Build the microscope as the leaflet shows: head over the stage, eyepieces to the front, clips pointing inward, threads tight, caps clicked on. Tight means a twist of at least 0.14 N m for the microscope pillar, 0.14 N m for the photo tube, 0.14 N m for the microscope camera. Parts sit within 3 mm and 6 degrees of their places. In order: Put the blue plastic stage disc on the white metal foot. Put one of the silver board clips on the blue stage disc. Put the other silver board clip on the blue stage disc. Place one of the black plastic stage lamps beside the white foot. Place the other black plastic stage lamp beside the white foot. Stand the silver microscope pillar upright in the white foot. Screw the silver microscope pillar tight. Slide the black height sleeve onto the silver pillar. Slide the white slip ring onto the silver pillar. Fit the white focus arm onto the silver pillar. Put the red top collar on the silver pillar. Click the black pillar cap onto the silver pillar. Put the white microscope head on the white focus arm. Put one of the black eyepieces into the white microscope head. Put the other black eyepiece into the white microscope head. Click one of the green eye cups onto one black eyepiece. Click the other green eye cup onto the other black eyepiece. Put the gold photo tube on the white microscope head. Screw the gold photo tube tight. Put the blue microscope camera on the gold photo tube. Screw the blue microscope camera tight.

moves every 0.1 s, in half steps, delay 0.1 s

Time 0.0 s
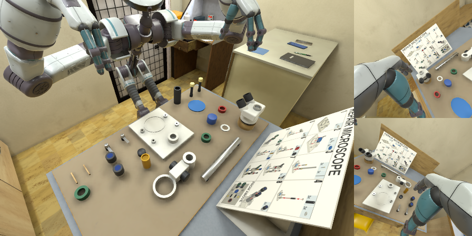C544 R439553371500600499564499423119t521486652i530630654m506630655e351588392 L559552413500600500437500577119t521514652i530370654m506370654e587572509

hold
Li499500500m500502500
Li497500500m500524498
Li494500500m500554482
Li493500499m502565454
Lm503545449
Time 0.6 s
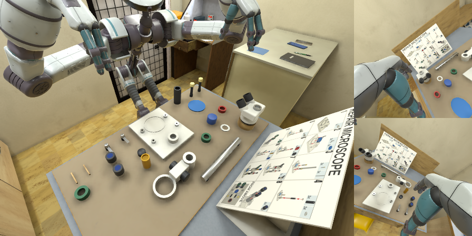C544 R439553371500600499564499423119t521486652i530630654m506630655e351588392 L559552413500600500437500577108t521514652i526370653m505400650e587572509

Lm502518466
hold
Lm500502492
Lm500501494
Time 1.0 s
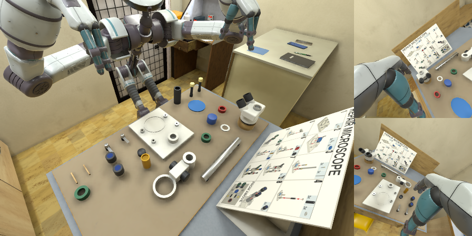C544 R439553371500600499564499423119t521486652i530630654m506630655e351588392 L559552413500600500437500577084t521514652i522374654m508445599e587572509

Ri499500500m500498500
Ri497500500m500476498
Ri494500500m501446482
Ri493500499m502435454
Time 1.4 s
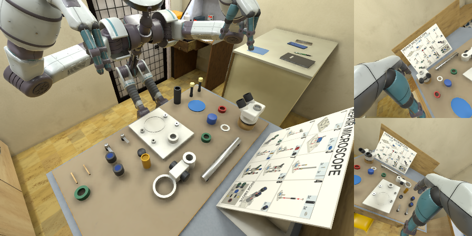C544 R439553371500600499564499423119t521486652i529629654m506622654e351588392 L559552413500600500437500577083t521514652i522374654m508446593e587572509

Rm502455449
Rm502482465
Rm501495487
Rm500498492
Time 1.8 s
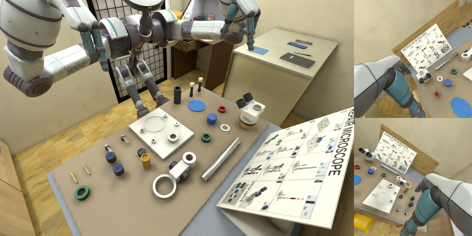C544 R439553371500600499564499423084t521486652i522626654m508556601e351588392 L559552413500600500437500577083t521514652i522374654m508446593e587572509

hold
Rm500500496 B500499500
B501497501
B501493501
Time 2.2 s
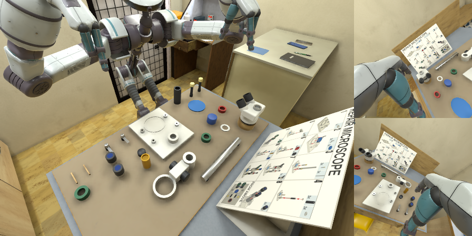C544 R439553371500600499564499423083t521486652i522626654m508554593e351588392 L559552413500600500437500577083t521514652i522374654m508446593e587572509

B502489502
B502485502
B503481503
B504478504
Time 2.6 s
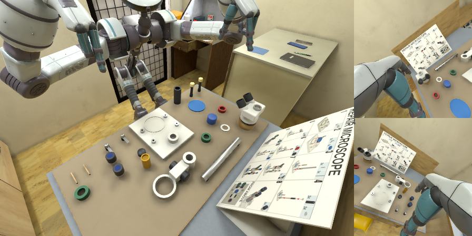C544 R438552368500600499564499423083t521486652i522626654m508554593e349588388 L557552411500600500436500577083t521514652i522374654m508446593e584572507

B505475505
B505472505
B505469505
B505466506
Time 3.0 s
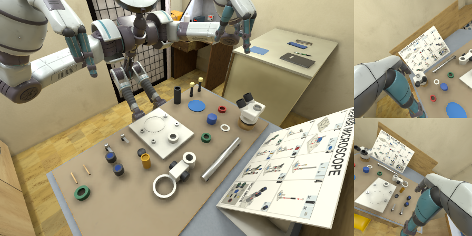C544 R434553361500600499565499424083t521486652i522626654m508554593e345588380 L552552405500600500435500576083t521514652i522374654m508446593e578572502

B506464507
B507463507
B507461507
B507460507
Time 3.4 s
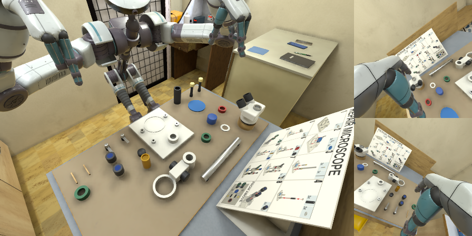C544 R427552350500600499566499425083t521486652i522626654m508554593e339588368 L545551397500600500434500575083t521514652i522374654m508446593e570572493

B507459507
B507458507
B507457508
B507458508
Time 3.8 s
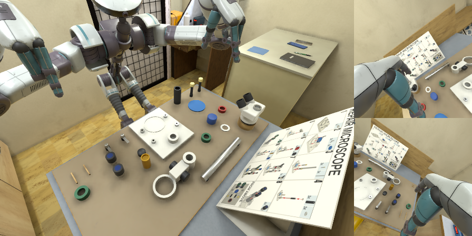C544 R420553338500600499568499426083t521486652i522626654m508554593e331588353 L538552386500600500432500574083t521514652i522374654m508446593e560572484

B508459507
B507459507
B507460507
B507462507
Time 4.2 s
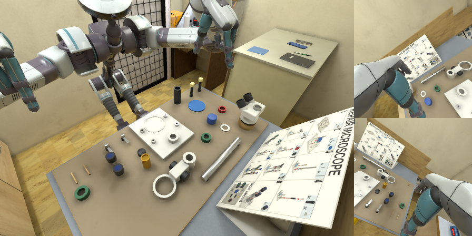C544 R414553324500600499569499428083t521486652i522626654m508554593e325588338 L530552375500600500431500572083t521514652i522374654m508446593e550572473

B507464506
B506466506
B505468506
B505471506
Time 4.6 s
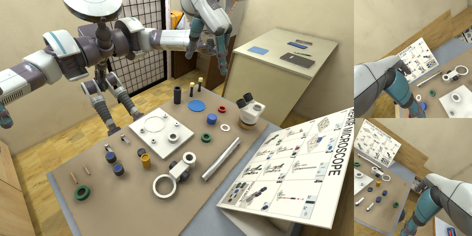C544 R408553313500600499571499429083t521486652i522626654m508554593e319588325 L524552366500600500430500571083t521514652i522374654m508446593e542572464

B504474505
B504477504
B503480503
B503483503
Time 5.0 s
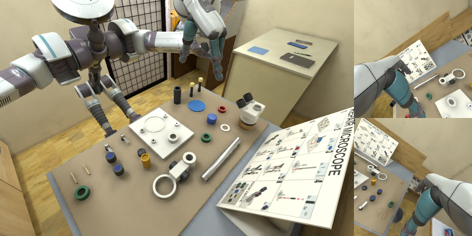C544 R404553304501600499572499430083t521486652i522626654m508554593e315588315 L519552359500600500429500570083t521514652i522374654m508446593e536572458

B502487502
B502491502
hold
hold
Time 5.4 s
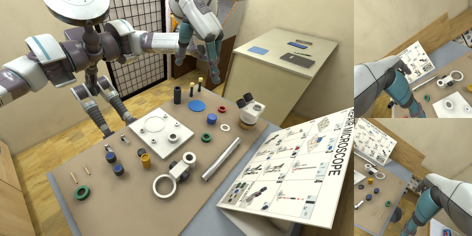C544 R402553299501600499572499431083t521486652i522626654m508554593e313588310 L516552355500600500428500570083t521514652i522374654m508446593e533572454

hold
hold
hold
hold
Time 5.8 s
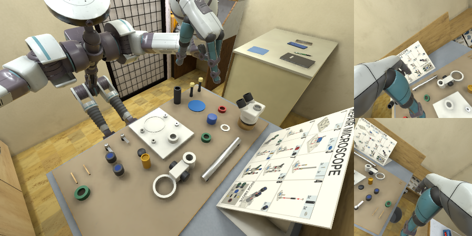C544 R403552300500600499572499431083t521486652i522626654m508554593e313588310 L517552356500600500428500569083t521514652i522374654m508446593e533572454

hold
hold
hold
L500502500
R500502500
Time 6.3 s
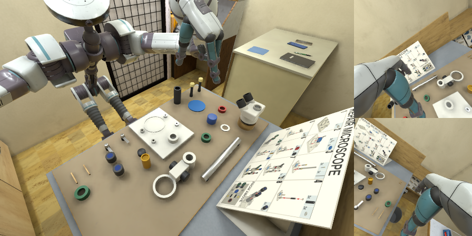C544 R403553300501600499572499431083t521486652i522626654m508554593e313588310 L517552355500600500428500569083t521514652i522374654m508446593e533572454

Re488494505 Le500496504
R500502500e479488509 Le501490507
Re474482511 L500500500e501488512
Re473482513 Le502492513
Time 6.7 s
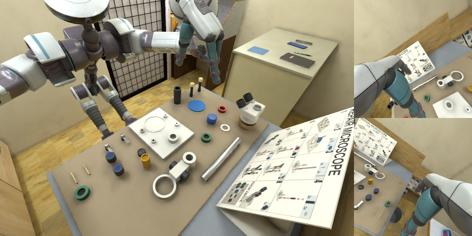C544 R403553299500600499572499431083t521486652i522626654m508554593e311586311 L517551355500600500428501569083t521514652i522374654m508446593e533571455

Re469476515 L500502500e501488514
Re464472517 Le501486514
Re464472517 Le501486514
Re464470517 Le500486513
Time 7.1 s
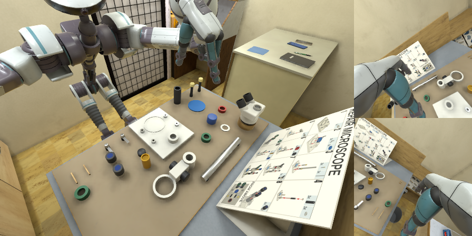C544 R403553300500600499572499431083t521486652i522626654m508554593e305582313 L517552355500600499428501569083t521514652i522374654m508446593e533568457

Re466468518 Le500484513
Re466468518 Le501484514
Re469470515 L502500501e500484513
R500500500e475474514 Le499486511
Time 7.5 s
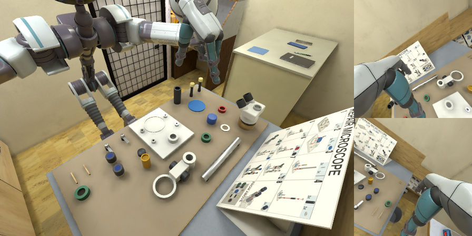C544 R403553300500600499572499431083t521486652i522626654m508554593e298575317 L517552355500600500428501569083t521514652i522374654m508446593e533565460

R500496500e476478512
Re484482510 L498500499e501492507
hold
L500496500
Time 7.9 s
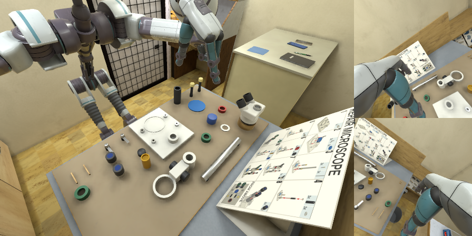C544 R403553300500600499572499431083t521486652i522626654m508554593e294571319 L517552355500600500428500569083t521514652i522374654m508446593e533563462

hold
hold
hold
hold
hold
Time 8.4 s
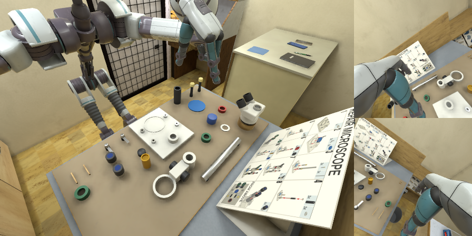C544 R403553300500600499572499431083t521486652i522626654m508554593e294570319 L517552355500600500428500569083t521514652i522374654m508446593e533563462

Le505478516
Le507454529
Le508442536
Le507452531
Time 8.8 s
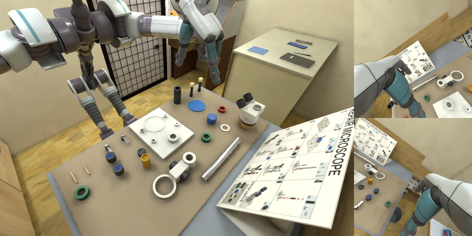C544 R403553299501600499572499431083t521486652i522626654m508554593e294570319 L517552355500600500428500569083t521514652i522374654m508446593e534558465

hold
Le502486510
R501498498
hold
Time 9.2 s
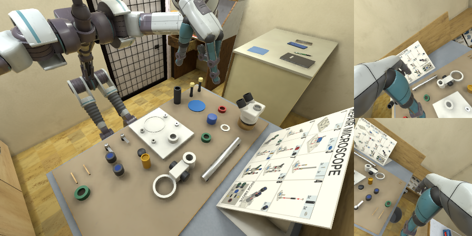C544 R403553299501600499572499431083t521486652i522626654m508554593e294571319 L517552355500600500428500569083t521514652i522374654m508446593e535552469

hold
hold
hold
R502500501
R504502505503500499500
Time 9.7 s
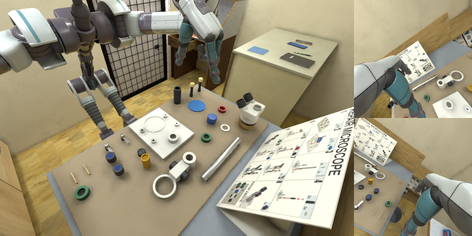C544 R403553300501600499572499431083t521486652i522626654m508554593e294570319 L517552355500600500428500569083t521514652i522374654m508446593e535551469

R509506509506500497500
R512508515510500494500e494498503
R518510521515500492500e494496503
R522512527518502491500
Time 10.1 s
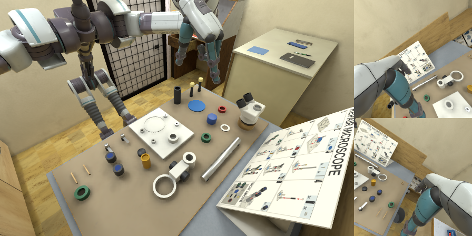C544 R405554302503600504572501431083t521486652i522626654m508554593e294571319 L517552355500600500428500569083t521514652i522374654m508446593e535551469

R526516532523502490500
R529518540527502487500e494504503
R533516545533504485500e494502503
R534514552537506486500e494502503
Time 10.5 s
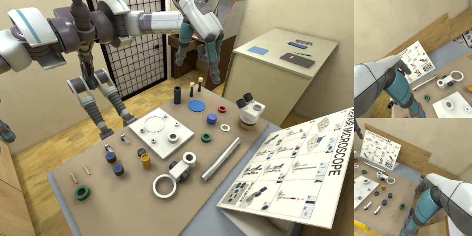C544 R411557310511597521572507431083t521486652i522626654m508554593e293571320 L517552355500600500428500569083t521514652i522374654m508446593e535551469

R536512557543506487500e496504503
R535512562548508487500e494506503
R536508564552510487500e494510503
R536502569558512488500e494510503
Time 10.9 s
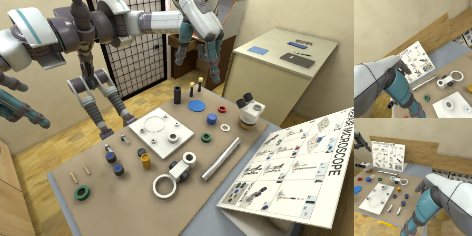C544 R418559323521586547569522431083t521486652i522626654m508554593e293572320 L517552355500600500428500569083t521514652i522374654m508446593e535551469

R535494570564514491500e491508504
R533490570571516494500e488506505
R533484567576518497500e490504506
R533476562581520500500e493508505
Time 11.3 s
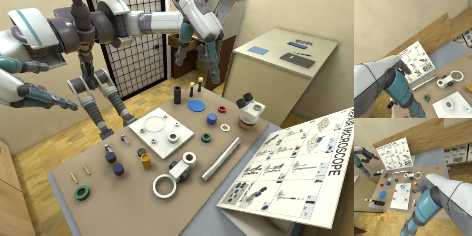C544 R426557338531556577565547440083t521486652i522625654m508554593e292573321 L517552355500600500428500569083t521514652i522374654m508446593e535551469

R531472557586522504500e490508506
R529468547590522509500e490510506
R529462535596522514500e490508506
R529460522601522519500e490508506
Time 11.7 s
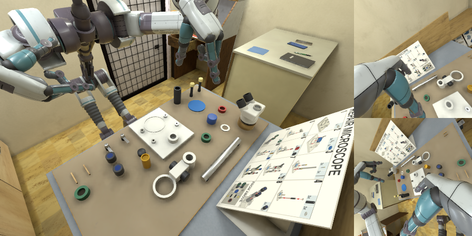C544 R432548350542506590555578469083t521486652i522625654m508554593e291575321 L517552355500600500428500569083t521514652i522374654m508446593e535551469

R529462509604522525500e490508506
R530464495606522531500e487508507
R530468482608520534500e487506507
R535472468610518535500e495508504
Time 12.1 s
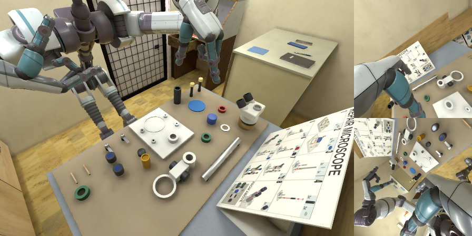C544 R439538351559456568537589525083t521486652i522625654m508554593e289577323 L517552355500600500428500569083t521514652i522374654m508446593e535551469

R539476455613518534500e498508504
R544482442615516535500e497508501
R548484430616518534500e508506497
R553486424612518532500e513504493
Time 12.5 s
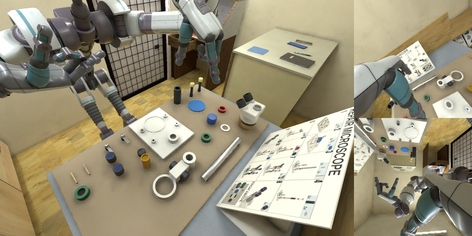C544 R448533339578440517525554580083t521486652i522625654m508554593e288578323 L517552355500600500428500569083t521514652i522374654m508446593e535551469

R554490422607520529500e521504491
R552496426597522526500e524500488
R551502432588522526500e528496485
R550512440582520525500e533494484
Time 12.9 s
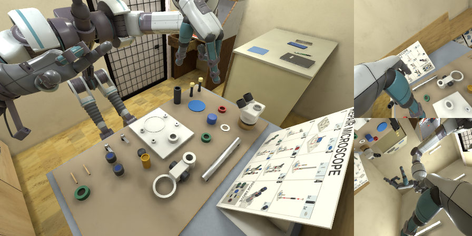C544 R459532322587462469532494595083t521486652i522625654m508554593e292579321 L517552355500600500428500569083t521514652i522374654m508446593e535551469

R545520449577520525500
R540530458574520527500
R536538469573518529500
R531546480570518530500
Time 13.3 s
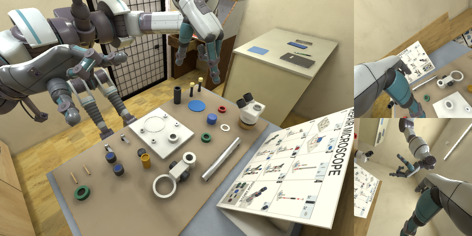C544 R468538311585502447548455576083t521486652i522625654m508554593e298577318 L517552355500600500428500569083t521514652i522374654m508446593e535551469

R525554491567516531500
R518558500565516532500
R511560508559516533500e529478488
R505560516557516534500e529476488
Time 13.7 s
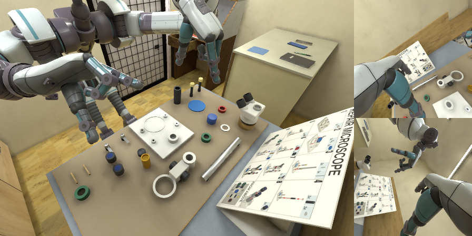C544 R472551310574544449566439544083t521486652i522625654m508554593e305574315 L517552355500600500428500569083t521514652i522374654m508446593e535551469

R500558522552516534500e526476489
R492558528549516535500e528478490
R488552532543516534500e525476491
R482550534540516535500e523474492
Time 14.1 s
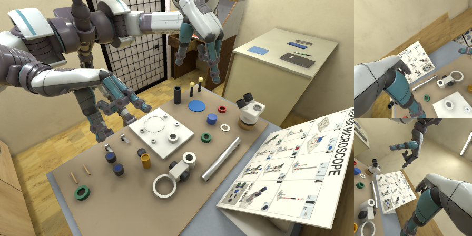C544 R471564315555575464583446515083t521486652i522625654m508554593e310569313 L517552355500600500428500569083t521514652i522374654m508446593e535551469

R480544534536516535500e523474492
R476538533532514533500e522476493
R473536533529514531500e519478494
R472530533525512529500e516480495
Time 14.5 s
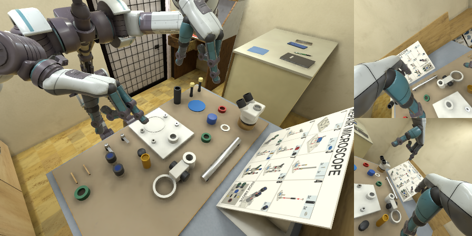C544 R466574322533592479593465494083t521486652i522625654m508554593e314565311 L517552355500600500428500569083t521514652i522374654m508446593e535551469

R473526531522512527500e516482495
R473520526518510525500e518484496
R474516525517510524500e514484496
R474514523514508521500e514482499
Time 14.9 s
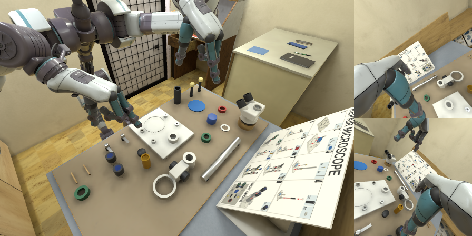C544 R459580328515599491597484483083t521486652i522625654m508554593e317561311 L517552355500600500428500569083t521514652i522374654m508446593e535551469

R479510518511508517500e510484498
R483510516509506514500e512486499
R485506510507506513500
R489504508504504509500
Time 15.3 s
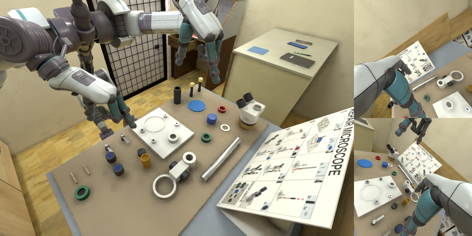C544 R455582332504600498597496477083t521486652i522625654m508554593e319558310 L517552355500600500428500569083t521514652i522374654m508446593e535551469

R493502505
R498502504501500503500
hold
hold
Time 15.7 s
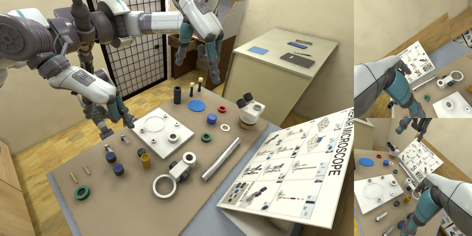C544 R453582333500600500597500475083t521486652i522625654m508554593e320558310 L517552355500600500428500569083t521514652i522374654m508446593e535551469

R500500500
hold
R503498504500496500500t500502501i500497501 L502504505500502500500t500498501i500503501
R512496515500490500500t500506501i500493500 L506516514500506500500t500494501i500507500
R527494535500478500500t500509501i500491500 L515536531500514500500t500491501i500509500
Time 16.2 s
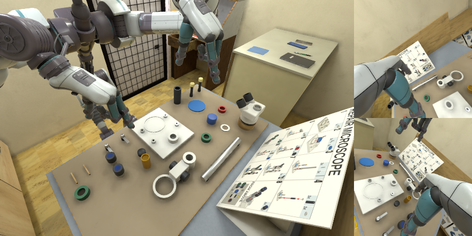C544 R453582333500600500597500476082t521487652i522624654m508554593e320557310 L517552355500600500428500570082t521513652i522375654m508446593e535552470

R550490560500462500500t500511501i500491499 L531562553500526500500t500489501i500509499
R566486580501448498500t500511501i500491500e581496488 L543582572499534502500t500489501i500509500
R580484594501440498500i500490500e603496489 L548596584499540502500i500510500
R581486599501436498500t500504498i500490495e615496492 L548598589499542502500t500496499i500510496
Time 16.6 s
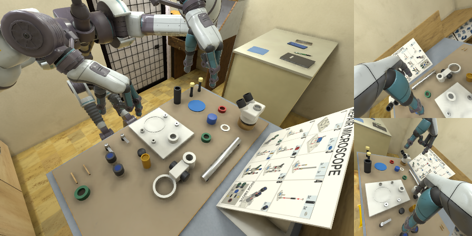C544 R462580344500600500600500500062t522500655i522612654m508554593e331557308 L521563364501600500440501580062t522500655i522388654m508446593e539561484

R582492602503434499500t500506499i501490489 L544602589499542502500t500494499i501510490
R581494599503434499500t500508500i502491485 L545598587499542502500t500492499i502509485
R581500599503434499500t500508498i502491486 L545600587499542502500t500492497i502509485e484550634
R581506599503434499500t501510492i502491492 L547602588499542502500t501491492i502509491e478538628
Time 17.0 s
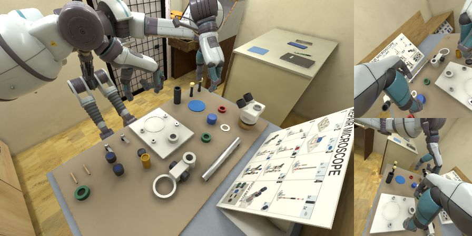C544 R478578364500600500590500544048t522507653i523596643m508554593e356558307 L531582382501600499466501594047t522492653i523403644m508446593e540575510

R583512600501434498500t502511484i501491497 L547602588499542502500t502489485i502509497e473532619
R581522599501436498500t502510483 L545604582499540502500t502489483i501505500e472532601
R580530596501436498500t501509488i501495500 L539604572499534502500t501490488i501505500e472524587
R576544592500438500500t500509495i500495500 L531596557499528502500t500491495i500505500
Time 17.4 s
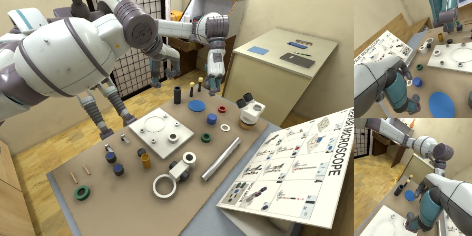C544 R494580384501600501561499580027t524522638i525585635m508554593e385562313 L540602399501600498494502600027t524478638i526414635m508446593e535582534

R572558587500442500500t500509499e627536564 L518574534499516502500t500492499
R562576580500450500500t500507500i500498500e607542563 L508546515500508500500t500494500
R551592565501458498500t500503500e585550558 L501522503t500498500
R539604550501468498500t500502500e559556547 Lt500498500
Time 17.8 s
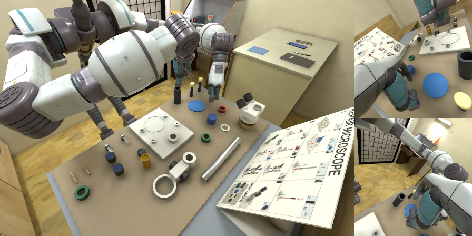C544 R509592402500600501524499597014t524533634i526581635m508554593e411569326 L544618407500600498507502600015t524468634i526419635m508446593e531585543

R524610531501478498500t500502500e533556531 Lt500497500
R513600518t500500499i500497499 Lt500499499i500503499m500500499
R503574506500496500500t500499500i500499500 L500498500i500501500m500499500
R502542501t500501500i500501500 Lt500499500i500499500
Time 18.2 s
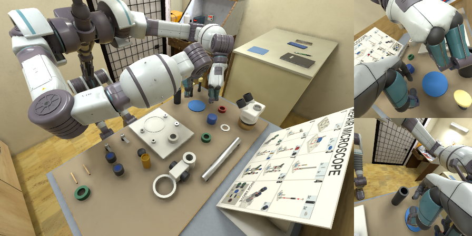C544 R515613410500600502507498600012t524535633i526580635m508554593e419581333 L544619407500600498508502600012t524465633i526420635m508446593e531585543

R500518500 Li500499500
Ri500501500
hold
hold
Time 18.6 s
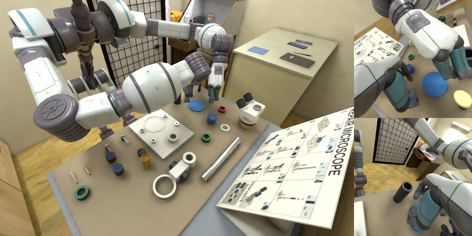C544 R515618410500600502506498600011t524536633i526581635m508554593e419584333 L544619407500600498508502600012t524464633i526419635m508445593e531585543

R501508498 L500508500
R501518498 L497518501
R500534500498500499500 L497534501
R502544501 L497544501499500502500
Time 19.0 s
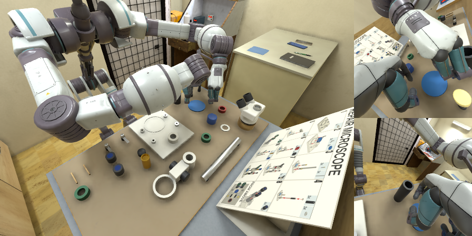C544 R515621410500600502507498600011t524536633i526581635m508554593e419585333 L544621407500600498508502600011t524464633i526419635m508445593e531586543

R503546499e495518502 L496548500
R503542499e495518502 L498542499
R501532498e496512500 L498534499
R500526500 L498526499
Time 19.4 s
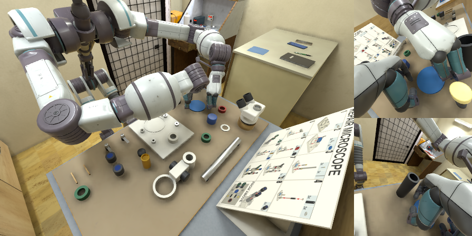C544 R516629410500600501506499600011t524536633i526581635m508554593e419589334 L544630407499600498507502600011t524464633i526419635m508445593e530588544

hold
R499504502 L500504500
hold
R500500500
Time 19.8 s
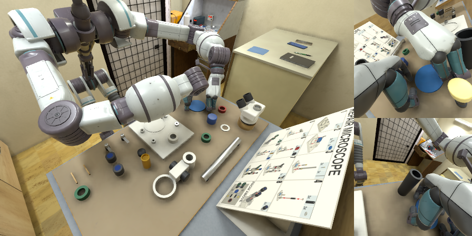C544 R516632410500600501506499600011t524536633i526581635m508554593e418591334 L543632407500600498508502600011t524464633i526419635m508445593e530590545

hold
hold
R500504500 L500502500
R500506500 L500504500
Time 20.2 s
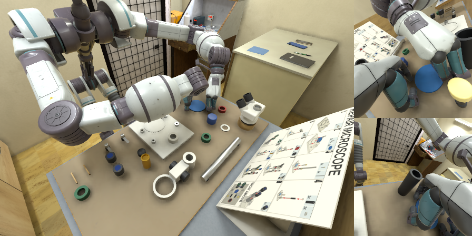C544 R516632409500600501506499600011t524536633i526581635m508554593e418591334 L543632407500600498507502600011t524464633i526419635m508445593e530590545

R500506500
R500504500 L500504500
R500506500
R500508500
L500504500
hold
Li500500501
hold
Ri499500501
Lt500501500
Li499499501
R504506500 L495504502
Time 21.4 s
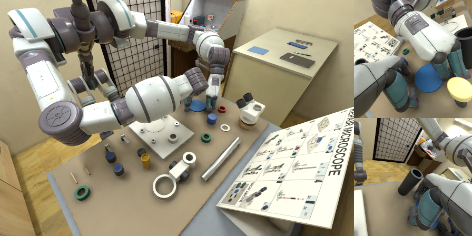C544 R516633410501600501507499600011t524536633i526580635m508554593e418591334 L543633407500600497507503600011t524464633i526420635m508445593e530590545

R508506502 L491504504501500498500
R512506502i499500502 L489506503
R513506500i499501502 L487506502t500499500
R512506499 L490506502m500501500
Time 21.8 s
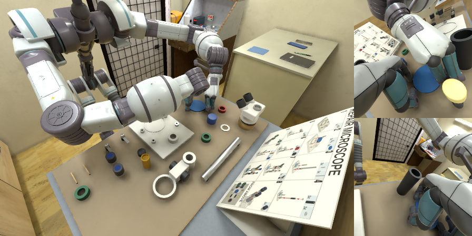C544 R517632410501600501506499600010t524536633i526579635m508554593e419591335 L542633407500600497507503600012t524465633i526419635m508445593e530589546

R510506498i499503502 L493506501
R508506497 L494506499
hold
Rt497499500i499504502 L494506499t501500500
hold
Rt496499500i499504502 Li500501500
R505502498i499504502 L494502499t502500500
R507494499 L494494499
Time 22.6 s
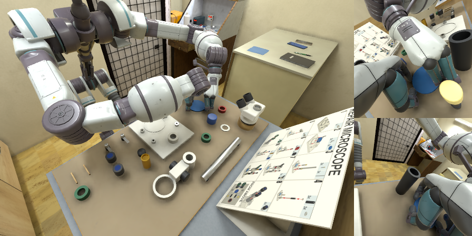C544 R518632410501600501506499600010t526536633i526579635m508554593e420591336 L541632407500600497507503600011t523464633i526419636m508446593e529589546

R507478499t496499501i499504502 L494478499
R504460500t496499501 L494458499t502499499
R503444499i499501500e506468497 L494442499
R501438498i499500499e506464497 L492438498t503498499i500502499
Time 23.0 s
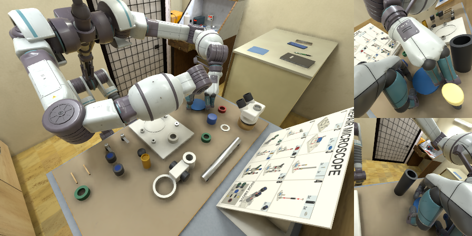C544 R518629410500600501506499600013t525535634i525583637m508554593e421590336 L541629407500600498507502600013t523465634i526419636m508446593e530588546

R500438496500502500500t496501499i500499499e501466494 L489438494502502501500
R495438493502504501500e494470490 L485442490502506501500t503498499
R486444488502508501500t499502498i501497498e484472483 L476444481500508500500i500502498
R478448482500512500500t500505498i501494497m500500497 L467450473500512500500
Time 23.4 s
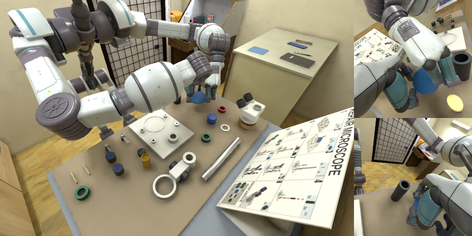C544 R517617409501600501508499600014t525534634i525584636m508554593e421583334 L540616407500600498508502600013t523465633i526418636m508446593e531585543

R466456475500516500500t500508497i501491496m500499496 L454456462500516500500t503497499
R453464469500520500500t500510496i501490496m500500496 L441464453502520501500t502499500
R445474462500524500500t499507497m500500496e430488452 L432474444502524501500t501498500i500503499m500500499
R443482459500526500500i501496499m500500496e421490452 L425484440500526500500t501495499i501506498m500500496e517506425
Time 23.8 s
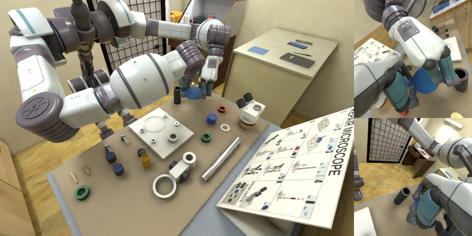C544 R510608405501600501518499598006t526539632i527577633m508554589e413579328 L533607400500600498518502598012t523465633i526418635m508446593e534585534

R441490458502526501500t498501500i500500501m500500496e416494454 L423492439500528500500t501494498i501507498e515508424
R441496458502526501500t498498501i500502502m500500496e414498457 L422496441500528500500t502494498m500500496e511510422
R440500455502528501500t498497501i499503501m500500496e412498461 L422500441501528503500m500500496e509514419
R442500456500528500500t498496501i499503501m500501498 L422502441499528502500t503497499i501504498m500500496
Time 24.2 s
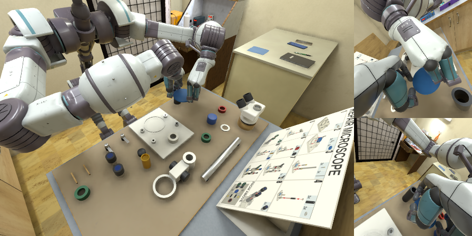C544 R498606398501600501535498594002t527542631i527575633m508554584e396578318 L519605388500600498535502593009t522463632i526420635m508446589e537587519

R442504456500528500500i499503501m500501500 L421504440500528500500t503499500i501502499m500500496
R442508456502526501500m500500503 L420506442500528500500i500501499m500500496
R444512457502526501500t499498501m500500504 L422512446500526500500t503501501m500499498
R445518458500526500500m500500504e411500480 L426520448500526500500i500499500m500500501e493514424
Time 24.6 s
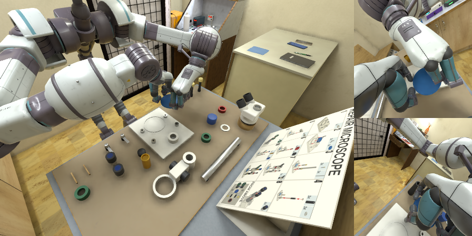C544 R485607390502600501551498586008t526538632i527579634m508555583e378578312 L505606376499600498552502585008t522462632i526421635m508446583e538590502

R452526461500524500500i499501500m500500504e418500484 L432528453500522500500t502501500m500500503e491514432
R459532467500520500500m500500503 L442532460500520500500m500500504e490518443
R467540473502516501500m500500503 L453542469499516502500m500500504e488524458
R477546479499512502500 L465548477499512502500t502500500m500500503
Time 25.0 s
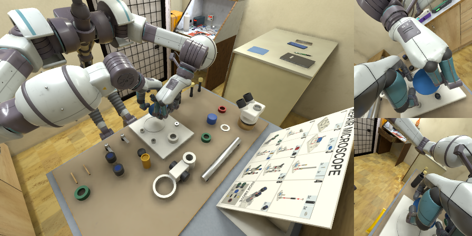C544 R475611383502600501564498577010t526537633i526580635m508554588e362579309 L492611367499600499565501576010t522463633i526419635m508446586e536593489

R486554484499508502500m500500502 L474554484500508500500m500500503
R494558490 L483558493
R497550494 L491552500t502500500
R500538496500502500500 L495538502m500500501
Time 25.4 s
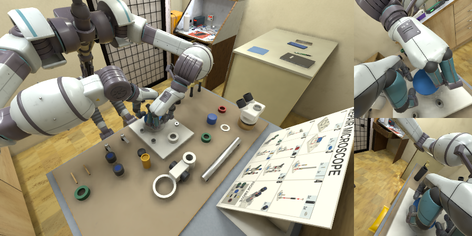C544 R471622380501600501569498573010t526536633i526580635m508554590e355583309 L487621363499600499569501572011t522464633i526419635m508446590e534599484

R502522496 L496520503
Rm500500501 L496508503
hold
L496500503500502500500t502499500m500500499
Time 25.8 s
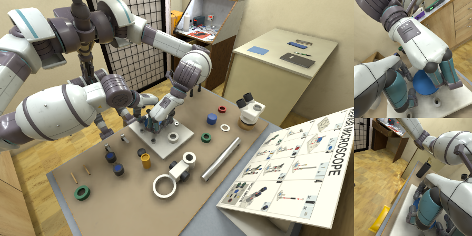C544 R471627380501600501569498572010t526536633i526580635m508554591e354586309 L487627363499600499569502572011t522464633i526419635m508446590e533601485

hold
Li500501500
Rm500500499 Lm500500499
R501502494 L497502501
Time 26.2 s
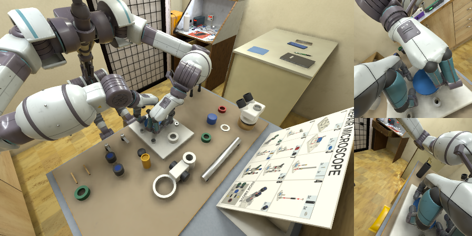C544 R471627380501600501569498572010t526536633i526580635m508554591e354586309 L487627363499600499570502572011t522464633i526419635m508446589e533601485

R502504492 L496506498m500500499
R502506492 L496508498
R503506495i500499500 L497508501
R502506496m500500499 L497506501m500500501
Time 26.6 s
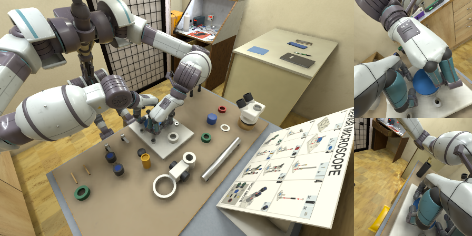C544 R471628380501600501569498572010t526536633i526580635m508554590e354586309 L487628362499600499570502572011t522464633i526419636m508446588e533602485

R502506496t498501499m500500498
Rm500500497 L497506501500500500500
Lm500500501
Rt498501500
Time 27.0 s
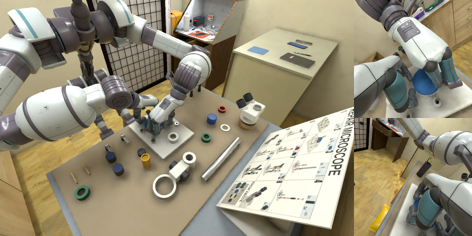C544 R471628380501600501569498572010t526537632i526580635m508554588e353587309 L487628362499600499570502572011t522464633i526419635m508446589e533602485

hold
Lm500500499
R501504498 L499504502m500500498
R499504502 L501504498
R496500503 L505500496
R495494506t499499501i500501501m500500506 L506496492
R495480506e497484496 L506480492t502500500i500499500m500500505
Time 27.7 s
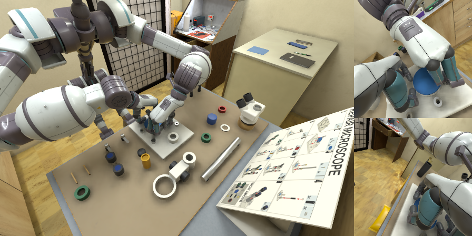C544 R471628380501600501569498572009t524537632i526580635m508554587e353587309 L487628361499600499570502572010t523464633i526420635m508446588e532602485

R495460504e498476495 L503458495t501501500i500499500
R496448503e503472495 L501446498
R499452502 L501452498
R499470502 L500470500
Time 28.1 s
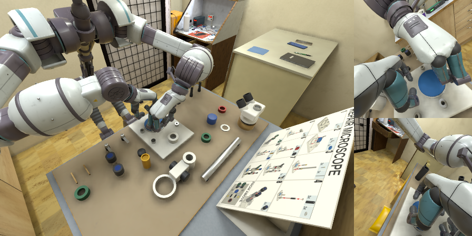C544 R470620381502600501569498572011t524536633i526581636m508554593e353583308 L488620361499600499570502572011t524464633i526419635m508446593e533599483

R501486498
L500498500
hold
hold
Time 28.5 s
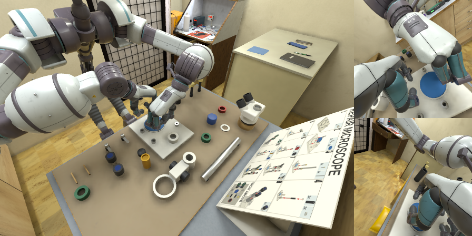C544 R470617381501600501569498572011t524536633i526581636m508554593e354581308 L488617360499600499570502572011t524464633i526419635m508446593e534597482

R490496488i500499500
R479492471t500501500
R456486443501500498500
R438480420e403486499
R425476402503500499500e385482503
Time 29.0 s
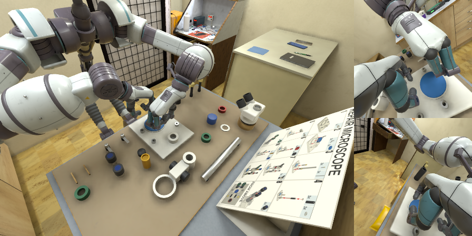C544 R466616375502600501569498572010t524537633i526580636m508554593e347581308 L488617361499600499570502572011t524464633i526419635m508446593e534597482

R422472396503500499500e387478508 Lt500499500i500501500
R421476393e391482513 L488500496500498500500t500498499i500502499m500500499e501494498
R421474393500500500500e400482518 L475498491499494502500t500499500i500501500m500499500
R418474394500500500500e410482521 L448496482497488501500t500499500i500501500m500500499
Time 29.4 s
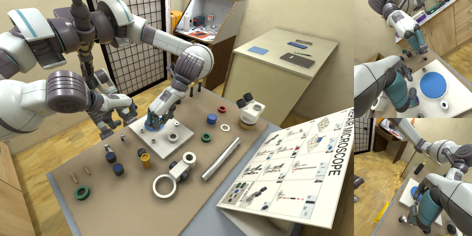C544 R450611355504600503569496572009t524537633i526580636m508554593e324577310 L487617360499600499569502572010t524463633i526420635m508446593e534597482

R418474394502500501500e416480522 L423496475497482501500t500497499i500503499m500500497
R418474394502500501500e427480523 L401494468497480501500t500500501i500500501m500500501
R421472393503500499500e432478523 L394490465496478503500t500501501i500499501
R423476396 L399494465496478503500m500500502
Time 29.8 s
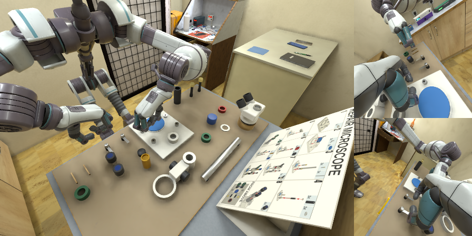C544 R434605334505600504569494572009t524537633i526580636m508554593e306573314 L473616356498600497561504579007t524462633i526422635m508446591e532597476

R430478405 L409494470495480502500t500501500
R447482429 L432494478495486502500
R465488455 L457496487496492503500
R484494478499500502500 L482500495499496502500
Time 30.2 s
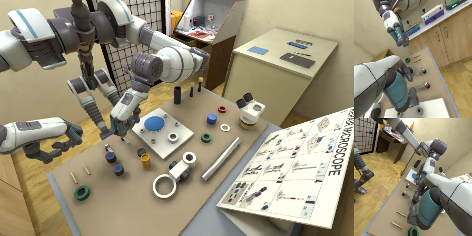C544 R420601316506600505569493572009t524537633i526580636m508554593e296570318 L455615349497600494550506586010t524463633i526420636m508446593e529598465

hold
hold
hold
hold
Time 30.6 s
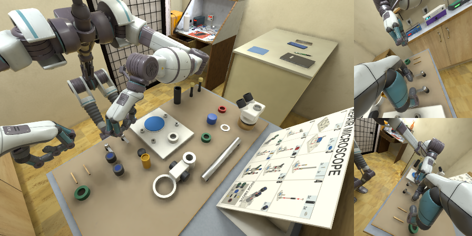C544 R418600313505600505569493572009t524537633i526580636m508554593e295570319 L453615349497600494548507587010t524463633i526420636m508446593e528599464

L494504503
L487512507
L478526511
L476538512
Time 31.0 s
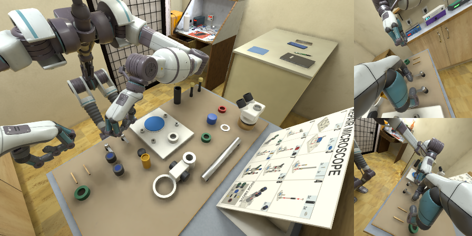C544 R418600313505600504569493572009t524537633i526580636m508554593e295570319 L452616349497600494548507587010t524463633i526420636m508446593e528600464

L481548510500502500500
L493550505t500498500i500502500e495522513
L499542502t500495500i501505500
L500530500i501505500
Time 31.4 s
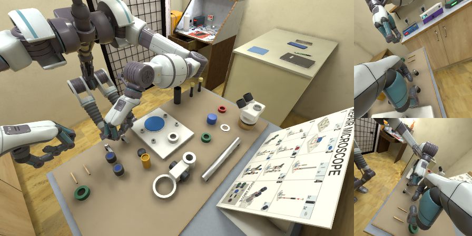C544 R418600313505600504569493572009t524537633i526580636m508554593e295570319 L448625351497600494549507587009t524463633i526421636m508446593e527604466

R500502500 L500518500i501505500
Lt500498500i500505500
Lt500502500i500501500
Lt500500499i500502499m500500499
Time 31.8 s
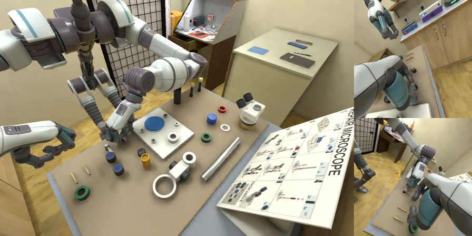C544 R418600313505600504569493572009t524537633i526580636m508554593e295570319 L448629351497600494549507587002t524459634i527427636m508446593e527606467

L500500500t500497498i500504497m500500496
Lt501494497i501505497
Lm500500496
Lt501494498i501505498m500500496
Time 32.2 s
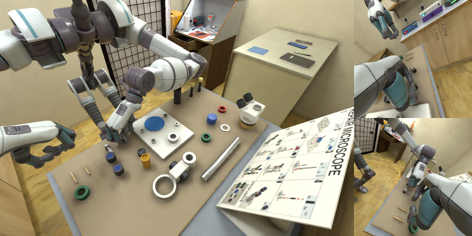C544 R418600313505600504569493572009t524537633i526580636m508554593e295570319 L448629351497600494549507587001t524458632i527428635m508446589e527606467

Lm500500496
L500492500m500500496
L500476500m500500496
L502448501500494500500
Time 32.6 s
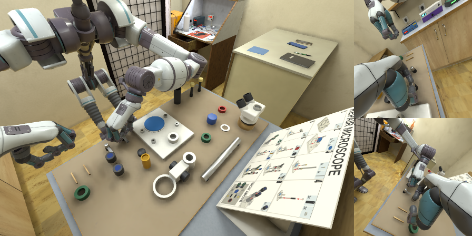C544 R418600313505600504569493572009t524537633i526580636m508554593e295570319 L448628351497600494549507587001t524458632i527428635m509445584e527606467

L505420503500484500500i501506498m500500496
L512412507500470500500
L518422509500454500500
L522442514500444500500m500499499e511460497
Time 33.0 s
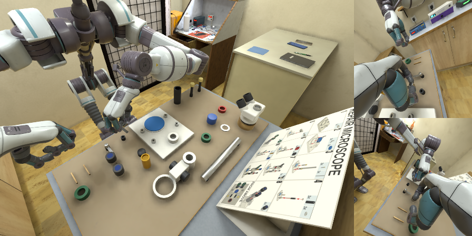C544 R418600313505600504569493572009t524537633i526580636m508554593e295570319 L450613352497600493536507593001t524458633i527429635m509445580e528600465

L525456513501440498500e507464490
L526470511501440498500e503472486
L524482510501440498500e498478478
L524490510501440498500
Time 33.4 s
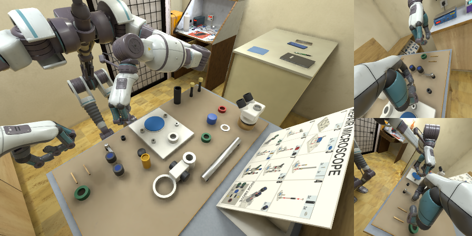C544 R418600313505600504569493572009t524537633i526580636m508554593e295570319 L455605355500600493495507600001t524458633i527429635m509445579e530593463

L524496510501440498500
L524508510501440498500
L523518512501440498500e488494467
L523526512501440498500e495462470
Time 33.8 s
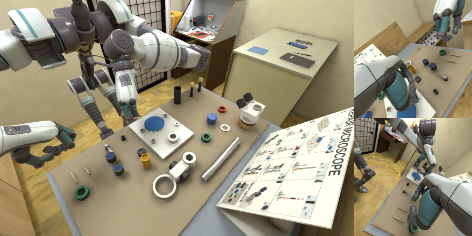C544 R418600313505600504569493572009t524537633i526580636m508554593e295570319 L460604357502600493455507589001t524458633i527429635m509444579e528591458

L524532510502440496500e503428472
L525542509502440496500e503420472
L524556510503442499500e495436470
L520560508503454499500e493450474
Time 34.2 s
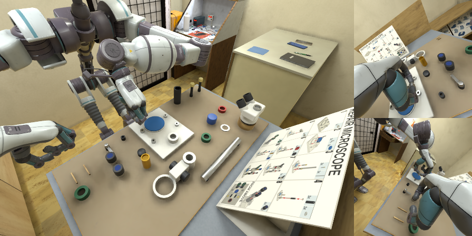C544 R418600313505600504569493572009t524537633i526580636m508554593e295570319 L465612359505600494423507563001t524458633i527429635m509444579e528581453

L513552505503472499500e496458482
L505536503501488498500e498472490
L502514501e499486497
hold
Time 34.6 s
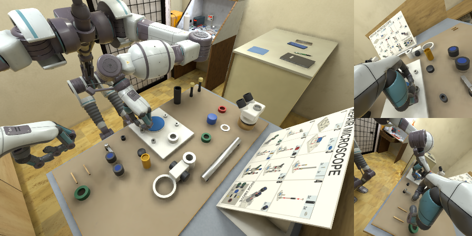C544 R418600313505600504569493572009t524537633i526580636m508554593e295570319 L467621360506600496413507548001t524458633i527429635m509444579e528573450

hold
L500502500
hold
hold
L500502500
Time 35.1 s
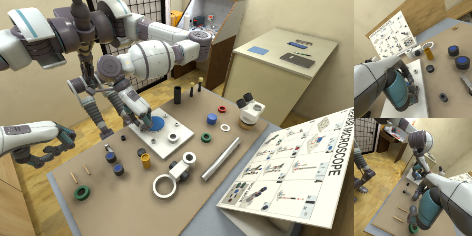C544 R418600313505600504569493572009t524537633i526580636m508554593e295570319 L467621360506600496413508549001t524458633i527429635m509444579e528573450

L500504500e499486497
L503506499502500501500e501472498
L503506499e504470502
L503508499e500476500
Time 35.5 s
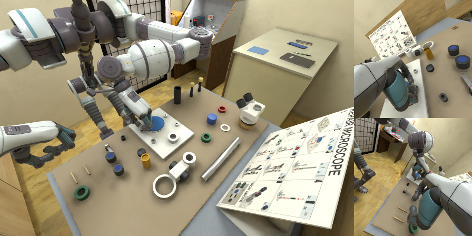C544 R418600313505600504569493572009t524537633i526580636m508554593e295570319 L468622360506600497413507549001t524458633i527429635m509444579e528570450

L500508500e499476497
L500508500e497476496
L500508500e497476496
L500508500e500476500
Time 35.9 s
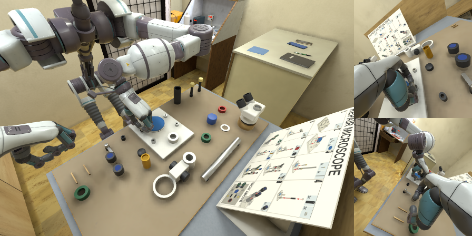C544 R418600313505600504569493572009t524537633i526580636m508554593e295570319 L468624360506600497413507549001t524458633i527429635m509444579e528565450

L500512500e497478496
L500508500e500476500
L500508500e496476495
L500504500e500480500
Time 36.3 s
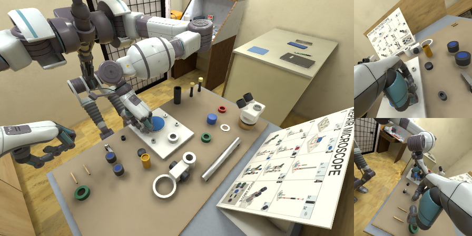C544 R418600313505600504569493572009t524537633i526580636m508554593e295570319 L468625360506600497413507549001t524458633i527429635m509444579e528561449

Le500490500
hold
hold
L500500500t500497499i500503498
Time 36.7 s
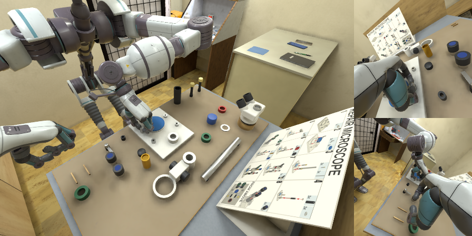C544 R418600313505600504569493572009t524537633i526580636m508554593e295570319 L468626360506600497413507549001t524458633i527429635m509444579e528558449

Lt500499500i500501500
L500498500t500501500i500499500
hold
Lt500501500i500499500
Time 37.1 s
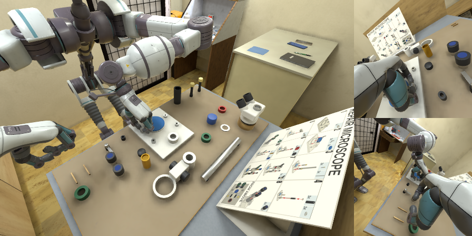C544 R418600313505600504569493572009t524537633i526580636m508554593e295570319 L468626360506600497413507549003t524460633i527427636m509444579e528558449

L500498500t500501500i500499500
L500490500t501505500i500495500
L498480499i500496499
L497472501t500502500i499496500m500501504
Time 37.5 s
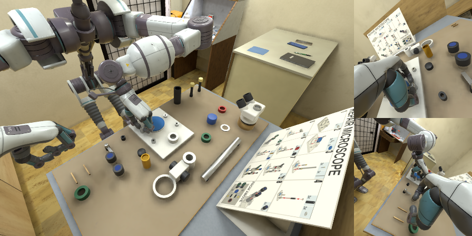C544 R418600313505600504569493572009t524537633i526580636m508554593e295570319 L468624360506600497413507549008t525463633i527424636m509444579e528558449

L497470501i499498500m500501508
L499480502500498500500t499498500m500502509
L500492500m500500508
Lt500499500m500500506
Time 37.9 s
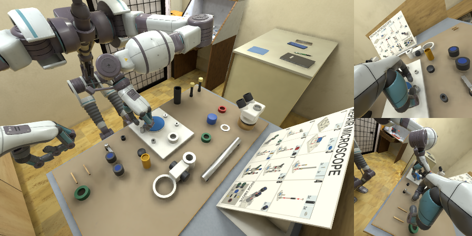C544 R418600313505600504569493572009t524537633i526580636m508554593e295570319 L467620360506600497413507548009t524463633i526421635m509447588e528555450

hold
hold
Lt500501502i500498503m500499502
Lt500508509i498488512m499498511
Lt500525519i500470519m498483541
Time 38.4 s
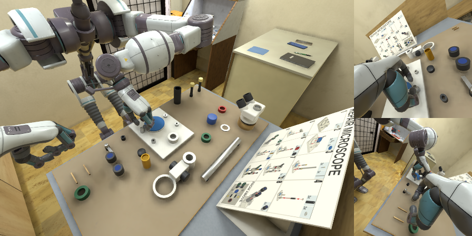C544 R418600313505600504569493572009t524537633i526580636m508554593e295570319 L467620360506600497413507548010t524463634i526419638m508446594e527555449

Lt501537518i505459514m499447557
Lt499537509i508466504m501431545
Lt498525500i507483498m502451517
Lt497513497i504494498m502473501
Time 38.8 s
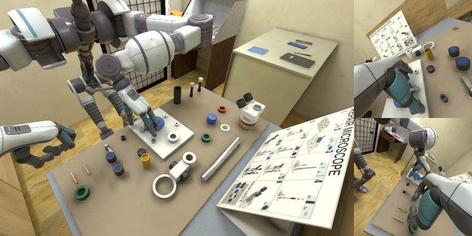C544 R418600313505600504569493572009t524537633i526580636m508554593e295570319 L467620360506600497413507548105t524505654i531373655m508386655e527555449

Lm501489499
Li501497499
hold
hold
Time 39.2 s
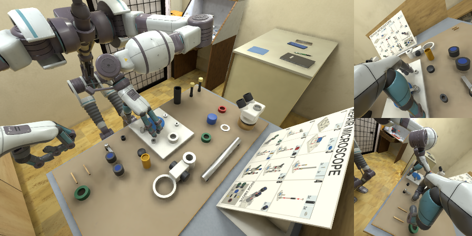C544 R418600313505600504569493572009t524537633i526580636m508554593e295570319 L467620360506600497413507548119t522513652i533373655m509370655e527555449

R509502509 L505486507500504500500e506484514
R520506522 L516472517500508500500t500492502i500501500m500501500
R539512541 L538458545502520501500t500489502i500505500m500505500
R553518557 L560456570502532501500t500487501i500507500m500508500
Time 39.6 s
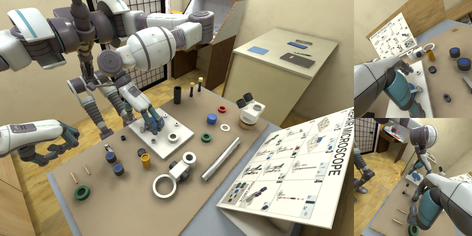C544 R421601315505600505569493572009t524537633i526580636m508554593e297570318 L469616362506600497415507551116t521509653i533375655m509371655e529553452

R567524571 L578456588501540503500t500488500i500506499m500510500e551460678
R572528574 L582464593503542504500t500489500i500505498m500511500
R564536567 L582466593503542504500t500490500i500505499m500511500e527484706
R553546557e541520486 L580470592503542504500t500490500i501507500m500511500e515504704
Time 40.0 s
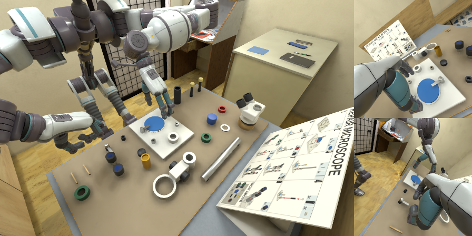C544 R434606329505600504569494572009t524537633i526580636m508554593e305573315 L484608379504600497432505573089t522494653i533385655m509384655e538547483

R538542540e527512492 L581466590501544503500t500489500i500509500m500510500e494508705
R522532523 L584464594502544501500t500490500i500510500m500510500e480516697
R507524508 L587466597504546502500t500491500i500511500m500510500e468524686
L587466600503546504500t500492500i500511500m500511500e454522673
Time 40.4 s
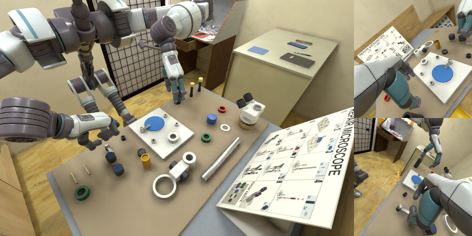C544 R441614336505600504569494572009t524537633i526580636m508554593e312576313 L500602397504600498457504590064t522481653i533396655m509397655e538548523

L588466598503546504500t500492500i500511500m500511500
L590468599503546504500t500492500i500510500m500511500
L588478596503546504500t500492500i500510500m500511500
L582492588503542504500t500498500i500506500m500505500
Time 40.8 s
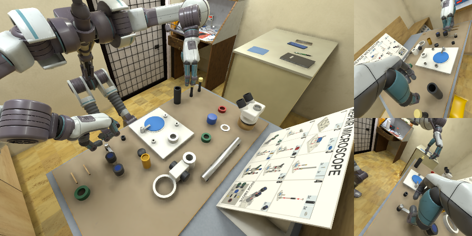C544 R441615336505600504569493572009t524537633i526580636m508554593e311577313 L517595417502600499488502599040t522471653i534410655m509412655e528553554

L562508567503532504500t500497500i500506500m500504500
L537520537504518502500t500498499i500502499m500502499
L515522515502508501500t501489497i500506498m500506498
L505514503t500499500i500501500m500501500
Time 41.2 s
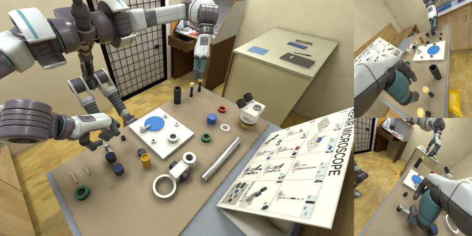C544 R441615336505600504569493572009t524537633i526580636m508554593e311577313 L528597429500600499507501600029t522467653i533417654m509418654e522558566

Lt500496500i500502500m500502500
Lt499504501i500498501m500498501
L499500502
hold
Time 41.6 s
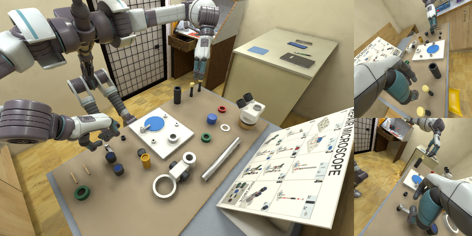C544 R441615336505600504569493572009t524537633i526580636m508554593e311577313 L528598429500600499507501600025t522464653i534418654m509419654e522558567

hold
R495506506
R489514512
R482528518
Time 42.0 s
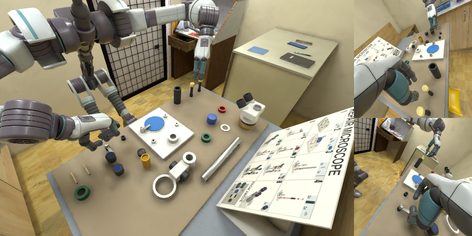C544 R440615337505600504569493572009t524537633i526580636m508554593e311577313 L528598429500600499507501600028t521466653i534417655m509418654e522558567

R479538518
R485548512
R495550506i500498500
R499542502t500503500i501495500
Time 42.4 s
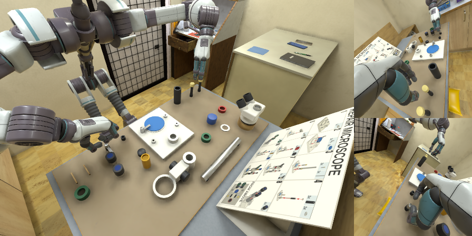C544 R437623340505600504569493572009t524537633i526580636m508554593e307578315 L528598429500600499507501600028t521466653i534417655m509418654e522558567

R500530500t500504500i501495500
R500516500i501495500
Rt499503500i500495500
Rt499503500i500495500
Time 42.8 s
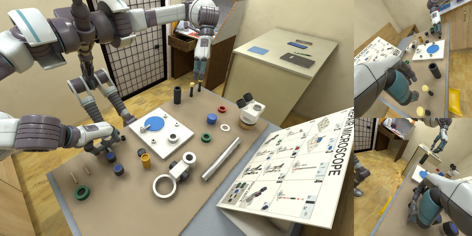C544 R437629340505600505569493572003t524540633i527574636m508554593e307581315 L528598429500600499507500600028t521466653i534417655m509418654e522558567

Rt500500499i500499499
Rt501502498i501497497m500500497
Rt501505497i501495496m500499496
Rm500499496
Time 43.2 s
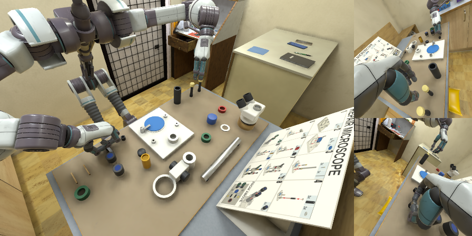C544 R437629340505600504569493572002t524541633i527572635m509554591e307581315 L528598429500600499507500600028t521466653i534417655m509418654e522558567

Rt501506498i501495499m500500496
Rm500500496
R500490500t501506498i501495498m500500496
R500476500m500500496
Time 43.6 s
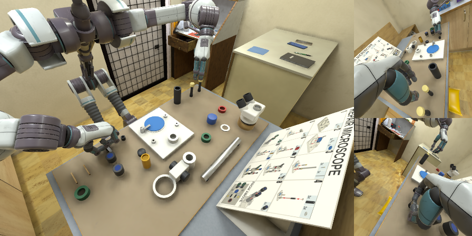C544 R437629340505600505569493572001t524541633i528571635m509554586e307581315 L528598429500600499507500600028t521466653i534417655m509418654e522558567

R506458505500506500500t501507498i501494498m500500496
R518444514500516500500e507476495
R535442528500530500500m500501497
R554452544500544500500
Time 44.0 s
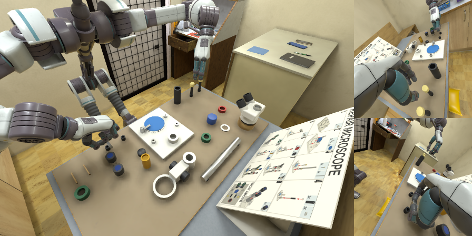C544 R439620341505600504574493567000t525542633i528571636m509554582e307578314 L528598429500600500507500600028t521466653i534417655m509418654e522558567

R564470554500554500500
R570482557500560500500m500501498
R571490558500560500500
R570492560499560497500
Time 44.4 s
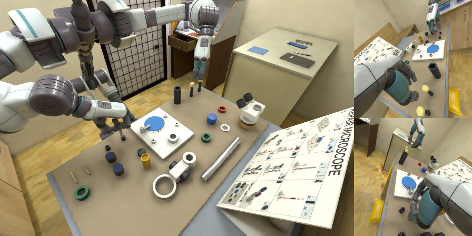C544 R452614352505600502594494535001t525542633i528571636m509556579e315576312 L528598429500600500507500600028t521466653i534417655m509418654e522558567

R570496560499560497500e591502482
R571498558499560497500
R573500559498560499500
R573502559498560499500
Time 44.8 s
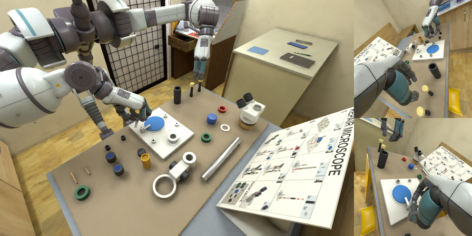C544 R466613363506600501600494494001t524542633i528571636m509556578e333576308 L528598429500600500507500600028t521466653i534417655m509418654e522558567

R573504559496560498500e662512506
R572506556496560498500e670510520
R571514558497560501500e674512530
R570522557497558501500e670516542
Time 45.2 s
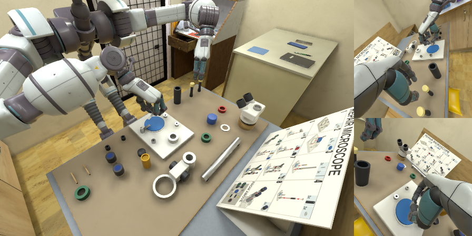C544 R480614374507600498589493454001t524542633i528571636m509556578e364579309 L528598429500600500507500600028t521466653i534417655m509418654e522558567

R556530548497548501500
R534534529497530501500
R514530512497514501500
hold
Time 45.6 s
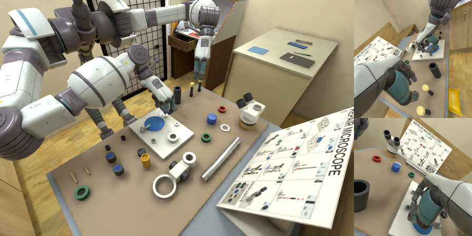C544 R490620382505600496572494431001t524542633i528571636m509556578e390583316 L529598429500600500507500600028t521466653i534417655m509418654e522558567

hold
hold
hold
hold
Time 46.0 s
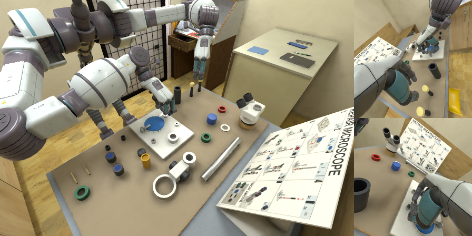C544 R490621382505600496572493431001t524542633i528571636m509556578e391584317 L528598429500600499507500600028t521466653i534417655m509418654e522558567

R500502500
R498506499
R497510501
R499510502497500501500
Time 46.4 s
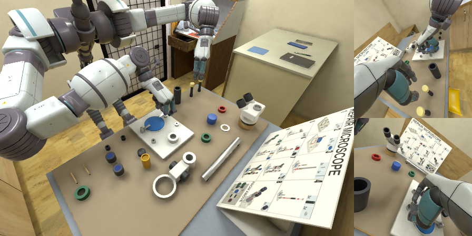C544 R490621382505600496572493431001t524542633i528571636m509556578e391585317 L528598429500600499507501600028t521466653i534417655m509418654e522558567

R499508502
R499508502
R500510500
R500510500
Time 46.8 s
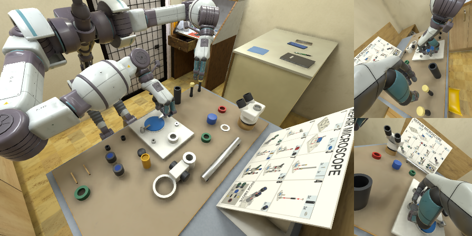C544 R490623383505600494572493431001t524542633i528571636m509556578e391586318 L528598429500600499507501600028t521466653i534417655m509418654e522558567

R500510500
R500510500
R500510500
R500508500
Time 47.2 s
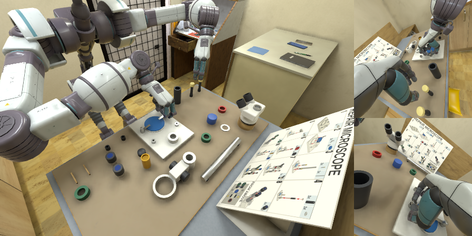C544 R490625383505600494572493431001t524542633i528571636m509556578e391587318 L528598429500600499507501600028t521466653i534417655m509418654e522558567

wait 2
Rt500503499i500497498
R500502500t500500501i500499500
Rt500499500i500501500
hold
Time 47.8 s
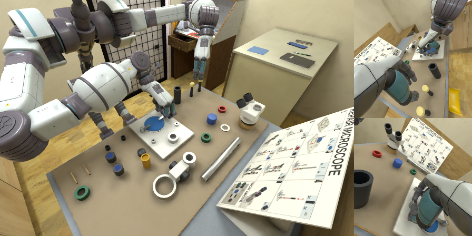C544 R490625383505600494572492431002t524542633i527572636m509556578e391587318 L528598429500600499507501600028t521466653i534417655m509418654e522558567

Rt500498500i500501500
R500500500i500501500
R500488500t500494500i500504499
R499476502i500505499e502482496
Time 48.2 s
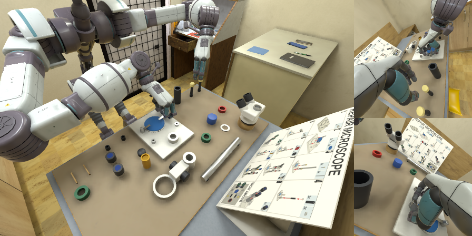C544 R490625383505600494572493431004t524540633i527574636m509556578e391587318 L528598429500600499507501600028t521466653i534417655m509418654e522558567

R499466502t500497500m500499503e503476495
R497466501t500501500i499502500m500498508
R499478502t500503500m500498509
Ri499500500m500499509
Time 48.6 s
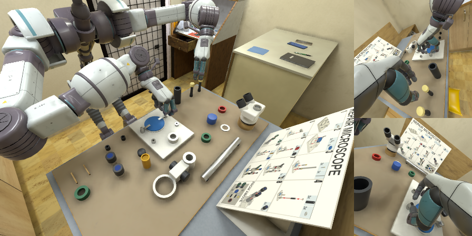C544 R489620383505600494572492431010t524536633i527578635m509554582e392584317 L528598429500600500507500600028t521466653i534417655m509418654e522558567

Rm500501506
Rm500501504
hold
Rt500499502i500502503m500500502
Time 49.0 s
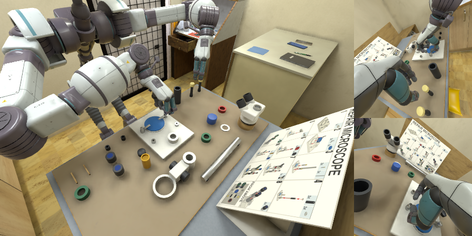C544 R489619383505600494572493431007t524538633i526578635m509554592e392583317 L528598429500600499507500600028t521466653i534417655m509418654e522558567

Rt500492510i498512513m499501515
Rt500473519i500531519m498512538
Rt500460517i506542513m499547555
Rt500460508i505532504m501571543
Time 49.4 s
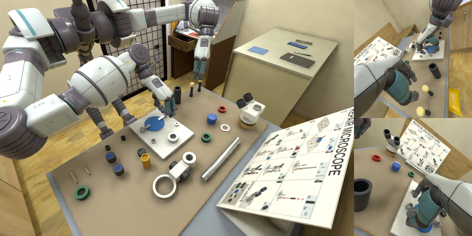C544 R489619383505600494572493431042t524520649i525604654m507560623e392583317 L528598429500600499507501600028t521466653i534417655m509418654e522558567

Rt498475500i507514500m502551521
Rt497489498i504506499m502528502
Ri503503499m501512499
hold
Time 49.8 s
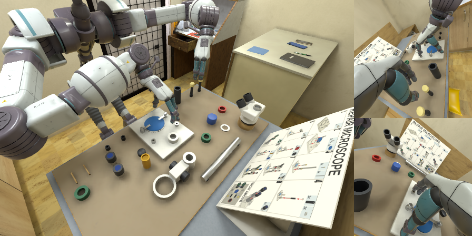C544 R489619383505600494572493431118t522487652i533628654m509624655e392583317 L528598429500600499507500600028t521466653i534417655m509418654e522558567

R495496493500498500500t500504501i500497500m500495500 L496502500
R487490482502494501500t500508501i500494500m500488500 L488508501
R473478461502486501500t500511501i500493499m500488500 L478518502
R454464437502476501500t500511500i501493499m500491500e393472462 L469530504
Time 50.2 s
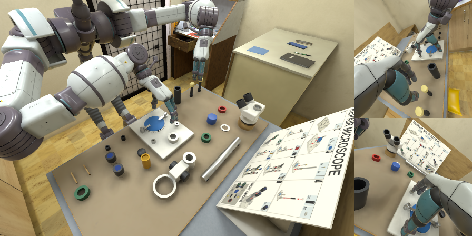C544 R488618381504600495574493433107t522493653i533621656m509619655e390583316 L527599429500600499507501600028t521466653i534417655m509418654e522559567

R439454418502470501500t500510500i501493499m500491500e360464458 L470540502
R432446406502468501500t500510500i500492500m500490500e340462461 L481548501
R430446402504466502500t500510500i500490500m500489500e335466474 L493548501502500501500t500497500i500503500m500503500
R430444400503464504500t500511500i500490500m500489500e338468485 L500538500t500496500i500505500m500505500
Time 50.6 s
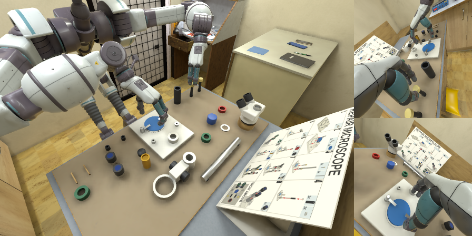C544 R476609365504600496586494450082t522506653i534611655m509607655e365577309 L522607430500600500507500600028t521466653i534417655m509418654e521560569

R430444400503464504500t500511500i500489500m500489500e348470497 L503520499t500496500i500505500m500505500
R428446401504464502500t500510500i500489500m500490500e359476507 L500512500t500497500i500505500m500505500
R428444401504466502500t500509500i500489500m500490500e371474513 Lt500497500i500505500m500505500
R428444401504466502500t500509500i500490500m500490500e382478517 Lt500500501i500505500m500505500
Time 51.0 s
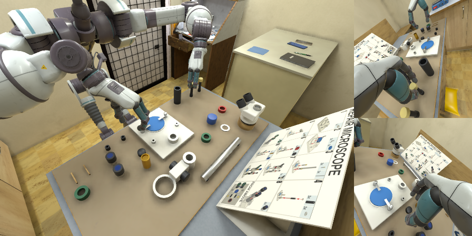C544 R462598345503600498596497473055t522520653i534596655m509593655e335571308 L522611430500600500507500600018t521462653i534424655m509424655e521561569

R431444403504466502500t500509500i500490500m500495500e404480520 Lt500498499i500501499m500501499
R436450407503466504500t500508500i500495500m500496500e423484518 Lt501491497i499502498m500502498
R448456423501472503500t500503500i500496500 Lt501486496i499504498m500503498
R463470446502482501500t500499500i500499500m500499500 Lt501487497i499506499m500505498
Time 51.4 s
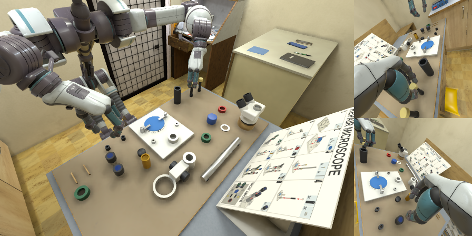C544 R448587327501600499600499496035t522530653i534586655m509585655e315567311 L522611430500600500507500600015t522461653i534425654m509426654e521561569

R479486471502490501500t500503499i500496499m500497499
R493494487t500501500i500499500m500499500 Lt501488497i499507498m499507498
Rt500503500i500499500m500499500
R500500500499500502500t500501500i500501500m500501500
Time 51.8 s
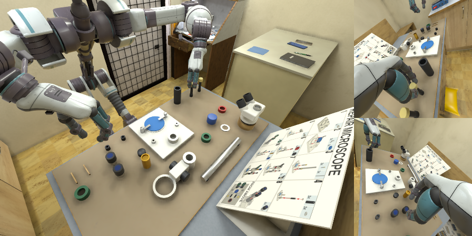C544 R444584321501600500600499503032t522531653i534583654m509583654e310566313 L522611430500600500507500600014t521460653i534425655m509426654e521561569

hold
Ri500501500 L500496500
L500484500
L499468497
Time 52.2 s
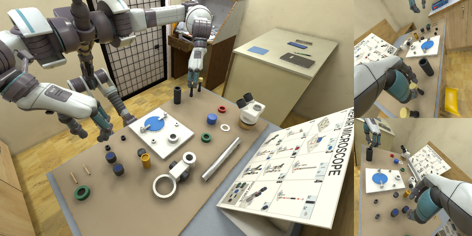C544 R444584321501600499600499503031t522532653i534584654m509584654e310566313 L522611430500600500507500600014t521460653i534425655m509426654e521561569

L499456486
L495454466
Re500498500 L492464433e537474434
L489476401e549470406
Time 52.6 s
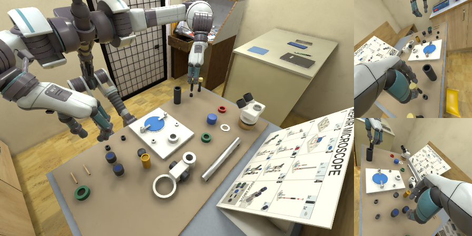C544 R444584321501600499600499503031t522532653i534584654m509584654e310566313 L522603426500600500507500600014t521460653i534425655m509426654e523559565

L485486386e551470389
L480492383e547478385
L476492386e539474387
L468492388
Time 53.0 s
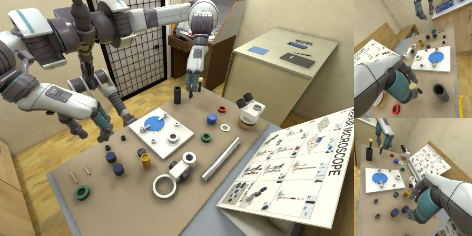C544 R444584321500600499600500503031t522532653i534584654m509584654e310566312 L519600403500600501507499600014t521460653i534425655m509426654e532553545

L460492391
L453494392
L449494394e514482388
L440496399e508474391
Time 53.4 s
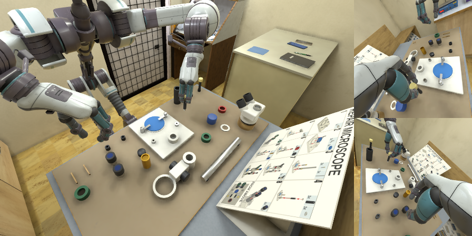C544 R444584321500600499600500503031t522532653i534584654m509584654e310566313 L510598381500600501507499600014t521460653i534425655m509426654e538549521

L432494406e502478393
L425492411e497478394
L420496415e492484394
L418498419e487482396
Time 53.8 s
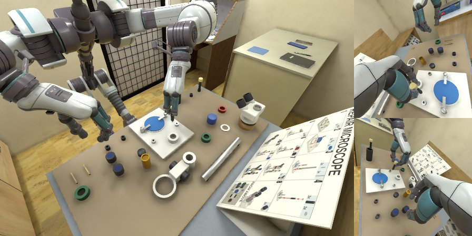C544 R444584321500600499600500503031t522532653i534584654m509584654e310566313 L497597362500600501507499600014t521460653i534425655m509426654e539545498

L419512426e487494405
L430522436e486500418
L453530457e490506443
L478532482
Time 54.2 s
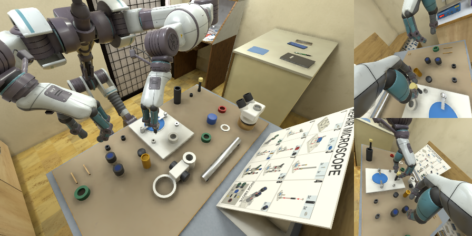C544 R444584321501600499600500503031t522532653i534584654m509584654e310566313 L481600348500600501507499600014t521460653i534425655m509426654e536542478

L495522497
hold
L502500501
hold
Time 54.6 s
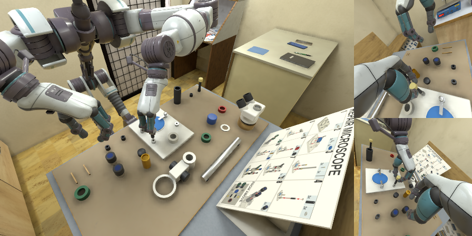C544 R444584321501600499600499503031t522532653i534584654m509584654e310566313 L480603347500600500507500600014t521460653i534425655m509426654e535544475

hold
L501502498
L501504498
L501506498
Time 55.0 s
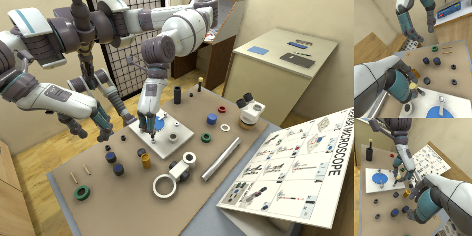C544 R444584321501600499600499503031t522532653i534584654m509584654e310566313 L480604347500600500507500600014t521460653i534425655m509426654e535544475

L501510498499500502500
L503510499
L502510501
L500508500
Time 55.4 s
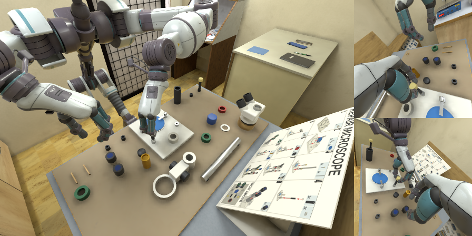C544 R444584321501600499600499503031t522532653i534584654m509584654e310566313 L480605346499600500507500600014t521460653i534425655m509426654e536546475

L498510499
R500500500 L500510500
L500510500
L500510500
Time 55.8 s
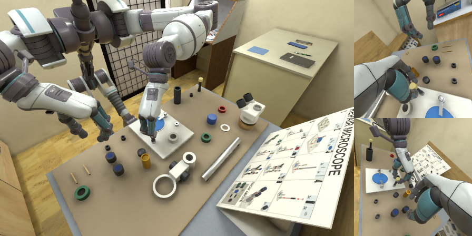C544 R444584321501600499600499503031t522532653i534584654m509584654e310566313 L480607346499600500507500600014t521460653i534425655m509426654e536547475

L500508500
L500506500
hold
hold
L500502500t501494498i499503499m500503498
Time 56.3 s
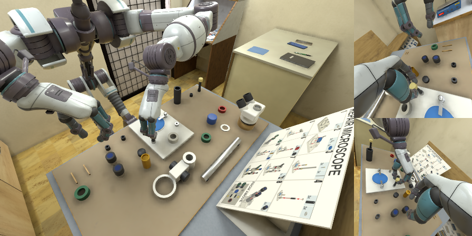C544 R444584321501600499600499503031t522532653i534584654m509584654e310566313 L480608346499600500507500600014t521460653i534425654m509426654e536548475

L500500500t501500500i500500501m500501500
Lt500501500i500499500m500499500
Lm500499500
Li500499499m500499500
L500498500t500501500i500499500m500498500
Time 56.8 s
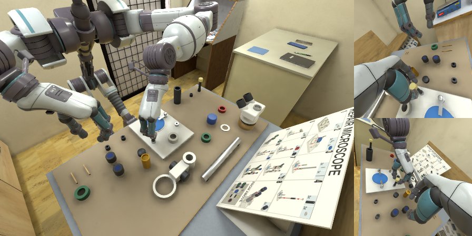C544 R444584321501600499600499503031t522532653i534584654m509584654e310566313 L480608346499600500507500600017t522462653i534424655m509425655e536547475

L500486500t500504500i500495500m500495500
L502470501t500505500m500495500
Re500502500 L509456509t500503500m500495500e499476515
L517454524500498500500t500501500e503472533
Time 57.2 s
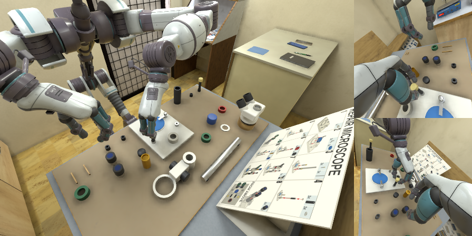C544 R444584321501600499600499503031t522532653i534584654m509584654e310566313 L480606346499600500507500600025t521466653i534420655m509421655e536546475

L536464557500494500500i500499500e510484566
L554476587500490500500e515494600
L567488610500490500500e514500625
L569498618502490501500e509508633
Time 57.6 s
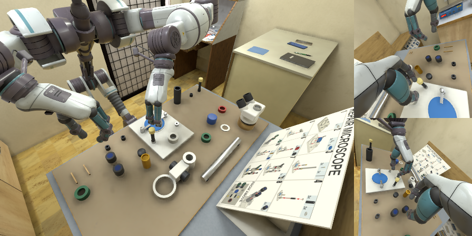C544 R444584321501600499600499503031t522532653i534584654m509584654e310566313 L487598356500600499504501600028t521467653i534418655m509418655e538543487

L570500616502488501500e503514637
L571498614502488501500e495518638
L570500616502488501500e486518637
L570500616502488501500
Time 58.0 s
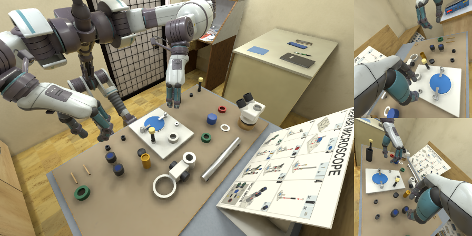C544 R444584321501600499600499503031t522532653i534584654m509584654e310566313 L501598380500600499496501600028t521467653i534418655m509418655e538545515

L570502616503488499500
L573500615503488499500
L572502617503488499500e457524624
L572502617502488501500e449520622
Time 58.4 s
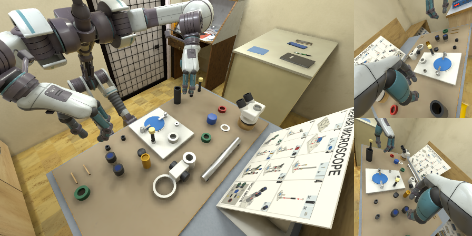C544 R444584321501600499600499503031t522532653i534584654m509584654e310566313 L515598403500600499487501599028t521467653i534418655m509418655e533551542

L570500616502488501500
L570500616503488499500
L568500611503488499500
L564500601501490498500
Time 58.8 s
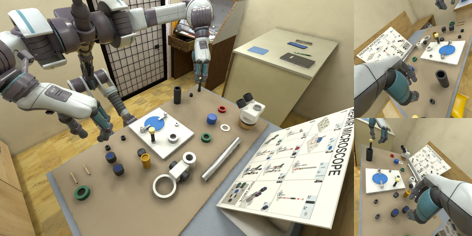C544 R444584321501600499600499503031t522532653i534584654m509584654e310566313 L529598426500600499479501598028t521467653i534418655m509418655e522557566

L548500577502492501500
L530500550
L516500522503498499500
hold
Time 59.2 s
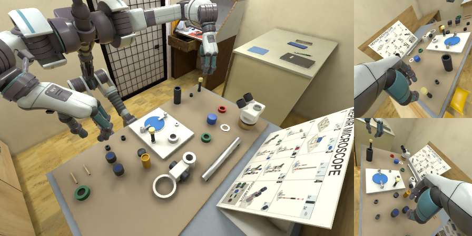C544 R444584321501600499600499503031t522532653i534584654m509584654e310566313 L539598443500600499474501596028t521467653i534418655m509418655e513561579

hold
L498500499500500500500
hold
hold
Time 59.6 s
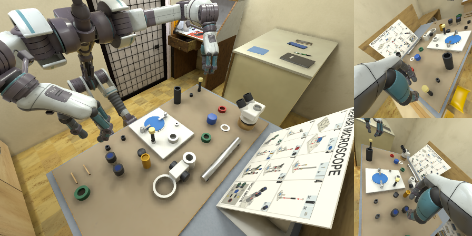C544 R444584321501600499600499503031t522532653i534584654m509584654e310566312 L540598443500600500473500596028t521467653i534418655m509418655e513561580

L492504498
L484512496
L474524493
L471536494
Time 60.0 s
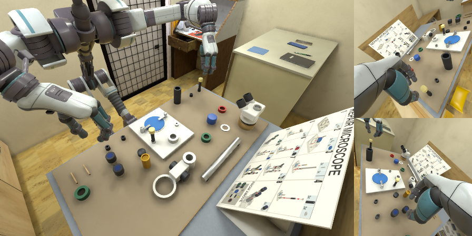C544 R444584321501600499600499503031t522532653i534584654m509584654e310566313 L539599443500600500473500596028t521467653i534418655m509418655e512561580

L478546495
L490548497t500499500i500502500m500502500
L496542498t500495500i500505500m500505500
L500530500i500505500
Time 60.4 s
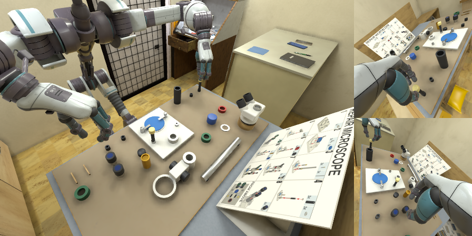C544 R444584321501600499600499503031t522532653i534584654m509584654e310566313 L534607442500600500473500596028t521467653i534419655m509418655e512562580

Lt500496500i500505500m500505500
L500504500t500497500i500505500m500505500
Lt500497500i500505500m500505500
Lt500500499i500501500m500501500
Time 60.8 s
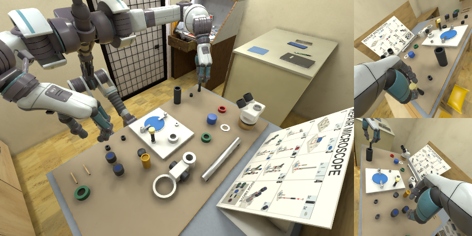C544 R444584321501600499600499503031t522532653i534584654m509584654e310566312 L534611442500600500473500596017t521462653i534425655m509424655e512563581

Lt500494499i499502499m500502499
Lt501488497i499504498m500504497
Lt501485496i499506498m500506497
Lt501487496
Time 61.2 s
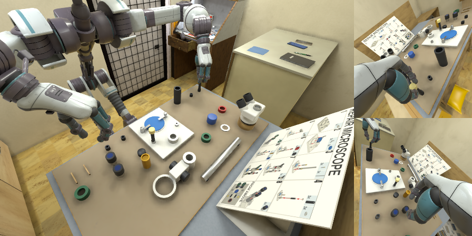C544 R444584321501600499600499503031t522532653i534584654m509584654e310566313 L534611442500600500473500596015t521461653i534426655m509425655e512563581

Lt501487496i499507498m500507497
L500490500
L500474500
L497460492
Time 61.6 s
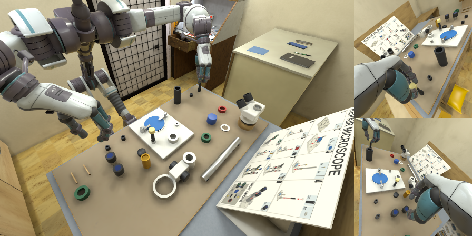C544 R444584321501600499600499503031t522532653i534584654m509584654e310566313 L534611442500600500473500596014t522460653i534426655m509425654e512563581

L489454474
L477458445500502500500e537478452
Re496494500 L465470416500506500500e554468427
L456480395500508500500
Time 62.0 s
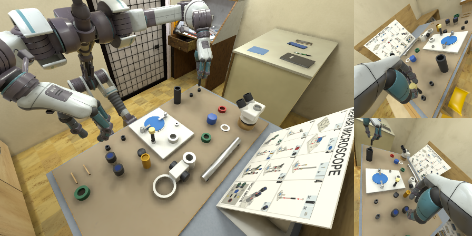C544 R444584321501600499600500503031t522532653i534584654m509584654e310566313 L532603437500600499473501596014t522460653i534426655m509425654e515561576

L452488389500508500500
L451488386500508500500
L453492387500508500500e552466383
L453492387500508500500e546468382
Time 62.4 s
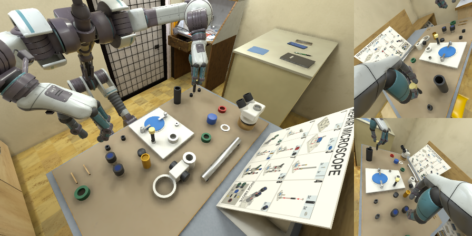C544 R444584321500600499600500503031t522532653i534584654m509584654e310565313 L523599416500600500479500598014t522460653i534426655m509425654e528554555

L452492389498508499500e537470382
L452494389498508499500e531474381
L452494389498508499500e525476380
L454500390498508499500e519484381
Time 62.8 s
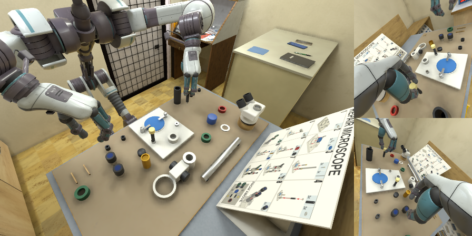C544 R444584321500600499600500503031t522532653i534584654m509584654e310565313 L513598393500600501484499599014t522460653i534426655m509425654e536548531

L455514397498506499500e513494385
L464524418498506499500e508500412
L479530450e504506446
L494526481
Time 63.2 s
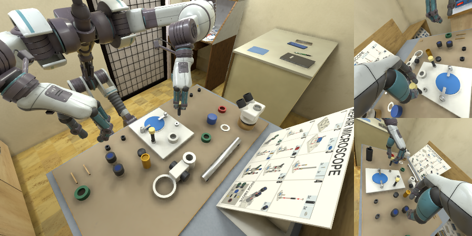C544 R444584321500600499600500503031t522532653i534584654m509584654e310565313 L504600373500600501489499599014t522460653i534426655m509425654e539545508

L499514497497500501500
hold
hold
hold
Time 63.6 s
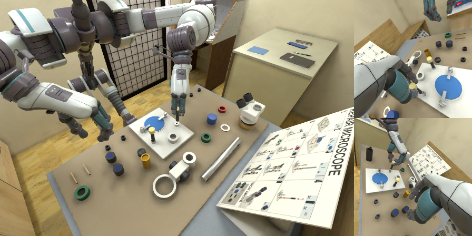C544 R444584321501600499600499503031t522532653i534584654m509584654e310565313 L503603370500600500490500599014t522460653i534426655m509425654e539547505

hold
L500502500
L499506502
L497508501499500502500
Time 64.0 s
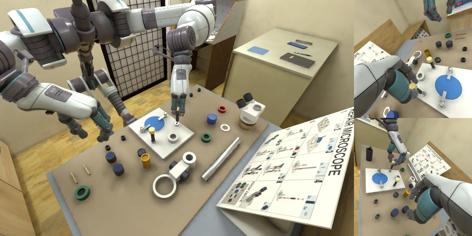C544 R444584321501600499600499503031t522532653i534584654m509584654e310565313 L503603370500600500490500599014t522460653i534426655m509425654e539547505

L497510501t502487497
L500508500499502502500
L500508500
L500508500
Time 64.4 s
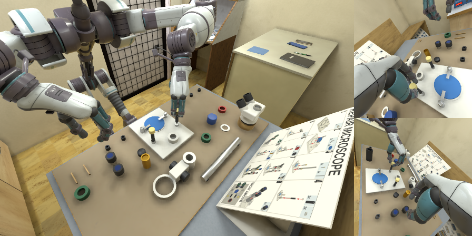C544 R444584321501600499600499503031t522532653i534584654m509584654e310565313 L503605370499600499490501600014t522460653i534426655m509425654e539548505

L500510500
L500514500
L500500500
hold
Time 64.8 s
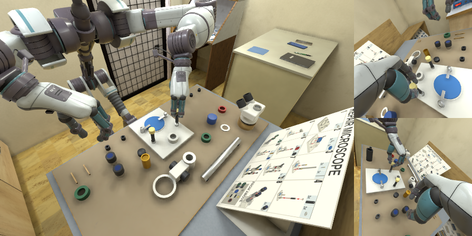C544 R444584321501600499600499503031t522532653i534584654m509584654e310565313 L503606370499600499491501600014t522460653i534426655m509426654e539549506

hold
hold
hold
hold
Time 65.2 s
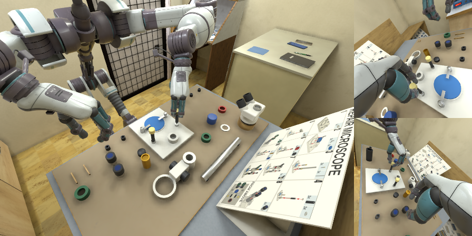C544 R444584321501600499600499503031t522532653i534584654m509584654e310565313 L503606370499600499491501600014t522460653i534426655m509426654e539549506

L500496500
L500494500
L500494500
L500496500
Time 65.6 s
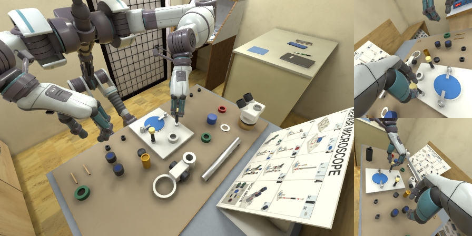C544 R444584321501600499600499503031t522532653i534584654m509584654e310565313 L503605370499600499491501600014t522460653i534426655m509426654e539548506

hold
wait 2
L502502501
L503504499503500504500
L503506499
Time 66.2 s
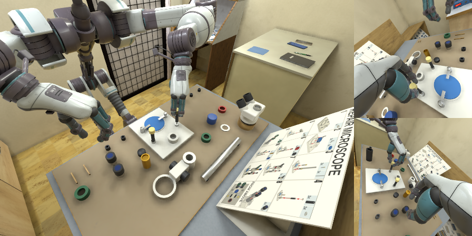C544 R444584321501600499600499503031t522532653i534584654m509584654e310565313 L503605370499600499491501600014t522460653i534426655m509426654e539548506

L501506498
L500508500
L500510500
L500510500
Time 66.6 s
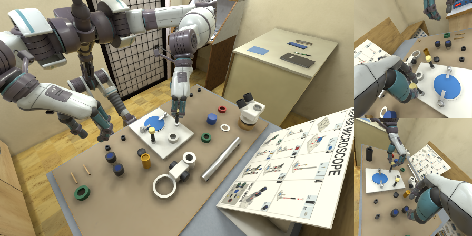C544 R444584321501600499600499503031t522532653i534584654m509584654e310565313 L503606370497600500491499600014t522460653i534426655m509426654e539549505

L500510500
L500508500
L500508500
hold
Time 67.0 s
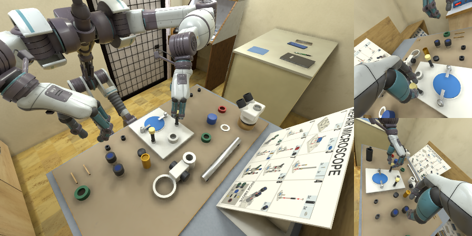C544 R444584321501600499600499503031t522532653i534584654m509584654e310565313 L503608370497600501491499600014t522460653i534426655m509426654e540550505

L500502500
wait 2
Lt501493498i499504499m500503499
L500500500t500501500i500501500m500501500
Li500499500m500499500
hold
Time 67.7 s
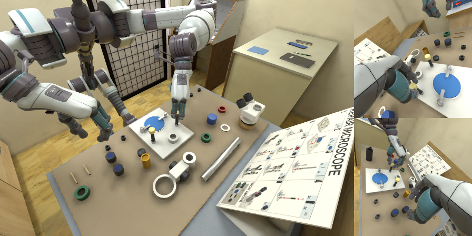C544 R444584321501600499600499503031t522532653i534584654m509584654e310565313 L503608370497600500491499600015t522461653i534426655m509425654e540550505

L500500500t500500499i500499500m500499500
L500498500t500501500i500499500m500499500
L500486500t500505500i500495500m500494500
L503474499i499493499m500493499
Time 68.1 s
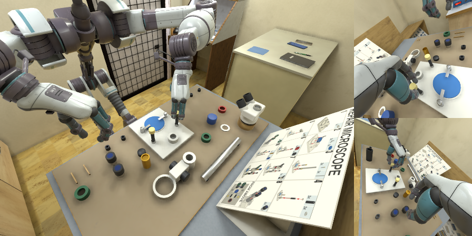C544 R444584321501600499600499503031t522532653i534584654m509584654e310565313 L503608370497600500491499600018t522463653i535424655m509424654e540550505

L506462497501496498500t500502500i499495500m500496500e497478496
L513460489501494498500e495472484
L533468468503484495500t500503500i500496500m500497500e495470466
L556486446505474491500t500505500i500495500m500495500e494472443
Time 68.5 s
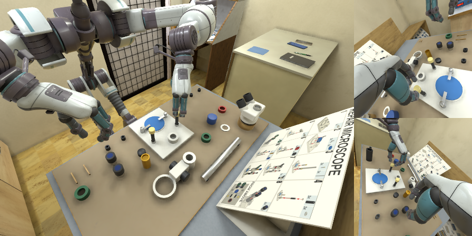C544 R444584321501600499600499503031t522532653i534584654m509584654e310565313 L504601369498600501489499599028t522466653i534418655m509418654e539546504

L573498425507464486500
L582508417507460483500
L586514414507458483500e484482397
L589516413505456482500e479486390
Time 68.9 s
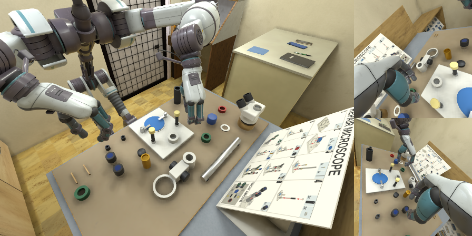C544 R444584321500600499600500503031t522532653i534584654m509584654e310566312 L518600356505600505467496594037t522471653i534413655m509413654e538542490

L589520413506458480500e475490389
L585528416506458480500e469498387
L577536423505462482500e468510393
L567540433504468484500e468516402
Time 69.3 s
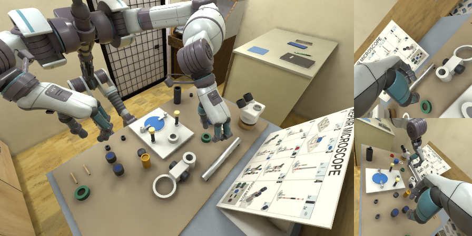C544 R444584321500600499600500503031t522532653i534584654m509584654e310565313 L536604340512598513441497580037t522471653i534413655m509413654e533540468

L545540458504480488500e478520434
L522536480501490494500e488514467
L507520495e497508492
L502510501
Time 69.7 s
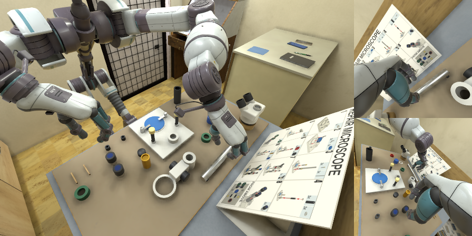C544 R444584321501600499600499503031t522532653i534584654m509584654e310565313 L545611330516597518428499570038t522471653i534413655m509413654e528543454

L500498500499500497500
hold
hold
hold
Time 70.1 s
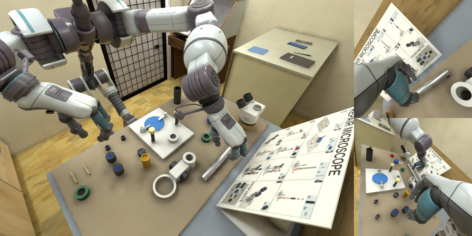C544 R444584321501600499600499503031t522532653i534584654m509584654e310565313 L545613330517597518428500570038t522471653i534413655m509413654e528544454

L500512500
L500528500
L501548498
L501558498498500499500
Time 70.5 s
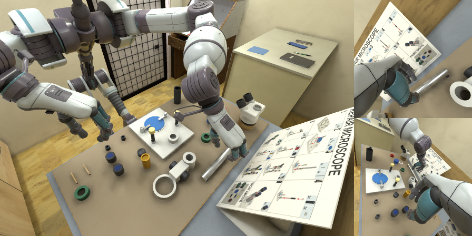C544 R444584321501600499600499503031t522532653i534584654m509584654e310565313 L545615330517597518428500569038t522471653i534413655m509413654e528545453

L500554500e504524502
L500540500e501514498
L500520500
hold
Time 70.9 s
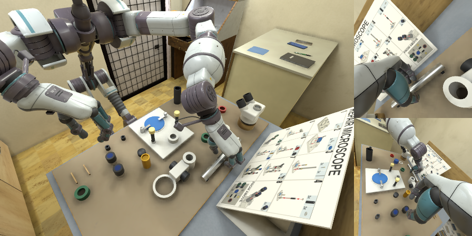C544 R444584321501600499600500503031t522532653i534584654m509584654e310565313 L546625330518597517428501569038t522471653i534413655m509413654e529550453

hold
Lt500498500i500502500m500502500
Lt500495500i500505500m500505500
Li500505500
Lt500496500i500505500m500505500
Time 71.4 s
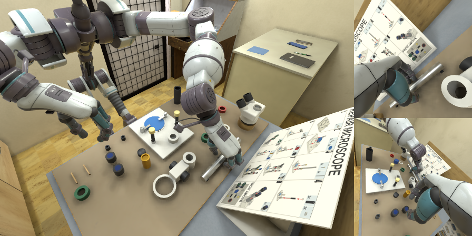C544 R444584321501600499600499503031t522532653i534584654m509584654e310565313 L546626330518597517428501569033t522469653i534415655m509415654e529551453

Lt500497500i500505500m500505500
Lt499497500i500505500m500505500
Lt499497500i500501500m499500500
Lt500496500
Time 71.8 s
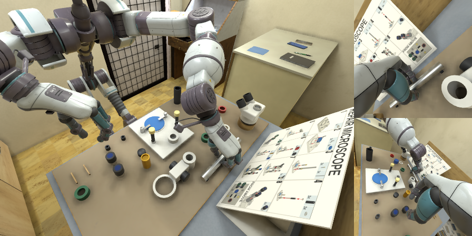C544 R444584321501600499600499503031t522532653i534584654m509584654e310565313 L546626330518597517428501569023t522465653i534421655m509421655e529550453

Lt500496500
Lt501490497i499509498m500507498
Lt502478492i498516495m500514494
Lt504468487i497521493m499519492
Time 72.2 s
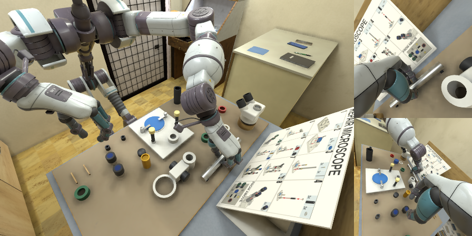C544 R444584321501600499600499503031t522532653i534584654m509584654e310565313 L546626330518597517428501569019t521461653i534421655m509421654e529550453

Li497519493m499517493
Lt504468487i497519493
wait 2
L499484502
L496466503498500504500
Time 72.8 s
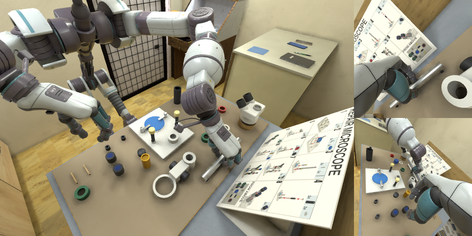C544 R444584321501600499600499503031t522532653i534584654m509584654e310565313 L546626330518597517428501569018t522460652i534422655m509422654e529551453

L485436510487498511500
L471418521475496518500e525474568
L459412530463494528500
L452424536455492533500
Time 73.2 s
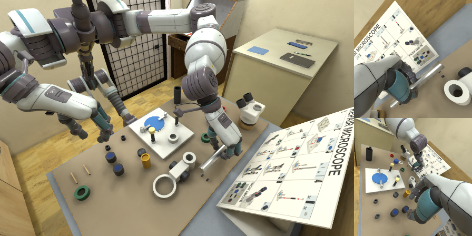C544 R444584321501600500600499503031t522532653i534584654m509584654e310565313 L541614332509599506427502568018t522460652i534422655m509422654e531547459

L450440539455492535500
L449450537454492537500e528528610
L449454537454492537500e522534604
L446456537452492536500e518542604
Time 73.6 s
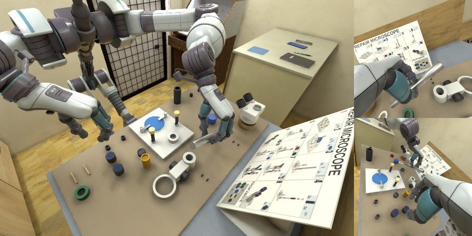C544 R444584321501600499600499503031t522532653i534584654m509584654e310565313 L530602338486596475422505563018t522460652i534422655m509422654e538550481

L446458537452492536500e512550597
L446466537454492537500e508556592
L446470535454494537500e504562588
L444472534452494536500e498570580
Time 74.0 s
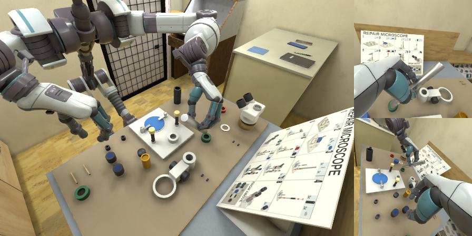C544 R444584321501600499600499503031t522532653i534584654m509584654e310565313 L519594344468577445418506556018t521460652i534422655m509422654e540560500

L443476536452492536500e494580571
L444480534454492537500
L445490532455494535500e485596551
L449500528458496532500e482590543
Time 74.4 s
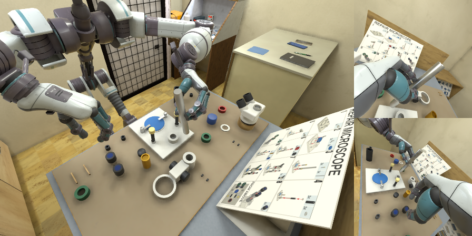C544 R444584321501600499600499503031t522532653i534584654m509584654e310565313 L507588350456546423414502551018t521460652i534422655m509422654e539575514

L463514519470496523500e483576527
L479520509484498514500e486562513
L492514503493500505500e491536504
Le496516503
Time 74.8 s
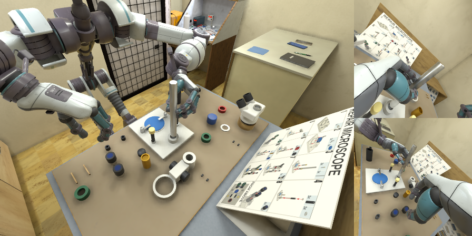C544 R444584321501600499600499503031t522532653i534584654m509584654e310565313 L501590353453525415412499548018t521460652i534422655m509422654e536590520

hold
hold
hold
L500500500
L500504500
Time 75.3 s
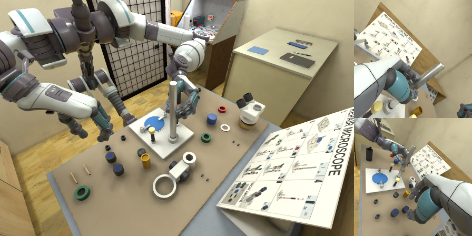C544 R444584321501600499600499503031t522532653i534584654m509584654e310565313 L501590353453524415413500549018t521460652i534423655m509422654e536592520

L498506499
L498508499502500501500
L498508499
L500508500
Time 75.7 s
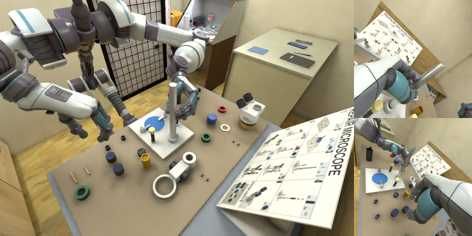C544 R444584321501600499600499503031t522532653i534584654m509584654e310565313 L501592352453525415413499549018t521460652i534423655m509422654e536593520

L500508500
L500508500
L499508502
L499510502
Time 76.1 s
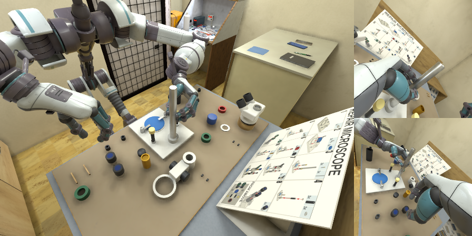C544 R444584321501600499600499503031t522532653i534584654m509584654e310565313 L501593352453525416413499549018t521460652i534422655m509422654e535594520

L499510502e499502502
L500510500e499502502
L500508500e498502499
L500506500e498504499
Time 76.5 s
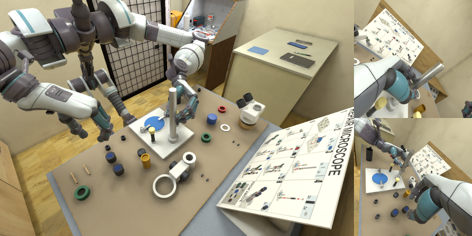C544 R444584321501600499600499503031t522532653i534584654m509584654e310565313 L501596352453525416413499549017t521460652i534423655m509422654e535595520

L498508499e500502500
L500498500
hold
hold
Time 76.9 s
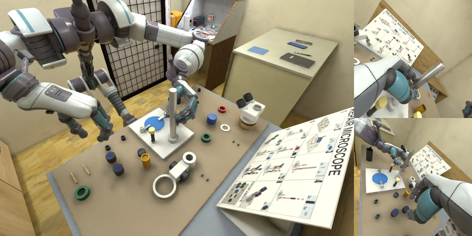C544 R444584321501600499600499503031t522532653i534584654m509584654e310565313 L501596353453525415413499549017t522460652i534422655m509422654e535595520

hold
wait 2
R502482501500498500500 Lt502483495i498510497m499509497
R509462505500496500500 Lt500499500i500501500m500501500
R532434517500486500500 L499500502t500501500i500499500m500499500
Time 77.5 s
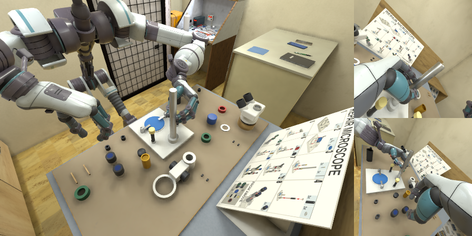C544 R445582321501600499600499503031t522532653i534584654m509584654e310565312 L501596352453525416413499549018t521461653i534422655m509422654e535595520

R558418531500472500500
R583412544500460500500e624472475 L500500500t500500499i500500499m500500499
R599420552500454500500e642468480 L502500501t500501500i500500499m500500499
R607430559500448500500e653466488 L507496513t500505500i500496500m500496500
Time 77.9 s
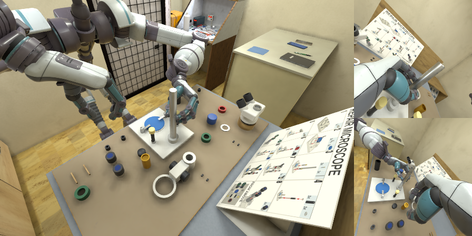C544 R457566328501600500597499524032t522532653i534584654m509584654e327561309 L501596353453525415413499549022t521463652i534420655m509420654e535595520

R611438560500446500500 L514492530501500498500
R614448562500446500500 L524490558506508492500t501506500i500495500m500494500
R612460561500446500500 L526490579512516486500t501507501i500493500m500493500
R595480552498454499500e632484524 L523492585516522479500e493410591
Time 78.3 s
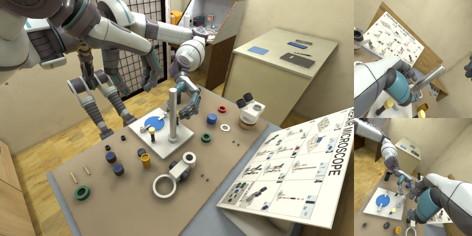C544 R479554340500600500581500558032t522532653i534584654m509584654e358556308 L504595360451529418414501551034t521469653i534415655m509414654e535591527

R573498541498464499500e597490522 L514496580518526478500e488420579
R558510531500472500500e579498521 L509498573519526476500e485430571
R548522525500476500500e565508518 L508498567519526476500e484436561
R537538520500482500500e541518512 L507500565520528474500e485442555
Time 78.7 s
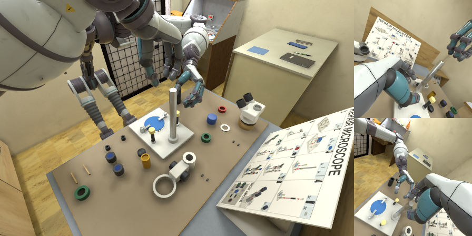C544 R494554348500600500564500577032t522532653i534584654m509584654e381554312 L506595376445546430424506565043t522473654i534410655m509410654e533576543

R527550514500488500500 L507500565520528474500e484450548
R519552510501492498500 L505500568520528474500e481462544
R511546506 L505500577524532472500
R504542502500498500500 L504502588527536469500
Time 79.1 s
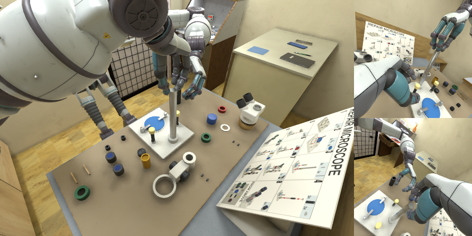C544 R500563351501600500557500582032t522532653i534584654m509584654e388558314 L508596390443564448438509578043t522473654i534410655m509410654e529566553

R500530500 L502502596529542466500
R500514500 L502502600530544464500
L502502587526538468500
L501502564519528476500
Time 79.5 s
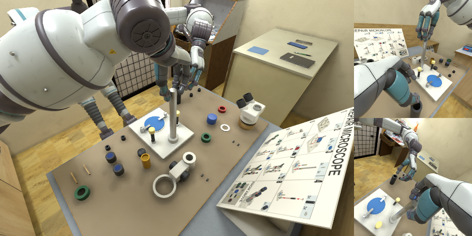C544 R500568351500600500557500582032t522532653i534584654m509584654e388561314 L509597411451584476463505593043t522473654i534410655m509410654e525563562

L500502534514516487500
L500502513
hold
hold
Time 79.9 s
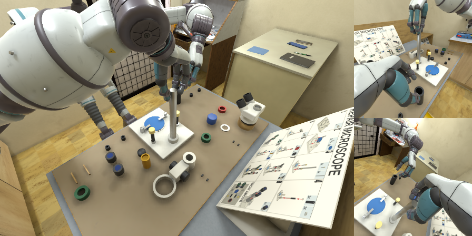C544 R500568351500600500557500582032t522532653i534584654m509584654e388561314 L509598417457589486472501596043t522473654i534410655m509410654e523562564

R500500500
Rt500501500i500499500m500498500
Rt500504500i500496500m500496500
Rm500496500
Rt499504500i500496500m500495500
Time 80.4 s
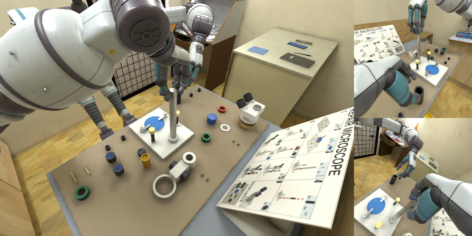C544 R500568351500600500557500582029t522533653i534583654m509582654e388561314 L509598418457589487472501596043t522473654i534410655m509410654e524562564

Rt499503500i500496500m500496500
Rt500503500i500496500m500495500
Rt500503500i500496500m500495500
Rt500499500i500495500m500501500
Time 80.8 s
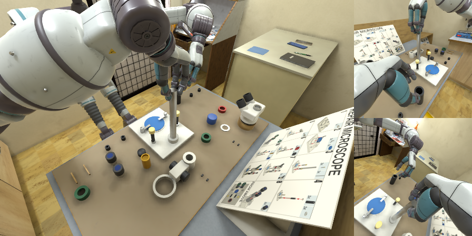C544 R500568351500600500557500582019t521538653i534578654m509577654e388561314 L509598417457589487472500596043t522473654i534410655m509410654e524562564

Rt500503499i499499499m500499499
Rt501509498i499497499m500496498
Rt501512497i499496498m500494498
hold
R500500500498506499500i499495498m500494498
R500500500498528499500i499495499
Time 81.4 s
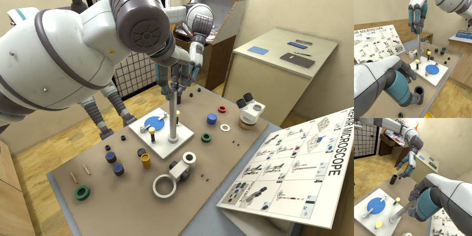C544 R500568351500600500557500582016t521540653i534576654m509576654e388561314 L509598417457589487472500596043t522473654i534410655m509410654e524562564

R499500502500552500500e452484484
R497500501501574498500e433468481 Le502496501
R498502499501588498500t501512497m499494498
R499502502501594498500t501514496i499494498m499493497
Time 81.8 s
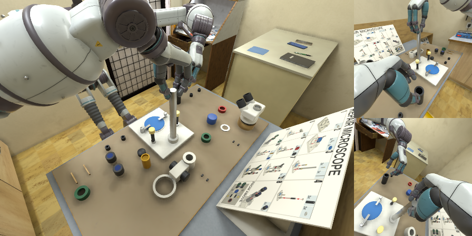C544 R500568351500600499580501560016t521539653i534576654m509575654e380558311 L509598417457589487472500596043t522473654i534410655m509410654e524562564

R499502502501594498500t502515496i499493498m499492497e462452496
R502502501498594499500
R500502500498592499500e494434508
R502502501498592499500
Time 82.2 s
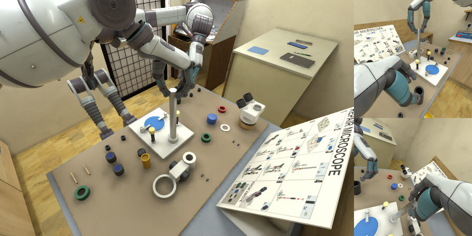C544 R499568351500600500600500500015t522540653i534576654m509575654e371549310 L509598417457589487472501596043t522473654i534410655m509410654e524561564

R502502501498594499500e533438519
R502502501498600499500
R502502501499606502500
R504502502499612502500e593442547
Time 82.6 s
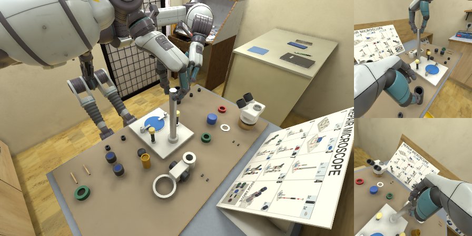C544 R499568351501600500579499438015t522540653i534576654m509574654e377537314 L509598417457589487472500596043t522473654i534410655m509410654e524561564

R504502502498616504500e592400566
R504502502498618504500e584362589
R502502501497612505500e575356603
R503502499497592505500e563388594
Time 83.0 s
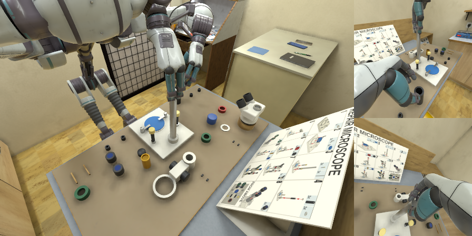C544 R500569351502600501512501401015t521540653i534575654m508574654e393520325 L509598417457589487472500596043t522473654i534410655m509410654e524561564

R503500499498566504500t501509498i499496499m500496499e548432568
R501502498499536502500t500501500i500499500m500499500
R499502497499506502500t500499500i500501500m500500499e507486513
R500502500499470502500e480494492
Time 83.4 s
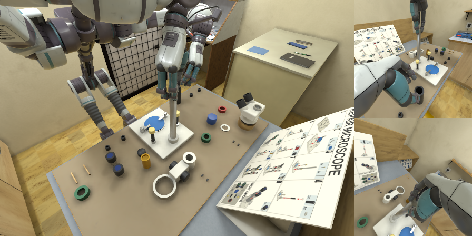C544 R500568351501600499463500407016t521539653i534576655m509575655e402504339 L509598418457589487472501596043t522473654i534410655m509410654e524561564

R500502500500438500500t501500500i500502500m500501500
R498502499502408501500m500502500e421508452 L500500500
R496500498500388500500t500496500i500504500m500505501
R498500499501378498500t500496499m500505500e390534433
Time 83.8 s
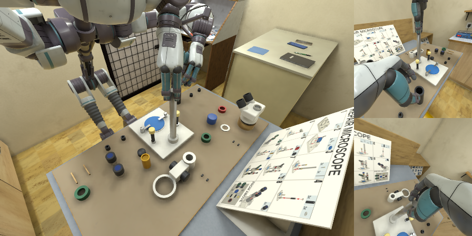C544 R500569351500600499499499400020t521537653i534577655m508576654e394504334 L509598418457589487472501596043t522473654i534410655m509410654e524561564

R498500499501380498500m500502500
R498500499501388498500t500499500m500502500e401560439
R498500499504396497500t500501500i500501500
R498500499504404497500e435566457
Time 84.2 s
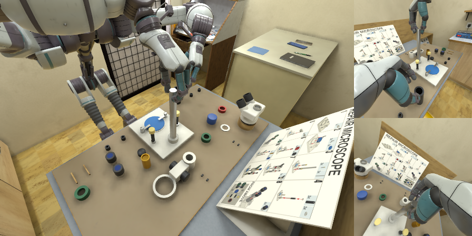C544 R500569351499600498572499431027t521533653i534581655m508581654e375512322 L509598417457589487472501596043t522473654i534410655m509410654e524561564

R499498497504410497500t500501500m501500500
R501500498503412499500e474560473
R502500496503414499500
R502500496503416499500
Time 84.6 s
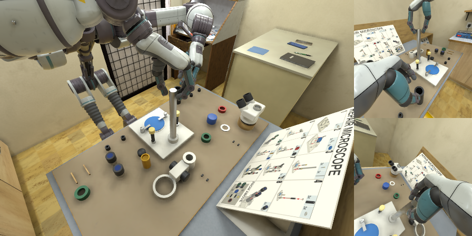C544 R499569351500600498599500488027t521534653i534582655m509582654e366525315 L509598417457589487472501596043t522473654i534410655m509410654e524561564

R501500498504418500500t500501500i500498500m500498500e521562486
R501502498504424500500t500504500i500495500m500495500
R502500501504436500500
R502500501502462501500t500503500i500495500m500495500
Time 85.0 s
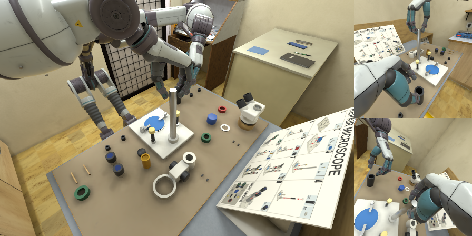C544 R499569351501600498590500543023t521536653i534579655m509579654e369536312 L509598417457589487472500596043t522473654i534410655m509410654e524562564

R502500501502484501500t500503500i500499500m499500500
Rt500501500i499499500m499500500
R497500501502506501500t500506499i499496499m500497499
R500500500502530501500t501512497i499493498m500494498e481474501
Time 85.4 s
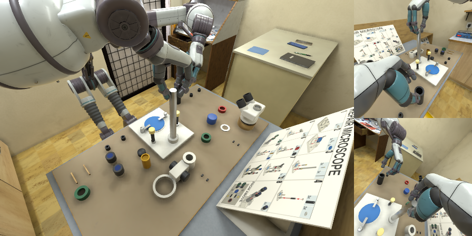C544 R500569351501600499581499558019t521538653i534577655m509577654e372540312 L509598417457589487472501596043t522473654i534410655m509410654e524561564

R500500500500556500500t502515495i499492497m500493497
R499500502500572500500
R499500502500580500500t502515496i498491498m500493498
R499498502500584500500e482432518
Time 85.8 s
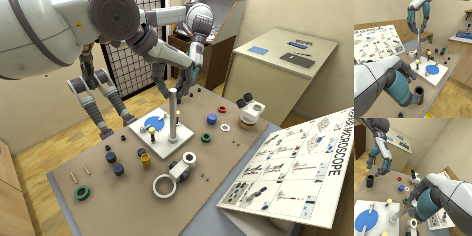C544 R499569351500600499596500529015t521540652i534576654m509575654e367534312 L509598417457589487472500596043t522473654i534410655m509410654e524561564

R501498503498586499500
R501500503498586499500e520462517
R499502502497588501500e543486513
R500502500499594502500
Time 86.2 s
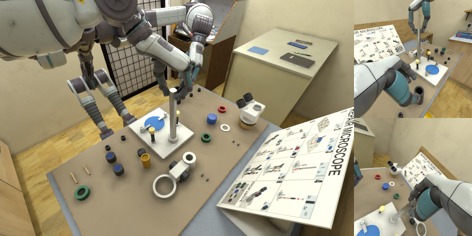C544 R499569351501600500596499471015t521539653i534575655m509574654e366522316 L509598418457589487472501596043t522473654i534410655m509410654e524561564

R502502501499602502500e574450539
R503502504499610502500
R503502504496618503500e606446560
R502502501498620504500e614456567
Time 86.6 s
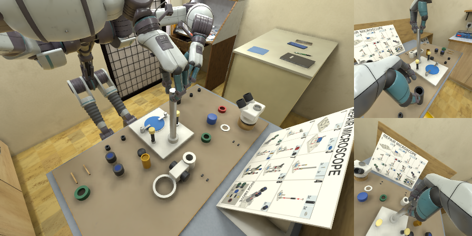C544 R499569351502600501555500417015t521539653i534575655m509574654e379516322 L509598418457589487472500596043t522473654i534410655m509410654e524562564

R502502501497616505500e608460570
R502502501497598505500e587456571
R502500501498574504500t502511497i499495498m499496498e563452565
R502500501498544504500t501503499i500498499m500499499
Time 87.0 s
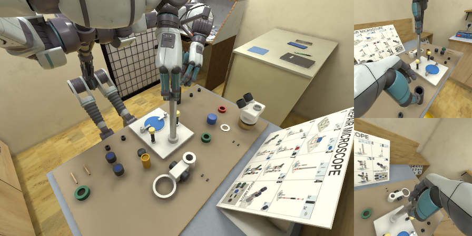C544 R500569351502600500481500402015t521539653i534575655m509574654e398507334 L509598418457589487472500596043t522473654i534410655m509410654e524561564

R501500498501514503500t500499500i500501500m501500500
R501500498501478503500m501500500e487496495
R500500500500444500500t501499500i500501500m500501500
R499500502500412500500e428504457
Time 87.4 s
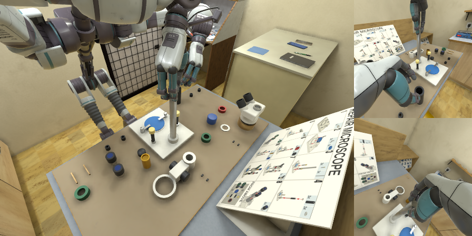C544 R500569351501600499468500405018t520537653i534576655m510575654e401504338 L509598417457589487472500596043t522473654i534410655m509410654e524561564

R498500499500390500500t500497500i500504500m500503500e405516441
R496500498500380500500t500495500i500506500m500507500
R496500498501380498500t500497500m500507500e390550431
R496502498504388497500t500499500i500502500m500503500
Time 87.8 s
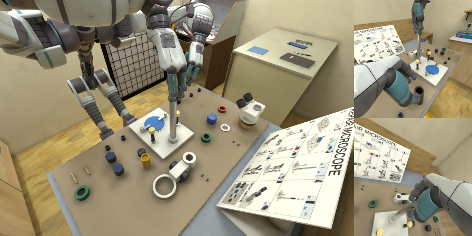C544 R500569351499600499536499407025t521534653i534580655m509579655e385506329 L509598418457589487472501596043t522473654i534410655m509410654e524561564

R498500499504394497500t500501500e413562447
R500500500504402497500
R501500498502408496500
R499500497504412497500e467564469
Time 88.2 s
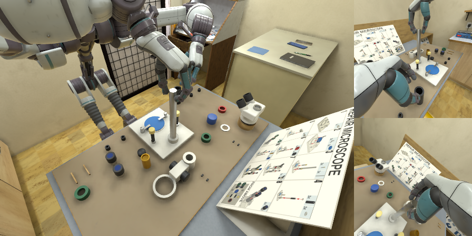C544 R499569351499600498590500456028t521533653i534582655m509582654e369518318 L509598417457589487472501596043t522473654i534410655m509410654e524562564

R500502496503416499500
R501500498504416500500
R501502498504418500500t500502500i500497500m500498500
R501500498504422500500t500505500i500494500m500495500e530556491
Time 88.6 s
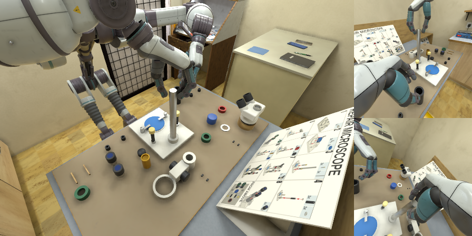C544 R499569351500600498599500514028t521534653i534582655m509582654e366530313 L509598417457589487472501596043t522473654i534410655m509410654e524561564

R503500499503432499500t500505500i500494500m500495500
R502500501502456501500t500505500i500493500m500495500
R500500500502480501500t500504500i500499499m500495500
Rt500499500m500498500
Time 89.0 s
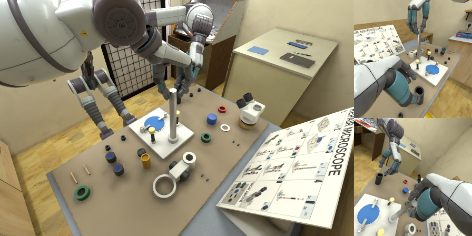C544 R500569351502600499582499557018t521538653i534577655m509577655e371539312 L509598417457589487472500596043t522473654i534410655m509410654e524561564

Rt500506498i499494498m500498498
Rt501511496i499491498m499496497
Rt501512497m499495498
hold
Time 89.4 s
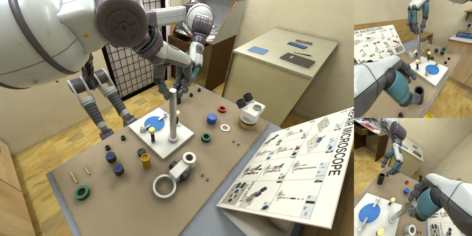C544 R500569351501600499581499558016t521539653i534575655m509576654e372540312 L509598417457589487472501596043t522473654i534410655m509410654e524561564

Ri498493498
hold
R500500500499514502500
R500502500501538503500e478470502
R499502502501560503500
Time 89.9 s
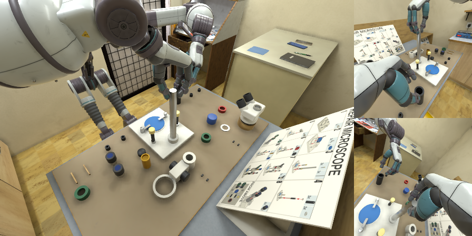C544 R500569351500600499585500553015t521539653i534575655m509575654e372539312 L509598417457589487472500596043t522473654i534410655m509410654e524561564

R499502502500574500500t501512497i499492498
R500502500498582499500t502513496m500495498
R500502500498584499500t503515495i498491497m500494497e485432519
R499502502498586499500t503516495m500493497
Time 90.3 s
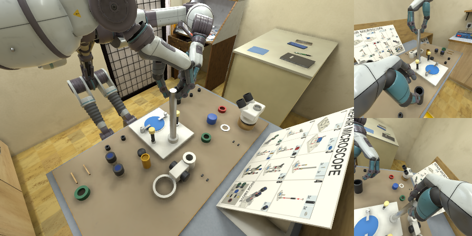C544 R499569351500600500600500504015t520540653i535575655m509575654e366530313 L509598417457589487472501596043t522473654i534410655m509410654e524561564

R499502502497586501500e527474514
R500502500497592501500
R502502501497598501500
R502502501497604501500
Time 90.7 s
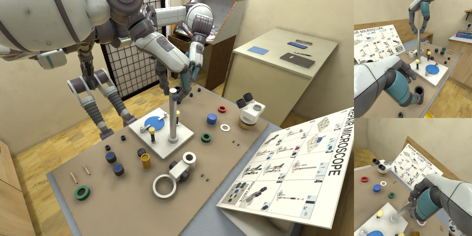C544 R499569351500600501584500445014t521540653i534575655m509574654e369522317 L509598417457589487472500596043t522473654i534410655m509410654e524562564

R502502501496612503500e596448553
R502502501498618504500e609448564
R503502499497622505500
R502502501497612505500e603462570
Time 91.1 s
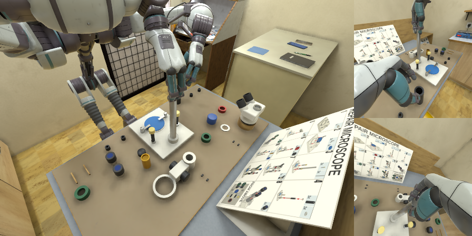C544 R500569351501600501521501402015t521540653i534575655m509574654e386512326 L509598418457589487472500596043t522473654i534410655m509410654e524561564

R502502501497592505500e581456570
R500502500498564504500t502509498i499495499m500497499e552454559
R500502500498534504500t500501500i500499500m500499500
R501502498499502502500t500499500i500501500m500501500
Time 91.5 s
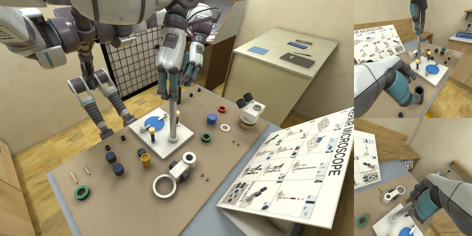C544 R500569351500600500464500407015t521539653i534575655m509574654e402504338 L509598418457589487472500596043t522473654i534410655m509410654e524561564

R501502498499468502500
R498502499500434500500t501499500i500501500m500501500e448498470
R498502499500404500500i500502500m500501500
R496500500503386499500t500496500i500504500m500504500e397518439
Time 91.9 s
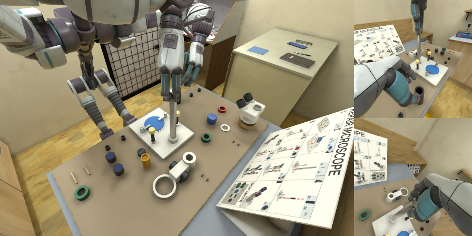C544 R500570351499600499492499400019t521537653i534576655m509576654e399503337 L509598417457589487472501596043t522473654i534410655m509410654e524561564

R496498498503380499500i500504500m500505500
R496498498504382497500i500503500e391552432
R498500499502388496500t501500500i500503500
R498500499502394496500e417566447
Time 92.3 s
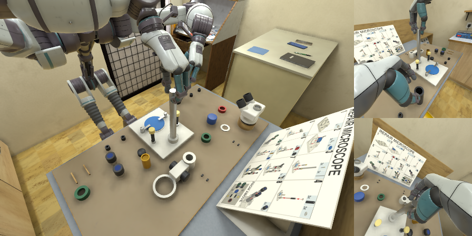C544 R499569351498600499566500425027t521533653i534580655m509581654e379509325 L509598417457589487472501596043t522473654i534410655m509410654e524561564

R501500498504402497500t500501500
R501498498505410498500e453564464
R501498498505414498500
R499498497504414497500
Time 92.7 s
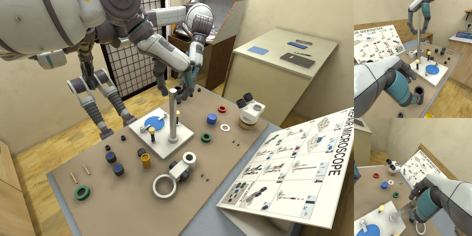C544 R499569351499600498598501482027t521534653i534582655m509581654e367521316 L509598417457589487472501596043t522473654i534410655m509410654e524562564

R499500497504414497500e506566480
R502500496504418497500t500503500i499497500m500498500
R503500499503426499500t500505500i499494500m500496500
R503500499503440499500t500505500m500496500
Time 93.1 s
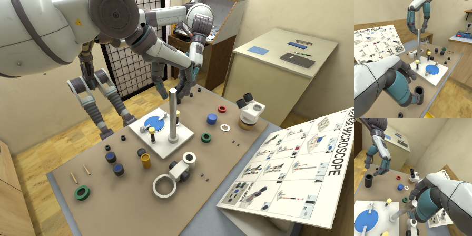C544 R499569351500600498592500539024t521536653i534580655m509580654e367534312 L509598417457589487472501596043t522473654i534410655m509410654e524561564

R502500501502462501500t500504500i500494500m500496500e527524501
R500500500t500499500i500499500m500496500
R500498500502496501500t500499500m500496500
R498500499502508501500t500503499i500496499m501500500
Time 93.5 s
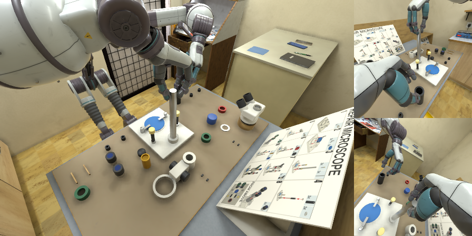C544 R500569351500600499581500558019t521537654i534577655m509576655e372540312 L509598417457589487472500596043t522473654i534410655m509410654e524562564

R498500499502532501500t501510497i499493498m500498498e479476500
R498500499500558500500t501514497i499492498m500496498
R497500501498574499500t502515496i499492497m499494497
R499500502498582499500t502516495i498491497m499494497e468436513
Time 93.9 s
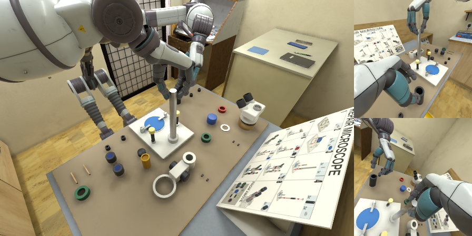C544 R500569351500600500594500535016t521539653i534576655m509575654e369536312 L509598417457589487472500596043t522473654i534410655m509410654e524561564

R499500502500584500500i498490497m500493497
R501500503498586499500t503515496
R500500500497586501500m500494498e524470515
R500500500497590501500e546484515
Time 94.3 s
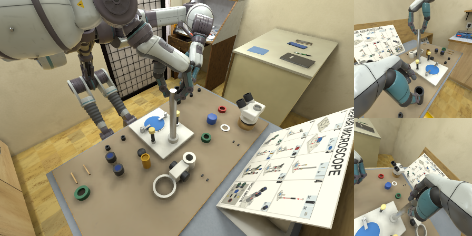C544 R499569351500600500597500478015t521540653i534575655m509575654e365524315 L509598417457589487472500596043t522473654i534410655m509410654e524561564

R502500501497596501500
R502500501497604501500e573446541
R502500501497612501500
R502500501496618503500e605446562
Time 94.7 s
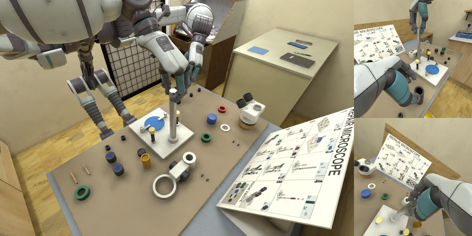C544 R499569351500600501562501421015t521540653i534575655m509574654e376518320 L509598417457589487472500596043t522473654i534410655m509410654e524561564

R503500499495622504500
R503500499495616504500e607458572
R503500499495596504500e584454571
R500500500496572503500t502511497i499494498m500497498e560460558
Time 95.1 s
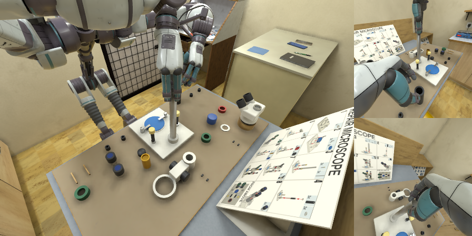C544 R500569351501600501486501401015t520539653i534575655m509574654e395510331 L509598418457589487472500596043t522473654i534410655m509410654e524561564

R501500498498542504500t501503500i500499500m500499500e535476536
R501500498499510502500t501499500i500501500m500501500e510482519
R499500497499474502500
R498500499500440500500t501500500i500501500
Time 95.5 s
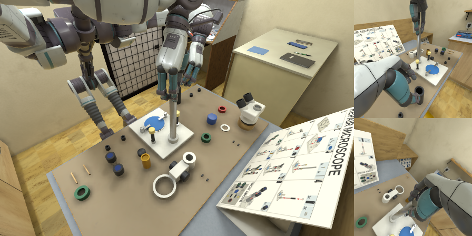C544 R500569351500600500465500406018t520537653i534576655m509575654e403504339 L509598417457589487472500596043t522473654i534410655m509410654e524561564

R498500499500410500500t500499500i500501500m500501500e424504456
R498500499501390498500t500497500i500504500m500504500
R496500498501380498500t500496499i500506500m500506500e389530432
R496500498502380496500
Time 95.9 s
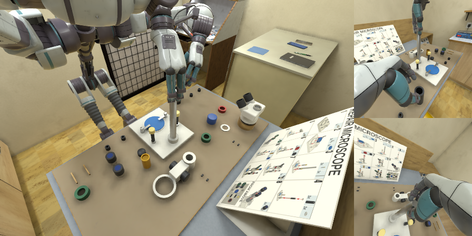C544 R500570351498600499527500404023t521535653i534579655m509578654e390504332 L509598418457589487472501596043t522473654i534410655m509410654e524562564

R498498499504386497500t500499500i499502500e399556438
R498500499504394497500
R501498498504402497500e433564456
R501500498504408497500t500501500
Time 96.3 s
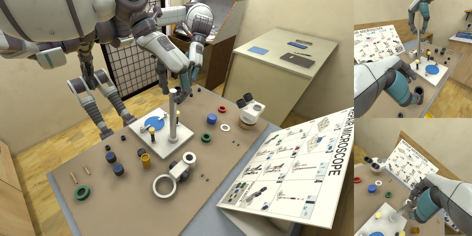C544 R499569351498600498587501450028t521533653i533582655m509582654e372514320 L509598417457589487472501596043t522473654i534410655m509410654e524561564

R501500498504412497500
R499502497504414497500m500500501e486566475
R501500498505416498500
R501498498505418498500t500502500i500497500m500499500
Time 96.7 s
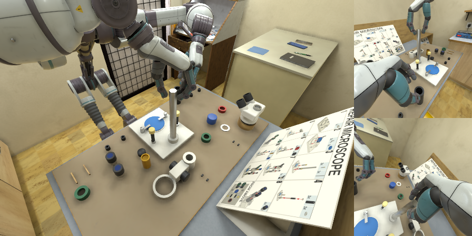C544 R499570351499600498600501509028t521534653i533582655m509582655e366527314 L509598417457589487472501596043t522473654i534410655m509410654e524561564

R503500499503424499500t500505500i500494500m500495500e532560490
R503502499503434499500i500494500m500495500
R502500501502458501500t500504500i500493500m500495500
R499500502502480501500t500499500i500499499m500495500
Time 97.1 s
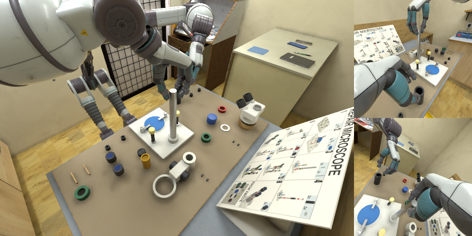C544 R500569351501600499583500555019t521538653i534577655m509578655e371538312 L509598417457589487472500596043t522473654i534410655m509410654e524561564

Rm500495500
R498500499t500502500i500496499m500499500
Rt501508498i499493499m500497498
Rt501513497i499491498m500495497
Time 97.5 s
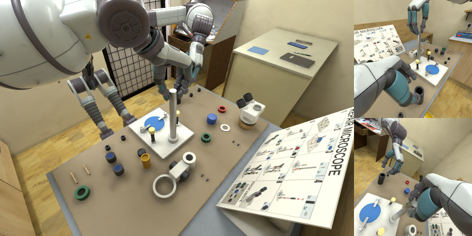C544 R500569351500600499581500559018t521537653i534576655m509575655e373540312 L509598418457589487472501596043t522473654i534410655m509410654e524561564

Rt502517495i498490497m500492496
hold
Ri498490497
R498500499500516500500e488484501
R498498499500542500500
R497498501500566500500
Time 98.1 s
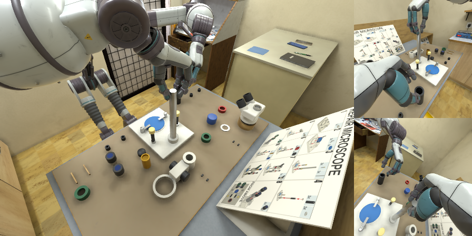C544 R500569351500600500583500556015t521539653i534575655m509574654e372539312 L509598417457589487472500596043t522473654i534410655m509410654e524561564

R497500501500578500500e466442509
R499500502500582500500
R499500502498584499500e489428521
R499500502497586501500
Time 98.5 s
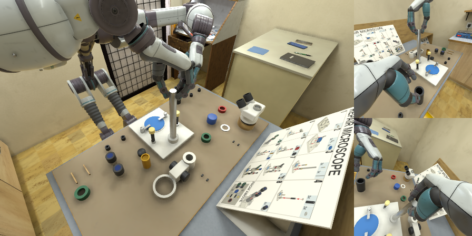C544 R499569351499600500600501510015t521539653i534575655m509575654e365529313 L509598417457589487472500596043t522473654i534410655m509410654e524562564

R499500502497588501500e528472515
R500500500497592501500
R500500500497598501500
R501500503496604503500
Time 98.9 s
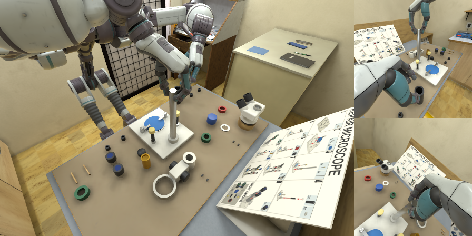C544 R499570351500600501587501451015t521539653i534575655m509575654e370521317 L509598418457589487472500596043t522473654i534410655m509410654e524562564

R501500503496612503500e597446556
R502500501496618503500
R502500501496622503500e613460568
R502500501497610505500e601458571
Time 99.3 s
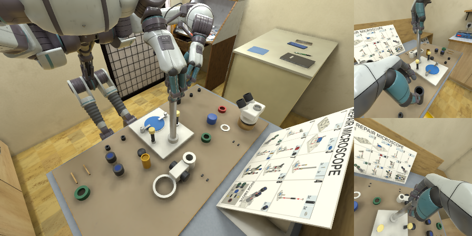C544 R500569351501600501529501404015t521539653i534575655m509574654e387512326 L509598418457589487472500596043t522473654i534410655m509410654e524562564

R502500501497590505500e579456569
R500500500498562504500t501508498i499495499m500497499e552466552
R500500500498532504500t501500500i500501500m500499500
R501500498499498502500t500499500m500501500e501484512
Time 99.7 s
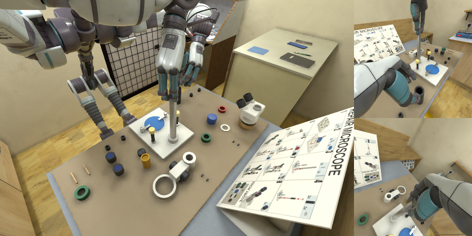C544 R500570351500600500466500406015t521539653i534574655m509574654e402505338 L509598418457589487472500596043t522473654i534410655m509410654e524561564

R500500500499464502500i500501500e474488493
R498500499500430500500t501500500i500501500m500501500
R498500499501402498500t500499500m500501500e416508449
R496500498503386499500t500495500i500505500m500506500
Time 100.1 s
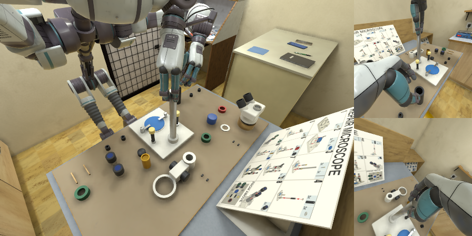C544 R500570351499600499485499401019t521537653i534576655m509576654e398503337 L509598418457589487472501596043t522473654i534410655m509410654e524562564

R496498498504378497500i500506500m500507500e388540430
R496500498502382496500t500497500m500505500
R498498499502390496500t500501500m500501500e403560440
R500500500504396497500
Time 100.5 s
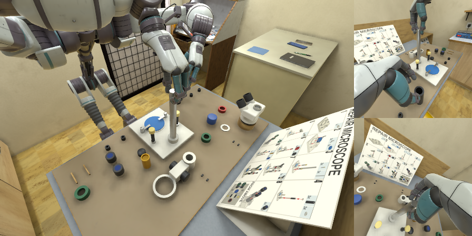C544 R499569351498600499560500420030t521532653i534582655m509583655e378509325 L509598417457589487472501596043t522473654i534410655m509410654e524562564

R501500498504404497500e439566457
R501500498505410496500
R501498498505412496500e472562472
R499502497504414497500
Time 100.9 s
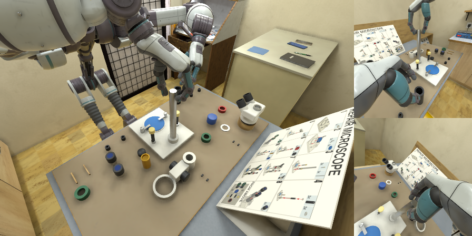C544 R499569351499600498597501476028t521534653i534582655m509582654e367521316 L509598417457589487472501596043t522473654i534410655m509410654e524561564

R502500496503416499500i500499499
R501500498504420500500t500504500i500495499m500497500
R503500499504424500500t500506500i500494500m500495500e533552493
R501500498503440499500m500495500
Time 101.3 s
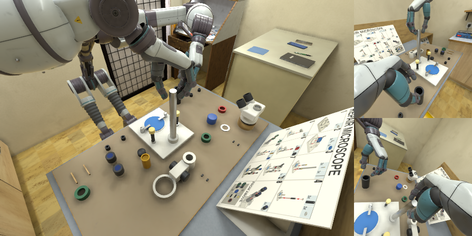C544 R499569351500600498594501533026t521535653i534580654m509581654e368534312 L509598417457589487472501596043t522473654i534410655m509410654e524562564

R500500500503466499500t500505500i500495500m500495500
R500500500502486501500t500500499i499500500m500495500
Rt500505499i499496499m500498499
R500500500500512500500t501511497i499493498m499496498
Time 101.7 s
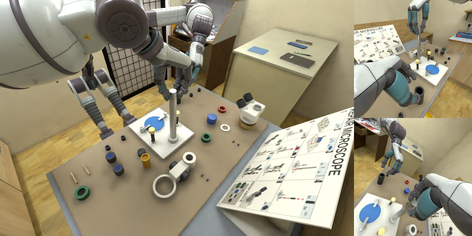C544 R499569351500600500581500558018t521539654i534577655m509576655e372539312 L509598417457589487472500596043t522473654i534410655m509410654e524561564

R498500499500538500500t501513497i499493498
R497500501500560500500m500496498
R499500502500574500500t502513497i498493498m500495498e464442508
R500500500500580500500t502514496i498491497m500494497
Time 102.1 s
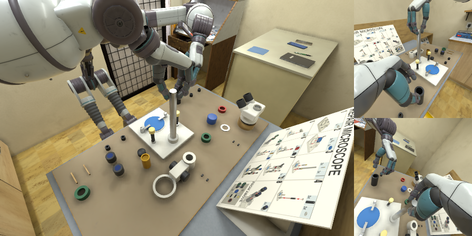C544 R499570351500600500592500539015t521540653i534576655m509576654e368536312 L509598417457589487472501596043t522473654i534410655m509410654e524561564

R501500503498584499500t502515495m500493497
R501500503497586501500t502516495i498490497
R500500500497586501500e526468516
R500500500497594501500e551510506
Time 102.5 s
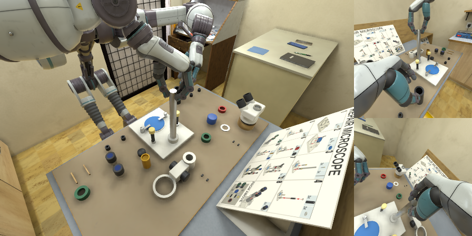C544 R499570351499600500599501483015t520540653i534576655m509575654e365523315 L509598417457589487472500596043t522473654i534410655m509410654e524561564

R502502501497602501500
R503502499497612501500
R502500501496618503500e601446553
R503500499495620504500
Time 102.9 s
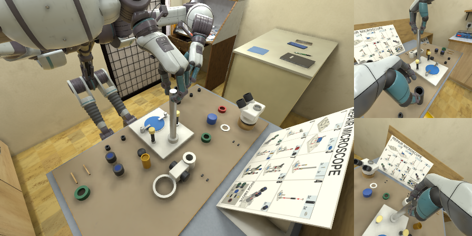C544 R499570351500600501565501424015t521540653i534576655m509575654e378522319 L509598417457589487472500596043t522473654i534410655m509410654e524561564

R503502499497620505500e609440576
R503500499497610505500e593424585
R501500498495592504500e572424583
R501500498496562503500t502509498i499496499m500497499e550450560
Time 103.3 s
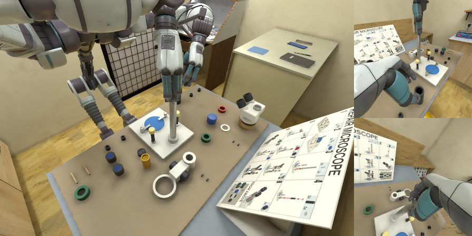C544 R500570351501600501490501401015t520540653i534575655m509575654e397510332 L509598417457589487472500596043t522473654i534410655m509410654e524561564

R499500497498532504500t501500500i500501500m500499500
R499500497501498503500t500499500m500501500
R499500497501464503500i500501500e474494489
R498500499500432500500t501500500i500501500m500501500
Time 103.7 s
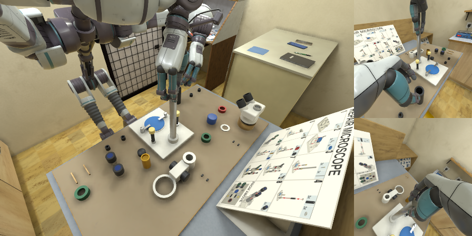C544 R500570351500600500464500407018t520538653i534576655m509575654e403504339 L509598418457589487472501596043t522473654i534410655m509410654e524561564

R497500501500402500500m500502500e417506452
R496500500501384498500t500497500i500505500m500505500
R496500498502378496500t500496500m500506500e388540430
R497500496504382497500m500504500
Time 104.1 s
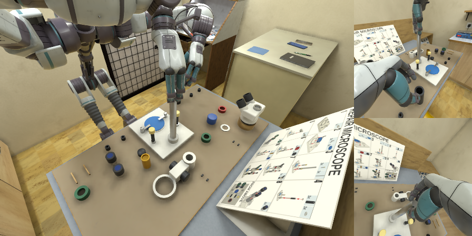C544 R500570351498600499524500403022t521536653i534578655m509579654e389505331 L509598418457589487472501596043t522473654i534410655m509410654e524562564

R499500497504390497500t501499500e405558441
R500500500504396497500
R500500500504404497500
R498500499504410497500t500501500e455566465
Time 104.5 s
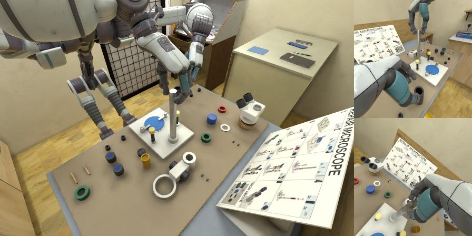C544 R499570351498600499585501447028t521533653i534582655m509582654e371516319 L509598417457589487472501596043t522473654i534410655m509410654e524561564

R499500497504414497500
R501500498504414497500
R501500498504414497500e506566480
R502500496504418497500t500504500i500496500m500498501
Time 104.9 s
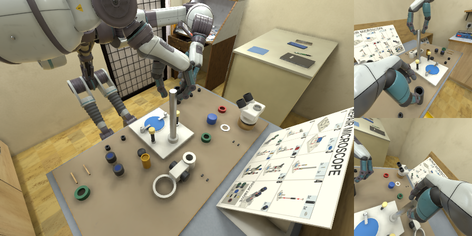C544 R499570351499600498600501505027t521534653i534582655m509582654e366528314 L509598417457589487472501596043t522473654i534410655m509410654e524562564

R501500498503426499500t500506500i500494500m500496501
R502502501504442502500t500506500i500494500m500495500
R502500501502466501500t500505500i500499500m500494500e522520500
R502500501502486501500t500500499m500494499
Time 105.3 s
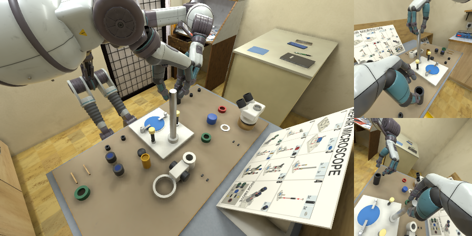C544 R499570351500600499585500553019t522539654i534578655m509579655e371539312 L509598417457589487472500596043t522473654i534410655m509410654e524561564

Rt500505498i499496499m500499499
R500500500502498501500t501511497i499492498m500497498
Rt501514497i499492498m500496498
hold
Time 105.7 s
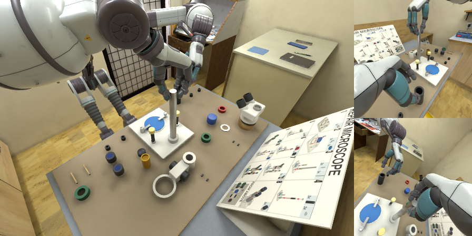C544 R500570351500600500581500558017t522539653i534576655m509576654e372540312 L509598417457589487472501596043t522473654i534410655m509410654e524562564

hold
hold
R500498500498526499500t501513496
R501498503498554499500m499495498e465460502
R501498503498572499500t501514496i498492498
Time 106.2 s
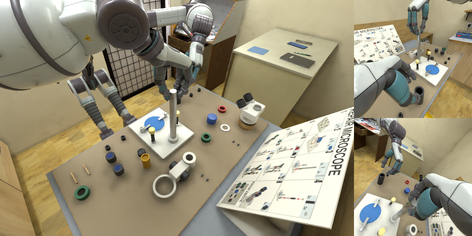C544 R500570351500600500584500554016t522540653i534576655m509576654e371539312 L509598417457589487472500596043t522473654i534410655m509410654e524562564

R501498503498578499500t501516495i498491497m500494497
R502498501498582499500t502517495e480434517
R502498501498586499500i498491497
R502498501498586499500e515452519
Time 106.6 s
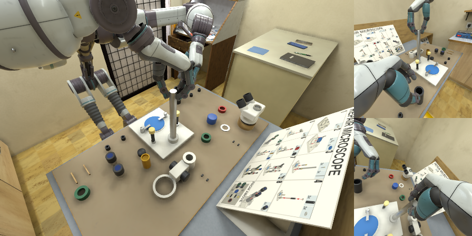C544 R499570351500600499600501504015t521540653i534575655m509576654e365528314 L509598417457589487472500596043t522473654i534410655m509410654e524562564

R502498501498588499500e540482514
R502500501498594499500
R503500499499600502500
R502500501497608501500e589444549
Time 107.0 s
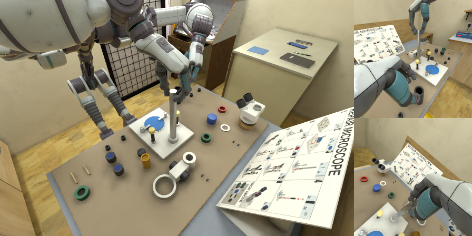C544 R499570351500600500583500445015t521540653i534575655m509576654e371521317 L509598417457589487472500596043t522473654i534410655m509410654e524561564

R503500499496616503500
R503500499496620503500e611452568
R503500499498620504500e612464570
R503498499498604504500e592458571
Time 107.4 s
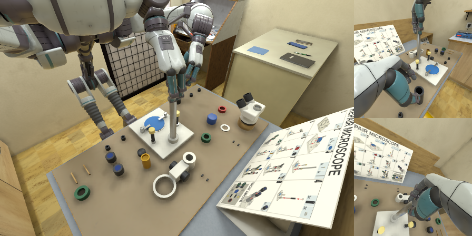C544 R500570351501600501521500402015t521540653i534575655m509576654e389512327 L509598418457589487472500596043t522473654i534410655m509410654e524561564

R501498498497580505500t502514496i499493498m499496499e568452568
R501498498498548504500t501505499i500497500m500498500e540462548
Rt501500500i500501500m501500500
R499498497501484503500t501499500
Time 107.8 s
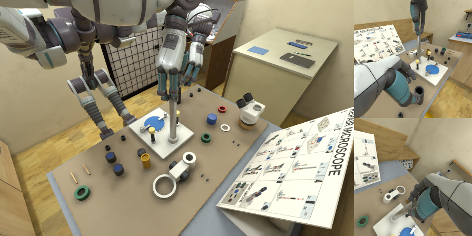C544 R500570351501600499464499407016t520540653i534575655m509576654e403504339 L509598418457589487472500596043t522473654i534410655m509410654e524561564

R498500499501452503500i500501499m500501499
R498500499502418501500t501500500i500502500e434500463
R497500501500394500500t500499499i500503500m500503499
R496500500500380500500t500496499i500506500m500506500e392526434
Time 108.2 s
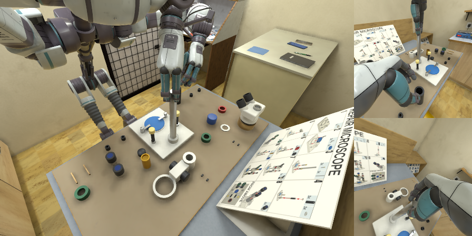C544 R500570351500600499491499400020t521537654i534577655m509578654e397504336 L509598417457589487472501596043t522473654i534410655m509410654e524561564

R494500499503378499500t500496499i500504500
R496500498503384499500t500498500m500502501e397556434
R499504497504392497500
R500502500504400497500e428566453
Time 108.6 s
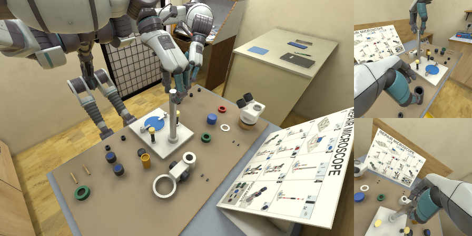C544 R499569351499600498566500425029t521533653i534582655m509583654e377511323 L509598417457589487472501596043t522473654i534410655m509410654e524561564

R498502499504406497500
R498500499503410499500e462562469
R499500497503414499500
R501500498504416500500
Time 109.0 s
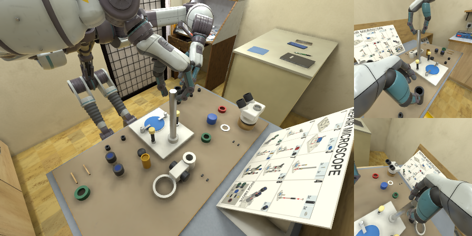C544 R499570351499600497598500482028t521533653i534582655m510582654e366523316 L509598418457589487472501596043t522473654i534410655m509410654e524561564

R501502498504416500500t501501500i500498500m500499500e516564483
R503502499504420500500t501505500i500495500m500496500
R503500499504428500500i500494500m500495500
R500502500504450500500t500505500i500494500m500495500
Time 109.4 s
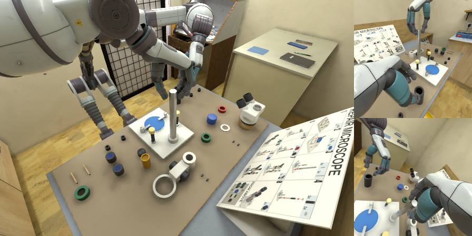C544 R499569351500600498593501538025t521535653i534580655m510581654e368535312 L509598417457589487472500596043t522473654i534410655m509410654e524561564

R500502500502474501500t500504500i500497500m500495500
Rt500499500i499499499m500495500
Rt500504499i499495499m499499500
R500500500502518501500t501511497i499493498m499497498e488486501
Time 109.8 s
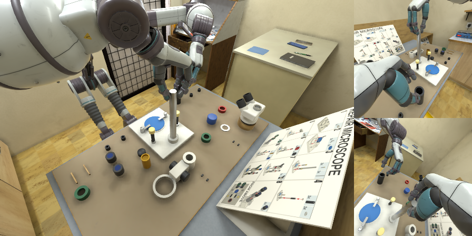C544 R500569351501600499581500558018t522538654i534577655m510576655e372540312 L509598417457589487472500596043t522473654i534410655m509410654e524561564

R500500500502540501500t501516495i499491497m499495497
R497500501500562500500t501513496i499493498m500496498
R499500502498574499500t502513496m500496498e464442508
R499500502498578499500t503514496i498491498m500495498
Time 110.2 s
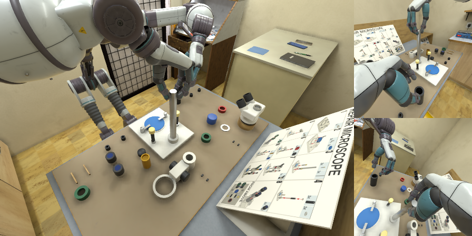C544 R500570351499600500593501537015t520540653i535575655m509575654e368536312 L509598417457589487472500596043t522473654i534410655m509410654e524562564

R499500502498570499500t503515496i498491497m500494498
R500500500498554499500e495458513
R500500500498528499500
hold
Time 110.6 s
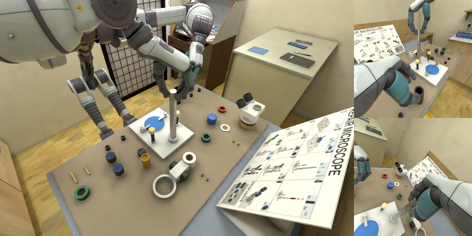C544 R499570351500600500600500490015t520539653i534574655m509575654e365525315 L509598418457589487472500596043t522473654i534410655m509410654e524561564

hold
R500500500500516500500
R500500500500532500500t505524492i497487496m499490496
R500500500500540500500t506533487i496483493m499486493e512466515
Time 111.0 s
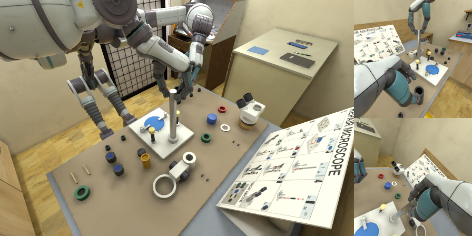C544 R499570351500600499599500483015t520540653i535574655m509575654e365523315 L509598417457589487472500596043t522473654i534410655m509410654e524561564

R500500500499540502500t507533487i496482493m499485493
R501498498499540502500t508534486i496481493m499484493
R501498498499540502500
R501498498498540499500t509534486i497482493
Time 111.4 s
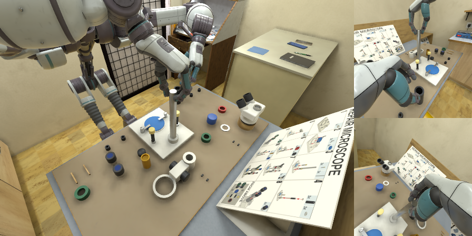C544 R499570351500600500590500457013t518540652i534573654m509575654e368517318 L509598418457589487472501596043t522473654i534410655m509410654e524561564

R501500498497538501500e526468520
R499500497499530502500
R501498498499522502500t512534486m499484492
R499498497500516500500
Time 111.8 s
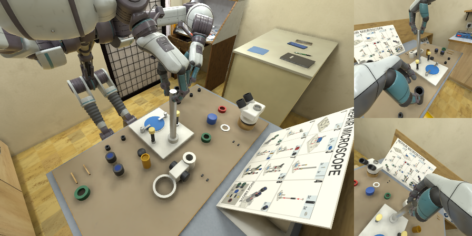C544 R500570351500600499577499436012t516541652i535572654m509575654e372512321 L509598418457589487472501596043t522473654i534410655m509410654e524561564

R499498497500514500500
R501498498499514502500
R501498498499514502500t514534486m498483492
R501498498499514502500
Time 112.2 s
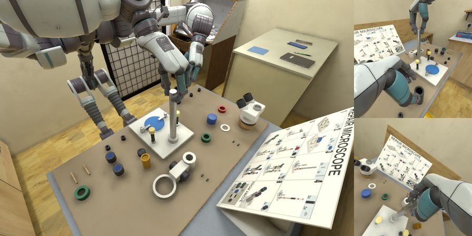C544 R500570351500600499570499429012t516541652i536572654m510575654e374511323 L509598418457589487472500596043t522473654i534410655m509410654e524561564

R501498498500514500500
R501498498500516500500t515535486i495483493
R501498498500514500500
R500500500500500500500
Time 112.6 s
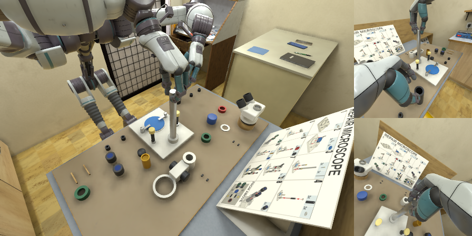C544 R500570351500600499563499422012t517541652i536572654m508574654e377510324 L509598418457589487472501596043t522473654i534410655m509410654e524561564

Rt517535486
hold
hold
hold
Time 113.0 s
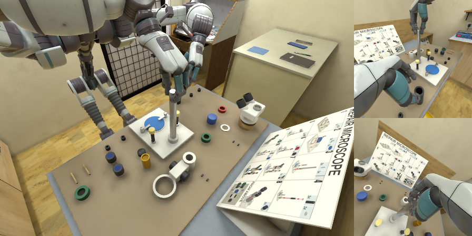C544 R499570351501600499563499423011t517541652i536572654m508574654e376510324 L509598418457589487472501596043t522473654i534410655m509410654e524561564

Rt516531489i495484494m499485493
R501498498t508515496i497493497m500493497
Rt500499500i500500499m501500500
Ri500501500m500501500
hold
R500496500t501501500i500501500m500501500
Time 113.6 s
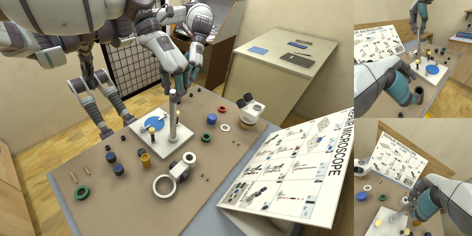C544 R500570351500600499563499422016t516538653i536574654m508575654e376510324 L509598417457589487472501596043t522473654i534410655m509410654e524561564

R500486500t501500500i500501500m500502500
R500476500t502496500i500506500m500506500
R500468500t504495500i500509500m500506500
R500468500t504495500i498506500e500500500
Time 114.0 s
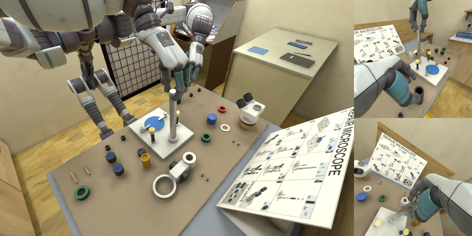C544 R500566351500600499563499422023t518536653i536578655m508580654e376509324 L509598417457589487472500596043t522473654i534410655m509410654e524561564

R502478501t503499500m501501500
hold
hold
hold
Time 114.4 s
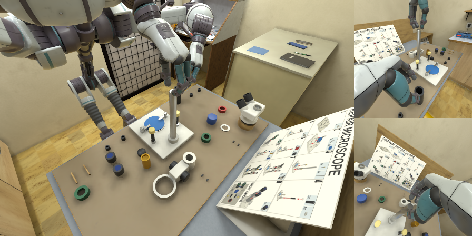C544 R500563351500600499563499422028t521533653i534583655m509582654e376509324 L509598417457589487472500596043t522473654i534410655m509410654e524561564

hold
Rt500499501i499502501
Rt500489503i498514503m499492495
Rt500473503i497527503m498475472
Rt500463499i493538498m499474452
Rt501466496i490530495m501485452
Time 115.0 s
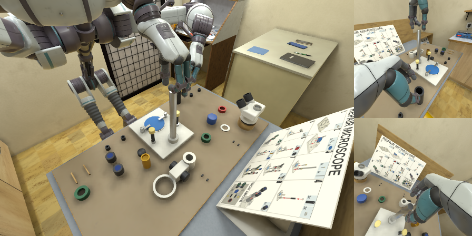C544 R500563351500600499563499422049t521514656i531605658m507562634e376509324 L509598417457589487472500596043t522473654i534410655m509410654e524561564

Rt500478496i492518495m501498471
Rm501500488
Rt500497499m500500496
hold
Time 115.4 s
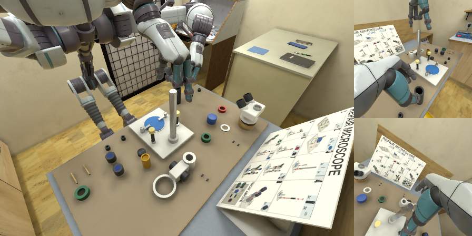C544 R500563351500600499563499422085t521486652i522629653m509554594e376509324 L509598417457589487472501596043t522473654i534410655m509410654e524561564

Ri499500500
hold
R496502500500498500500t500507502i500491502 L498502499
R483506493500490500500t500511502i500487502 L492506498
R465514484500478500500t500513501i500486501 L484514496
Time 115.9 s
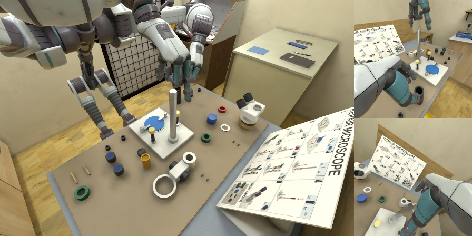C544 R499563351500600499564499423079t522490653i522624654m508554593e376509324 L509598417457589487472501596043t522473654i534410655m509410654e524561564

R435526468500462500500t500512500i500489500 L477526492
R410536457500446500500t500510500i500490500e368564451 L476538490500502500500
R389542449503436499500t500509500i500490498e342580453 L481548492
R383544448503430499500t500509499i500490492e332588463 L490550497t500495500i500503500m500502500
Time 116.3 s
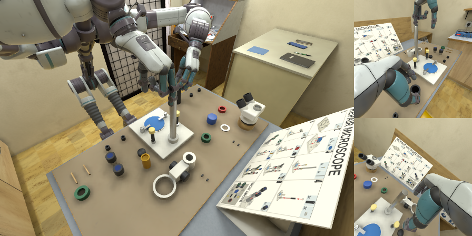C544 R486569345500600498583499445055t522505654i522608654m508554593e360517317 L505604416457589487473501596043t522473654i534410655m509410654e524562563

R383550448503430499500t500509493i501490487e340594477 L497540501t500493500i500505500m500505500
R388554450502432501500t501510486i501496491e356590490 L502528501t500493500i500505500m500505500
R398560453502436501500t502509484i502497492e378584499 L502514501t500495500i500505500m500505500
R413562459502446501500i501497493e402570505 Lt499500500i500501500m500501500
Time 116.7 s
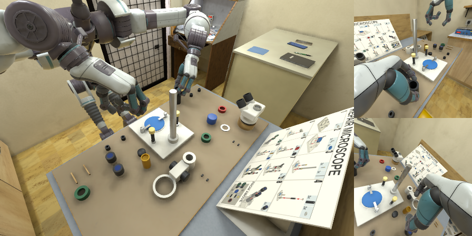C544 R463579335500600498599499489036t523519643i523596642m508554593e328535312 L504611416456589487473501596032t522467654i534415655m509415654e524564563

R444558473504466502500t500502498i500498498m500500499e441546505 Lt500493498i499503499m500502499
R473544488504482502500t500505499i501495498m500500497 Lt501486496i499506498m500505498
R495524497t500501500i500498499m500500499 L502502501t502482495i499509498m499507498
Rt500504499i500496498m500500498 Lm499508498
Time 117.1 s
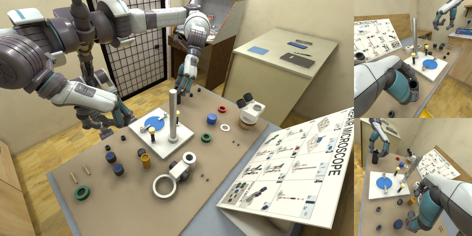C544 R453589330501600499599499512028t524524637i524591637m508554591e314545313 L504611416457589487473501596030t522466653i534415654m509415654e524564563

Rt501506498i501495498m500500496 Lt501484496
Rt501498498i500503500m500500502 Li498509498
Rt500496498
L500492500
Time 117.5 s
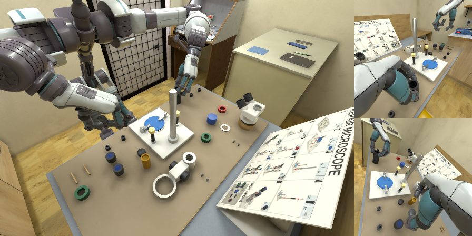C544 R453589330500600499599500512026t525526635i525590636m508554591e315546313 L504611416457589487473501596029t522465653i534416655m508416654e524564563

L500476500
L500446496
L499416493
L499398484
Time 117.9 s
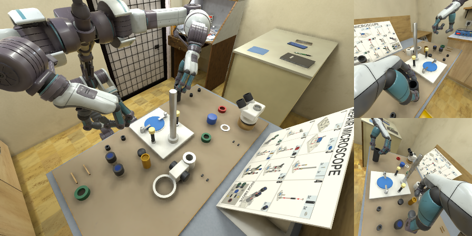C544 R453589330500600499599500512030t524523634i524593636m508554593e315546313 L504604416456589487473501596029t522465653i533416655m508416654e524563563

L498390474500502500500e520468463
L498392461500504500500e528464447
L499396450500504500500e528462433
L498404440500506500500e531462424
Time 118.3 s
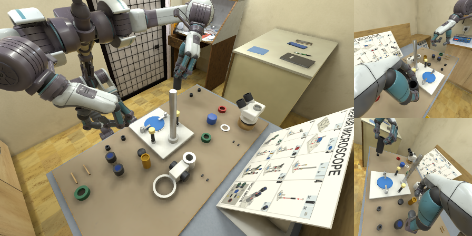C544 R453589330500600499599500512030t524523634i524593636m508554593e315545313 L504583410457589488474501597029t522465653i533416655m508416654e528558556

L495406432500506500500
L495410427500506500500
L494416422500506500500
L496420417500506500500
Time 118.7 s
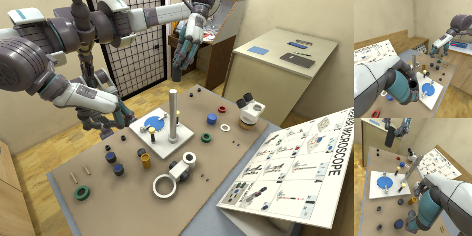C544 R453589330500600499599500512030t524523634i524593636m508554593e315545313 L503564396456589490478500598029t522465653i533416655m508416654e534550540

L496426410500506500500e516456396
L496432405500506500500e510454395
L495438402498506499500e505456392
L494448400498508499500e501468390
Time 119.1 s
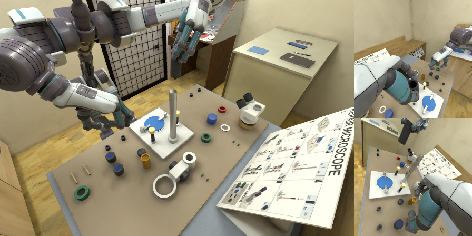C544 R453589330500600499599500512030t524523634i524593636m508554593e315545313 L502550378455589493483499599029t522465653i533416655m508416654e537542518

L494454395498508499500e496470387
L495474398500506500500e493482393
L496490408498506499500e491486409
L499510434498504499500
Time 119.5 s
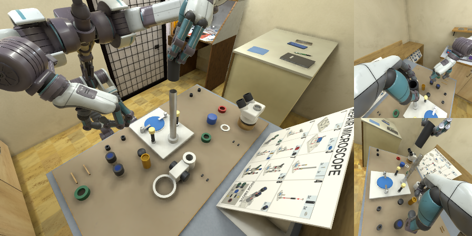C544 R453589330500600499599500512030t524523634i524593636m508554593e315546313 L501542358455589495488499599029t522465653i533416655m508416654e537536495

L498524465
L501524489
L502512501
Lt500484496m500508497
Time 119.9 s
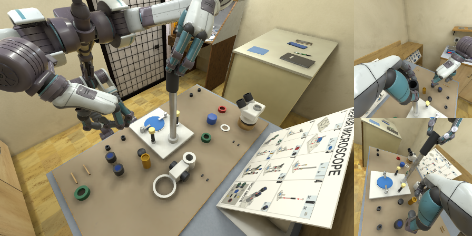C544 R453589330500600499599500512030t524523634i524593636m508554593e315545313 L500545351455589496490500599029t522465653i533416655m508416654e536536486

hold
hold
hold
L500504500498500499500
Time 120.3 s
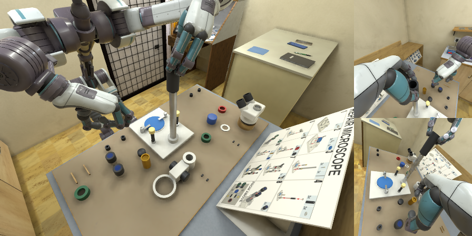C544 R453589330500600499599500512030t524523634i524593636m508554593e315545313 L500546351455589495490500599029t521465653i533416655m508416654e536536487

L497506501
L497508501497502496500
L498506499497502496500
L498508499
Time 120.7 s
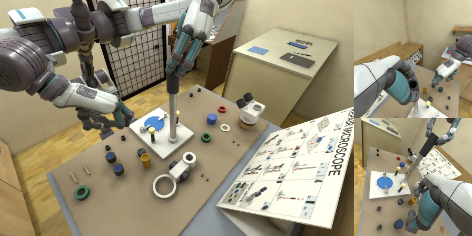C544 R453589330500600499599500512030t524523634i524593636m508554593e315545313 L500547351457590494490502600029t521466653i533416655m508416654e536537487

L500508500
L500508500
L500508500
L500508500
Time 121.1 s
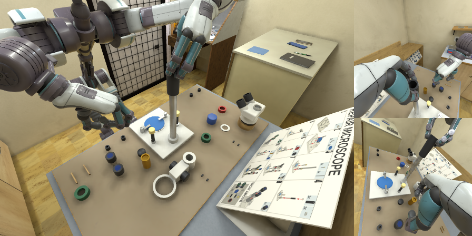C544 R453589330500600499599500512030t524523634i524593636m508554593e315545313 L500548351457590494491502600029t521466653i533416655m508416654e537538488

L500508500
L500508500
hold
hold
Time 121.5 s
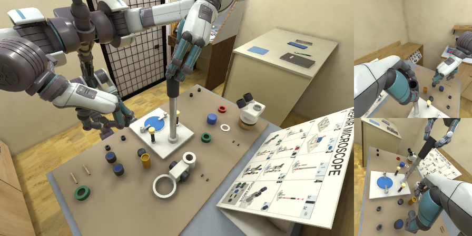C544 R453589330500600499599500512030t524523634i524593636m508554593e315545313 L500550351457590494491502600029t521466653i533416655m508416654e537539488

L500500500
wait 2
L500502500
L500514500
L500532500
L500560500e506524514
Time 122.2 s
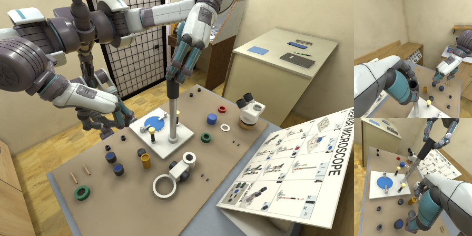C544 R453589330500600499599500512030t524523634i524593636m508554593e315545313 L500552351457590494491502600029t521466653i533416655m508416654e537540488

R500500500 L502580501e508534515
L502592501e509540518
L502592501e509540514
L500594500e507540517
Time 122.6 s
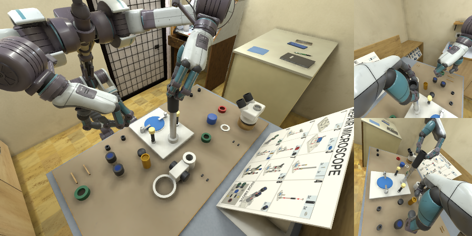C544 R453589330500600499599500512030t524523634i524593636m508554593e314545313 L500568351457590494491502600029t521466653i533416655m508416654e538546490

L500594500e506542514
L502592501e505542512
L501590503e504540514
L499586502e503538511
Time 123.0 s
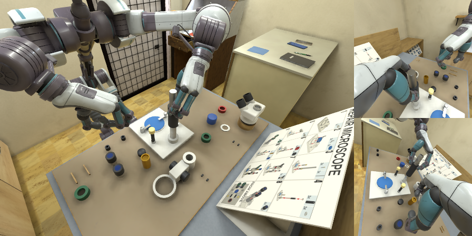C544 R453589330500600499599500512030t524523634i524593636m508554593e314545313 L500587351457590494491502600029t521466653i533416655m508416654e540554493

L500572500498498499500e502530505
L500554500
L500532500
L500518500
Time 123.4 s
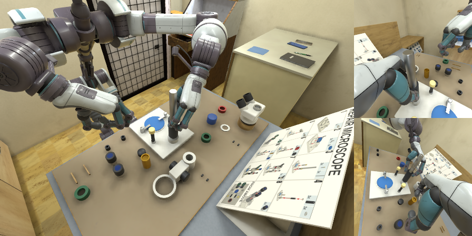C544 R453589330500600499599500512030t524523634i524593636m508554593e314545313 L500600351457590493490503599029t521466653i533416655m508416654e540560494

L500514500
L502508501
hold
L500502500
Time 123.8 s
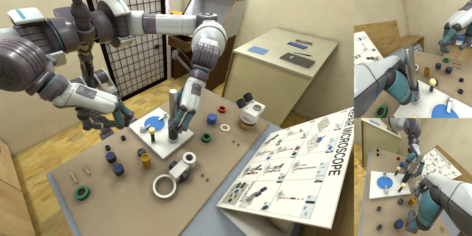C544 R453589330500600499599500512030t524523634i524593636m508554593e314545313 L500602351457590493490503599029t521465653i533416655m508416654e540562494

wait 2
Lt500492498i500505499m500504499
L500500500t499500500i500501500m500501500
Lt500501500i500499500m500499500
hold
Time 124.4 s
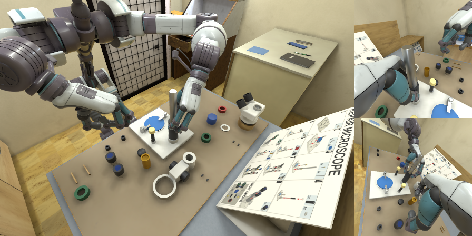C544 R453589330500600499599500512030t524523634i524593636m508554593e314545313 L500602351457590493490503599031t521467653i534415655m508416654e540562494

Lt500500499i500499500m500499500
L500498500t500501500i500499500m500499500
L500484500t500505500i499495500m500495500
R500498500 L503464499t500506500i499494500m500494500
R504486502500502500500 L511434501t500504500i500497500m500497500e499468502
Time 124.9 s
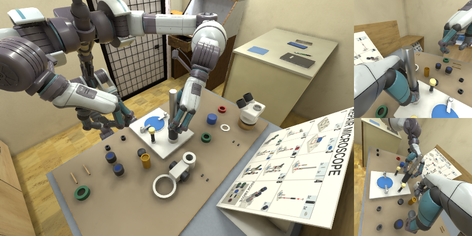C544 R453589330500600499599500512030t524523634i524593636m508554593e314545313 L500601351457590493490503599036t521469653i534412655m508413654e540562494

R513470505501506498500 L522414505501500498500e498458499
R535448514504516497500 L553404512503498495500t500501500e498456508
R559434524507526495500 L586414518504496493500i500501500e498462512
R583424532508536493500 L611424520503494490500e498464517
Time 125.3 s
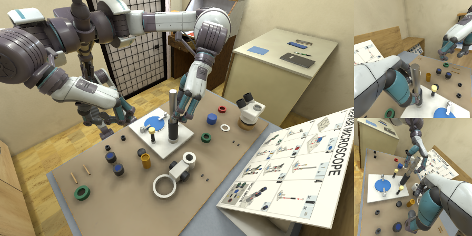C544 R456584331501600501600499506030t524523634i524593636m508554593e317543312 L505586352459591493489502599043t521473653i534409655m509410654e540555494

R595430539508542493500 L622442526503494490500e500472513
R600434541509544491500 L623448528504492488500e498476512
R604442543508546489500 L621450536505492487500e497474519
R607458545510550489500 L612454550506492485500e497476528
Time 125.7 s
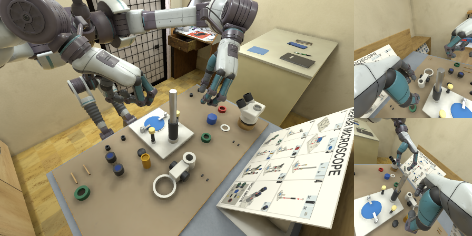C544 R474569339507600506598495479030t524523634i524593636m508554593e333532312 L529573357465593493485501599043t521474653i534410655m508410654e539549498

R612468545510552489500 L605456567505490482500e497476539
R615486547510552489500 L589460588505490482500e496480563
R618500551508552489500 L569466606505490482500e494482585
R616518550508552489500 L540472622506490480500e489488607
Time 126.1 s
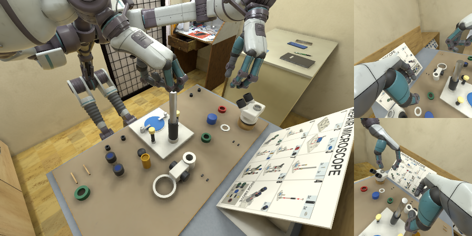C544 R496563348516598510584492446030t524523634i524593636m508554593e356521315 L550564369475597495479500598043t521474653i534410655m508410654e539544505

R610536549508550489500 L514482632506490480500e484492616
R604558543510548489500 L490492635507490483500e479504622
R600566541508546489500 L471494632506492485500e471510627
R592584539507544490500 L457504629505492487500e466518625
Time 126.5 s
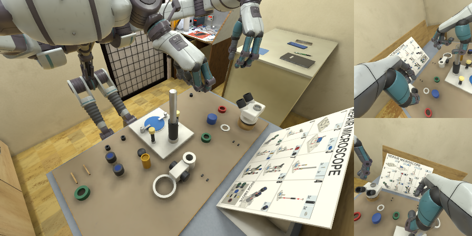C544 R519568357527596510560492421030t524523634i524593636m508554593e383516323 L556560395488599496472500596043t521474653i534410655m508410654e536543529

R587590537506540492500 L452510626506492489500e461518617
R581596536506536492500 L450522616505494491500
R577602534505534494500 L455534603505496491500
R572608531505534494500e605564550 L470540566
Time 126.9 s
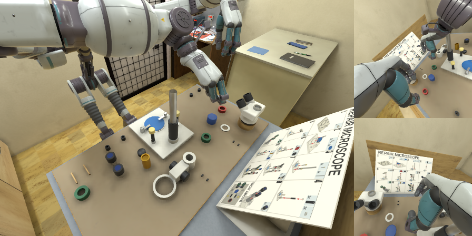C544 R537585365535593508536495407030t524523634i524593636m508554593e407523331 L547562421498600498466501594043t521474653i534410655m509410654e528547553

R566610525505530494500e592566548 L486538531503498499500
R553612519505524496500e575566542 L496526507
R538608513502518496500e559566533
R520582508502510496500e534550518
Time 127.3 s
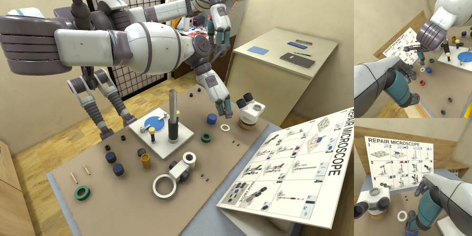C544 R551606370539592504516498401030t524523634i524593636m508554593e426536341 L544569430501600499464501593043t521474653i534410655m508410654e524552563

R506554505e518528509
R498524499e504514500
Re503508499
hold
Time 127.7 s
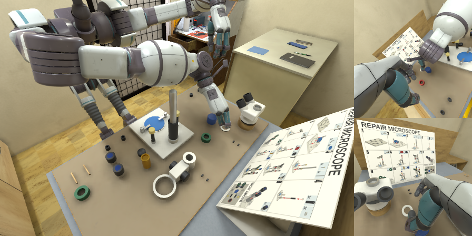C544 R554618371541591503511499401030t524523634i524593636m508554593e430543343 L543569430500600499465501594043t521474653i534410655m508410654e524552563

hold
L500504500
hold
R502500501
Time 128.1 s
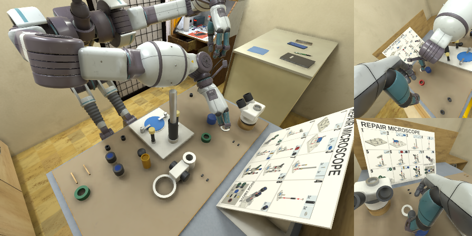C544 R554618371541591503511499401030t524523634i524593636m508554593e430543343 L543569430500600500465500594043t521474653i534410655m508410654e524551563

R508506502
R516512504
R522526505498502499500
R527538505e526520523
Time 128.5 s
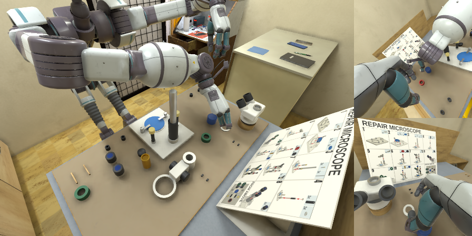C544 R556620372541591503511499401030t524523634i524593636m508554593e431544344 L543569430500600500465501594043t521474653i534410655m508410654e524551563

R520548504
R511546501
R501532498
R498524499
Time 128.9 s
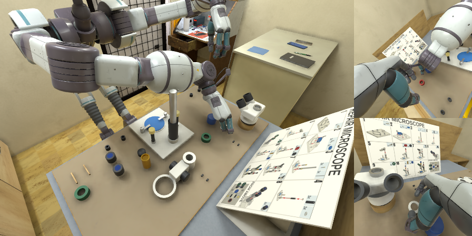C544 R559629372541591502510498401030t524523634i524593636m508554593e435549347 L544569430500600499465501594043t521474653i534410655m508410654e524552563

R500516500
R500510500
R500506500
R500502500 L500500500
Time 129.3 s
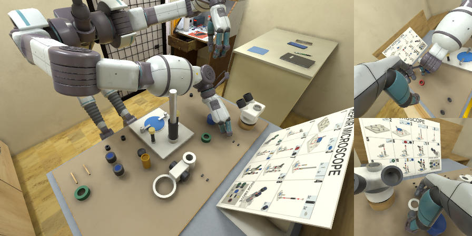C544 R559632372541591502510498401030t524523634i524593636m508554593e436552347 L543569430500600499465501594043t521474653i534410655m508410654e524552563

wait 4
R500502500
hold
Rt500504499i500496499
Rt500505499i500495499
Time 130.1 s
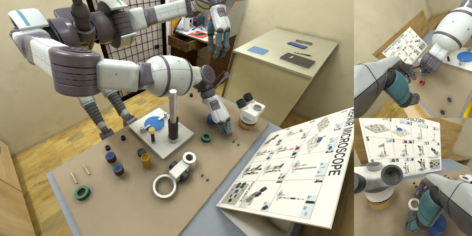C544 R559632372541591502510498401030t524523634i524593636m508554593e436552347 L543569430500600499465501594043t521474653i534410655m508410654e524552563

hold
Rt500504500i500496500
Ri501495500
Rt500503500i500495500
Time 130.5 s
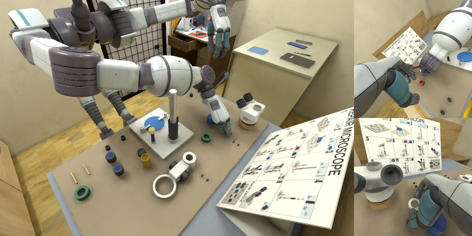C544 R559632372541591502510498401021t524529633i525587635m508554593e436552347 L543569430500600499465501594043t521474653i534410655m508410654e524552563

Rt500502500i500495500
Rt500499500i500499500
R500502500t500500499i500498499m500500498
Rt501501499m500499496
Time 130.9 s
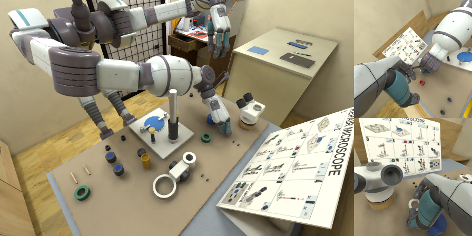C544 R559632372541591502510498401019t524530633i525584636m508554593e436552347 L543569430500600499465501594043t521474653i534410655m508410654e524552563

Rt501503500i501497499
Rm500500496
R500502500t500502499m501500496
Rm501500496
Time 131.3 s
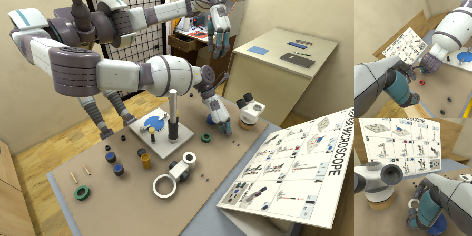C544 R559632372541591502510498401018t525530634i526584635m508554588e436552347 L543569430500600499465501594043t521474653i534410655m508410654e524552563

Ri500496499m500500497
hold
Rm500501498
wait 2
R500496500
R500492500
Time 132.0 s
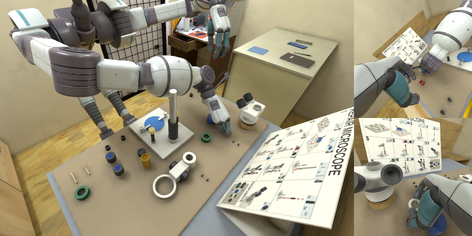C544 R559632372541591502510498401018t525530633i526584636m509555583e436553347 L543569430500600499465501594043t521474653i534410655m508410654e524552563

R500486500
R500480500
R500462500
R498444499500498500500e489468494
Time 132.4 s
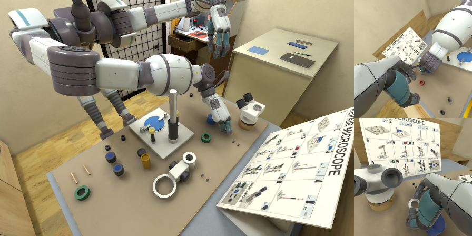C544 R559630372541591502510498401018t525530633i525584636m509555583e435551347 L543569430500600499465501594043t521474653i534410655m508410654e524552563

R493424496500494500500e481452488
R485414494499490502500e473446483
R478410491500486500500e461442475
R472412490502480501500
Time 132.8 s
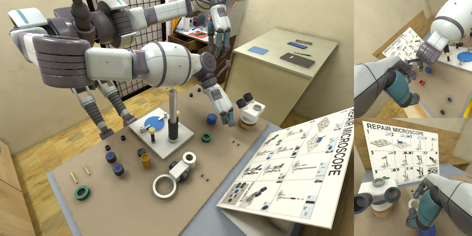C544 R558616372541591503514497401018t525530633i525584636m509555583e432543345 L543569430500600499465501594043t521474653i534410655m508410654e524552563

R465412484500476500500
R459416483500472500500e429456454
R454422480502468501500e421458452
R450422478502464501500
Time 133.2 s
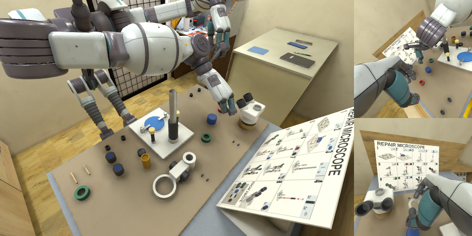C544 R551599370540591509529497404018t525530633i525584636m509555583e420533337 L543569430500600499465501594043t521474653i534410655m508410654e524552563

R444426477502462501500
R441430476502460501500
R440432473502458501500e399484451
R437436474502454501500
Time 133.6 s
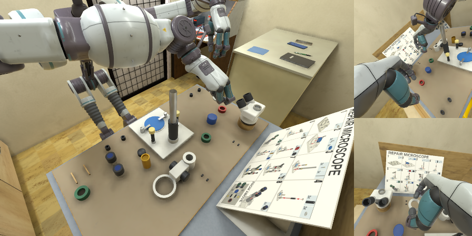C544 R540584366536592519552497415018t525530633i525584636m509555583e402528327 L543569430500600499465501594043t521474653i534410655m508410654e524552563

R433438472502452501500
R432444471503452499500
R428450469503450499500e409520463
R425456470502446501500e413524468
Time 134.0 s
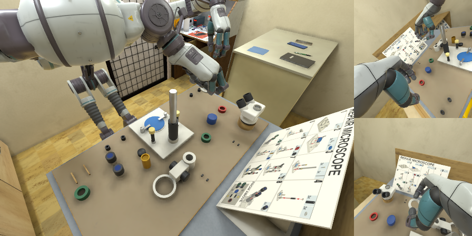C544 R526571361527592529577497436018t525530633i525584636m509555583e383528318 L543569430500600499465501594043t521474653i534410655m508410654e524552563

R424460469502444501500
R422470468504442502500t499502499
R426484468504444502500
R433500472504450502500
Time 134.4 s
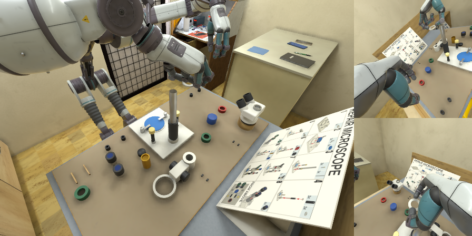C544 R510563356515592536595497468018t524531633i525584636m509555583e367534312 L543569430500600499465501594043t521474653i534410655m508410654e524552563

R456518481504466502500
R478528491504482502500e488524493
R495524497e496508498
R500510500e500500500
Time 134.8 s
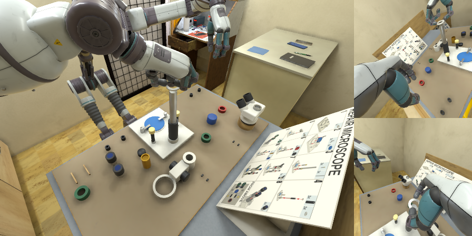C544 R500565352505592540600498493018t524531634i525584636m509555583e361543310 L543569430500600500465501594043t521474653i534410655m508410654e524552563

Re504504500
hold
hold
hold
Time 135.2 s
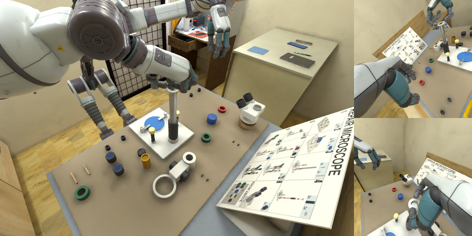C544 R500567352504591540600499493018t524531634i525584636m509555583e361543310 L543569430500600500465500594043t521474653i534410655m508410654e524552563

hold
R500504500
R500508500501500498500
R500510500
R500510500
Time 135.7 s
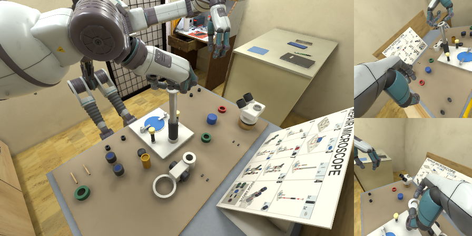C544 R500567352504591540600498493018t524531634i525584636m509555583e361543309 L543569430500600499465501594043t521474653i534410655m508410654e524552562

R500508500
R501510503
R501510503
R500512500
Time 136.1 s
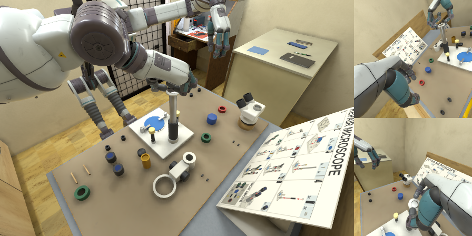C544 R500569352505591541600498493018t524531633i525584636m509555583e361545309 L543569430500600499465501594043t521474653i534410655m508410654e524552562

R498508499
R500506500
hold
R500502500
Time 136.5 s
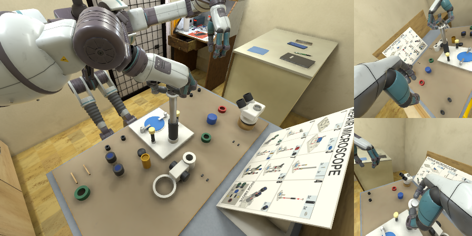C544 R500571352505591541600498493018t524531633i525584636m509555583e361546309 L543569430500600499465501594043t521474653i534410655m508410654e524552562

hold
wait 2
R500512500
R500530500
R500556500e491522495
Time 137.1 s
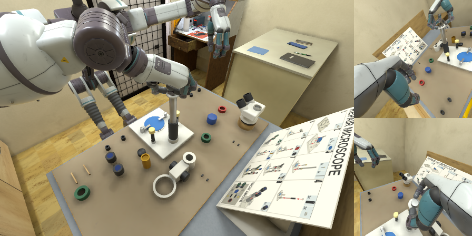C544 R500571352505591541600498493018t524531633i525584636m509555583e361546309 L543569430500600499465501594043t521474653i534410655m508410654e524552562

R500574500e493524496
R500584500
R500588500
R500576500501502498500
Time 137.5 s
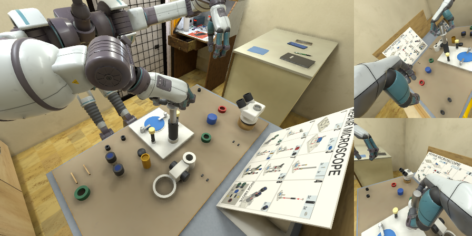C544 R500585352505591541600498493018t524531633i525584636m509555583e360551308 L543569430500600500465501594043t521474653i534410655m508410654e524552563

R501562498e495528497
R500542500e498512499
R500528500
R500516500500500500500
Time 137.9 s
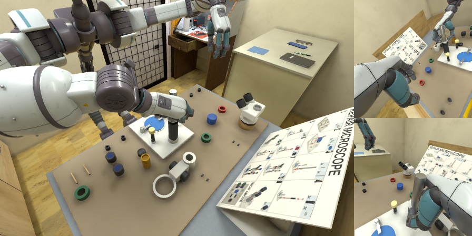C544 R500598352505591541600498493018t524531633i525584636m509555583e359557308 L543569430500600500465500594043t521474653i534410655m508410654e524552563

R500516500
hold
hold
hold
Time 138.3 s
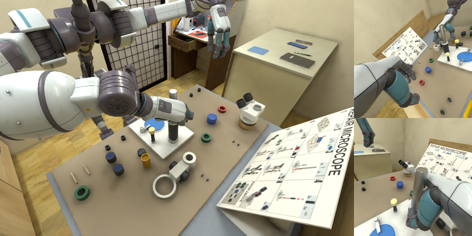C544 R500601352505591541600497493018t524531633i525584636m509555583e359558307 L543569430500600499465501594043t521474653i534410655m508410654e524552563

Rt499501499i500498499
R500498500t501500500i500499500
Rt500499500i500501500
hold
Rt500498500i500502500
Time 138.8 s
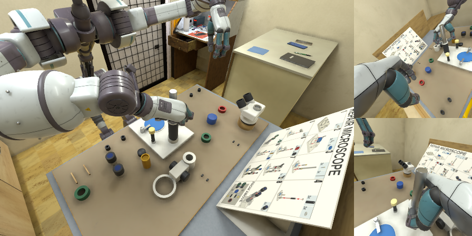C544 R500600352505591541600498493019t524530633i525584636m509555583e359558307 L543569430500600499465501594043t521474653i534410655m508410654e524552563

R500498500t500496500i499505500m500500504
R499492497t500494500i499507499m500500507
R499486493t500497500m500500507
R498480490t500499500m500500505
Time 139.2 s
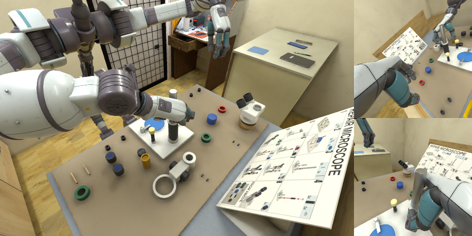C544 R500600352505591541600498493027t524525633i525590635m509554588e359558307 L543569430500600499465501594043t521474653i534410655m508410654e524552563

R498478490
R499484493m500500502
hold
hold
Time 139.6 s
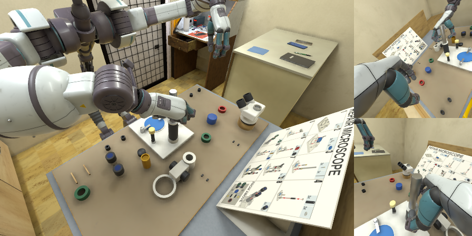C544 R500596350505591541600497493028t524525633i524592635m509554592e358557307 L543569430500600499465501594043t521474653i534410655m508410654e524552563

Ri500499500
hold
Rt500499501i500501502m499500501
Rt501494509i500509512m499501514
Rt501481518i502524518m498512538
Rt499470517i506531514m499547555
Rt500469508m501571543
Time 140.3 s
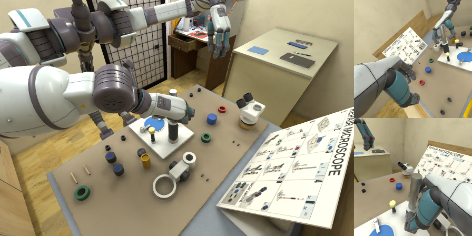C544 R500596350505591541600498493043t525517644i524605649m508556612e358557307 L543569430500600499465501594043t521474653i534410655m508410654e524552563

Rt497482500i507508501m502551520
Rt497492499i504504500m502529502
Ri503504499m501512499
hold
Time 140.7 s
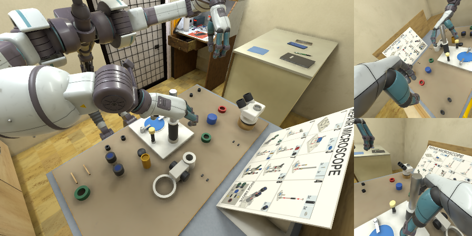C544 R500596350505591541600498493117t522487652i533627654m509622655e358557308 L543569430500600499465501594043t521474653i534410655m508410654e524552563

hold
hold
R502502488497508501500t500507501i500494501m500497500
R505506469494518503500t500511501i500490501m500494500
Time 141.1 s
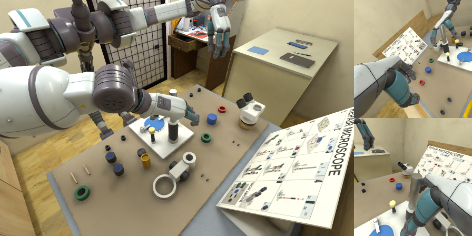C544 R500596350505591541600498492119t521487652i534630653m509630655e358557307 L543569430500600499465501594043t521474653i534410655m508410654e524552563

R510514442487534507500t500512501i500488501m500491500e496464503
R514520422484546510500t500511500i500490500m500490500
R518526406479556509500t500505500i500495500m500489500
R519534399478560511500t500504500i500495500m500495500
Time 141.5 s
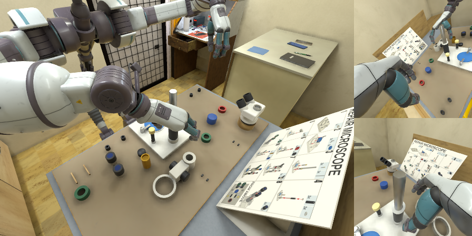C544 R502599337510594532595501468094t522502653i534615655m509618654e358551308 L543569430500600499465501594043t521474653i534410655m508410654e524552563

R519542404478558511500m500495500e530474507
R517546416479550509500t500505500i500499500m500499500e535482507
R511546445486534506500t500509500i500498500m500497500e529498504
R505536473490518502500t499500500i500499500m500499500e515506501
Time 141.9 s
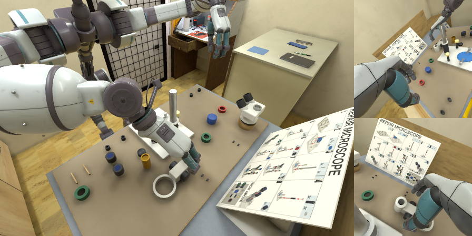C544 R506608318512598516576501435086t522506653i534612655m509613655e363547309 L543569430500600500465500594043t521474653i534410655m508410654e524552563

R500520491495506502500t500497500m500499500
Ri500501500m500499500
Rt500498500
hold
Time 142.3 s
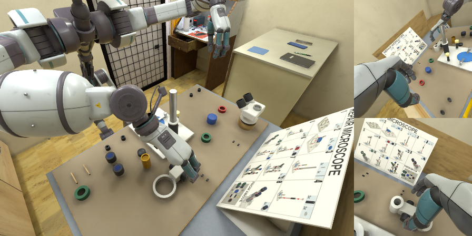C544 R506611316512599512573500432085t521506653i534611655m509612655e365548309 L543569430500600500465500594043t521474653i534410655m508410654e524552563

hold
R500508500
R502518501
R502534501498500499500
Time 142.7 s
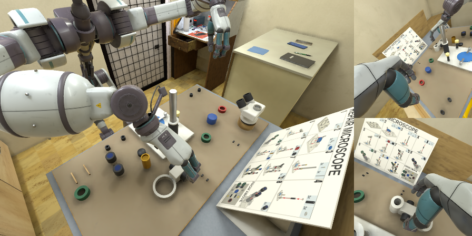C544 R506612316512599512573500432086t521505653i534611655m509611655e365548309 L543569430500600499465501594043t521474653i534410655m508410654e524552563

R503542499
R500548500
R500546500e501518498
R498538499e503512499
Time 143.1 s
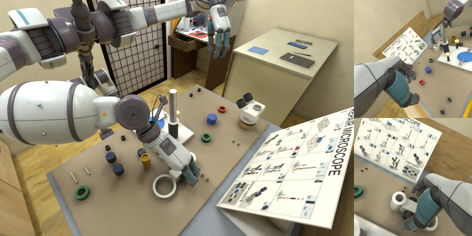C544 R507621316512599512573499432086t521505653i534611655m509611655e366552309 L543569430500600499465501594043t521474653i534410655m508410654e524552563

R500526500
R500512500
hold
hold
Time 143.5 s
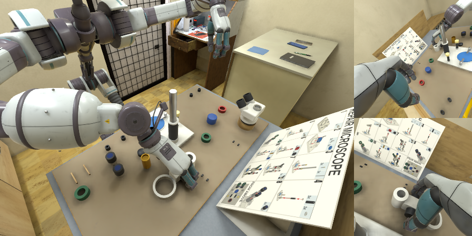C544 R507625316512599511573499432086t521505653i534611655m509611655e367554309 L543569430500600499465501594043t521474653i534410655m508410654e524552563

Rt500503500i500496500m500497500
Rt500505500i500495500m500495500
Rt500505500i500495500m500495500
Rt500505500i500495500m500495500
Rt500504500i500495500m500495500
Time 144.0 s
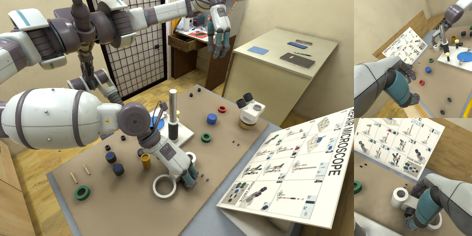C544 R507625316512599511573499432076t521509653i534606655m509606655e367554309 L543569430500600499465501594043t521474653i534410655m508410654e524552563

Rt500504500i500495500m500495500
Rt500504500i500495500m500495500
Rt500505500i500497500m500497500
Rt501519498i499491499m500491498
Rt502533495i499485498m500485496
Rt502537493i498482498m499483496
Rt503538493i498480498m499481496
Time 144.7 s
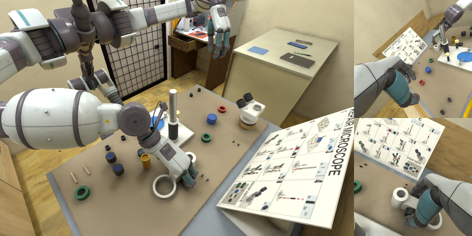C544 R507625316512599512573499432066t521515653i533601654m509601654e367554309 L543569430500600499465501594043t521474653i534410655m508410654e524552563

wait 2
Ri499480497
R500498500
R500484500
R500464500
R500428500e495464502
R499396502e491452504
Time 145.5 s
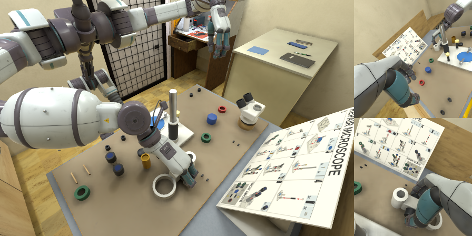C544 R507623316512599512573499432066t521514653i534600655m509600654e366553309 L544569430500600500465500594043t521474653i534410655m508410654e524552563

R498378504500502500500e490446506
R497378505500504500500e494444508
R496382507500508500500e497444510
R496380512500512500500e501444512
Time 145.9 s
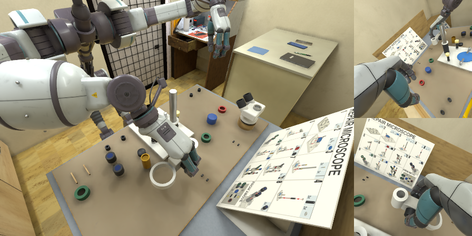C544 R506602316512599511572499431066t521514653i534600655m509600654e365544310 L543569430500600500465500594043t521474653i534410655m508410654e524552562

R492384519500516500500e506442514
R491384525500522500500e509436518
R487384534500532500500e515428524
R484392544501542503500e525426529
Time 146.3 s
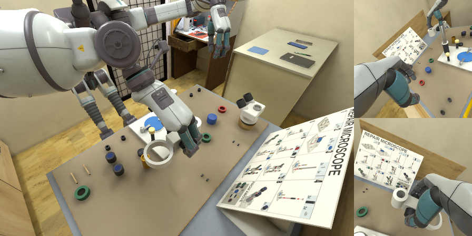C544 R505579319514598510564498423066t521514653i534600655m509600654e365532313 L544569430500600500465500594043t521474653i534410655m508410654e524552563

R481408553499552502500e534426534
R481424558499556502500e543428538
R480440560499560502500e551434540
R480448560501560503500e556438543
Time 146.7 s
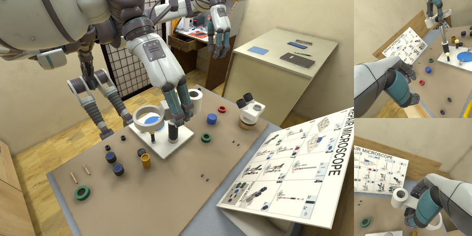C544 R501561329517598505535499406066t521514653i534600655m509600654e371518319 L543569430500600500465500594043t521474653i534410655m508410654e524552563

R482460560501560503500e560444545
R481470562501560503500e561450548
R481480562499560502500e563460547
R480484560498560504500e563462549
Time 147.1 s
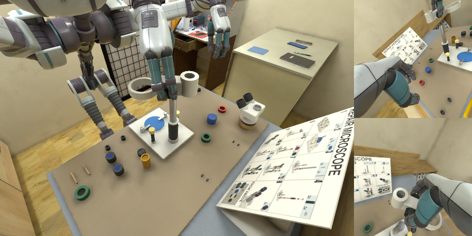C544 R497553340519598499494500400066t521514653i534600655m509600654e381507327 L543569430500600500465500594043t521474653i534410655m508410654e524552563

R480494560500560504500e558452558
R482502560501560503500e553448562
R483516559501560503500e549446566
R483526554501554503500e543446568
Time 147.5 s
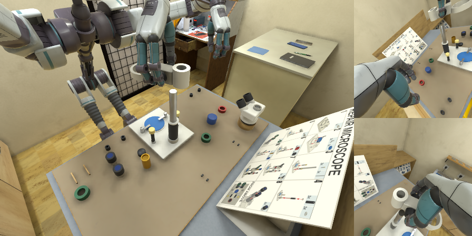C544 R493552352516598491454500411066t521514653i534600655m509600654e392498337 L543569430500600500465500594043t521474653i534410655m508410654e524552562

R488534536501538503500e529456556
R492532519501520503500e518478530
R497522505e511496510
R498508499500502500500
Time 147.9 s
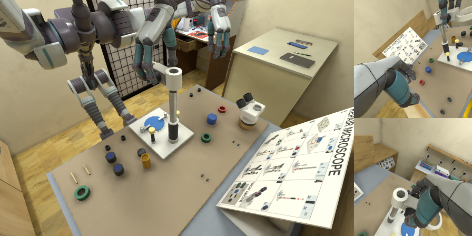C544 R491558360513598488432500427066t521514653i534600655m509600654e398490347 L544569430500600499465500594043t521474653i534410655m508410654e524552563

hold
hold
hold
hold
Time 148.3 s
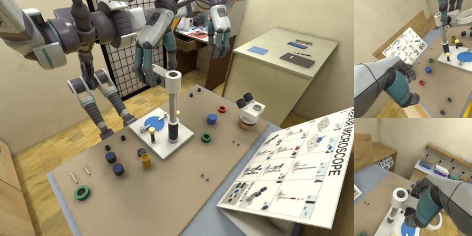C544 R490560359513598487431500428066t521514653i534600655m509600654e399490347 L543569430500600500465500594043t521474653i534410655m508410654e524552563

hold
R500498500
R499502502
R499504502
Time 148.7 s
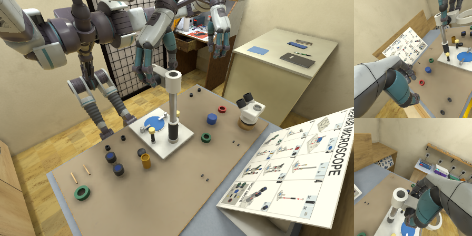C544 R490560359513598488431500428066t521514653i534600655m509600654e399490347 L543569430500600500465500594043t521474653i534410655m508410654e524552563

R498506504
R499506502
R499506502
R500506500
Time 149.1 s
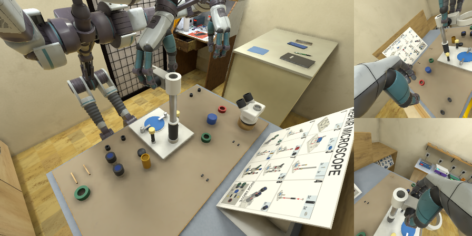C544 R490562360513598487431500428066t521514653i534600655m509600654e399491347 L543569430500600500465500594043t521474653i534410655m508410654e524552563

R499506502
R499506502
R499506502
R500504500
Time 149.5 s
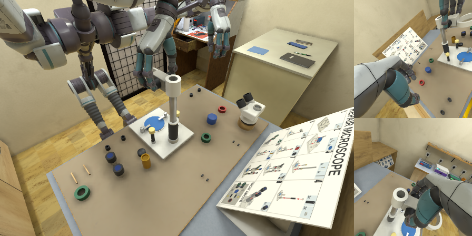C544 R490564360513598488431500428066t521514653i534600655m509600654e400492347 L543569430500600500465500594043t521474653i534410655m508410654e524552563

R500504500
hold
hold
hold
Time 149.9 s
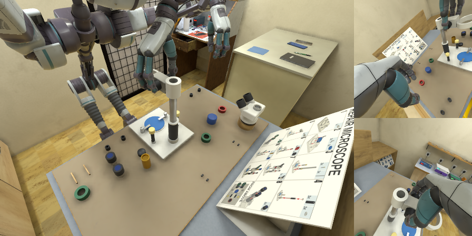C544 R490565360513598488431500428066t521514653i534600655m509600654e400493346 L543569430500600500465500594043t521474653i534410655m508410654e524552563

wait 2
R499510502501500498500
R499526502
R498552499e509518491
R500568500e515524490
R500582500e518530487
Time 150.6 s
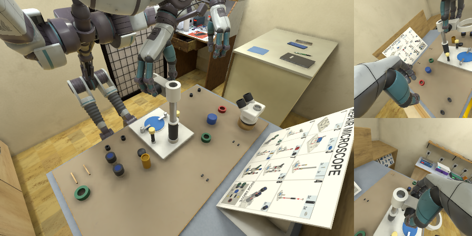C544 R490570360513598488431500428066t521514653i534600655m509600654e401495345 L543569430500600500465501594043t521474653i534410655m508410654e524552563

R499580502e519534485
R498568499499500497500e515530488
R497552501e512524490
R499534502e509514496
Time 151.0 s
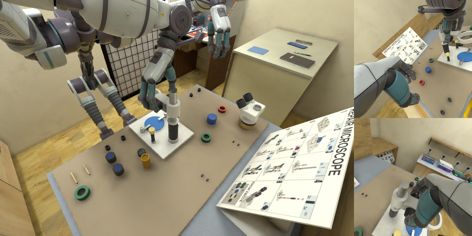C544 R491587360514598488431501428066t521514653i534600655m509600654e405501342 L543569430500600500465500594043t521474653i534410655m508410654e524552563

R500522500
R500512500
R500510500
hold
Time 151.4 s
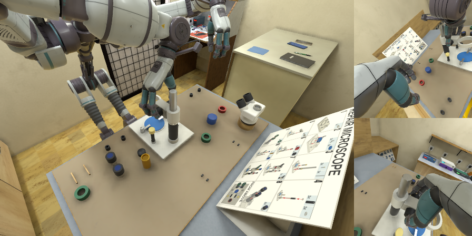C544 R491593359514598488431501428066t521514653i534600655m509600654e406504341 L543569430500600500465501594043t521474653i534410655m508410654e524552563

hold
hold
hold
R500500500t501520498i499490499m500491498 L505512491
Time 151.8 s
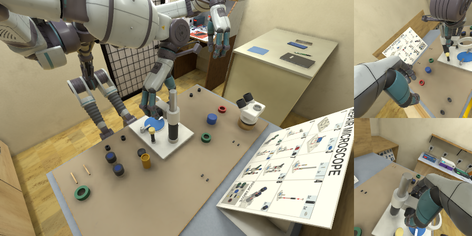C544 R490594360514598488431501428065t521514653i534600654m509600654e406504341 L543569430500600499465501594043t521474653i534410655m508410654e524552563

Rt500499500i500499500m500499500 L511526479
Ri500501500m500501500 L523550460502496501500
L532570444500494500500
Rt500501500i500501500m500501500 L538588432500494500500
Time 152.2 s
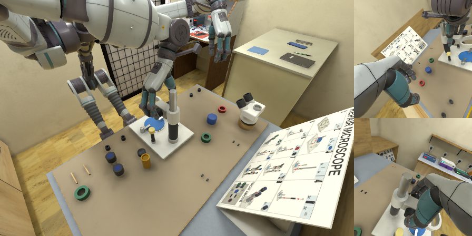C544 R490593360514598487431501428069t521512653i534601655m509601655e406504341 L545574426500600500464500593043t521474653i534410655m508410654e525553560

R500496500t500499500i500501500m500501500 L541596427498494499500e526510446
R497484501t500496500i500505500m500505500 L541598427498494499500e526508441
R494468503t500494500i500508500m500507500 L539598430499494497500
R489448503501496503500t500496500i500505500m500505500 L534598439499494497500
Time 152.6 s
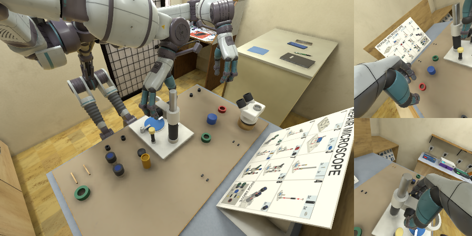C544 R490592360514598488431501428073t521510653i534604655m509604655e406504341 L553592412499600500460499592043t521474653i534410655m508410654e531554549

R486434501500486504500t500503500i500497500m500497500 L529594450499494497500
R482442491499466506500t500508500i500491500m500492500e453466495 L519574467
R476462481497446510500t500510500i500489500m500489500e439474484 L508550484
R473480470498434512500t500511500i500489500m500489500e431488473 L502522496
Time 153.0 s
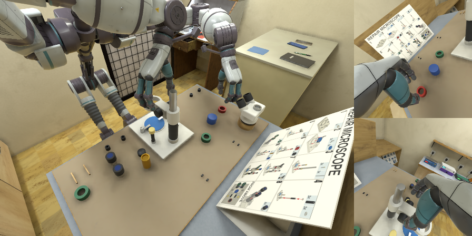C544 R488581360513599489439499421073t521510653i534604655m509604655e400498341 L559611401499600501457499590043t521474653i534410655m508410654e535559539

R474490468497432514500t500510500i500490500m500489500e426496465 L498508499
R476498465495430513500t500509500i500495500m500495500e423504462
R477506467495430513500t500508500i500495500m500495500e420528446
R477512467498430512500t500503500i500496500m500496500e416554436
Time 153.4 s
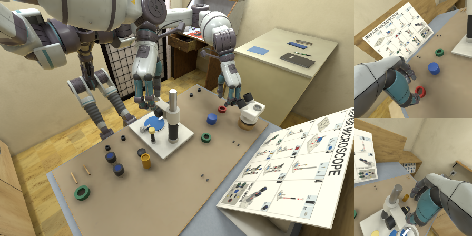C544 R483579354507599491482493402048t521523654i534592655m509591655e385497335 L559613401500600500457500590043t521474653i534410655m508410654e535560539

R477520467498430512500t500503500i500496500e416576429
R477528466498430512500t500506499i500497500m500497499e414582432
R477534467498430512500t500501500i500499500m500499500e414590437
R477544467498430512500t500501500e412592445
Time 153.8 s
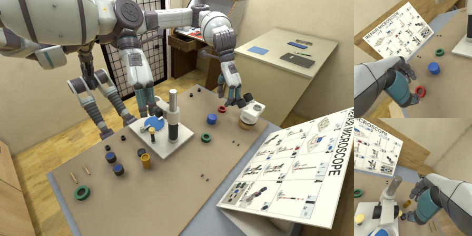C544 R478582347501600491532491406038t521529653i534587655m509587654e369509322 L560613401500600500457500590043t521474653i534410655m508410654e535560539

R477552467498430512500t500499500m500501500
R477566467498430512500
R476578469498432512500e421566474
R480596474499442511500e439562479
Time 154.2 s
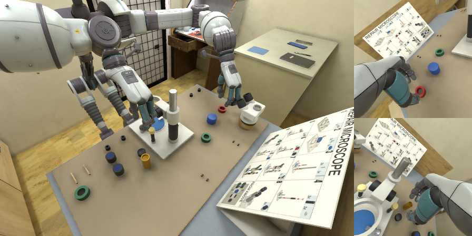C544 R473592341496599487573495432037t521529653i534587655m509587654e353525314 L560614401500600500457500590043t521474653i534410655m508410654e535560539

R484604478501456507500e455558483
R490590488503474504500e479548489
R497560496
R500528500
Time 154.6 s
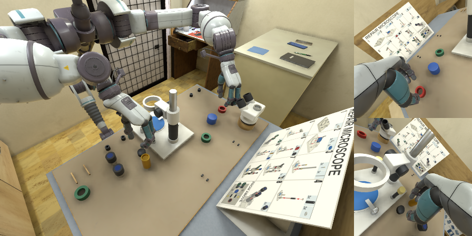C544 R470610336493599485591500459038t521529653i534587655m509587654e344536310 L559614401500600500457500590043t521474653i534410655m508410654e535560539

R499512502
R499502502500500500500
hold
hold
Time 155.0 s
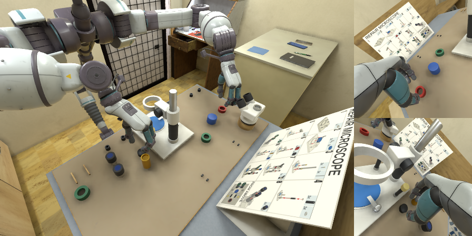C544 R470614336494599485591500459038t521529653i534587655m509587654e344538310 L560613401500600500457500590043t521474653i534410655m508410654e535560539

L501514498
L501530498
L500548500e501512498
L500556500t500499500i500502500m501501500e500510500
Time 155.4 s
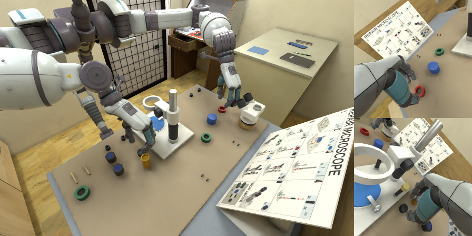C544 R470614336494599485591500460038t521529653i534587655m509587654e344538310 L560616401500600500457500590043t521474653i534410655m508410654e535561539

L500554500t500496500i500505500m501505500
L500540500i500505500m500505500
L499526502t500496500i500506500m500505500
L500508500498500499500t500497500i500506500m500505500
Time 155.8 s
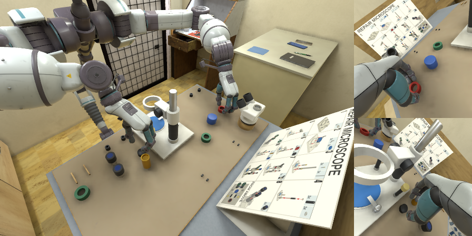C544 R470614336494599485591500460038t521529653i534587655m509587654e344538310 L560626401500600500457500590036t521471653i534414655m509414654e535563538

Lt500501500i500501500m500505500
Lt501500500i500502499m500501500
Lt501494499i500504499m500501499
L500500500t501488498i499506499m500503499
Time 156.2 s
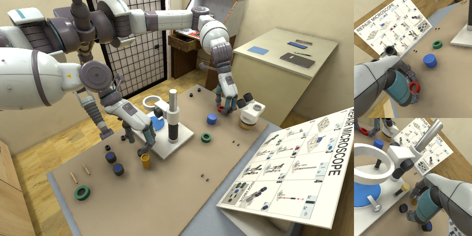C544 R470614336494599485591500459038t521529653i534587655m509587654e344538310 L560627401501600499457501590033t521471653i534417655m509418655e535564539

Lt501486497i499506498m500504498
Li499507498m500505498
Lt502487497i499508498
L500492500
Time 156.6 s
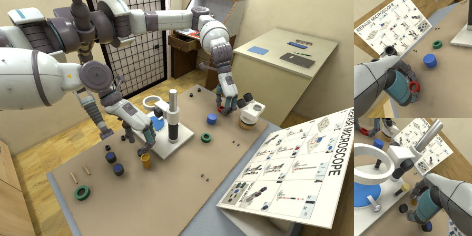C544 R470614336494599485591500459038t521529653i534587655m509587654e344538310 L560627401500600500457501590030t521468653i534418654m509418654e535564539

L500476500
L487452495
L465430489500504500500
L443418484500508500500i499509498m499506498e502470492
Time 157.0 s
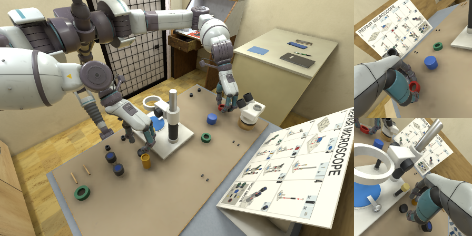C544 R470614336494599485591500459038t521529653i534587655m509587654e344538310 L559623400500600499457501590030t521468653i534418655m509418654e535563539

L425416479500510500500t502486497e503464486
L419418473500510500500
L417422470502510501500
L419424469502510501500
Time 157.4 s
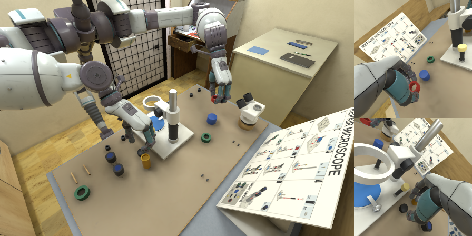C544 R470614336494599485591500459038t521529653i534587655m509587654e344538310 L545606397501600499462501593030t521468653i534418655m509419654e535557537

L419422464501510503500
L422422459499512502500e506458454
L425420454500512500500
L431420450500510500500
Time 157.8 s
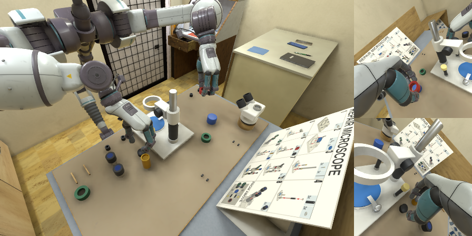C544 R470614336494599485591500459038t521529653i534587655m509587654e344538310 L529591390500600499469501595030t521468653i534418655m509419654e537551528

L434420445502510501500
L440420442501512503500
L444422434500512500500e497450419
L451422429500510500500
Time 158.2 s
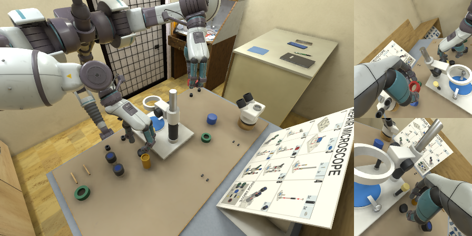C544 R470614336494599485591500459038t521529653i534587655m509587654e344538310 L516575379500600500476500597030t521468653i534418655m509419654e538542514

L454424424500510500500
L457430419499512502500
L460438413498512499500e484462406
L464464422498510499500e484470419
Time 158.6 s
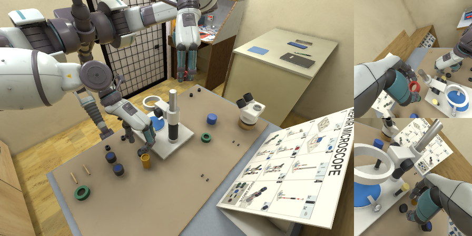C544 R470614336494599485591500459038t521529653i534587655m509587654e344538310 L506559364500600500484500599030t521468653i534418655m509419654e536533497

L469496439498508499500
L481528463
L493538483
L500532496
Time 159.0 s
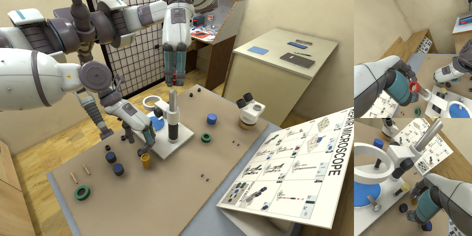C544 R469614336494599485591500459038t521529653i534587655m509587654e344538310 L499557351501600500490500599030t521468653i534418655m509419654e534530483

L502516501
hold
hold
hold
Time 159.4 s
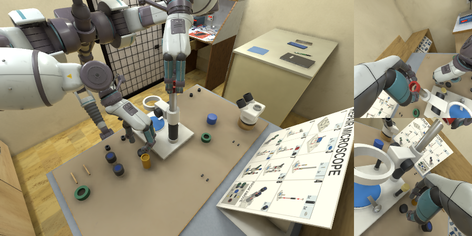C544 R470614336494599485591500460038t521529653i534587655m509587654e344538310 L500561351500600499489501599030t521468653i534418655m509419654e534532483

L500502500
L500504500
L500506500502502501500
L498508499501502503500
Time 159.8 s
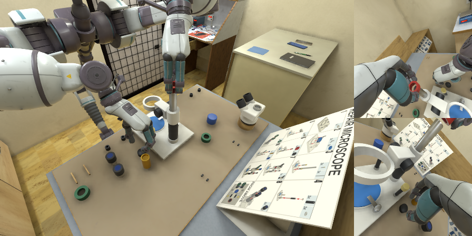C544 R470614336494599485591500459038t521529653i534587655m509587654e344538310 L500561351500600499489501599030t521468653i534418655m509419654e534532483

L498508499
L500508500
L500508500
L500508500
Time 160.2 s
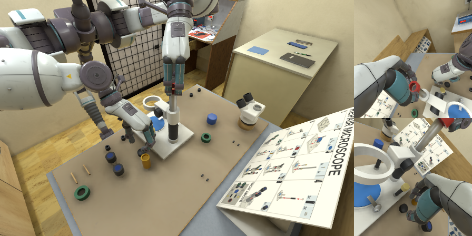C544 R470614336494599485591500459038t521529653i534587655m509587654e344538310 L499563350499600500490500600030t521468653i534418655m509419654e535534483

L500508500
L500508500
L500510500
L500510500t501486497i498509498m500504499e500500500
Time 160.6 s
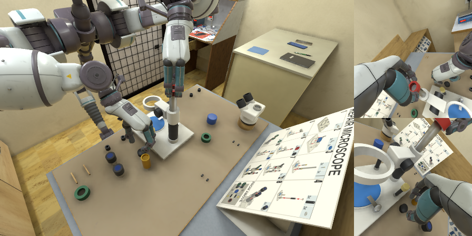C544 R470614336494599485591500459038t521529653i534587655m509587654e344538310 L499565350499600500490500600030t521468653i534418655m509419654e535534483

Le499496502
L500502500
hold
hold
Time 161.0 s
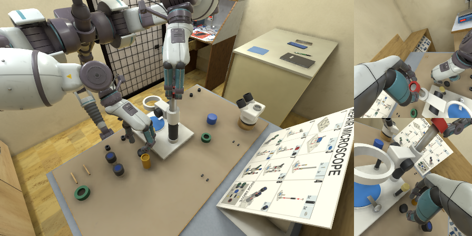C544 R470614336494599485591500459038t521529653i534587655m509587654e344538310 L499566350499600500490500600030t520468653i534418655m509418654e535534483

hold
L500518500
L499536502
L499560502
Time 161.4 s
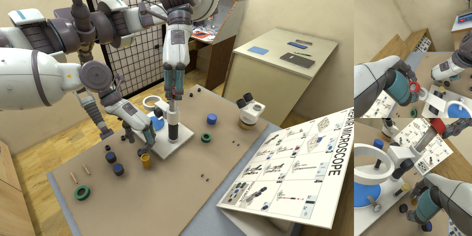C544 R470614336494599485591500459038t521529653i534587655m509587654e344538310 L499568350499600500490500600030t520468653i534418655m509418654e535535483

L500566500e508528506
L500558500e506522505
L500536500e503510506
L500522500e503510504
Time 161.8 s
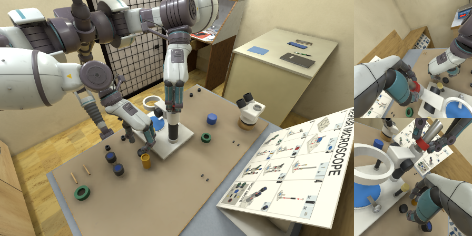C544 R470614336494599485591500460038t521529653i534587655m509587654e344538310 L499580351499600500490500600030t520468653i534418655m509418654e537540484

L500516500
hold
L500504500
hold
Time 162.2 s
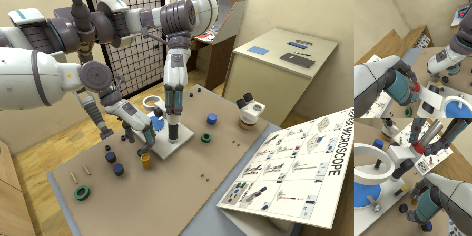C544 R470614336494599485591500459038t521529653i534587655m509587654e344538310 L499582350499600499490500600030t520468653i534418655m509418654e537542484

hold
hold
R501514498 L500502500t501493499i499505499m500502499
R502528496 L500500500t500499500i500501500m500501500
R502548496 Lt500501500i500499500m500499500
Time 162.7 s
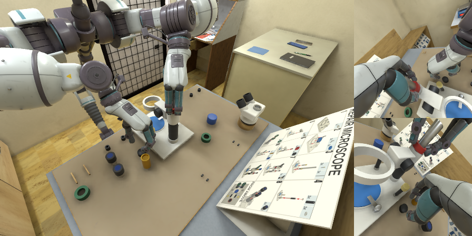C544 R470614336494599485591500459038t521529653i534587655m509587654e344538310 L499582351499600499490501600030t520469653i533418655m509418654e537542485

R503556499t500501500i500498500m500499500e512524495
R500552500t500505500i500495500m500496500e509522496 Lt500501500i500499500m500499500
R500538500i500495500m500496500e502514496 L500498500i500499500m500498500
R500522500t500504500i500495500m500496500 L499486502t500504500i500495500m500495500
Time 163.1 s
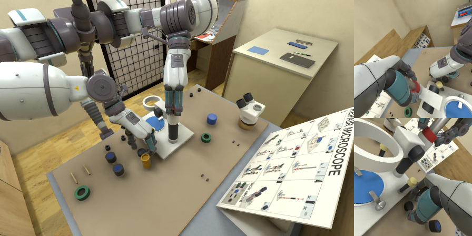C544 R470624336493599485591500460034t521531653i534585655m509586654e346543309 L499582350499600500490500600034t520471653i534416655m509417654e537541484

R500508500t500504500i500495500m500496500 L499466502i500496500m500496500e497484501
R498504499500498500500t500499500i500501500m500496500 L502430501t501502500i500496500m500497500e492462498
Ri500501500m500496500 L503410499t501500500m500498500e490456497
Rm500496500 L510414503499502497500e491464500
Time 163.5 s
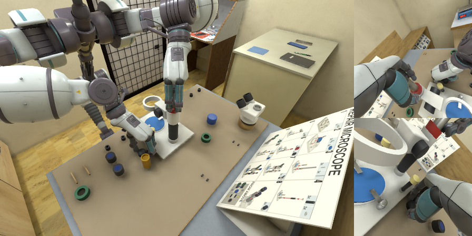C544 R470627336494599485592499460027t521534653i534581655m509581654e346543309 L499575351499600499490501600041t520474653i534412655m509412654e536538484

Rt500503500i500499500m501500500 L524430506497508496500t501500500m500498500e495476509
Rt501509498i500495499m500499499 L558462519499518493500t501504500i500496499m500495500
Rt501514497i499493498m500497498 L591486530498526490500t501507500i500492499m500492500
Rt501514497i499492498m499494498 L613514539496532486500t500510500i500490500m500490500
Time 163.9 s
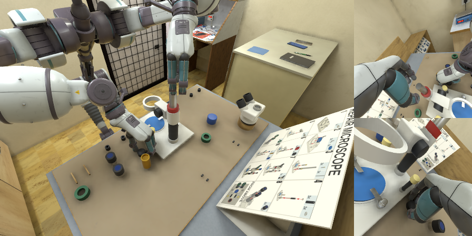C544 R470627336495599485592499460026t522534653i534581655m509580654e346544309 L504561352502600498496502600045t521474653i534410655m509409654e535534486

Ri499492498m500493498 L621528541494534486500t500511500i500489500m500490500e516550556
L620540543496536486500t500511500i500490500m500490500e512546554
L617542539496536486500t500511500i500490500m500489500e510546546
L617546539496534486500t500511500i500490500m500489500e509550534
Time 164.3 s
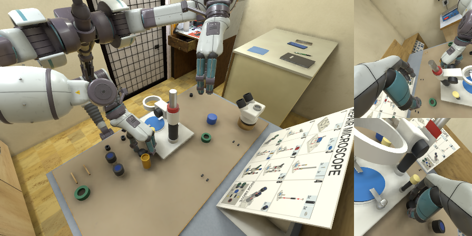C544 R470627336495599485592499460023t522536653i534580654m509579654e346544309 L528565360511599494520504598071t521487653i534396654m509396654e538543497

R499504502 L617546539497534485500t500511500i500489500m500489500e507542531
L618548542497534485500t500511500i500489500m500490500e505540521
L616546541495534484500t500510500i500491500m500490500e504536514
Re501504498 L617550539494534486500i500494500m500494500e504538509
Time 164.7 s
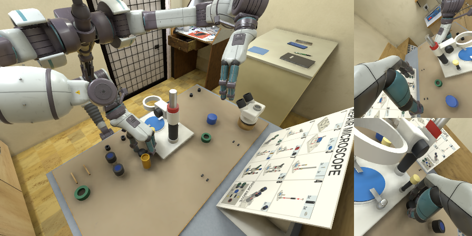C544 R470627336495599485592499460023t522536653i534580654m509579654e346544309 L552574368518597487544504590099t521502653i534382655m509382654e540552503

L613554539496534486500t500503500e502536501
Rt501510497i499494498m499495498 L603564536498532487500e502536492
Rt501512497 L591560530498526487500e502528488
Rt501513497i499493499m500494498 L559556517498516490500e501522494
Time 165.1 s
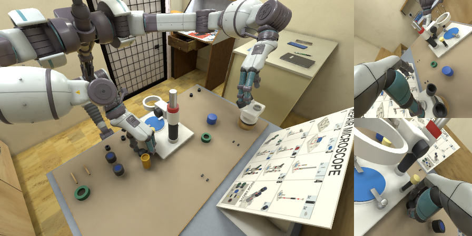C544 R470627336495599485592499460023t521535653i534580654m509579654e346544308 L575585376523595478564503577112t521508653i534376655m509376654e540560504

L529542509501508494500
L508522502
L501506498501500498500
hold
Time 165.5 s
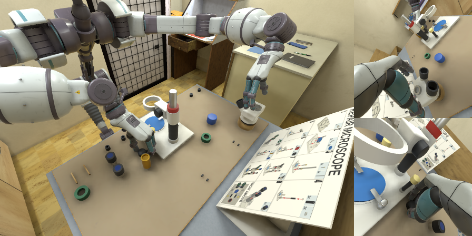C544 R470627336495599485592499460023t521535653i534580655m509579654e346544308 L583594378525594476570500571112t521508653i534376655m509376654e540564503

L500500500
hold
R498496499
R500482500
R502454501t501511497i499494498m499495498
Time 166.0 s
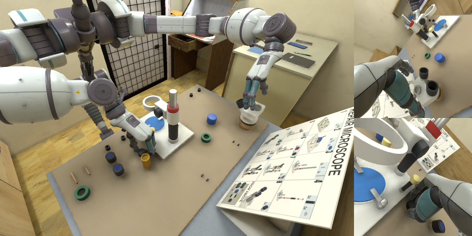C544 R470626336495599485592499460023t521536653i534580655m509579654e345544308 L583594378525594476570500572112t521508653i534376655m509376654e540564503

R504420502t501508498i499495498m499496498e494460508
R509396505500498500500t501509498e492444511
R516388508500494500500e501442514
R523392512500492500500t501509498m500497499e509450514
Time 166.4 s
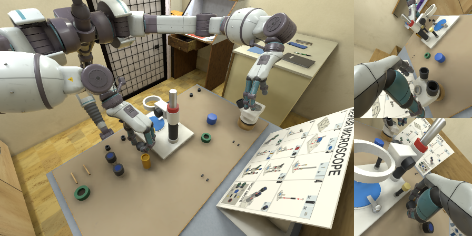C544 R471613336495599485592499461024t521535653i534580654m508578654e344537310 L583593378525594476570500572112t521508653i534376655m509376654e540563503

R529390513500492500500e513450514
R529394513501490503500e517448516
R531392514500490500500e520450517
R534390518500490500500e521454516
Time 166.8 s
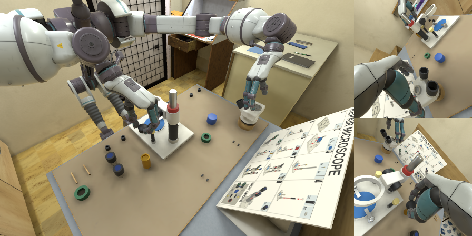C544 R476591339495599485594499466024t521535653i534580654m508579654e346527313 L583594378525594476570500572112t521508653i534376655m509376654e540564503

R535392519500488500500e527458517
R539396520500486500500
R545400521500486500500e543484509
R551412524500484500500t501510498e551492506
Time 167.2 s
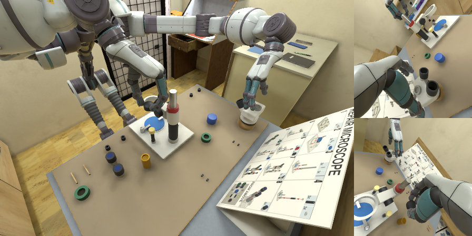C544 R483569343496599484597499474024t521535653i534580654m508579654e351518316 L583594378525594476570500572112t521508653i534376655m509376654e540564503

R554436526502482501500t501509498
R556468527500482500500t501510498m500496499
R558502528500482500500t501512497i499494498m500495498
R546524524500484500500t502513497i499493498
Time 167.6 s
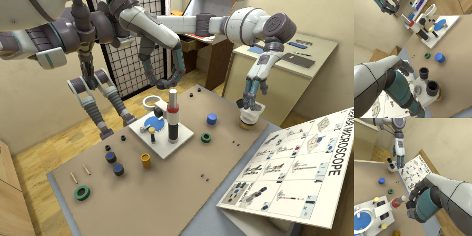C544 R493556348498599484599500486024t521535653i534580654m508579654e362517318 L583594378525594476570500572112t521508653i534376655m509376654e540564503

R527536512501490498500t501511497i499494498e522514498
R510530503t501510498i499495499m500496499
Rt501509498
R497504501m500497499
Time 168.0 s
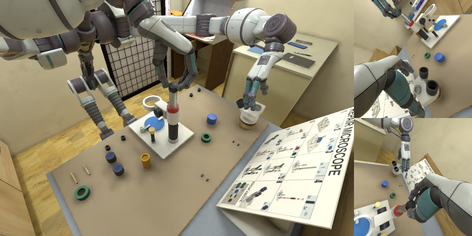C544 R500561351499599484600500494023t521535653i534580654m509578654e368519318 L583594378525594476570500572112t521508653i534376655m509376654e540563503

hold
hold
hold
hold
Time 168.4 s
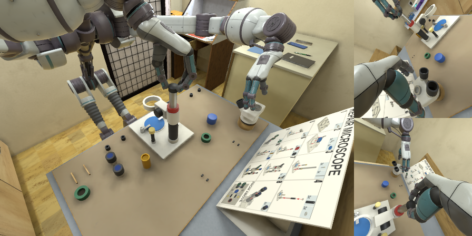C544 R500562351499599484600499494024t521535653i534580654m509579654e368519317 L583594378525594476570500572112t521508653i534376655m509376654e540563503

R498502499
R497504501498500499500
R496508503
R499508502
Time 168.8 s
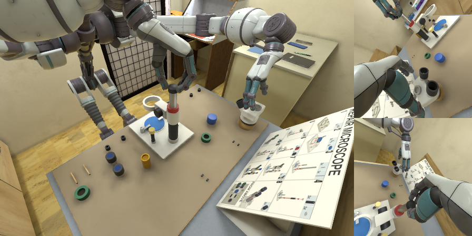C544 R500562351500599483600499494024t521535653i534580654m509579654e368520317 L583594378525594476570500572112t521508653i534376655m509376654e540563503

R500508500
R500510500
R500510500
R500512500
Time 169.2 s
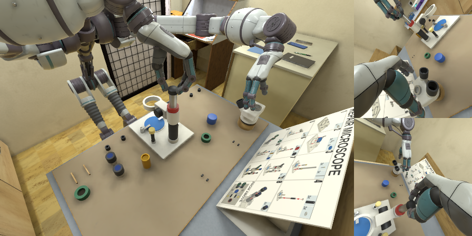C544 R500564351500599483600499493024t521535653i534580654m509579654e367520317 L583594378525594476570500572112t521508653i534376655m509376654e540563503

R500510500
R500512500
R500512500m500496499
R500514500t502510497i499494498m500495498
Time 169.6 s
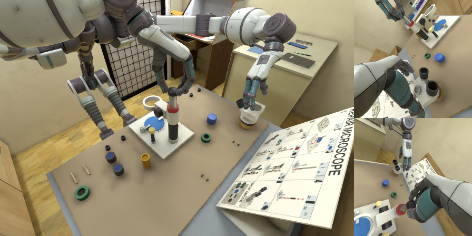C544 R499565351500599483600499494023t521535653i534580654m509579654e367521317 L583594378525594476570500572112t521508653i534376655m509376654e540563503

Rt502512497i499493498
Rm500494498
Rt502513497
hold
R501512498
Rt502509498i499495499m500496499 L501504498
R500510500t501503500i500498500m500499500 L501514498
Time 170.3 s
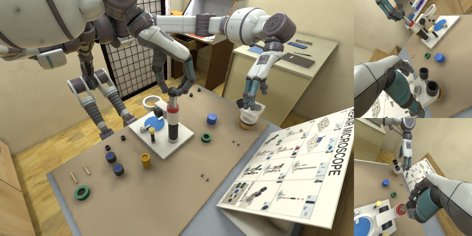C544 R500566351500599483600499494023t521535653i534579654m509578654e367521316 L583594378525594476570500572112t521508653i534376655m509376654e540563503

Rt500499500i500501500m500501500 L501530498
L500548500
R501508498t500499500i500501500m500501500 L500560500
Rt500499500i500501500 L500554500
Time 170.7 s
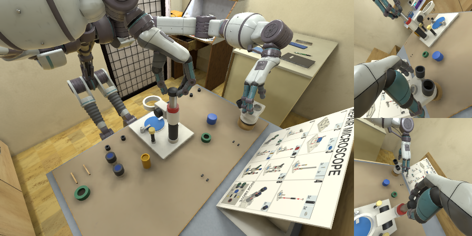C544 R500567351500599483600499494026t521534653i534581654m509580654e368522316 L583601378525594476570500572112t521508653i534376655m509376654e540566504

R500496500t500497500i500503500m500503500 L500540500t500498500i500502500m500502500
R499484502t500495500i500505500m500506500 L500520500t500495500i500505500m500505500
R496470503t500499500i500502500m500503500 Lm500505500
R485456499501498498500t501498500i500502500m500503500e482482504 Lt500496500i500504500m500505500
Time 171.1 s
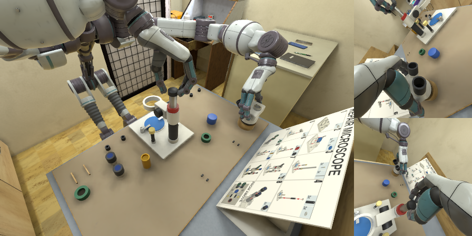C544 R499565351500599483600499494034t521530653i534585654m509585654e368522316 L583608378525594476570500572104t521504653i534380655m509380654e540570505

R466450491503496499500e464488499 Lt500496500i500504500m500505500
R439470470504494500500t500499500e432508487 Lt500496500i500504500m500505500
R415502451508492502500e408536477 Lt500496500i500499500m501500500
R400536436511490501500e391554475 Lt500496500m500499500
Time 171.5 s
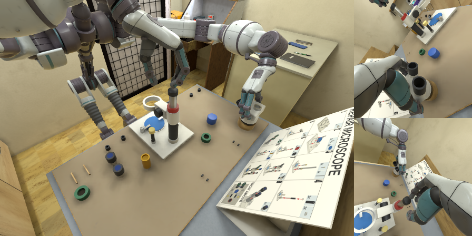C544 R491558348501599485600499497036t521529653i534586654m509586654e361520316 L583607378525594476570500572095t521499653i534384655m509384654e540570505

R398558435511490501500e383564477 Lt500496500
R404574438508492502500e387566483 Lt500495500i500503500m500503500
R409582441508492502500e395570490 Lt501481501i499510501m500510500
R413592445508492502500e404568497 Lt501467498i499517501m500517499
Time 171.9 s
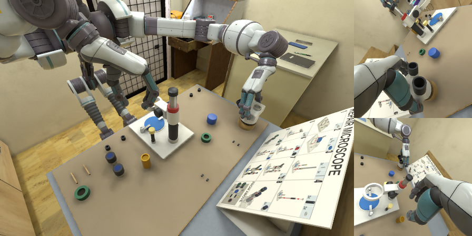C544 R471569336501600491600499503037t521529653i534586654m509586654e338532312 L583607378525594476570500572093t522497653i534383655m509383654e540570505

R417596447508492502500e406566503 Lt502463497i499518501m500519498
R422598450508492502500e415560507 Lt502462496i499519500m500520498
R428600453508494502500
R436604459506494501500 Lm499520498
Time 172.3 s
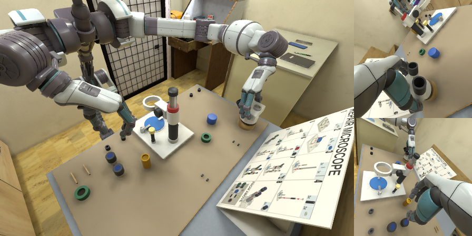C544 R455589326501600496600499509037t521529653i534586654m509586654e318545312 L583607378525594476570500572090t522495654i534385655m509385654e540570505

R448602466506496501500
R466580478
R485552490e486512506
R496524498
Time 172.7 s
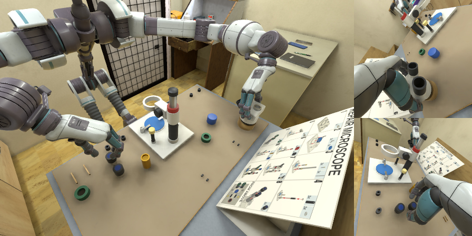C544 R446607320501600500599499511037t521529653i534586654m509586654e307555314 L583608378525594476570500572090t522495654i534385655m509385654e540570505

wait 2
R500500500
hold
L500490500
L500474500e501484498
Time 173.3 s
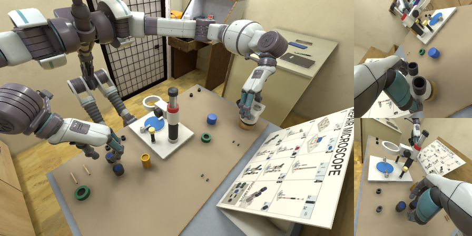C544 R446609320501600500599499511037t521529653i534586654m509586654e306555314 L583608378525594476570500572090t522495654i534385654m509385654e540570505

R500500500500498500500 L498450499e501474498
R497498501 L493424501e500466500
L471410503e501468503
L441410501e500468513
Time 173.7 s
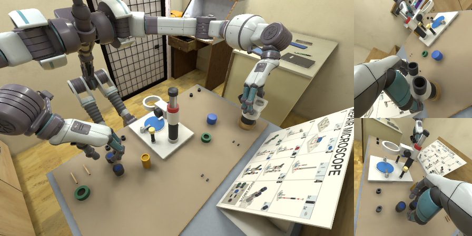C544 R446609320500600500599500512037t521529653i534586654m509586654e307556314 L583599378525594476570500572090t523495654i534385654m509385654e540567504

L415422498e499472524
L400432497498500499500e499476529
L393436498e498476530
L388438498e498476521
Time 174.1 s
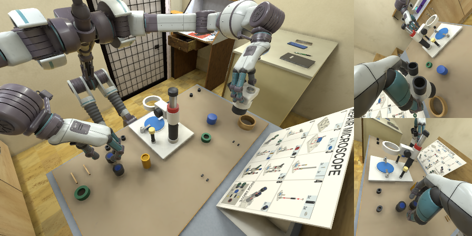C544 R446609320500600500599500512037t521529653i534586654m509586654e306555314 L566584377526593476570499572090t523495654i534385654m509385654e540561509

L390440499e497472519
L388440498t499462496i499518501e497470510
L388442498e498476504
L386446497497502501500e498476499
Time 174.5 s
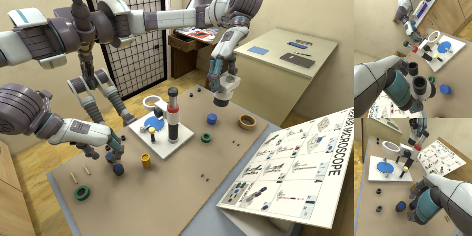C544 R446609320500600500599500512037t521529653i534586654m509586654e306555314 L544573377526593475569499572090t523495654i534385655m509385654e540556512

L387448495e498474495
L387444495e497464494
L385450496500500500500
L384454498
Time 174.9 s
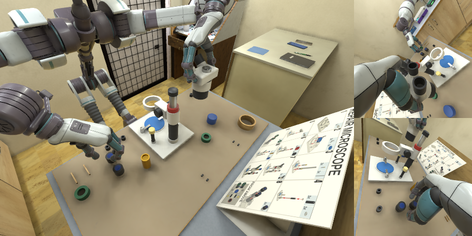C544 R446609320500600500599500512037t521529653i534586654m509586654e306555314 L521564376527593474570500572090t522495654i534385655m509385654e539550511

L384458498
L384462498497500501500e494464472
L382472497e494466468
L380484496e495470466
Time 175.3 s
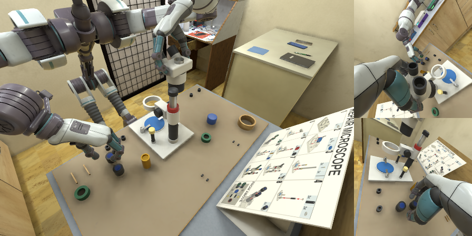C544 R446609320500600500599500512037t521529653i534586654m509586654e306556314 L498557375528592474569500572090t522495654i534385655m509385654e539544507

L392508495e496480464
L419540496e500498475
L452554497e502512488
L480552499e505524496
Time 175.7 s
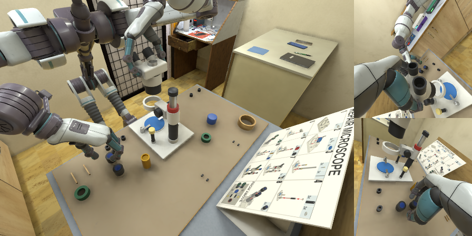C544 R446609320501600500599499512037t521529653i534586654m509586654e306555314 L478562374528592474569500572090t522495654i534385655m509385654e538539500

L497532501e504518502
L502512501e502506505
hold
L496494503
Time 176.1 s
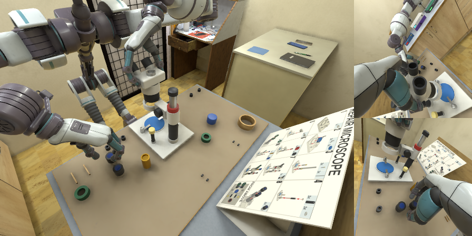C544 R446609320500600500599500512037t521529653i534586654m509586654e306555314 L478569374527593474569500572090t522495654i534385655m509385654e538543500

hold
hold
L500496500
L500498500
L499502497
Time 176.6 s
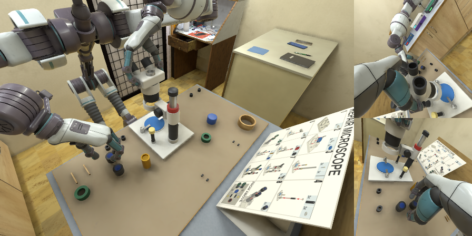C544 R446609320501600500599500512037t521529653i534586654m509586654e306556314 L478568374527593474569500572090t522495654i534385655m509385654e538543500

L499504497499500497500
L499504497
L498504499
L497502501500502500500
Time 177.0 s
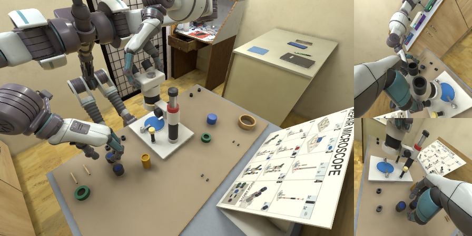C544 R446609320501600500599500512037t521529653i534586654m509586654e306556314 L478570373528592473569500572090t522495654i534385655m509385654e539543499

L497502501
L497502501500500500500
L497506501
L497506501
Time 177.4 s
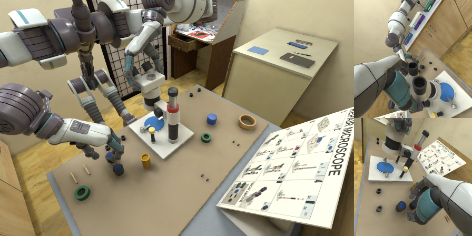C544 R446609320501600500599500512037t521529653i534586654m509586654e306556314 L478572373528592473570499571090t522495654i534385655m509385654e539544499

L500506500
L500506500
L497506501
L497506501t498462496m500519498
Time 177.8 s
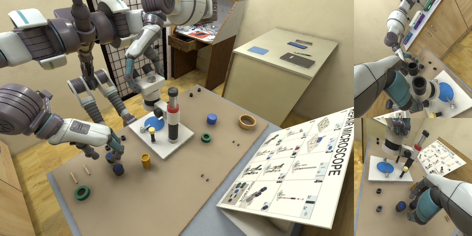C544 R446609320501600500599500512037t521529653i534586654m509586654e306556314 L478574372528592473570499572090t522495654i534385655m509385654e539546499

L497506501500498500500
L500508500
L500506500
L499506502
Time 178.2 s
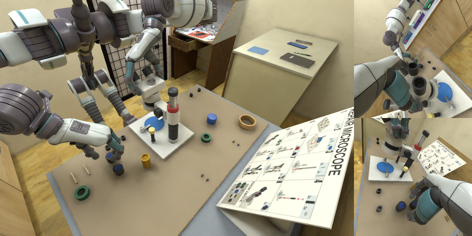C544 R446609320501600500599500512037t521529653i534586654m509586654e306556314 L478577372528592474569499572090t521495654i534385655m510385654e539547499

L497504501
L497506501e501500503
L498506499e500500500
L500506500e501502503
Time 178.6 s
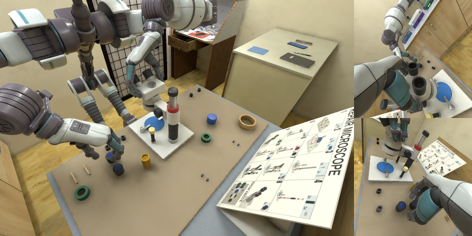C544 R446609320500600500599500512037t521529653i534586654m509586654e306555314 L478579372528592474569499572090t521495654i534385655m510385654e539548499

L499506502t501462496e500504500
L499502502e499498502
L497500501
hold
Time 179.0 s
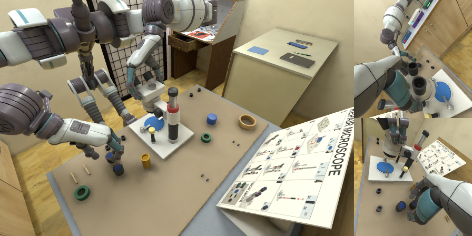C544 R446609320501600500599499512037t521529653i534586654m509586654e306555314 L478581372528592474569499572090t521495654i534385655m510385654e539548499

L499494502
R500502500
hold
hold
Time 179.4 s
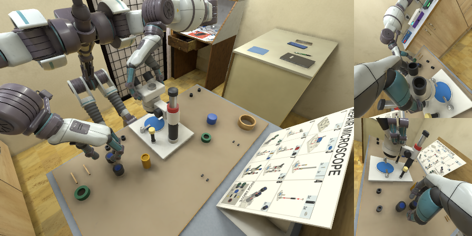C544 R446609320501600500599499512037t521529653i534586654m509586654e306556314 L478581372528592474569500572090t521495654i534385655m510385654e539548499

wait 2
R498492504 L500498500t500472498i499514501m499515499
R498486504500502500500 Lt500490500i500505500m500505500
R498486504 Lt500501500i500499500m500499500
hold
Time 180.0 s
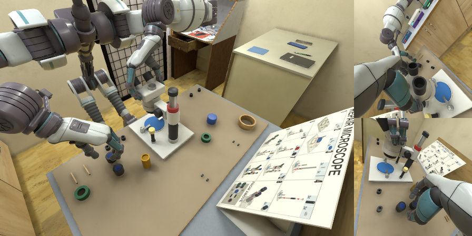C544 R446608320501600500599499511037t521529653i534586654m509586654e306556314 L478581372528592474569500572091t522496653i534385655m510385654e539548499

Li500499500m500499500
L500496500t499500500i500499500
L500484500t500502500i500497500m500497500
L500466500500498500500t500508500i500493500m500493500
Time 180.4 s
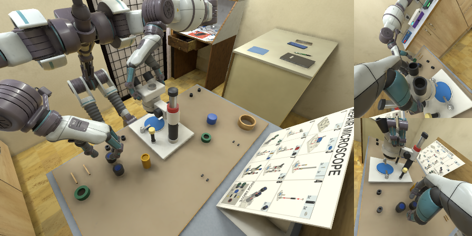C544 R446607320501600500599500511037t521529653i534586654m509586654e306555314 L478581372528592474569499572095t521498653i534383655m510383654e539548499

L503436499500496500500t500509500
L514412496501492503500t500498500i499503500m499503500e492458494
L542406488503480508500t500490500i499510500m499509500e492458498
L574416480504466514500t500490500i499511500m500512500e492460503
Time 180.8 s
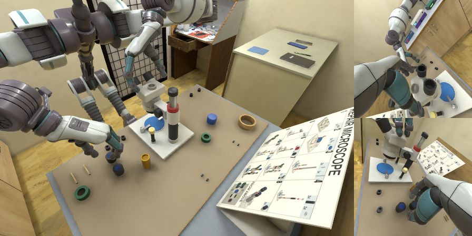C544 R446607320500600500599500511037t521529653i534586654m509586654e306556314 L479569372528592474567500574106t521505654i534378655m510378654e538543498

L603438473504452518500t500491500i500510500m500511500e495472506
L619460468505444521500t500491500i500510500m500511500e495478504
L629484466504440522500t500490500i500511500m500511500e497490501
L631502465504440522500t500491500i500511500m500511500e499498497
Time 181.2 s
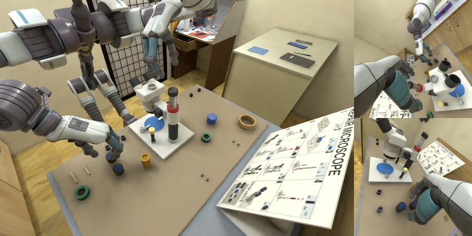C544 R446607320500600500599500511037t521529653i534586654m509586654e306555314 L497556368523596485542504591078t522491654i533393655m509393654e537537499

L629524469505440521500t500491500i500511500m500510500e502508496
L622544469503442520500t500491500i500510500m500505500e503514490
L607570473502448517500t500492500i500505500m500505500e506526489
L592594476502458513500t500498500i500503500m500505500e506532492
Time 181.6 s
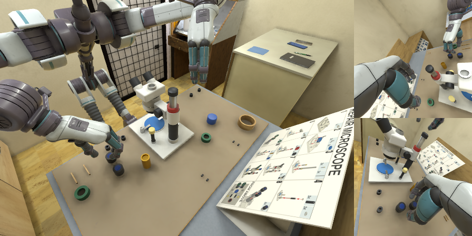C544 R446607320501600500599499511037t521529653i534586654m509586654e306555314 L522559361510599496502504600053t522479654i533407655m509405654e537538497

L570614483503468508500t500497500m500504500e508542497
L549626488502478505500t500495499i500504500e509550505
L531632493500484504500t500499500i500501500e510556507
L521634495499490502500t500500499e508558506
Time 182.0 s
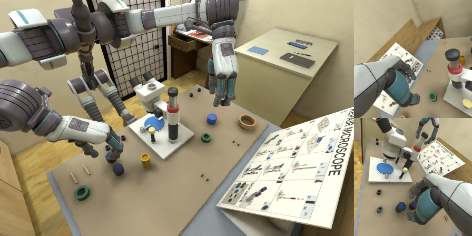C544 R446607320501600500599499511037t521529653i534586654m509586654e306555314 L536580357502600500477501597044t522474653i533410655m509410654e539545496

L513630498t500501500e506554505
L505620498500498500500e504548505
L502588501
L499558502
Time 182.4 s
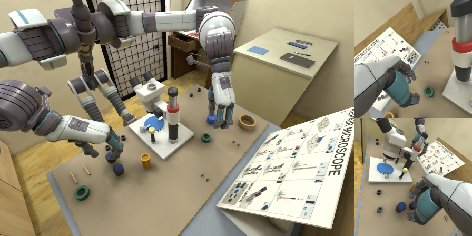C544 R446607320501600500599499511037t521529653i534586654m509586654e306555314 L540605357500600500473500596043t521474653i533410655m509410654e540556497

R498500499 L497528501
hold
hold
hold
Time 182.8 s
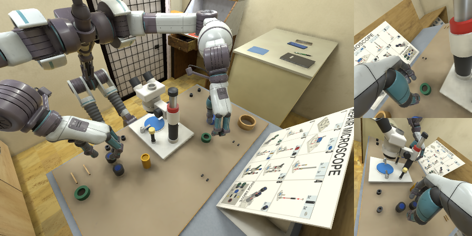C544 R446607320501600500599500511037t521529653i534586654m509586654e306555314 L539613357501600500473501596043t521474653i533410655m509410654e540560497

hold
L503500499
R503500499 L504500497 B499500500
R505500496 L505500496 B497500500
R507500495 L505500494 B496500500
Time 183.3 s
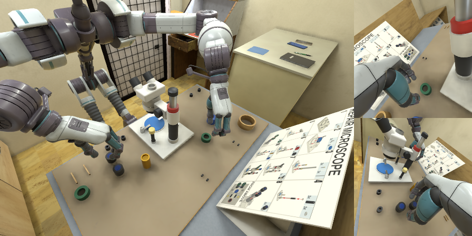C544 R446607320500600500599500511037t521529653i534586654m509586654e306555314 L540613356501600500473501596043t521474653i533410655m509410654e540560497

R506500492 L506498492 B494500500
R510500489 L509498491 B493500500
R511500488 L513500489 B491500500
R514498487 L515500488 B490500500
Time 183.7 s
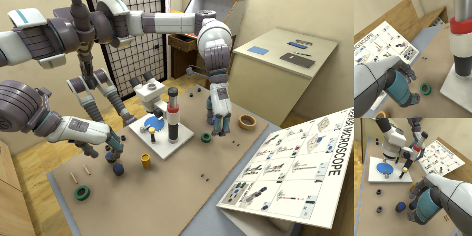C544 R446607320500600500599500511037t521529653i534586654m509586654e306555315 L540613357500600500473500596043t521474653i533410655m509410654e539560497

R516500486 L516500486 B489500500
R517500484 L517498484 B488500500
R518500482 L519498481 B487500500
R520500479 L520500479e498494483 B486500500
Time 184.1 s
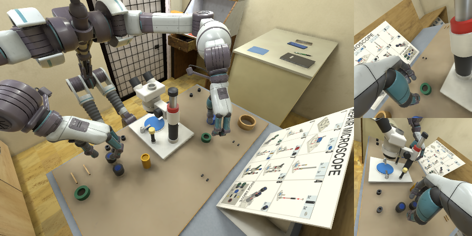C544 R446607320500600500599500511037t521529653i534586654m509586654e307555317 L540613357500600500473500596043t521474653i533410655m509410654e535560497

R522500480 L520500479 B485499500
R524500481 L523500478 B484499500
R523500478 L523500478 B484500500
R525500475e524494492 L524500476 B483500500
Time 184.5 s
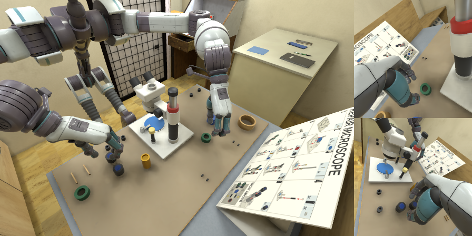C544 R446607320500600500599500511037t521529653i534586654m509586654e307555320 L539613356500600500473500596043t521474653i533410655m509410654e530560496

R526500475e526494493 L527500478 B483500500
R526498475e528496494 L528500476 B482500500
R524500476e528500494 L526500475 B482500500
R526500475e529498493 L526500475 B482500500
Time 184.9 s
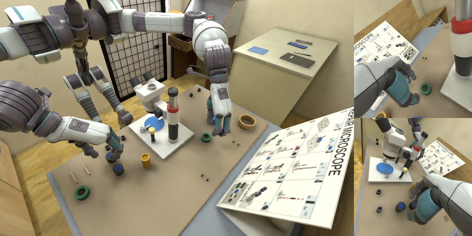C544 R446607320500600500599500511037t521529653i534586654m509586654e307554323 L540613356500600500473500596043t521474653i533410655m509410654e525561496

R525500475e528496494 L525500475 B482500500
R526500475 L526500475 B482500500
R526500475 L526502475 B482499500
R526502477 L526502477 B482499500
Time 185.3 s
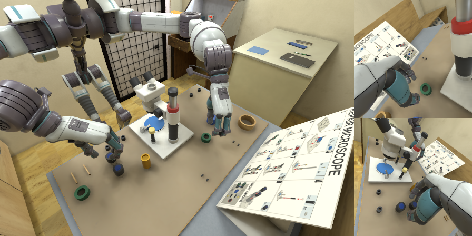C544 R446607320500600500599500511037t521529653i534586654m509586654e308554327 L540613356500600500473500596043t521474653i533410655m509410654e518561495

R524500476 L524500476 B483500500
R522500475 L523498478 B484500500
R523500478 L523500478 B485500500
R524502481 L522502480e492496476 B485500500
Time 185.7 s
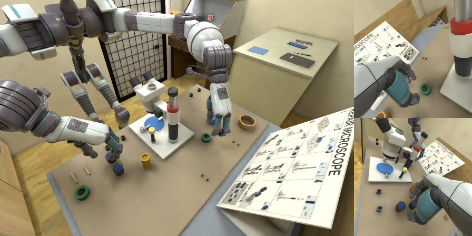C544 R446607320500600500599500511037t521529653i534586654m509586654e308554331 L540613356500600500473500596043t521474653i533410655m509410654e512562494

R519502481 L519500481 B486500500
R517500484e519496499 L520498483 B487500500
R516498486e516492499 L516498483 B488500500
R515500485 L515502485 B489500500
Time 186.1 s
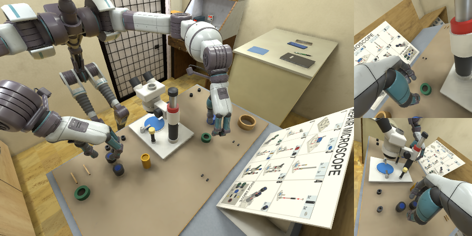C544 R446607320500600500599500511037t521529653i534586654m509586654e309555335 L539613356500600500473500596043t521474653i533410655m509410654e506562492

R514502487 L515502488 B491500500
R513500489 L513500489 B492500500
R510500489 L509502491 B494500500
R508500493 L508502493 B495499500
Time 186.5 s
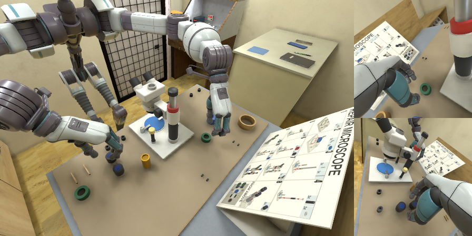C544 R446607320500600500599500511037t521529653i534586654m509586654e309554337 L540613356500600500473500596043t521474653i533410655m509410654e502563491

R505500496 L505500496 B496499500
R504502497 L503500495
hold
hold
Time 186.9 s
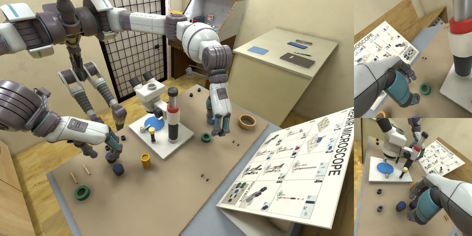C544 R445607320501600500599500511037t521529653i534586654m509586654e309555338 L539613356501600500473501596043t521474653i533410655m509410654e500563491

hold
hold
hold
R498504508
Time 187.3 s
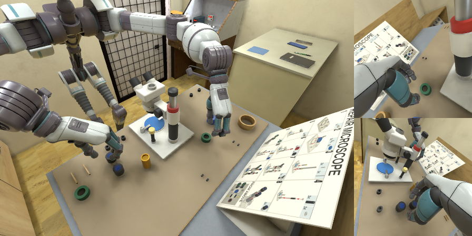C544 R446607320500600500599500511037t521529653i534586654m509586654e309555338 L540613356500600500473501596043t521474653i533410655m509410654e500563490

R498512517
R499528524
R499538527
R499548520
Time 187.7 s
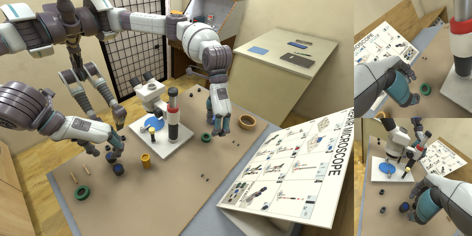C544 R445611324500600500599500511037t521529653i534586654m509586654e308555338 L539613356501600499473501596043t521474653i533410655m509410654e500563490

R499548511t500502500i500499500
R499542502t500505500i500496500m500496500e503510499
R500530500
Rt500504500i500496500m500496500
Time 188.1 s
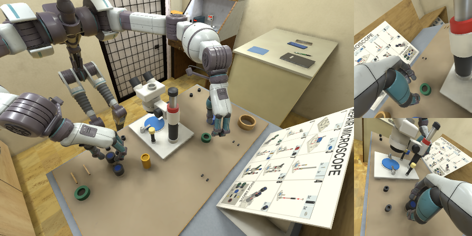C544 R445619326500600500599500511031t521532653i534584654m509584654e308559338 L539613356501600500473501596043t521474653i533410655m509410654e500563490

R499508502t500503500i500496500m500496500
Rt500498500i500499500
Rt500502500i499499500m501500500
Rt501510498i499497499m500498499
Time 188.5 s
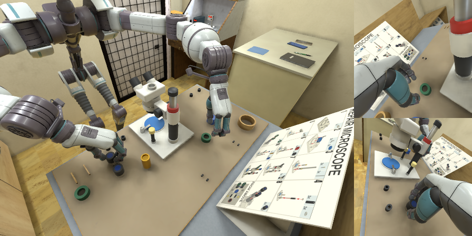C544 R445620326501600500599499511028t521533653i534581655m509581654e308559338 L539613356501600499473501596043t521474653i533410655m509410654e500563490

Rt502516496i499494498m500496498
Rt501511497i499495498
Rt501511497i499493498m500494498
hold
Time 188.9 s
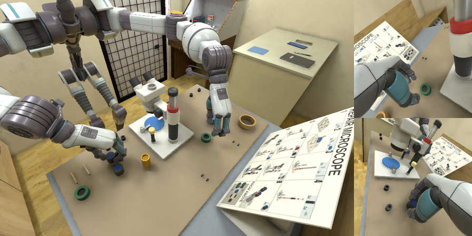C544 R445621326501600500599500511025t522536653i534581654m509581654e308559338 L539613356501600499473501596043t521474653i533410655m509410654e500563490

R500490500t501512497
R500474500
R496452516496498498500t501513497
R489434542490496493500i499493499m499494498
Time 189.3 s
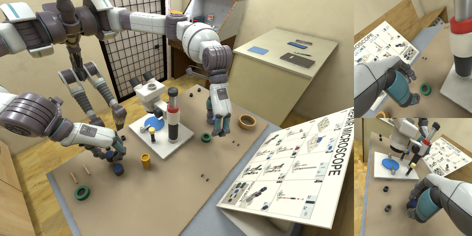C544 R445618326501600500599499511025t522536653i534581654m509581654e308558338 L539613356501600500473501596043t521474653i533410655m509410654e500563490

R483424570486494488500t501514497e452468504
R478424590482494486500t501515496i499492498m500493498e443466509
R476430598481492485500t501516496i499491498m500492498e450470510
R478434602480492483500e451472511
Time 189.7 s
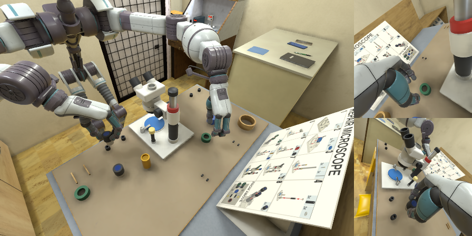C544 R442603340509599489599493515024t521536653i534581655m509581654e300553339 L539613356500600500473501596043t521474653i533410655m509410654e500563490

R483436602480492483500
R490434601480492483500m500492497
R495432599479490484500
R502432598479490484500
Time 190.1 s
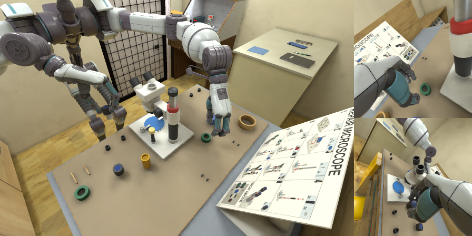C544 R439590360522594475596484522024t521536653i534580655m509581654e292548341 L539613356500600500473501596043t521474653i533410655m509410654e500563490

R511430599478490482500
R520432596478490482500e533466502
R530432593478490482500e547462500
R540434587478490482500e563460501
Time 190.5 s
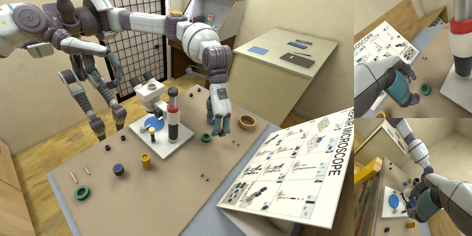C544 R442576379535586463592476532024t521536653i534580655m509581654e295543341 L539613356500600500473501596043t521474653i533410655m509410654e500563490

R552438582478492482500e577464500
R564442576478492482500e589466502
R569462561480492483500e589480502
R571488533482492486500e577500500
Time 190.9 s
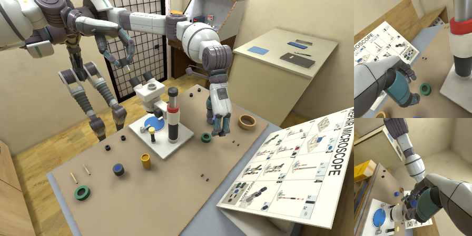C544 R454563394548574453586471541024t521536653i534580655m509581654e310535341 L539613356501600500473501596043t521474653i533410655m509410654e500563490

R558510506489494490500e555514499
R541524487494498495500e531520496
R523522483e512518495
Re504510497
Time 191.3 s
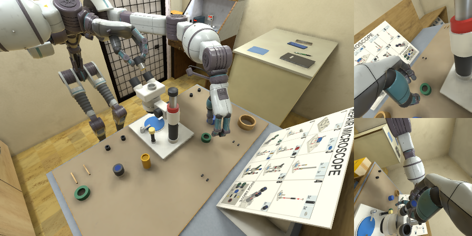C544 R465564395553568449584469545024t521536653i534580655m509581654e322536341 L540613356500600500473501596043t521474653i533410655m509410654e500563490

hold
hold
R500500500
hold
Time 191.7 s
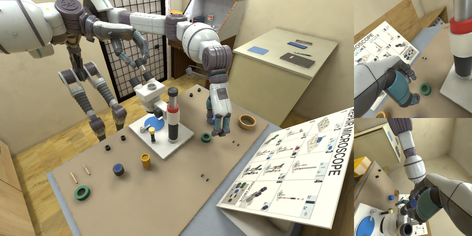C544 R465565395553568449583469546024t521536653i534580655m509581654e322537341 L539613356501600499473501596043t521474653i533410655m509410654e500563490

R502502496
R505502496501498498500
R507504495
R507504495501498498500
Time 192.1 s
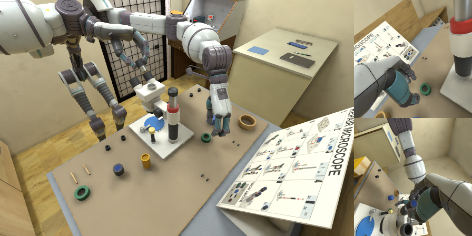C544 R466566394554567449583468546024t521536653i534580655m509581654e322538341 L539613356501600499473501596043t521474653i533410655m509410654e500563490

R507506495
R505506496
R505506496
R505506496t503516496m499492497
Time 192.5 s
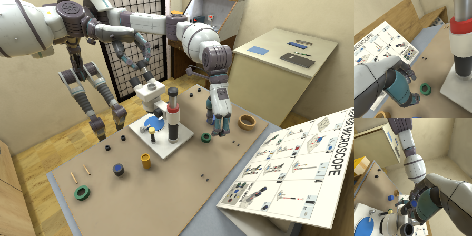C544 R467567393554567450582468547024t521536653i534580655m509581654e323539341 L539613356501600499473501596043t521474653i533410655m509410654e500563490

R505508494
R505508494
R506508492
R507508495
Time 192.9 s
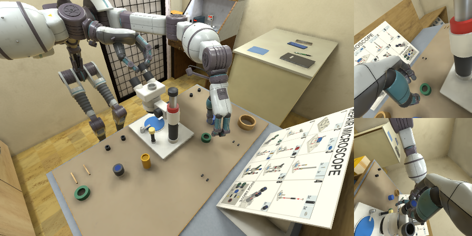C544 R468568392554567450582468546024t522536653i534580655m508580654e323540340 L539613356501600499473501596043t521474653i533410655m509410654e500563490

R507508495
R507508495
R505506496
R502504496
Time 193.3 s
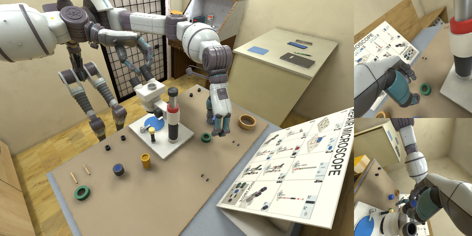C544 R470570391554567450583468546024t522536653i534580655m508580654e324541340 L539613356501600499473501596043t521474653i533410655m509410654e500563490

R501502498
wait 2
Rt501516496m500493497
hold
Rt500508498i499496499m500496499
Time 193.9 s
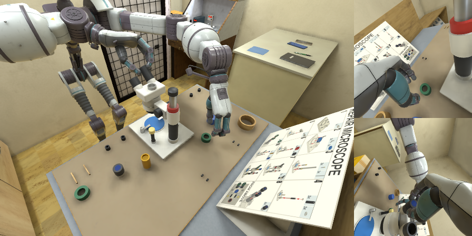C544 R470570391555567450582468547024t522536653i534580655m508580654e324542340 L539613356501600499473501596043t521474653i533410655m509410654e500563490

Rt501500500i500500501m500500501
R500500500t500499500i500501500m500501500
hold
Rt500499500i500501499m500501499
Rm500501500
R495494504t500497500i500504500m500504500
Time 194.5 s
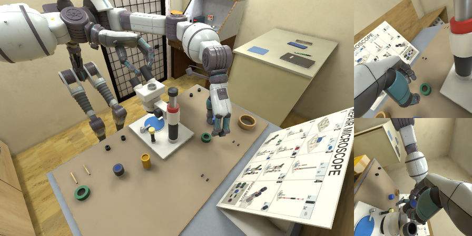C544 R470570391554567450582468546028t522533653i534582655m508582654e324542340 L539613356501600499473501596043t521474653i533410655m509410654e500563490

R487484511t500497500m500503500e492482503
R475468518502500501500t500498500
R462452525504502502500
R456450506509506505500t500498500i499501500m500502500
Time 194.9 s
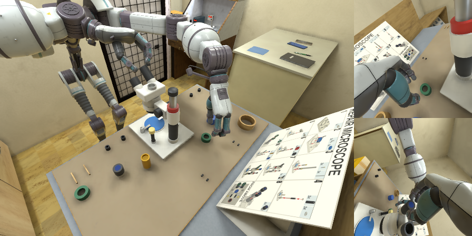C544 R467566393554568450583468546034t522531653i534586655m508585654e322539340 L540613356500600499473501596043t521474653i533410655m509410654e500563490

R462460469515512510500
R474476421522518514500e446480503
R484494385527522517500e453494503
R489510366531526519500e460506499
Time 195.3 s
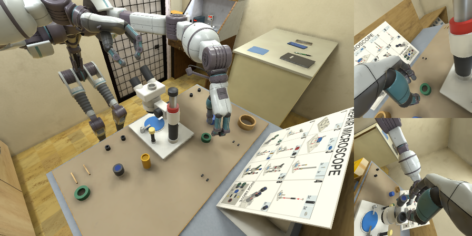C544 R459560385545576454588469535037t522529653i533587655m509587654e314534341 L539613356501600499473501596043t521474653i533410655m509410654e500563490

R494520361531526519500e472514497
R496530365531524519500e481512497
R496540367530524516500
R496548369528524515500
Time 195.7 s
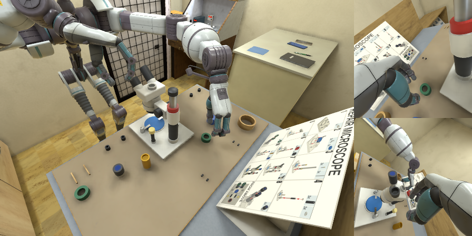C544 R457564358527590466596476513037t522529653i533587655m509587654e308536341 L539613356501600499473501596043t521474653i533410655m509410654e500563490

R495558373527524517500
R497564376526522516500e516520495
R495572380526522516500
R494580386524522515500
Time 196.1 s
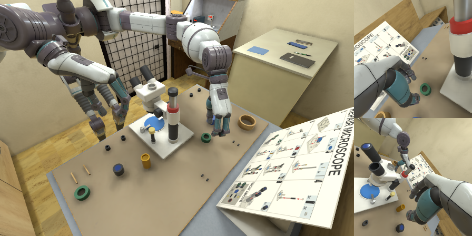C544 R456577333513598482599486494037t522529653i533587655m509587654e309541340 L539613356501600499473501596043t521474653i533410655m509410654e500563490

R495588393522520514500
R496596408519516512500e532534494
R498602427513514509500e525534495
R498592452509510505500e514532496
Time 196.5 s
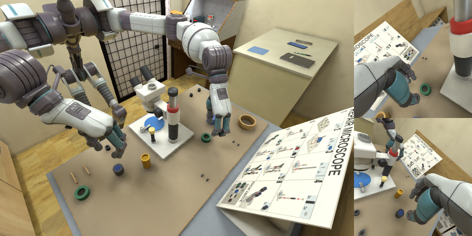C544 R454595313502600497598498480037t522529653i533587655m509587654e315548339 L539613356501600499473501596043t521474653i533410655m509410654e500563490

R500568478
R498540495
R499516502
hold
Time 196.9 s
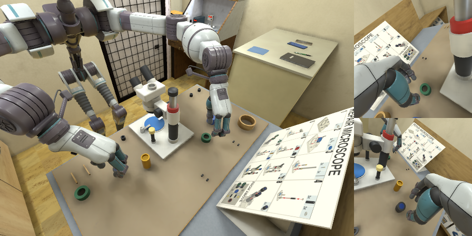C544 R454607309500600500597500477037t522529653i533587655m509587654e317554338 L539613356501600500473501596043t521474653i533410655m509410654e500563490

hold
hold
R503506508e502490501
R503512515e504494500
R508524524499500502500
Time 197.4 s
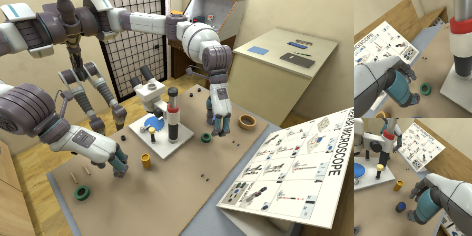C544 R454608309500600500597500477037t522529653i533587655m509587654e317553338 L539613356500600500473501596043t521474653i533410655m509410654e500563490

R506538528
R505546521
R502548510t500502500i500497499m501499500
R499542502t500505500i500494499m501496500
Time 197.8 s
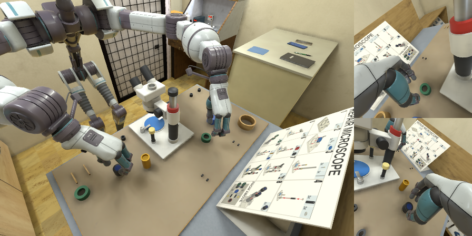C544 R455614314500600499597500477037t522529653i533587655m509587654e317555338 L539613356500600499473501596043t521474653i533410655m509410654e499562490

R500528500i500495500
R500514500t500505500i500496500m500496500
Rt499504500i500501500m500496500
Rt500499500m500496500
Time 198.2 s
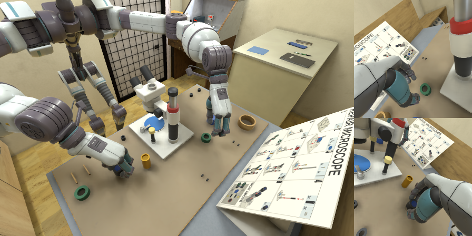C544 R455621314500600500597500477028t522534653i534582655m509583654e317558338 L539613356501600499473501596043t521474653i533410655m509410654e499562490

Rt500503499i500498500m500499500
Rt501509497i500495499m499497498
Rt501511497i499495499
Rt500508498i499496499
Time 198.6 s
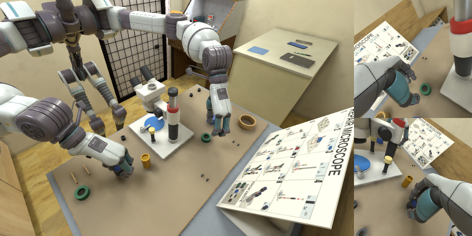C544 R455621314500600499597500477025t522535653i534581654m509581654e317558338 L539613356501600499473501596043t521474653i533410655m509410654e500562490

Rt500509498i499495499m500496499
Rt501510498i499494499m500495499
Rt501511498
R500490500m500494498e497488501
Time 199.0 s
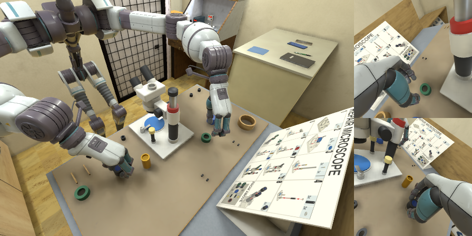C544 R455621314500600499597500477025t522536653i533581655m509581654e317558338 L539613356501600499473501596043t521474653i533410655m509410654e500562490

R500476500t501512497i499493498
R499448506498500499500
R498420517496500495500t501513497
R497400532492500494500m500493498e476460503
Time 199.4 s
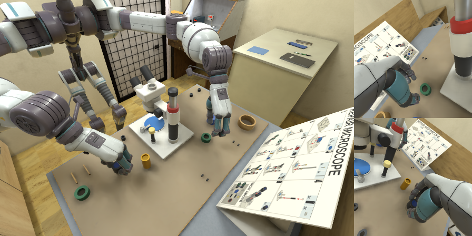C544 R455614315500600499597499477024t522536653i533581655m509581654e317555338 L540613356500600500473501596043t521474653i533410655m509410654e500563490

R495394547491498491500t501514497i499493498e475454505
R495396556488498489500t501516496i499492498e468458506
R494402563487498486500m500493497e468466506
R496406568485498485500e469466507
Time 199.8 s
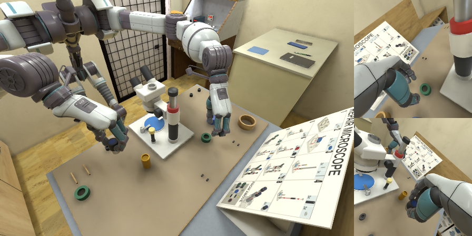C544 R455593324508599491597491478024t521536653i533580655m509581654e311547339 L539613356500600500473501596043t521474653i533410655m509410654e500562490

R494406571485498485500e471464507
R493412578483498484500e476468508
R493414582482498484500e478474507
R494422589481496481500e483478507
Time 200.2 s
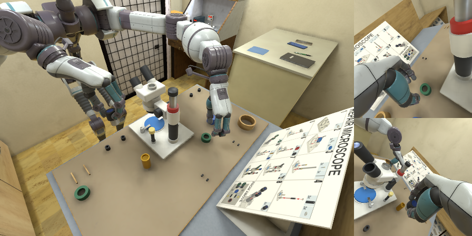C544 R454575339519596480595477481024t521536653i533580655m509581654e305540340 L539613356500600499473501596043t521474653i533410655m509410654e500562490

R494430594481496481500e486480506
R493442600479496480500e491484504
R493454607475496478500e501488503
R492474613475496475500e511496501
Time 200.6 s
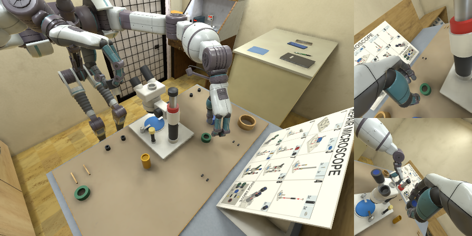C544 R453561357533588466591462488024t521536653i533580655m509581654e302536341 L539613356500600500473501596043t521474653i533410655m509410654e500563490

R492498618475496475500e524508497
R497516609474496477500e539516494
R506530591475496478500e553520494
R514536559482498484500e549526492
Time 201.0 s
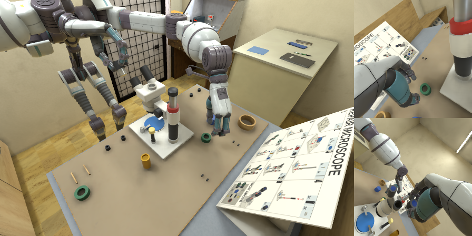C544 R452560379548574452584445498024t521536653i533580655m509581654e306537341 L539613356501600499473501596043t521474653i533410655m509410654e500563490

R518534525491498491500e535528494
R515524501497500496500e518518496
R507512495
hold
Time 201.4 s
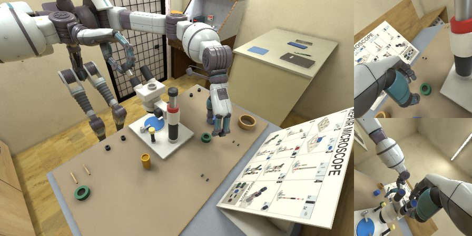C544 R456565384553568448580440502024t521536653i533580655m509581654e314542340 L540613356500600500473501596043t521474653i533410655m509410654e500563490

hold
hold
hold
R501502498
R504504497
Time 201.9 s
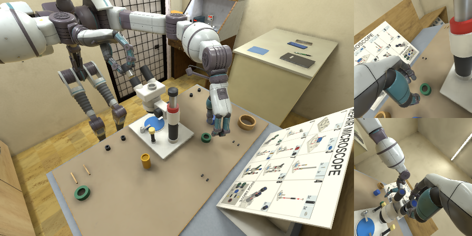C544 R456565384553568448580440502024t521536653i533580655m509581654e314542340 L539613356501600499473501596043t521474653i533410655m509410654e500563490

R506506497
R506506497498500499500
R506506497
R505506496
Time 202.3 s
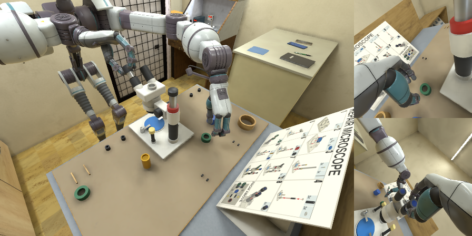C544 R457566384553568448580440502024t521536653i533580655m509581654e315543339 L539613356501600499473501596043t521474653i533410655m509410654e500563490

R505506496
R505508494
R505508494
R505508494
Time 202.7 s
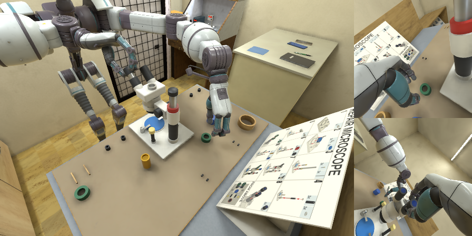C544 R458568383553567448580440503024t521536653i533580655m509581654e315544339 L539613356501600499473501596043t521474653i533410655m509410654e500563490

R505506494
R507506495
R507506495
R505508496
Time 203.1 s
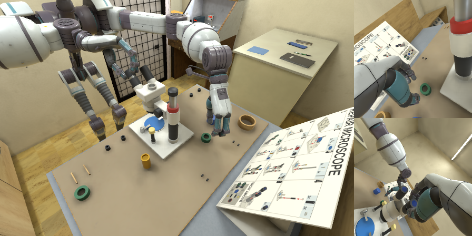C544 R459569381553567448580440503024t521536653i533580655m509581654e316545339 L539613356501600499473501596043t521474653i533410655m509410654e500563490

R505506496
R504504497
hold
hold
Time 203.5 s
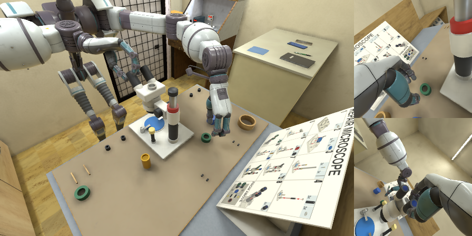C544 R460570381553567448580440503024t521536653i533580654m509581654e316546339 L539613356501600499473501596043t521474653i533410655m509410654e500563490

Rt501512497i499494498m500494498
R500500500t500504499i500498499m500498499
Rt500499500i500501500m500501500
hold
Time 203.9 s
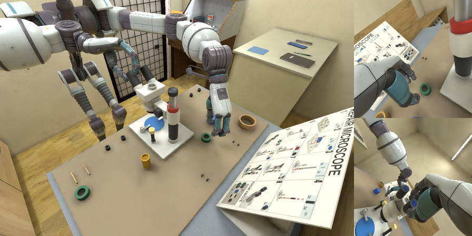C544 R460570381553567448580440503026t521535653i534581654m509581654e316546339 L539613356501600499473501596043t521474653i533410655m509410654e500563490

Ri500501500m500501500
R497498501t500499500i500501500m500501500
R492490507t500497500i500503500m500503500
R484480514t500497500i500504500m500503500e490482502
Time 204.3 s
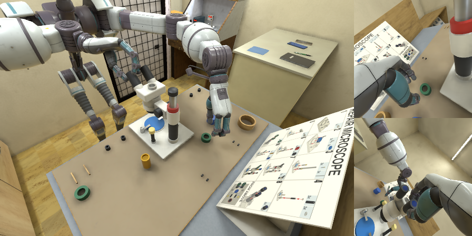C544 R459570381553567448580440503029t521533653i534583654m509583654e316546339 L539613356501600499473501596043t521474653i533410655m509410654e500563490

R475468521i500502500m500502500e486470504
R469460515503500504500
R465462481509500509500t500496500i500504500m500503500
R465466438513502514500t500495500m500504500
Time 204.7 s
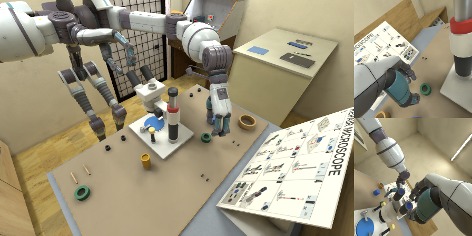C544 R454564384552568449580441502034t521531653i534585654m509586654e313541340 L539613356500600499473501596043t521474653i533410655m509410654e500562490

R464476400520502517500i500504500m500504500e413488511
R466484380523502521500e417490513
R467496370525504522500e424494512
R470510369523504521500e443500510
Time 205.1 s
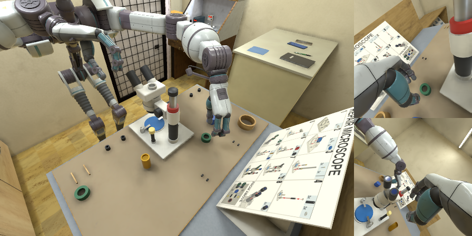C544 R447560364541581458587452494043t521526653i534590655m509590654e297539341 L539613356501600499473501596043t521474653i533410655m509410654e500563490

R472526372523504521500e456508506
R473538375523502521500e473510504
R471550379523502521500e479516500
R472558381522502518500e489516499
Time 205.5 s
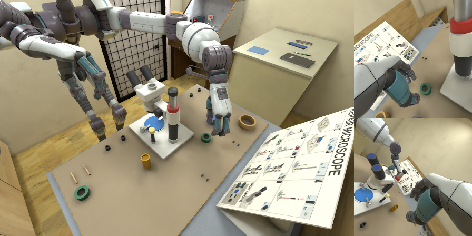C544 R441566339528592471593467486044t521526653i534590655m509590654e288540343 L539613356501600499473501596043t521474653i533410655m509410654e500563490

R473568389520504517500
R475576392518504518500
R477582398516504517500
R478586400517504516500
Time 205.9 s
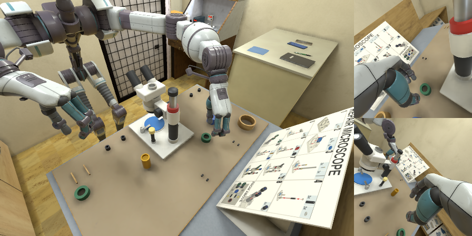C544 R435580317515597484596482480044t521526653i534590655m509590654e288544342 L539613356501600499473501596043t521474653i533410655m509410654e500563490

R478590405517502516500e527520492
R479594410515502515500
R483596421511502513500
R484594435510502512500
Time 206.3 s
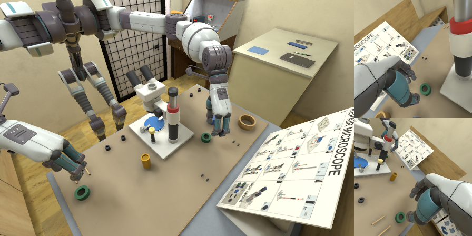C544 R430599299505600495597494478044t521526653i534590655m509590654e293549340 L539613356501600499473501596043t521474653i533410655m509410654e500563490

R491574461505502507500
R496550482503502504500e511512497
R497524496
hold
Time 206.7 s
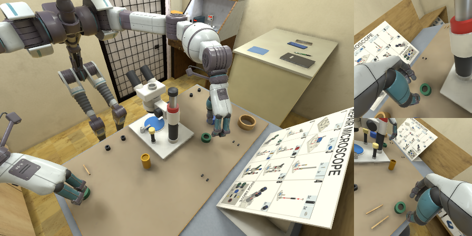C544 R428613292500600500597500477044t521526653i534590655m509590654e298554339 L539613356501600500473501596043t521474653i533410655m509410654e500563490

hold
hold
hold
R503506506
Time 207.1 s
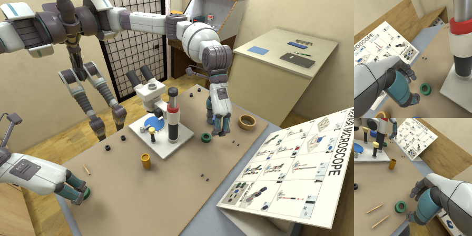C544 R428613292500600499597500476044t521526653i534590655m509590654e297554339 L539613356501600499473501596043t521474653i533410655m509410654e500563490

R506514514
R508528524
R507538529
R505548521501500498500
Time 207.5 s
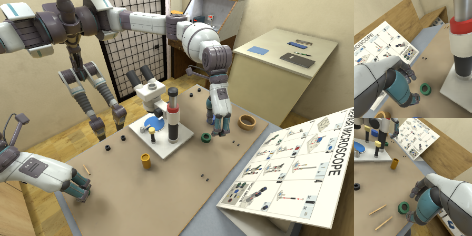C544 R429617295500600499597500476044t521526653i534590655m509590654e297555339 L539613356501600499473501596043t521474653i533410655m509410654e500563490

R502550510t500503500i500498500m500499500
R500544500t500506500i500495500m500495500e500510500
R500530500
R500514500t500505500i500495500m500495500
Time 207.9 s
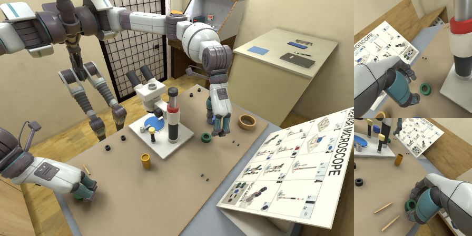C544 R430626297501600500597499476037t521530653i534587655m509587654e297559339 L539613356501600500473501596043t521474653i533410655m509410654e500563490

Rt500499500i500499500m500495500
Rt500502500i499498500m500499500
Rt501510498i499496499m500497499
Rt502516496i499493498m499495498
Rt502518495i499492498m499493497
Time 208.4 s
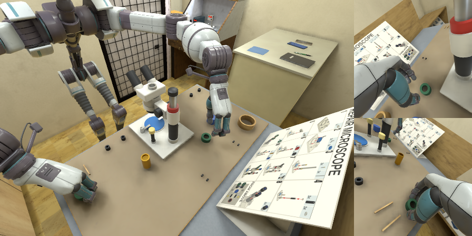C544 R430627297501600500597499476033t521532653i534585655m509585654e297559339 L539613356501600499473501596043t521474653i533410655m509410654e500563490

hold
Ri499490498m500492498
Rt501516496
Rm500493498
R500494500
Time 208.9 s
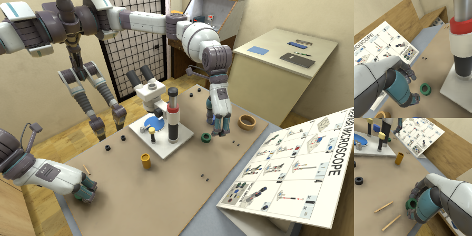C544 R430627297501600500597499476031t521533653i534585655m509584654e297559339 L539613356501600499473501596043t521474653i533410655m509410654e500563490

R500478500
R502452505498500499500
R504424518496498498500
R507406533493498496500e482464504
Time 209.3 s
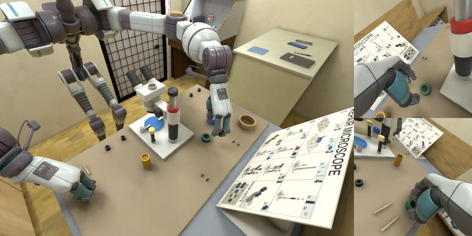C544 R430623297501600499597499476031t521533653i534585655m509584654e297558339 L539613356500600500473501596043t521474653i533410655m509410654e500563490

R511400549490496493500e478462507
R513404561489496492500e476466508
R515410566487494491500e473472508
R516414569488494489500e480470508
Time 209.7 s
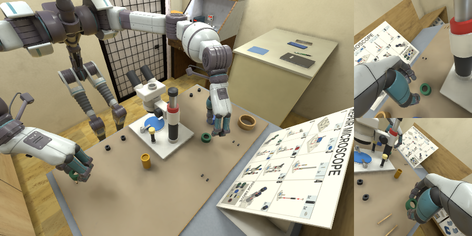C544 R432603306505600493597493479031t521533653i534585655m509584654e292551340 L539613356500600499473501596043t521474653i533410655m509410654e500562490

R516416574488494489500
R515416578486494488500
R516422581484494487500
R517424584484494487500
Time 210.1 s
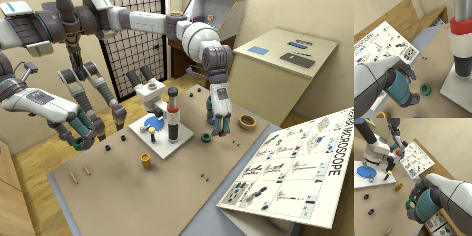C544 R435586320514598483597484484031t521533653i534585655m509584654e288545342 L539613356500600499473501596043t521474653i533410655m509410654e500562490

R518430586484494487500e497476505
R521434590484494487500e503476504
R521442593482492486500e505478503
R521448597481492485500e512478502
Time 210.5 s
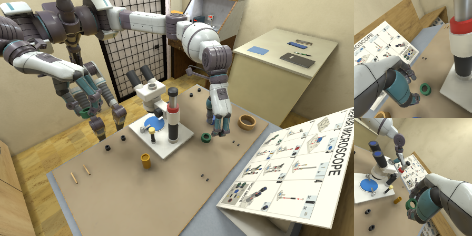C544 R439572337523593473596473490031t521533653i534585655m509584654e288541343 L539613356500600500473500596043t521474653i533410655m509410654e500563490

R521456602481492485500e518480500
R523464607480492483500e526488498
R523476607480492483500e530492495
R524490610478492482500e544498494
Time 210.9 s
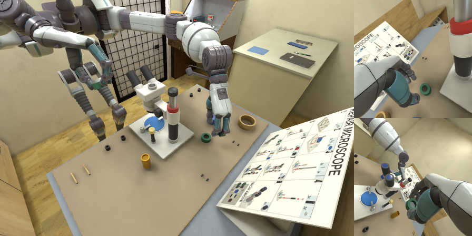C544 R444562357535585461593462500031t521533653i534585655m509584654e291537343 L539613356500600499473501596043t521474653i533410655m509410654e500562490

R525500611477492483500e555500490
R530512602479492484500e565506489
R535522584481492485500e568508491
R532528555486494488500
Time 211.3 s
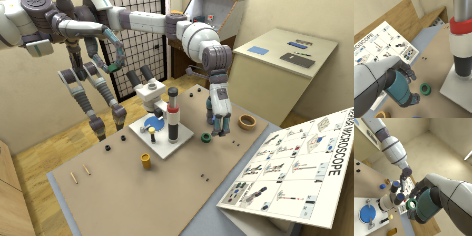C544 R449560378547574451587452511031t521533653i534585655m509584654e302537341 L539613356501600500473501596043t521474653i533410655m509410654e500562490

R526530523492496494500
R518520500
R507512495498498499500
R501502498
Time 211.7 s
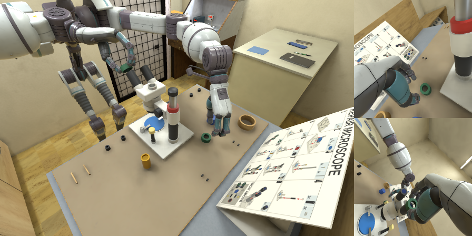C544 R455565385552568448584448517031t521533653i534585655m509584654e311540340 L540613356500600500473501596043t521474653i533410655m509410654e500563490

hold
hold
hold
R504500497502500501500
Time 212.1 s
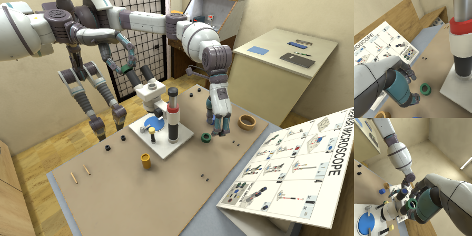C544 R455566385553567448584448518031t521533653i534585655m509584654e310541340 L539613356501600499473501596043t521474653i533410655m509410654e500563490

R505500496
R506502497503502499500
R506504497503502499500
R506504497
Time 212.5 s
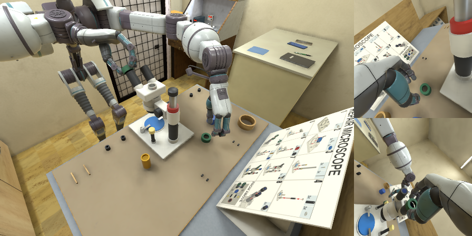C544 R456566384552568449584448516031t521533653i534585655m509584654e311541340 L539613356501600499473501596043t521474653i533410655m509410654e500563490

R505506496
R505508496
R505508494
R505508494
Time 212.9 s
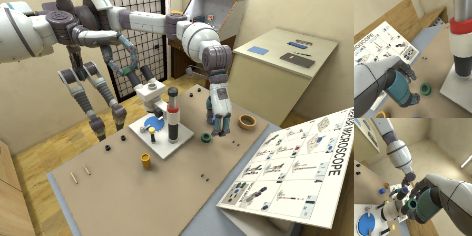C544 R457567383552568449584448516031t521533653i534585655m509584654e312542340 L539613356501600499473501596043t521474653i533410655m509410654e500563490

R505506494
R505506494
R508508493
R508510493
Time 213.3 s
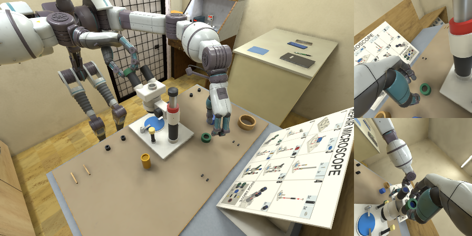C544 R458568383552568449584448516030t521533653i534585655m509583654e312543339 L539613356501600499473501596043t521474653i533410655m509410654e500563490

R509510491
hold
hold
R504502497
hold
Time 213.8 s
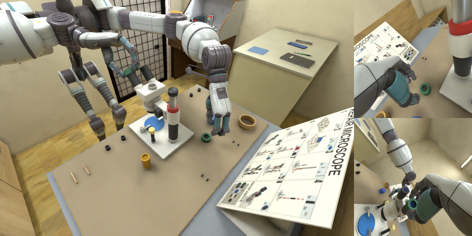C544 R458568383552568449584448516030t521533653i534584654m509583654e312543339 L539612357501600499473501596043t521474653i533410655m509410654e500563490

hold
hold
hold
hold
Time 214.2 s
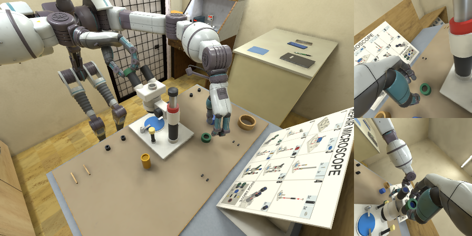C544 R458568383552568449584448516031t521533653i534584654m509583654e312543339 L539613356501600499473501596043t521474653i533410655m509410654e500563490

Rt501511498i499494499m500496499 L495508497
R502502496t500503500i500499500m500499500 L487516495
Rt500499500i500501500m500501500 L478530491
L476540490
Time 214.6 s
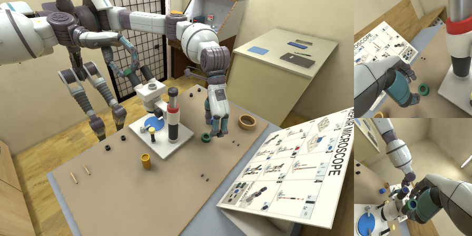C544 R458568383552568449584448516032t521531653i534585655m509584654e312543339 L537614356501600499473501596043t521474653i533410655m509410654e500563491

Ri500501500m500501500 L480550492
R500500500t500499500i500501500m500501500 L490550497t500498500i500502500m500502500
R494492508t500497500i500504500m500504500 L498542499t500495500i500505500m500505500
R485480515t500497500m500504500 L500532500i500505500m500505500
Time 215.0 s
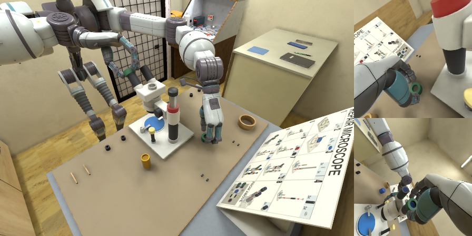C544 R458568382552568449584448516036t521530653i534587655m509585654e312543339 L534624355501600500473500596041t522473653i533412655m509411654e500567490

R480466517501500503500i500502500m500502500 L500514500t500496500i500505500m500505500
R480458508504502505500t501502500i499497500m500499501 Lt499500500i500505500m500505500e501496498
R497454471512504511500t501502500i499499500m501500500 Lt500498499i500502499m500501499
R517458430523508517500t501508499i499497499m500498499e487458511 Lt501490498i500503499m500503498
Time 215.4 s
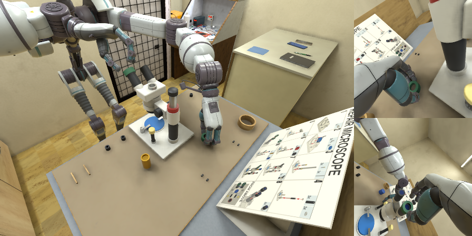C544 R454561385551570450585449514038t521529653i534588655m509588654e310539340 L534627355501600500473501596034t521471653i534417655m509416655e499569490

R534470392529510522500t500502500i500497500m500497500e494460511 Lt502482496i499505498m500505497
R543484376532512526500t500503500i500497500m500498500 Lt501482496i499507498m500507498
R547508371532512526500t500498501i500501501m500501501 L501502498i499508498m499508498
R546530373533510524500t500499500i500499500m500499500
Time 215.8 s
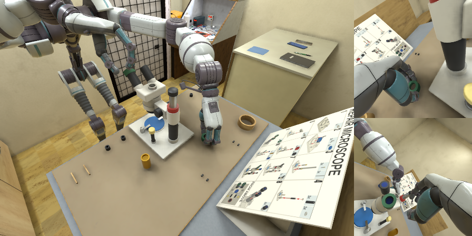C544 R460556364534586462593463499032t521533653i533585654m509585654e309532342 L534627355501600499473501596031t522468653i534417654m509416654e500569490

R543556380531510523500i500499500m500499500e545514496
R540570385527510521500t500499500e549518497
R536584397524510519500e552526496
R535594403522510518500e556536496
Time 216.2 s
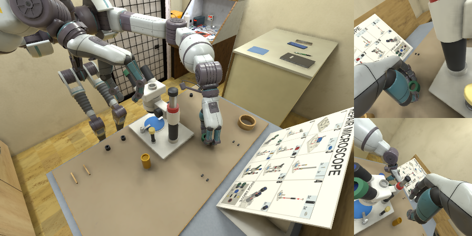C544 R468568341517596480597480487033t521531653i533584655m509585654e319534341 L534627354501600499473501596031t522468653i534417654m508416654e499569490

R531602410520508517500e563540497
R530608417518508516500e562544499
R527606426516508513500e559548499
R520604440512506511500e550550499
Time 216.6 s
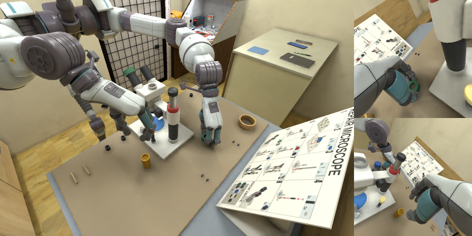C544 R474588323504600494598495479033t521531653i533584655m509585654e331542341 L534627354501600499473501596031t522468653i534417654m508416654e499569490

R512582464508504506500e531538501
R507554483
R502524496
L499500502
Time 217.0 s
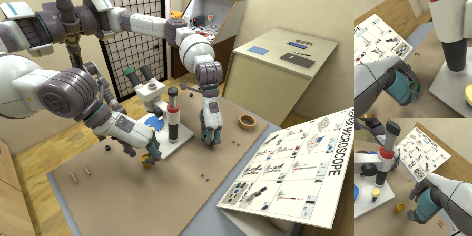C544 R477603317500600500597500477033t521531653i533584655m509585654e338550341 L534627354501600499473501596031t522468653i534417654m508416654e499569490

hold
hold
hold
L500486500
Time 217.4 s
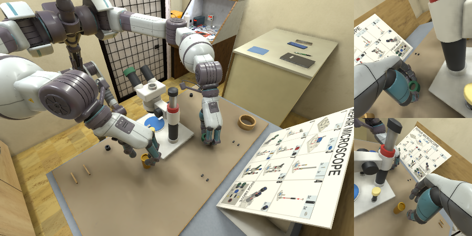C544 R477604317500600499597500477033t521531653i533584655m509585654e338550341 L534627355501600499473501596031t522468653i534417654m508416654e499569490

L497466501
L487434507496502498500
L476414515496502495500e512456538
L465400524493502492500e517446550
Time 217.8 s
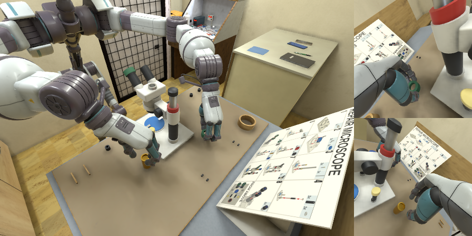C544 R477604317500600499597500477033t521531653i533584655m509585654e338550341 L533618355501600498473502596031t522468653i534417654m508416654e500566492

L458398528491502491500e516446556
L453400529489502490500
L453402529490502488500
L449406532490502488500
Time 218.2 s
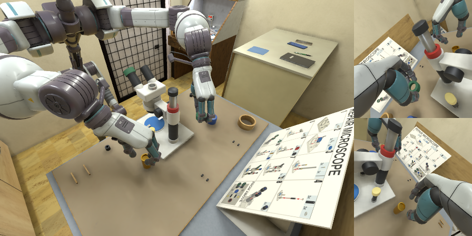C544 R477603317500600499597499477033t521531653i533584655m509585654e338550341 L524598361509599491475511596031t522468653i534417654m508416654e503556503

L447404531489502490500e506454553
L446404535489502490500
L443406536489504487500
L439412538489504487500
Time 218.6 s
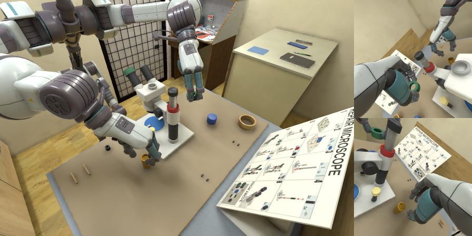C544 R477604317500600499597499477033t521531653i533584655m509585654e338550341 L514579367517597484477520595031t522468653i534417654m508416654e505547514

L437416539487502486500e500466547
L431420541487502486500e499468549
L428424543486504484500e498472546
L420434548484504483500e498480546
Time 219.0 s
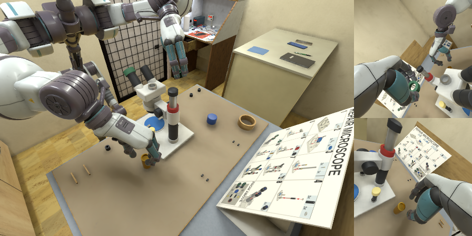C544 R477604317500600499597500477033t521531653i533584655m509585654e338550341 L501562375527593474482532593031t522468653i534417654m508416654e505541524

L416446553482504482500e499484554
L408470558482504479500e502500553
L406492559480504478500e503512547
L404520558480504478500e505526539
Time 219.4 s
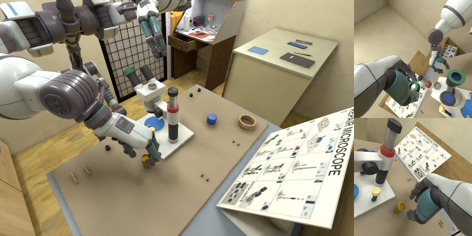C544 R477604317500600499597499477033t521531653i533584655m509585654e338550341 L484552385539584461490546588031t522468653i534417654m508416654e505538534

L410540555482504479500e507536531
L424556541483504480500e508544515
R501500498 L445560528486504484500e505544503
L473552508492502489500
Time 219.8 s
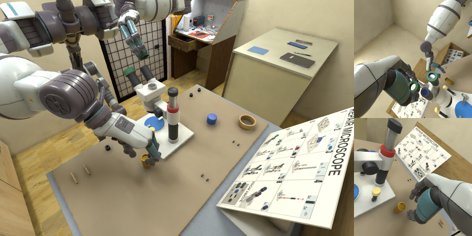C544 R477603317500600499597499477033t521531653i533584655m509585654e338550341 L468559395549571449500559581031t522468653i534417654m508416654e506545540

L496538495
L505520491499500497500
L503508495
hold
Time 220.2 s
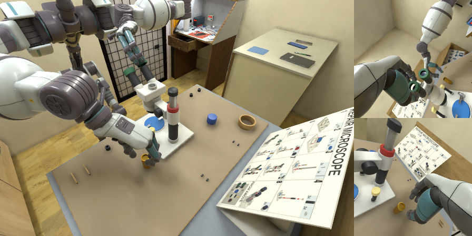C544 R477604317500600499597500477033t521531653i533584655m509585654e338550341 L467565395552567447502561579031t522468653i534417654m508416654e507551539

hold
hold
L501502498
L502504496501500503500
L502506496
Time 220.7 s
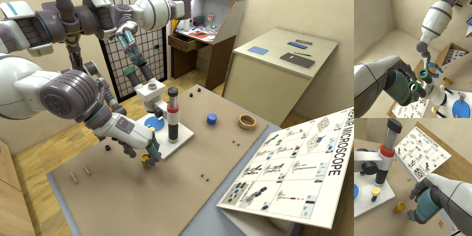C544 R477604317500600499597499477033t521531653i533584655m509585654e338550341 L466565395552567447502561579031t522468653i534417654m508416654e507551539

L502506496
L502506496
L505506496
L505506496
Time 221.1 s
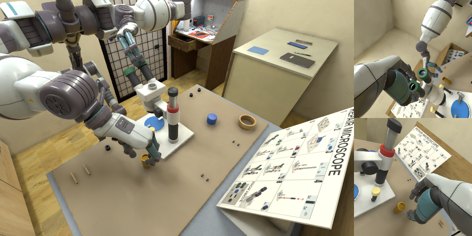C544 R477604317500600499597499477033t521531653i533584655m509585654e338550341 L467566394551568447502560580031t522468653i534417654m508416654e507552539

L505506494
L505508494
L505508494
L505508494
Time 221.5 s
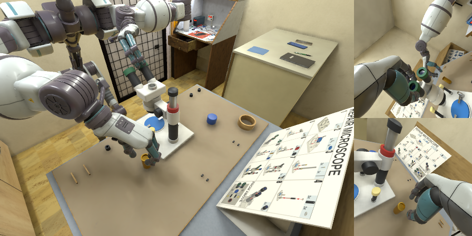C544 R477604317500600499597499477033t521531653i533584655m509585654e338550341 L468568393551568447502560580031t522468653i534417654m508416654e507553538

L505508494
L507508495
L508510493
hold
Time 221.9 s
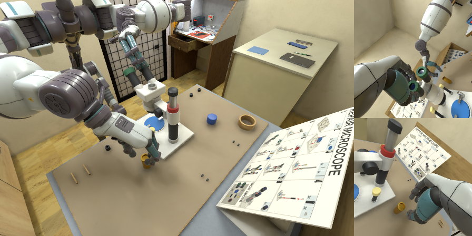C544 R476603317500600499597499477033t521531653i533584655m509585654e338550341 L468568392551568447502561579031t521468653i534417654m508416654e507553538

hold
R503508504
R504516514502500501500
R506530523
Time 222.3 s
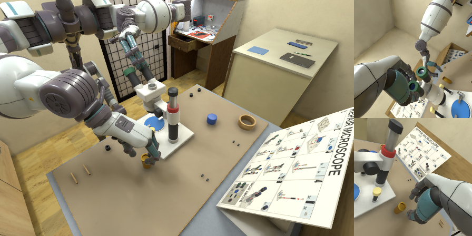C544 R476604318500600499597499477033t521531653i533584655m509585654e338550341 L468568392551568447502561579030t521468653i534418654m508416654e507554538

R508540524
R507550517
R503552506t500501500i500498500m500499500
R502546501t500505500i500495500m500495500
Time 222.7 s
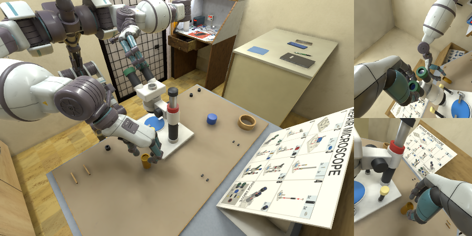C544 R477612323500600499597500477033t521531653i533584655m509585654e338553340 L468568392551568447502561579030t521468653i534418654m508416654e507554538

R501532498e498508499
R501518498t500504500i500495500m500495500 Le499498497
R502508496t500499500i500495500m500495500
Rt500501500i500499500m500499500
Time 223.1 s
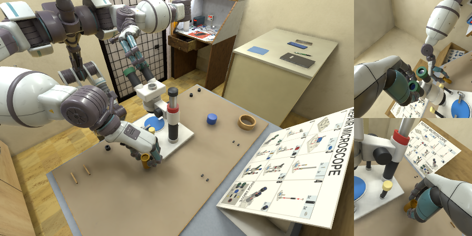C544 R477617323500600499597500477024t521535653i533579655m509580655e338555340 L468568392551568447502561579030t521468653i534418654m508416654e507553538

Rt501508498i500498499m500499499
Rt501515496i499496498m500497498
Rt501515496i499494498m500495498
Ri499493498m500494498
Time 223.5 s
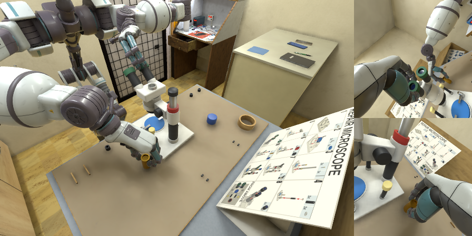C544 R477617323500600500597500477022t521537653i533579655m509579654e338555340 L468568392551568447502561579030t521468653i534418654m508416654e507553538

hold
hold
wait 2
R505506496
hold
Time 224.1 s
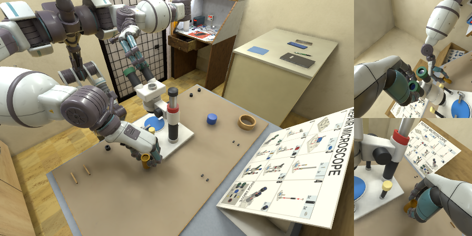C544 R477617323500600499597500477021t521537653i534579655m509579654e338555340 L468568392551568447502561579030t521468653i534418654m508416654e507553538

hold
hold
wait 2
R502488496 L505508494
R502466496 L505508496t502486497i498507499m501507498
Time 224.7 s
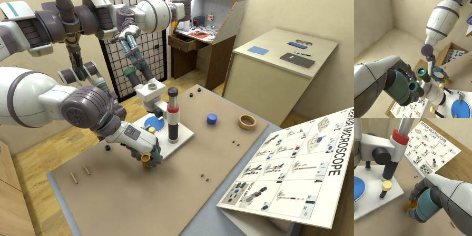C544 R477617322500600500597500477021t521537653i534578655m509579654e339555340 L468568392551568447502561579030t521468653i534418654m508416654e507553538

R502428501
R503400506500498500500e500454504
R503382515500492500500e501448507 Lt502487497i499507498
R503384524500488500500e503448508
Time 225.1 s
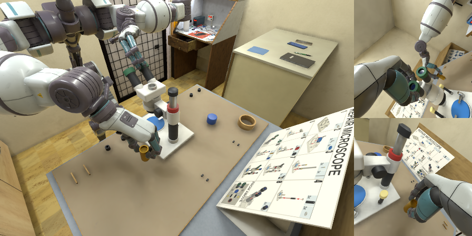C544 R478601323500600499597500478021t521537653i534579655m509579654e338551341 L468568392551568447502561579031t521468653i533417655m509416654e507553538

R504388536500484500500t502512497i499493498m499493497e507454508
R506392548500480500500e511454510
R506400562500476500500 L505508496
R507406573498470499500
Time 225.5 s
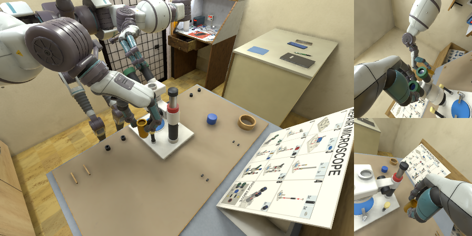C544 R478579332501600499599499490021t521537653i534578654m509579654e339541342 L468568392551568447502561579031t521468653i533418654m509416654e507553538

R506418582497466501500
R508428592499462502500e523476512
R510440602500458500500e527478512
R510450605500456500500e527484512
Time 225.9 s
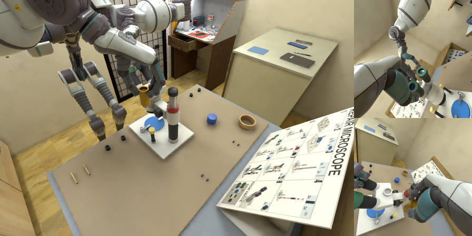C544 R479562349501600497599499514021t521537653i534578654m508578654e342535344 L468568392551568447502561579031t521468653i533418654m509416654e507553538

R509468599500458500500e533494511
R508486588500462500500e529500509
R508512558500476500500e519510503
R506522528502488501500
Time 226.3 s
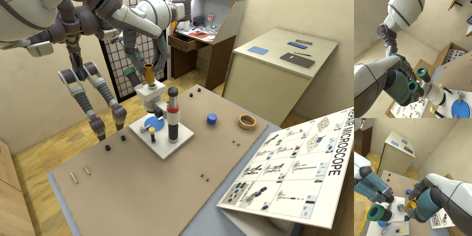C544 R480556369503600496591499540021t522537653i534578654m508578654e347533346 L468568392551568447502561579031t522468653i533418654m509416654e507553538

R503524506
R503512499502498501500 Li499506499m500506498
hold
R501502498
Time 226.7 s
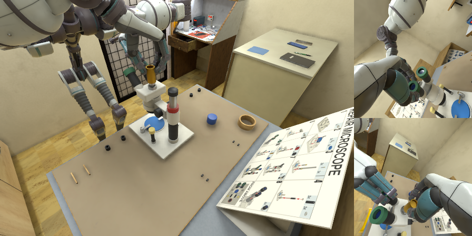C544 R480559371503600497590499543021t522537653i534578654m508578654e349535346 L468568392551568447502561579031t522468653i533417654m509416654e507553538

hold
hold
R501506498
R501508498
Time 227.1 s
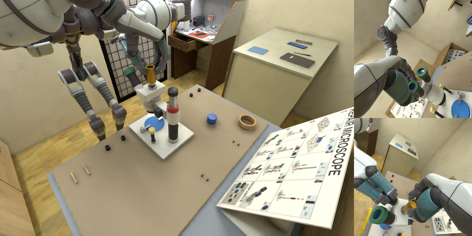C544 R480560371503600497590499543021t522537653i534578654m508578654e349535346 L468568392551568447502561579031t522468653i533417654m509416654e507553538

R500512500i499492498m500495498
R503510499
R503510499
R503510499
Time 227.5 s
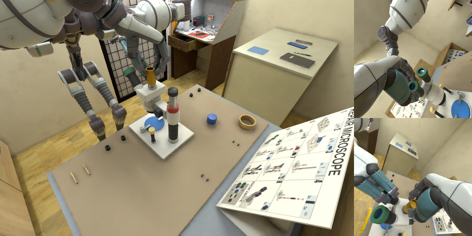C544 R480561371503600497590499543021t521537653i534578655m509578654e348536346 L468568392551568447502561579031t522468653i533417654m509416654e507553538

R501510498
R502510496
hold
hold
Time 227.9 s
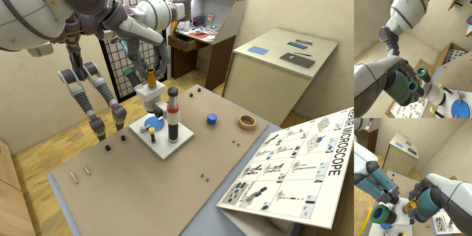C544 R480563371503600497590499543021t521537653i534578655m509578654e348537346 L468568392551568447502561579031t522468653i533417654m509416654e507553538

R503504499500526500500t502514497
R503504499501552498500t502515496m500494498e472462501
R503504499501572498500
R501504498502578496500t503516496
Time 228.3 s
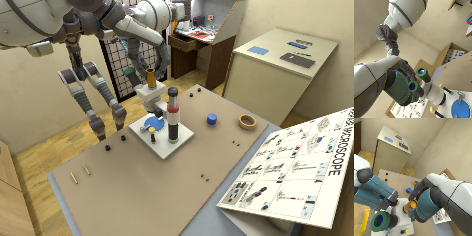C544 R480563371502600497598498522021t521537653i534577654m509578654e346534346 L468568392551568447502561579031t522468653i533417654m509416654e507553538

R503504499502584496500e484438517
R503504499501586498500
R503506499501586498500i498492497e529474518
R504506497501594498500e553504514
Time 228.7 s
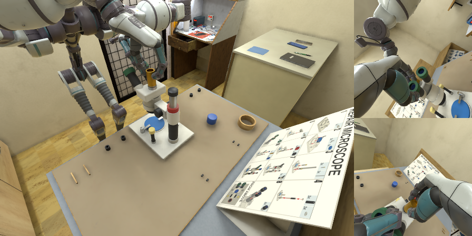C544 R480563371502600497594497465021t521537653i534578655m509578654e343522349 L468568392551568447502561579031t522468653i533417654m509416654e507553538

R504506497501604498500
R504506497501612498500
R505506498500614500500e594446563
R504506497500614500500e598446572
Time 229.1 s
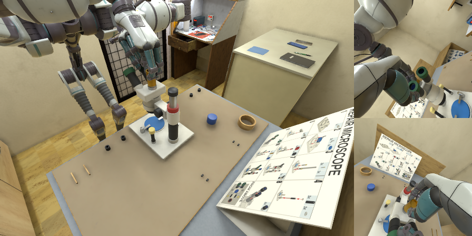C544 R480563371504600498547497412021t521537653i534578654m509578653e355520353 L468568392551568447502561579031t522468653i533417654m509416654e507553538

R504504497500614500500e602456576
R504504497499600502500e591460577
R504506497499580502500t503514496i498492498e570462569
R502504496499552502500t502506498i499497499m500498499
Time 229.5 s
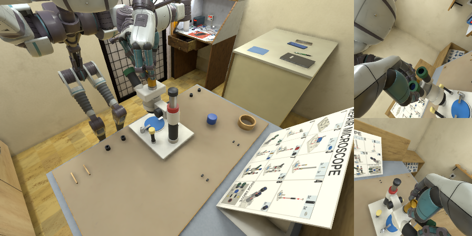C544 R481563371503600497477498403021t521537653i534578654m509578653e373511367 L468568392551568447502561579031t522468653i533417655m509416654e507553538

R502504496499526502500t501500500i501500500m501500500
R500504496499492502500t500499500i500501500m500501500
R501504498499460502500i500501500e468490483
R501504498499426502500t500499500i500501500m500501500
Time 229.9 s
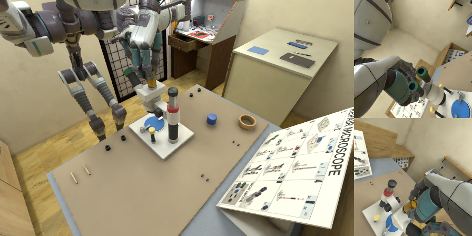C544 R481563371503600496467498405024t521535653i534579654m509579654e378508372 L468568392551568447502561579031t522468653i533417655m509416654e507553538

R499502497498400504500t500499500i500502500m500502500e411498446
R500500496499384502500t500498500i500503500m500503500
R499500497499380502500i500502500e391530429
R500502496500384500500m500501500
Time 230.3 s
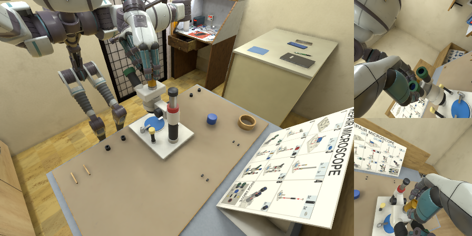C544 R481563371501600496535496406028t521533653i534582654m509582654e363508363 L468568392551568447502561579031t522468653i533417655m509416654e507553538

R499500497498390499500i500501500e414552441
R500502496500396500500m500501500
R502500496500404500500e449558460
R503502495502410501500i500501500
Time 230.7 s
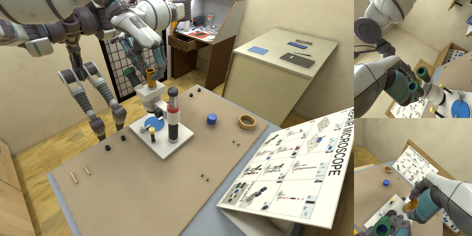C544 R480563371501600495589497455030t521533653i534583654m509583654e347518352 L468568392551568447502561579031t522468653i533417655m509416654e507553538

R502500496502412501500
R502500496502414501500e500564479
R502500496502416501500t500501500i500499500
R504502497502422501500t500504500i500496500m500497500
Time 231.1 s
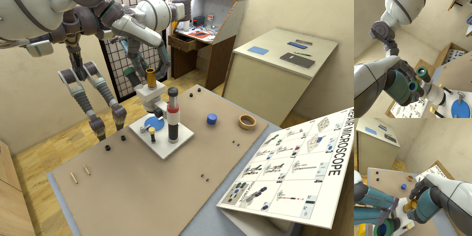C544 R480563371502600495599499514030t521533653i534584654m509584654e344530346 L468568392551568447502561579031t522468653i533417655m509416654e507553538

R504502497502430501500e538544500
R504502497502452501500t500504500i500496500m500496500
R504500497502476501500t500498500i500496500m500496501
Ri500501500
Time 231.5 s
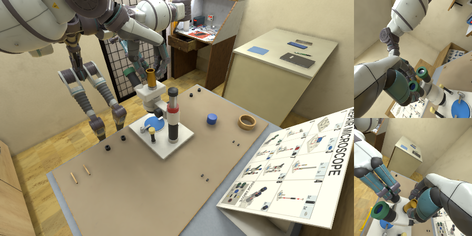C544 R480563371503600496585499552024t522535653i534579654m509580654e350538346 L468568392551568447502561579031t522468653i533417654m509416654e507553538

R502502496500502500500t500504499i499500500m500501500
R501502498500524500500t500511498i499497499m500498498
R501502498502548501500t501513498i499495499m500497498
R501500498503568499500t501512497i499494498m500496498e459450501
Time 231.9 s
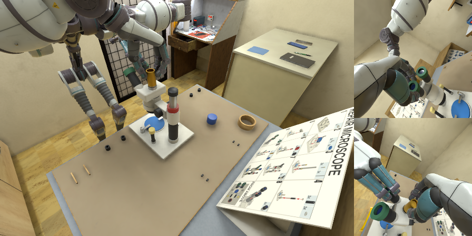C544 R480563371503600496590499544022t521536653i534579654m509579654e350538346 L468568392551568447502561579031t522468653i533417654m509416654e507553538

R503502499502578496500t502512497i499493498m500495498
R503502499500584496500t502514496i499493498
R503502499502584496500t502515496i499492498
R503502499501584498500i499491498m499494498
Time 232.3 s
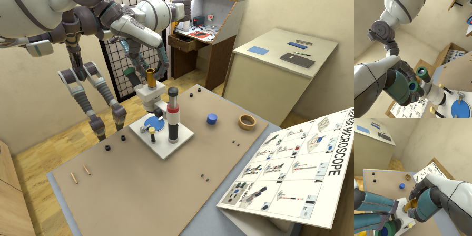C544 R480563371502600497600497491021t521537653i534579654m509579654e343528347 L468568392551568447502561579031t522468653i533417655m509416654e507553538

R503502499501588498500e531474519
R503502499501598498500
R505502498501606498500
R504502500500612500500
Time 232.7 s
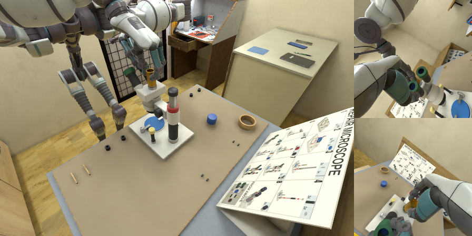C544 R480563371503600498575496434020t521537653i534578654m508578653e347521350 L468568392551568447502561579031t522468653i533417655m509416654e507553538

R504502500500616500500
R504502497500620500500e609468568
R504502497501616503500t503516496e605460580
R503502499501596503500e587454580
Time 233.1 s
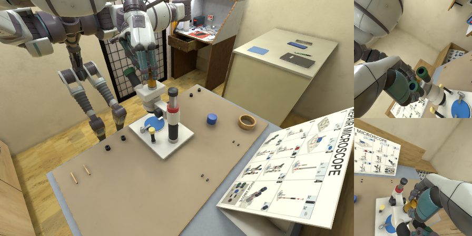C544 R480563371504600498504498400020t520537653i534578654m508577653e365514361 L468568392551568447502561579031t522468653i533417655m510416654e507553538

R503502499499572502500t503511497i499495498m500497499e561464564
R502502496499542502500t501503500i500498500m500499500
R502502496501514503500t500499500i500501500m500501500
R502502496500478504500
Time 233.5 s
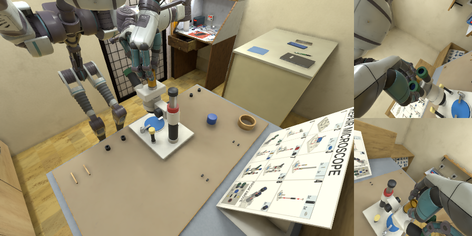C544 R481563371504600497461498408022t520535653i534578655m508578654e377507373 L468568392551568447502561579031t522468653i533417655m510416654e507553538

R501502498498446504500t501500500i500501500m500501500
R501502498498414504500t501500500i500501500m500501500e427494455
R499502497499392502500t500497500i500503500m500503500
R499500497499382502500i500503500m500504500e391518432
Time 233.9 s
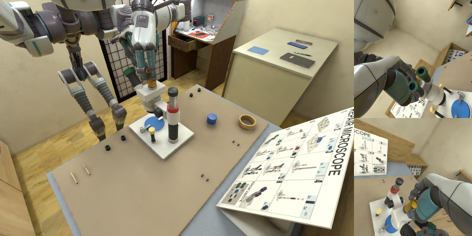C544 R481564371502600496503496400025t521534653i534580655m508580654e371507368 L468568392551568447502561579031t522468653i533417655m510416654e507553538

R497502496499382502500m500502500
R499502497499386502500i500502500e405548436
R501502498500392500500t501500500m501500500
R501502498502400501500i499501500m501501501e439560452
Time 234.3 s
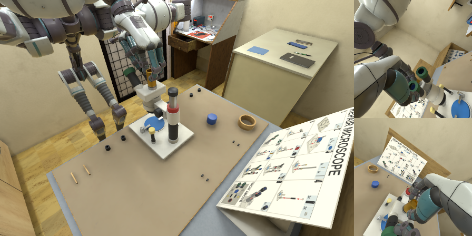C544 R480563371501600495574496432031t520532653i534583655m508583654e352513356 L468568392551568447502561579031t522468653i533417655m510416654e507553538

R502502496502408501500 Lt501487497i500506498m499506498
R502502496502414501500
R502504496502414501500e492564476
R503502495502414501500
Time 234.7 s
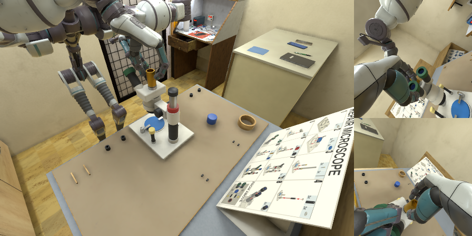C544 R480563371502600495599498489031t521532653i533583655m509584655e343524348 L468568392551568447502561579031t522468653i533417654m509416654e507553538

R502502496502416501500t500503500i500498500m500497500
R504502497502424501500t500506500i500495500m500494500e536550496
R504502497501438503500
R503500499501462503500t500505500i500495500m500494500
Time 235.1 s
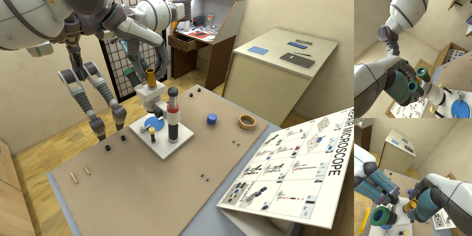C544 R480563371503600496591499542025t522535654i533580655m509580655e347536345 L468568392551568447502561579031t522468653i533417654m509416654e507553538

R503502499502482501500t500502499i500498499m500498499
Rt500508498i499496499m500497498
Rt501515496i499494498m500494497
hold
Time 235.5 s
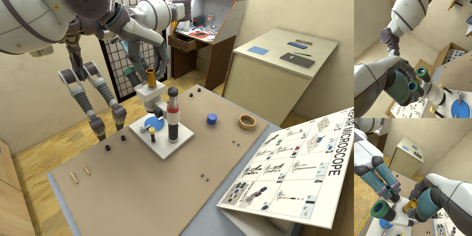C544 R480563371503600496585499553022t522536653i533579655m509578654e350539346 L468568392551568447502561579031t522468653i534417654m509416654e507553538

Rt501515496i499492498m499493498
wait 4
R500500500
hold
Rt501516496i499492498m500493497
hold
hold
Rt502517495
hold
R502500501502506501500
R502498501502530501500
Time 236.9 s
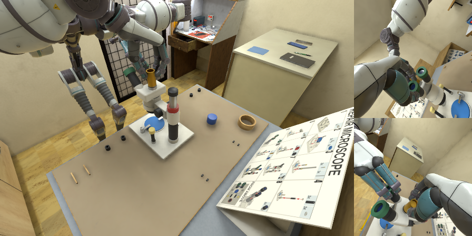C544 R480563371503600496585499553021t521537653i534579655m509577655e350539346 L468568392551568447502561579031t522468653i534417654m509416654e507553538

R502498501502554501500e464462499
R500498500501572498500
R500498500502580496500
R500498500502584496500e476434515
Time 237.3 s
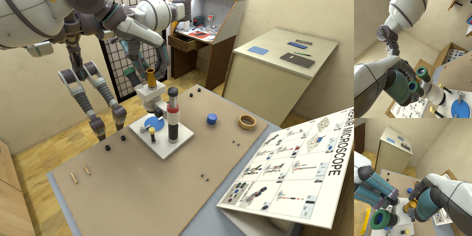C544 R480563371502600497597499524021t521537653i534578655m509578655e345533346 L468568392551568447502561579031t521468653i533417654m509416654e507553538

R502498501501586498500
R502498501499586497500e514452521
R502500501499592497500e538482518
R502500501501600498500
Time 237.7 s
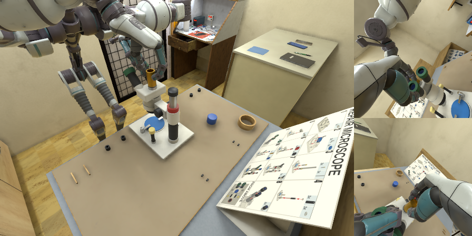C544 R480563371502600497594497466021t521537653i534579655m509578655e343522349 L468568392551568447502561579031t521468653i533417654m509416654e507553538

R502500501501608498500
R504498500500614500500e589448558
R504498500500618500500
R504498500500620500500e609468571
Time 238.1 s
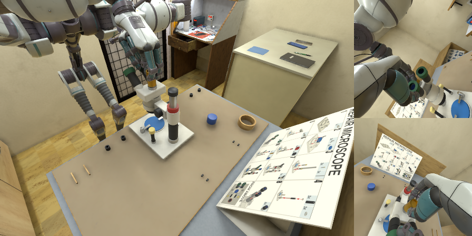C544 R480563371503600498548497412021t521537653i534579655m509578655e356516356 L468568392551568447502561579031t521468653i534417654m509416654e507553538

R503500499500612500500e600468575
R503498499499592502500e582464572
R503498499499564502500t501509498i499495499m500496499
R501498498499534502500t500501500i500499500m500499500
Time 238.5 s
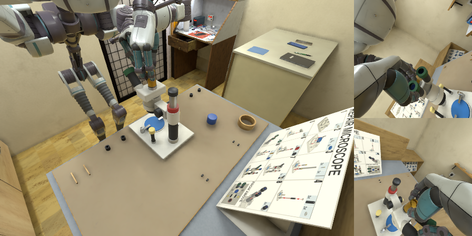C544 R480564371503600498475499403021t521537653i534579655m509578655e374510369 L468568392551568447502561579031t521468653i534417654m509416654e507553538

R499500497499502502500t500499500i500501500m500500499
R501500498499470502500m500501500e476490490
R501500498499436502500t500500499i500501500
R499500497499408502500t500499500i500501500m500501500e418496450
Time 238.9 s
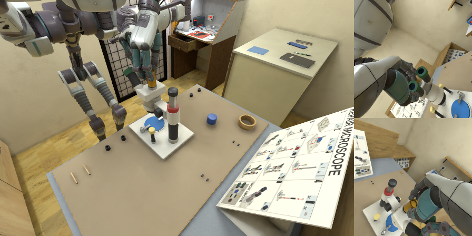C544 R481563371502600497470498405024t521535653i534580655m509579655e376509371 L469568392551568447502561579031t521468653i534417654m509416654e507553538

R500502496499390502500t500495500i500504500m500504500
R499500497499382502500t500496500m500504499e392528430
R499500497499382502500t500498500e398540433
R499500497500388500500
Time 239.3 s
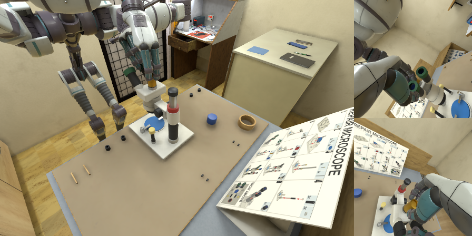C544 R481563371501600497539497408031t521532653i534584655m509583655e360511360 L468568392551568447502561579031t521468653i534417654m509416654e507553538

R500502496501396498500i500500499e422560446
R501504494501402498500
R503502495502408501500
R502502496502412501500e483562473
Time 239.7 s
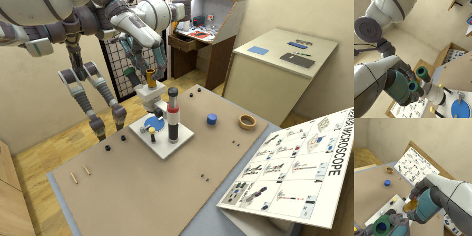C544 R480563371502600495591497458032t521531653i534584654m509584654e345521350 L468568392551568447502561579031t521468653i534417654m509416654e507553538

R502502496502414501500
R502502496502416501500i500501500
R502504496504420502500t501504500i500497500m500497500e531554493
R504504497504426502500t501505500m500496500
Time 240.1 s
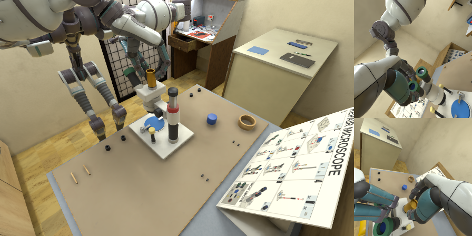C544 R480563371502600495598499517032t521531653i534584654m509584654e345533346 L468568392551568447502561579031t521468653i534417654m509416654e507553538

R504502497502446501500t500505500i500496500m500496500
R504502497502472501500t500504500i500496500m500496500
Rt500499500i500496500m500496500
Ri500496500m500501500
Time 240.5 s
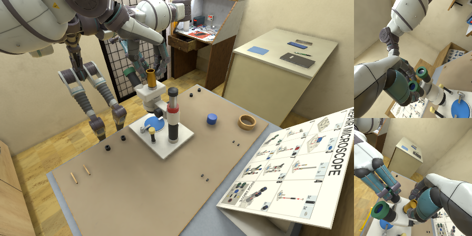C544 R480563371503600496585499553024t522535654i534580654m509580654e350539346 L468568392551568447502561579031t521468653i534417654m509416654e507553538

R501504498502516501500t500505499i499500500m500499499
R501504498502540501500t500512497i499498499m500496498
R501502498500562500500t501517496i499496499m500493498e458458498
R502502501501576498500t502516496i499493498m500492498
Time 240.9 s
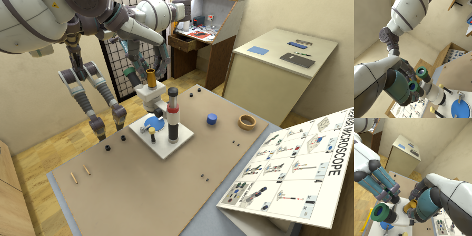C544 R480563371502600497590499543023t521536653i534579654m509579654e349538345 L468568392551568447502561579031t521468653i534417654m509416654e507553538

R503502499502582496500t502517495m500492497
R503502499502584496500e483436516
R503502499501584498500t502516496
R503502499501586498500e525470517
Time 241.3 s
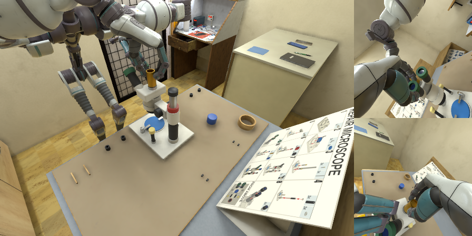C544 R480563371502600498599498489021t521537653i534578654m509579654e343527347 L468568392551568447502561579031t521468653i534417654m509416654e507553538

R503502499501594498500e547488518
R503504499501604498500
R503502499500612500500
R503502499500616500500e595456559
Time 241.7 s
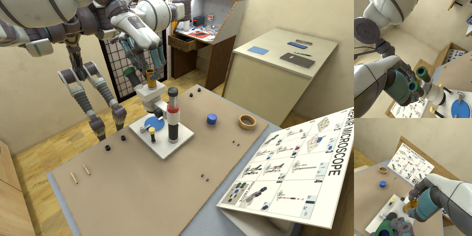C544 R480563371503600498572497431021t522537653i534578654m509579654e350521351 L468568392551568447502561579031t521468653i534417654m509416654e507553538

R503502499500618500500e604460568
R503504499501618503500e607464576
R503502499501602503500e592450582
R503502499501582503500t502514496i499495498m499494498e571458571
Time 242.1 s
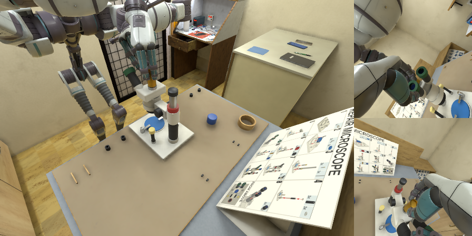C544 R480563371504600498500498400021t522537653i534578654m509579654e369514363 L468568392551568447502561579031t521468653i534417654m509416654e507553538

R501502498499552502500t501506498i500498499m500497499
Rt501500500i500501500m501500500
R499502497500486504500t500499500m500501500
R499502497498456504500i500501500m500501500
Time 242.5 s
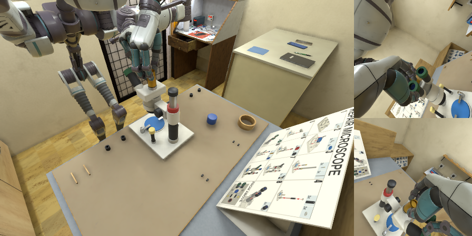C544 R481563371503600497461498408023t521536653i534579654m509579654e378509372 L469568392551568447502561579031t521468653i534417654m509416654e507553538

R499502497499422502500t500499500i500501500m500501500e434494458
R499502497499398502500t500498500i500502500m500502500
R498500499499384502500t500497500i500503500m500503500e393514433
R499502497499380502500i500502500
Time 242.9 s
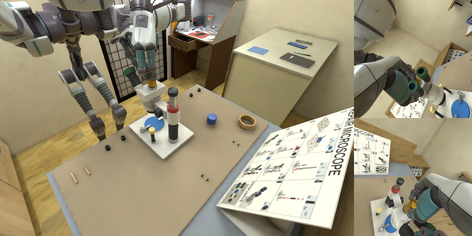C544 R481563371501600497507497400026t522534653i534581654m509581654e367508365 L469568392551568447502561579031t521468653i534417654m509416654e507553538

R499500497500384500500e399546434
R499502497500390500500i500501500
R499500497500398500500e433558451
R502500496503404499500t499500500
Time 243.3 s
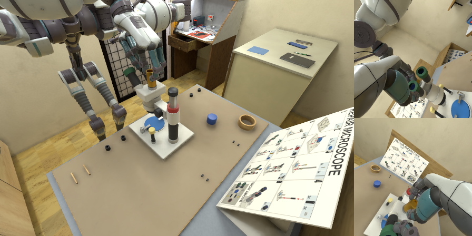C544 R480564371501600496576497435031t522532653i534583654m509583654e349516353 L468568392551568447502561579031t521468653i534417654m509416654e507553538

R502500496503408499500e469560468
R502504496502412501500
R502500496500414500500
R504502497502416501500t500503500m500498500
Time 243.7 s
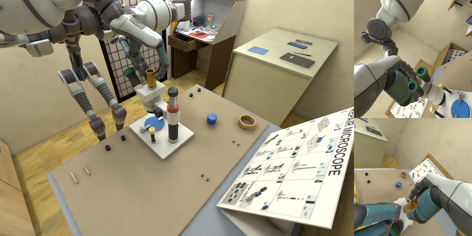C544 R480563371502600496600498494031t521532653i534583654m509583654e343527347 L468568392551568447502561579031t521468653i534417654m509416654e507553538

R504502497502422501500t500506500i500496500m500495500e534554495
R504502497502432501500
R503500499502456501500t500501500m500495500
R503502499502478501500t500499500i500496501m500501500
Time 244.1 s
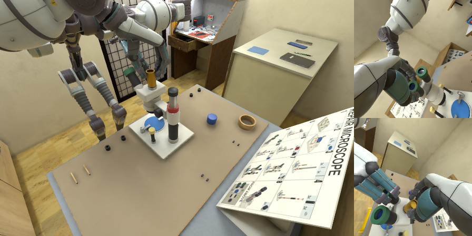C544 R480563371503600496589499545024t521535654i534580654m509580655e349538345 L468568392551568447502561579031t521468653i534417654m509416654e507553538

Rm500501500 Lt502487497i499506499m500505499
Ri500495500
Rt500506499i499498499m500497499
Rt501511497i499496498m500495498
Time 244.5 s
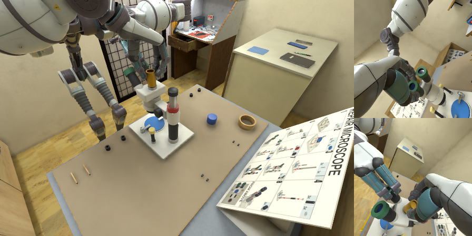C544 R480563371503600497584499554023t521535654i534577655m509579654e351540346 L468568392551568447502561579031t522468653i533417654m509416654e507553538

Rt501512497
Rt501512497i499495498m499495498
Rt501512497i499494498
R501500498500514500500
R502500496500538500500e470472498
R502500496501562498500
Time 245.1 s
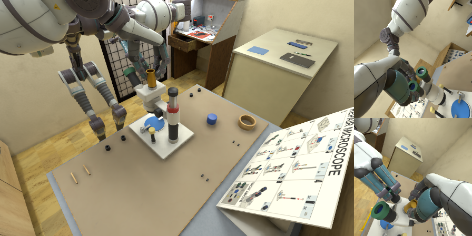C544 R480563371503600497588499548021t521536653i534577654m509579654e350540346 L468568392551568447502561579031t522468653i533417654m509416654e507553538

R501500498501576498500t501512497m500495498
R501500498502582496500t501515496i499493498m500494498e469440508
R503500499502584496500t501516496i498492498m500493498
R503500499502584496500
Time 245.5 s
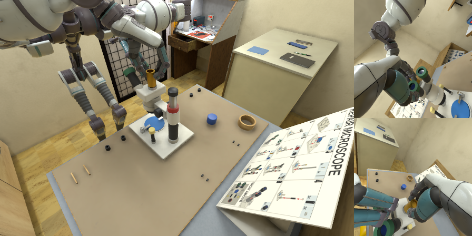C544 R480563371502600497600498498021t521536653i534577654m509578654e343530346 L468568392551568447502561579031t522468653i533417654m509416654e507553538

R503502499501586498500e522466518
R501502498501594498500e544484519
R501502498501602498500
R503502499501610498500e580458546
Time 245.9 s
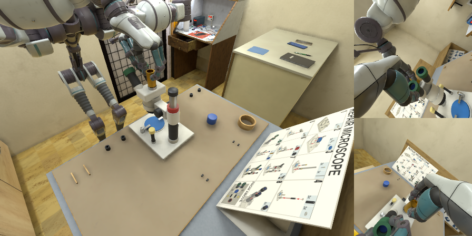C544 R480563371503600498579496439021t521537653i534577655m509578654e346522350 L468568392551568447502561579031t522468653i533417654m509416654e507553538

R503502499502616501500
R503502499502618501500e607460567
R503502499502618501500e606464574
R502502501501604503500e592450582
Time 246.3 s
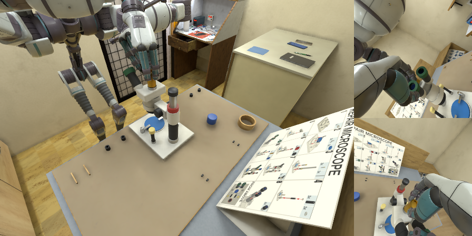C544 R481563371504600498512497401021t521537653i534577655m509578654e363516359 L468568392551568447502561579031t522468653i533417654m509416654e507553538

R502502501501584503500t502515496e576458574
R502500501501554503500t501507498i500497499m500497499
R501502498501526503500t500499500i500501500m500500499
R499502497501490503500m500501500
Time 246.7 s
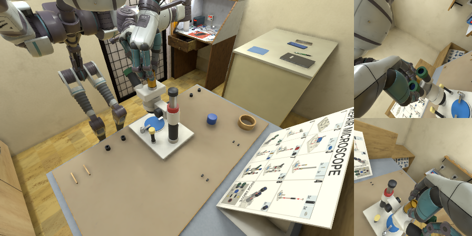C544 R481563371503600496462498408022t521536653i534577655m509579654e377508372 L469568392551568447502561579031t522468653i533417654m509416654e507553538

R500502500499460502500t500499500
R500502500499426502500i500501500m500501500e436492462
R500502500498400504500t500499500i500502500m500502500
R499500497498384504500t500496500i500504500m500504500e397512434
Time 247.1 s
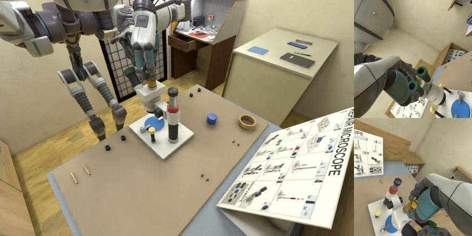C544 R481564371502600496495496400025t521534653i534579655m509581654e372508369 L469568392551568447502561579031t522468653i533417654m509416654e507553538

R497500496499380502500i500503500
R499500497500384500500t500498500i500503500e399544434
R499504497500392500500
R501502498502398501500t501501500e431558450
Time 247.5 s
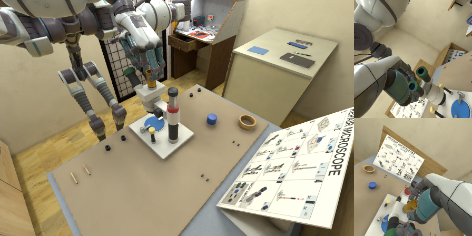C544 R480563371502600495569495427032t521531653i534583655m509584654e353513356 L468568392551568447502561579031t522468653i533417654m509416654e507553538

R500502496502404501500
R502502496502408501500
R500504496502412501500e484564474
R502502496502414501500
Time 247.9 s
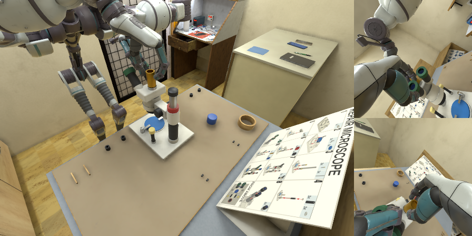C544 R480563371502600495599497485032t521532653i534584655m509584654e343524348 L468568392551568447502561579031t522468653i533417654m509416654e507553538

R502502496502416501500t500502500i500498500m500499500
R504502497502422501500t500505500i500494500m500495500e532552494
R504504497501432503500t500505500
R504502497501454503500t500505500i500494500m500495500
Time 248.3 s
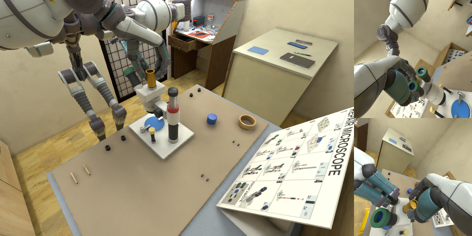C544 R480563371503600495592499539026t522534653i534580655m509581655e346536345 L468568392551568447502561579031t522468653i533417654m509416654e507553538

R503502499502476501500t500499500i500499500m500495500
Rt500503499i499497499m500499499
R501502498502502501500t500510497i499495498m500498498
R501502498502524501500t500515496i499494498m500497498
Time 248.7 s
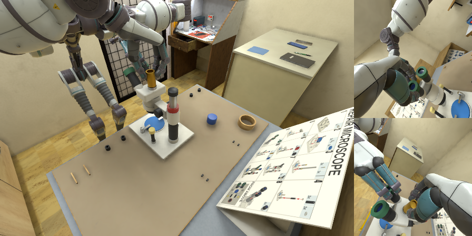C544 R480563371504600496585499553023t522535653i534578655m509578654e350539346 L468568392551568447502561579031t522468653i533417654m509416654e507553538

R503502499502548501500t500513497m500496499e470472498
R503500499503568499500
R503502499502578496500t502514496i499493498m500495498e463442506
R503502499502582496500t502516496m500494498
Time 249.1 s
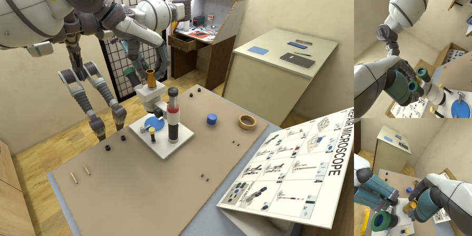C544 R480563371502600497598499520021t521536653i534577654m509578654e346534346 L468568392551568447502561579031t522468653i533417654m509416654e507553538

R503502499502584496500t503517496i499492498
R503502499501584498500m500493498
R503502499501588498500e532478517
R503502499501598498500
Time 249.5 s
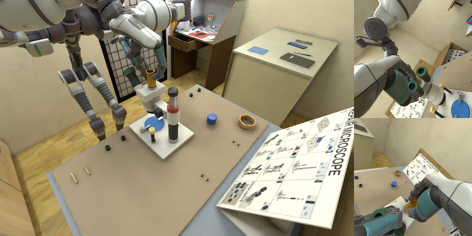C544 R480563371503600497593497463021t521537653i534577655m509578654e343523348 L468568392551568447502561579031t522468653i533417654m509416654e507553538

R503504499501606498500
R504502500500612500500
R504502500502616501500e601458562
R504504500502620501500
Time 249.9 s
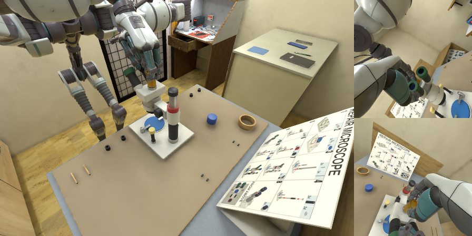C544 R480563371504600498544496410021t521536653i534577655m509578654e355518354 L468568392551568447502561579031t522468653i533417654m509416654e507553538

R503504499502616501500e604462577
R503504499499596502500e586458577
R502502501499572502500t502512497i499495498m499496498e563462565
R503502499501542503500t501504499i500499499m500499499
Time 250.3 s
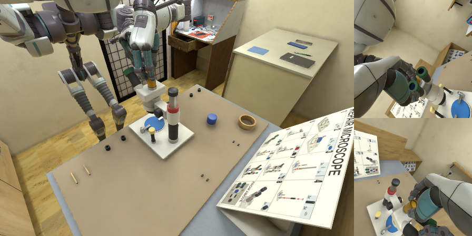C544 R480563371504600497473498404021t521536653i534577655m509578654e373510368 L468568392551568447502561579031t522468653i533417654m509415654e507553538

R503502499501514503500t500499500i500501500m501500500
R501502498501478503500m501500500
R501502498498446504500t501499500i500501500m500501500
R499502497498414504500i500501500e427494455
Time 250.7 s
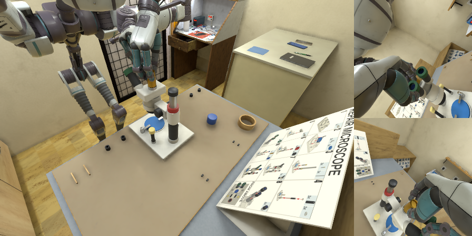C544 R481563371503600497471498404024t521535653i535579655m510580655e377508372 L469568392551568447502561579031t522468653i533417654m509416654e507553538

R501502498499392502500t500497500i500503500m500503500
R498500499499382502500t500496500i499505500m500505500e391518432
R497502496499382502500t500498500
R499500497500388500500m500501500e406548437
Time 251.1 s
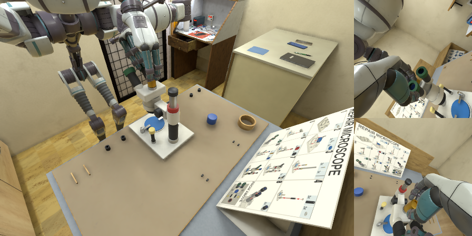C544 R481564371501600496543496410032t521531654i534583655m510584654e361509361 L468568392551568447502561579031t522468653i533417654m509416654e507553538

R500502496500394500500t500501500
R501502498500400500500e438558454
R502502496502406501500
R502500496502410501500
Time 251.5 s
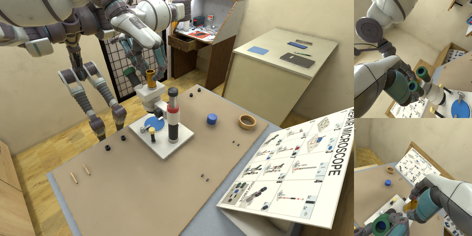C544 R480563371502600495592496461032t521532654i534584655m510584654e346519351 L468568392551568447502561579031t522468653i533417654m509416654e507553538

R502504496502412501500e492566476
R502502496502414501500
R502502496504418502500t500504500i500497500m500497500
R502502496503426504500t500506500i500495500m500495500e539548498
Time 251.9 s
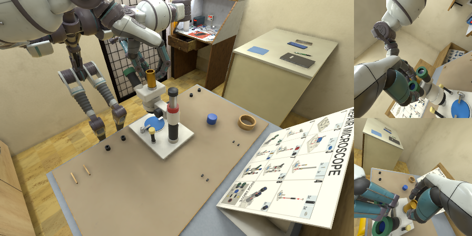C544 R480563371503600495598498520031t521532654i534584655m510584654e344531346 L468568392551568447502561579031t522468653i533417654m509416654e507553538

R504504497501440503500t500506500i500495500m500495500
R503500499502464501500t500500499i500495500m500495500
R503502499502484501500t499500499i500494500m500498500
Rt500508498i499498499m499498499
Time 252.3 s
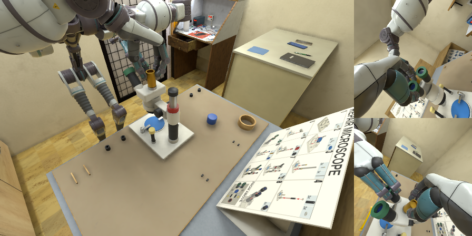C544 R480563371503600496585499552024t522534654i534578655m510578655e350539346 L468568392551568447502561579031t522468653i533417654m509416654e507553538

Rt500516497i499497498m499496498
Rt501521495i499494498m499494497
Ri499493498
R503502499t501518495i499492498m500493497
Rt501517495
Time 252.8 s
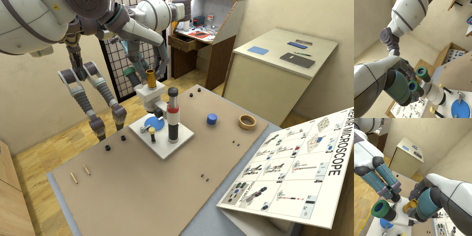C544 R480563371503600496585500553021t522537653i534578655m509578654e351539346 L468568392551568447502561579031t522468653i533417654m509416654e507553538

hold
R504502500502520501500
R504504502503546499500e468472497
R504504502502568496500
R504504502502578496500
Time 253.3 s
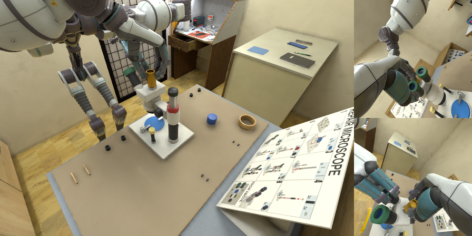C544 R480563371502600497594499535021t521537653i534578655m509578654e348537346 L469568392551568447502561579031t522468653i533417654m509416654e507553538

R504504500502584496500e476438512
R504504500502584496500
R504504502501584498500
R504504500501588498500e529474518
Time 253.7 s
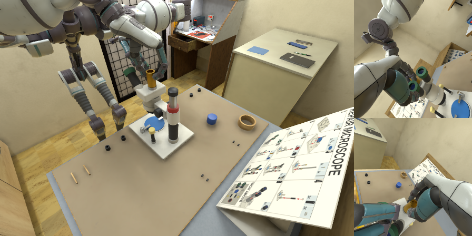C544 R480564371503600497598497479021t521537653i534577655m509578654e343526347 L468568392551568447502561579031t522468653i533417654m509416654e507553538

R504504500501598498500e551482523
R504504500502606496500
R504504500501612498500e584454551
R504504500500616500500
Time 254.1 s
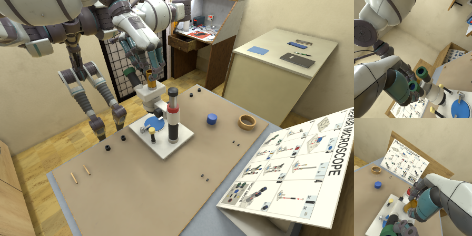C544 R480564371504600498563496422021t520537653i534577655m509579654e351520352 L468568392551568447502561579031t522468653i533417654m509416654e507553538

R504504500500620500500t504517496e609466568
R504504500502618501500e606462578
R504504500502600501500e588456578
R504504500499576502500t503513497i499495498m500495498e567464567
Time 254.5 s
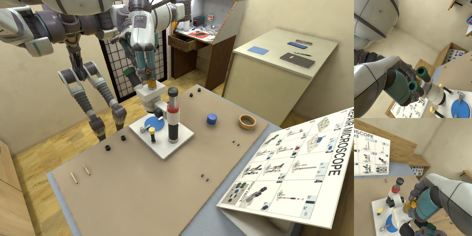C544 R481564371504600498487499401021t521537653i534578655m509579654e369513364 L468568392551568447502561579031t522468653i533417654m509416654e507553538

R503502499499546502500t501504499i500498499m500498499
R503504499499516502500t500499500i500499500m500499500
R501504498499480502500i499500500m500500499
R501504498498450504500t500499500i500501500m500501500e460492477
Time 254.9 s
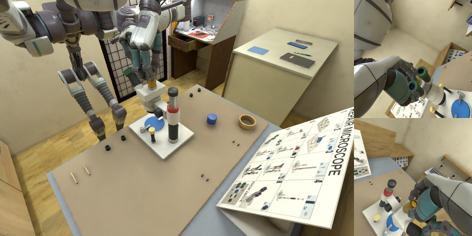C544 R481564371503600497463498407023t521536653i534579655m509580654e378508372 L469568392551568447502561579031t521468653i533417654m509416654e507553538

R501502498498418504500t500499500i500501500
R501500498499396502500t500497500i500503500m500503500e406504442
R499500497499384502500t500496500i500503500m500504500
R497500496500382500500e392534430
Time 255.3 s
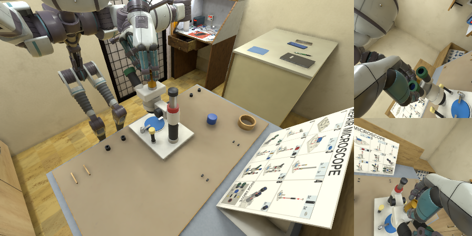C544 R481564371501600497521496402028t521533653i534582655m509583654e367508365 L469568392551568447502561579031t521468653i533417654m509416654e507553538

R499502497500386500500t500499500i500502500m500501500
R499500497500392500500m500499500e417554443
R501504498500400500500
R502500496501408498500e451560461
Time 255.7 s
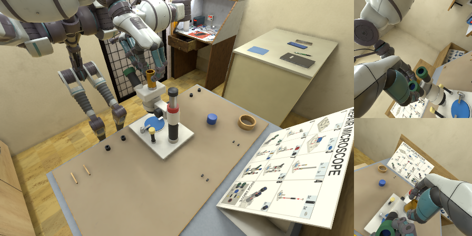C544 R480564371501600495584497445032t521531653i534584655m509584654e349516353 L468568392551568447502561579031t522468653i533417654m509416654e507553538

R502502496503414499500
R501500494502416501500
R503504495502416501500e508564481
R502504496502416501500t500503500i500497500m500498500
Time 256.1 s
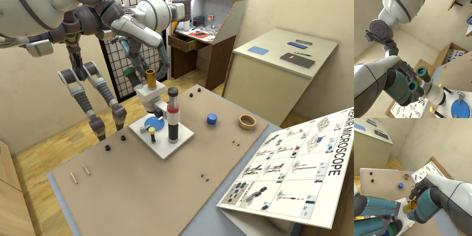C544 R480564371502600495600498502032t521532653i534584655m509584654e343527347 L468568392551568447502561579031t522468653i533417654m509416654e507553538

R504502497501422503500t500506500i500494500m500495500
R503502499501434503500t500506500e544540503
R503502499504460502500t500500499i499494500m500495500
R503502499504482502500t500500499i500494500m500495500
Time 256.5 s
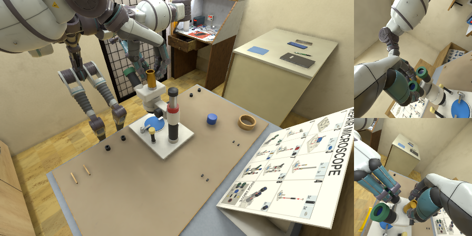C544 R480564371503600496587499550024t522534654i534578655m509579654e349538346 L468568392551568447502561579031t522468653i533417654m509416654e507553538

Ri500494500m500501500
R502502496499504502500t500506499i500499499m500499499
R501502498500524500500t500513497i499497498m500497498
R501502498501544498500t500515497i499496498m500495498
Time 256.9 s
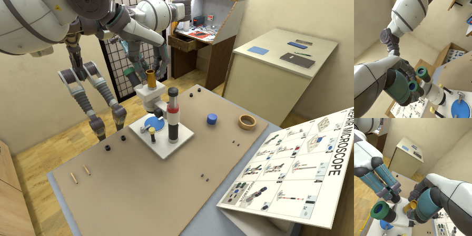C544 R481564371503600496586499551023t522533653i534576655m509578654e351539346 L468568392551568447502561579031t522468653i533417654m509416654e507553538

R501500498503564499500t501513497e460458499
R501502498503576499500t502515497i498494498m499494498
R503500499501574498500t502516496i498493498m499493498e472440510
R503500499500562496500t502516496
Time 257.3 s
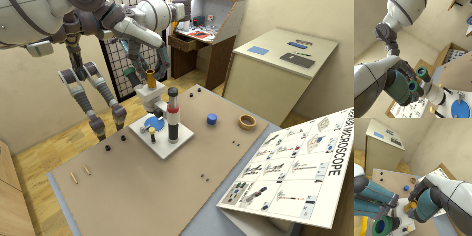C544 R480564371502600497600498508021t521535653i534576654m509578654e344532346 L468568392551568447502561579031t522468653i533417654m509415654e507553538

R503500499499538497500i499492498
Rm500493497
hold
R501502498500500500500
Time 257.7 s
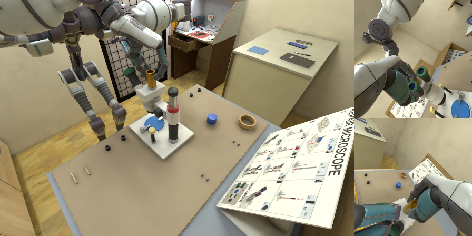C544 R481564371503600497599497486021t521535653i534575655m509577654e342525347 L468568392551568447502561579031t522468653i533417654m509416654e507553538

hold
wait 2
R503502499500506500500t503523493i498489496m499489496 Li499507498m501507498
R503508499502520501500t505534487i497483493m499484493
R503514499502534501500t505535487
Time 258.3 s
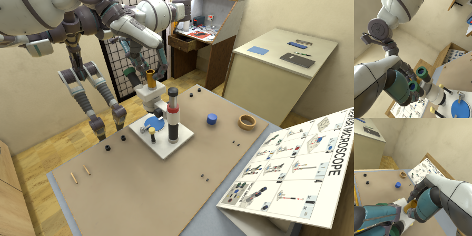C544 R481564371503600497598496483020t521536653i534575654m509577654e342525347 L468568392551568447502561579031t522468653i533417654m509416654e507553538

R503516499500540500500t505536487i497483494m499483493
R503516499500540500500
R501516498500540500500
R502518496502540501500
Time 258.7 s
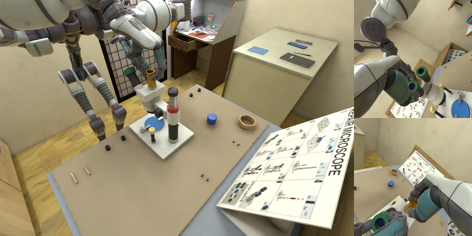C544 R481564371503600497590496457019t521537653i534575654m508577654e344521349 L469568392551568447502561579031t522468653i533417654m510416654e507553538

R504518497502540501500
R504516497502540501500
R503518499500540500500
R501518498499540502500
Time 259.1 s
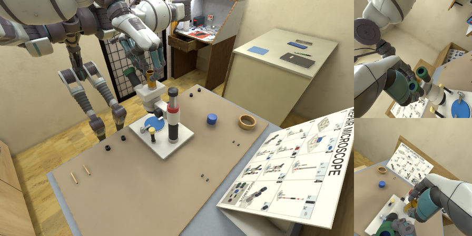C544 R481564371504600497575495434019t521537653i534575654m508577654e348518352 L468568392551568447502561579031t522468653i533417654m510416654e507553538

R501516498501542503500
R504516497502542501500
R503518499502540501500
R501518498501540503500
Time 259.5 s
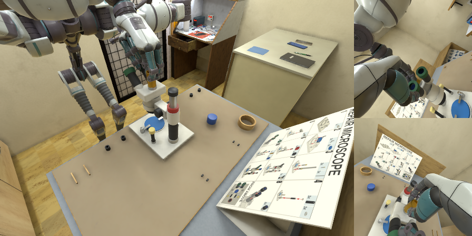C544 R481564371504600497554495416019t521537653i534575654m508577654e354515355 L469568392551568447502561579031t522468653i533417654m510416654e507553538

R501516498501540503500
R503516499502540501500
R501516498502540501500
R501516498501542503500
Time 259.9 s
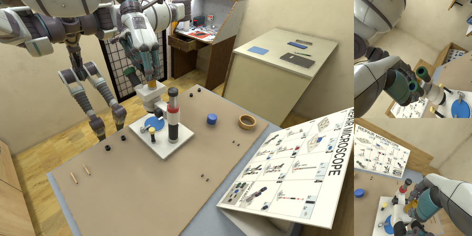C544 R481564371504600497529496404018t520537653i534575654m508578654e360513359 L469568392551568447502561579031t522468653i533417654m510416654e507553538

R501516498501542503500
R501516498502542501500
R501516498502542501500t510534487i496483493m500481491
R501516498502538501500
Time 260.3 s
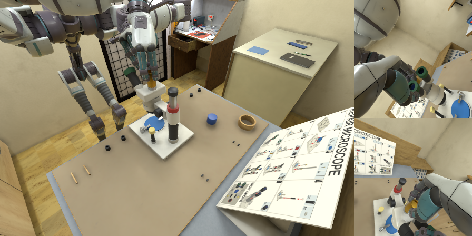C544 R481564371504600497502496400018t517538653i534574654m508578654e368512363 L469568392551568447502561579031t522468653i533417654m510416654e507553538

R502502496500496500500 L502502496500500500500
hold
hold
hold
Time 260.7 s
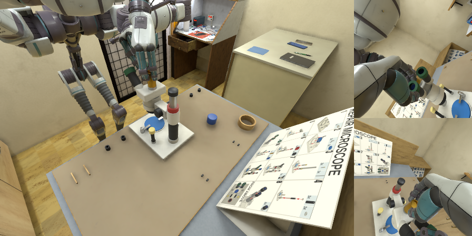C544 R481564371504600496500496400019t519537653i534574654m509578654e369513364 L469568392551567447502561579031t522468653i533418654m510416654e507553538

hold
Rt510535487
hold
hold
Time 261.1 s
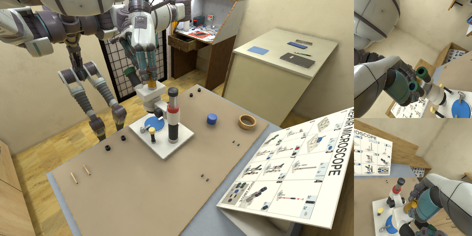C544 R481564371504600497500497400019t519537653i534574654m509578654e369513364 L469568392551568447502561579031t522468653i533418654m510416654e507553538

hold
L504506497
Rt511535486i497482493 L505508496
L505510494
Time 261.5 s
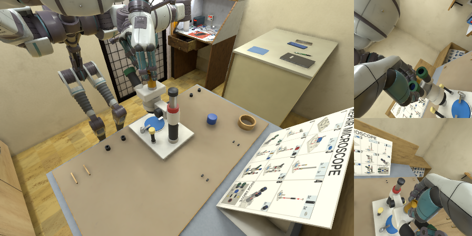C544 R481564371504600497500497400019t519537653i534574654m509578654e369513364 L469568392551567447502561579031t522468653i533418654m510416654e507553538

L506510492
L509512491
L510514489
L510516489t503487497i499505499m499506498
L504504497
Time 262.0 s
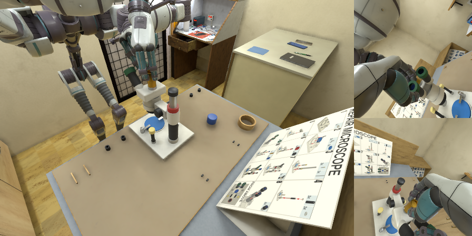C544 R481564371504600496500496400018t520537653i535575654m509578654e369513364 L469568392551567447502561579031t521469653i533418654m510416654e507554538

Rt511534487 L502504496
Lt501487498i500506499
hold
hold
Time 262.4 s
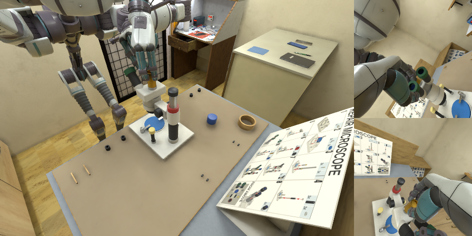C544 R481564371504600497500497400019t521537653i535574654m509578654e369513364 L469568392551568447502561579031t522469653i534418654m509416654e507554538

hold
Rt511533488 Li499505499m500506499
Rt506516495i497491497m499491496 L502506496t500494499i499502500m500503500
R504502497t500499500i500500501m500499500 L502504496t500501500i501500500m500500499
Ri500501500m500501500 Li500499500m500500499
Lm500499500
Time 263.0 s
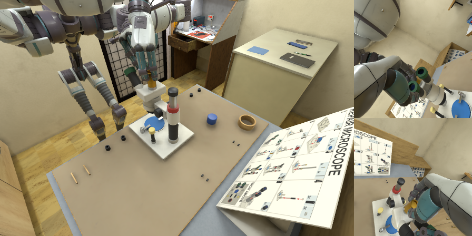C544 R481564371504600497500497400022t520535653i535575655m509578654e369513364 L469568392551568447502561579033t521470653i534417654m509416654e507554538

Rt501501500i500501500m500501500 L501504498t501500500i500499500m500499500
R501500498t501500500i500502500m500501500 L500502500t501501500i500498500m500498500
Rt501497500i500506500m500505500 L495492506t501503500i500496500m500496500
R501498498t502498500i499506500m500505500 L485480515t500503500i500497500m500496500
R500486500m500503500 L479464532502500501500i500498500m500498500
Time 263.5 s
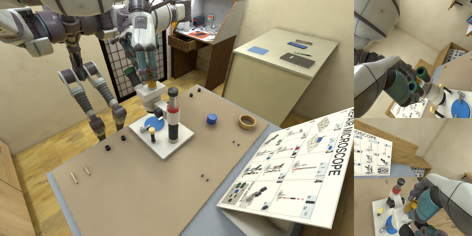C544 R481564370504600497500497400027t520533653i535578655m509581654e369513364 L469568392551568447502561579038t521472653i534415654m509413654e507553538

R499468502500498500500t501501500m500499500 L480456546503500504500i500498500
R495448506496492500500 L508464558507498508500t500502500i500496500m500498501e492468563
R488438510488484501500t500499500i499502500m500501500 L545482564511498513500t500502500e487480590
R476448519478468500500t500495500i499506500m500505500 L582504563516496517500e484496607
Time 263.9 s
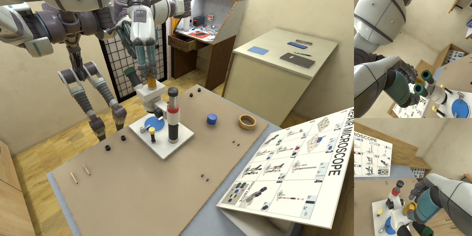C544 R481559370504600496502496400030t522532653i534582655m509583654e368511364 L466561400550570448500559581043t521474653i534411654m509410654e506549545

R467468528466452500500t500494500i500507500m500507500e436464489 L603520561518496521500e481506605
R458486532459442501500i500505500e423470480 L617532548520496522500e480510589
R455492530459440501500e419484473 L619536536520498522500i500499500e484510564
R453502529461438502500e421520456 L620546516520496522500e492508532
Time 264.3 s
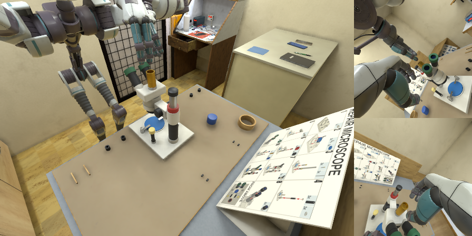C544 R475550375508597476531475408042t521527653i534589655m509590654e357503363 L485564413541581459491549587046t521475653i534409654m509409655e503549565

R454504528462438500500e420538451 L621552498520496522500e499504502
R455508526462440500500e419556444 L619556476522496523500
R453512525460440499500e415556451 L614558463522496523500
R453516525459440501500e405548457 L607558448521496520500
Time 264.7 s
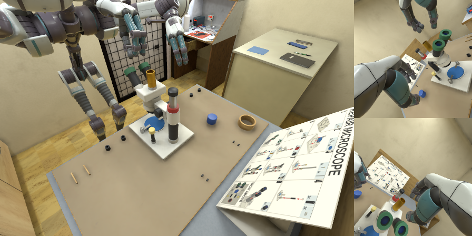C544 R466550380522587455564453440043t521526653i534590655m509590655e341509354 L508575414528592472483534593047t521476653i534408654m509409655e502550567

R453524525461440502500e395542463 L601562438519496519500
R456540524463442501500e398550467 L594560425518496518500
R460556520469448499500e408560470 L590560419517494516500
R475560509479466500500e440552477 L584564413517496516500
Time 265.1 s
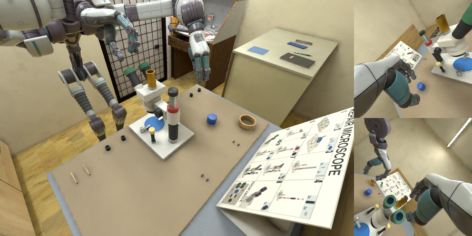C544 R458554386542572445580442486043t521526653i534590655m509590655e322518347 L528587403514598485477517596047t521476653i534408654m509409655e506550549

R490550502493484501500e473536486 L578566412515496515500
R501530498 L569572421511496513500
L559574434511496510500
L538564459
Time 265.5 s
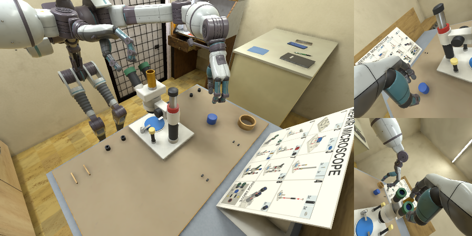C544 R455563387550567445581442504043t522526653i534590655m509590655e315525344 L544600386502600497474504596047t521476653i534408654m509409655e507554523

R499500502 L516546479503498499500
L503522495
L500508500501500498500
hold
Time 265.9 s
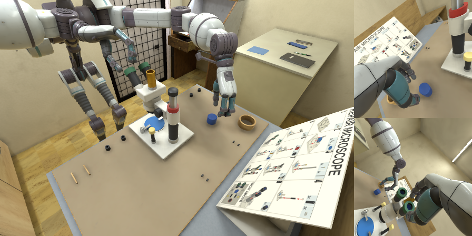C544 R455564387550567446581442504043t522526653i534590655m509590655e315525344 L549610380500600500473500596047t521476653i534408654m509409655e506559513

L500500500
hold
L496502500
L488506498
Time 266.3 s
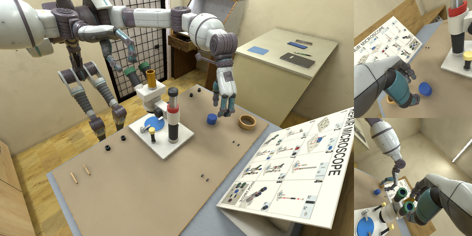C544 R455564387550567446581442504043t522526653i534590655m509590655e315525344 L549610380500600500473500596047t521476653i534408654m509409655e506559513

L480516496498500499500
L471528494
L473542495e502508505
L486550497
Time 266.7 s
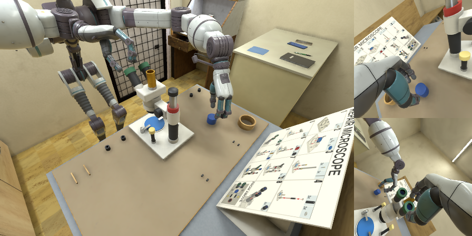C544 R455563387550567446581442504043t522526653i534590655m509590655e315525344 L545613380501600499473501596047t521476653i534408654m509409655e506560514

L496546500t500497500i500503500m500504500
R500500500 L500538500t500495500i500504500m500505500
L500522500i500504500m500505500
Lt500496500i500504500m500505500
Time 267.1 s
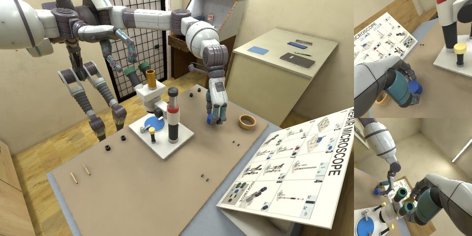C544 R455564387550567446581442504043t522526653i534590655m509590655e315525344 L543622379500600500473500596041t521473653i534411654m509412655e506563514

Lt500501500i500504500m500500499
Li500504500m500499499
Lt500497499i499500500m500502499
Lt501491499i499501500m500505500
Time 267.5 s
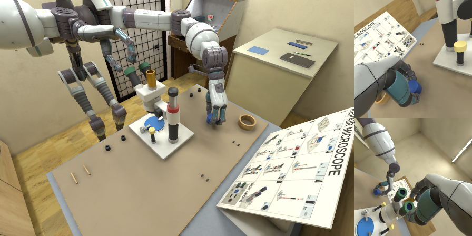C544 R455563387550567446581442504043t522526653i534590655m509590655e315525344 L543623379500600499473501596039t521473653i534415654m509413654e506564514

Lt501491499
Lt501491499i500503499m500505499
Lt501491498i500504499m500506498
R501502498 L500500500t501490498i499505499m500507498
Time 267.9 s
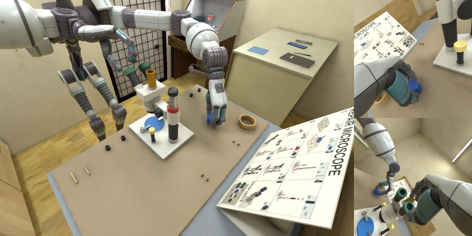C544 R455563387550567446581442504043t522526653i534590655m509590655e315525344 L543623379500600499473501596036t521471653i534414655m509414655e506564514

R505506496 L500486500i499505499
R507510490498498499500 L498466499t500489498
R511514488 L490434497500496500500t500488498m500507498e500464500
R512516486 L478408495500490500500e498450508
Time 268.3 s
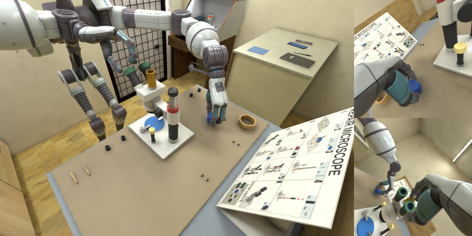C544 R456564386551567446581442504043t522526653i534590655m509590655e315526343 L543620379500600499473501596036t522471653i533414654m509415655e506563515

R511516488 L463394494498486499500t500487498i500506499m500508498e498440508
R507512490t500503500i500498500m500498500 L452396493498482499500t500486497e496440507
Rt500506500i500494500m500495500 L444400491500478500500m499508497e493438501
Rt500506500m500495500 L438402490500474500500e491438495
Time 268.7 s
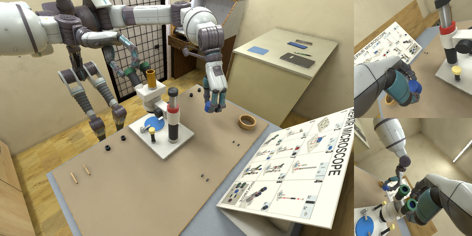C544 R458567384551567446581442505042t522527653i534589655m509590654e316529343 L537601378501600498464502593035t521470653i534415654m509415655e506552516

Rt500505500i500494500m500495500 L433404490500472500500e489436492
Rt500499500i500499500m500495500 L430408491500472500500e486436488
R500500500m500495500 L429410490500472500500
Rt500506499i500496499m500499499 L427412489500470500500
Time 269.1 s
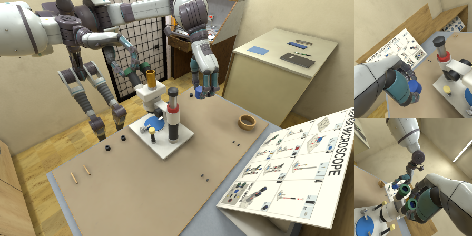C544 R458568383551567446581442505034t521531654i534585655m509584655e316529343 L523582377501600498447502585035t521470653i534415654m508415654e504539515

Rt501512498i499494499m500498499 L422416486500470500500
Rt501509498i500496499m500499499 L419418487500468500500e473434465
Rt501508498i499495499m500497499 L414422487501466498500e468432458
Rt501509498i499494498 L410424487501464498500e462430448
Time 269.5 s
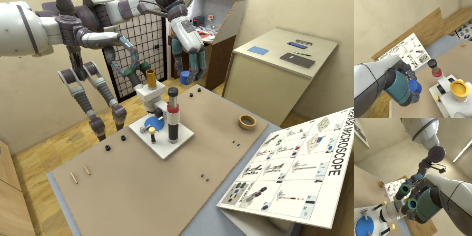C544 R458568383551567446581442505032t521532653i534585655m509584655e316529343 L508565374501600497430503572035t521470653i534415654m508415654e500528510

Rt501510498i499493498m500496498 L406434485500462500500e459436445
L405442484500462500500e454436442
L413462486500466500500
Ri499494499 L426480486501470498500
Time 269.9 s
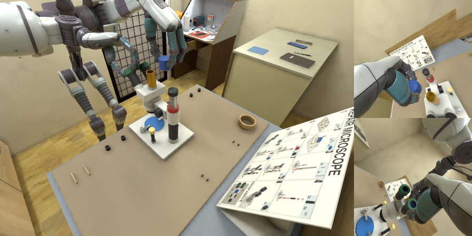C544 R458568383551567446581442505031t521532653i534584655m509583654e316529343 L490552372503600496414504551035t521470653i534415654m508415654e492514500

L454504489501480498500
L479520493
L496522500502498501500
hold
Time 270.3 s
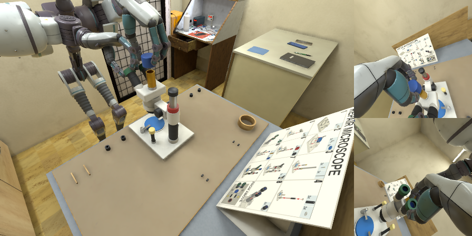C544 R458568383551567446581442505031t521532653i534584655m509583654e316529343 L479551370504600496407505538035t521470653i534415654m508415654e487510492

hold
L498498499
hold
hold
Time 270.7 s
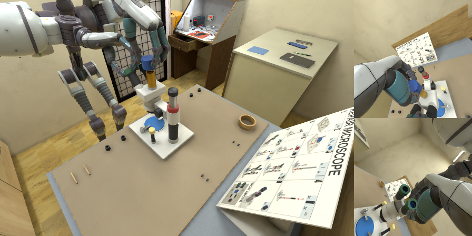C544 R458568383551567446581442505031t521532653i534584655m509583654e316529343 L479552370504600497407505537035t521470653i534415654m508415654e487511492

hold
R501498503
hold
hold
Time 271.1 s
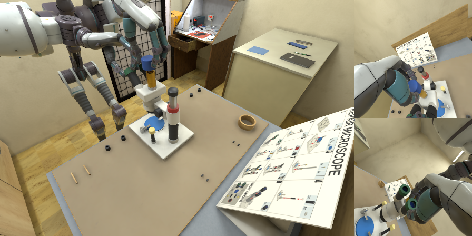C544 R458568384551567446581442505031t521532653i534584655m509583654e316529343 L479552370504600497407505537035t521470653i534415654m508415654e487511492

hold
L500502500
L501504503
L501508503
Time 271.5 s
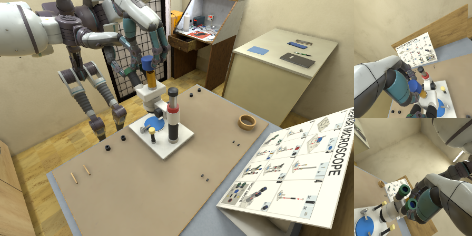C544 R458568384551567446581442505031t521532653i534584655m509583654e316529343 L479552370504600497407505537035t521470653i534415654m508415654e487511492

L502508501
L500508500
L500508500
hold
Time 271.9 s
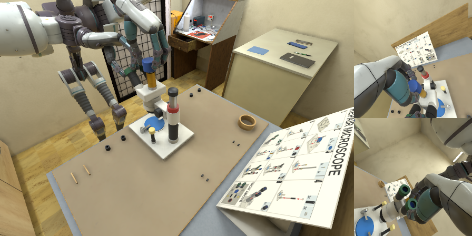C544 R458568384551567446581442505031t521532653i534584655m509583654e316529343 L479554370504600497407505537035t521470653i534415654m508415654e488512492

hold
L500500500
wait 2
L498500499502530501500t500485497i499507499m500510497e512504524
L498498499502560501500t500484497
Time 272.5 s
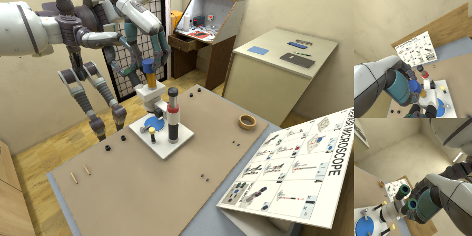C544 R458568384551567446581442505031t521532653i534584655m509583654e316529343 L479555370504600497407505537035t521470653i534415654m508415654e488512492

L501498503502584501500i499507498
R501500503t503510498m500497499 L503500504503596499500t500484496e543554564
L501500503501600498500
L499500502500598500500
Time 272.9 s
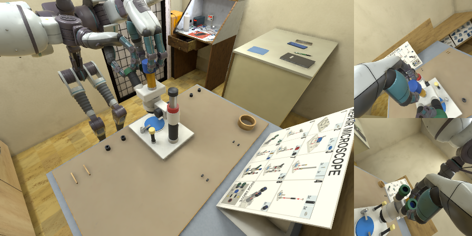C544 R458568384551567446581442505031t521532653i534584655m509583654e316529343 L479555370503600498438503578035t521470653i534415654m509415655e494519502

L502500501500594500500e526562518
L504500502502590501500
L502498501502590501500
L503500499502592501500
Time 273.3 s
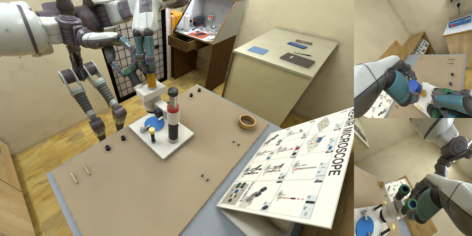C544 R458568384551567446581442505032t522532653i534584655m509583654e316529343 L480555370504600498498502600035t521470653i534415654m509415655e500530506

L501500498502590501500e495544445
L501500498503580499500
Rt500510498 L501500498503564499500t500488497i499505499m500507497
L501500498502540501500t500496499i500502499m500503499
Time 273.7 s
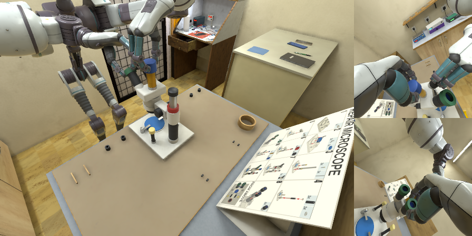C544 R458568384551567446581442505031t522532653i534584655m509583654e316529343 L480555370503600496556501583035t521470653i534415654m509415654e499540497

L500500500502514501500t499500500i500499500m500499500
L500498500502480501500t499500500
L500498500500450500500t499500500i500499500m500499500e511480544
L499500502499426502500t500501500i500499500m500499500
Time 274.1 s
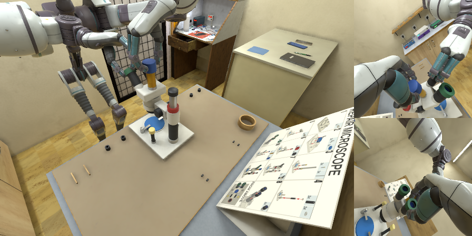C544 R458568384551567446581442505031t522532653i534584655m509583654e316529343 L480555370502600497565501576038t521472653i534414654m509414654e498541493

L498500504497416501500t501502500i500497500m500497500e509456564
L496500503496410503500t501504500i500496500m500496500
L497498501496410503500t500503500i500498500e494440542
L498500499496410503500t500501500
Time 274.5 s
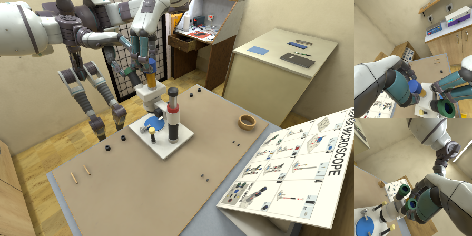C544 R458568384551567446581442505031t521532653i534584655m509583654e316529343 L480555370503600498516501599043t521474653i534410654m509411655e500533504

L498500499497408501500i499500500
L496500498496406500500
L496500498498404499500
L496500498498398499500
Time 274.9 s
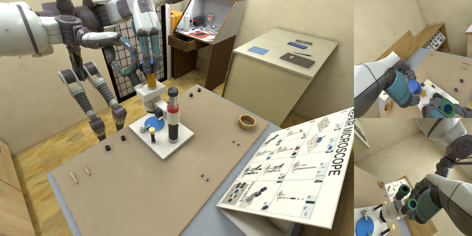C544 R458567384551567446581442505031t522532653i534584655m509583654e316529343 L479555370501600497454503589046t521475653i534410654m509409655e497522505

L497500496498390499500
L498500495497382501500e440452403
L500500496500380500500t500498500m500502500
L499498497502396501500t500495500i500504500m500505500e436470403
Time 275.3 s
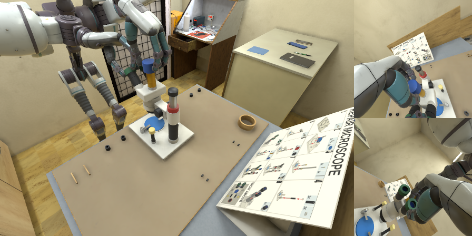C544 R458568384551567446581442505031t522532653i534584655m509583654e316529343 L479555370501600496406502534046t521475653i533410654m509409655e488513491

L498502499503420499500t500495500e437464426
L500500500503450499500t500495500i500504500m501500500e453466457
L499498502501476498500t501500500i500504500
L499498502t500499500i500499500m500503499
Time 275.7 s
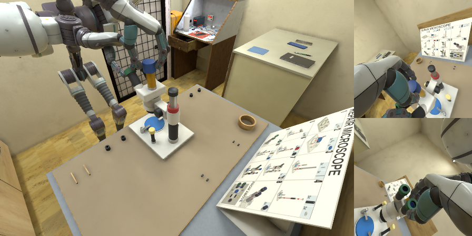C544 R458568383551567446581442505031t521532653i534584655m509583654e316529343 L479555369502600496403501477038t521471653i534413654m509411655e477507477

L499498502501502498500t501493498i500502499m499507498
L499498502503522499500t501488498i499505499m499508498
L499500502503550499500m500506498e525498543
L499500502501582498500i499505499m500507498
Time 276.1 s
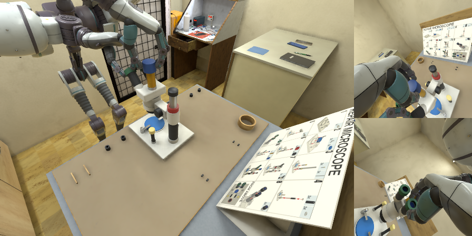C544 R458568383551567446581442505031t521532653i534584655m509583654e316529343 L479555369502600497402502479036t522470653i534414654m509412655e477506477

L500500504501606498500t500488497i499506499
L502500505501618498500t500486497i499507499m500508498
L503500504501618498500t500485496m500509497
L503500504501610498500e556562582
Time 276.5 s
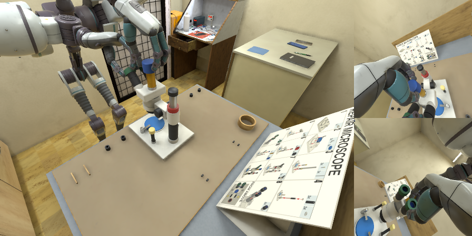C544 R458568384551567446581442505031t521532653i534584655m509583654e316529343 L479555370503600498410503544035t522469653i533414654m509412655e488511493

L501500503500602500500
L502500501500596500500
L504500500500594500500e530562525
L504500500502592501500
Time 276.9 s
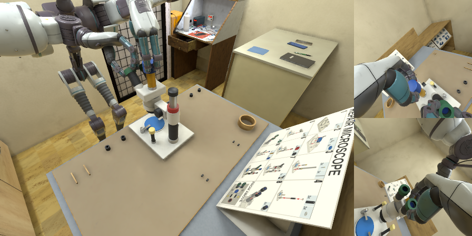C544 R458568384551567446581442505031t521532653i534584655m509583654e316529343 L479555370504600498462503592035t522469653i533414655m509413654e497523505

L504500500502590501500
L503500499502590501500
L504500497502590501500e499552450
L504500497502584501500
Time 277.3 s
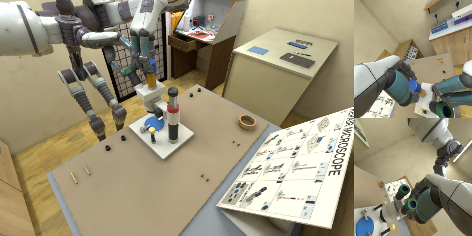C544 R458567384551567446581442505031t521532653i534584655m509583654e316529343 L479555371504600497524502597035t522469653i533415655m509413654e500535504

L504500497503574499500t499487497m500507498
L502500496503550499500t500495499i500502499m500503499e485510451
L500500496502524501500t500501500i499500500m499500500
L500500500502486501500i500499500m500499500
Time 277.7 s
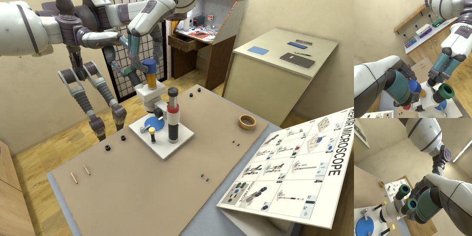C544 R458568384551567446581442505031t521532653i534584655m509583654e316529343 L480555370503600496568501574036t522470653i533414654m509413654e498541493

L500500500501456503500t499500500m500499500
L502500501499430502500t499500500i500499500m500498500
L499500502498418504500t500502500i500498500m500497500e510460566
L496498503496410503500t500503500i500497500
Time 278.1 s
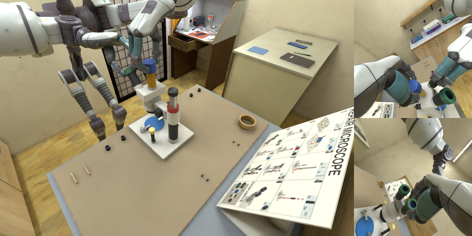C544 R458568384551567446581442505031t521532653i534584655m509583654e316529343 L480555370503600498548501588039t522472653i534412655m509411655e499539498

L496498500496410503500
L496500500497412501500
L498502499497412501500e482440509
L498500499497410501500e479448489
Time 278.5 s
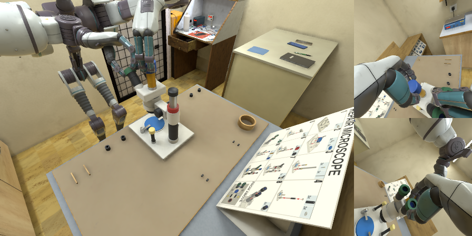C544 R458568384551567446581442505031t521532653i534584655m509583654e316529343 L479555370502600498488502599045t522474653i534410655m509409655e499528506

L496500498497406501500
L496500498497400501500
L497500496498390499500t499500500e450442427
L500500496500384500500e437440408
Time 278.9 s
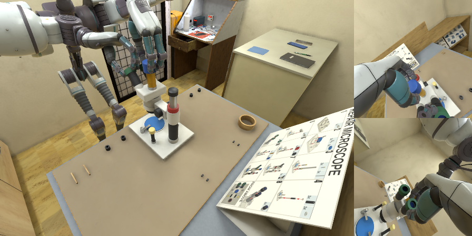C544 R458568384551567446581442505031t521532653i534584655m509583654e316529343 L479555370501600497431503572045t522475653i534409655m509409655e494518501

L498500495500380500500t500499500i500501500m500501500
L499500497500390500500t500496500i500504500m500504500e436472399
L499500497503410499500t500495500i500505500m500505500e441478415
L500498500503440499500i500505500m500505500e451474443
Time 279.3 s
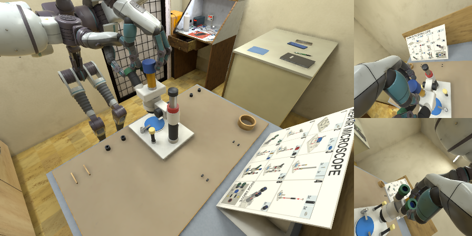C544 R458568384551567446581442505031t521532653i534584655m509583654e316529343 L479555370501600495400501501042t521473653i534411655m509410655e482510483

L497498501503470499500t500501500i500505500m500500499e466474471
Rt502510498i499493498m499498500 Lt501497500i500502500m500503499
L499498502501498498500t501490498i499504499m500506498
Lt501484497i499507498m500509498
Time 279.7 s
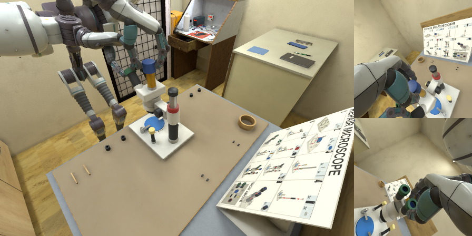C544 R458568384551567446581442505031t521532653i534584655m509583654e316529343 L479555369502600497403501474038t521472653i534414655m509412654e476506476

L500500500t501487497i499506498m500507498
Lt501486497i499507498m500508498
hold
Lt501486497i499508498
Lm499509498
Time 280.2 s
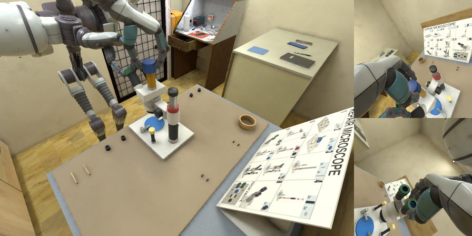C544 R458568384551567446581442505031t521532653i534584655m508583654e316529343 L479555369503600497404502474035t521470653i534415655m509413655e476506476

hold
Lt501485496
L497498501m500509497
Lt501484496i499508498
hold
L499498502
hold
L499498502500506500500
L499498502500526500500e512494524
L501498503501554498500
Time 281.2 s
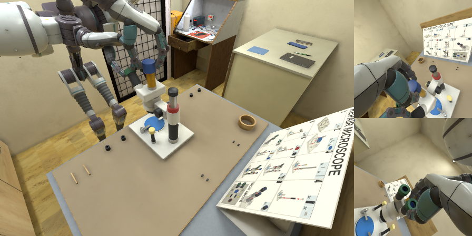C544 R458568383551567446581442505031t522532653i534584655m508583654e316529343 L479555369503600497403502477035t522469653i534415655m509413655e476506476

L500498504503586499500e548508580
L502498505503610499500e563524599
L502498505501620498500
L502498505499618497500e565552600
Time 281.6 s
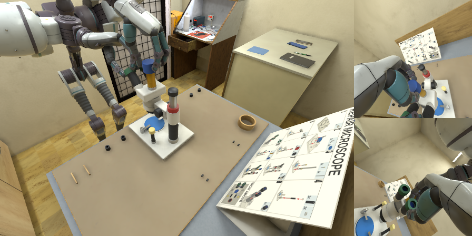C544 R458568384551567446581442505031t522532653i534584655m508583654e316529343 L479555370503600499407503537035t522470653i534415654m509413655e484507490

L501498503500608500500
L501498503500600500500e545560560
L502498501500596500500
L504498502500592500500
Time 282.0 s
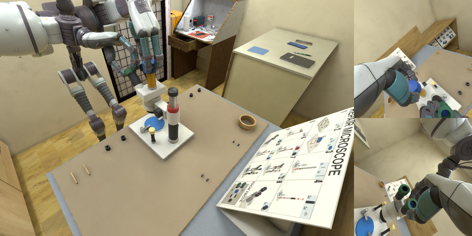C544 R458567384551567446581442505031t522532653i534584655m508583654e316529343 L479555370504600498457503590035t522470653i534415654m509413654e495518505

L504498502502588501500e523564503
L504498500502588501500
L503498499502588501500
Rt501511498m500497499 L503498499502588501500e500548453
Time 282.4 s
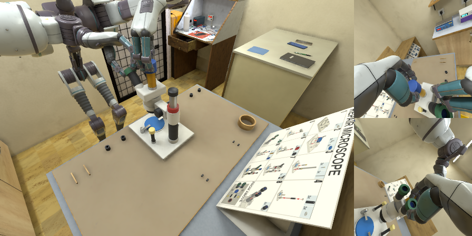C544 R458567384551567446581442505031t522532653i534585655m508583654e316529343 L480555370504600497517502599035t522470653i534415654m509414654e499530506

Ri499492498 L503498499502582501500
L504498497502572501500t500486497i499507498m500507498
L501498498502550501500t500494499i499503499m500503499
Lt500501500i499500500m499500500
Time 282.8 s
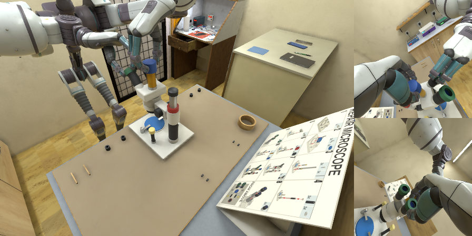C544 R458567384551567446581442505031t521532653i534584655m508583654e316529343 L480555370503600496565501576035t523470653i534415654m509413654e499539496

L500498500502488501500i500499500m500499500
L500500500500456500500e508478540
L500500500499430502500t499500500i500499500m500499500
L499498502496416503500t500502500i500498500m500497500
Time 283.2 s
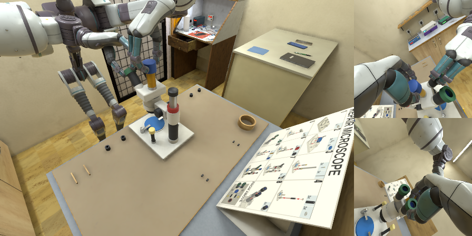C544 R458568384551567446581442505031t521532653i534584655m508583654e316529343 L480555370503600497553500585039t522472653i534413655m509412655e499538496

L499498502496412503500t500503500i500497500m500497500e501446555
L497500501496412503500
L496500500497412501500i500498500
L496500498496410500500e478436507
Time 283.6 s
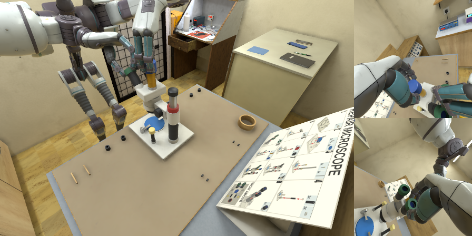C544 R458568384551567446581442505031t521532653i534584655m508583654e316529343 L480555370502600498496502600044t522474653i534410655m509409655e499528507

L496498498496408500500t499500500e475444487
L496500498497408501500
L496502498497400501500t499500500i499500500
L500500496499390502500e447440425
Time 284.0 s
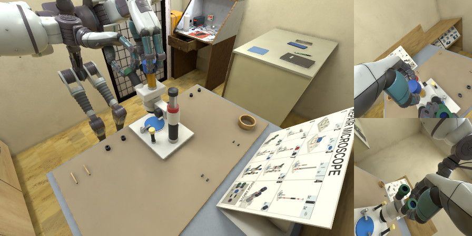C544 R458567384551567446581442505031t521532653i534584655m508583654e316529343 L479555370501600497437503578045t521475653i534409655m509409655e495518505

L498498495500384500500
L497498496500380500500m500501500e428452392
L497500496500390500500t500497500i500504500m500504500
L499500497501410498500t500495500i500505500m500505500
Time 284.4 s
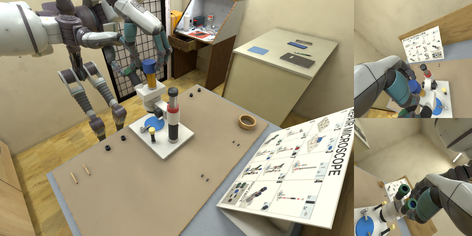C544 R458567384551567446581442505031t521532653i534584655m508583654e316529343 L479555370501600496400501509045t521475653i533409655m509410655e484508488

L500502500503442499500i500505500m500501500
L500502500503470499500t500496500i500505500e477494467
Lt500498500i500501500m500503499
Lt501492498i500503499m500507498
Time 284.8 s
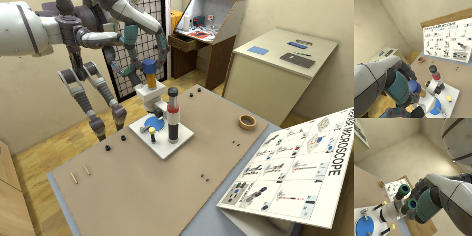C544 R458568384551567446581442505031t521532653i534584655m508583654e316529343 L479555369502600496404501473038t521471653i534414655m509411655e476507477

L499500502501516498500t501490498i499505499m500508498
L499500502501540498500t501490498i499505499
L501500503503574499500t501491498m500506498e540504566
L501500503504600497500t501490498
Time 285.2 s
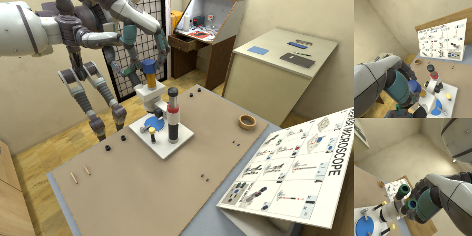C544 R458568383551567446581442505031t521532653i534584655m508583654e316529343 L479555369503600497400503490036t522470653i534414655m509413654e478506479

L500500504502616496500t501488498i499506499m500507498e565530604
L502500505501618498500t501486497i499507498m500508498
L503500504500614500500e561556591
L502500501500604500500
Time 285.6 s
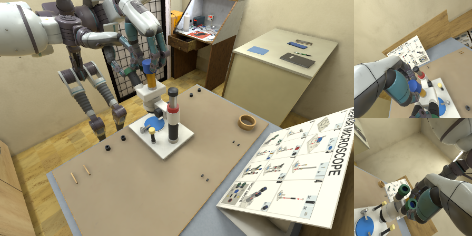C544 R458567384551567446581442505031t521532653i534584655m508583654e316529343 L479555370504600498423504563035t522469653i533414654m509413655e489511497

L502500501500598500500
L502500501500592500500e533564531
L504500502502590501500
L503500499502588501500
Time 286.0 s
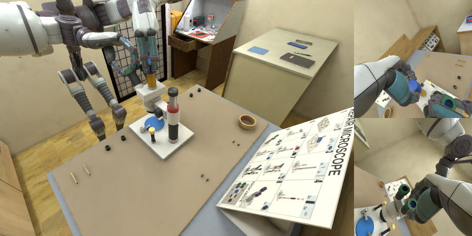C544 R458568384551567446581442505031t521532653i534584655m508583654e316529343 L479555370504600498479503598035t522470653i533415654m509413655e497523507

L503500499502590501500e512562473
L503500499502590501500
L503500499502586501500
L504500497502578501500e490534438
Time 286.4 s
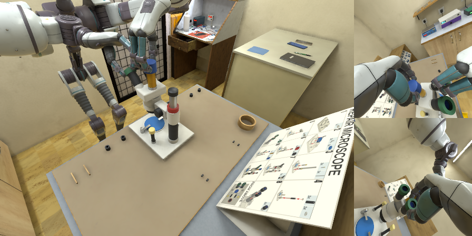C544 R458567384551567446581442505031t521532653i534584655m508583654e316529343 L480555371504600497539501592035t523470653i533415654m509413655e500535503

L502500496502562501500t499492498i500504499m500504498
L501500498502536501500t500499500i500501500m500501500
L501500498502502501500t500501500i500499500m500499500
L500500500502466501500
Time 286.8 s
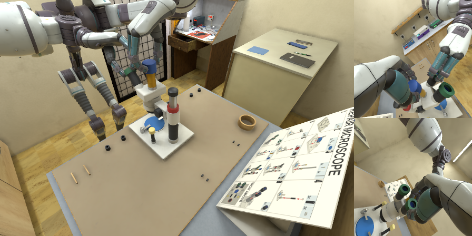C544 R458568384551567446581442505031t521532653i534584655m508583654e316529343 L480555370503600496569501572037t524471653i534414654m509413655e498540493

L500500500499438502500t499500500i499499500m500499500e511474551
L499500502498422504500t499501500i500499500m500498500
L499498502496414503500t500503500i500497500m500497500e504450561
L497498501496410503500
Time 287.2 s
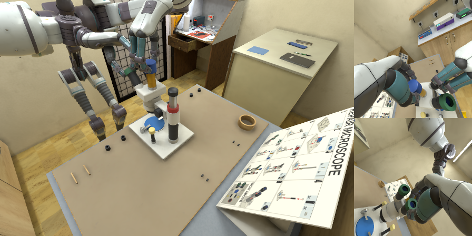C544 R458568384551567446581442505031t521532653i534584655m508583654e316529343 L480555370503600498532501595041t522472653i534412655m509411655e500536501

L497498501495410502500
L496500500495412502500t499501500e482436513
L496500498497410501500
L496498498497408501500e472446472
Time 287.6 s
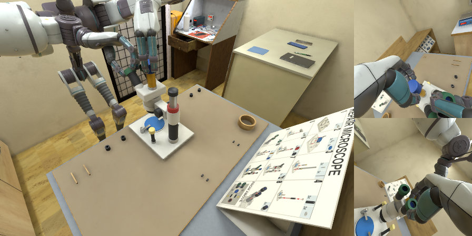C544 R458568384551567446581442505031t521532653i534584655m508583654e316529343 L480555370502600497471503596045t522475653i534410654m509409655e498524508

L496500498497404501500
L499502497497394501500
L500500496499386502500e440440412
L498498495500380500500
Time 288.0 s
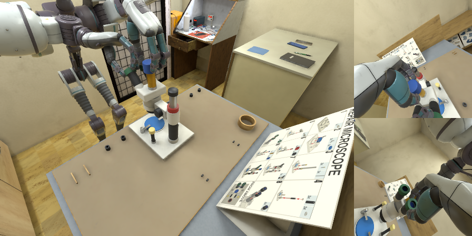C544 R458568384551567446581442505031t521532653i534584655m508583654e316529343 L479555370501600496417503555045t522475653i534410654m509409655e492515500

L497498496500384500500t500497500i500502500m500503500
L497500496501402498500t500495500i500505500m500505500e441484406
L501502498503428499500m500505500
L500500500503458499500t499496500i500505500m500500499
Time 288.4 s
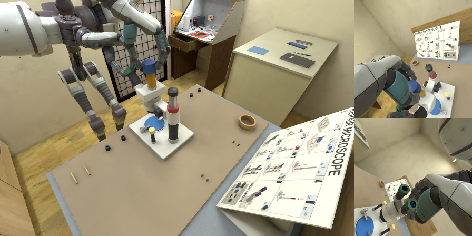C544 R458568383551567446581442505031t521532653i534584655m508583654e316529343 L479555369502600496401502485039t522472653i534413655m509412655e480508481

L499500502503482499500t500501500i500501500m500499499
Lt500496499i500502500m500504499
Lt501490498i499504499m499508499
Lt501489498i499505499
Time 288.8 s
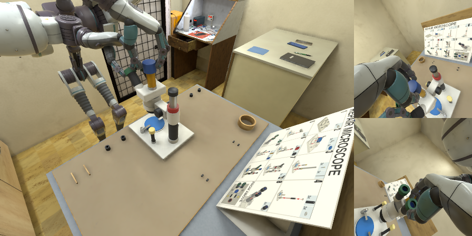C544 R458568384551567446581442505031t521532653i534584655m508583654e316529343 L479555369503600497404502473037t521471653i534414655m509412654e477508476

Lt501489498i499506499m500507498
Lt501489498m500507498
Lt501488498
Lt501486497i499507498m500508498
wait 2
L499502502500518500500t501486497
L499502502500544500500t501485497m499509498e523496542
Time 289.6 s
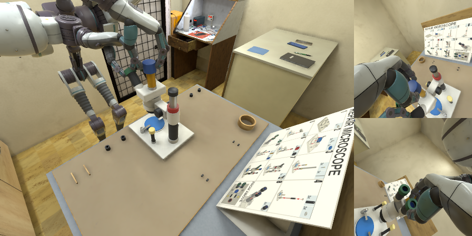C544 R458568384551567446581442505031t521532653i534584655m508583654e316529343 L479555369503600497404502473035t522470653i534415654m509413655e476508475

L498502504501576498500i499508498m499509497
L500504504501602498500e558516596
L500504504501618498500
L500502504501620498500e566548602
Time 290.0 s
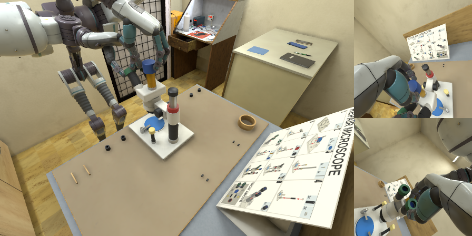C544 R458568384551567446581442505031t521532653i534584655m508583654e316529343 L479555370503600498402503519035t522470653i534415654m508414654e483508487

L501502503501612498500
L501502503501604498500e547556570
L502504501500598500500
L504502502500592500500
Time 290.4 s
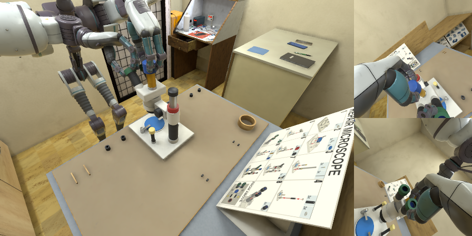C544 R458568384551567446581442505031t521532653i534584655m508583654e316529343 L479555370504600498444504583035t522470653i534415654m508414654e494518503

L504502502500590500500
L503502499500588500500e518560496
L503502499502588501500t499484496
L503502499503588499500
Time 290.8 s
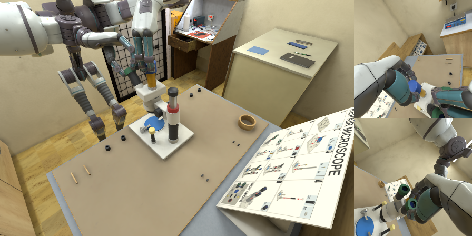C544 R458568384551567446581442505031t521532653i534584655m508583654e316529343 L479555370504600497503503600035t522470653i534415654m508414654e500530506

L504502497503584499500e496548444
L504502497503578499500
L504502497502560501500t500491498i499504499m500504499e487518448
L502502496502534501500t500499500i500501500m500501500
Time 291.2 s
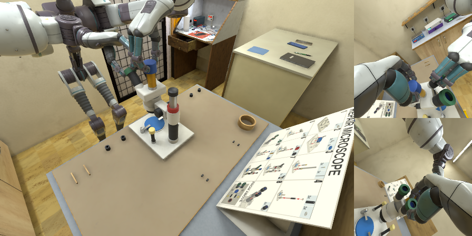C544 R458567384551567446581442505031t521532653i534584655m508583654e316529343 L480555371503600496557501582035t522470653i534415654m508414654e499539497

L501502498500502500500t500501500i500499500m500499500
L501502498500468500500
L502502501499440502500t499500500i500499500m500498500
L499500502498422504500i500499500e510464562
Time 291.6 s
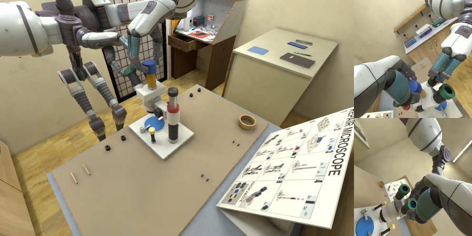C544 R458568384551567446581442505031t521532653i534584655m508583654e316529343 L480555370503600497562501579039t523472653i534414654m509413654e499540495

R500500500 L496500503496412503500t500503500i500497500m500497500
L497498501496410503500i500497500
L496498500495412502500e490440531
L496500498497412501500t500501500
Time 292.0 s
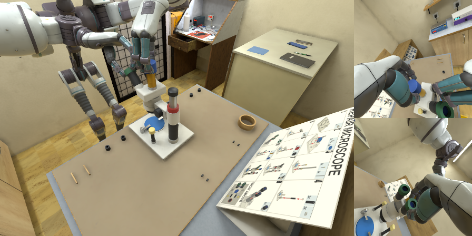C544 R458567384551567446581442505031t521532653i534584655m508583654e316529343 L480556370502600498509502600044t522474653i534411655m509410654e500531506

L498500499497410501500
L498500499497408501500
L497498496497404501500t499500500
L497498496497394501500
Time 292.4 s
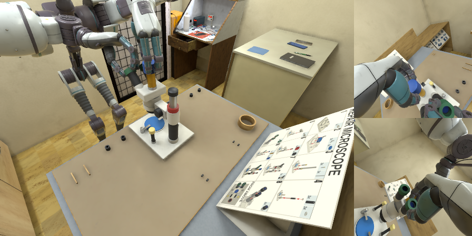C544 R458568384551567446581442505031t521532653i534584655m508583654e316529343 L479556370502600497449503586045t522475653i534410655m509409654e496520505

L497498496497386501500e444446414
L497498496500380500500
L499498497500384500500t500497500i499503500m501502500e430460393
L497500496501402498500t500494500i499505500m501505500
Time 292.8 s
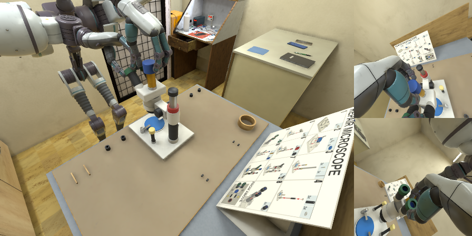C544 R458568384551567446581442505031t521532653i534584655m508583654e316529343 L479556370501600495404502527045t521475653i534410655m509409654e486511490

L499498497503428499500i500505500m500505500e446476431
L500502500503460499500t500495500i500505500m499500500e460474461
L499498502503484499500t500499500i500501500m500502500
Lt501492498i499503499m500505498
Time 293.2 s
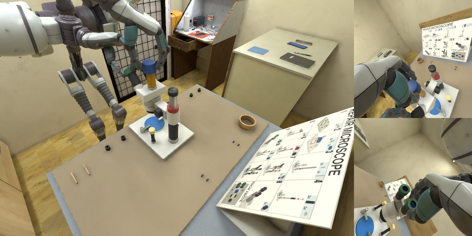C544 R458568383551567446581442505031t521532653i534584655m508583654e316529343 L479556369502600496403501475037t521471653i534414655m509412655e476506477

L499500502502506501500t502488497i499505498m500507497
L500500500501530498500m500506498e513494527
L499500502501560498500t501489498i499506499m500507499
Rt501512497m501496499 L500498504502590496500t500488498i499507499m500507499
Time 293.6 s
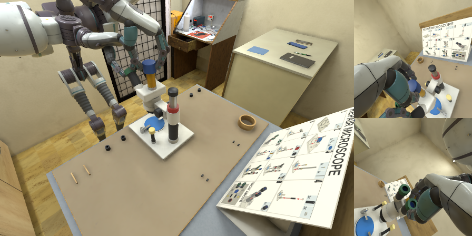C544 R458568383551567446581442505031t521532653i534584655m508583654e316529343 L479556369503600497402502481035t522469653i534414654m509413654e476505478

L503500504501610498500t500486497i499508499m500508498
L503500504501618498500
Rt502510498i499493499m500497499 L503500504501616498500t500485496i499508498e565558595
L501500503501608498500
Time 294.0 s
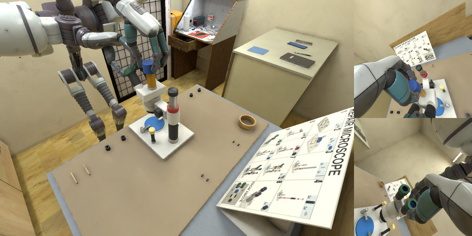C544 R458568384551567446581442505031t521533653i534584655m509583654e316529343 L479556370503600498413504549035t522469653i534414655m509413655e488511495

L502500501500600500500
L502500501500594500500e536564539
L504500502500590500500
L504500500502588501500
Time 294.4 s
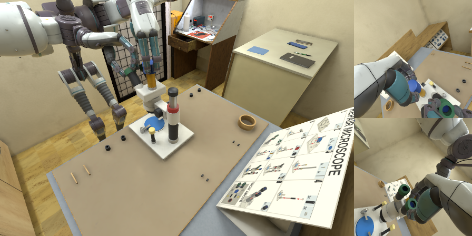C544 R458568384551567446581442505031t521532653i534585655m509583654e316529343 L479556370504600497466504594035t522469653i534415654m509413655e497522507

L504500497502588501500e515560481
L504500497502588501500
L504500497503586499500
L504500497503580499500e492542442
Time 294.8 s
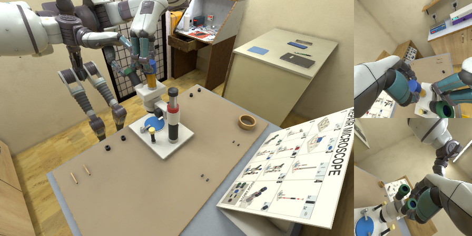C544 R458567384551567446581442505031t521532653i534585655m509583654e316529343 L480556370504600497526502597035t522469653i534415654m509413655e500534504

L504500497503570499500t499488498i499506499m500506498
L501500498502548501500t500495499i500502499m500502499
L501500498502520501500t499500500i500499500m500499500
L501500498502484501500t500501500e501488514
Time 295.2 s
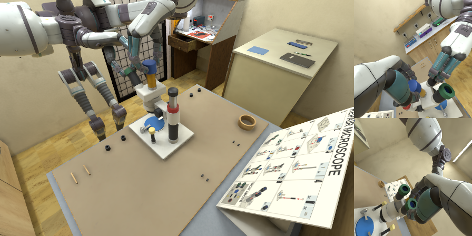C544 R458568384551567446581442505031t521532653i534585655m509583654e316529343 L480556370503600496567501574036t523470653i534414654m509413655e499541494

L500500500501452503500m500499500
L500498500498428504500t500501500i500499500m500499500
L499500502498418504500t500502500i500498500m500497500e508462558
L499500502496414503500t500503500i500497500
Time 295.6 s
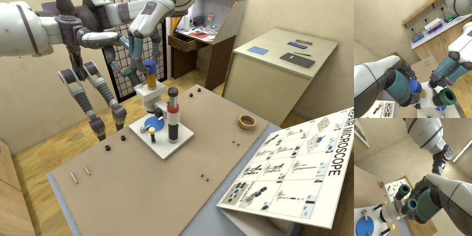C544 R458568384551567446581442505031t521532653i534585655m509583654e316529343 L480556370503600497546501589039t522472653i534413655m509412655e500537500

L497498501496412503500t500502500e492436541
L496498500496412503500
L496498498497412501500t499500500
L498502499497410501500t499501500
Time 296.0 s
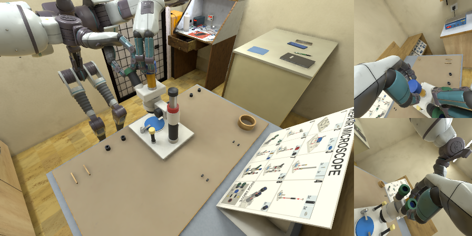C544 R458568384551567446581442505031t521532653i534584655m509583654e316529343 L480555370502600497488503599044t522474653i534410655m509409655e498526508

L499500497497406501500
L497500496497398501500
L497500496497390501500
L497500496497384501500e439450405
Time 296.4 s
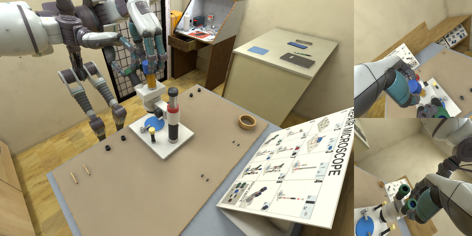C544 R458568384551567446581442505031t521532653i534584655m509583654e316529343 L479556370501600497430503572045t522475653i534410655m509409655e493516502

L497500496499380502500i499501500m500501500
L497498496500390500500t500496500i499504500m500504500e432468397
L499500497503410499500t500495500i500505500m500506500
L501498498503440499500t500495500i500505500m500501500
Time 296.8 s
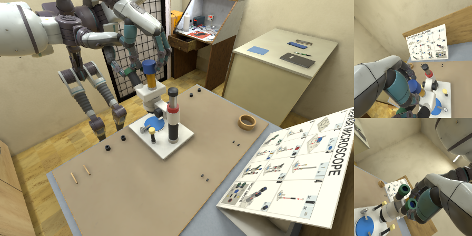C544 R458568384551567446581442505031t521532653i534585655m509583654e316529343 L479556370501600495400501501043t522474653i533411655m509410655e482508484

L500500500503468499500t500496500i501500500
Li500502500m500504499
Lt501492498i499505499m499508498
Lt501490498i499507499m499508498
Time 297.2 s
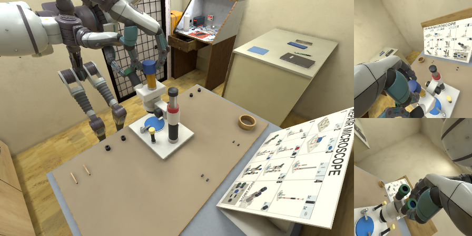C544 R458568384551567446581442505031t521532653i534585655m509583654e316529343 L479556369503600496404502473038t521470653i534413655m509411655e477508476

hold
Lt501488498i499507499m500508498
Li499507498
Lt501487497m500509497
L499500502500506500500t501485497i499508498
L499500502500528500500
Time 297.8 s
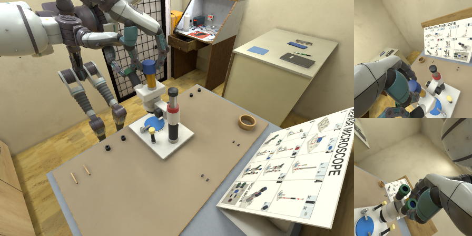C544 R458568384551567446581442505031t521532653i534584655m509583654e316529343 L479556369503600497404502473035t522470653i534415655m509413655e477508475

L500500504501556498500t501484496m500509497e530498554
L500500504502588496500
L502500505502608496500t500484496e561520600
L503500504501618498500
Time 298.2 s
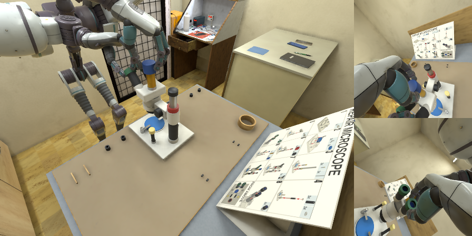C544 R458568383551567446581442505031t521532653i534585655m509583654e316529343 L479556370503600497400503508034t523469653i534415655m509414655e482508484

L503500504501618498500e562548598
L503500504501610498500
L501500503501600498500
L502500501500594500500e537564542
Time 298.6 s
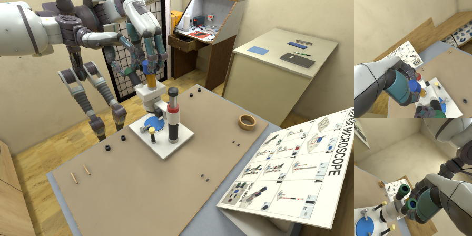C544 R458568384551567446581442505031t521532653i534585655m509583654e316529343 L479556370504600498436504577034t523469653i534415655m509414655e493516502

L504500502500592500500
L504500502502588501500
Rt503510498 L504500500502588501500e515560485
L503500499502588501500
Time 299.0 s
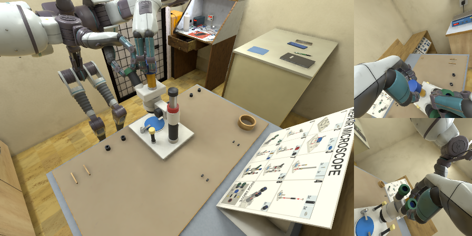C544 R458568384551567446581442505031t521532653i534585655m509583654e316529343 L479556370504600497494503600034t522469653i534415655m509414655e499529507

L503500499503588499500
L504500497503582499500e492542442
L504500497503572499500t499487497i499507498m500508498
L503500499502550501500t499494499i499503499m500503499
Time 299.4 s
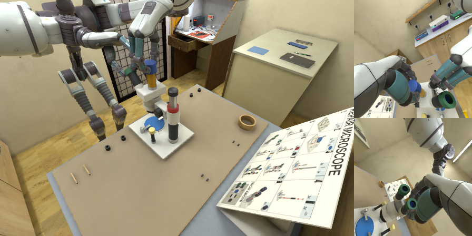C544 R458568384551567446581442505031t523532653i534585655m509583654e316529343 L480556370504600497551501586034t523469653i534415655m509414655e500539499

L501500498t499500500i500499500m500499500
L503500499502486501500t500501500e502492510
L500500500500456500500m500499500
L500500500499430502500t500501500i500499500m500499500e511466560
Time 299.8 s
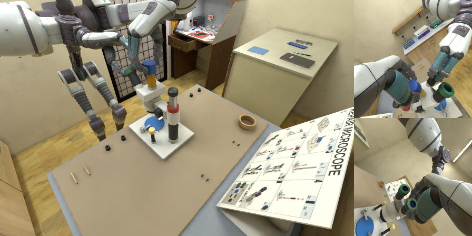C544 R458568383551567446581442505031t523532653i534585655m509583654e316529343 L480556370503600497566501575038t523471653i534414655m509412655e499541494

L499500502496416503500t500502500i500498500m500498500
Rt500510498 L499498502496410503500t500504500i500496500m500497500
L497498501495412502500t500503500e494440542
L496498498495412502500t500501500
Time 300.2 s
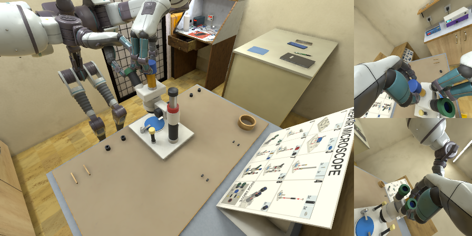C544 R458568384551567446581442505031t522532653i534585655m509583654e316529343 L480556371503600498518502598043t522473653i535411655m509410655e500533505

L496498498496412500500i499499500
L498500499497408501500t499500500i499500500
L499500497497406501500
L497500496497400501500
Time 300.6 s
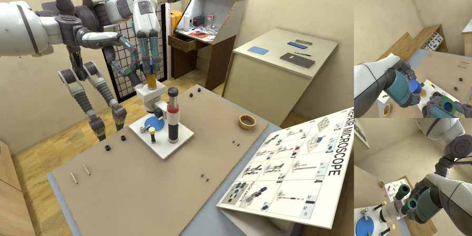C544 R458568384551567446581442505031t522532653i534585655m509583654e316529343 L480556370502600497458504591045t522475653i534409655m509409655e497521507

L497498496497392501500
L497498496497384501500e441450406
L497498496499378502500i500501500m500501500
L497498496500390500500t500496500i500504500m500505500e433470395
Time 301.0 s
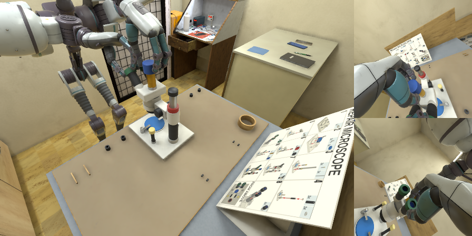C544 R458568384551567446581442505031t521532653i534584655m509583654e316529343 L479556370501600496408503539046t522475653i534409655m509409655e488512494

L499500497503410499500t500495500i500506500m500506500e439476414
L501500498503440499500t500495500i500506500m500502500e450472444
L500498500501470498500t500496500i500506500m500500499e466474471
L499498502501490498500t500496499i500502499m499504498
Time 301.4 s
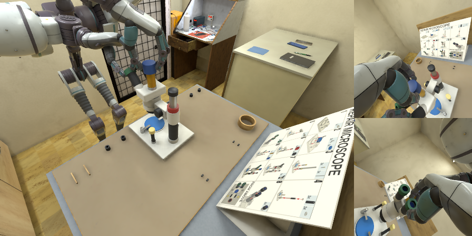C544 R458568383551567446581442505031t521532653i534584655m509583654e316529343 L479556369502600496403501477038t521471653i534414655m509412655e477507477

Lt501491498i499504499m499508498
L499500502503514499500t502489497i499505498
L500498500503536499500t501489498i499506499m500507499e515494531
L499498502501564498500t500488497i499507498m500507498
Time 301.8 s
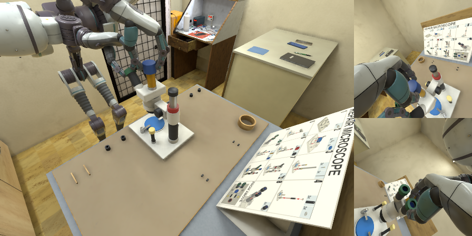C544 R458568383551567446581442505031t521532653i534584655m509583654e316529343 L479556369503600497403502476035t522470653i534415655m509414654e476505477

L498498504501586498500t500487498m500507498
L500500504501590498500t500485497i499508498m500508497
L501500503501576498500t500484496m500509497
L501498503498550499500
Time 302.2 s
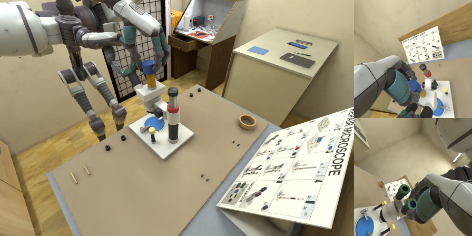C544 R458568384551567446581442505031t521532653i534584655m509583654e316529343 L479556370503600498404504527035t522470653i534415654m509414655e484507490

L499498502497524501500
hold
hold
hold
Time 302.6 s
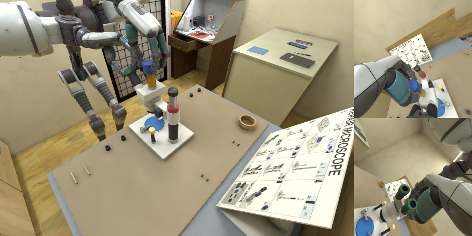C544 R458568384551567446581442505031t521532653i534584655m509583654e316529343 L479556370503600497413505549035t523470653i534415654m509414654e488511496

L500500500500504500500t500480495i498511498m500511497
L500504500500516500500t501468490i498516495m500516494
L500510500502530501500t502466489i498518495m499517494
L502516501502538501500t502465488m499518494
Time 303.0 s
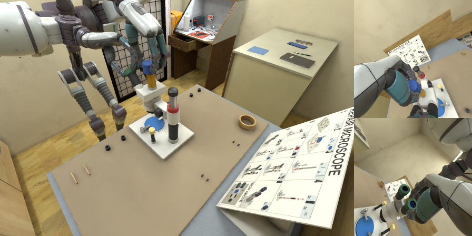C544 R458568384551567446581442505031t521532653i534584655m509583654e316529343 L479556370503600497416505554034t522469653i534416654m509414654e489511497

L502518501500540500500
L502516501500540500500
Rt502510498m500498500 L502516501502542501500
L503516499503542499500
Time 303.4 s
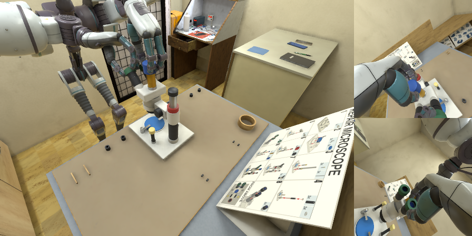C544 R458567384551567446581442505031t521532653i534584655m509583654e316529343 L479556370503600496434505575033t522469653i534416654m509414654e493517502

L504518500502540501500
L504516500502540501500
L504516500502540501500
L503516499502540501500
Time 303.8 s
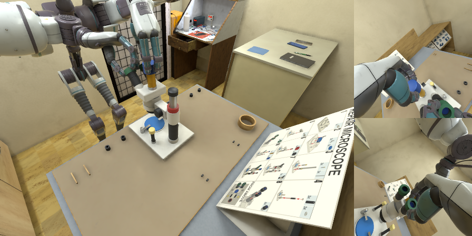C544 R458567384551567446581442505031t522532653i534585655m509583655e316529343 L479556370503600496458505591033t522469653i534416654m509414654e497522506

L503518499502540501500
L504518500502540501500
L504516500503540499500
L505516498504540500500
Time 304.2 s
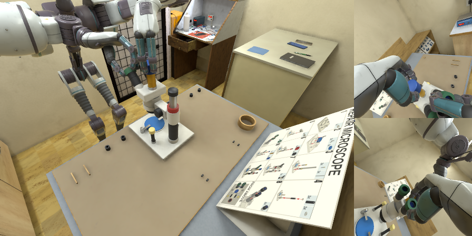C544 R458567384551567446581442505031t522532653i534585655m509583655e316529343 L479556370503600496485505599033t522468653i534416654m509414654e499528508

L504518497504540500500
L504518497502540501500
L504518497502540501500
L505516498502542501500
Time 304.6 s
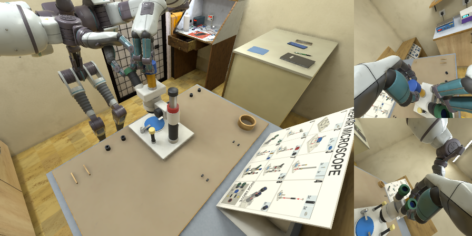C544 R458567384551567446581442505031t522532653i534585655m509583655e316529343 L480556370503600496512504599033t523469653i534416654m508415654e501534506

L504518497504542500500
L504518497504542500500
L502518496503538499500t498466488i497519494
L502518496502530501500
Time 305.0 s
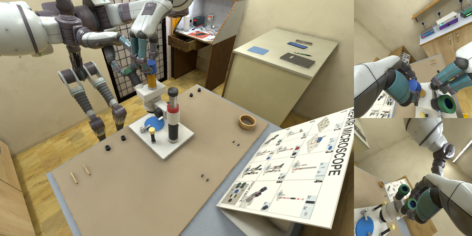C544 R458567384551567446581442505031t522532653i534585655m509583655e316529343 L480556370503600496539503592033t525469653i534415654m508416654e501539502

L501502498500500500500
hold
Lt494466488m501516494
hold
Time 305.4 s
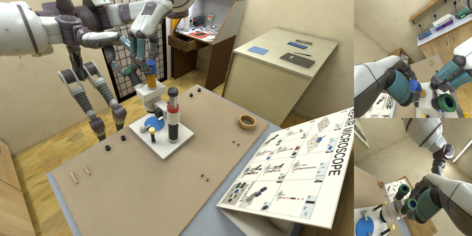C544 R458567384551567446581442505031t522533653i534585655m509583655e316529343 L480556370503600496541503591033t525468653i534415654m508416654e501540501

hold
Ri499492498m500497499
Rt502511498i499491498m500496499
R500502496500498500500t502513497i498490497m500495498 Lt494466488
R498502495500496500500 L503502499500500500500
R496502491500494500500 L501504498500498500500
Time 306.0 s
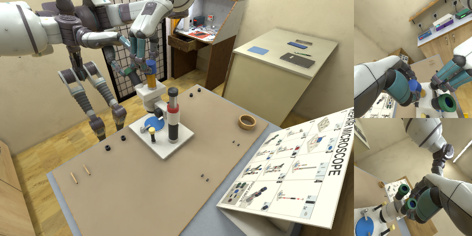C544 R458567384552567446581442506031t522533653i534584655m509583654e316529343 L480556370503600496540503591033t525468653i534415654m509415655e501540501

R494502486500492500500 L501504498500496500500
R493502483500490500500t501513497 L503502499500496500500t493466488
R493502483500490500500 L503504499502496501500
R495502484500492500500 L503504499502496501500
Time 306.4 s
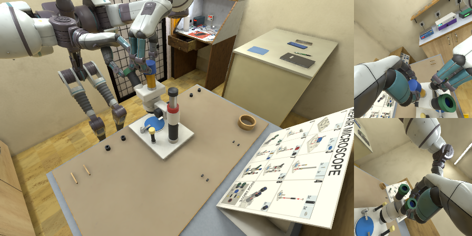C544 R457567382555566449580442511030t523533653i534585655m509583654e311531342 L479556370503600496537503593033t525468653i534415655m509415655e501540501

R496502486499494502500
R497502489 L505504503500500500500
L505504503t492467488
hold
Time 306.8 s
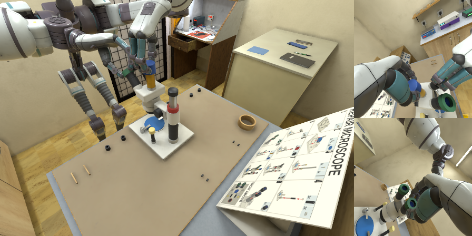C544 R456567381557567451580442514030t524534653i534586655m509583654e307532342 L479556370503600496534503594033t525468653i534415655m509415655e501540501

Rt499512497
hold
Lt491467488
R499502493500500500500
hold
L505502503t490467488
R502502492500498500500t498512497 L507502504
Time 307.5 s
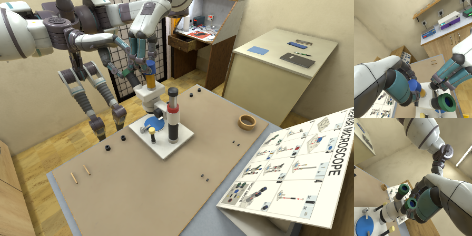C544 R456567381557567452580442514030t523534653i534586655m509583654e306532342 L479556370503600496534503594033t525468653i534415655m509415655e501540502

L509504505
R500502491500498500500 L509504505
R500504491499498502500 L509504505t489467488
L509504505
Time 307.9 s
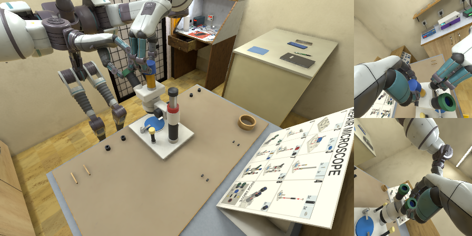C544 R456567381558566453580442516030t523534653i534586655m509583654e305533342 L479556370503600496534503594033t525468653i534414655m509414655e501540502

L509504505
R502502492500500500500t497511497
Lt487468488
R500504491
hold
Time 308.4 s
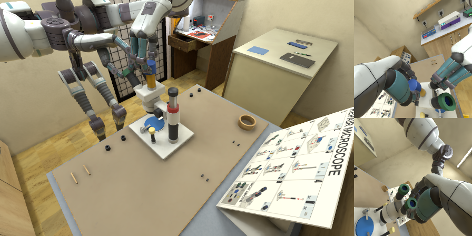C544 R456567381558566453580442517030t523534653i534586655m509583654e305533342 L480556370503600495533504594033t525467653i534414655m509414655e501540502

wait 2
R503504490
R504506488
R507508488 Lt486468488i498521494
R507510486t496511498i499488498
R507512486
R508514484
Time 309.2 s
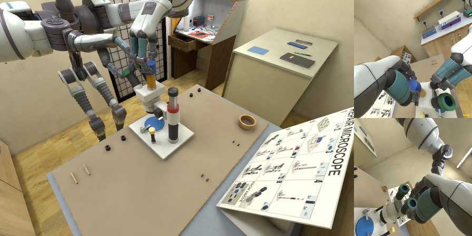C544 R456567381559566454579442517030t523534653i534586655m509583654e305533342 L480556370503600495533504594033t524467653i534414655m509414655e501540502

R511516483
Rt500512497i498490498m499494498
R504502497500500500500 L504504497500500500500
hold
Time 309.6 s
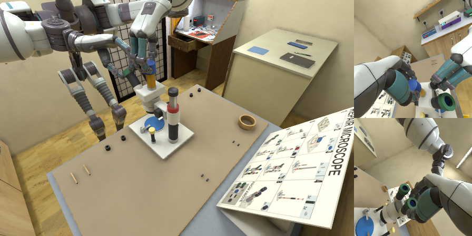C544 R457568381559566454579442517030t523534653i535586655m509583654e305534342 L480556370503600495533504594033t524467653i534414655m508413655e501540502

L505504498
hold
hold
hold
Rt500506499i499495499m500497499 L505502498t494484496i499510498m501510498
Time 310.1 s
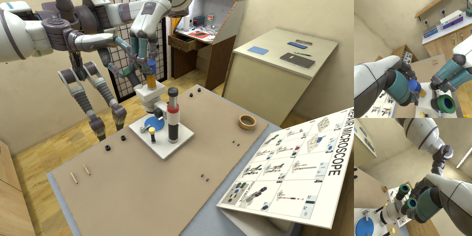C544 R457567381559566454579442517030t523534653i534586655m509583654e305534342 L480556370503600495531504595033t522467653i534415655m509414655e501540503

Rt500501500i500499500m500499500 Lt499500500i500501500m500501500
R501504494t500499500i500501500m500501500 Lt500501500i500499500m500499500
hold
Rt500499500i500501500m500501500 Lt499500500i499500500m500499500
R501500498i500501500m500501500 L503498499i499500500m500499500
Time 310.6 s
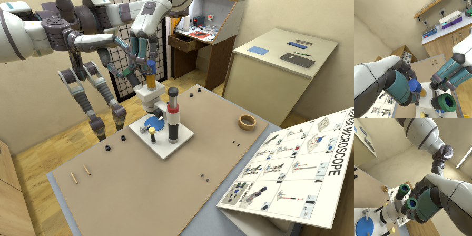C544 R456568381559566454579442517033t523533653i534588655m509584654e305534342 L480556370503600495532504595037t523470653i535412655m509412655e501540502

R495492506t499497500i500503500m500504500 L503488499t499504499i499497499m500495499
R485480512t499496500i499503500m500504500 L502474501i500496499
R474468511503500504500m500502500 L503460504m500498500
R465462498507500508500i500499499e462466516 L504454509500498500500t500504500i500497500m500499500
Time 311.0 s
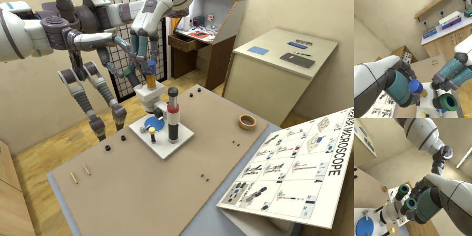C544 R456566382559566454579442517039t523530653i534591655m509588654e304533342 L480554370503600495533504594044t522473652i534409654m509408654e501539502

R462464464515502519500t499496500i500501499m500503500e443452522 L517462527502492501500t500506500i499495500m500497500
R461466432522504527500t499492500i500505499m500507500e433446528 L534474547502488501500t500508501i499494500m500494500
R465466412528504533500t499491500i500507500m500509500e439456526 L548486564502486501500i500496500
R471470410528504533500e459488513 L551498570501484503500e515500571
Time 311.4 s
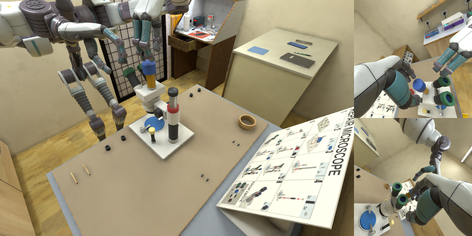C544 R448560376550576459586450511047t522525653i534593654m509592654e293525346 L484546375503600496528503596055t522479653i534403654m509404654e501536506

R473472405530504534500e484520496 L557504573502482501500e514502577
R469476391532506537500t500498500e507544483 L564508581504480502500e512506585
R466474380535506541500t500499500e524542481 L569508588504478502500e510508589
R464478379537504542500e536518487 L574510595504476502500e508510592
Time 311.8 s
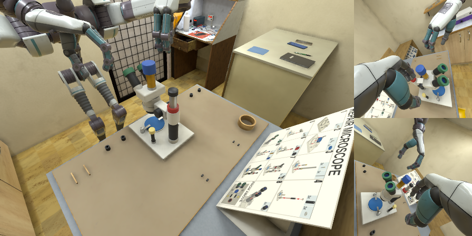C544 R441554357529592475595470500059t521518653i534598655m509598654e289527346 L495546390502600497517503599060t522482653i534402654m509402655e504536521

R469476391534502538500e544494494 L572508599504476502500e504512592
R478480418524502531500 L568508594504478502500e500510586
R486488450514502521500 L560508584502480501500
R492496476505502512500 L545506560502484501500
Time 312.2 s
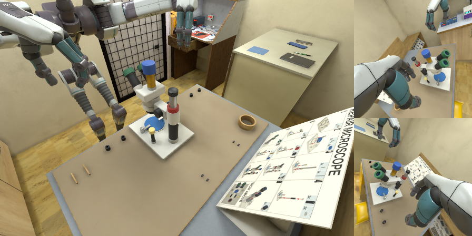C544 R433550336505600497600495495059t521518653i534598655m509598654e296529344 L509548409501600499500501600060t522482653i534402654m509402655e505539540

L528504537502490501500
R499502497 L512500515502496501500
L504500505
hold
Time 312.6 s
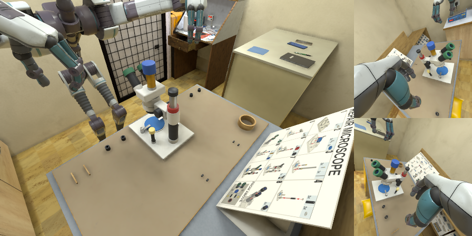C544 R432549333500600499600500494059t521518653i534598655m509598654e298528344 L516549418500600499492501600060t522482653i534402654m509402655e505540548

hold
hold
hold
hold
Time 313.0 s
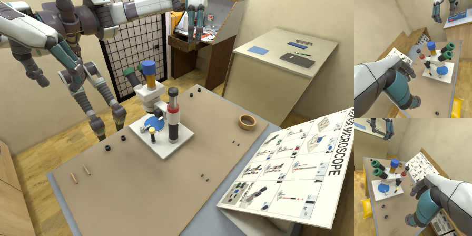C544 R432549333500600499600500494059t521518653i534598655m509598654e298528344 L516549418500600500492500600060t522482653i534402654m509402655e505540548

hold
hold
hold
hold
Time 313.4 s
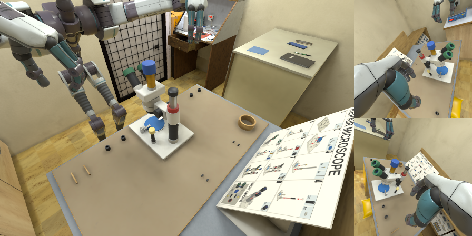C544 R432550333500600499600500494059t521518653i534598655m509598654e298528344 L516549418500600500492500600060t522482653i534402654m509402655e505540547

hold
hold
hold
hold
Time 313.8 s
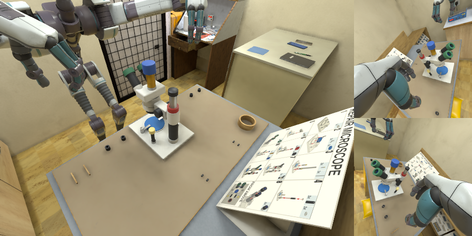C544 R432549333500600499600500494059t521518653i534598655m509598654e298528344 L516549418500600500492500600060t522482653i534402654m509402655e505540547

done
